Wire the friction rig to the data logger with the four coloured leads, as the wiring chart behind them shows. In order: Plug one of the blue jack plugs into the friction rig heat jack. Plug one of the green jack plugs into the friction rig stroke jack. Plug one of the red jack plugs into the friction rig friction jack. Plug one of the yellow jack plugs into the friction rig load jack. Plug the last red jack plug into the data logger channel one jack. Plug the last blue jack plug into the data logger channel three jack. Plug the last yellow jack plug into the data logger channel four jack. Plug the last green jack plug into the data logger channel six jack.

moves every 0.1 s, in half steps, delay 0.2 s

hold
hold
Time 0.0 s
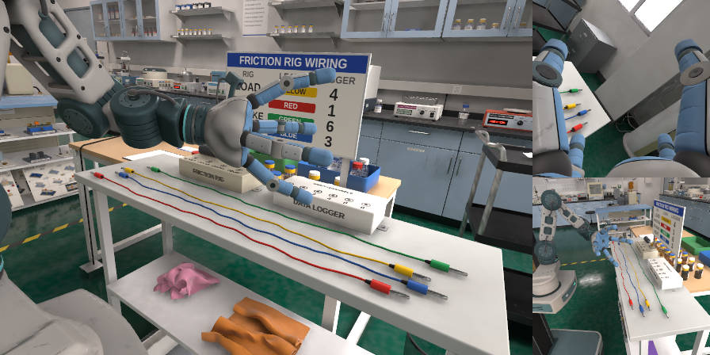C519 R518523364600507496496501400160t500407658i593500658m500593658r407500658e425474338

Re507494507
hold
Re513492508
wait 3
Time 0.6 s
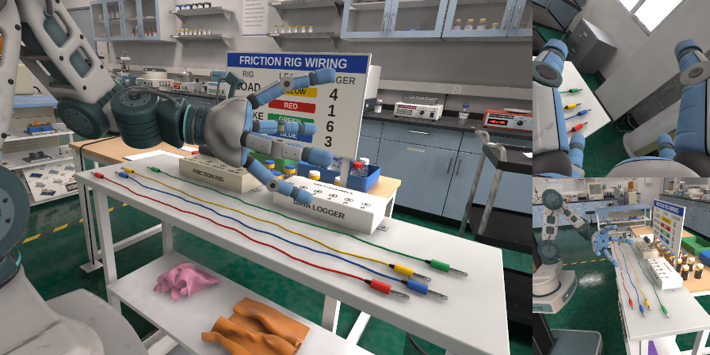C519 R518523364600507496496501400160t500407658i593500658m500593658r407500658e427473339

hold
hold
hold
B500500505
B500500513
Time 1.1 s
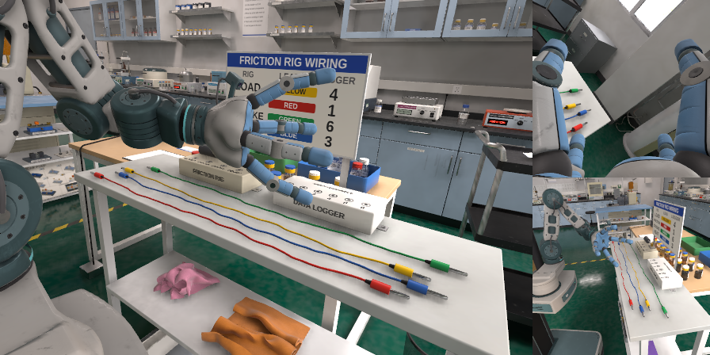C519 R518523364600507496496501400160t500407658i593500658m500593658r407500658e427473339

B500500523
B500500532
B500500540
R498500501 B500500547
B500500553
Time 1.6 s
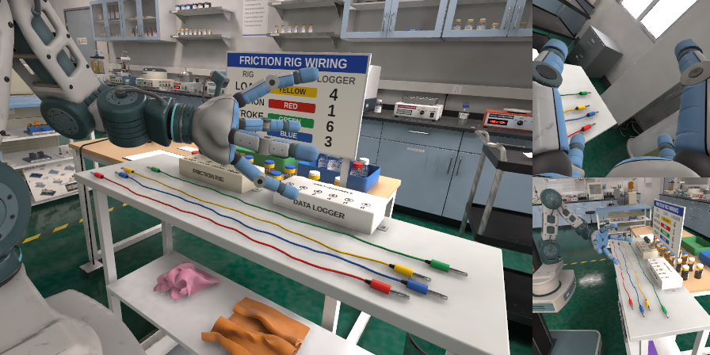C519 R512523370600507504504501400160t500407658i593500658m500593658r407500658e424473338

B500500559
B500500565
B500500570
B500500574
B500500577
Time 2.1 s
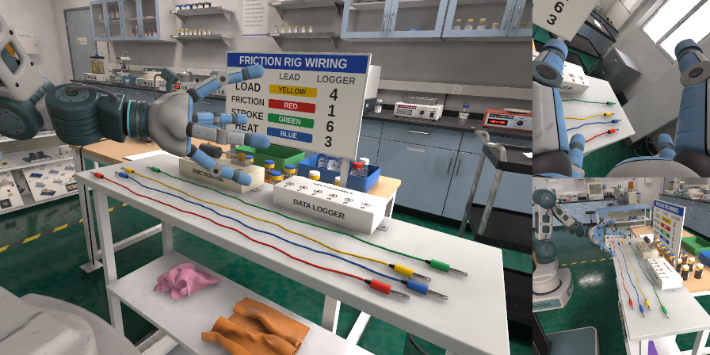C519 R491523383596507526526501403160t500407658i593500658m500593658r407500658e412473334

B500500580
B500500581
B500500581
R500500500 B500500580
B500500579
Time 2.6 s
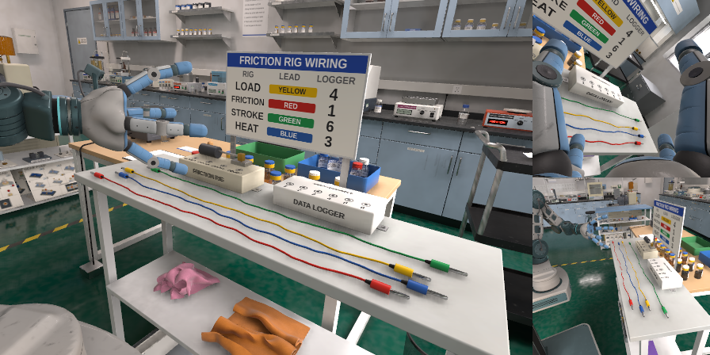C519 R458523393584507553553501415160t500407658i593500658m500593658r407500658e399473323

B500500576
B500500572
B500500567
B500500562
B500500556
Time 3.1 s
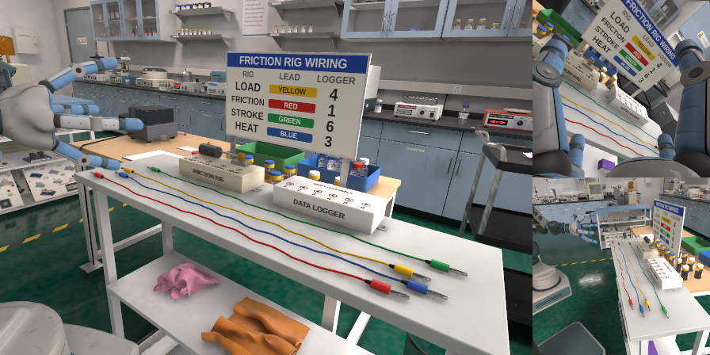C519 R426523393565507575575501434160t500407658i593500658m500593658r407500658e389473308

B500500550
R502500501 B500500542
B500500534
B500500525
R502500501 B500500517
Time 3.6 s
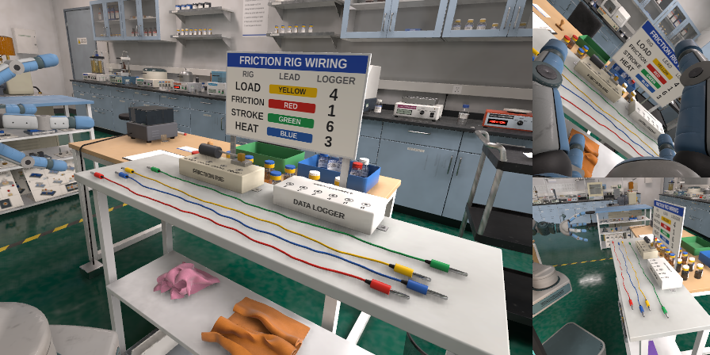C519 R405523388550507587587501450160t500407658i593500658m500593658r407500658e385473297

B500500509
R502500501 B504500497
B516500479
B530499460
R502502508 B539498446
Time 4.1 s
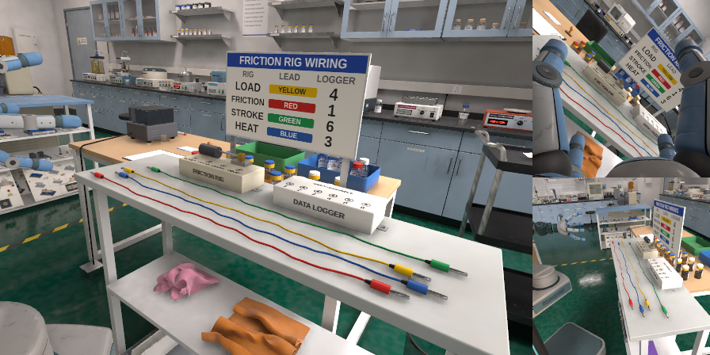C519 R401523388546507588588501453160t500407658i593500658m500593658r407500658e384473294

B543498442
B541498447
R500500500 B534498457
B521499474
hold
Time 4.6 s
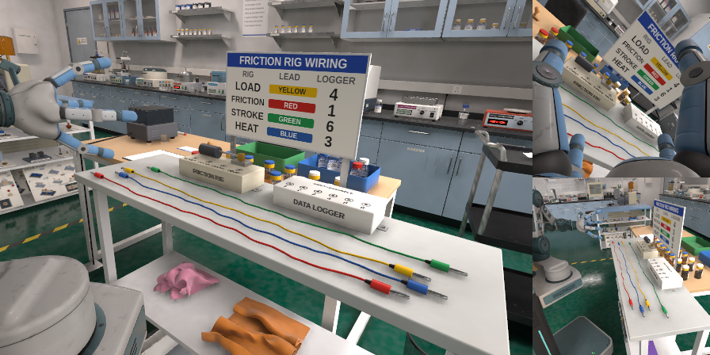C519 R418523415563507577577501437160t500407658i593500658m500593658r407500658e383473324

R496498493
hold
hold
hold
hold
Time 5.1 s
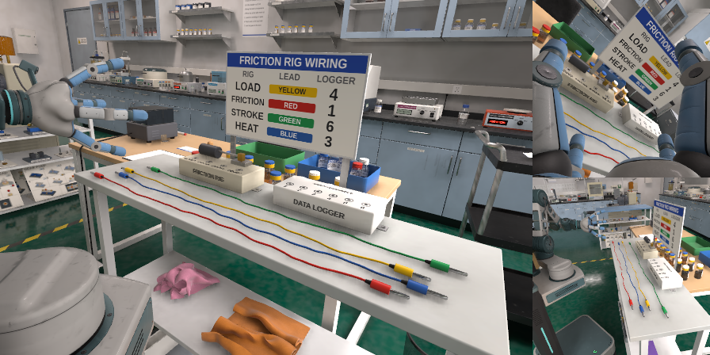C519 R421523419565507576576501435160t500407658i593500658m500593658r407500658e383473332

E495500
E476502
E446505
E412508
E384510
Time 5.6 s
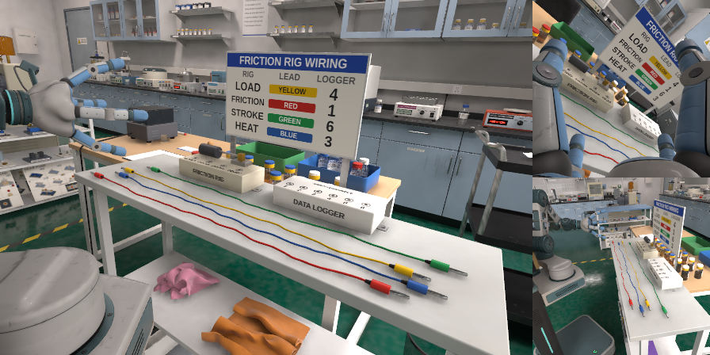C519 R421523419565507576576501435160t500407658i593500658m500593658r407500658e383473332

E368511
E365512
E377511
E401509
E436505
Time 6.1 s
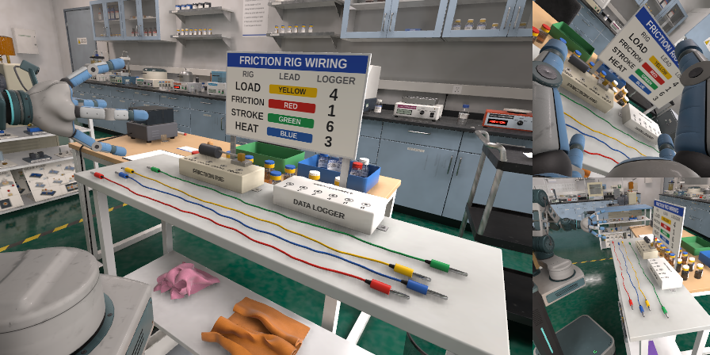C519 R421523419565507576576501435160t500407658i593500658m500593658r407500658e383473332

hold
hold
hold
hold
R500500500
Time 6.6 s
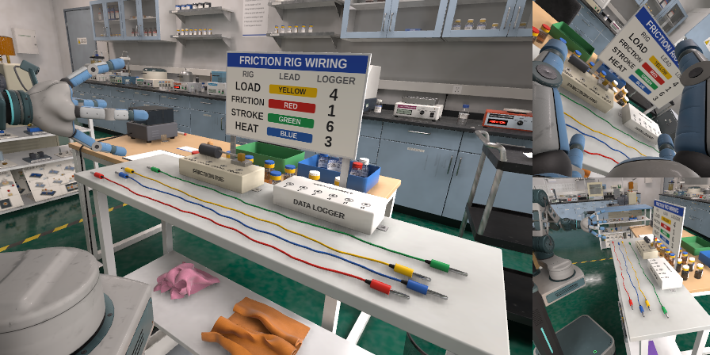C519 R421523419565507576576501435160t500407658i593500658m500593658r407500658e383473332

hold
Rt500502500i498500500m500498500r502500500
R498502507489496499500t500512500i488500500m500488500r512500500
R499506517472492495500e531490466
R501510526459486493500t500511500i489500500m500489500r511500500e542486454
R498510531454480492500t500511499i490500499m500490499r510500499
R497510534452474493500t500511500i489500500m500489500r511500500
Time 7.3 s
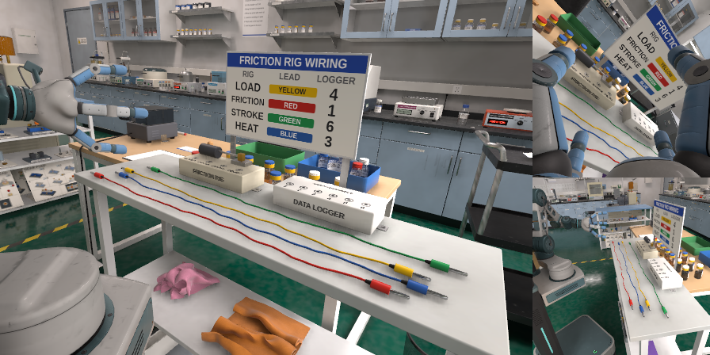C519 R421525421563515576578491438146t500418658i583500658m500583658r417500658e386472329

R499512535452470493500t500511500i489500500m500489500r511500500
R499510535455466491500t500512500i489500500m500489500r511500500
R497510537457464489500t500511500i489500500m500489500r511500500
R499510535459462493500t500511500i489500500m500489500r511500500
R499510535462458493500t500512500i489500500m500489500r511500500
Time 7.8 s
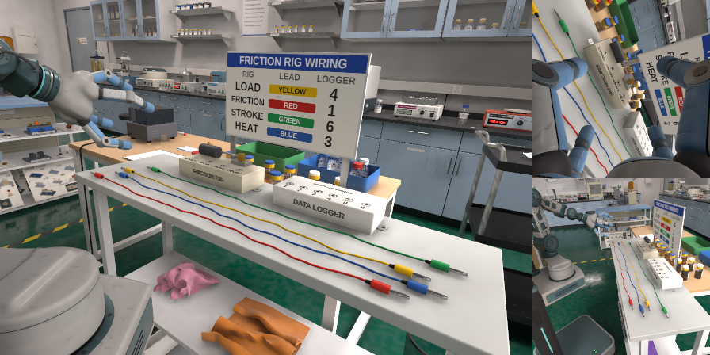C519 R420529430546543578587463469113t500435658i567500658m500567658r433500658e396470320

R500512534465456493500t500512500i489500500m500489500r511500500
R499514535468454493500t500512500i488500500m500488500r512500500
R500514537471450493500t500512500i488500500m500488500r512500500
R501514536475450495500t500512500i488500500m500488500r512500500
R501514536476448497500t500513500i487500500m500487500r513500500
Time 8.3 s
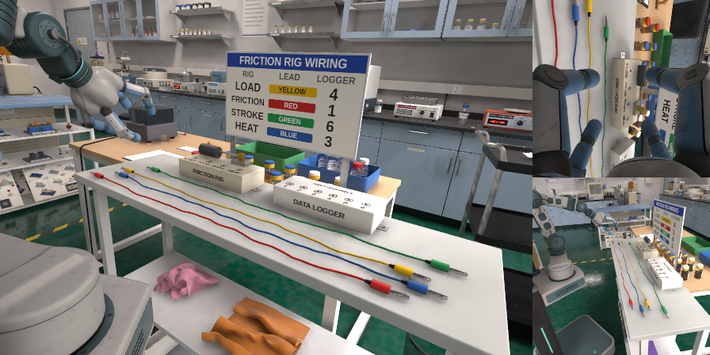C519 R418532440521564573586452517079t500453658i551500658m500551658r449500658e396471321

R501516536480446498500t500511500i487500500m500487500r513500500
R503516537486446499500t500506500i487500500m500487500r513500500
R503516537489446499500t500504500i494500500m500494500r506500500
R500518537493444501500t500502499i497500499m500497499r503500499
R501518538495442504500t500501500i498500500m500498500r502500500
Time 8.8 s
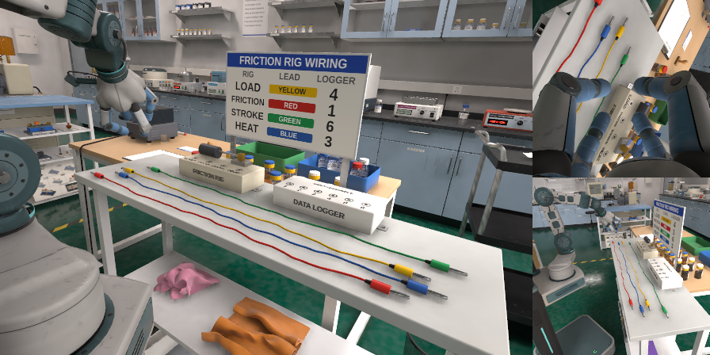C519 R417536449492576564565455562045t500469658i533500658m500533658r467500658e399471339

R501518538500444506500i498500500m500498500r502500500
R501518538502444506500i498500500m500498500r502500500
R500520537508444506500e581516594
R503520537511446509500
R500518534513452512500
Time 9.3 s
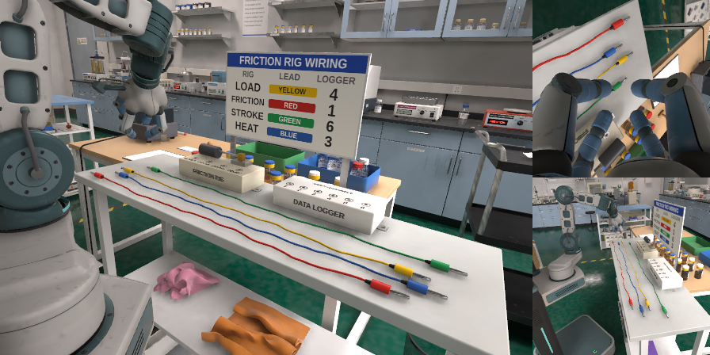C519 R416540458461577551526456586041t500470658i530500658m500530658r470500658e416470363

R502516530515458511500
R501512520512472508500
hold
R498500501501498502500
hold
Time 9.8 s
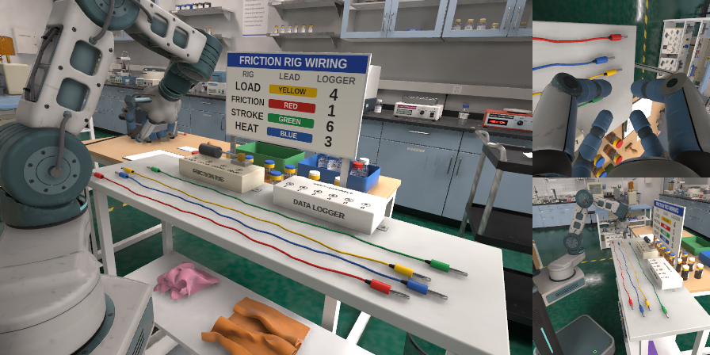C519 R416543465439568540498448586040t500470658i530500658m500530658r470500658e434476383

hold
hold
R485534505
R471568512498502501500
R462584514
R468578512500504500500
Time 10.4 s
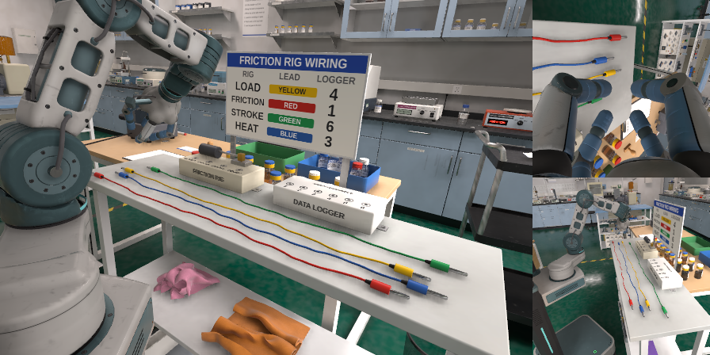C519 R414545465439568540498448585040t500470658i530500658m500530658r470500658e434477384

R481550506
hold
hold
hold
hold
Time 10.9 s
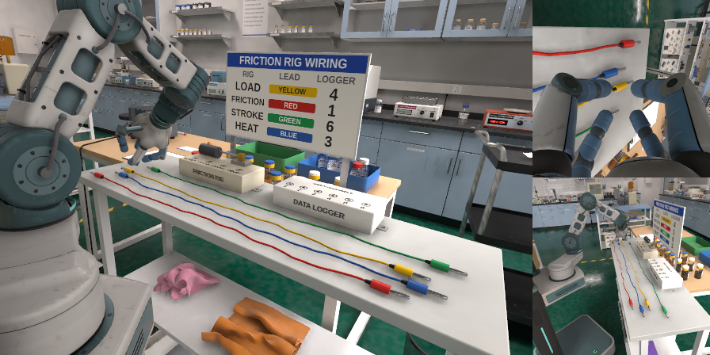C519 R408561468439568541500448586040t500470658i530500658m500530658r470500658e433480388

R477510509
R456522519499500498500
R444534521
R453538519
R466544513
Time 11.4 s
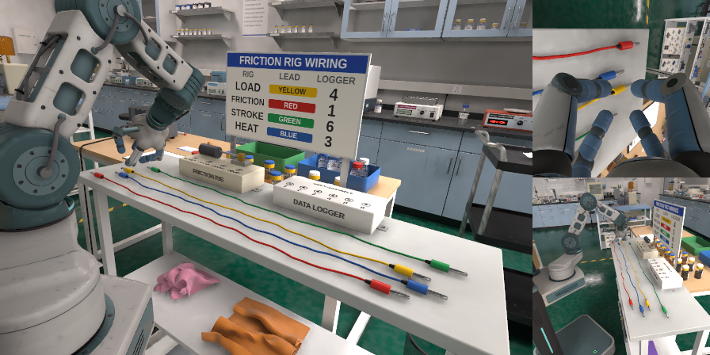C519 R404563469439568541500449586040t500470658i530500658m500530658r470500658e431481390

R477546509
R487542503
R496532501
R500516500
hold
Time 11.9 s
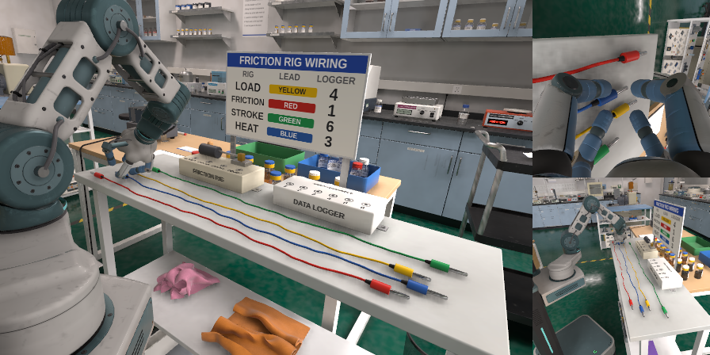C519 R395574473440569541500449586040t500470658i530500658m500530658r470500658e428486395

R500508500r497500501
Rt500497501
Rt500496501r496500501
Rt500510501i488500500m500488500r509500501
R500510500
Rt500511501i487500500m500487500r510500501
R498508501t500503497i493500496m500493496r505500497
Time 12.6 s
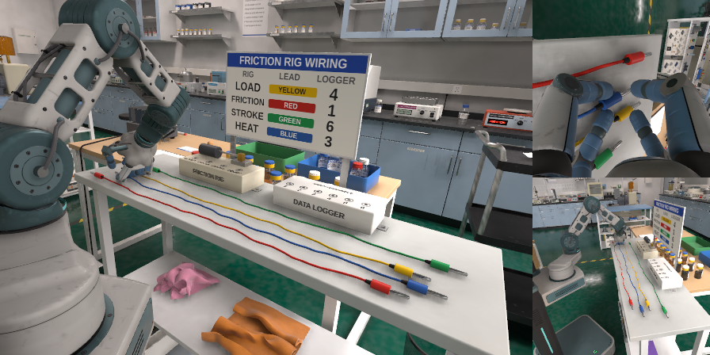C519 R395575472440568541500449586034t500475657i528500658m500528658r474500657e428486396

R498510501t500514490i479500486m500479486r522500486
R498512501t500524483i468500475m500468475r535500474
Rt500526483i470500475m500470475r537500472
Ri473500478m500473478r537500472
R500498500
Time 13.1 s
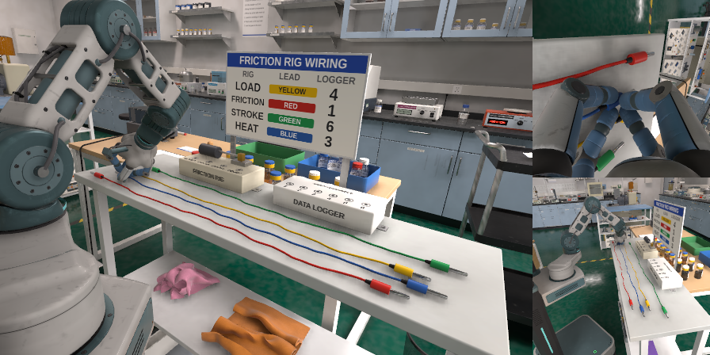C519 R395577473440568541500448586008t500482655i509500651m500509651r482500655e428487397

R500484500
R500464500
R500446500t500520488i479500485m500479485r531500479e488484476
R500452500t500515492i486500491m500486491r524500485
R499476498t500510495i494500496m500494496r516500491
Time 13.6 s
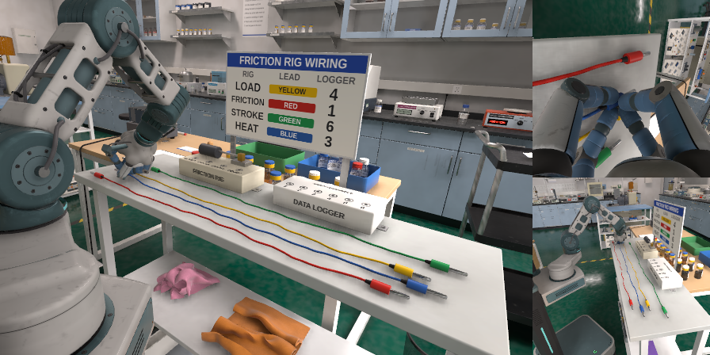C519 R395573473440569541500449586007t500483655i508500651m500508651r482500655e428485395

hold
Rt500510495i493500496m500493496
Rt500511495
hold
R507492496502498493500
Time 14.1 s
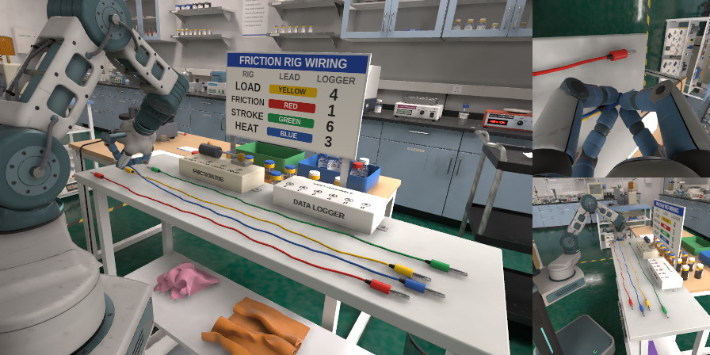C519 R395567473440569541500449586009t500482655i510500652m500510652r481500656e426483392

R524476488507492478500
R541464481510488465500
R554462477511486457500t500513493i490500494m500490494r519500489
R563466478511484454500t500516491i486500491m500486491r524500486
R567468480509482453500t500518490i482500488m500482488r528500483
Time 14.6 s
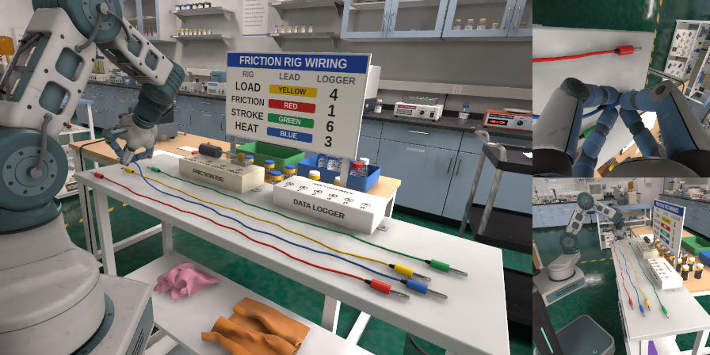C519 R400563470448574541489446583009t500482656i510500652m500510652r481500656e423480387

R571472481507482452500t500521488i479500485m500479485r531500479
R574476485504482452500t500523486i476500481m500476481r535500475
R574478485504482452500t500525484i473500478m500473478r538500472
R575480486502482451500r538500471
R576482488501482452500
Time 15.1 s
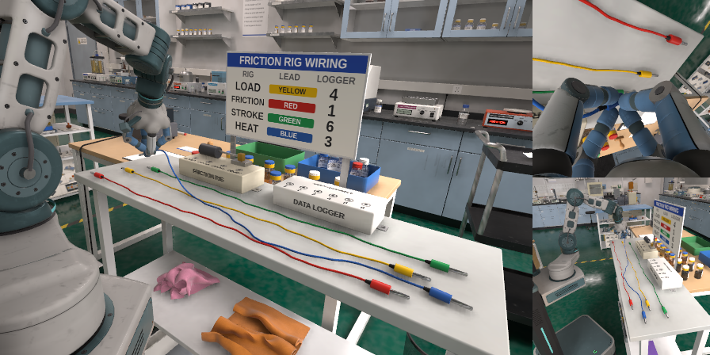C519 R418556466475587542454451574007t500483655i509500651m500509651r482500655e417474375

R577484489498480452500
R579488491497480450500
R580490492495480451500
R580490492494482453500
R581494494493482451500
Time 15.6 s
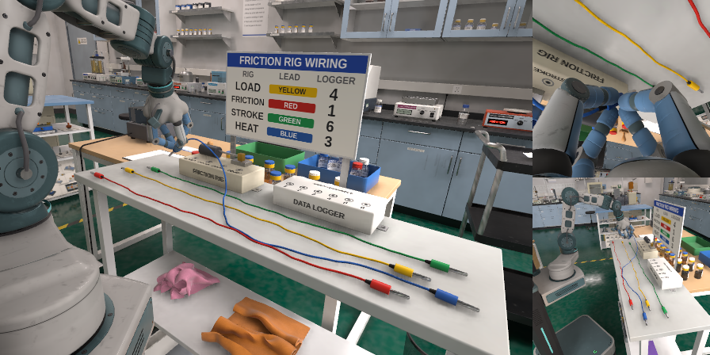C519 R439551463505591542425476562006t500483655i508500651m500508651r482500655e413472370

R580496495491482450500
R581500496490482451500
R582504498488484452500
R581508502487484454500e500516531
R574510503486486456500
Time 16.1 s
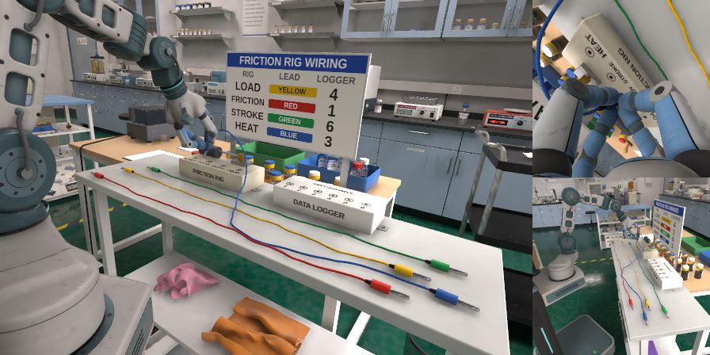C519 R461550461535585540413514548006t500483655i508500651m500508651r482500655e413473372

R562512505487488461500
R545510506489492472500
R522506505495496485500
Rt500523486i475500481m500475481r535500474
R502500499500500497500t500518489i482500487m500482487r529500481
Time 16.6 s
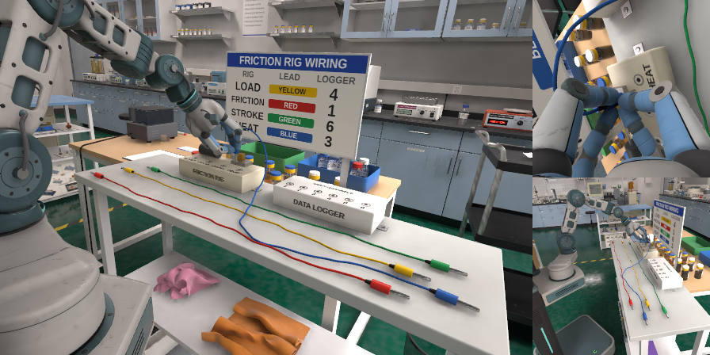C519 R478552463558573537419547534006t500483655i508500651m500508651r482500655e414476379

Rt500513493i489500493m500489493r521500487
Rt500510495i494500496m500494496r516500491
R500502500
R502508496r517500491
R502516493500502500500
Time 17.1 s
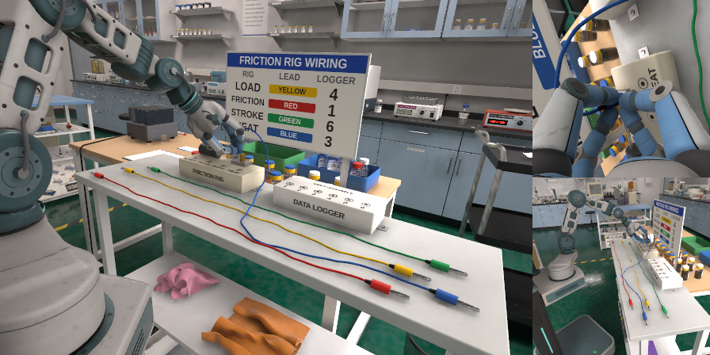C519 R479552463559571537420550533008t500482655i509500651m500509651r481500655e414477380

R502516493
R502514496
R500514497
R499514498
R500512500
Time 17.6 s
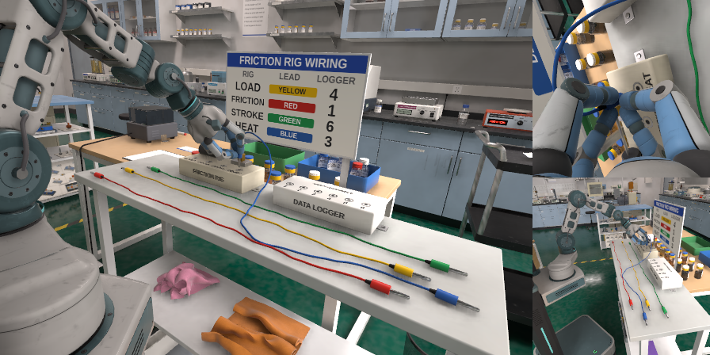C519 R480555461560571537420550534008t500482655i510500652m500510651r481500656e414477381

R500512500
hold
hold
hold
hold
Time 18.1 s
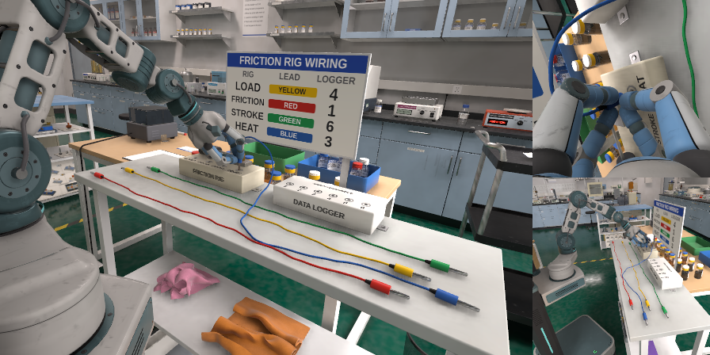C519 R480558461560571536420550534009t500482655i510500652m500510651r481500656e414478382

R501502502495500507500
R501504502490500516500
R504504502485500526500
R503504500483500530500
R501506502482500531500t500512494i490500494m500490494r520500489
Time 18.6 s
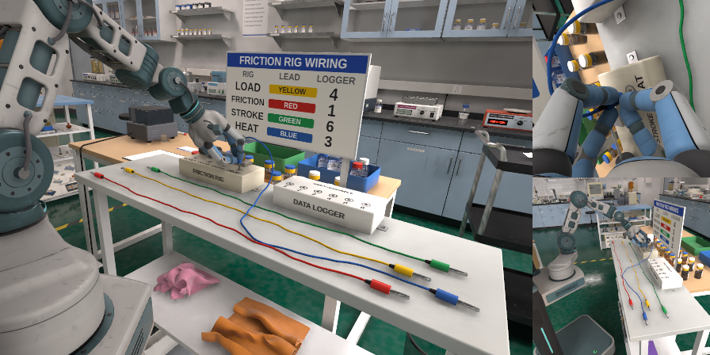C519 R480559461556575534418547532009t500482655i510500652m500510651r481500656e416478382

R501512502483500530500t500515492i486500491m500486491r524500486
R501520502488500520500t500518490i482500488m500482488r528500482
R503526500t500520488i479500485m500479485r531500479
R500530500t500521487i475500482m500476482r534500476
R500534500t500524485i473500478m500473478r537500472
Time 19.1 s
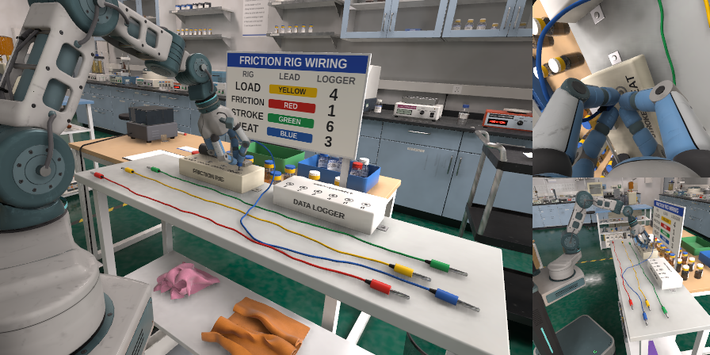C519 R480560461537590523409531528006t500484654i509500651m500509651r482500655e424478387

R504532502i473500478r536500473
R504536502
hold
hold
hold
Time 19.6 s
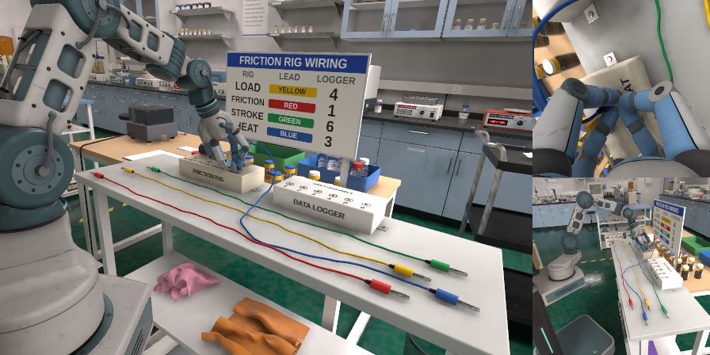C519 R479563461537590523409531527005t500484654i508500651m500508651r483500654e424479388

R504520502497500503500
R504524502
hold
hold
R504512502t500521487i477500482m500477482r532500477
R504502502t500508495i493500494m500493494r516500490
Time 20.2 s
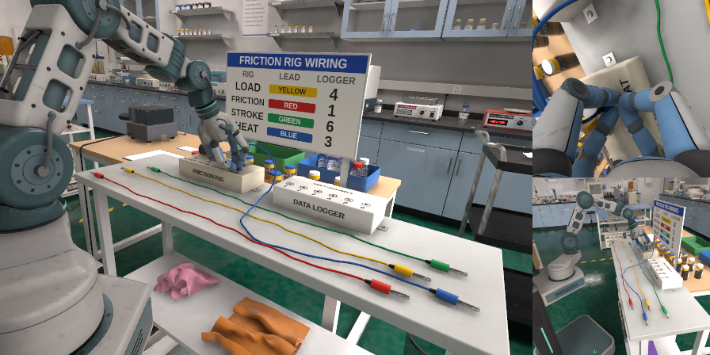C519 R479564461537590523409531527005t500484654i508500651m500508651r483500654e424479388

R504498502t500492502i513500504m500513504r495500501
R504496502t500487503i521500506m500521506r487500503
R503494500t500485504r485500504
R499486498t500488503i512500504m500512504r486500504
R479464491503504503500t500496501i507500502m500507502r494500502
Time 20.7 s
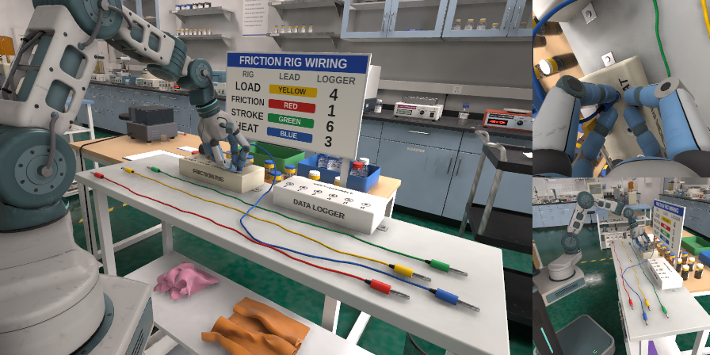C519 R479563461536591522408530527027t500475656i521500655m500521655r477500655e424479388

R460440487506508508500t500501500i503500501r499500500
R443436483516520518500m500501501r502500500
R432448485522530526500
R431466490524534532500m500499500
R436482499524534535500
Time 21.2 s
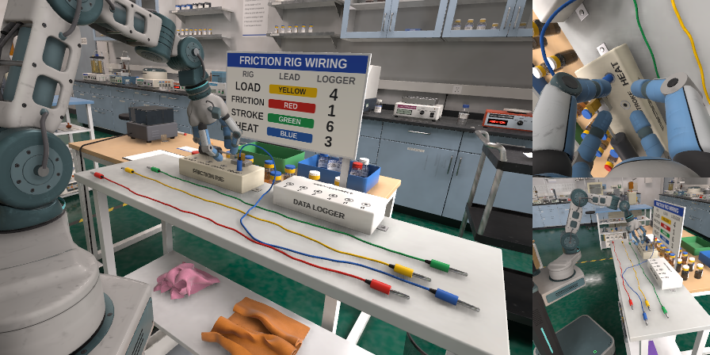C519 R470551458530592526410519538041t500470658i530500657m500530658r469500658e420475381

R444496503521536537500
R448502507520536538500
R449506512520534538500
R452508515517534538500
R453510519515534540500
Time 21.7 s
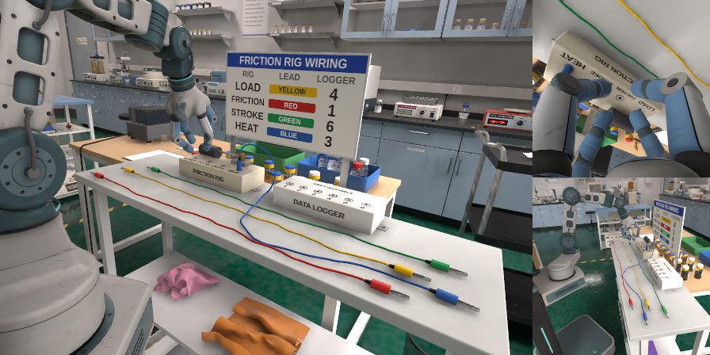C519 R454548459512592537426483565040t500470658i530500657m500529657r470500658e417472371

R456510522515536542500
R458514525514534544500
R458514528511534543500
R458516531509532545500
R459518532509532545500
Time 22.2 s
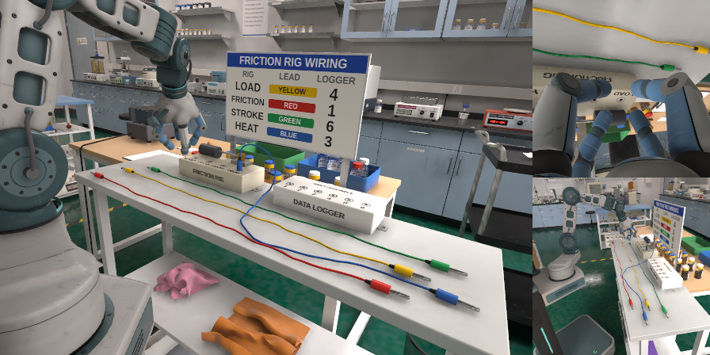C519 R441551464493588548461453580040t500470658i530500657m500529657r470500658e418472371

R463520534508532546500
R463522537506530547500e521516527
R463524537506530547500
R463526537505528546500
R467528536502524543500
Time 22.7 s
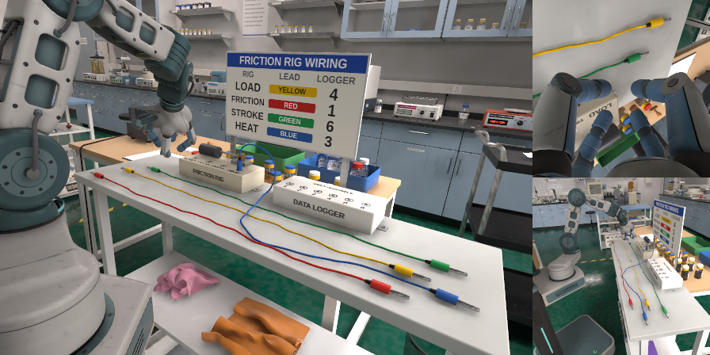C519 R430555473474578557506443582040t500470658i530500657m500529657r470500658e423474377

R473526531500520537500
R484516519501512523500
hold
R500502500
hold
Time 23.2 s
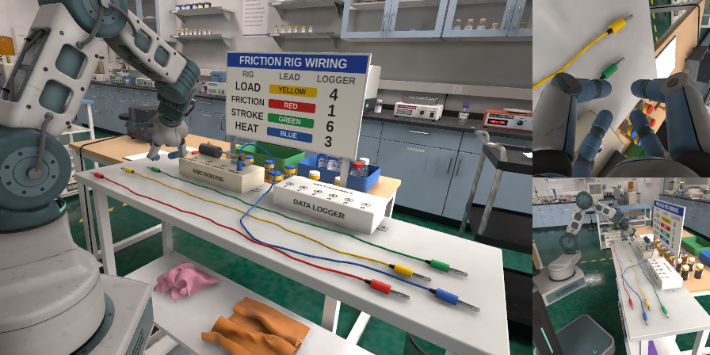C519 R423560480463569563536449578040t500470658i530500657m500529657r470500658e428479384

hold
R484508519500502500500
R467518536
R461528544500502500500
R466532540
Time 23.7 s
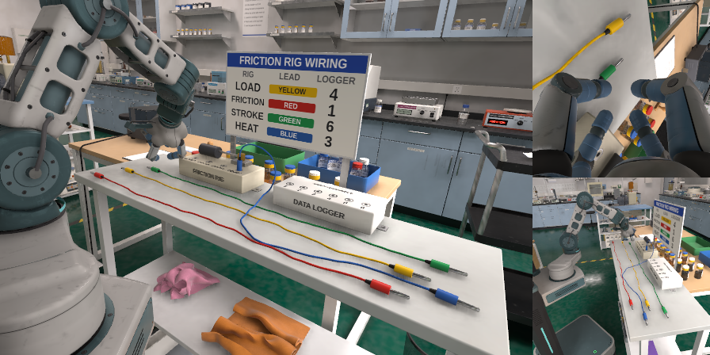C519 R421561483463568563537448577040t500470658i530500657m500529657r470500658e428479386

R475538529500502500500
R482544518
R491540508
R496530501
R491516492
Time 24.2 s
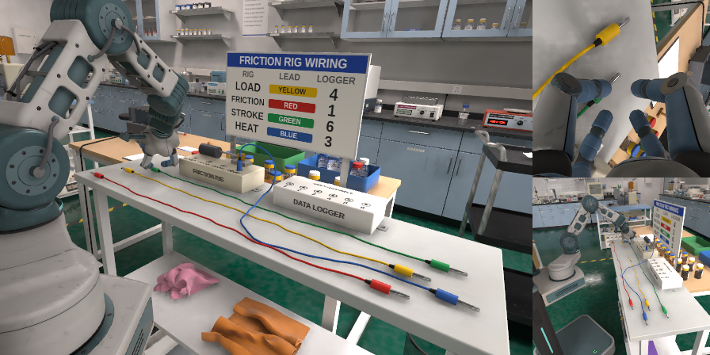C519 R414571490464568563538449577040t500470658i530500657m500529657r470500658e426485394

R484506485
R480500480
R482496482
R491484489500498500500
R506470495500494500500
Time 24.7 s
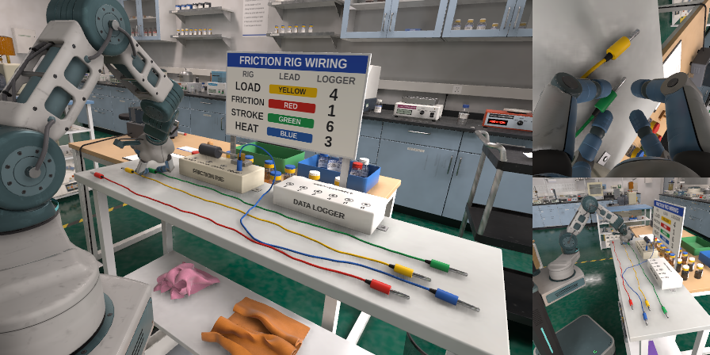C519 R410574487464568564538449577040t500470658i530500657m500529657r470500658e425485394

R522462495497484500500
R529460491496476498500
R533464490499470498500
R534470487500466500500
R535478486498466501500
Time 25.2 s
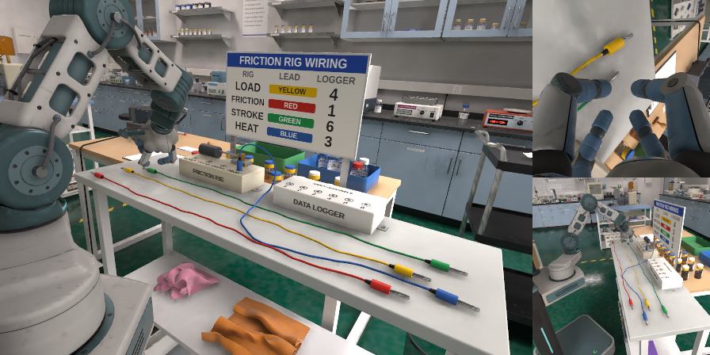C519 R414566485457570558527449582040t500470658i530500657m500529657r470500658e427483392

R534484487500466503500
R531488487503470503500
R525490489503476503500
R515494493501486502500
hold
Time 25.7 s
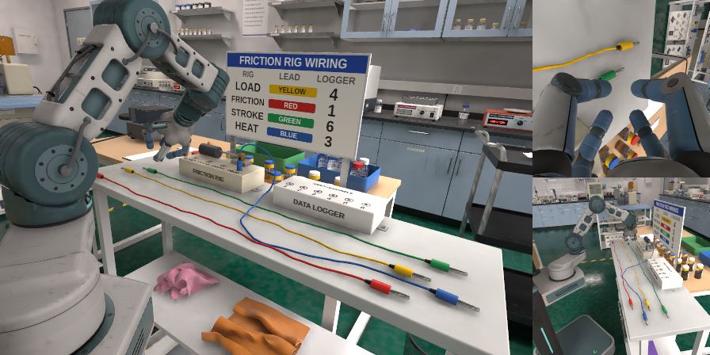C519 R422561481442569544504449586040t500470658i530500657m500529657r470500658e441485397

hold
hold
hold
R479510513500510500500
R460522524500522500500
R450534527500526500500e444506496
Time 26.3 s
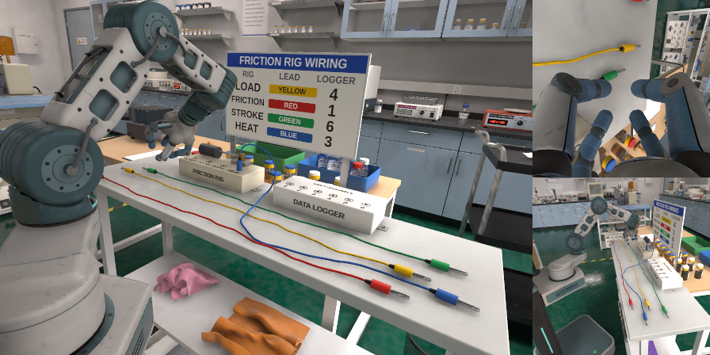C519 R423560481440568542501448586040t500470658i530500657m500529657r470500658e445487398

R457538524500524500500e452508499
R470544518500518500500e467510504
R481546511500512500500
R490542506
R496532501500504500500
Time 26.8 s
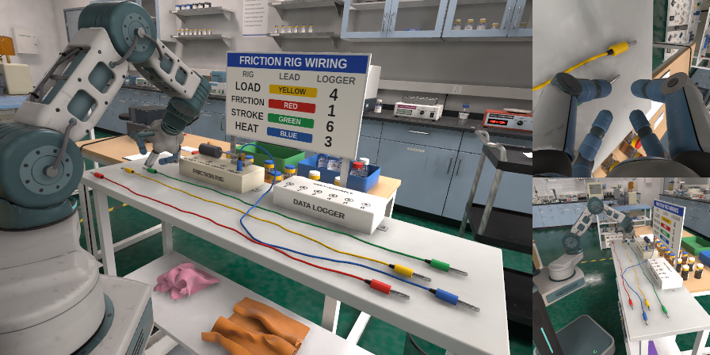C519 R413569487448568552517449584040t500470658i530500657m500529657r470500658e434488398

R500516500
Rr499500500
R500506500
hold
Rt500498501r497500501
R500506500t500510501i488500500m500488500r510500501
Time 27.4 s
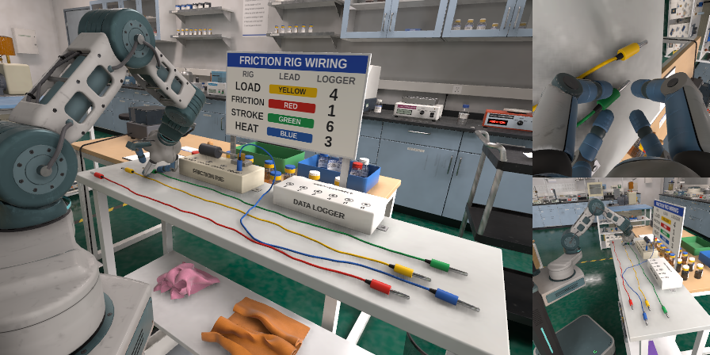C519 R412575488450568554520448583038t500472657i530500657m500529657r472500657e433490400

R500508500
R498508501t500512500i488500500m500488500r511500500
R498506501t500505497i493500496m500493496r507500496
R497508500t500515490i479500486m500479486r523500485
R497510500t500525483i468500475m500468475r537500473
Rt500527482i469500476m500469475r539500470
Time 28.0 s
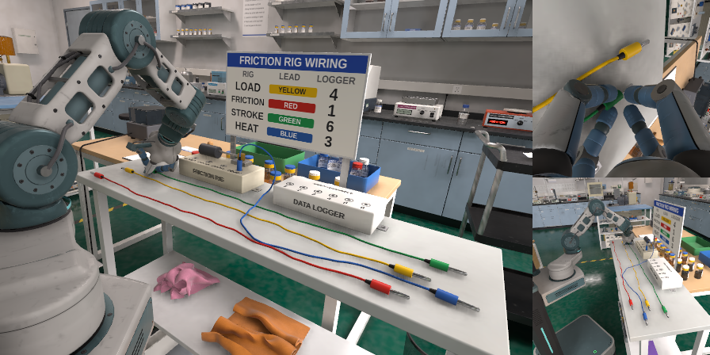C519 R412576488450568554520448583017t500480659i517500657m500517657r480500658e433490400

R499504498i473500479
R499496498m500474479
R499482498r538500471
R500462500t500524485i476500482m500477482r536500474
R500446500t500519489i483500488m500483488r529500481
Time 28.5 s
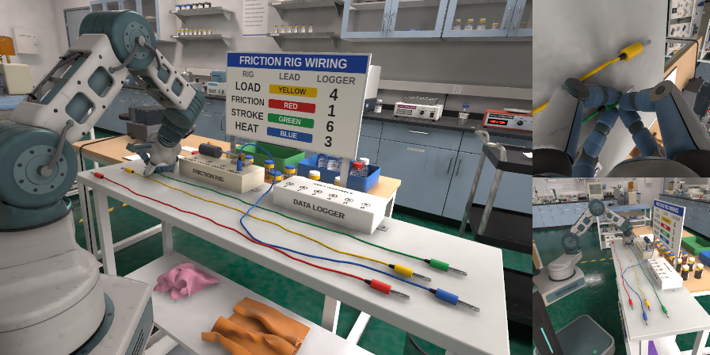C519 R412576488450568554520449584006t500482656i509500651m500508651r482500656e433490400

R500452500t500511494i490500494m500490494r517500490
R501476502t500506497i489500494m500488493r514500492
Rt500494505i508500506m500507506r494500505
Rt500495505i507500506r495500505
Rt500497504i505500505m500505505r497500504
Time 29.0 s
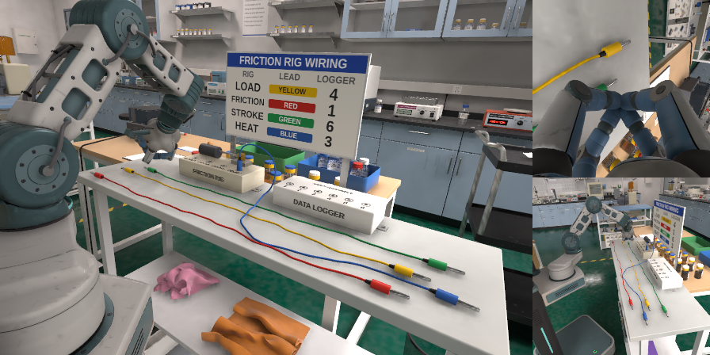C519 R412567487450568554520449584001t500489652i510500651m500509651r490500652e432486397

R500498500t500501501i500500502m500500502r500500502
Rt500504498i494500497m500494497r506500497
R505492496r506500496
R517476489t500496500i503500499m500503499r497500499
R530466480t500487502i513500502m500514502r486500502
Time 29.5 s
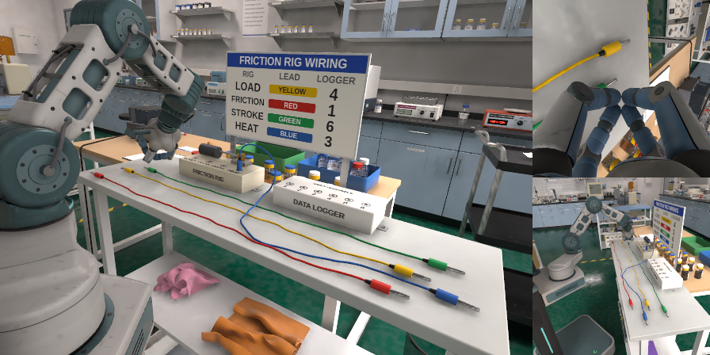C519 R412566488450568553520449584006t500487656i513500656m500512656r488500656e432486397

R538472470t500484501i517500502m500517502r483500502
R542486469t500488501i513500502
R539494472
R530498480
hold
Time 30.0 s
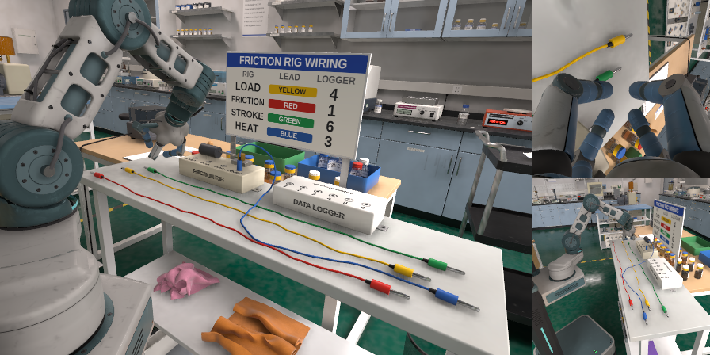C519 R421560481450568554520449583037t500471657i528500657m500527657r472500657e435483392

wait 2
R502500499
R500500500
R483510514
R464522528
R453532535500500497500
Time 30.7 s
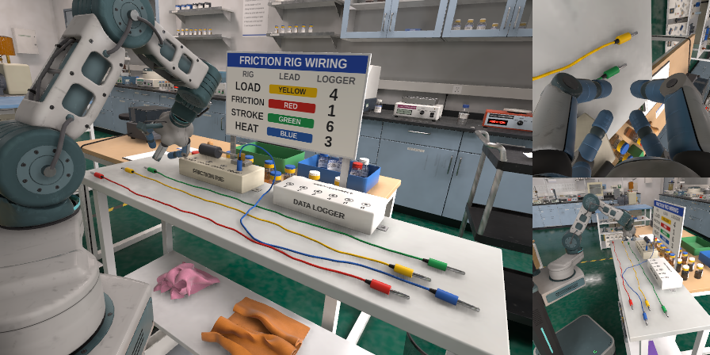C519 R423560479450568554520449584039t500471658i529500657m500529657r471500657e437482391

R456536532500502497500
R465542524
R476546518
R488542510
R495532504
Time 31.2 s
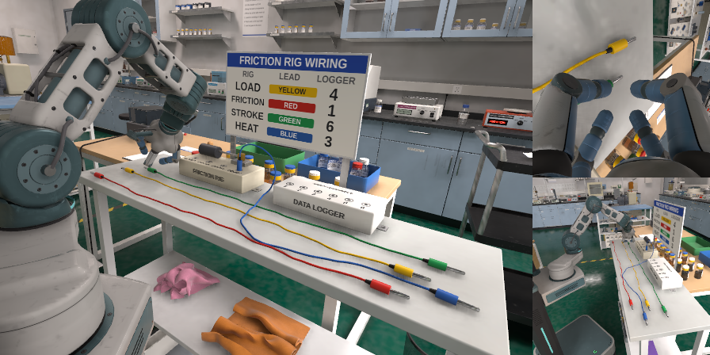C519 R413569487451569553519449584039t500470658i529500657m500529657r471500657e433486397

R500520500
hold
hold
Rr498500501
Rt500497501r497500501
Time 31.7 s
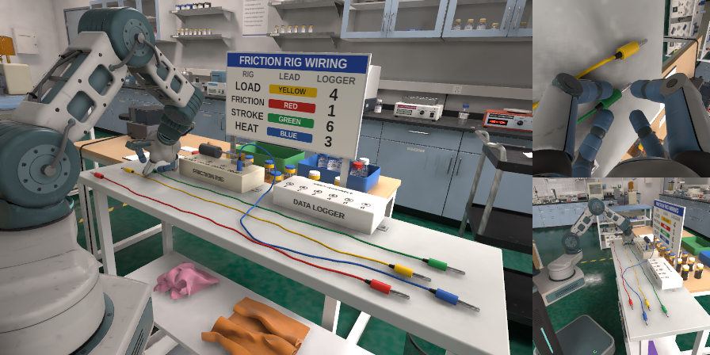C519 R411575488451568554519448583037t500473657i529500657m500529657r472500657e433489400

Rt500509501i489500500m500490500r508500501
R500508500t500510501i488500500m500489500r510500501
R500510500t500511500i488500500m500489500r510500501
Rt500503498i495500497m500495498r504500498
R498508501t500514491i481500487m500481488r520500487
R497510500t500524483i468500475m500468476r535500474
R499508498t500527482i467500473m500467473r539500470
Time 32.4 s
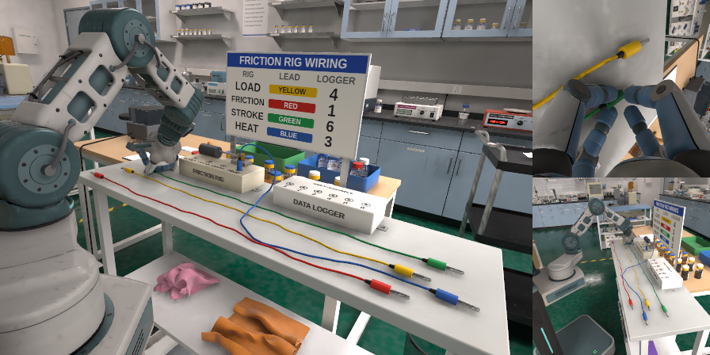C519 R412576488451568554520448583019t500480658i517500657m500518657r479500658e433490400

Ri473500479m500473478
R499498498
R499486498m500474479
R500466500t500523485i476500482m500476481r536500474
R500446500t500518489i483500488m500482487r529500481
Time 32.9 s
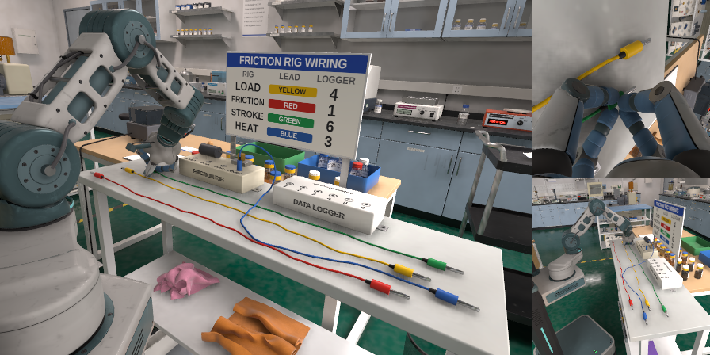C519 R412576488451569554519448583007t500483655i508500650m500509651r482500655e433490401

R500450500t500513493i490500494m500489493r522500487
R500472500t500510495i495500497m500494497r517500491
hold
Rm500493496r517500491
hold
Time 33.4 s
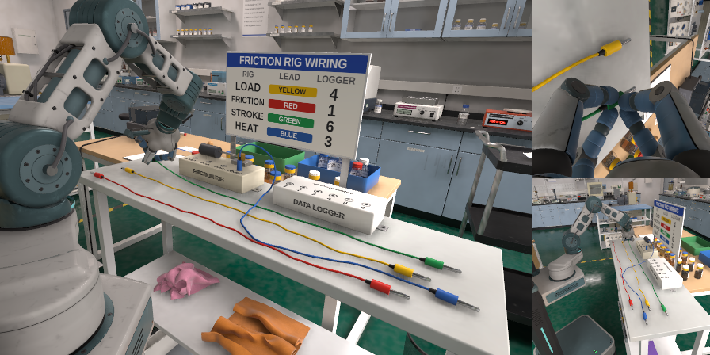C519 R411567488451569554519448583009t500482655i509500651m500510652r481500656e432486397

R502498499502500499500
R511486491504496486500
R521470482507490471500
R529460475509484458500t500512494i491500495m500490494r520500489
R535462473507482452500t500515492i487500492m500486491r524500486e458474451
R539468472505480451500t500518490i483500488m500482488r528500482
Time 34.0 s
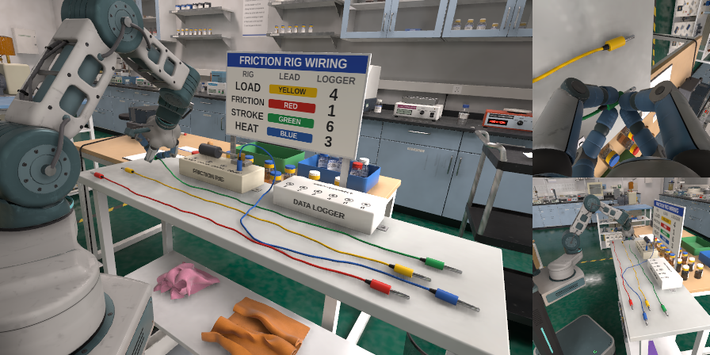C519 R414564487456572554511444582009t500482656i509500651m500511652r481500656e429483393

R540470473504480452500t500520488i480500485m500479485r532500479
R545474475502480451500t500523486i477500482m500476482r535500475
R546476477500480450500t500525484i474500479m500473478r538500471
R545478475500480450500
R546482477498478452500
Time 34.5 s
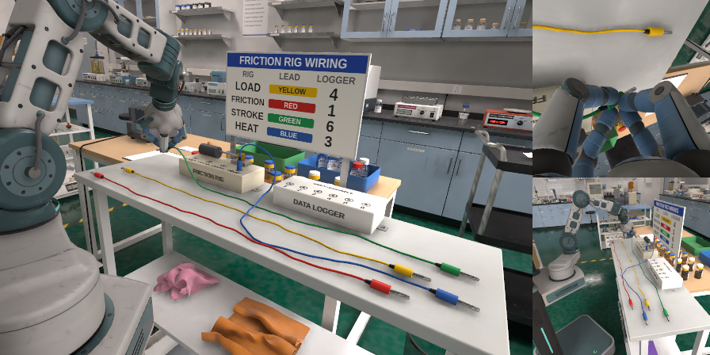C519 R425556480480582553472443577007t500483655i508500650m500510651r481500655e420477382

R547484478495478451500
R548486480494478453500
R548488480493478451500
R551492480490480451500
R551494483490480451500
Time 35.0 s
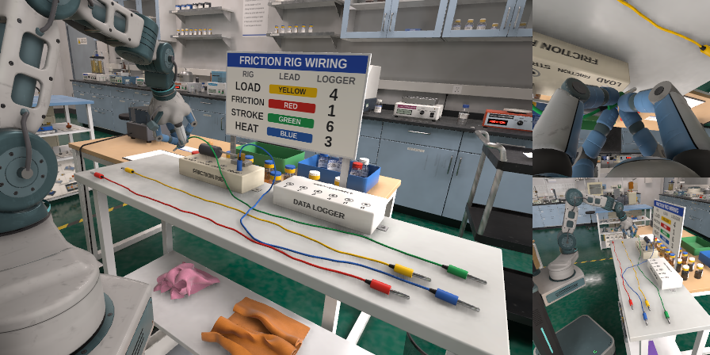C519 R438551474505586551437464568007t500483655i507500650m500509651r481500655e414474375

R551496486488480452500
R552498487487480454500
R553500489484480453500
R554504493483480452500
R553508497482480455500
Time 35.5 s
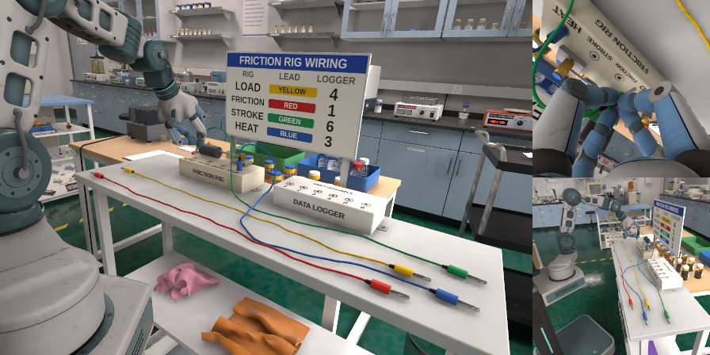C519 R452549470532582547417501555007t500483655i507500650m500509651r481500655e411474374

R547512502483484459500
R541514505484488466500
R522508505490494479500
R510504502498498491500
Rt500520488i480500485m500478484r533500478
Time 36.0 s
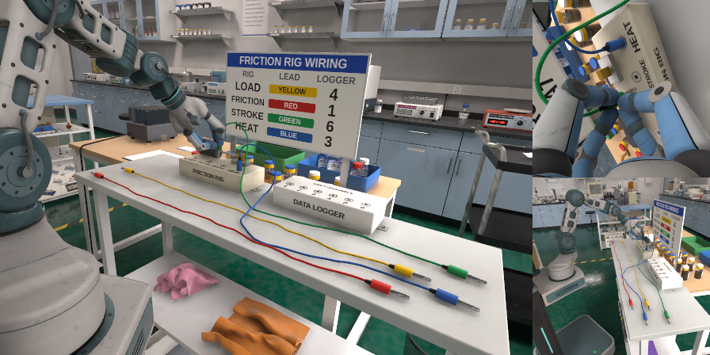C519 R465551469554573542416539538007t500483655i507500650m500509651r481500655e410476380

Rt500515492i486500491m500485490r525500484
Rt500510495i494500496m500493495r518500490
Rt500509496i495500497m500494496r517500491
R501506502499500498500
R503514500498502494500
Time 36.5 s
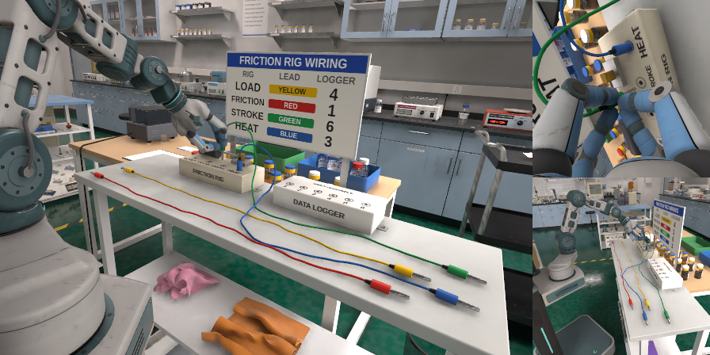C519 R467552469556571542418543537008t500483655i508500651m500510652r481500655e410477381

R503516500
R500514500
R500512500
R500512500e495510504
R500512500
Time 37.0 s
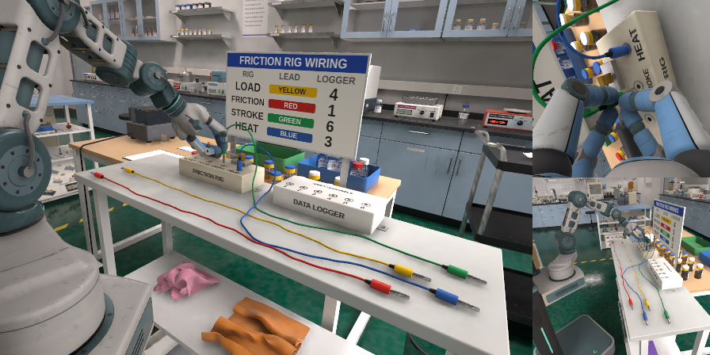C519 R467555469558570541419545537010t500482656i509500651m500511652r481500656e410478383

R500512500
hold
hold
hold
hold
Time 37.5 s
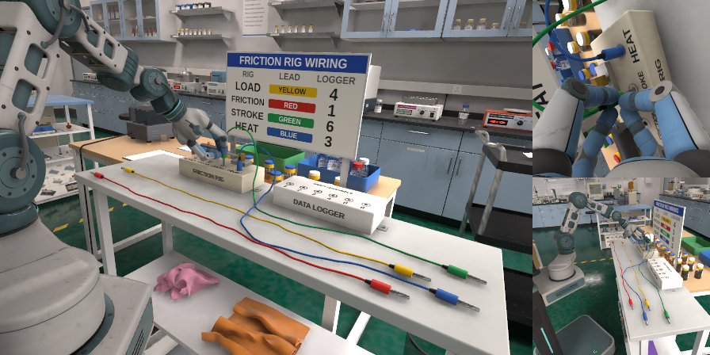C519 R467558470558570541419545537010t500482656i509500651m500511652r481500656e410480384

R502502499494498508500
R502504499489498518500
R503504500485498526500t500512494i491500495m500490494r520501489
R503504503483498530500r520501489
R503506503482498531500t500515492i487500492m500486491r524500486
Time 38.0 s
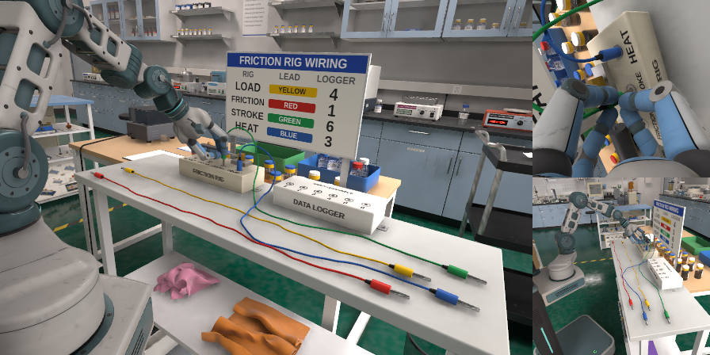C519 R467558469554575538416542535010t500482656i509500651m500511652r481500656e411479384

R503510500482498531500t500518490i484500489m500482488r528500483
R500518500488498520500t500521487i479500485m500478484r532500479
R500526500t500523486i476500482m500475481r535500475
R499528498497498503500t500525483i473500478m500472477r538500471
R500532500t500525484
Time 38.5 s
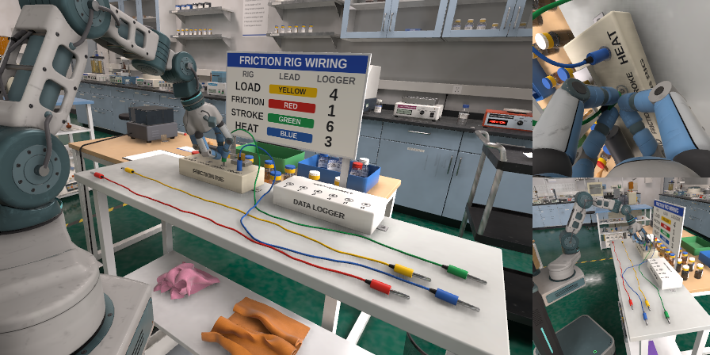C519 R467559470534590528408526529008t500483655i508500651m500510651r481500655e420479388

R500534500497500503500i474500479m500472478r538500472
R500534500r536500474
R504530502
hold
hold
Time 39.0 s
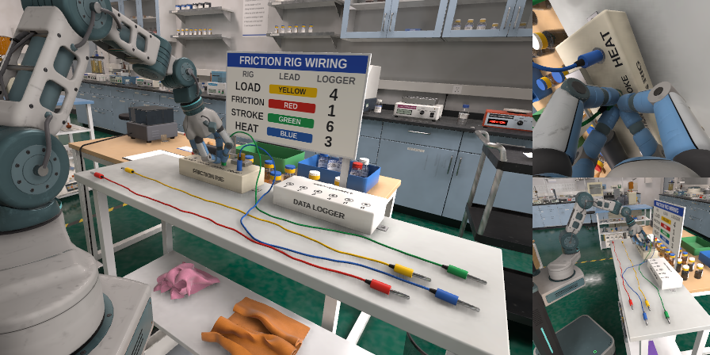C519 R467563469534590528408526529007t500484654i507500650m500510651r484500654e420480389

R502508499t500522486i478500482m500475481r532500477
R500502497t500510495i493500495m500490494r517500491
R498500494t500495501i512500505m500509504r497500501
R494498492t500490503i520500507m500517506r489500503
R494496492t500488503r488500503
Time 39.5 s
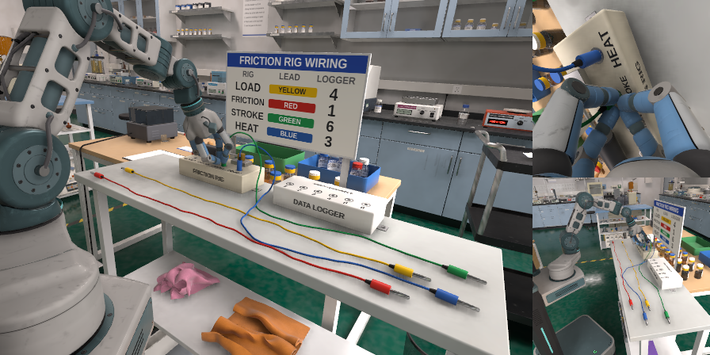C519 R467563469534590527408526528008t500483655i507500650m500510651r484500654e420480389

R495494494r488500503
R496490498t500498501r494500502
R500486500r499500500
R501478502t500501500r502500500
R503472503500498500500
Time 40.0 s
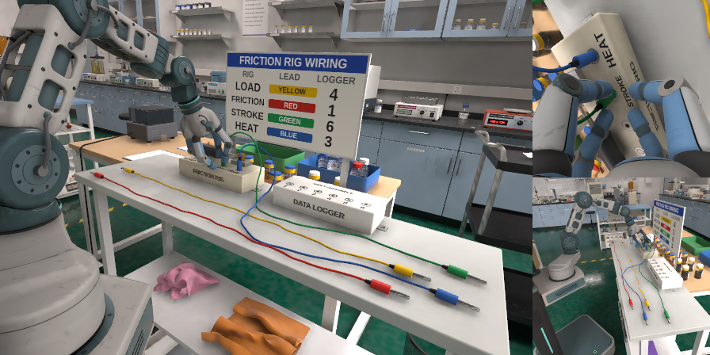C519 R465562468533590527408525529035t500472657i526500657m500526657r471500658e419479388

R505474506496492498500
R509482508495486497500
R512488508493482495500
R512488508493482495500
R507492505
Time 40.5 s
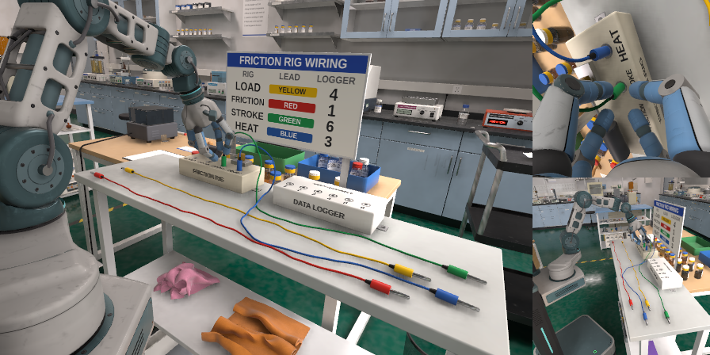C519 R466556469533591527407527523034t500473658i527500657m500527657r473500658e420478387

R504498502499496498500
hold
hold
hold
Rt500512500i488500500m500488500r512500500
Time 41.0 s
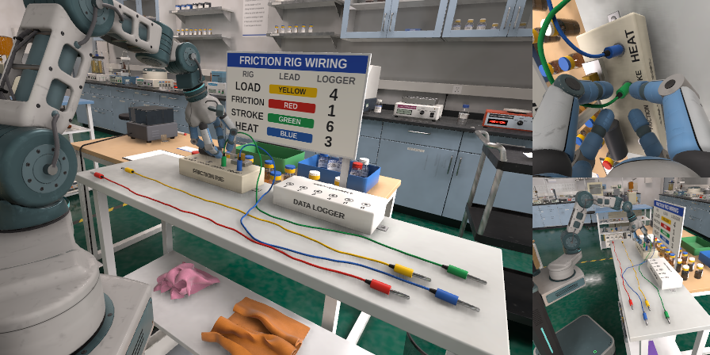C519 R468555470533591527406530514035t500473658i527500657m500527657r473500658e421478388

hold
R500502500t500511500i488500500m500488500r512500500
Rt500508496i488500494m500488494r513500494
Rt500502500i497500500m500497500r503500500
Rt500504498i495500498m500495498r506500497
Rt500508497i491500496m500491496r512500495
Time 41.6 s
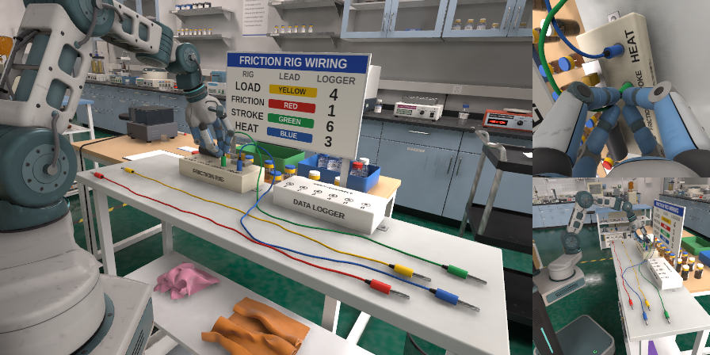C519 R468555470533591527406530514009t500486657i514500657m500513657r486500657e421478388

Rt500512494i484500491m500484491r518500490
Rt500510495i487500493m500487493r515500492
Rt500507497i491500495m500491495r512500494
R500502500t500505497i493500496m500493496r509500495
Rt500504498i495500497m500495497r507500496
R499504498i496500498m500496498r506500497
Rt500503498i496500498m500496498r505500497
R500508500
R500514500r506500497
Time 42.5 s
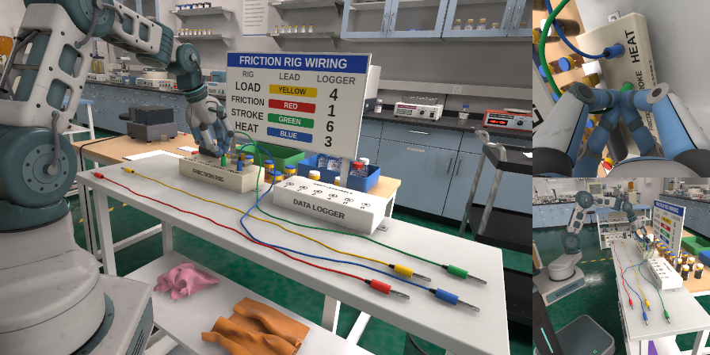C519 R468555470533591527406530514004t500488656i511500656m500511656r488500657e421478388

R500520500t500505498i494500497m500494497r508500496
R499524498t500507497i491500495m500491495r511500494
R499528498t500508497i490500495m500490495r512500494
R499534498t500505498i493500497m500493497r508500496
R499540498t500503499i496500498m500496498r505500498
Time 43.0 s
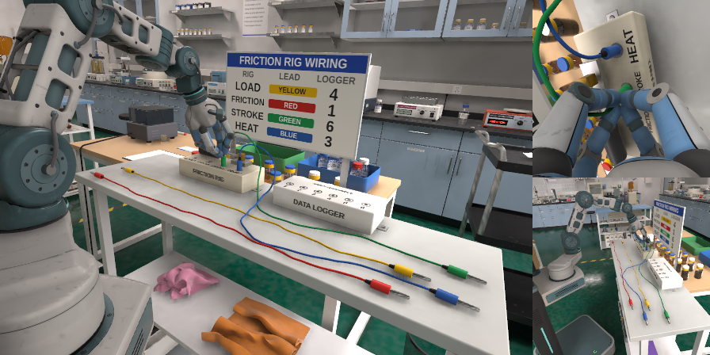C519 R468557470533590528406530515003t500488656i511500656m500511656r488500656e421479388

R500542500
R501538502
hold
R501532502
hold
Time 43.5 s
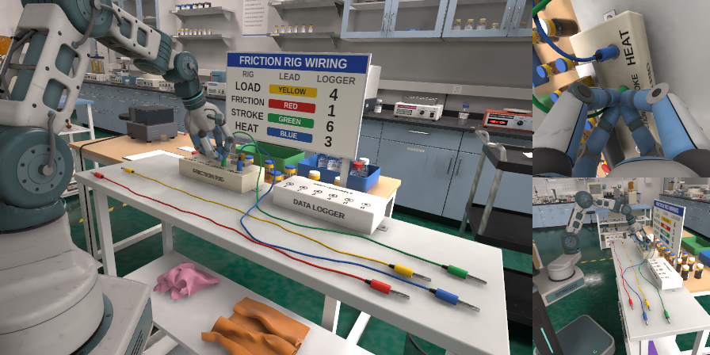C519 R468559470534589529406531515005t500487657i511500656m500511656r487500656e421479388

hold
R501516502t500503499i498500498m500498498r505500498
R501502502t500495500i506500500m500506500r496500500
R504498502t500487501i515500502m500515502r487500501
R503496503t500484501i517500502m500517502r484500501
R500492500t500487501r485500501
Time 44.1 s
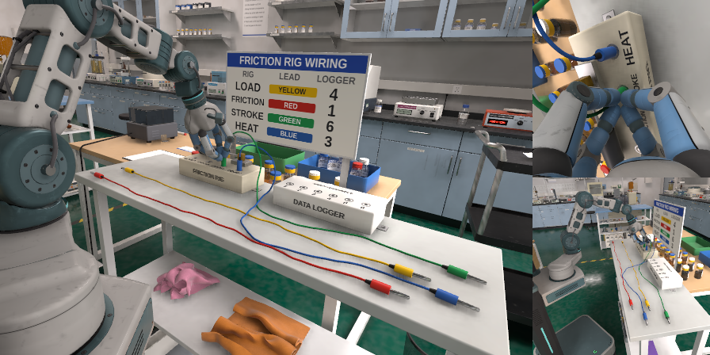C519 R468559470533590527406530514010t500485656i514500656m500513656r486500656e421479388

R493486495t500494500m500507500r493500500
R480462488501504504500t500499500i503500500m500503500
R460442481503508510500
R438440480508516522500
R422454480513524534500
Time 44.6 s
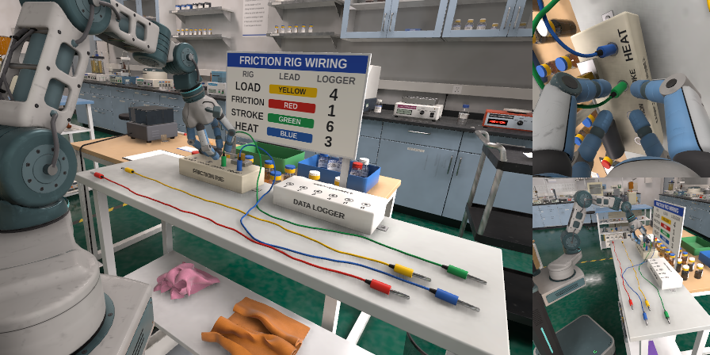C519 R465553468531591527405528516040t500470657i529500658m500529657r470500657e420478387

R419476485512530542500
R421494491511532543500
R426506497509532545500
R426512497508530546500
R429514497505530546500
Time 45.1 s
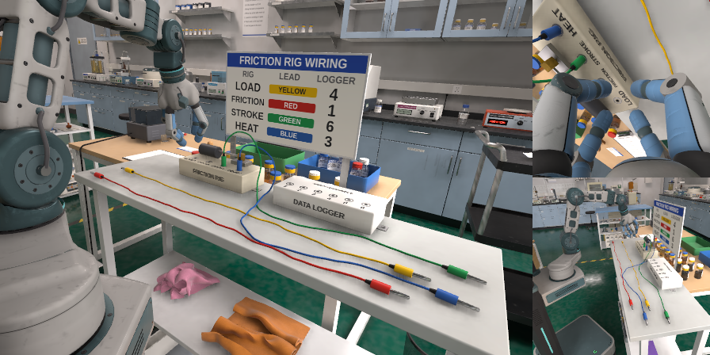C519 R445545464509594532408496540039t500471657i529500658m500529657r471500657e417473376

R429518500503532547500
R429520500501532547500e508506506
R429518500499530548500
R428518501498528547500
R428520501496528548500
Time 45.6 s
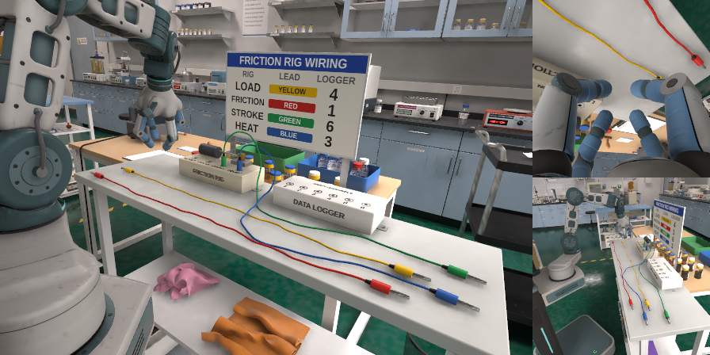C519 R425549464482592536432462563039t500471657i529500658m500529657r471500657e418473375

R426522503495528549500
R425524501492528549500
R426528500489528549500
R428530499488526547500
R432530497490522543500
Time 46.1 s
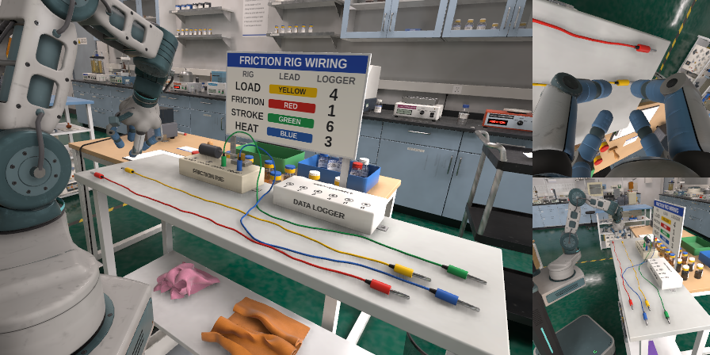C519 R405554464455581539471446579039t500471657i529500658m500529657r471500657e420474378

R441528498490516538500
R465518499494510524500
hold
R499502498
hold
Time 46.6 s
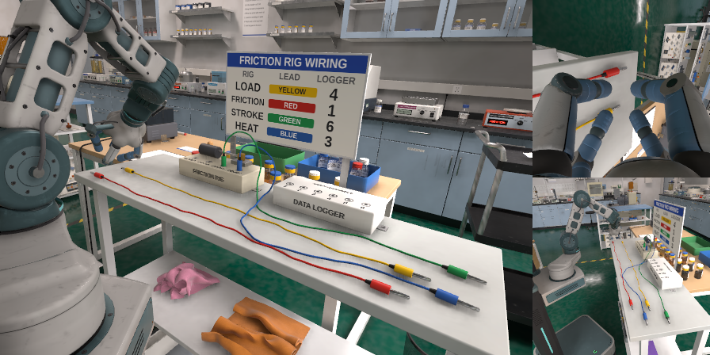C519 R391560464439568540499448586039t500471657i529500658m500529657r471500657e422477383

hold
hold
R478510511
R456522519
R446534523
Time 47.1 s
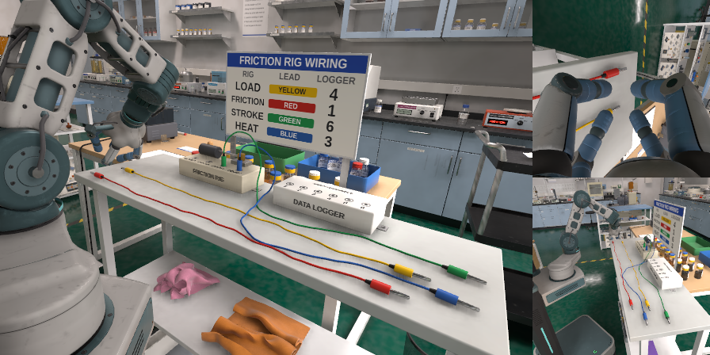C519 R391560464439568541499448586039t500471657i529500658m500529657r470500657e423477383

R453538522
R463542516
R474546509
R488540505
R497532503
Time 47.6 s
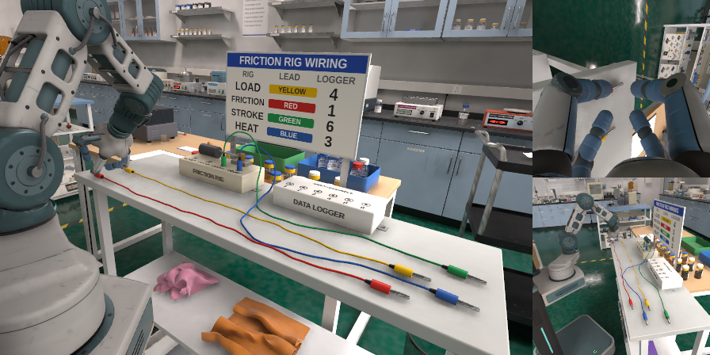C519 R379570469439568540499449586039t500471657i529500658m500529657r471500657e419482390

R500518500
hold
Rr499500501
Rt500497501r498500501
Rr498500502
Rt500510501i488500500m500488500r509500501
R500508500r510500501
R500508500t500511500i488500500m500488500r511500500
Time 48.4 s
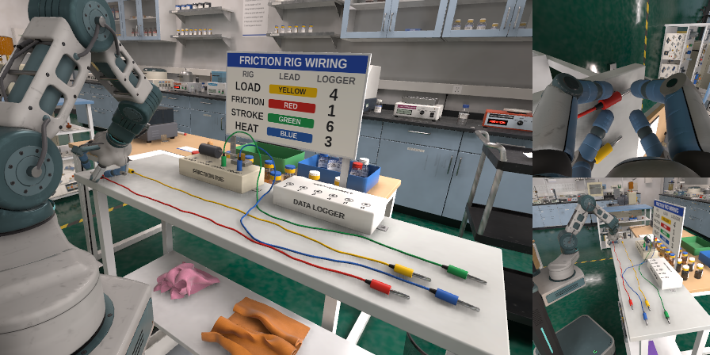C519 R378575469439568541499448585037t500473657i529500658m500529657r472500657e418484393

R499506498t500504497i493500496m500493496r506500496
R499508498t500514490i479500486m500480486r522500485
Rt500524483i468500474m500468474r536500473
R500506500t500526483i469500475m500469475r538500471
Ri474500479m500473479
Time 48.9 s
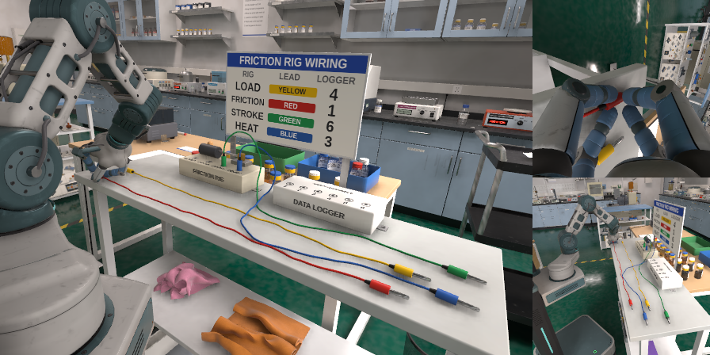C519 R378576469439568541499448585012t500481656i512500654m500512654r481500656e419485394

R502496499m500474479r537500472
R502482499
R500462500t500522486i477500482m500477482r535500475
R500446500t500517490i483500488m500483488r528500482
R499452498t500512494i490500494m500490494r520500488
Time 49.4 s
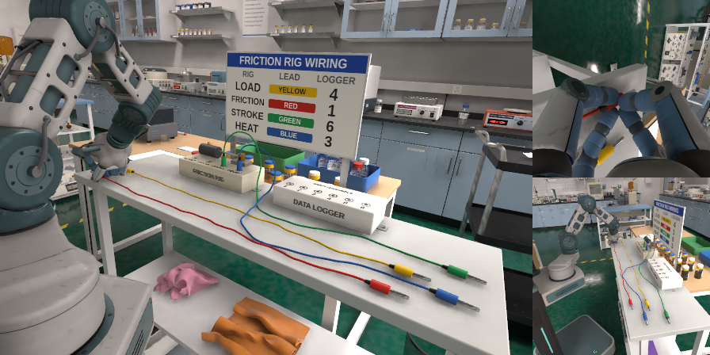C519 R378575469439568541499448586007t500483655i508500651m500508650r482500655e418484393

R500474500t500509496i494500497m500494497r516500492
hold
Rt500510495r517500491
hold
R503498497500500497500
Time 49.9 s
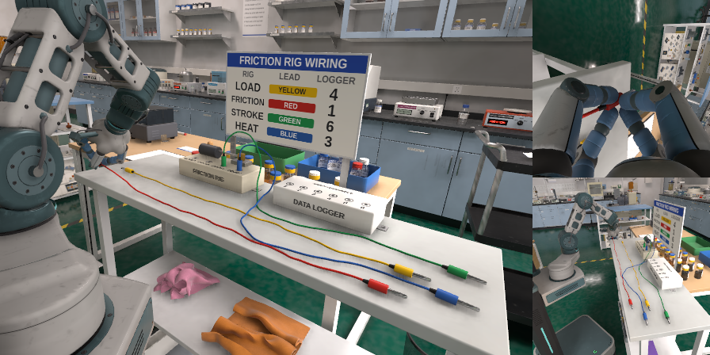C519 R378567469439568541499448586009t500482656i510500652m500510652r481500656e417481389

R515484493504496486500
R526470488509490471500
R539462487510486460500t500512494i491500494m500491494r519500489
R548464491511484454500
R556468494509484453500t500515492i487500491m500487491r524500486
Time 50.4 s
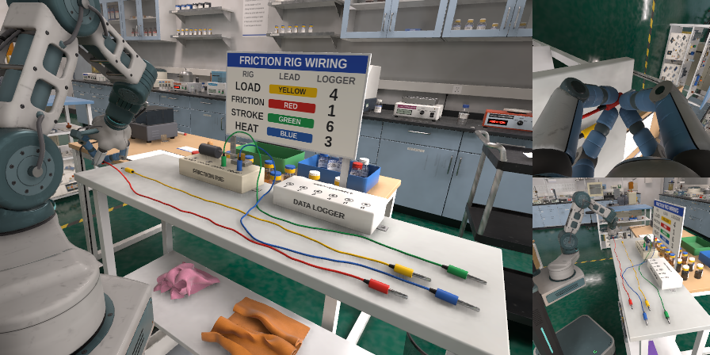C519 R381564468445573541491446584009t500482656i510500652m500510652r481500656e416478384

R559472495508484454500t500517490i483500488m500483488r527500483e473490462
R561474498507482452500t500520488i480500485m500480485r531500479
R562478499505482451500t500522486i477500482m500476482r534500475
R565480502504482452500t500525484i474500479m500473479r538500472
R566482504501482452500t500524484m500474479r537500472
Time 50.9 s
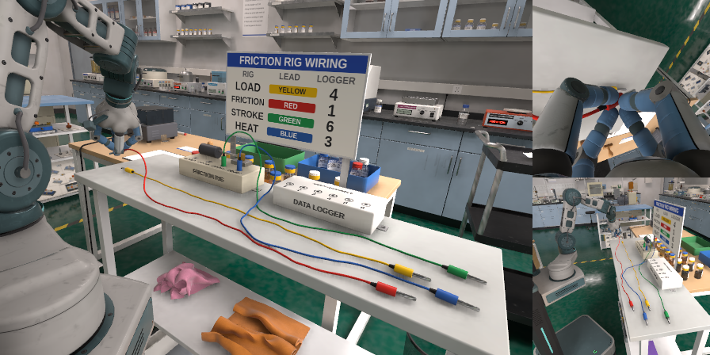C519 R396556466471586542457449574008t500482655i509500651m500509651r482500655e410474373

R568484505499482453500
R570486508498482452500
R572490510498480452500
R572492510495480451500
R573494511493482451500
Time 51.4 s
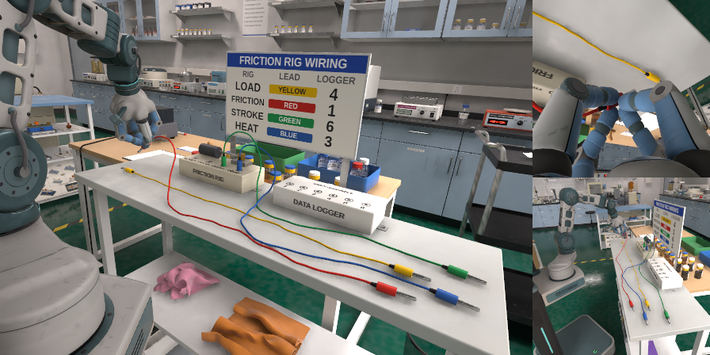C519 R415551468502591542428472564006t500483654i509500651m500508650r482500655e407473371

R574496513491482452500
R574500516491482452500
R577504519491482452500
R576506522488484452500
R573510524487486454500
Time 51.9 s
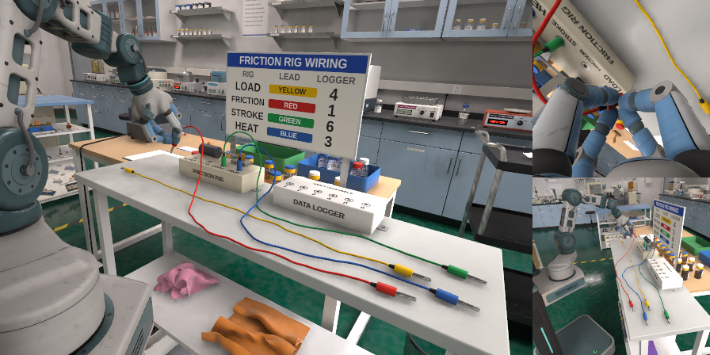C519 R435550471532586540414509549006t500483654i509500651m500508650r482500655e405475377

R563512525488488458500
R549514521490490467500
R529508512494494481500
R512504505
Rt500519488i480500485m500480485r531500478
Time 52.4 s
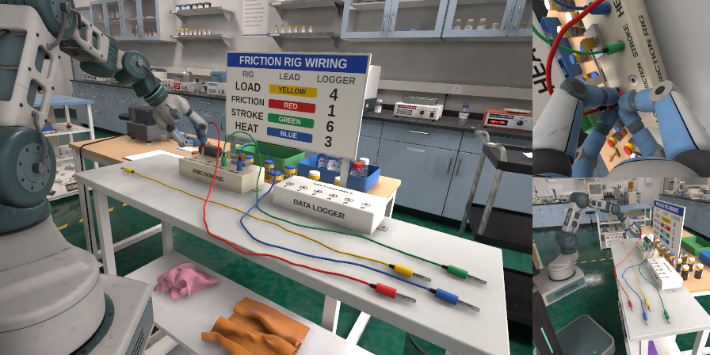C519 R452552477556574537418545536006t500483654i509500651m500508650r482500655e406481389

Rt500514492i487500491m500487491r524500485
Rt500509496i494500497m500494497r516500491
Ri494500497m500494497
R500502500500500497500
R503508500
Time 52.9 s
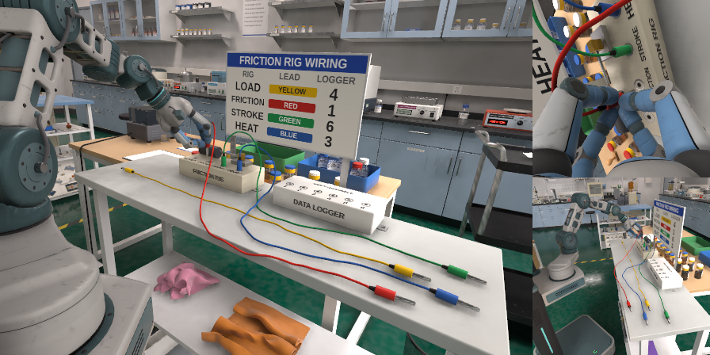C519 R454552478558572537419547535008t500482655i509500651m500509651r482500655e406481390

R504514502500500497500
R506516500500500497500
R503514500
R500512500
R500512500
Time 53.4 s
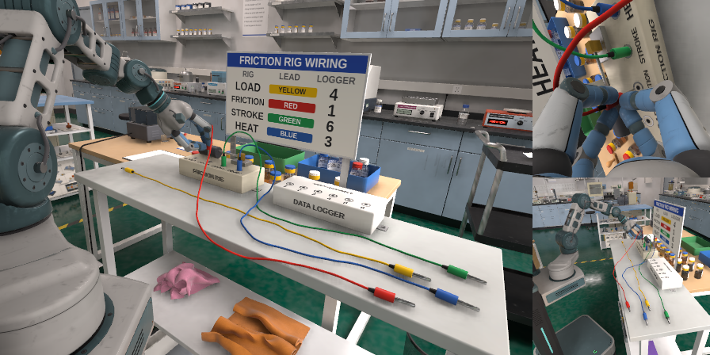C519 R455555478560571537420549535009t500482655i510500652m500510652r481500655e405482391

R500512500
R500510500
R500506500
hold
hold
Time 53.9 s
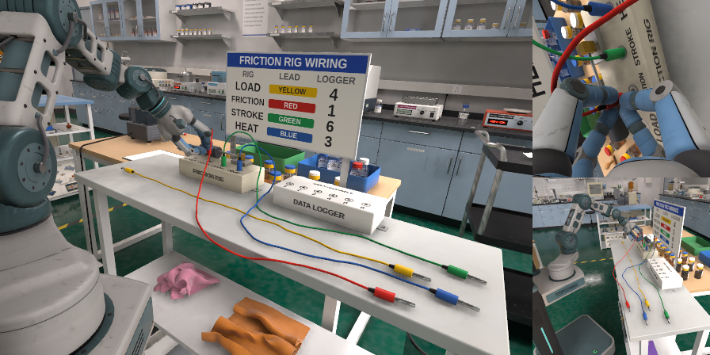C519 R455558478560571537420549535009t500482655i510500652m500510652r481500655e405483392

R502502499495500507500
R503504500490500516500
R504504502485500526500t500512494i490500494m500490494r520500490
R504502502483500530500e532504512
R503506503482498531500t500515492i486500491m500486491r524500486
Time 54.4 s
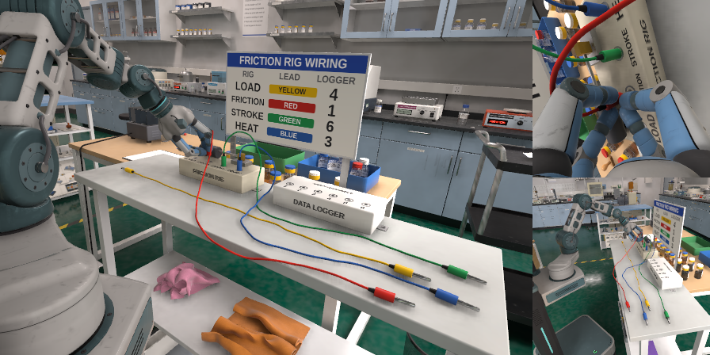C519 R455559478556575535418546533009t500482655i510500652m500510652r481500655e407483393

R503512500482498528500t500518490i482500488m500482488r528500482
R503520500487500519500t500521488i479500485m500479485r531500479
R500528500t500523486i476500481m500476481r535500475
R499534498t500525485i473500478m500473478r538500472
R502536499
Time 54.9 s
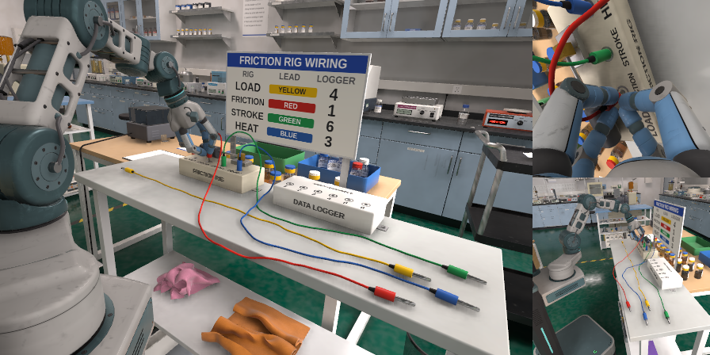C519 R455560478537590524409531528007t500483655i509500651m500509651r482500655e415484397

R504536502t500524485r535500473
R506534500
R506522500
hold
hold
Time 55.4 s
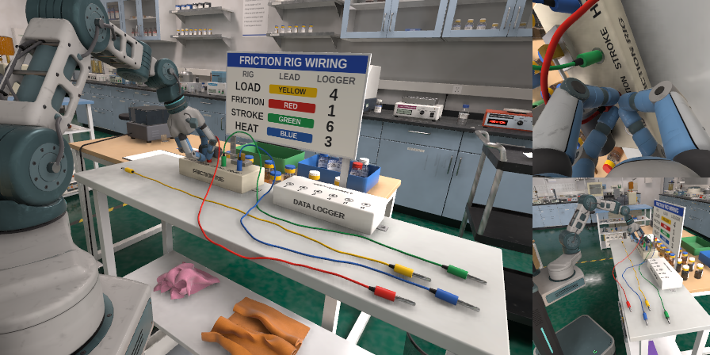C519 R454564478537590524409530528006t500483654i508500651m500508651r484500654e415484397

hold
R506510500i474500479m500474479r535500474
R506502500t500516491i483500488m500483488r526500483
R506498500t500500499i503500500m500503500r505500496
R506496500t500489503i519500506m500519506r489500503
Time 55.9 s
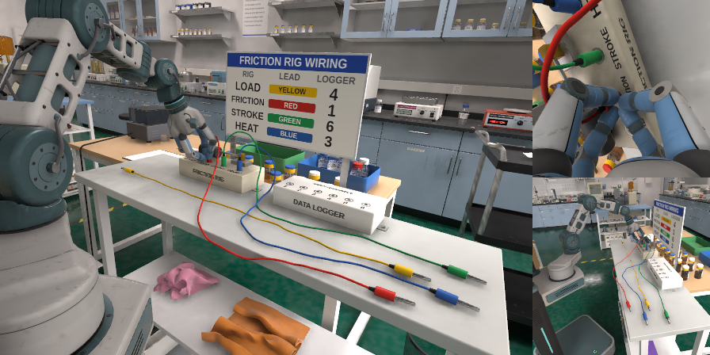C519 R454564478537590524409530527006t500483654i508500651m500508651r484500654e415484397

R506494500t500486503i520500506m500520506r486500503
R502484499501502502500t500486504r485500504
R481460490502504506500r489500502
R458436481505506512500t500498501i504500501r497500501
R440432475510516523500t500501500r501500500
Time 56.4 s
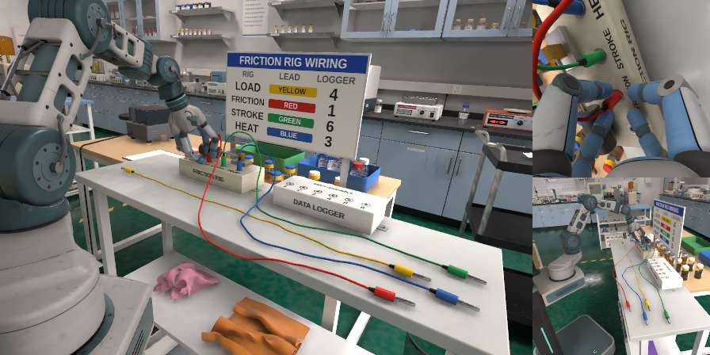C519 R455562478536591523408529528036t500471657i526500656m500526656r472500657e415484397

R434446475516526537500t500502499i501500500
R435470482516530544500t500502499
R441488490513530546500
R448500497510530549500
R452508502509532550500
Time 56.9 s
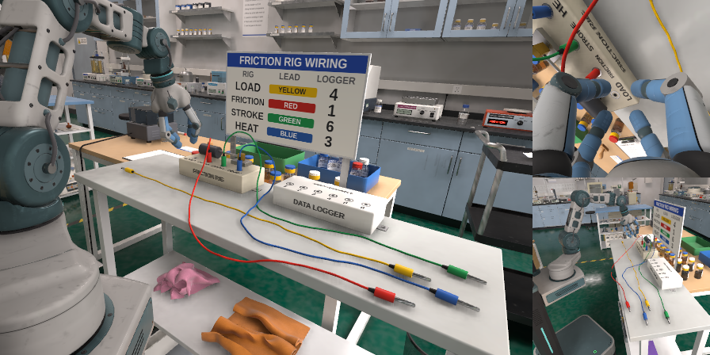C519 R440548472518594528411504544040t500470657i530500657m500529657r470500658e414477385

R454512505506532550500
R455514509504530551500
R456516514503530553500
R459518517500530552500
R460520518497528552500
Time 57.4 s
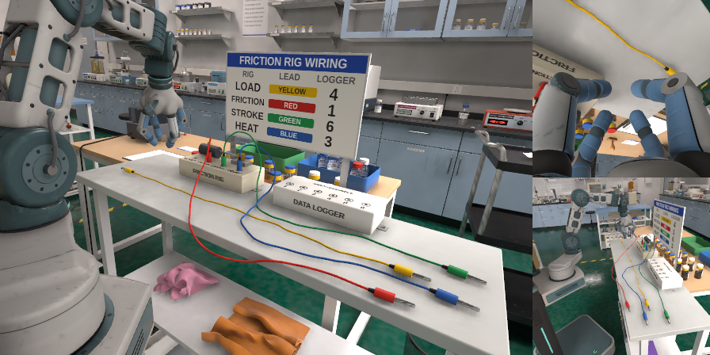C519 R426550473487593534433467566040t500470657i530500657m500529657r470500658e420476383

R459524519496526554500
R459528519494526555500
R457532518493526553500
R459534514492522549500
R462532508491518542500
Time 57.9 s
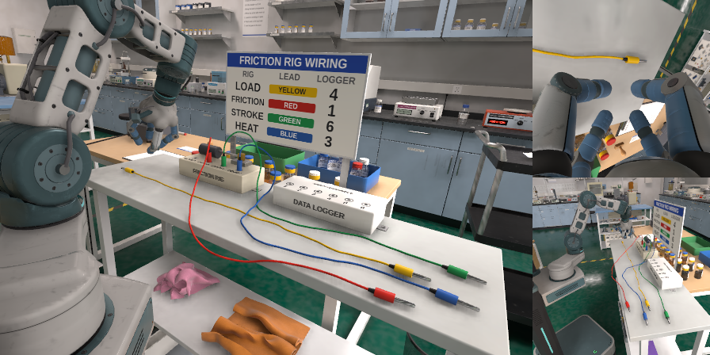C519 R414555478456581538473447580040t500470657i530500657m500529657r470500658e430479390

R477520504494510526500
R490508501
hold
hold
hold
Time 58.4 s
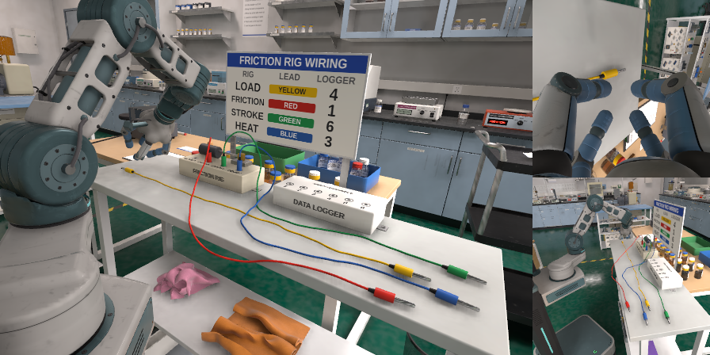C519 R406561480440569540498449586040t500470657i530500657m500529657r470500658e435484397

R479512510501502502500
R457524518e474516512
R449536520500502500500
R457540518500504500500
R470542515
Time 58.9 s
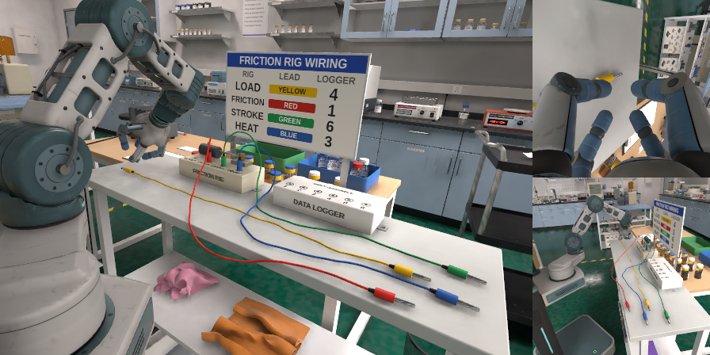C519 R401564482439568541499448586040t500470657i530500657m500529657r470500658e433485398

R481544508
R488540502
R497530500
R500516500
hold
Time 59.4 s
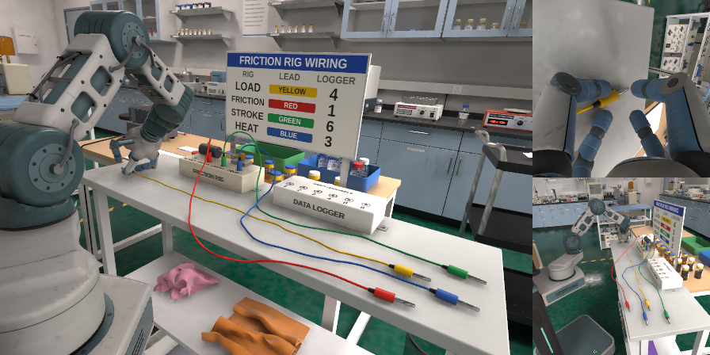C519 R394575485440568542501448586040t500470657i530500657m500529657r470500657e430490403

Rt500498501
Rr497500501
hold
R500508500t500509501i489500500m500489500r510500501
R500510500
R498510501t500510501i488500500m500488500r510500501
R498508501t500503498i494500497m500494497r506500497
R498510501t500514491i480500487m500480487r522500486
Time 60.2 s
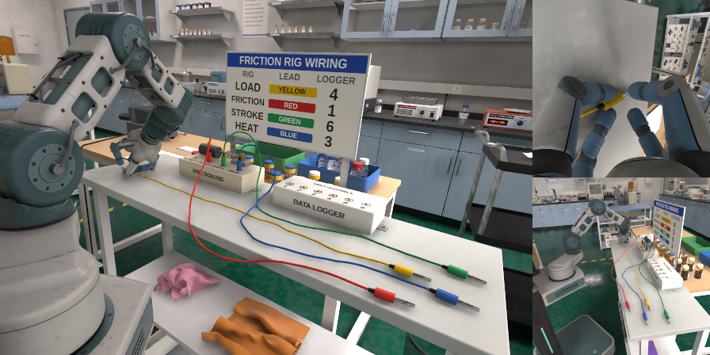C519 R395576485440568542501448585024t500479657i523500657m500523657r479500657e430491404

R498512501t500524483i468500475m500468475r536500472
Rt500527482i468500474m500468474r539500469
R500506500t500525484i474500479m500474479r538500471
R500498500m500475480r538500471
R500486500
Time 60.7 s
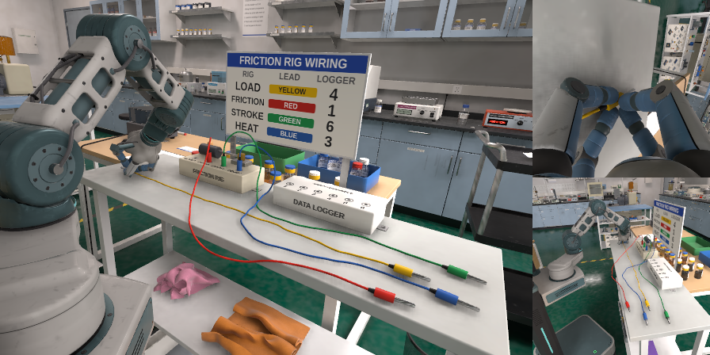C519 R394577485440568542501448585007t500482655i509500650m500508650r482500655e430491404

R500466500
R502446499t500520488i480500486m500481486r532500478
R502450499t500515492i487500492m500488492r525500484
R500474500t500510495i495500497m500495497r517500490
hold
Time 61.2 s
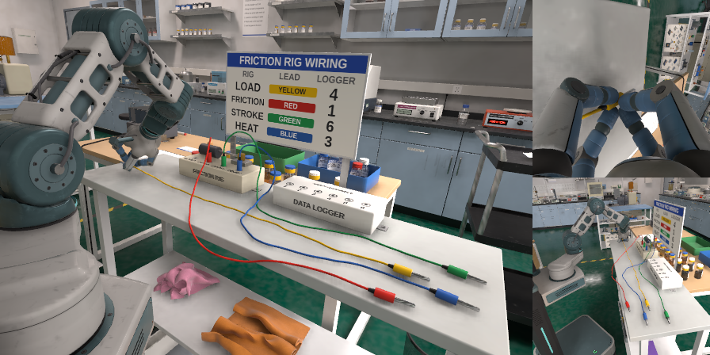C519 R395570485440568542501448586007t500482655i509500650m500508650r482500656e429488402

Rm500494497r517500491
hold
R502496499502500499500
R509484495505496485500
R516470491508490469500
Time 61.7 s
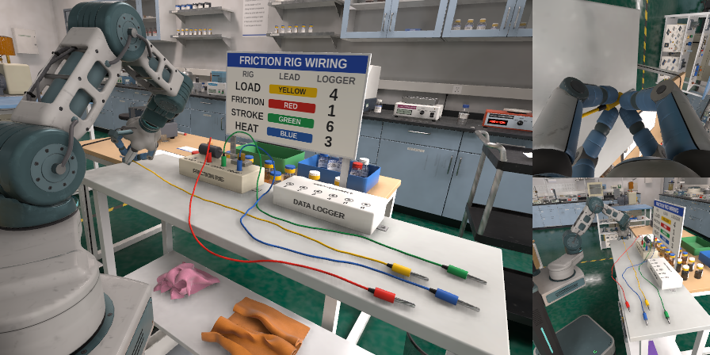C519 R395567485440568542501448586009t500481655i510500651m500510651r481500656e429487401

R523462491510486460500t500512494i491500495m500491495r520500489
R529464491511486454500t500515492i487500492m500487492r524500485
R533466493509484453500t500518490i483500489m500484489r528500482
R533470493507484452500t500520488i480500486m500480486r532500478
R536474496505482454500t500523486i477500483m500477483r535500475
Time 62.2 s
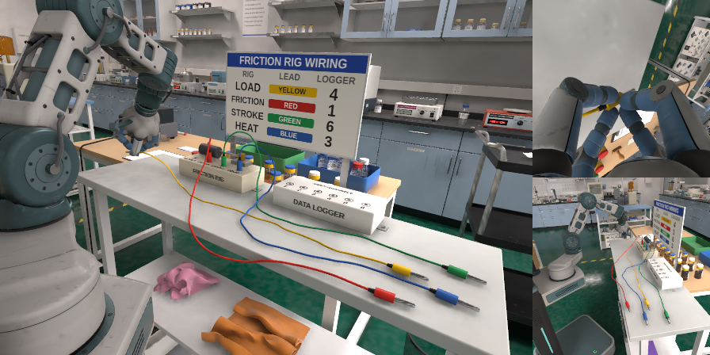C519 R401560483458580543476444580008t500481655i510500651m500509651r482500656e423481392

R539478496504482452500t500525484i474500479m500474479r538500471
R539480496504482452500
R538482499501482452500
R540484500498480452500
R543486501498480452500
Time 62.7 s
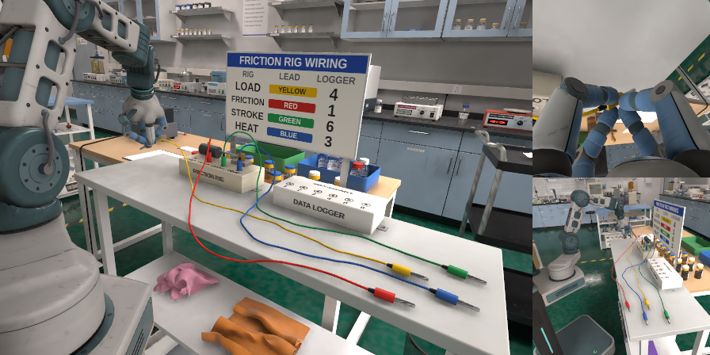C519 R411554481487589543442458570007t500482655i509500651m500508650r483500655e415477385

R541490499497482453500
R541490502495482451500
R542494503493482451500
R544496505491482452500
R545500506491482452500e471522525
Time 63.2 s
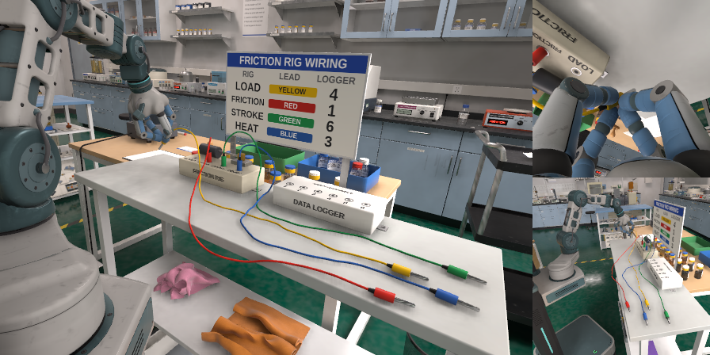C519 R423551482517590541419489558007t500482655i509500651m500508650r483500655e408477384

R545502509488482452500
R546506511488482452500
R546510514487484454500
R540512513486488459500
R530512514488490468500
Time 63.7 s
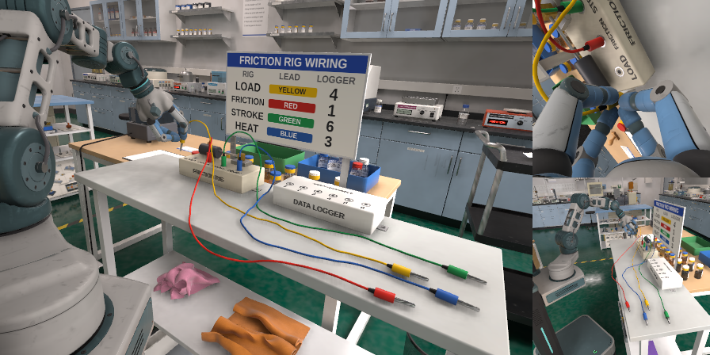C519 R436551484545580539414528542007t500482655i509500651m500508650r483500655e403482391

R521510509494494481500
Rt500523486i477500482m500477482r535500474
R500500500500500497500t500518490i483500488m500484488r528500481
Rt500512494i491500494m500491494r521500488
Rt500510496i495500497m500495497r517500491
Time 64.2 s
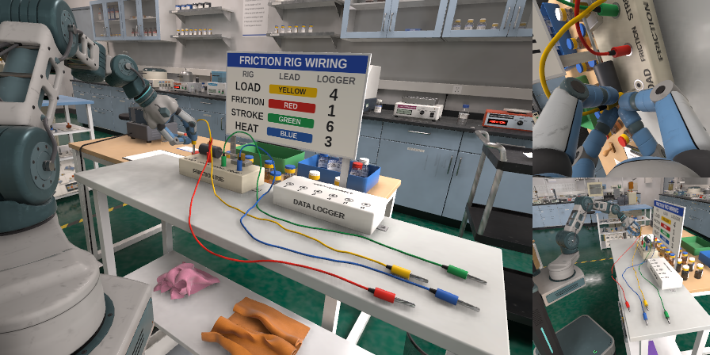C519 R442553486557573537419547535007t500482655i509500651m500508651r483500655e401487397

Ri494500497
R502502499
R506512500499500498500
R507520502
R504520502
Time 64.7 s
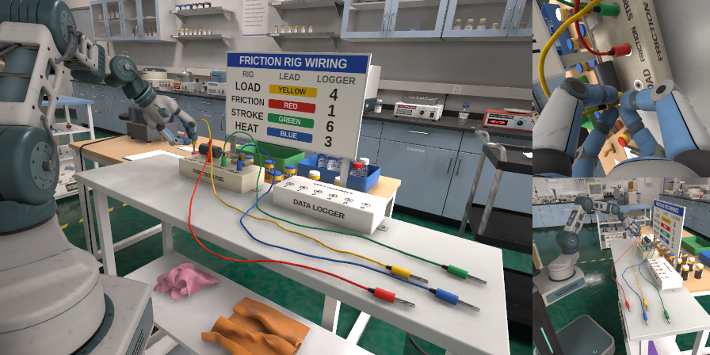C519 R442553486558573537419547535009t500481656i511500651m500509651r482500656e400487398

R501514502
R500510500
R500510500
hold
hold
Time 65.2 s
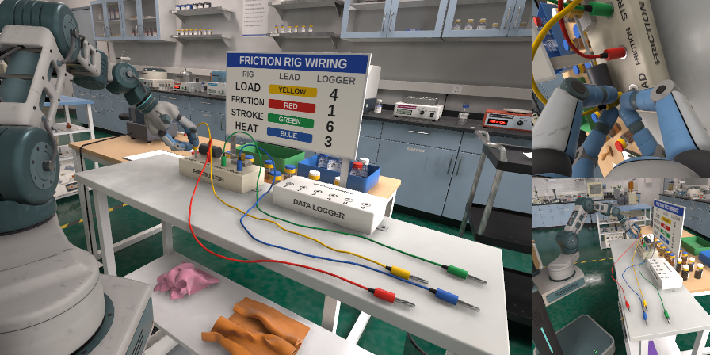C519 R442557487558573536419548534009t500481656i511500652m500509651r482500656e401488399

R500500500498500501500
hold
hold
hold
R502502499495500507500
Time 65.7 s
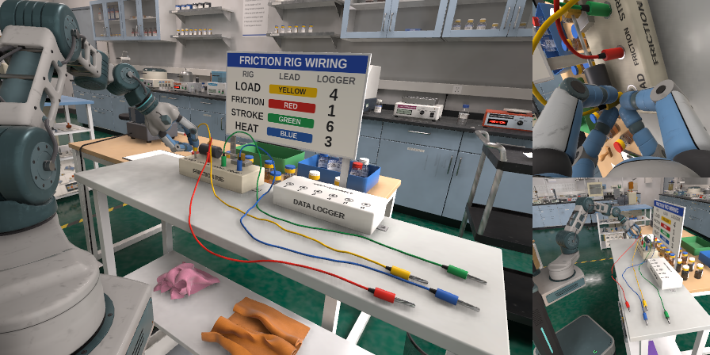C519 R442558487558573536419548534009t500481656i511500652m500509651r482500656e401489399

R503504500492500515500
R504504502488500523500
R503504500484500527500t500513493i491500495m500492495r519500489
R501506502482500528500
R503512503484500527500t500517491i486500491m500486491r525500485
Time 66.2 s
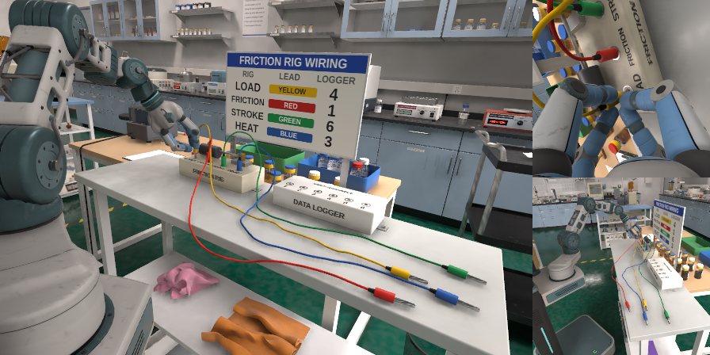C519 R443559486549582531414540531009t500481656i510500652m500509651r482500656e404488400

R503520500489500518500t500519490i482500488m500483488r529500482
R502528499t500521488i479500485m500479485r532500478
R500534500t500524486i476500482m500476482r535500475
R500536500497500503500t500526484i473500479m500473479r538500471
R503536500i473500478
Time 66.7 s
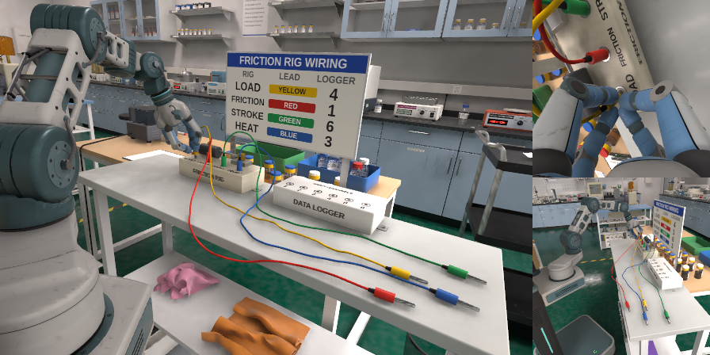C519 R442561486537590523409530528007t500482655i509500651m500508651r483500655e410489404

R503530500
hold
hold
hold
R506510500t500521487i476500482m500478483r533500476
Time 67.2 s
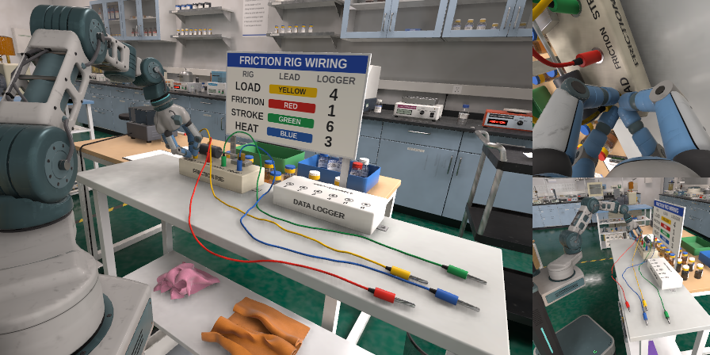C519 R442564486537590524409530528005t500483654i509500651m500508651r484500654e410489404

R506502500t500509495i492500495m500493495r517500490
R506498500t500493501i512500504m500514504r495500500
R507496502t500487503i520500506m500521507r487500503
R506492500t500486503r485500503
R503486497t500488503r485500504
R496464480501508502500t500496501i507500502m500507502r493500502
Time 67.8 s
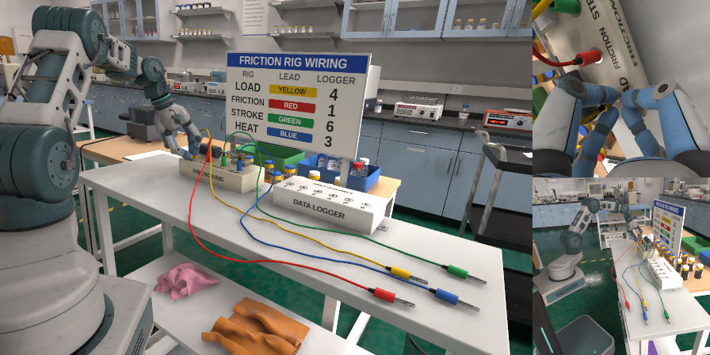C519 R442563486536591522408530527020t500478655i517500654m500517654r481500655e411489405

R496440459501516502500t500501500i503500501m500503500r499500500
R518436429504532502500i501500501m500501500r502500500
R545452409505546503500r503500499e497468447
R567470400507554502500t500501500
R572482402508556501500
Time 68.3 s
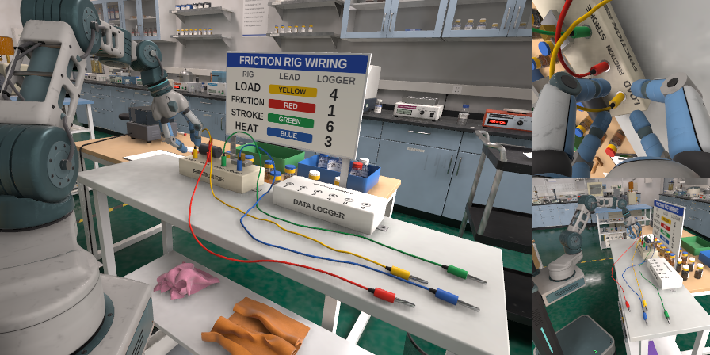C519 R443553478537591520412528539041t500469658i530500658m500530657r468500658e410484398

R574492405508556501500
R577496405509556498500
R578500407507554496500
R577504408509554495500
R577506408510554494500
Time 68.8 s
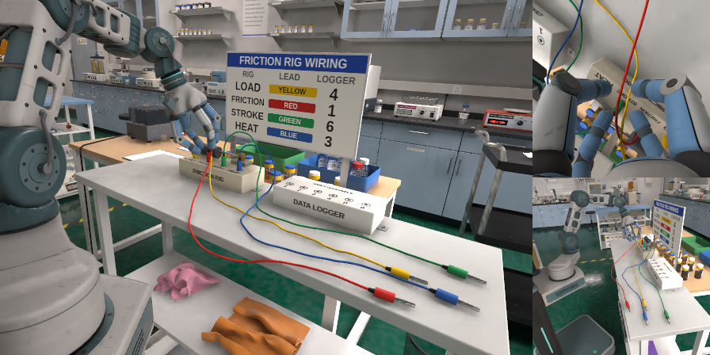C519 R463548452543590507442521578040t500470658i530500658m500530657r470500657e413477385

R577506408512554492500
R577506408511554491500
R578508410512554490500
R578508410512552487500
R575508409514550485500
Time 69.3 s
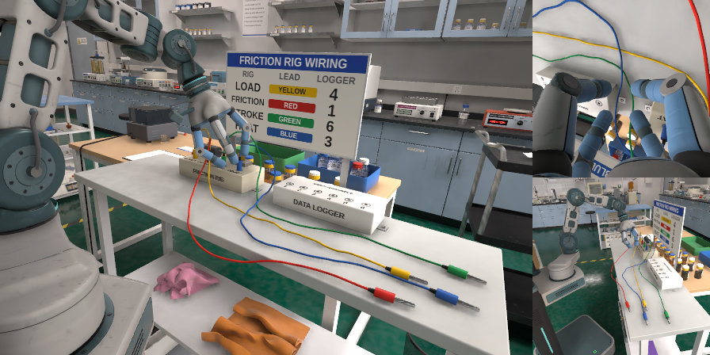C519 R483549428548588494487514598040t500470658i530500658m500530657r470500657e417474377

R574510408514550485500e517504489
R574510408515552484500
R574510408516550481500
R574512408514548480500
R574514408516548479500
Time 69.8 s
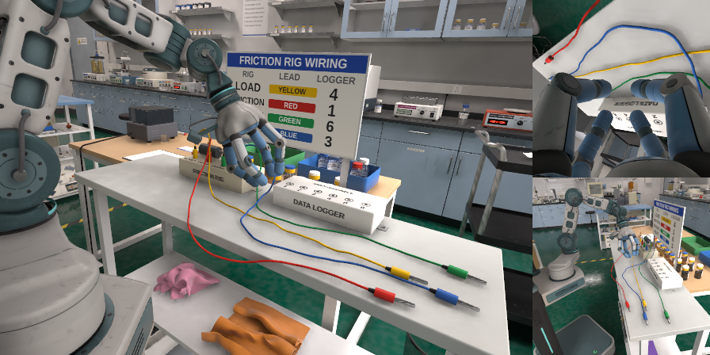C519 R504551404553583482534499594040t500470658i530500658m500530657r471500657e422474373

R574514408517548477500
R574516408517546477500
R574518408519546476500
R572520409518544474500
R571522411518544474500
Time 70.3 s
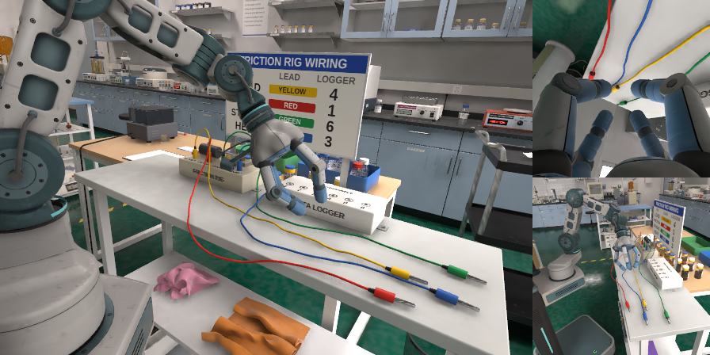C519 R524555379557576470569476569040t500470658i530500658m500530657r471500657e432475372

R565522419518538474500
R554518430515532477500
R532510457508518485500
hold
hold
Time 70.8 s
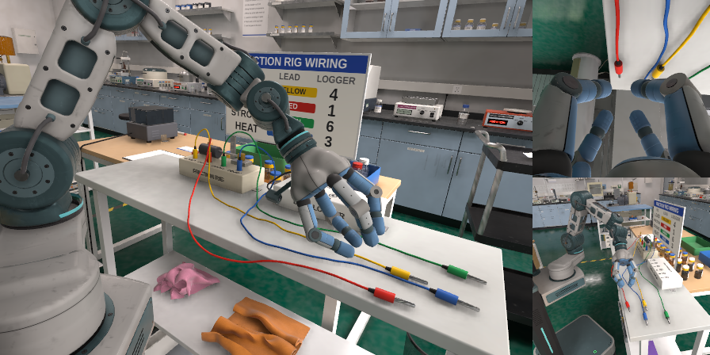C519 R542560357560569460580451534040t500470658i530500658m500530657r471500657e445478372

hold
hold
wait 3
R501500502
hold
hold
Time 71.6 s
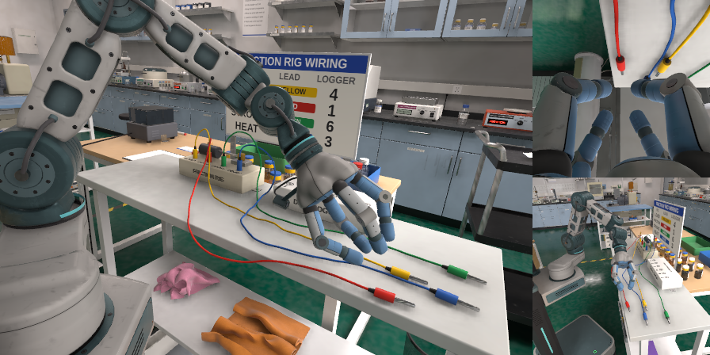C519 R543561355561568459580448532040t500470658i530500658m500530657r471500657e447478372

hold
R515522487500496500500
R529544475500490500500
R532556473500490500500
R524556479502492499500e533524490
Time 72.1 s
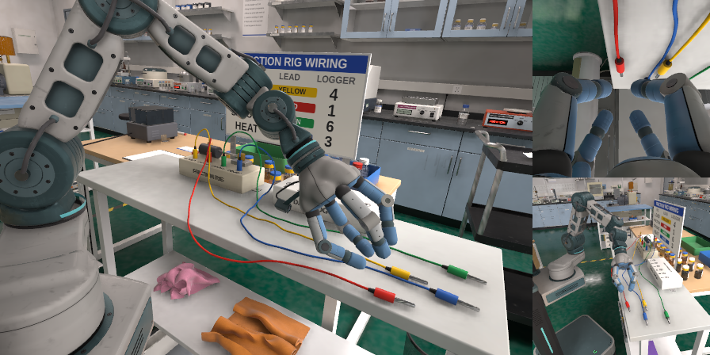C519 R545564354561568460579449533040t500470658i530500658m500530657r471500657e448479372

R514548488502494499500
R508536494
R503520497499498498500
Ri501500500
hold
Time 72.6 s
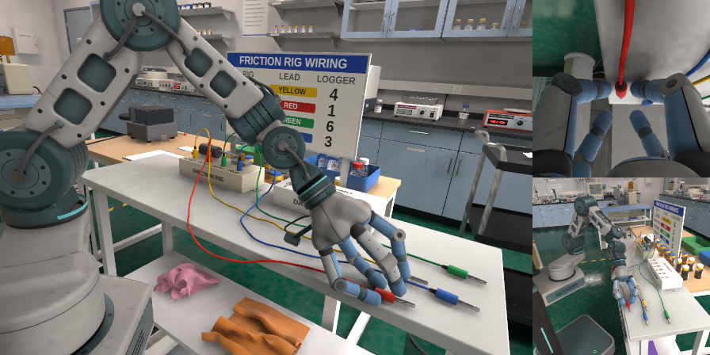C519 R550575350564568464577448537039t500472657i528500657m500530657r471500657e456484370

Rt500497501
Ri504500501
Rt500510501i490500501m500488500r511500500
R500508500
R500510500t500511501i489500501m500488500r512500500
R500508500t500504498i494500497m500493497r506500497
Rt500515490i477500485m500479486r520500487
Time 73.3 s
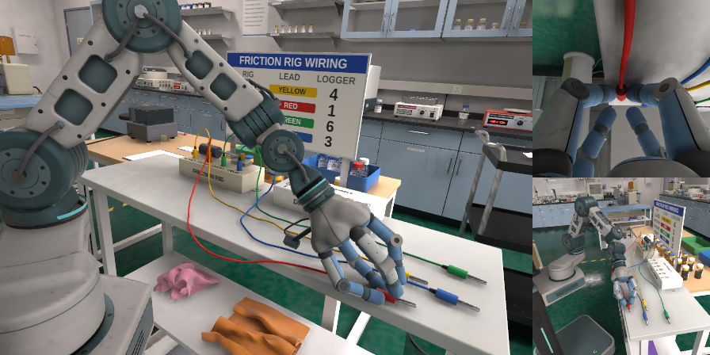C519 R550576350564568464576448538021t500480658i520500658m500520658r479500657e457484370

R500512500t500524482i464500471m500468474r532500475
Rt500526482i461500470m500469475r531500476
Rm500474479r526500479
R497498500i462500471
R497484500
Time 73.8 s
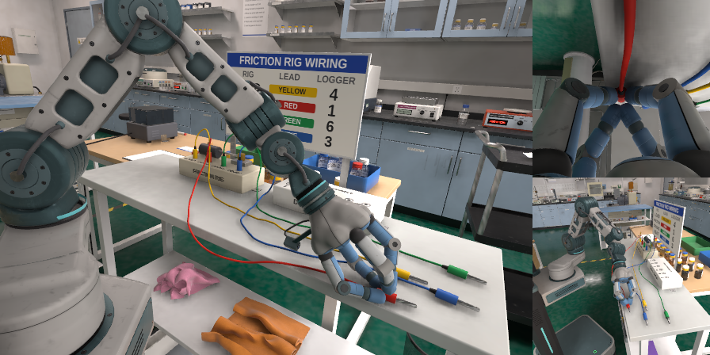C519 R550576350564567464576448538006t500482655i518500656m500508650r491500651e457485371

R500464500
R500446500t500521487i468500477m500480485r520500485
R500452500t500515491i475500484m500487491r513500491
R500474500t500510495i483500490m500495497r506500497
Rr506500497
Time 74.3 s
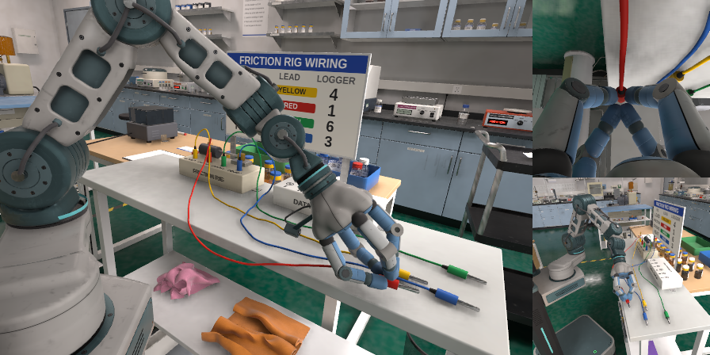C519 R550569350564568464576448538006t500482655i518500656m500508650r491500651e454482370

hold
hold
R488484513517506501500
R474468525535510504500
R465460536545514506500t500512494i480500489m500491495r509500495
R465464543546516508500t500515492i476500486m500487492r513500492
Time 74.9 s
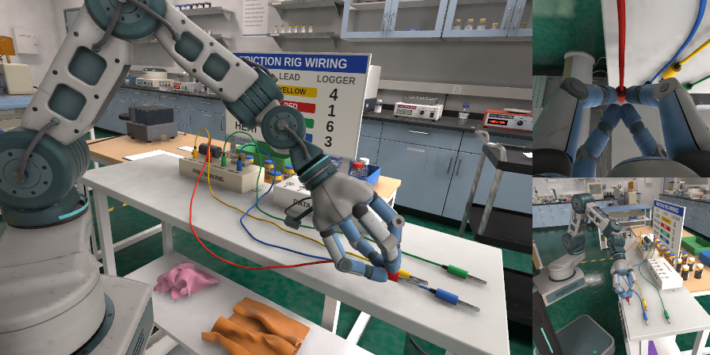C519 R549566351563570466577447534009t500481655i519500656m500509651r489500652e451480369

R465468551547516509500t500518490i472500482m500483489r517500488
R465472554547518512500t500521488i468500478m500480485r521500485
R464474557549518514500t500523486i465500474m500477482r524500482
R468478561547520515500t500525484i462500471m500474479r527500479
R468480561546520516500
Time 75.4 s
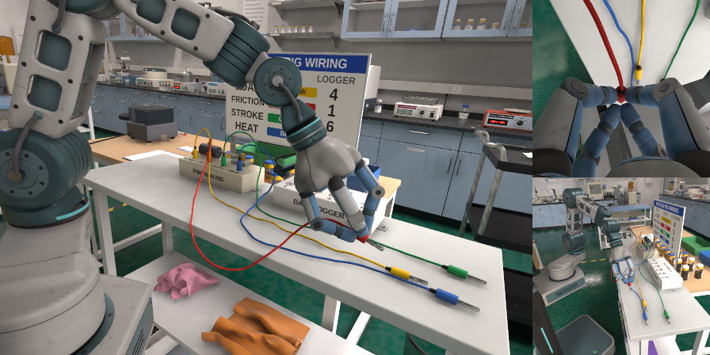C519 R539557364554583489584445500007t500482655i518500656m500508651r490500651e439473364

R468482564547520518500
R469486566545520519500
R469488566544520520500
R471490567544520523500
R472490569545520525500
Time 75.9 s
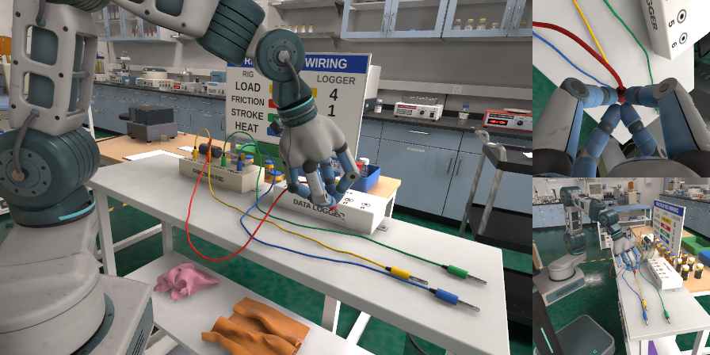C519 R531552381542590515587465465006t500483655i518500655m500507650r491500651e435472363

R473494570543518526500
R473496570542518527500
R473500570542518527500
R474502572540518529500
R477506572540518532500
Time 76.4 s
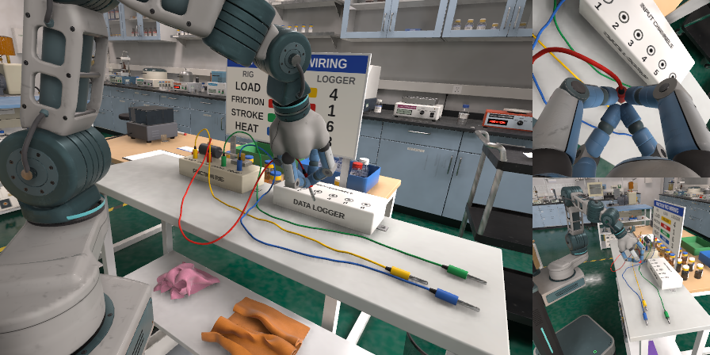C519 R523550399527586542582501443006t500483655i518500655m500507650r491500651e439472362

R480508569539518533500
R485512560533514530500
R488514547525510523500
R495508528517506514500
R498502510
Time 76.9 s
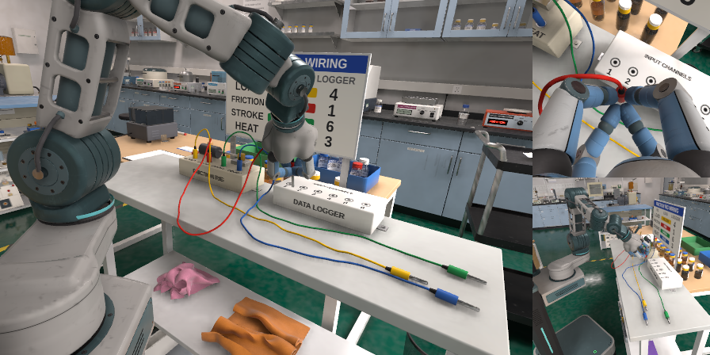C519 R516551417514575565567541438006t500483655i518500655m500507650r491500651e448474363

Rt500521488i467500478m500480485r521500485
Rt500516492i474500485m500487492r514500491
Rt500510496i482500491m500494497r507500497
R502502509t500511495r507500496
R504502526
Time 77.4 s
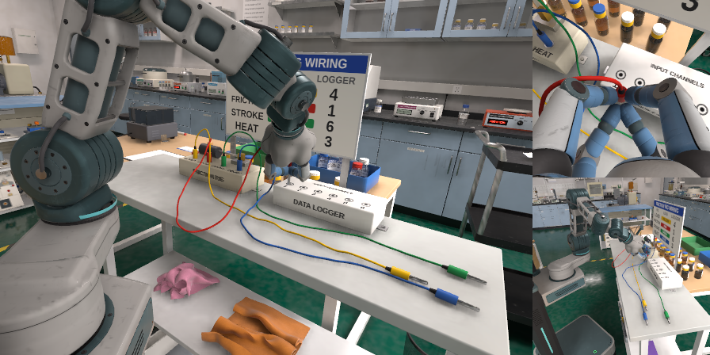C519 R516552421511571570562550440006t500482655i518500656m500508651r490500651e452474363

R506504537
R505504540
R507504539e506514510
R506506537e508510512
R504508533e508508512
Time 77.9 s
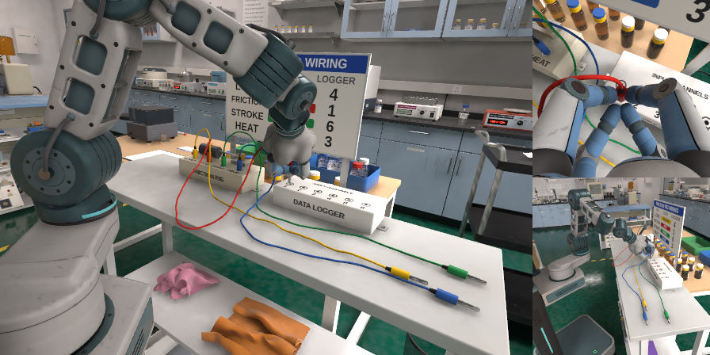C519 R517553428511571570562550440008t500482656i519500656m500509652r489500652e453475365

R505510525t500512494r509500495
R502510514
R500510506
R500512503
R500512500
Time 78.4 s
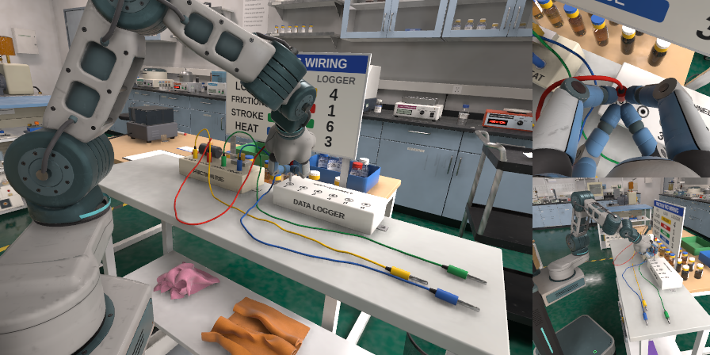C519 R518555435511571570562550440008t500482656i519500656m500509652r489500652e455478368

R500510500
hold
hold
hold
R500502500491500502500
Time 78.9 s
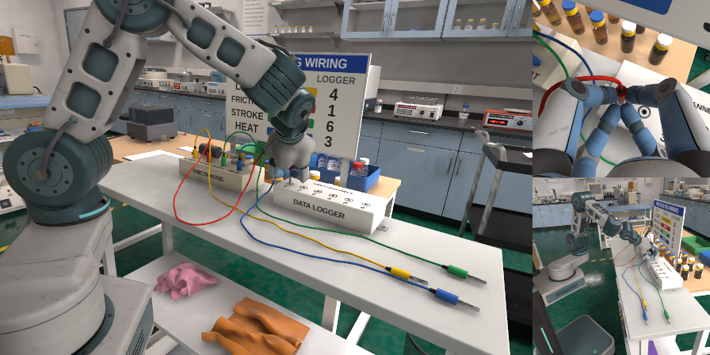C519 R518558436511571570562550440008t500482656i519500656m500509652r489500652e456478368

R500504500480500504500
R500504503470500505500
R500504503465500506500
R500504503464500507500
R503508503465500506500t500514493i478500488m500490494r511500493
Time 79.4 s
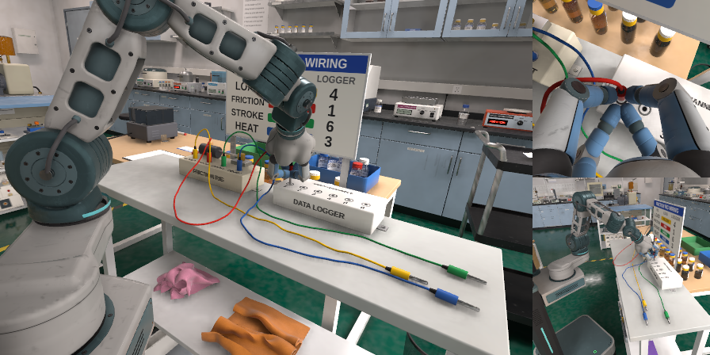C519 R518559435510579561562543434008t500482656i519500656m500509652r489500652e455478370

R500518503477500504500t500516492i474500485m500486491r515500491
R498528501t500519489i470500481m500482487r519500487
R497532500t500521487i467500477m500479484r522500484
R498536501t500523486i464500474m500476481r525500481
R500534503t500525484i463500471m500473478r528500477
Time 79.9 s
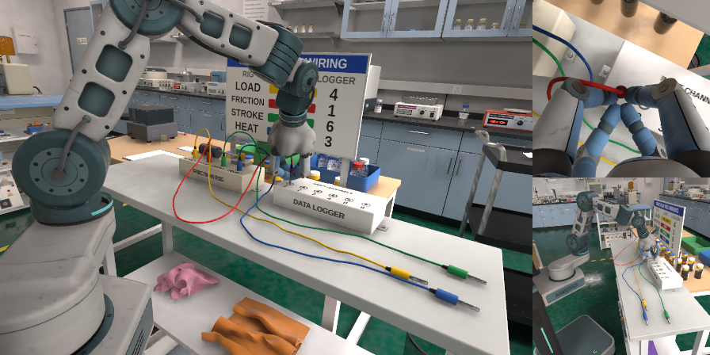C519 R518560435507590542561530426006t500483655i518500656m500508651r490500652e456478375

R500530503
hold
hold
R498524504
R498526504
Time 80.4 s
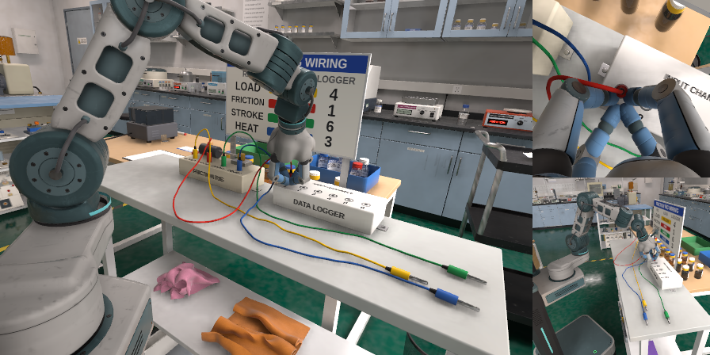C519 R518564435507590543561530426004t500484654i516500655m500507651r490500651e456479375

hold
hold
R500516503t500522487i466500475m500477482r525500481
R498504501t500510495i482500489m500492495r510500494
R499502496t500495501i502500500m500512504r491500503
R498500491t500490503i510500503m500519507r483500506
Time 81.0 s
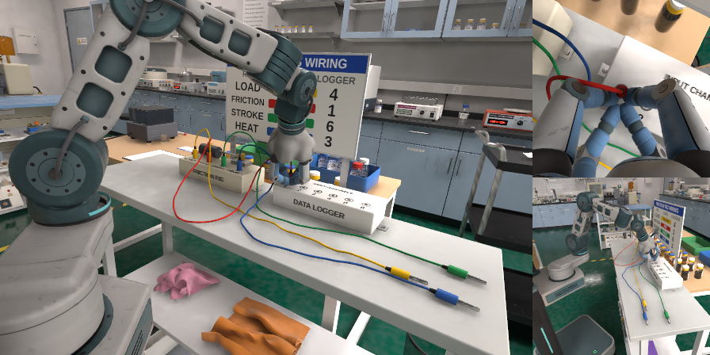C519 R518564435507590543561530426004t500484654i516500655m500507651r490500651e456479375

R497498490t500488503i512500503m500517506
R498494494t500491503i513500504
R499492496t500498501i505500501m500508502r493500502
R502488499i501500500m500508502r498500501
R503478500i498500499m500505501
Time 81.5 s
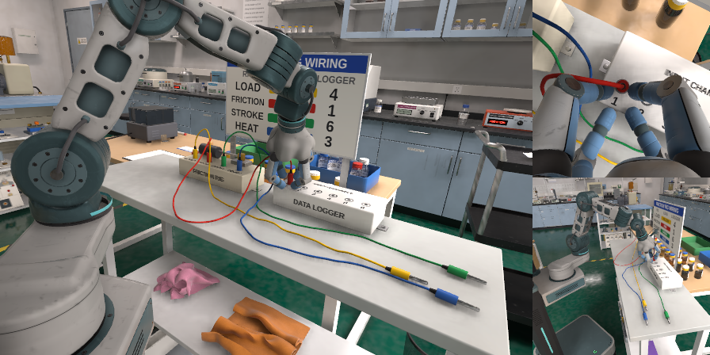C519 R517563433507591541561529426030t500473657i526500658m500522656r475500657e455478375

R503472503m500501500
R502474509500502500500m500499500
R502480512m500498500
R502486514
R503486513
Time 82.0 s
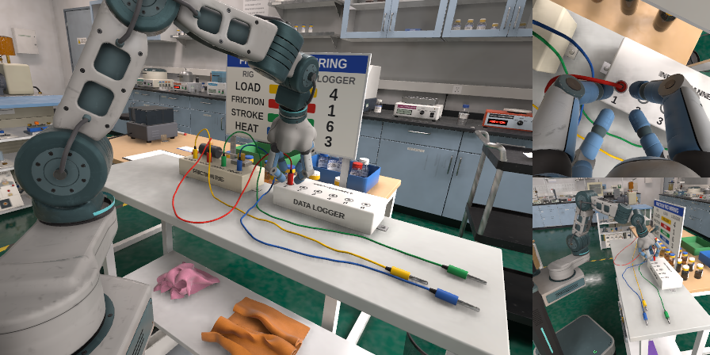C519 R518557434507591541560529426036t500473658i527500657m500528657r473500658e455477374

hold
hold
R498500501
hold
hold
Rt500500499
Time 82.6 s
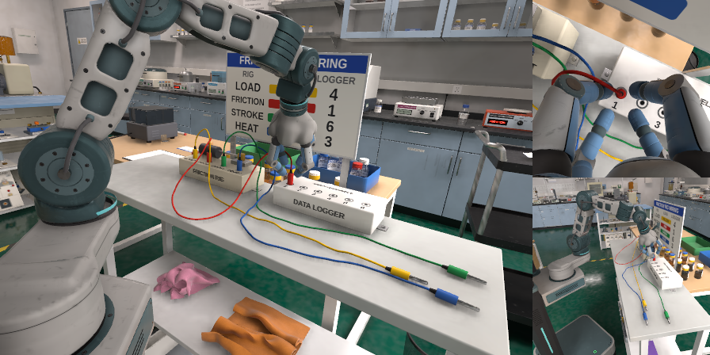C519 R518555436507591541560529425034t500473658i527500657m500526657r473500658e455477375

Rt500509500i492500500m500492500r509500500
Rt500512500i488500500m500488500r513500500
R500502500t500511500i488500500m500488500
Rt500506497i491500496m500491496r510500495
Rt500502500i499500500m500498500r503500500
Rt500503499i496500498m500496498r505500498
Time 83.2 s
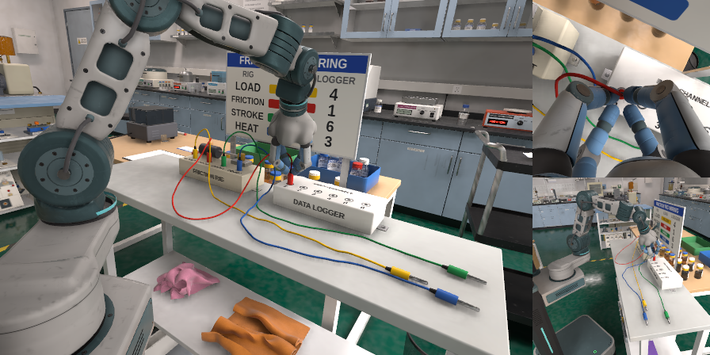C519 R518555436507591541560529425012t500485658i516500657m500516658r485500658e455477375

Rt500508497i488500495m500490495r511500495
Rt500514492i479500488m500480488r520500488
Rt500514492i479500488m500481488r519500488
Rt500510494i483500490m500485491r515500490
Rt500509495i486500492m500487493r514500492
R499502498r513500492
Rt500508496i487500493m500488494r512500493
R502504499
R502506499i488500494m500489494r511500494
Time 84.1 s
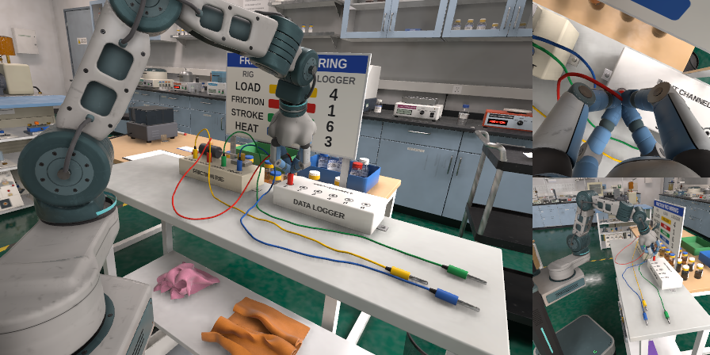C519 R518555437507591541560529425002t500489656i512500655m500510655r491500655e455477375

R500512500t500507496
R499518498i489500494m500490494r510500494
R499522498t500506497m500491495r510500495
R500526500m500490494r510500494
R500534500t500507497i488500494m500489494r512500494
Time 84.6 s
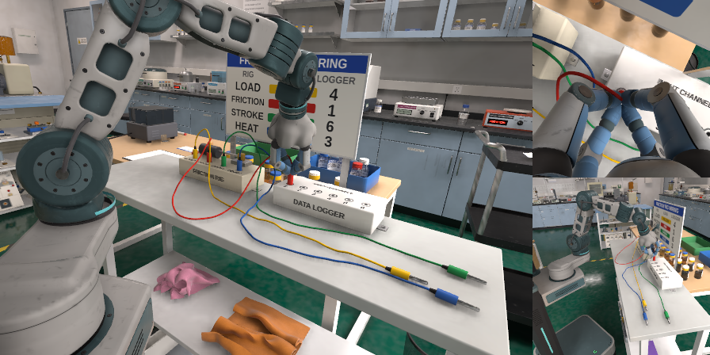C519 R518557436508591542560529426002t500489655i512500655m500510655r490500655e455477375

R498540501t500506497i490500495m500490495r510500494
R498544501t500505498i492500496m500493496r508500496
R500544503i491500495m500491495r509500495
Rt500506498i490500495m500490495r510500495
R500538506t500503500i496500498m500496498r504500498
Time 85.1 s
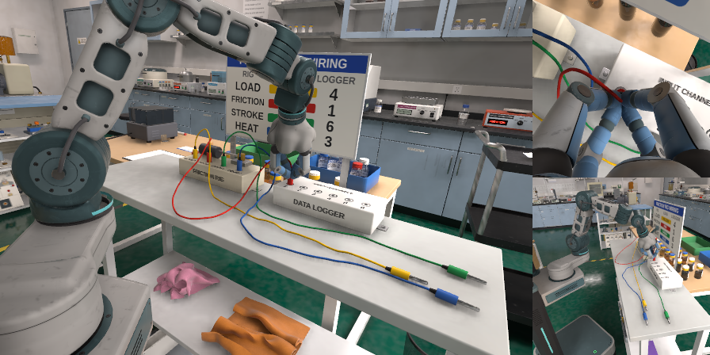C519 R518559436508590543560530426003t500488655i511500655m500511655r490500655e455478375

Rt500502500i497500499m500497498r503500498
hold
Rm500496498r504500498
R500524506t500499501i499500500m500499499r501500499
R500508506t500492502i508500501m500508501r492500501
R500500506t500485502i516500502m500516502r483500502
R500496506t500484502i517500502m500516502r482500502
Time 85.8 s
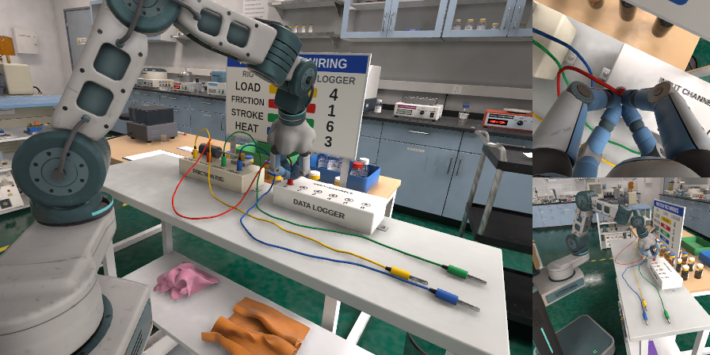C519 R518559436508590544560531426005t500488655i512500655m500512656r489500656e456478375

R498492501t500488501i514500502m500512501
R499490496t500495500i506500500r494500500
R501472483499498498500t500499500i502500500
R503448463496496495500
R512440437488490489500
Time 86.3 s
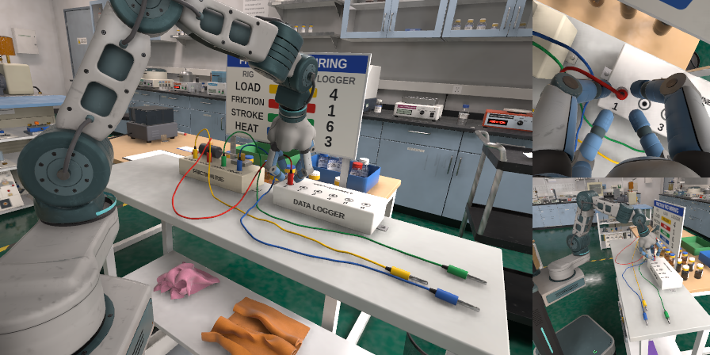C519 R518558436507591541560529425040t500470657i530500657m500529657r471500658e455478375

R524448417477482480500
R537468408471476475500
R543486408467472473500
R549502413465472475500
R549510419462470474500
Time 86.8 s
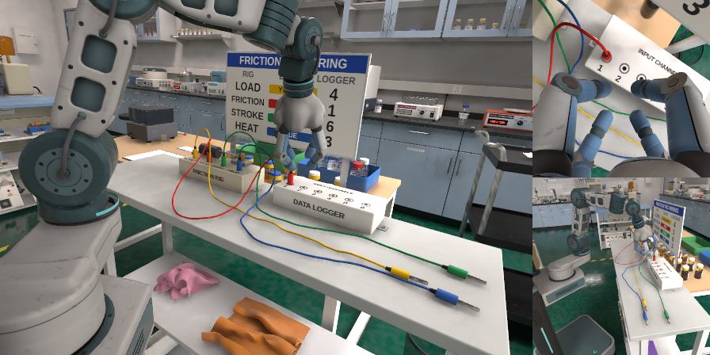C519 R523546419515594530571511431040t500470657i530500657m500530657r471500657e449474371

R549514422461470476500
R550516423459472477500e502514512
R554518425458472478500
R555520426458472481500
R558520427456474482500
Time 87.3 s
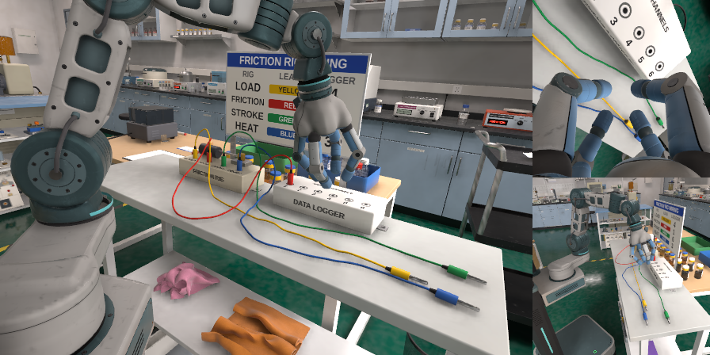C519 R536548397531595507585475454040t500471657i530500657m500530657r471500657e448475371

R558522427454474484500
R557522428454474484500
R560524425454474486500
R560526425453476488500
R559528424451478489500
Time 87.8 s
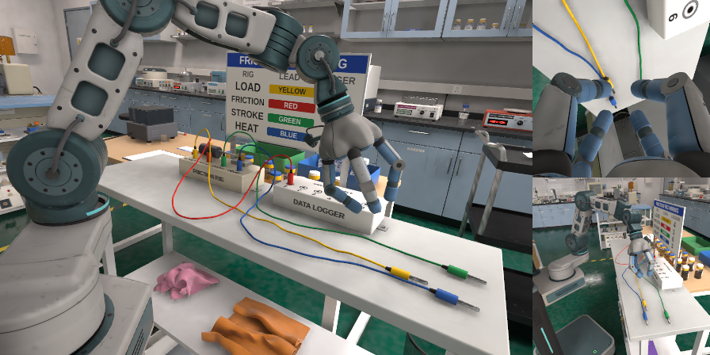C519 R552552378547586482587451491040t500471657i530500657m500530657r471500657e454478374

R552530429455480491500
R545530435461482494500
R528522455472488495500
R513510481
hold
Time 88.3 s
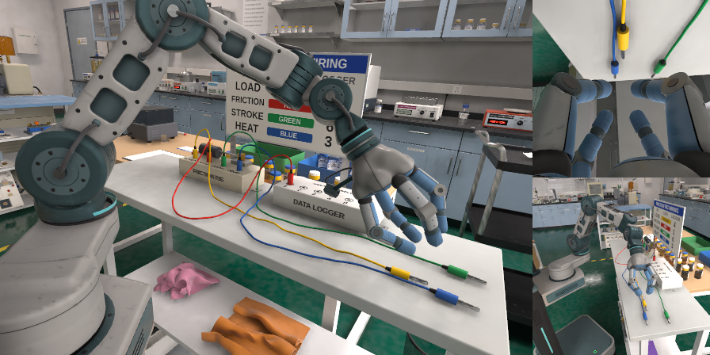C519 R567559359559571462581448527040t500471657i530500657m500530657r471500657e465483376

hold
R500502500
hold
hold
hold
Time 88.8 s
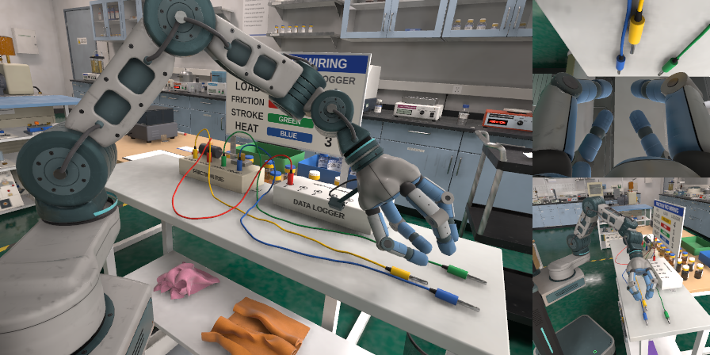C519 R568560356561568459579448532040t500471657i530500657m500530657r471500657e467484376

R500502497
hold
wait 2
R515520490500506500500
R531542478500512500500
R536558477500512503500
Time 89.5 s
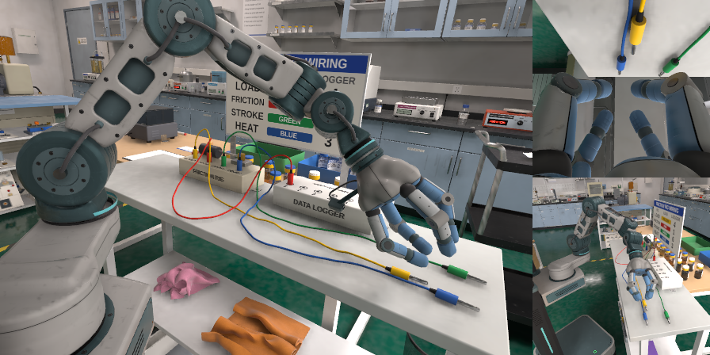C519 R568561356561568459579448532040t500471657i530500657m500530657r471500657e467484376

R527556485500510500500
R513546491
R506536495500502500500
R502520499
hold
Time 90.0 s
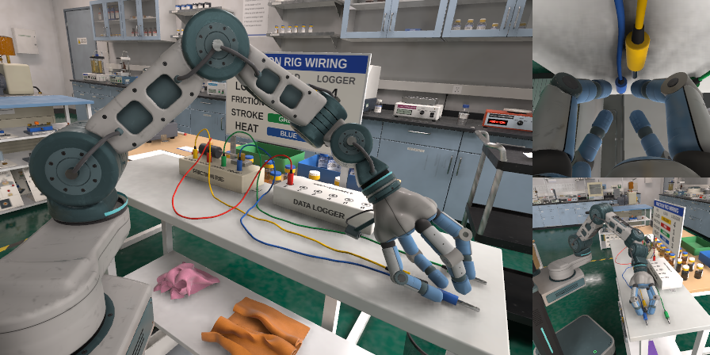C519 R575574351557568454582448525040t500471657i530500657m500530657r471500657e479492378

R500506500
Rt500498501i502500501
hold
Rt500510501i491500501m500488500r511500500
R500508500i490500501
R500508500t500512500i490500501m500488500r512500500
R500506500t500501499i500500499m500499499r502500499
R499508498t500511493i484500490m500485491r514500491
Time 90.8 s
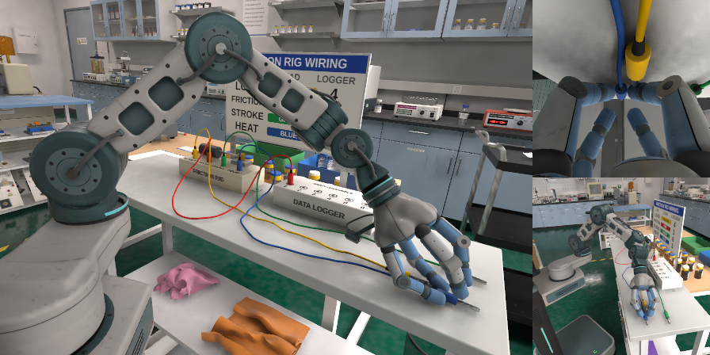C519 R575576351557568454582449525024t500479658i522500657m500522658r477500658e481493378

Rt500522486i469500479m500471480r528500480
Rt500528481i460500470m500463471r536500472
Rm500472477r528500478
R500496500
R500482500
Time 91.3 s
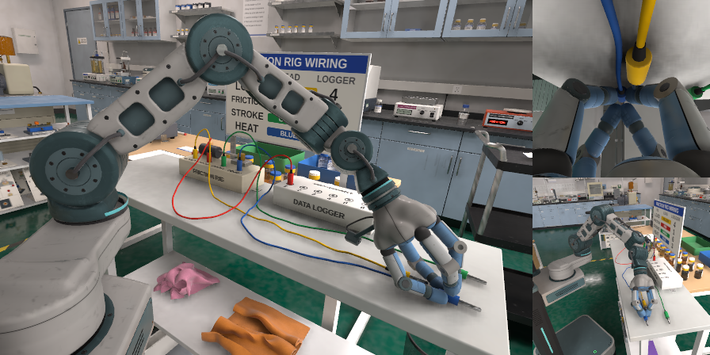C519 R575576351557568454582448525006t500483656i519500656m500508651r491500651e481494378

R500464500t500523486i464500474m500476481r524500482
R500446500t500516491i471500481m500482487r518500488
R500450500t500511495i478500488m500490494r510500494
R500474500t500508496i483500490m500494496r506500496
Rr507500496
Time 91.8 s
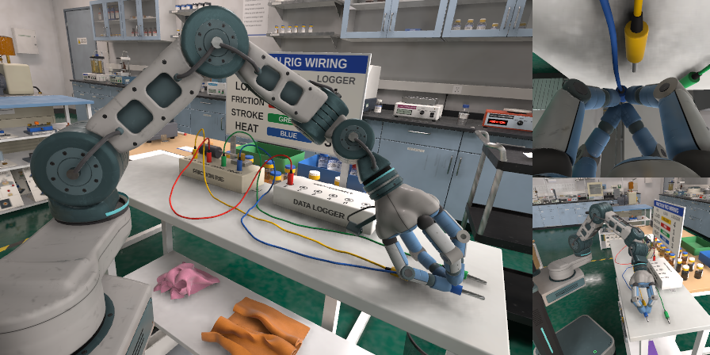C519 R575570351557568454582449525004t500485654i519500656m500508651r491500651e479491377

Ri482500490
hold
R497498503503502500500
R486484512516504500500
R473470523533508501500
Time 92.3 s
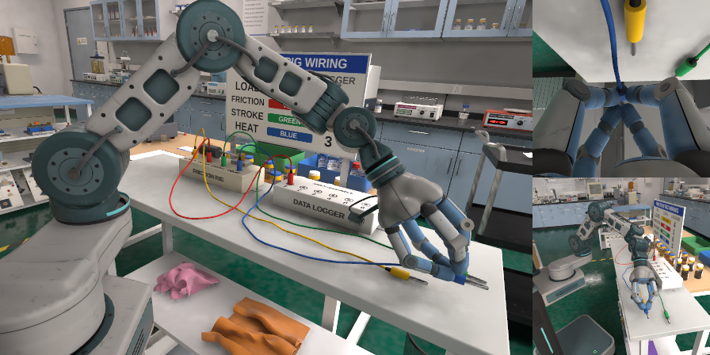C519 R575567351556568454582449525005t500485655i520500656m500510652r490500652e478489377

R461462531542512503500t500510495i479500489m500490494r510500494
R457464539545516506500t500513493i475500485m500486491r514500491
R458470546547516509500t500515491i471500482m500482488r518500488
R458472549547516509500t500518489i467500478m500479484r521500485
R458474549547518509500t500520487i464500475m500476481r524500482
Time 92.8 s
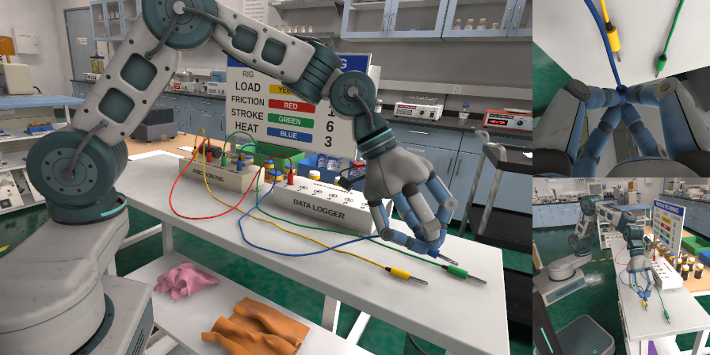C519 R567559359551582472585447499004t500486654i519500656m500509652r490500651e469482373

R458478552547518512500t500523485i461500471m500473478r527500478
R459482554549518514500t500523484i462500471
R460484552547518515500
R460486555546518516500
R460488558545518519500
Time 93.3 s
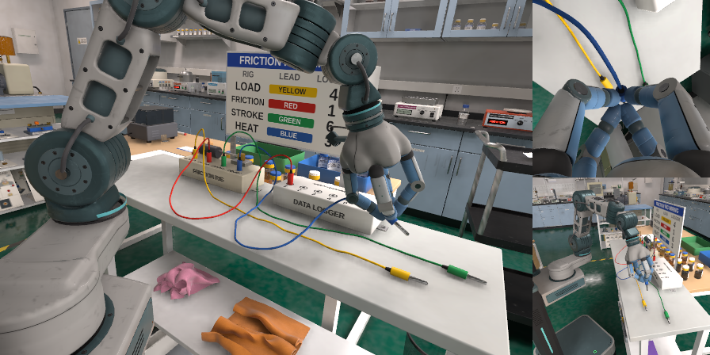C519 R555554374540592502586463466003t500486654i518500655m500508651r491500651e460477367

R461490559544518520500
R461492559545518522500
R463496561544518523500
R465496561544518523500
R467500563543518526500
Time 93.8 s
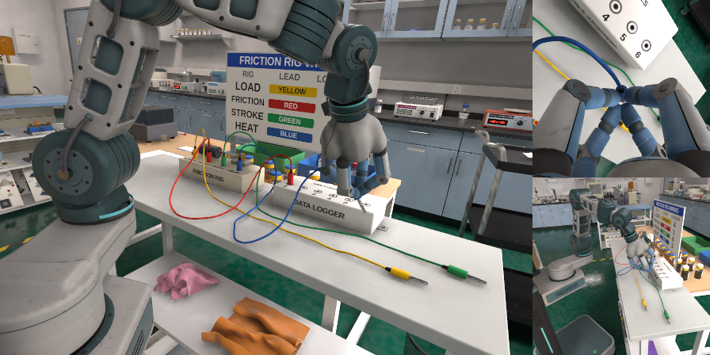C519 R544551390527591532582496443003t500486654i518500655m500508651r491500651e459475364

R467502563542516527500
R471506564540514529500e535516489
R474510565540514529500
R480512557536512527500
R488512544528510523500
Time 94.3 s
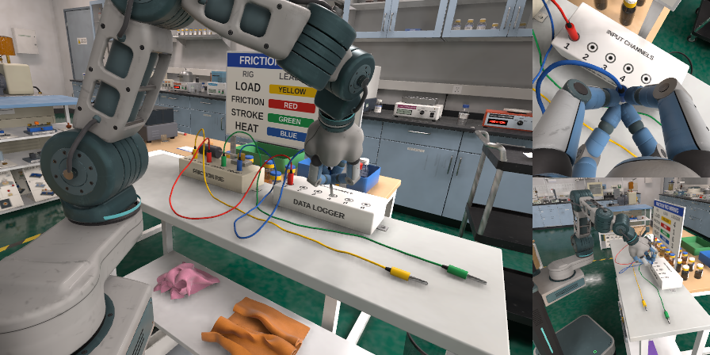C519 R535551407513580559569536437003t500486654i518500655m500508651r491500651e464476361

R495510525516506513500
Rt500521486i466500475m500476481r524500481
R498500501503500500500t500516490i473500483m500483488r518500488
Rt500511494i480500489m500490494r510500494
Rt500509495i485500492m500494496r506500496
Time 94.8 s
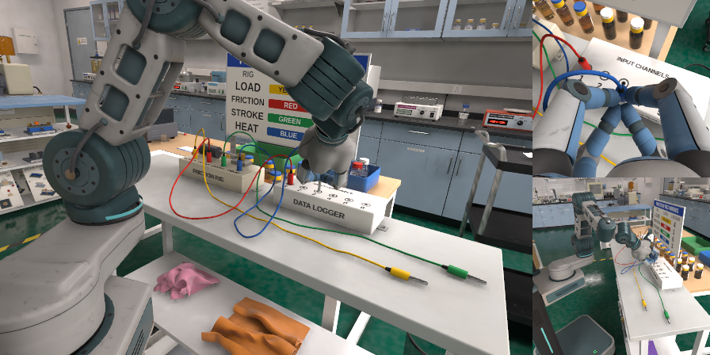C519 R533553415507571570559554440004t500485654i518500655m500508651r491500651e470478360

Rr507500496
R500500503i484500491
R501502517
R505504530503500500500
R507506536
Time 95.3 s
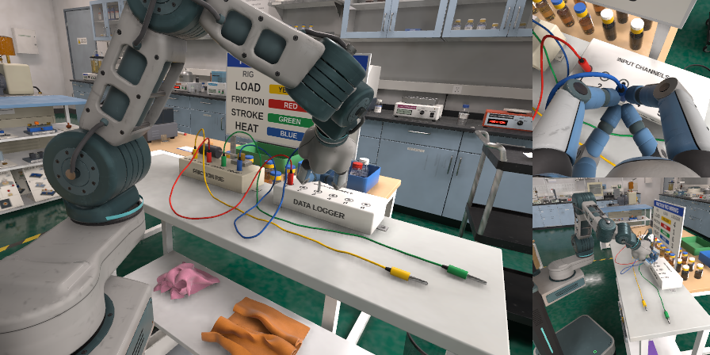C519 R533553415507570571559554440005t500485654i519500656m500510652r490500652e471479360

R507508533503500500500
R504510526t500509495i482500490m500492495r508500495
R501512517501500502500
R501510507
R501510502
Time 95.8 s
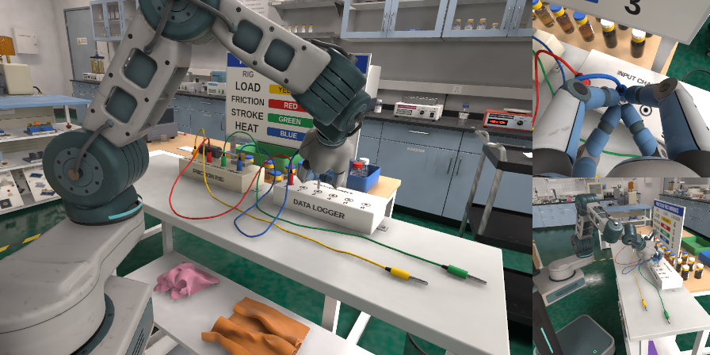C519 R534555423506569572559556441005t500485654i519500656m500510652r490500652e473480363

R500512500
R500512500
hold
R500502500
hold
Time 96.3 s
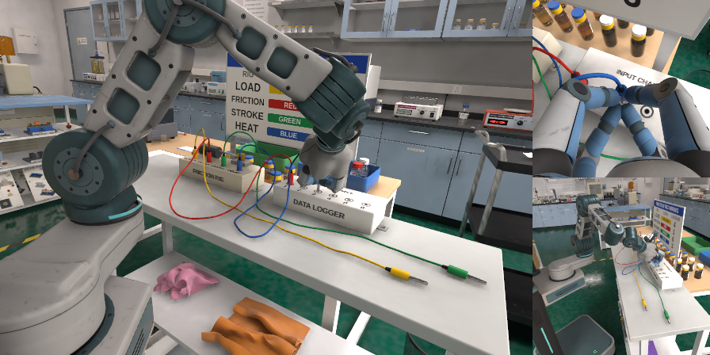C519 R534558424506569572558556441005t500485654i519500656m500510652r490500652e475481363

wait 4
R500498500
hold
hold
hold
R500500500490500501500
R501502502480498504500
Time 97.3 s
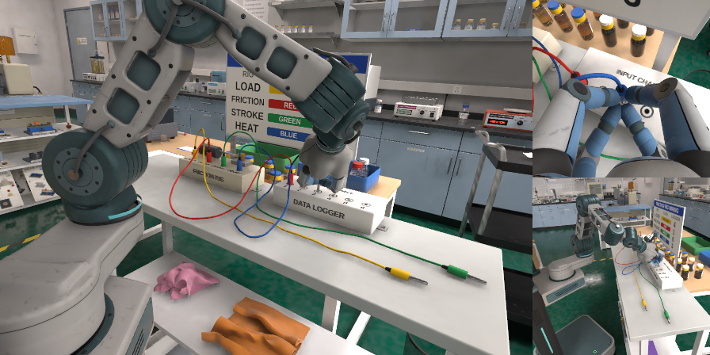C519 R534558424506569572558556441005t500485654i519500656m500510652r490500652e474481363

R500504503470498505500t500511495i480500489m500490494r510500494
R501504502465498506500t500509496i482500491m500492496r508500496
R500504503463498506500t500511495i480500489m500490494r510500494
R501508504465498506500t500512493i479500488m500487492r513500492
R501518504480498504500t500516491i475500484m500483489r517500489
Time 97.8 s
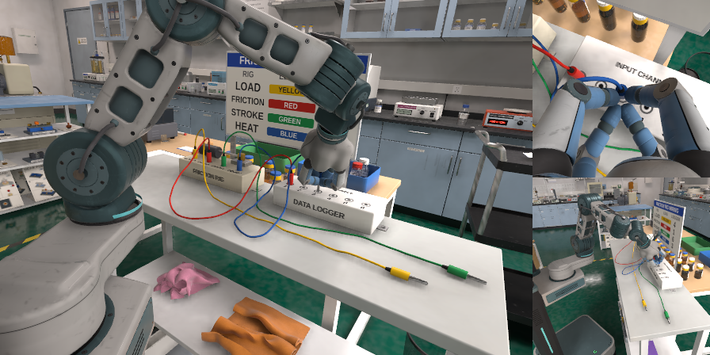C519 R534559424503581558558546433005t500485655i517500655m500509652r490500652e473480367

R500526503491500502500t500518490i471500481m500479486r521500486
R500526506t500516490i472500480m500476482r524500482
R498518504t500518488i471500478m500472478r528500479
R498516504t500495505i506500505m500506506r493500506
R501514504
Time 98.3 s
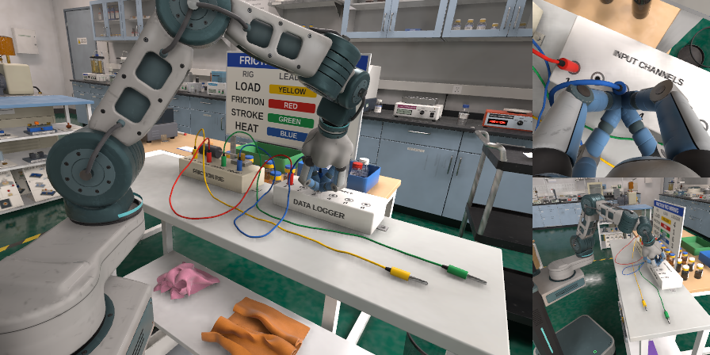C519 R534562423500590544557536426000t500491652i510500652m500509652r491500651e474481371

R500510506t500496504i504500504m500505505r495500505
R500508506t500498501i501500501m500503502r498500502
Rt500510494i484500491m500486492r514500492
Rt500518488i472500481m500474482r526500482
hold
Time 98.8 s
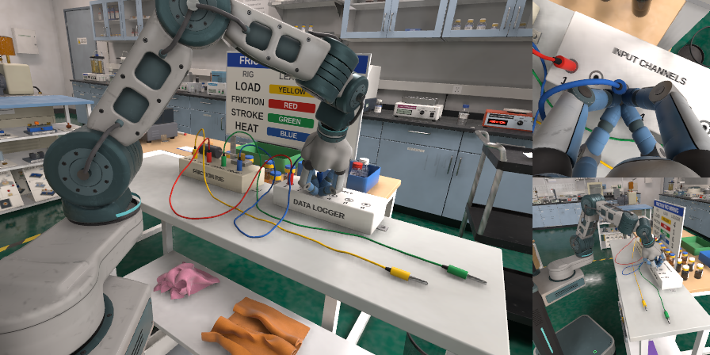C519 R534564423501590544557536426003t500488656i514500656m500510655r488500655e474481372

Rt500513492i478500485m500478485r522500485
Ri479500486r521500486
Rt500494504i505500503m500506503r495500503
R500502503t500492504i507500503m500508503r493500503
R500500500t500488503i510500502m500512503r489500503
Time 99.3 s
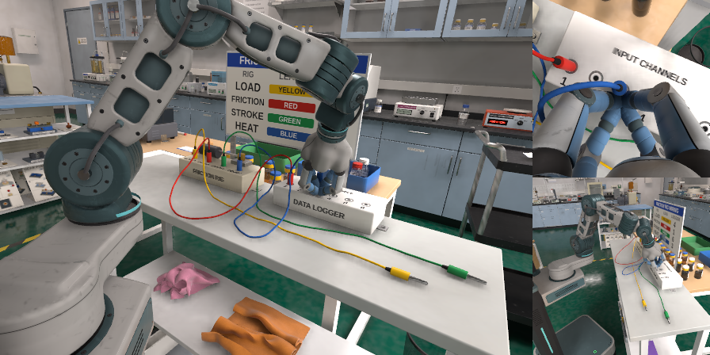C519 R534564423501590544557536426000t500491654i510500654m500509654r490500654e474481372

R500500497t500487502i512500502m500514503r487500503
R499498493t500489501i511500501m500514503r487500503
R501498492t500492501i509500501m500514503r488500503
R502500490i504500500m500512503r490500502
R502496493t500499500i501500500m500512503r497500501
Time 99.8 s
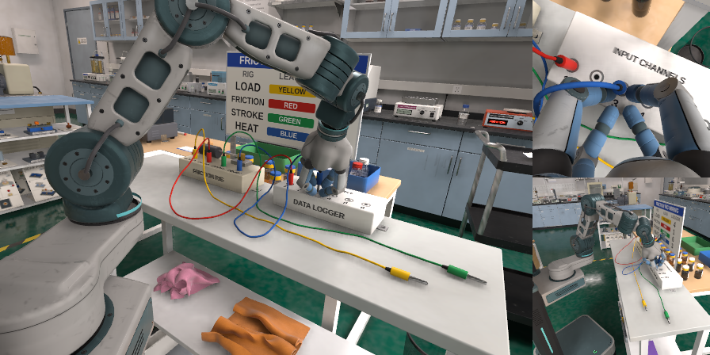C519 R534563423501590544558536426022t500477657i522500657m500518655r481500656e474481371

R499490496t500501500i499500500m500511503r501500500
R498480501m500509503
R500472506500498500500
R502472509499492496500m500497500
R505478512499486493500m500494499
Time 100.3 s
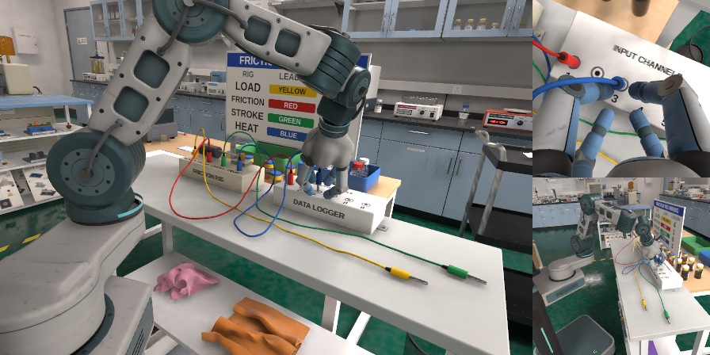C519 R534561422501590544557536426037t500474658i526500657m500530658r474500658e473480370

R503480516498482491500
R503482516498480491500m500496499
R501488510498486494500
hold
hold
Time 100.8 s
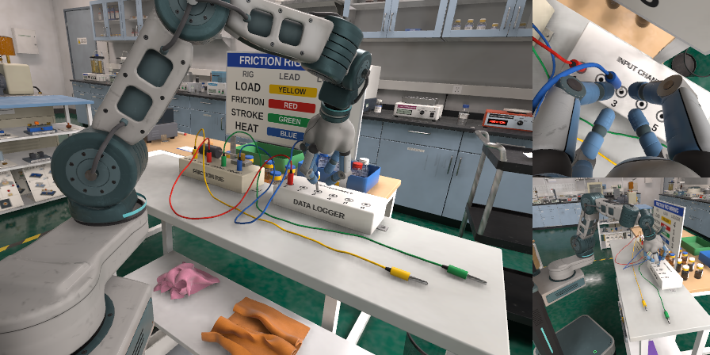C519 R535554425501590543568531434032t500475658i525500657m500526658r474500658e474480371

hold
hold
hold
hold
hold
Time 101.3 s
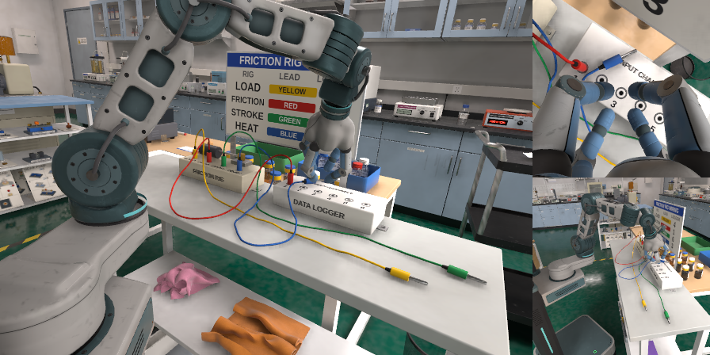C519 R535554425500591542570530435031t500475658i525500657m500525658r474500658e474480372

hold
hold
hold
hold
hold
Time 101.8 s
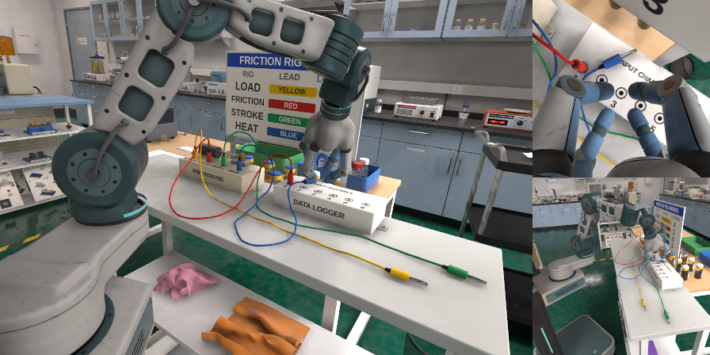C519 R535554425500591542570530435031t500475658i525500657m500525658r474500658e474480372

hold
hold
R498488501498488488500t500498500i502500500m500502500r498500500
R497478503496474474500t500496500i504500500m500504500r496500500
R494474505496466467500
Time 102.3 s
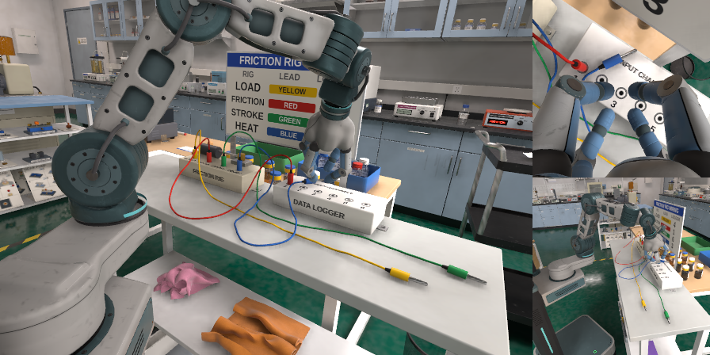C519 R535554425500591542570530435031t500475658i525500657m500525658r474500658e474480372

R495476507493464464500
R495480507490462464500e451498507
R492482509489462465500
R492484509489464465500
R494486508486464465500
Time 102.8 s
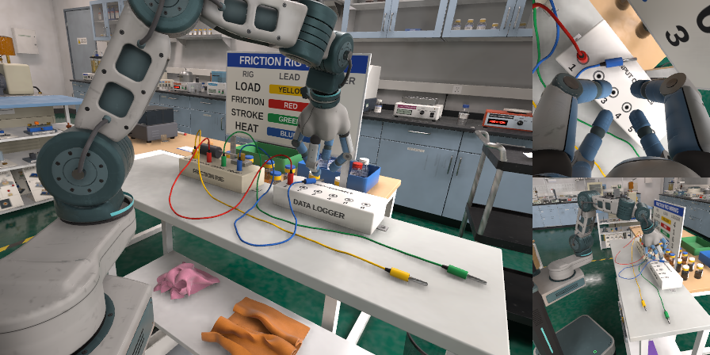C519 R534548426514591540591505459039t500471658i529500657m500529658r471500658e463478373

R492488509483464465500
R492488512483464465500
R492492512483464465500
R492494512481464466500
R490494513480464467500
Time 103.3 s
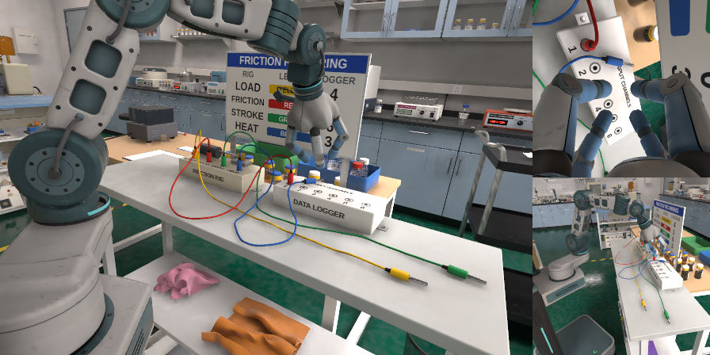C519 R533545429529588536596471492039t500471658i529500657m500529658r471500658e451476373

R492496515477464467500
R492498515477466467500
R492498515477466467500
R493500516474468467500
R493500516473468468500
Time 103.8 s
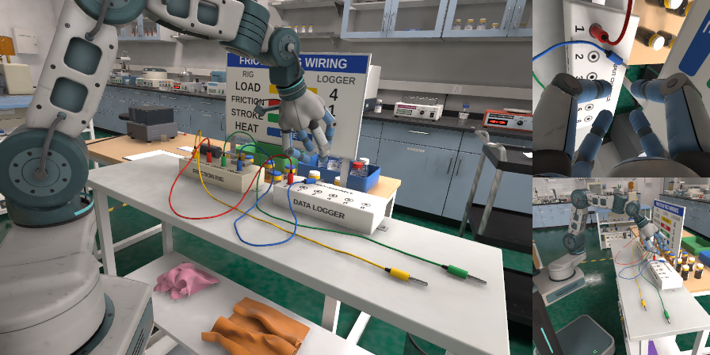C519 R531543432544583533579446530039t500471658i529500657m500529658r471500658e442475374

R493502516471468469500
R494506518471468469500
R493508519470470468500
R493510519468472469500
R493510519471476472500
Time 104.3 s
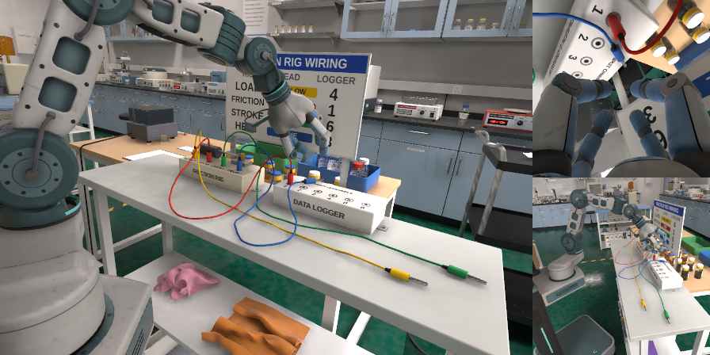C519 R530544436558576530548439563039t500471658i529500657m500529658r470500658e436476376

R496508517476480478500
R496506511487488488500
R500502503
R500500500499500498500
R500500500
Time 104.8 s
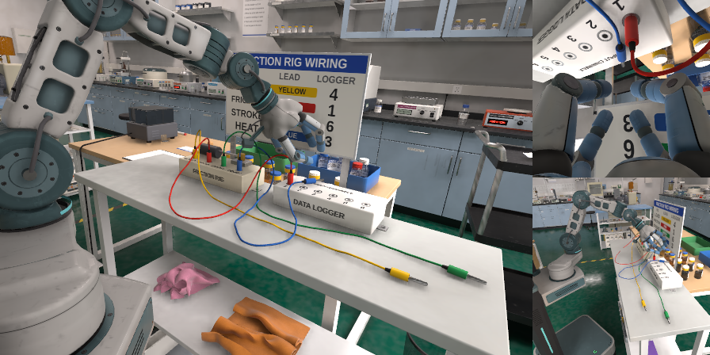C519 R529546440568568526520448583039t500471658i529500657m500529658r470500658e433477379

hold
R503510500
R507528502
R508542503
R508546503501498502500
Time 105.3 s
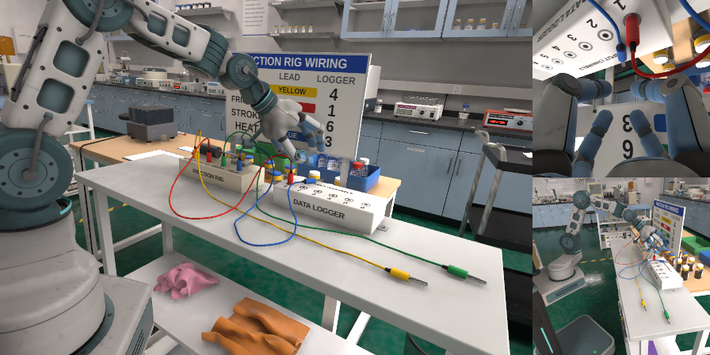C519 R529546440569568526520448583039t500471658i529500657m500529658r470500658e434478380

R507544502
R507544499
R506542500e512518511
R503532500
R500520500
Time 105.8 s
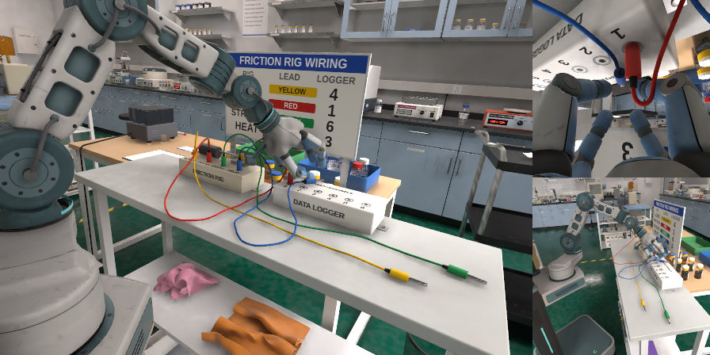C519 R531558441568569527520448583039t500471658i529500657m500529658r470500658e438480383

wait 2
Rt500497501i502500501
Ri503500501
Rt500504501i496500501m500494500r507500500
R500510500t500510501i490500501m500487500r513500500
R501510502t500511501i490500501r513500500
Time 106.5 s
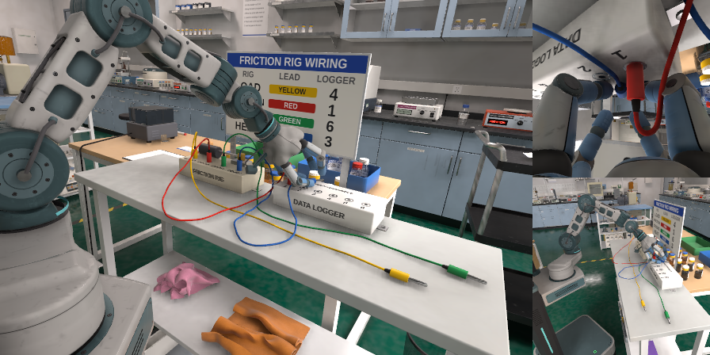C519 R531561441568568527519448583037t500473657i528500657m500529658r470500658e439482384

R501508502t500505500i493500500r506500499
R503508500t500513494i482500491m500482491r519500491
R503510500t500525485i465500478m500468478r533500478
R503510500t500530481i458500470m500464472r537500472
Rt500528482i460500472m500471477r530500477
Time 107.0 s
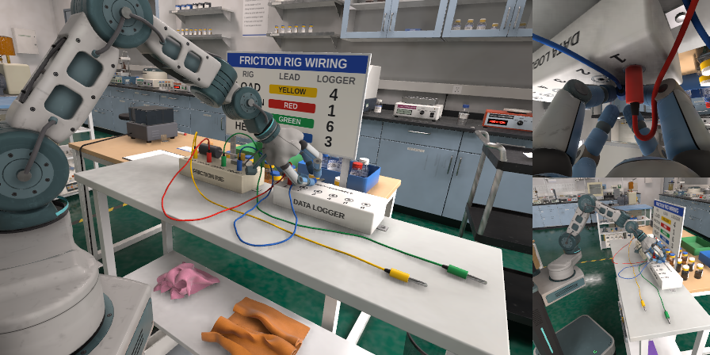C519 R531562442568568527519448583014t500481658i520500658m500514657r485500656e439483384

R502504499
R503492497i460500471m500471477r529500477
R503478497
R503456500t500526484i462500473m500473479r527500479
R500444500t500521489i469500481m500480487r520500486
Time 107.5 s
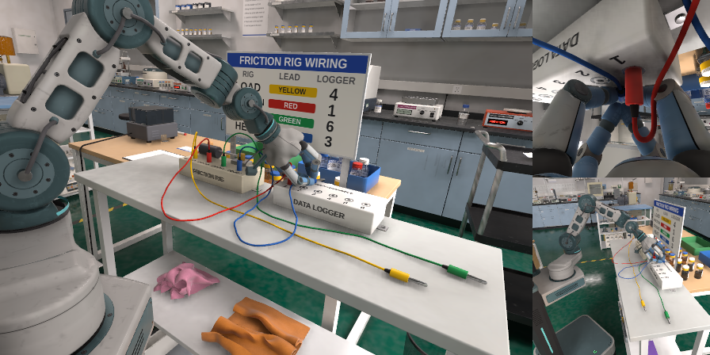C519 R531562442568569527519448583006t500483657i519500657m500509653r492500653e439482384

R498442501t500515493i477500488m500488493r513500493
R500448500t500518491i473500485m500484490r517500490
R500468500t500521488i469500481m500480486r520500486
Rt500520489i471500482m500481487r519500487
Rt500514493i479500489m500489494r511500493
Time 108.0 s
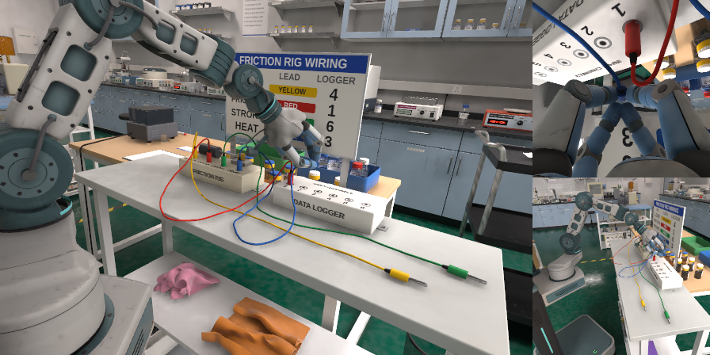C519 R531549442568568527519448583008t500482657i519500658m500509654r491500654e436479381

Rt500513494i481500490m500491495r510500494
Rr510500494
R500498497505504503500r510500494
R502492490516510513500
R503488482527518522500
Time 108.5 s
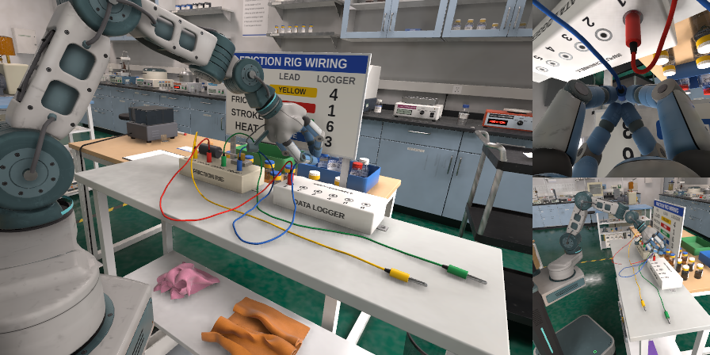C519 R531548441568568527520448583008t500482658i519500658m500510654r491500654e436479381

R503488476532522525500t500514493i480500490m500489494r511500494
R503490476533522527500t500516491i476500487m500486491r514500491
R503490476532522528500t500518490i473500484m500483489r517500489
R503492476530524529500t500520489i470500482m500480487r520500487
R503494476532524531500t500523487i466500478m500477484r524500483
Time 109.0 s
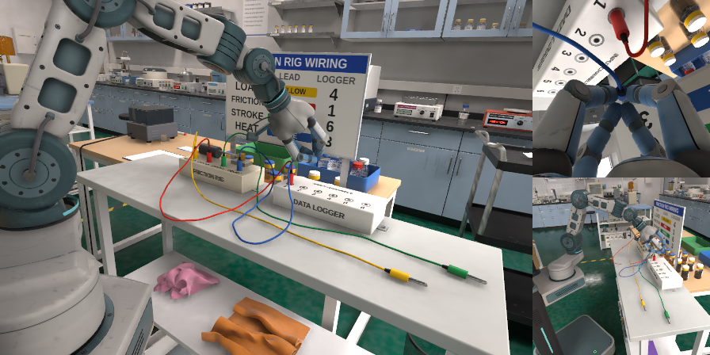C519 R532545437559574534544436563008t500482657i519500658m500509654r491500654e437476376

R503496476530524532500t500525485i463500474m500474480r527500480
R505496475529524531500
R503498476527526532500i463500475m500475481
R502498477527526532500i464500475
R503498476526526533500
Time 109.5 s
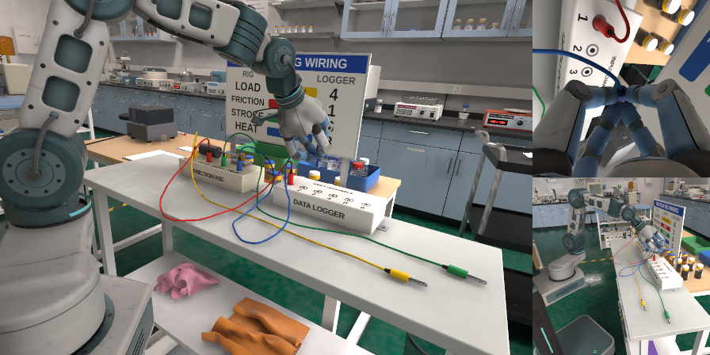C519 R532544431546578542573440532006t500483657i519500658m500509653r492500654e441475371

R503500476524524535500
R505502478524524535500
R505502478521526534500
R505504478521526534500
R505504478521526537500
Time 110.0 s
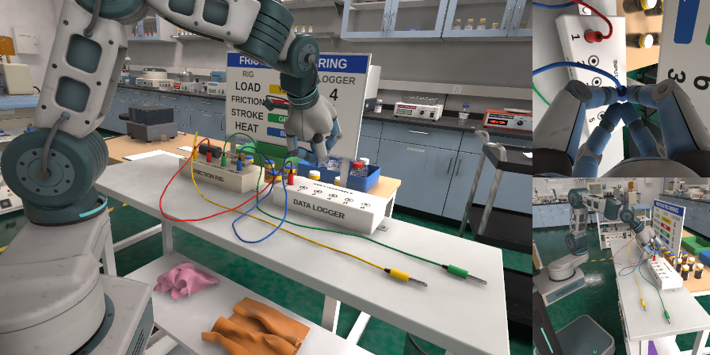C519 R533544425533580551592462500006t500483657i519500658m500509653r492500654e447474368

R505506478521526537500
R504506480518524537500
R503508482518524537500
R506508482517524538500
R506510482515526540500
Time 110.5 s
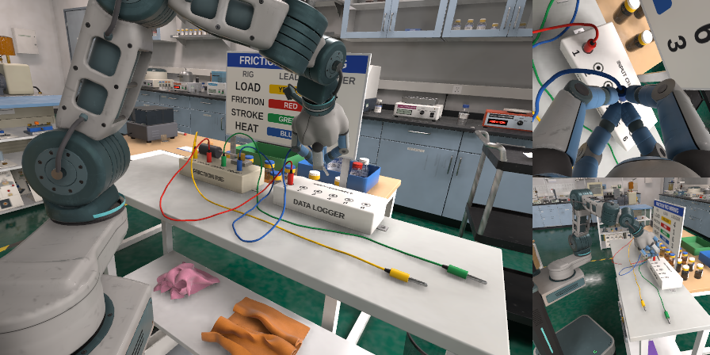C519 R533545420519579558596496474006t500483657i519500658m500509653r492500654e457475366

R504512483515526540500
R504516486514524541500
R504518486514522541500
R505520490511520538500
R503520495509518532500
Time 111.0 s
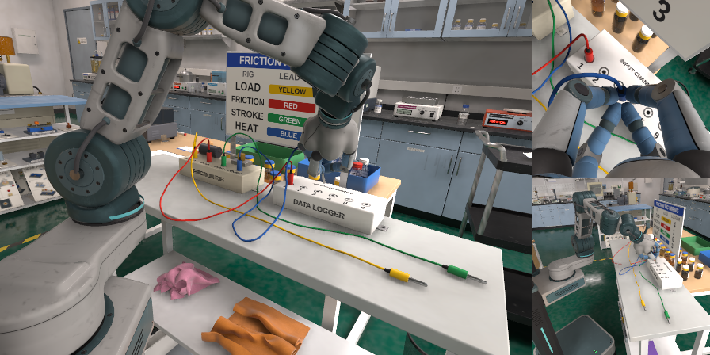C519 R534549416505576565582534454006t500483657i519500658m500509653r492500654e469477362

R503514497505512522500
Rt500519489i470500482m500481487r519500487
R500502500501502502500t500513493i478500488m500489493r511500493
Rt500512494i481500490m500492495r508500495
R500500500r509500495
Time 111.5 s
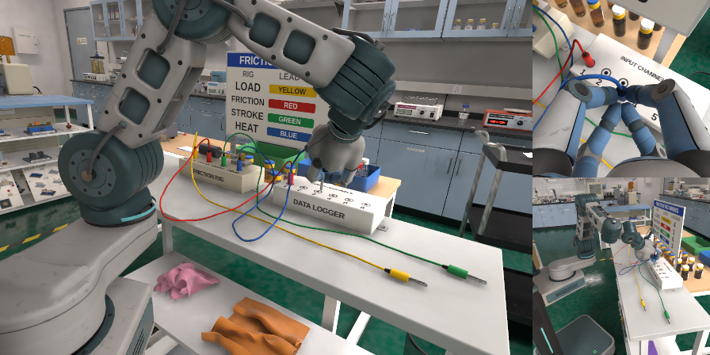C519 R535552415498572569568552448007t500483657i519500658m500509654r491500654e478480360

Rm500491495
R501500507e501510504
R501502523
R500504534498500501500
R501506536
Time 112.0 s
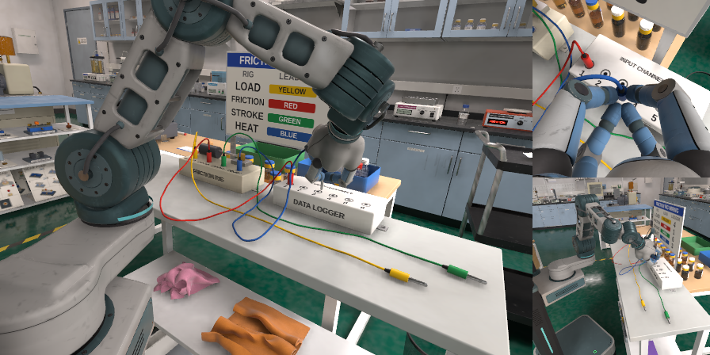C519 R535552416498572569568552448008t500483657i520500658m500510654r490500654e478481360

R502508530
R500510521500500500500
R500512513
R501512504
R500512500
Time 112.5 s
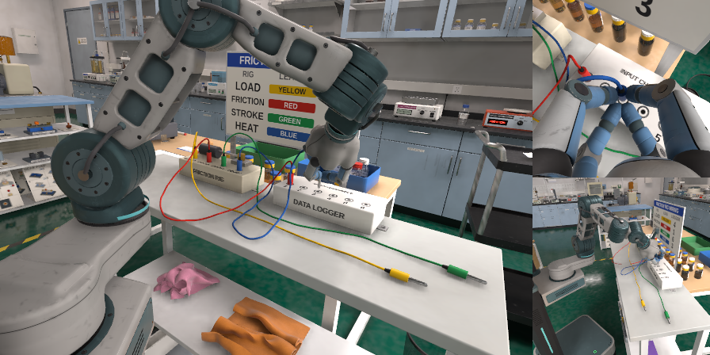C519 R535554423498573569567552447008t500483657i520500658m500510654r490500654e479482363

R499512498
R500508500
R500504500
hold
hold
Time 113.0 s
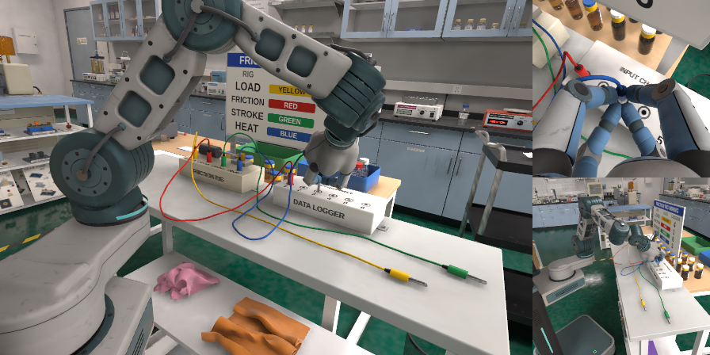C519 R535557424498573569567552447008t500483657i520500658m500510654r490500654e480483364

hold
R501502502491500502500
R501504502480498501500
R500504503472498501500
R500504503469498500500
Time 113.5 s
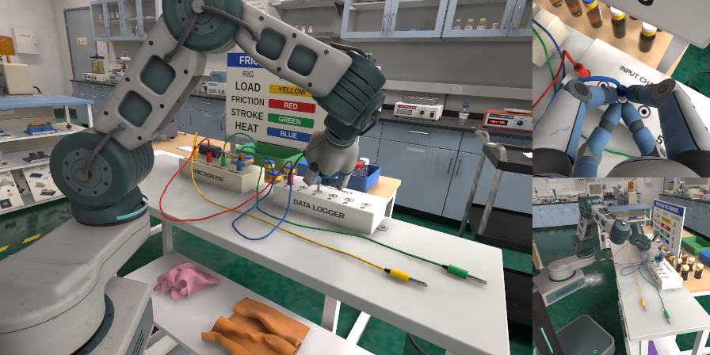C519 R535558424497575566567550445008t500483657i520500658m500510654r490500654e480483364

R500504503469498500500
R500508503469500500500
R500516503479500500500t500515493i476500487m500486492r514500492
R498524501t500516491i473500484m500483489r517500489
R501526502t500517490i473500483m500480486r520500486
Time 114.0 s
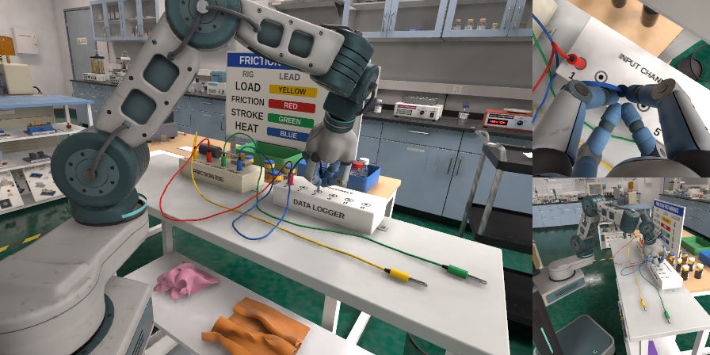C519 R535559424496590544568534435005t500485656i517500657m500510654r490500654e477482370

R500526503t500519489i470500481m500478485r523500484
R500528503t500521487i467500478m500475482r525500481
R501520507t500518489i473500480m500473480r527500480
R500506506t500517489i474500481m500474480
R500504506500500500500t500496504i504500504m500504504r495500504
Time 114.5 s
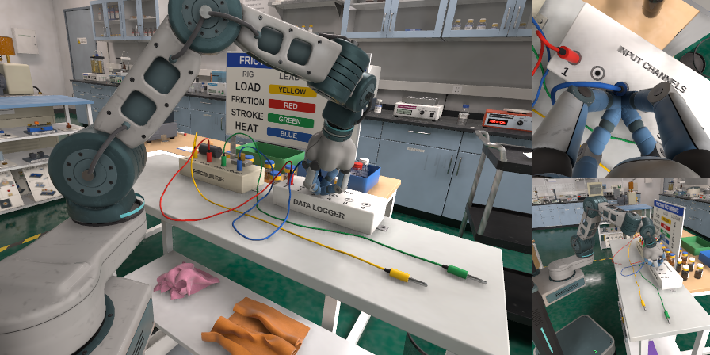C519 R535564423496591542568533435000t500490654i510500653m500509654r491500654e478483372

Rt500500501i496500498m500496498r504500498
Rt500509494i483500489m500483489r518500489
Rt500501500i498500500m500499500r501500500
R500502503t500506497i489500495m500490495r511500495
R500500497t500512493i481500488m500481488r519500488
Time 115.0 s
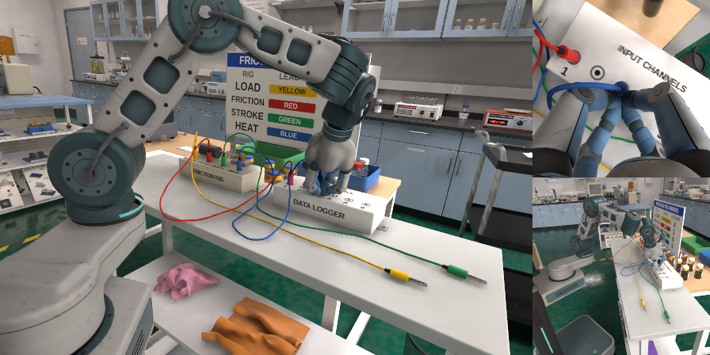C519 R535564423496591542568533435001t500489655i510500654m500510654r491500654e478483372

R503498492t500497502i504500502m500504502r496500502
R505494485t500502499i495500498m500496498r505500498
R506486482t500507496i488500493m500489493r512500493
R507478484t500511494i483500490m500483491r517500490
R507470489t500499501i499500500m500500501r501500500
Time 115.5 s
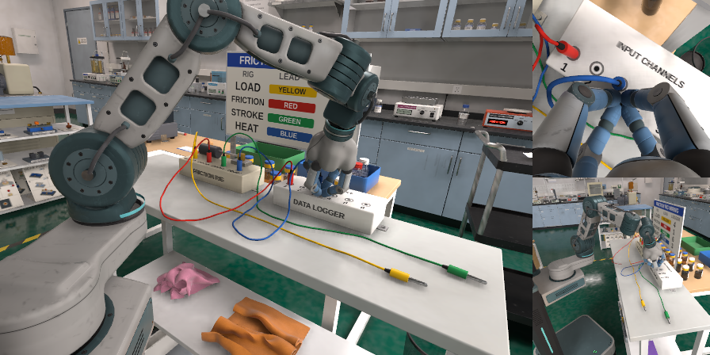C519 R536563421496591542568533435004t500488656i511500656m500511655r489500656e478483371

R503462495t500503499i494500497m500494497r506500497
R500468500t500507496i487500493m500488493r513500493
R500484500t500499501i502500501m500502501r497500501
Ri503500502m500503502
R500500500
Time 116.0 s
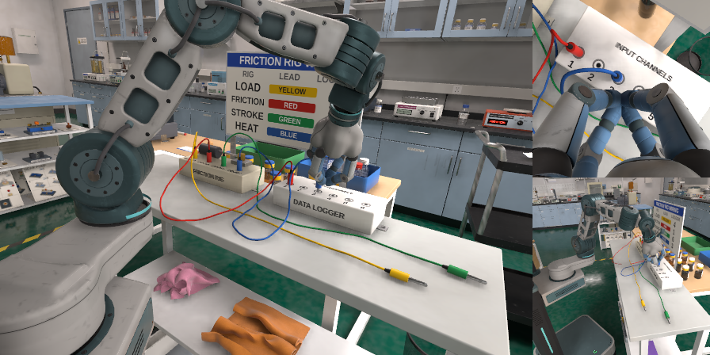C519 R536555419496591542568533435003t500489656i510500656m500511655r490500656e478481369

Rr499500501
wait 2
R498500501t500488500i512500500m500511500r488500500
R498500504
R497500505i510500500r490500500
R497500505
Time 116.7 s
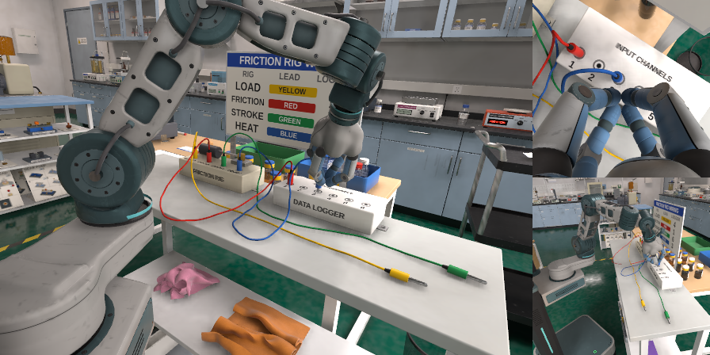C519 R536555419496591542568533435012t500485657i515500658m500515657r485500658e478481369

R497500505
R497500508
R498500513500494497500
R500500518500488494500
R500500521499484493500
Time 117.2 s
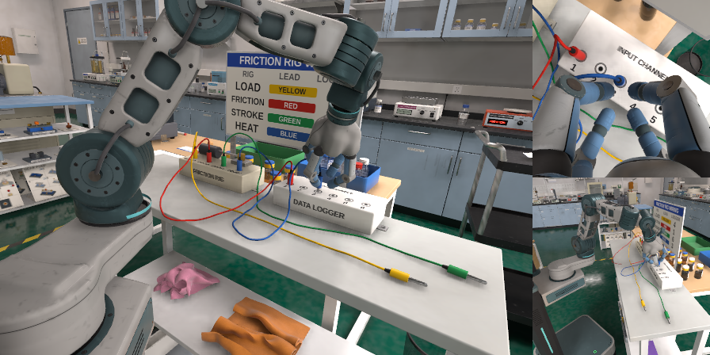C519 R536555421496591542568533435031t500475657i525500658m500525657r475500658e477481370

R498500520500486494500
R499500511502490496500
hold
hold
hold
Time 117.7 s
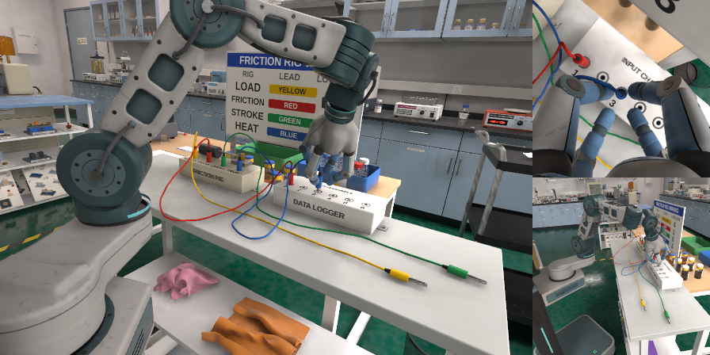C519 R535556425496591542576530443031t500475657i525500658m500525657r475500658e478482372

Rt500505500i494500500m500494500r506500500
R500502500i495500499m500496499r505500499
Rt500508496i487500494m500487494r513500494
R500504500t500504500i495500500m500496500r505500500
Rt500503501
R500504500t500500502m500501503
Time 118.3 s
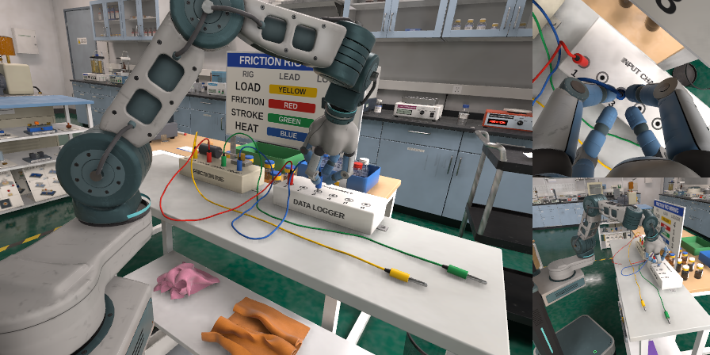C519 R535556425496591542577530443020t500480657i519500656m500519656r481500656e478482372

R500506500t500503501i497500501m500498501r503500501
R500512500t500505498i493500497m500494497r507500497
R500514500t500506497i492500496m500493496r508500496
R499520498t500506497i492500496m500493497r507500497
R500526500m500496499r504500498
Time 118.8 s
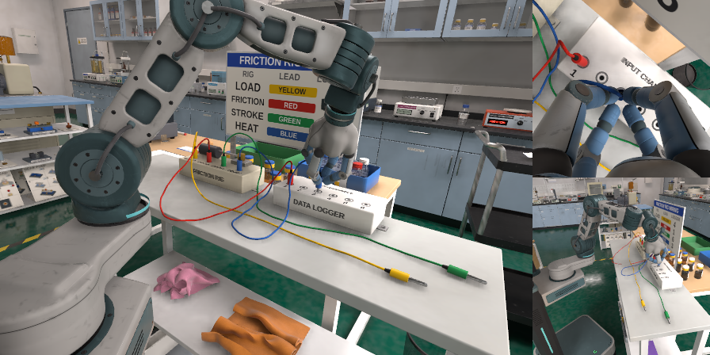C519 R536557425496590543577530444012t500483658i516500658m500515657r486500657e478482372

R500530500
R500528500
R499524498
hold
hold
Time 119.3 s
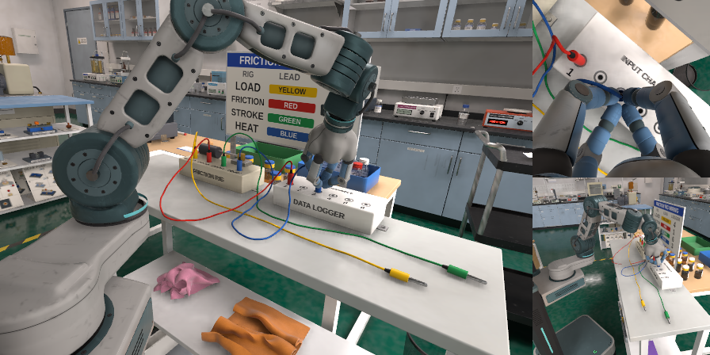C519 R536560425496590543577530444008t500484657i515500657m500512655r490500655e478483372

hold
R500510500t500503499i494500498m500499499r501500499
R500500500t500497500i502500500m500506501r493500501
R500498500496502501500t500489501i511500501m500515502r484500502
R500496500t500487501i514500501m500517502r482500502
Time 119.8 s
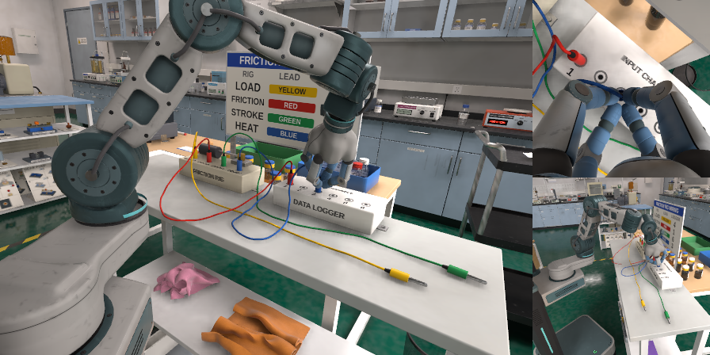C519 R535560425496590543577530444009t500484657i515500657m500512655r489500655e478483372

R498492501t500488500i513500500
R500486494t500495500i507500500
R502464477497498497500
R502442456494494492500
R505438435484488482500e466486487
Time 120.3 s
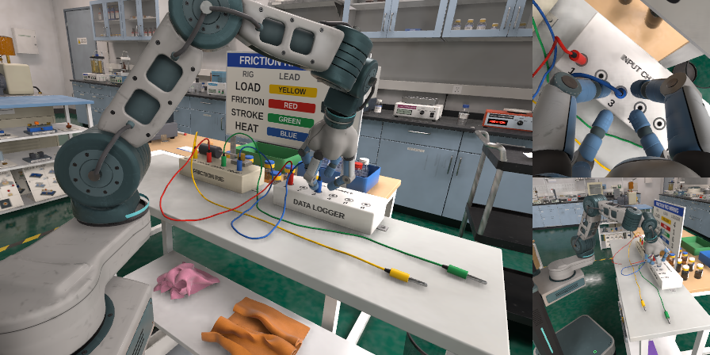C519 R536557424496591542576529443040t500470657i530500657m500529658r471500657e478482372

R506452424475480474500
R504474425468476469500
R508494430466476469500
R512506437463476469500
R515512440460476468500
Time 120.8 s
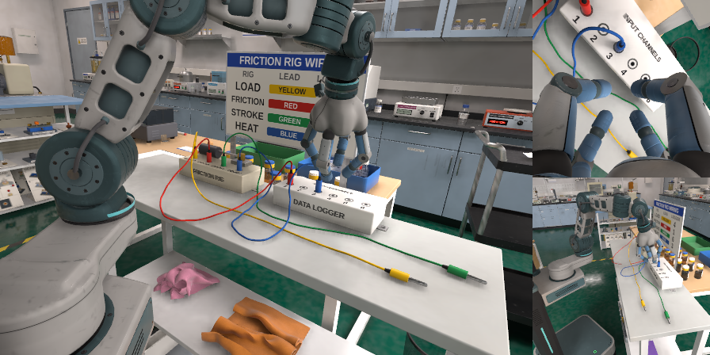C519 R538546406511596525588503452040t500470657i530500657m500530658r470500657e467478369

R516516442457476471500
R517518443457476474500
R520520446455476475500
R522522449454476476500
R525524450452478478500
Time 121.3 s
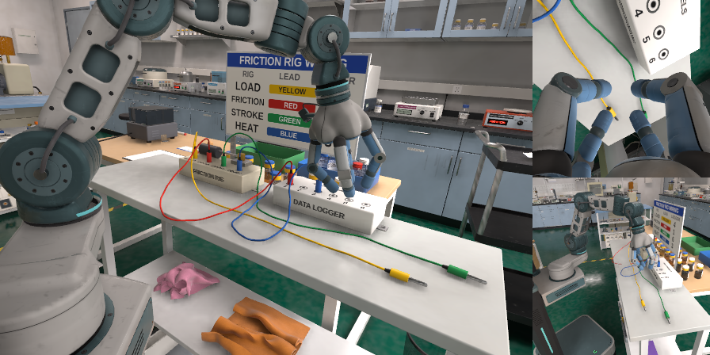C519 R543549390533595499592468478040t500470657i530500657m500530658r470500657e454479372

R527526448452480478500
R527530448452480481500
R525532450450480482500
R522534452453482485500
R516530457461486488500
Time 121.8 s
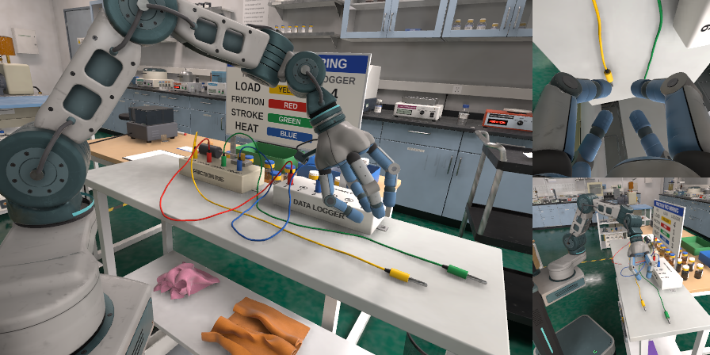C519 R551555376552580471585449513040t500470657i530500657m500530658r470500657e453481377

R508520472476492494500
hold
hold
hold
R518522490
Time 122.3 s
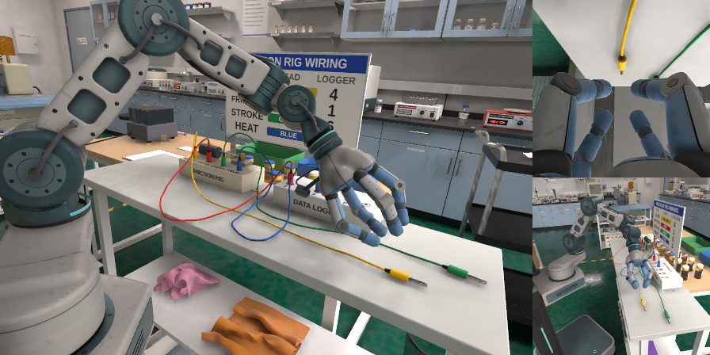C519 R554560369560569459580449532040t500470657i530500657m500530658r470500657e455485380

R534546479499502498500
R539558475
R527556482
R515548490
R509538495
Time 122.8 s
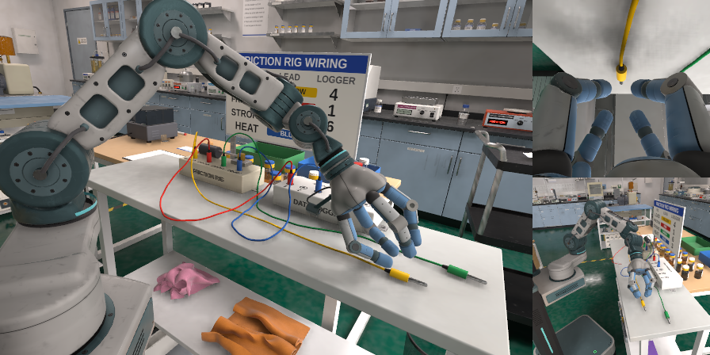C519 R560569365560568458580449531040t500470657i530500657m500530658r470500657e462489380

R503522497
hold
hold
hold
R498508501t500510501i490500501m500488500r512500500
R500510500
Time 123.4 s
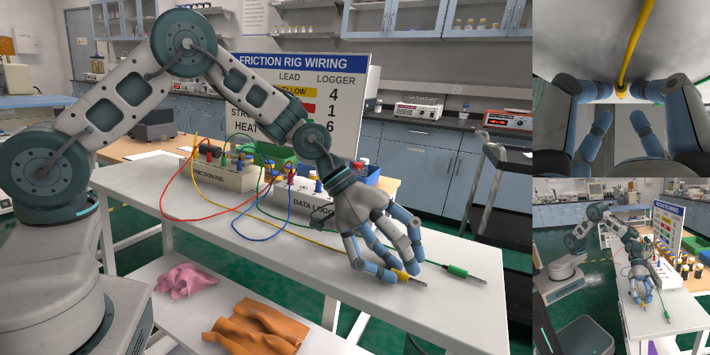C519 R562575364561568458579448531038t500472657i528500657m500530658r470500657e466492381

R500510500t500511501i490500501m500487500r512500500
R500508500t500503498i495500497m500493496r506500497
Rt500514491i478500486m500479486r520500487
R500510500t500524483i464500473m500468475r532500475
Rt500526482i462500471m500469475r531500475
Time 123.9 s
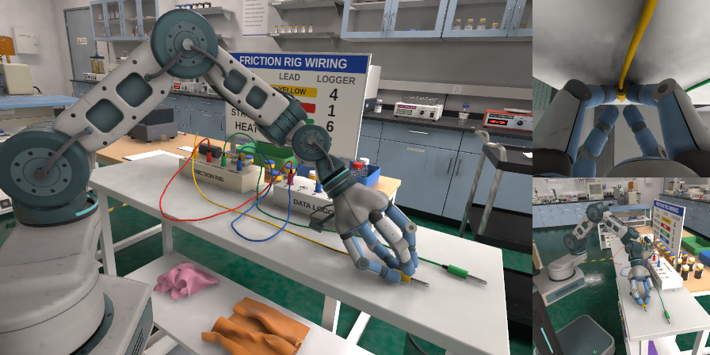C519 R562576364561568458579448531016t500481658i520500657m500515656r484500656e467492381

R497502500i462500471m500474479
R497490500t500524484
R497474500
R500454500t500522486i465500474m500477482r524500481
R500446500t500517490i471500481m500484489r518500488
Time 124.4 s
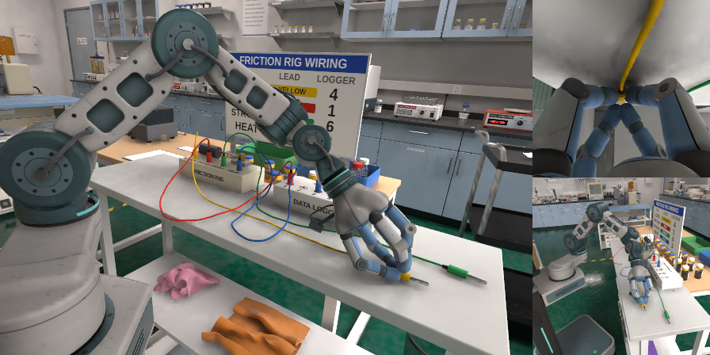C519 R562575364560568458580448531005t500483655i518500656m500508650r491500651e467492381

R500462500t500512494i479500488m500491495r510500494
Rt500509495i483500491m500495497r506500496
R501498502t500510495
hold
R500500500
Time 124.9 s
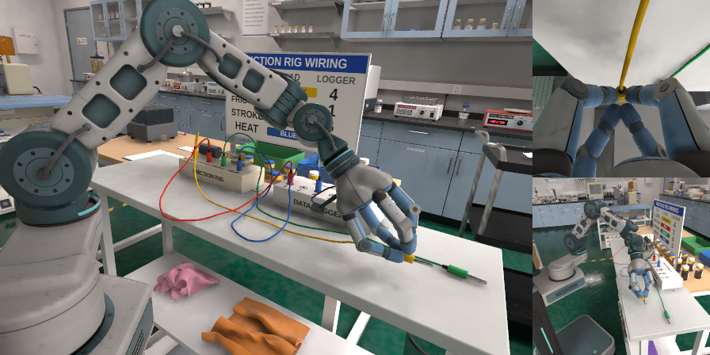C519 R562567364560568458580448531008t500482656i519500656m500509651r489500652e463488380

R498498501504500499500
R491484508518504500500
R483468514534510503500
R477462519544514505500t500512494i481500489m500491495r510500495
R477466525546514505500t500515492i476500486m500487492r514500492
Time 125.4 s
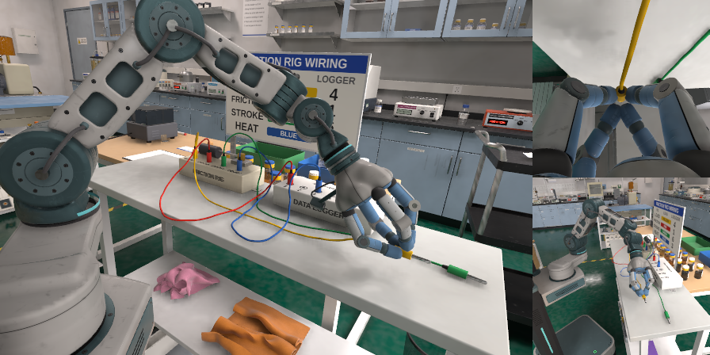C519 R560565365560571463580446525008t500482656i519500656m500509651r489500652e462487378

R478470529546516508500t500518490i472500482m500483489r518500488
R478472532547516509500t500521487i469500478m500480485r521500484
R480474533549516511500t500523486i465500475m500477482r524500481
R479478534547518512500t500525484i462500471m500474479r527500478
R480482535547518515500
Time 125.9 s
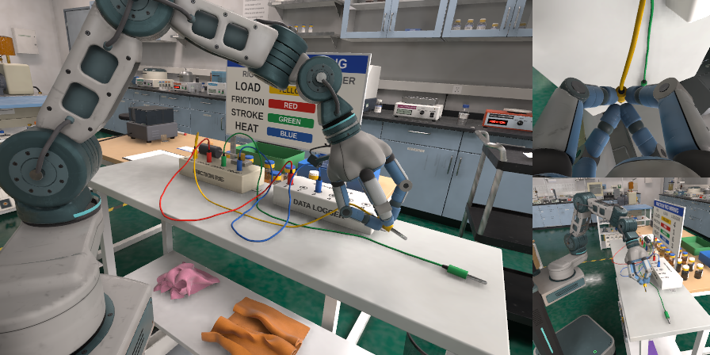C519 R554557373551585488585448491006t500482655i518500656m500508651r490500651e454479371

R480484538546518516500e499500477
R481484537546518516500
R480488538545518519500
R483490538544518520500
R484492540545518522500
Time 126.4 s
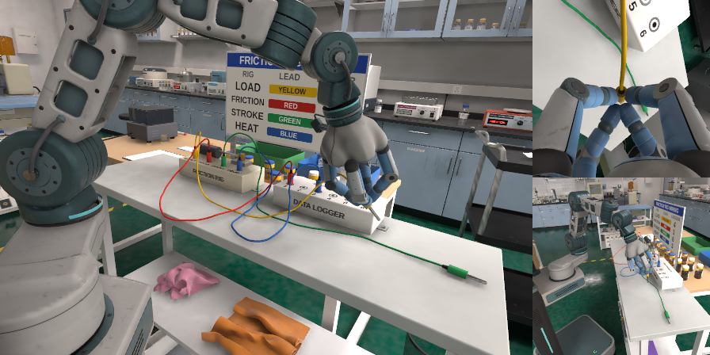C519 R548552384540590516586470459005t500483655i518500655m500507650r490500651e453477365

R484494543544518523500
R485498544542518525500
R486502546543518526500
R488504544542516527500
R492506546540516529500
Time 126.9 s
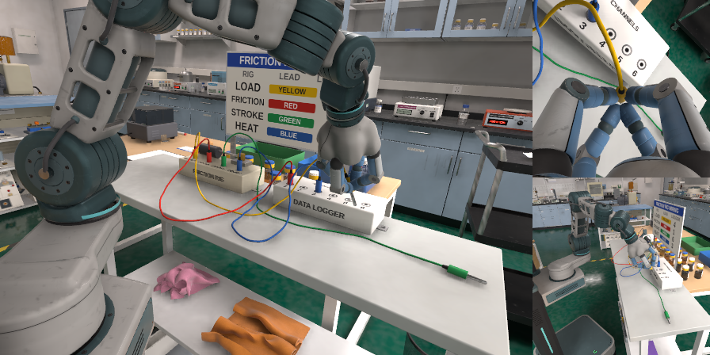C519 R544550396527586543580506440005t500483655i518500655m500507650r490500651e459477362

R493510548540514529500
R495514544535512525500
R500514534527508522500
R501508520516504513500
hold
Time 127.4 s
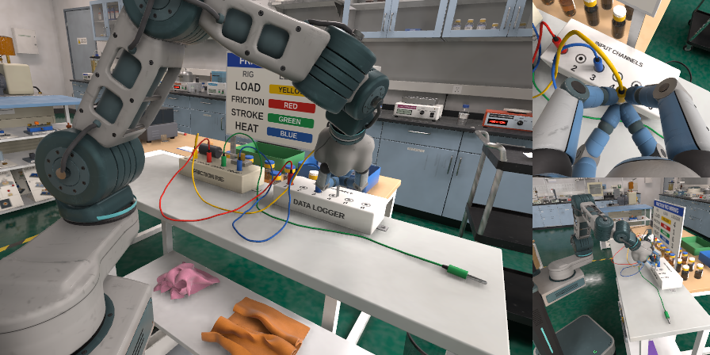C519 R541552408514573566565543438005t500483655i518500655m500507650r490500651e470480359

Rt500522487i466500475m500478483r524500482
Rt500517491i472500482m500485489r517500488
Rt500511494i480500488m500492495r510500494
Rt500509496i483500491m500495497r507500496
R500500503r507500496
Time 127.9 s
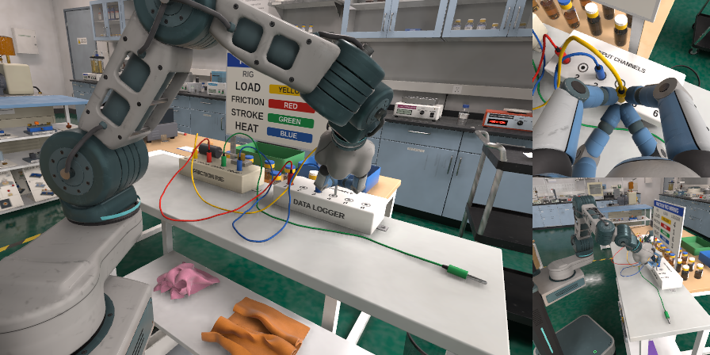C519 R541553409513571570563549439006t500483655i518500656m500508651r490500651e474482358

R501502517
R503502531
R506504537501500502500
R506506532
R505508525
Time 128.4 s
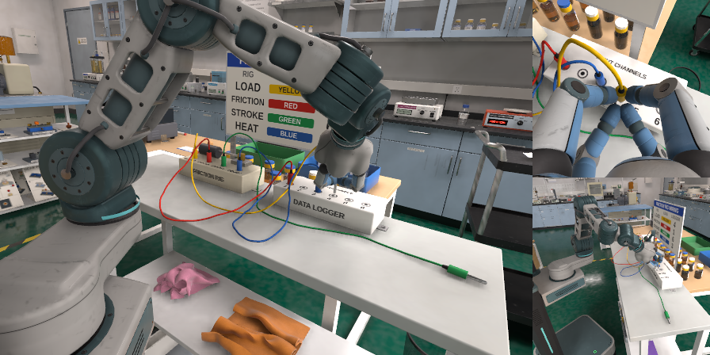C519 R542553414512570570563549440008t500482655i519500656m500509651r489500652e474482359

R503510519
R501512510
R500512503
R499512498
R499510498
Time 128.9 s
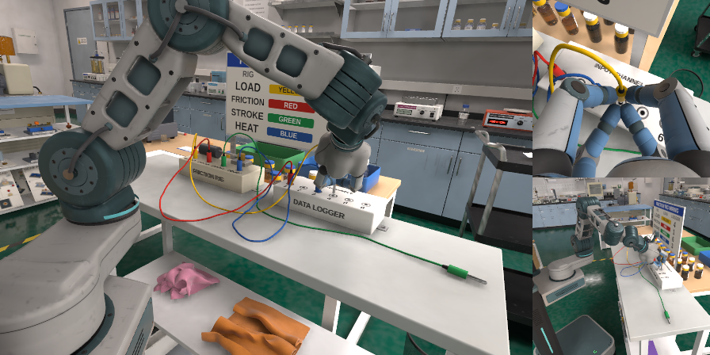C519 R543556419512570570563550440008t500482655i519500656m500509651r489500652e476483362

R500506500
R500502500
hold
hold
R500502500490500501500
R501504502481500503500
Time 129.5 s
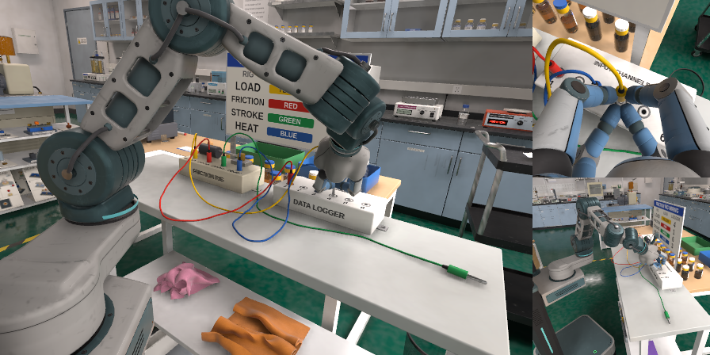C519 R543558419512570570563550440008t500482655i519500656m500509651r489500652e477484362

R500504503471500506500t500512494i481500489m500492495r510500494
R500504503465502506500t500511494i483500490m500494496r508500495
R500504503463502506500t500512494i481500489m500492495r510500494
R500506503465500506500t500511495i482500490m500493496r509500495
R501506502477500504500t500514493i478500487m500489493r513500492
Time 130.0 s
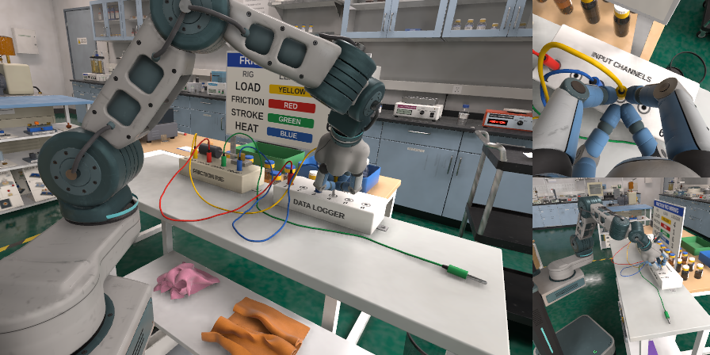C519 R543559419510582556561539431008t500482655i519500656m500509651r489500652e475483366

Rt500517491i474500484m500485490r517500489
Rt500519489i470500481m500481487r521500486
Rt500521487i466500477m500478484r524500483
Rt500524485i463500473m500475480r527500479
Rt500521488i467500477m500479484r523500483
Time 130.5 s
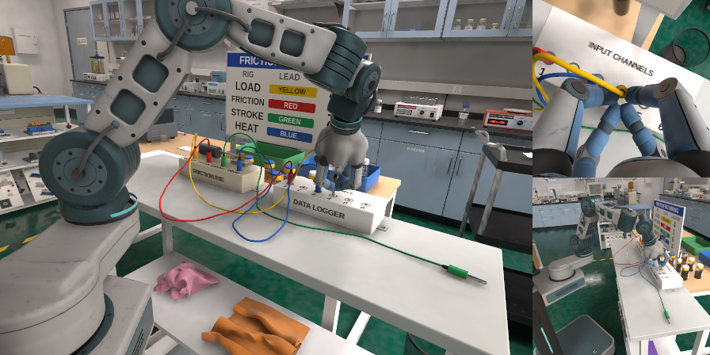C519 R543560419508590542560529426006t500483655i518500655m500508651r490500652e474483370

Rt500509495i482500489m500493495r509500494
Rt500495501i503500500m500512504r490500503
Rt500490503i511500503m500519507r483500506
R500500503t500489503i512500503
Rt500490503i512500504
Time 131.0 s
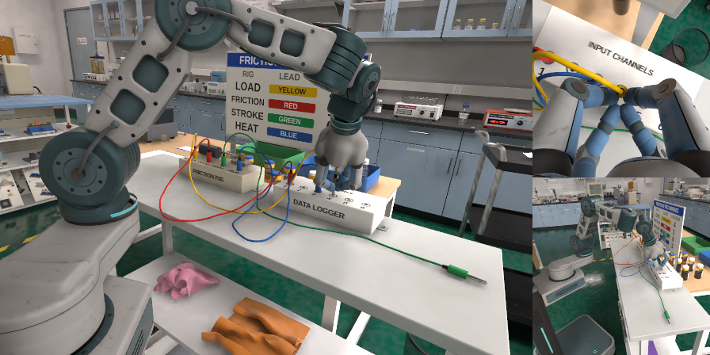C519 R543560418508590542560529426008t500483655i516500654m500509651r488500652e474483370

Rt500496501i506500502
Rt500501500i501500500
Ri498500499
R500498500
Ri499500500
R500498500
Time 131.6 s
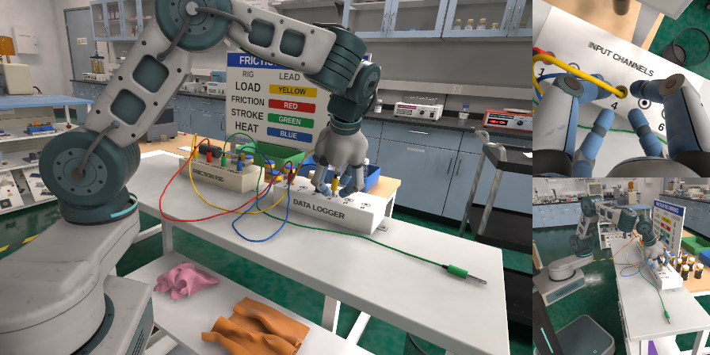C519 R543560419508591542560529426034t500473658i528500658m500526657r473500657e474483370

R500494500
R501486502501502502500
R501480504500504503500
R501480504500504503500
R498484504
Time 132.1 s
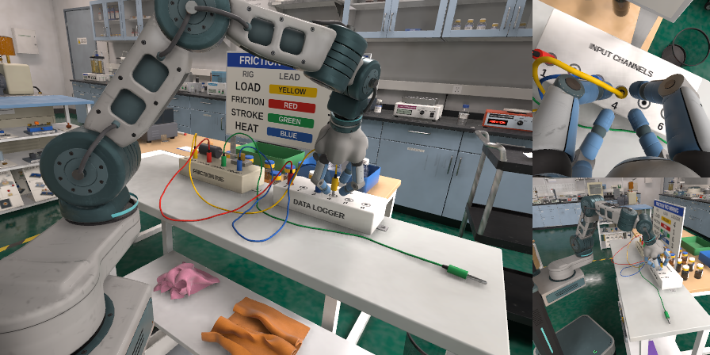C519 R543558419508590542560529425034t500473658i527500658m500526657r473500658e474482370

R498492501500502500500
R500498500
hold
hold
Rt500512500i488500500m500488500r512500500
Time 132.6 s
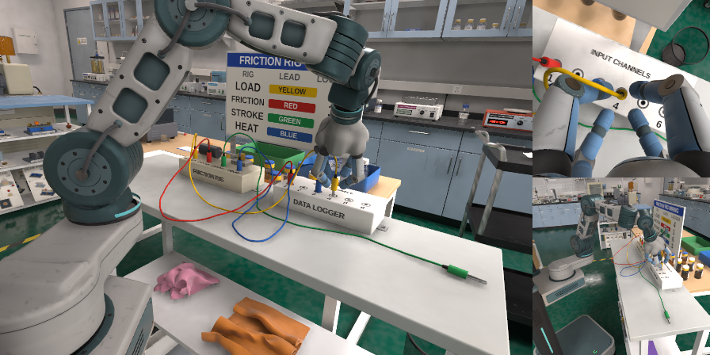C519 R542555420508591541558530424034t500473658i527500658m500526657r473500658e474481370

R500502500
Rt500509500i491500500m500491500r509500500
Rt500508496i487500494m500487494r513500494
Rt500515491i477500486m500478486r523500486
Rt500516491i476500486m500478487r522500487
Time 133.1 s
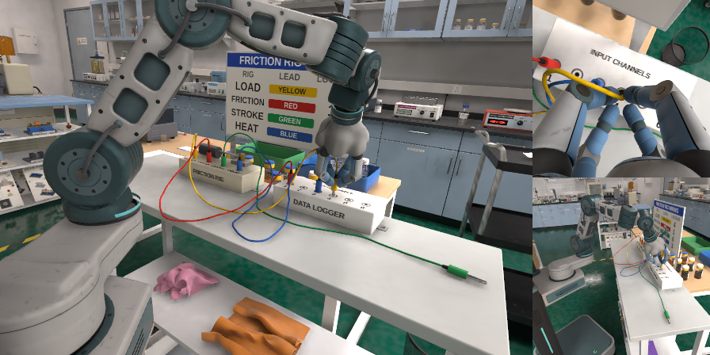C519 R543555420508591541558530424013t500484658i517500658m500516658r484500658e474482370

Rt500516492i476500486m500480488r520500488
R500500500t500518490i472500482m500477485r523500485
R500502500
Rt500516490i474500483m500479486r521500486
R502504499t500515491i475500485m500481487r520500487
Rt500515492i476500486m500482488r519500488
R500508500t500514492i477500486r518500488
R499514498m500482489
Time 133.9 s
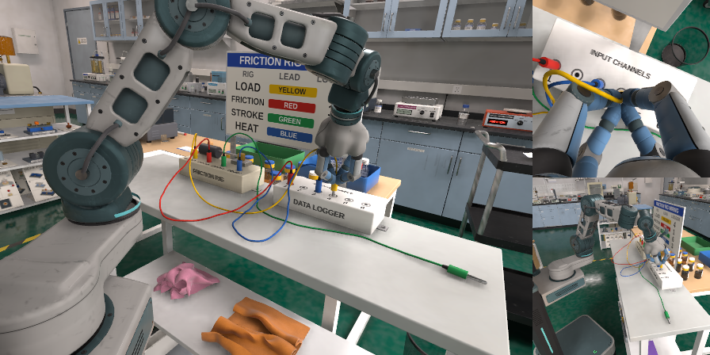C519 R543555420508591542558530424002t500487656i514500656m500509654r491500654e474482370

R499518498i478500486m500483489r518500489
R500522500r517500489
R500528500
R502536499e503516503
R500538497t500515492i476500486m500481488r519500488
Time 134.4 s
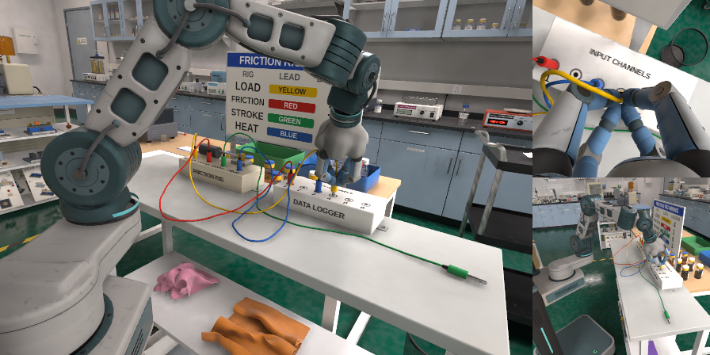C519 R543556420509590542558530424003t500487656i514500656m500509654r491500654e474482370

R500532497i475500485m500480487r520500487
R500526497
hold
hold
R500514497t500513493i478500487m500484489r517500489
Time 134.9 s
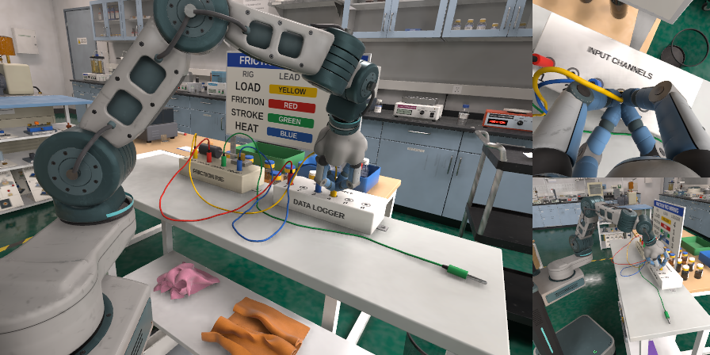C519 R543560420509590543559530425003t500487656i514500656m500509654r491500654e474483371

R500502497t500502497i493500494m500498496r503500496
R500498497t500488501i509500500m500515502r486500502
R500496497t500484502i515500501m500520503r480500503
R499492498t500484502i517500502
R497486497t500492501i511500502
R496466480497496497500t500498500i504500501m500504501
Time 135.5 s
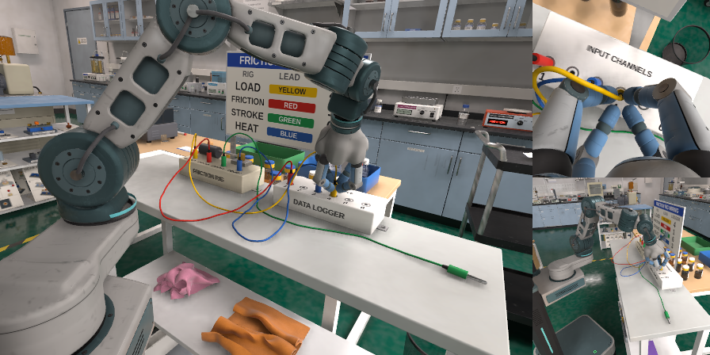C519 R543559419508591542557530424023t500477656i520500656m500519655r481500656e474483370

R497444460494494492500t500501500
R505440438484486485500i499500500
R513452426473478478500
R520474428468472475500
R525492434465472475500
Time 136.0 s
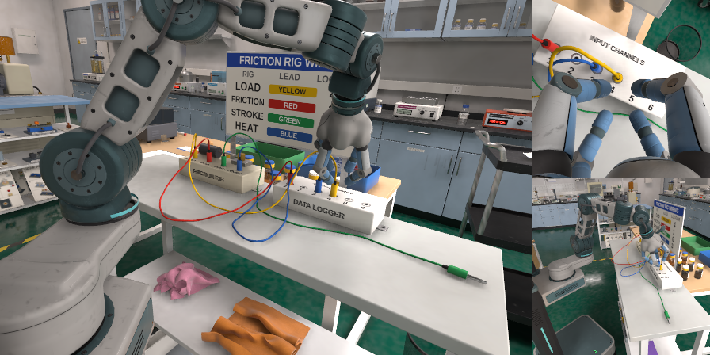C519 R543549411512592537563522425040t500470657i530500658m500529657r470500657e470479368

R529504441462472474500
R531510447462472474500
R533514453461470476500
R539516456461472478500
R543518461458472481500
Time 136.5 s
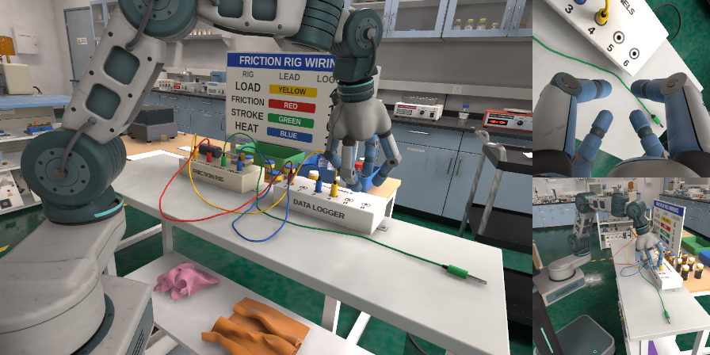C519 R550547394527595514581486443040t500470657i530500657m500529657r470500657e463479369

R545518464456472482500e515526530
R548518467454474484500e518524530
R548520470454474484500e523522530
R552524471453474485500
R553524473453474488500
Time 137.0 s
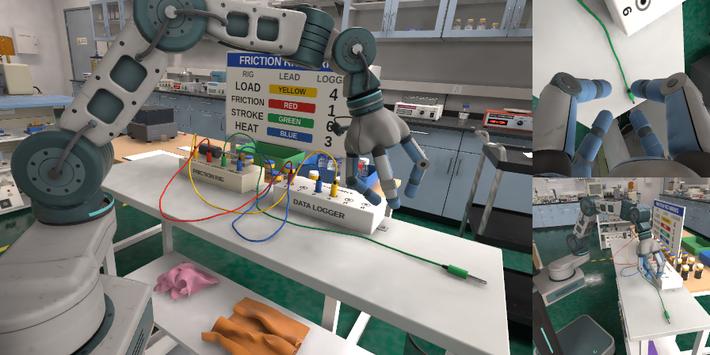C519 R562551383542590490587457476040t500470657i530500657m500529657r470500657e465484375

R556526476453476491500
R559530476453478491500
R554532480457480492500
R542530485464484494500
R525518492476490497500
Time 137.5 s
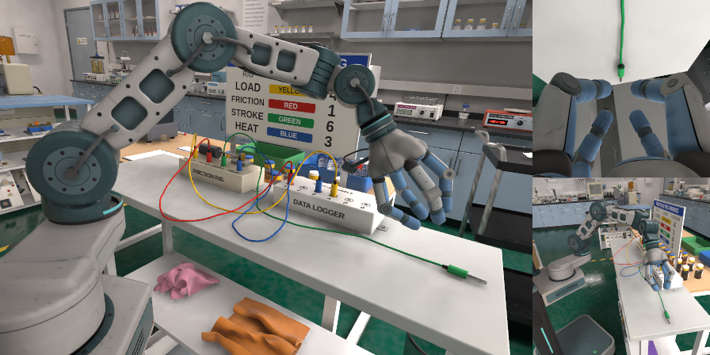C519 R577557375556576467583446516040t500470657i530500657m500529657r470500657e475491383

hold
hold
R500502500
hold
hold
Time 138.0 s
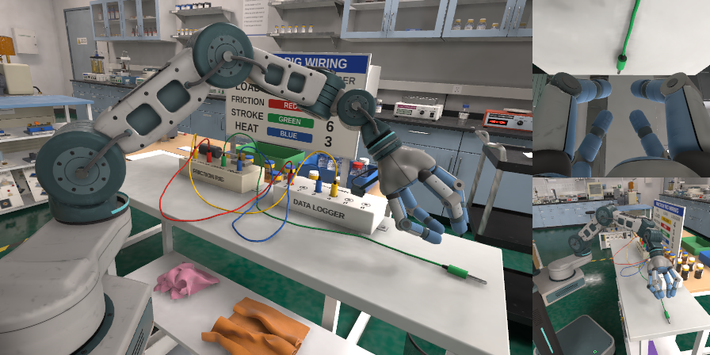C519 R583560373560568459580449532040t500470657i530500657m500529657r470500657e480495386

R517522489502510499500
R533544480502518499500
R536558477500518500500
R525556484500514500500
R512546490499508498500
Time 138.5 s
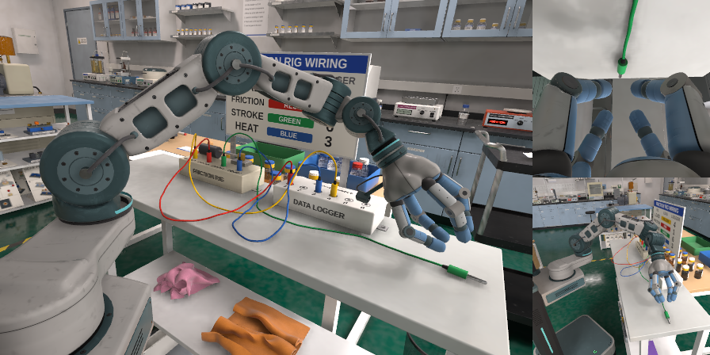C519 R586565371558568455581448526040t500470657i530500657m500529657r470500657e485499387

R509536495
R504520499
R500508500
hold
Rt500498501i502500501
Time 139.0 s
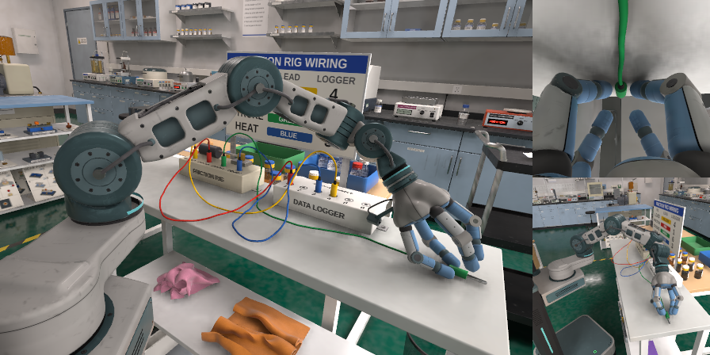C519 R590575368555568451583448521038t500472657i528500657m500529657r470500657e492506388

Rt500497501i503500501
R500506500t500510501i490500501m500488500r512500500
R500508500
R500508500t500511501i489500501m500488500r512500500
R500506500t500504498i494500497m500493497r506500497
R500508497t500514490i477500485m500479486r520500486
R500510497t500524483i464500473m500468475r532500475
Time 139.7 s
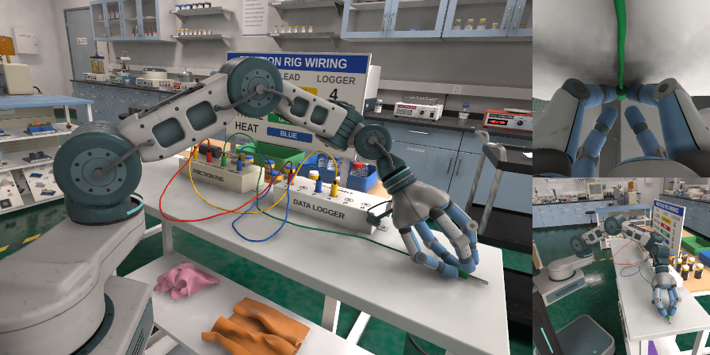C519 R590576369555568451583448521019t500480658i520500658m500519658r481500658e492506389

Rt500526482i462500470m500470474r531500475
Rm500474479r527500479
R500496500i463500471
R497484500
R500464500t500522486i465500474m500477482r524500482
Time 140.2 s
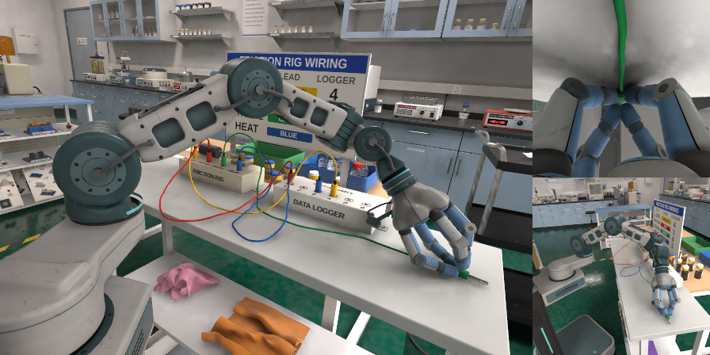C519 R590576368555568451583448521006t500483655i518500656m500508650r491500651e492507388

R500446500t500517490i472500481m500484488r517500488
R500452500t500512494i480500488m500491494r510500494
R500474500t500509496i484500491m500495497r506500497
hold
hold
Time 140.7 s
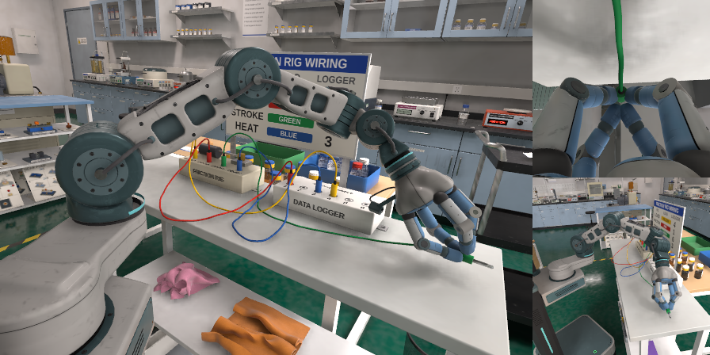C519 R590568368555568452583448521007t500482655i518500656m500508651r490500651e491503388

hold
R490484503516504500500e485488489
R478468508533510501500e468470475
R468460509544512502500t500512494i481500489m500491494r510500494
R468466512545512504500t500515492i476500485m500487491r514500491
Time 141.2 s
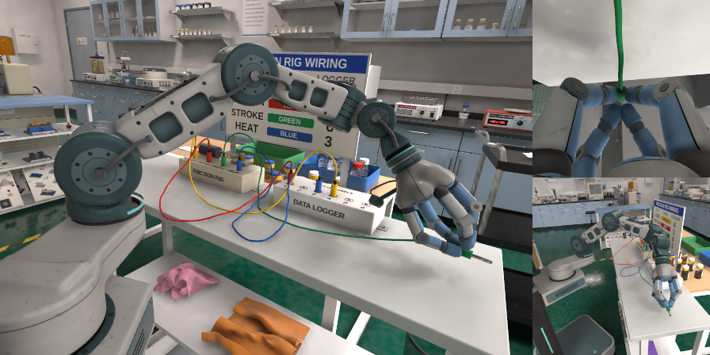C519 R589565369554571455583447515009t500481656i519500656m500509651r490500652e490502387

R468470514546514505500t500518490i472500482m500483488r518500488
R466470516548514507500t500520488i469500478m500480485r521500485
R466474516547514509500t500522486i465500475m500477482r524500482
R465478517547516509500t500525484i462500471m500474479r527500478
R466482519546516511500
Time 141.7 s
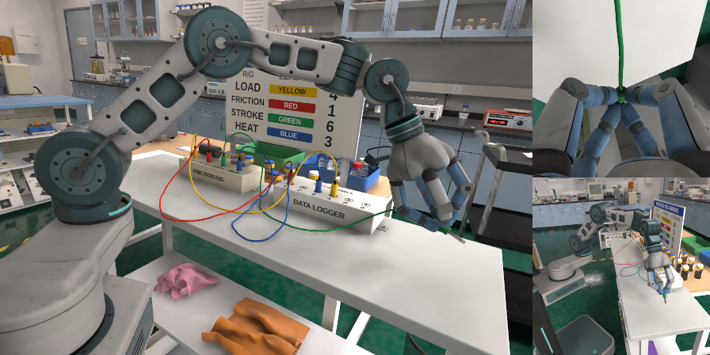C519 R580557374547586482585450483007t500482655i518500655m500508651r491500651e480491377

R467484520546516514500t500524485
R469484519547516515500
R467488520546516516500
R467490523546516516500
R468494524545516519500
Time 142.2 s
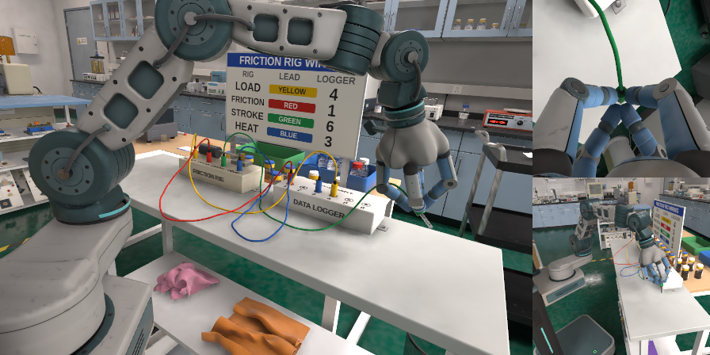C519 R571552379537592512584472454006t500483655i518500655m500508650r491500651e476486367

R471496525545516519500
R474498525545516522500
R474500528544514523500
R476502531545514525500
R480506535543512526500
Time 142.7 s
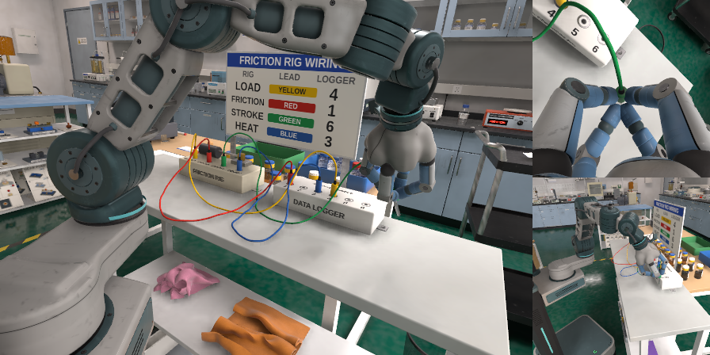C519 R563550387525587541578507437006t500483655i518500655m500508650r491500651e478483359

R484510537541512526500
R490514535535510523500
R495514531530508519500
R498508520518504511500
R501504507507502505500
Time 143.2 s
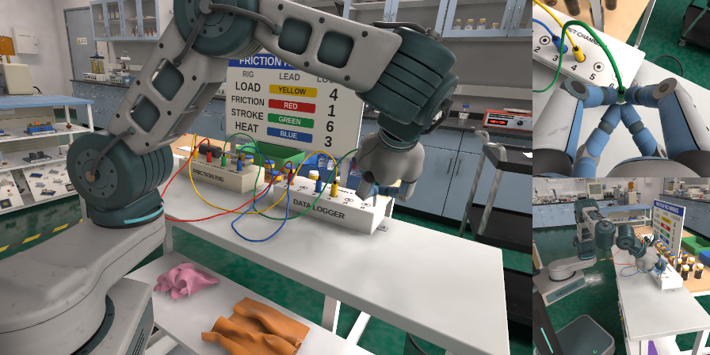C519 R558552396514574566565543438006t500483655i518500655m500508650r491500651e487485352

Rt500519489i468500478m500480486r521500485
Rt500514493i475500485m500487492r514500491
Rt500508497i483500491m500494497r506500497
Rm500494497
R500500503t500509496r507500496
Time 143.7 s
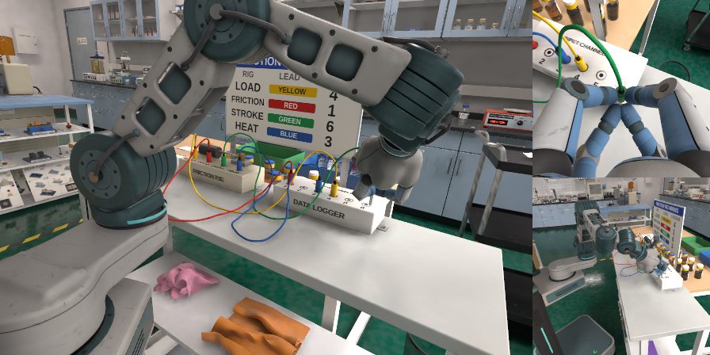C519 R558553398512571570563549439007t500482655i518500656m500508651r490500651e490486351

R503502516t500511495i483500491
R503502531
R506504537502500499500
R506506535
R504510526
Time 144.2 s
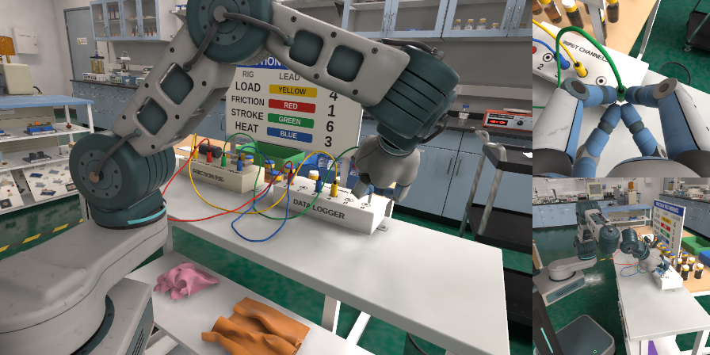C519 R558553402512571570563549439009t500481656i518500656m500509652r490500652e491486353

R501510520
R501510510e504510505
R500512503e504514502
R499512498
R499510498502500499500
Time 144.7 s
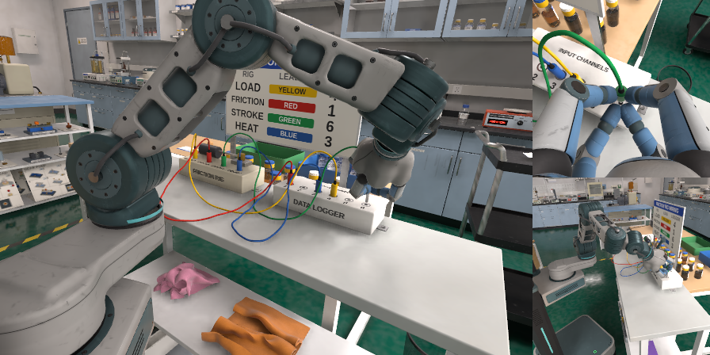C519 R559556407512570570563549440009t500481656i518500656m500509652r490500652e491488355

R500508500
hold
hold
hold
hold
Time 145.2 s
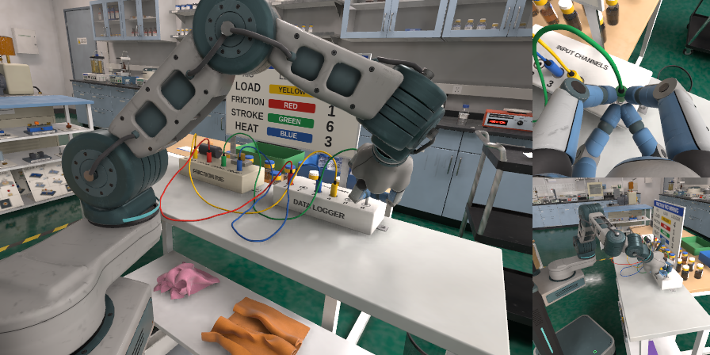C519 R559558407513570571563549440009t500481656i518500656m500509652r490500652e491489355

R500502500490500503500
R500504500480500504500
R500504503470500505500t500512493i481500489m500491494r510500494
R501502504465500506500
R501504504463500506500
R501506502465502506500t500510495i483500491m500493496r508500495
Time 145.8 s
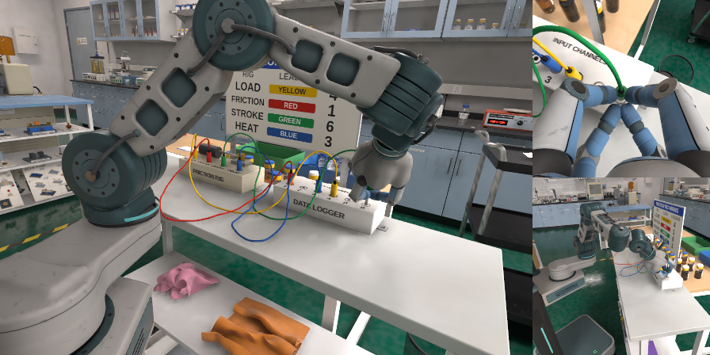C519 R559559407511578561562543434009t500481656i518500656m500509652r490500652e490488359

R498506501477502504500t500513494i479500488m500489493r512500493
Rt500517491i474500484m500485489r516500489
Rt500519490i470500481m500481487r520500486
Rt500522487i467500477m500477483r523500482
Rt500523486i465500474m500474480r526500479
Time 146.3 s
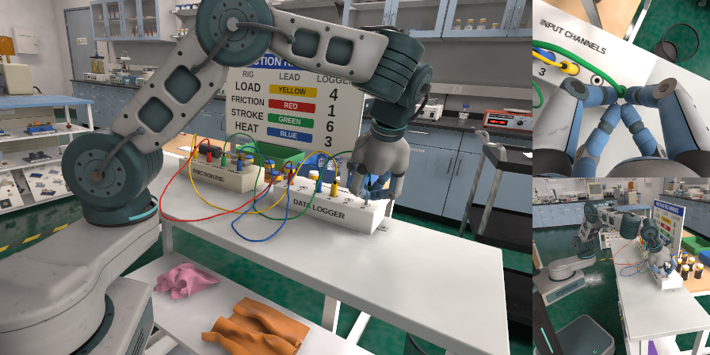C519 R559559407508590542560529426007t500482655i518500655m500509651r490500652e489487365

Rt500520488i469500478m500478484r523500483
Rt500509495i484500490m500493495r509500494
R500502503t500495501i503500500m500512504r490500504
Rt500490503i511500503m500519507r483500506
R500500503t500489503i513500503m500517506
Rt500490504i513500504
Rt500495501
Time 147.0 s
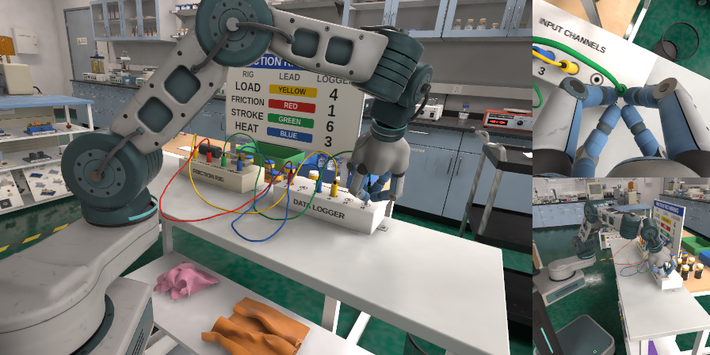C519 R559560407508591542560529425017t500480655i518500655m500516654r484500654e489487365

Rt500500501i501500500
Rt500502499i498500499
Ri497500499
R500498500
hold
R500492500
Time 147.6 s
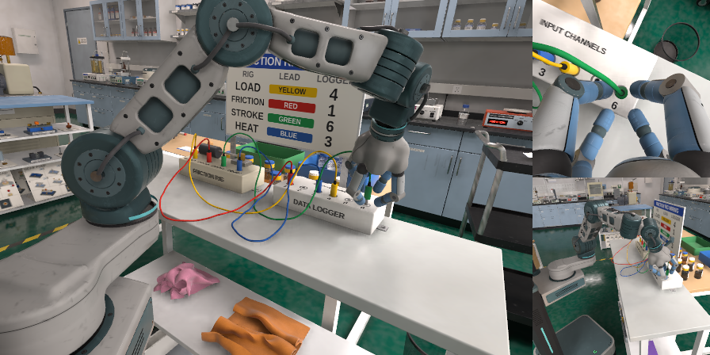C519 R559560408508591542560529426034t500473657i528500657m500526657r474500657e489487365

R501486502501502502500
R500480503500504503500
R500480503500506503500
R500484506
hold
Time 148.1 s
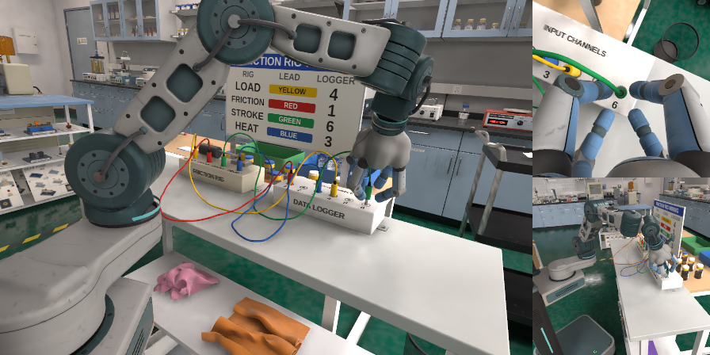C519 R559556408508591541559529424034t500473657i527500657m500526657r474500657e489486365

R500498500
hold
hold
Rt500506500i494500500m500495500r505500500
Rt500512500i488500500m500489500r511500500
R500502500t500512500i488500500m500488500r512500500
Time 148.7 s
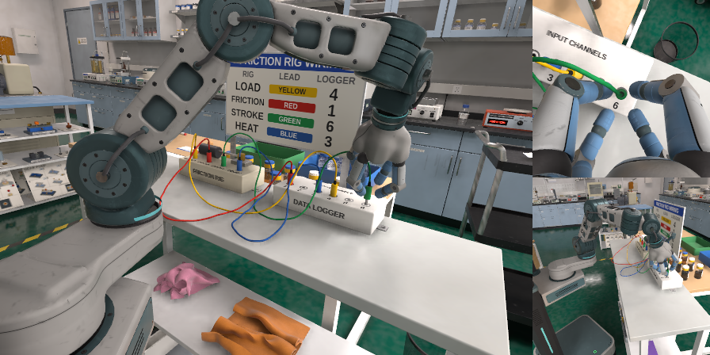C519 R559555408508591541557530424034t500473657i527500657m500526657r474500657e489486365

Rt500503499i495500498m500495498r505500498
Rt500512494i481500490m500480490r519500490
Rt500520488i470500481m500471481r529500481
Rt500524486i466500477m500468478r532500478
Rt500523485i466500475m500470478r530500478
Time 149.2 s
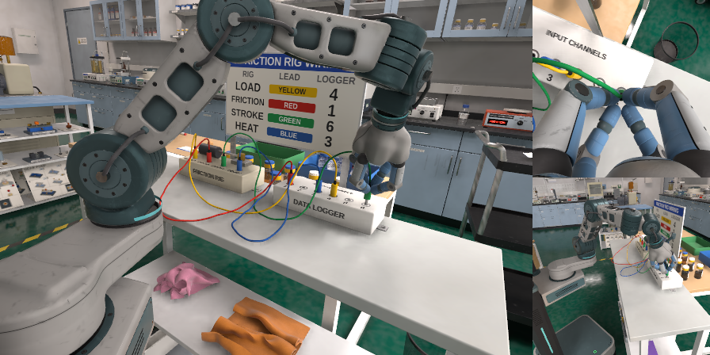C519 R559555408508591542557530424005t500486656i514500655m500510654r490500654e489486365

R500502500t500518489i472500481m500477484r523500484
Rt500513493i480500488m500484490r516500490
R500504500t500508496i487500493m500491495r509500495
Rt500510495i484500491m500488493r512500493
R498506501t500512494i481500489m500485491r515500491
R498510501t500514492i479500487m500483489r517500489
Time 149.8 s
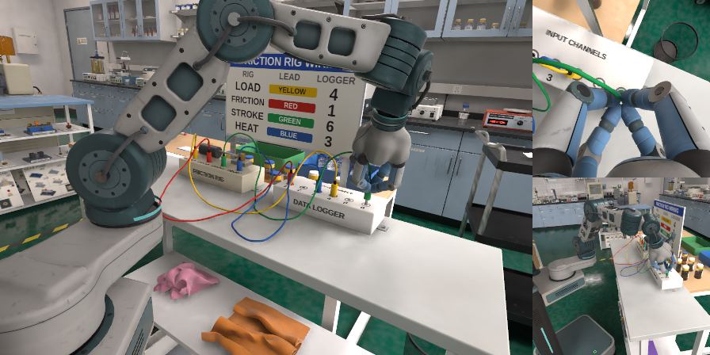C519 R559555408508591542558530424004t500487656i513500656m500509654r491500654e489486365

R500516500t500515491i477500485m500481487r519500487
R502520499t500517490i475500484m500479486r521500486
R500524500i474500483m500478485r522500485
R498532501t500517490
R501536502
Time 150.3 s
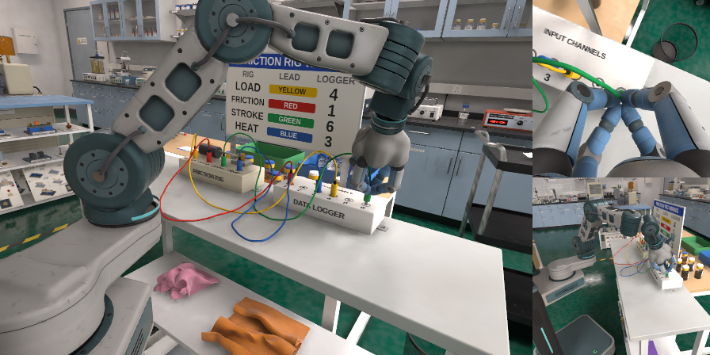C519 R559557408509590542558530424003t500487655i513500655m500509654r491500654e489486365

R500532500
R500532500
hold
R500528500497502505500t500518490i473500482r523500485
Rt500519489i472500481m500477484r523500484
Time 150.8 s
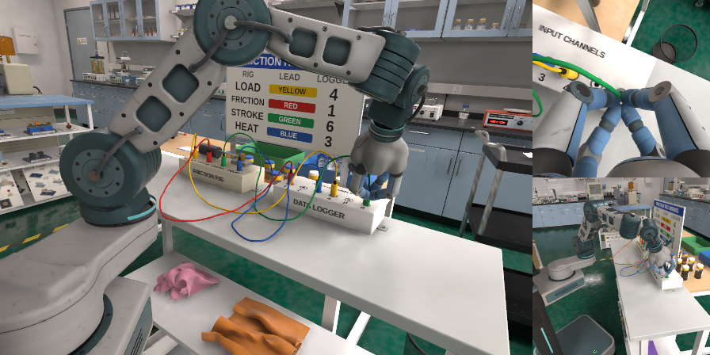C519 R559560408510590543558530425003t500487655i513500655m500509654r491500654e489487365

Rm500476483
hold
R500520500t500515491i476500484m500481486r519500486
R500508500t500501497i493500494m500498496r502500496
R500500500t500485501i514500500m500518502r482500502
R500496500t500479502i521500502m500525504r475500504
R498492501t500478503i524500503
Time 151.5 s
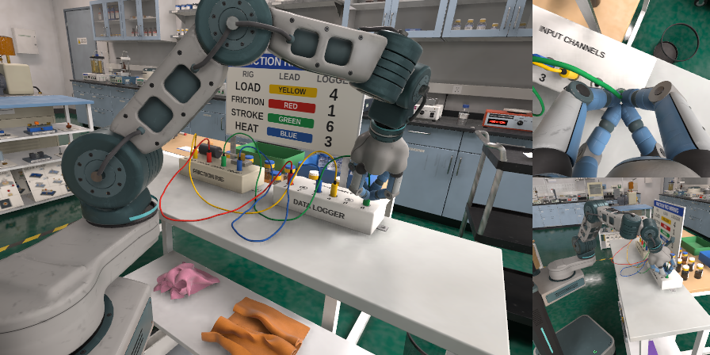C519 R559559408509590543557531424004t500486655i513500655m500509653r491500653e489487365

R499490498t500489501i514500502
R495478488t500497501i505500501
R490458477t500501500
R479438463504500502500i499500500
R465428453505498503500t500501500
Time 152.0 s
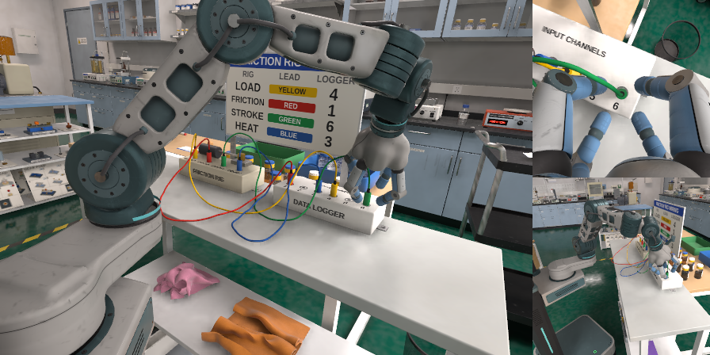C519 R559557408508591542557530424050t500464657i536500657m500534657r467500657e489486365

R455428447508498506500
R445432445509498508500
R439440444511496509500
R435444445512496508500e482466457
R441454453512496508500e478464450
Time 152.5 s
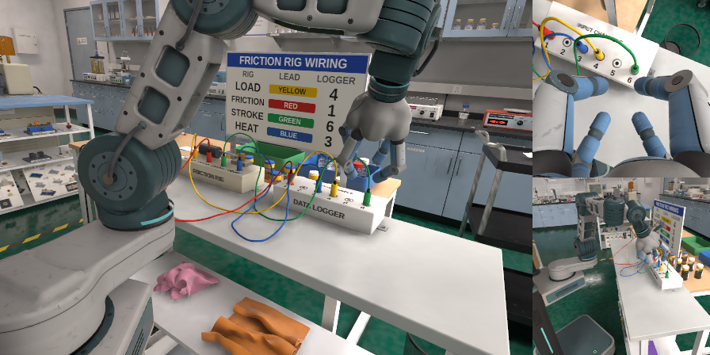C519 R549539396506588546557535425050t500465658i535500657m500534657r466500657e483477357

R452466462511498509500e481472440
R461478470508498509500e486484431
R475488480e493494448
hold
R498500501
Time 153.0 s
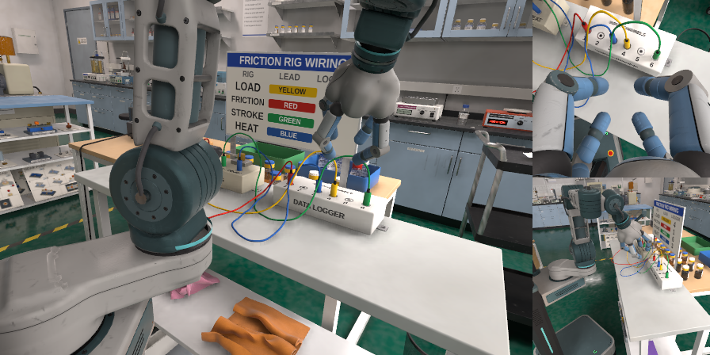C519 R536528385500585553555544430050t500465658i535500657m500534657r466500657e477470344

hold
hold
hold
hold
hold
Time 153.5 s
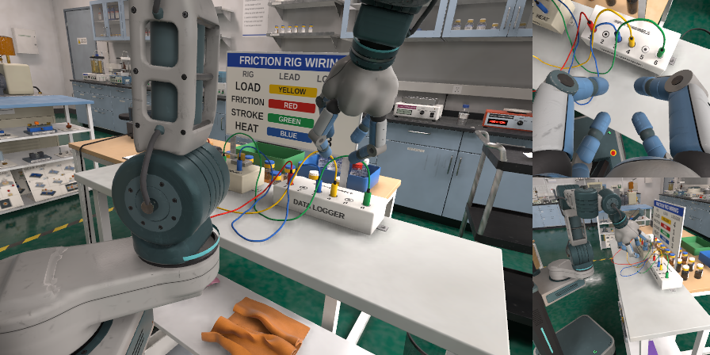C519 R534527383499584554555546430050t500465658i535500657m500534657r466500657e477470341

hold
hold
hold
hold
hold
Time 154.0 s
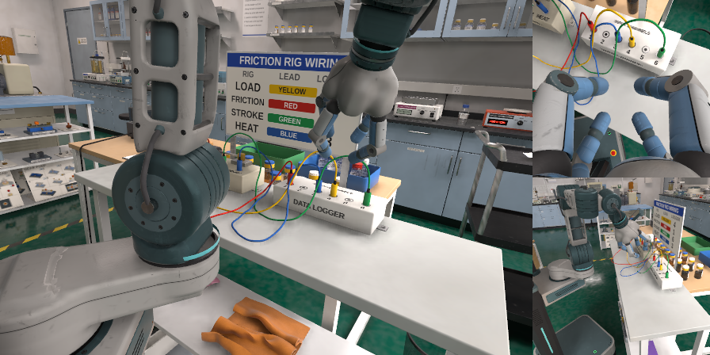C519 R534527384499584554555546430050t500465658i535500657m500534657r466500657e477470341

hold
hold
hold
hold
hold
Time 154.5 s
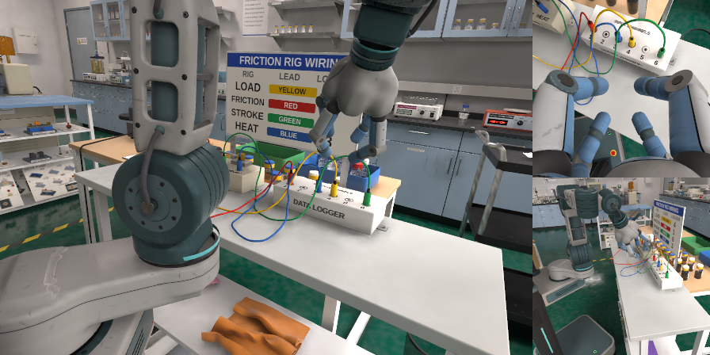C519 R534527384499584554555546430050t500465658i535500657m500534657r466500657e477470341

done
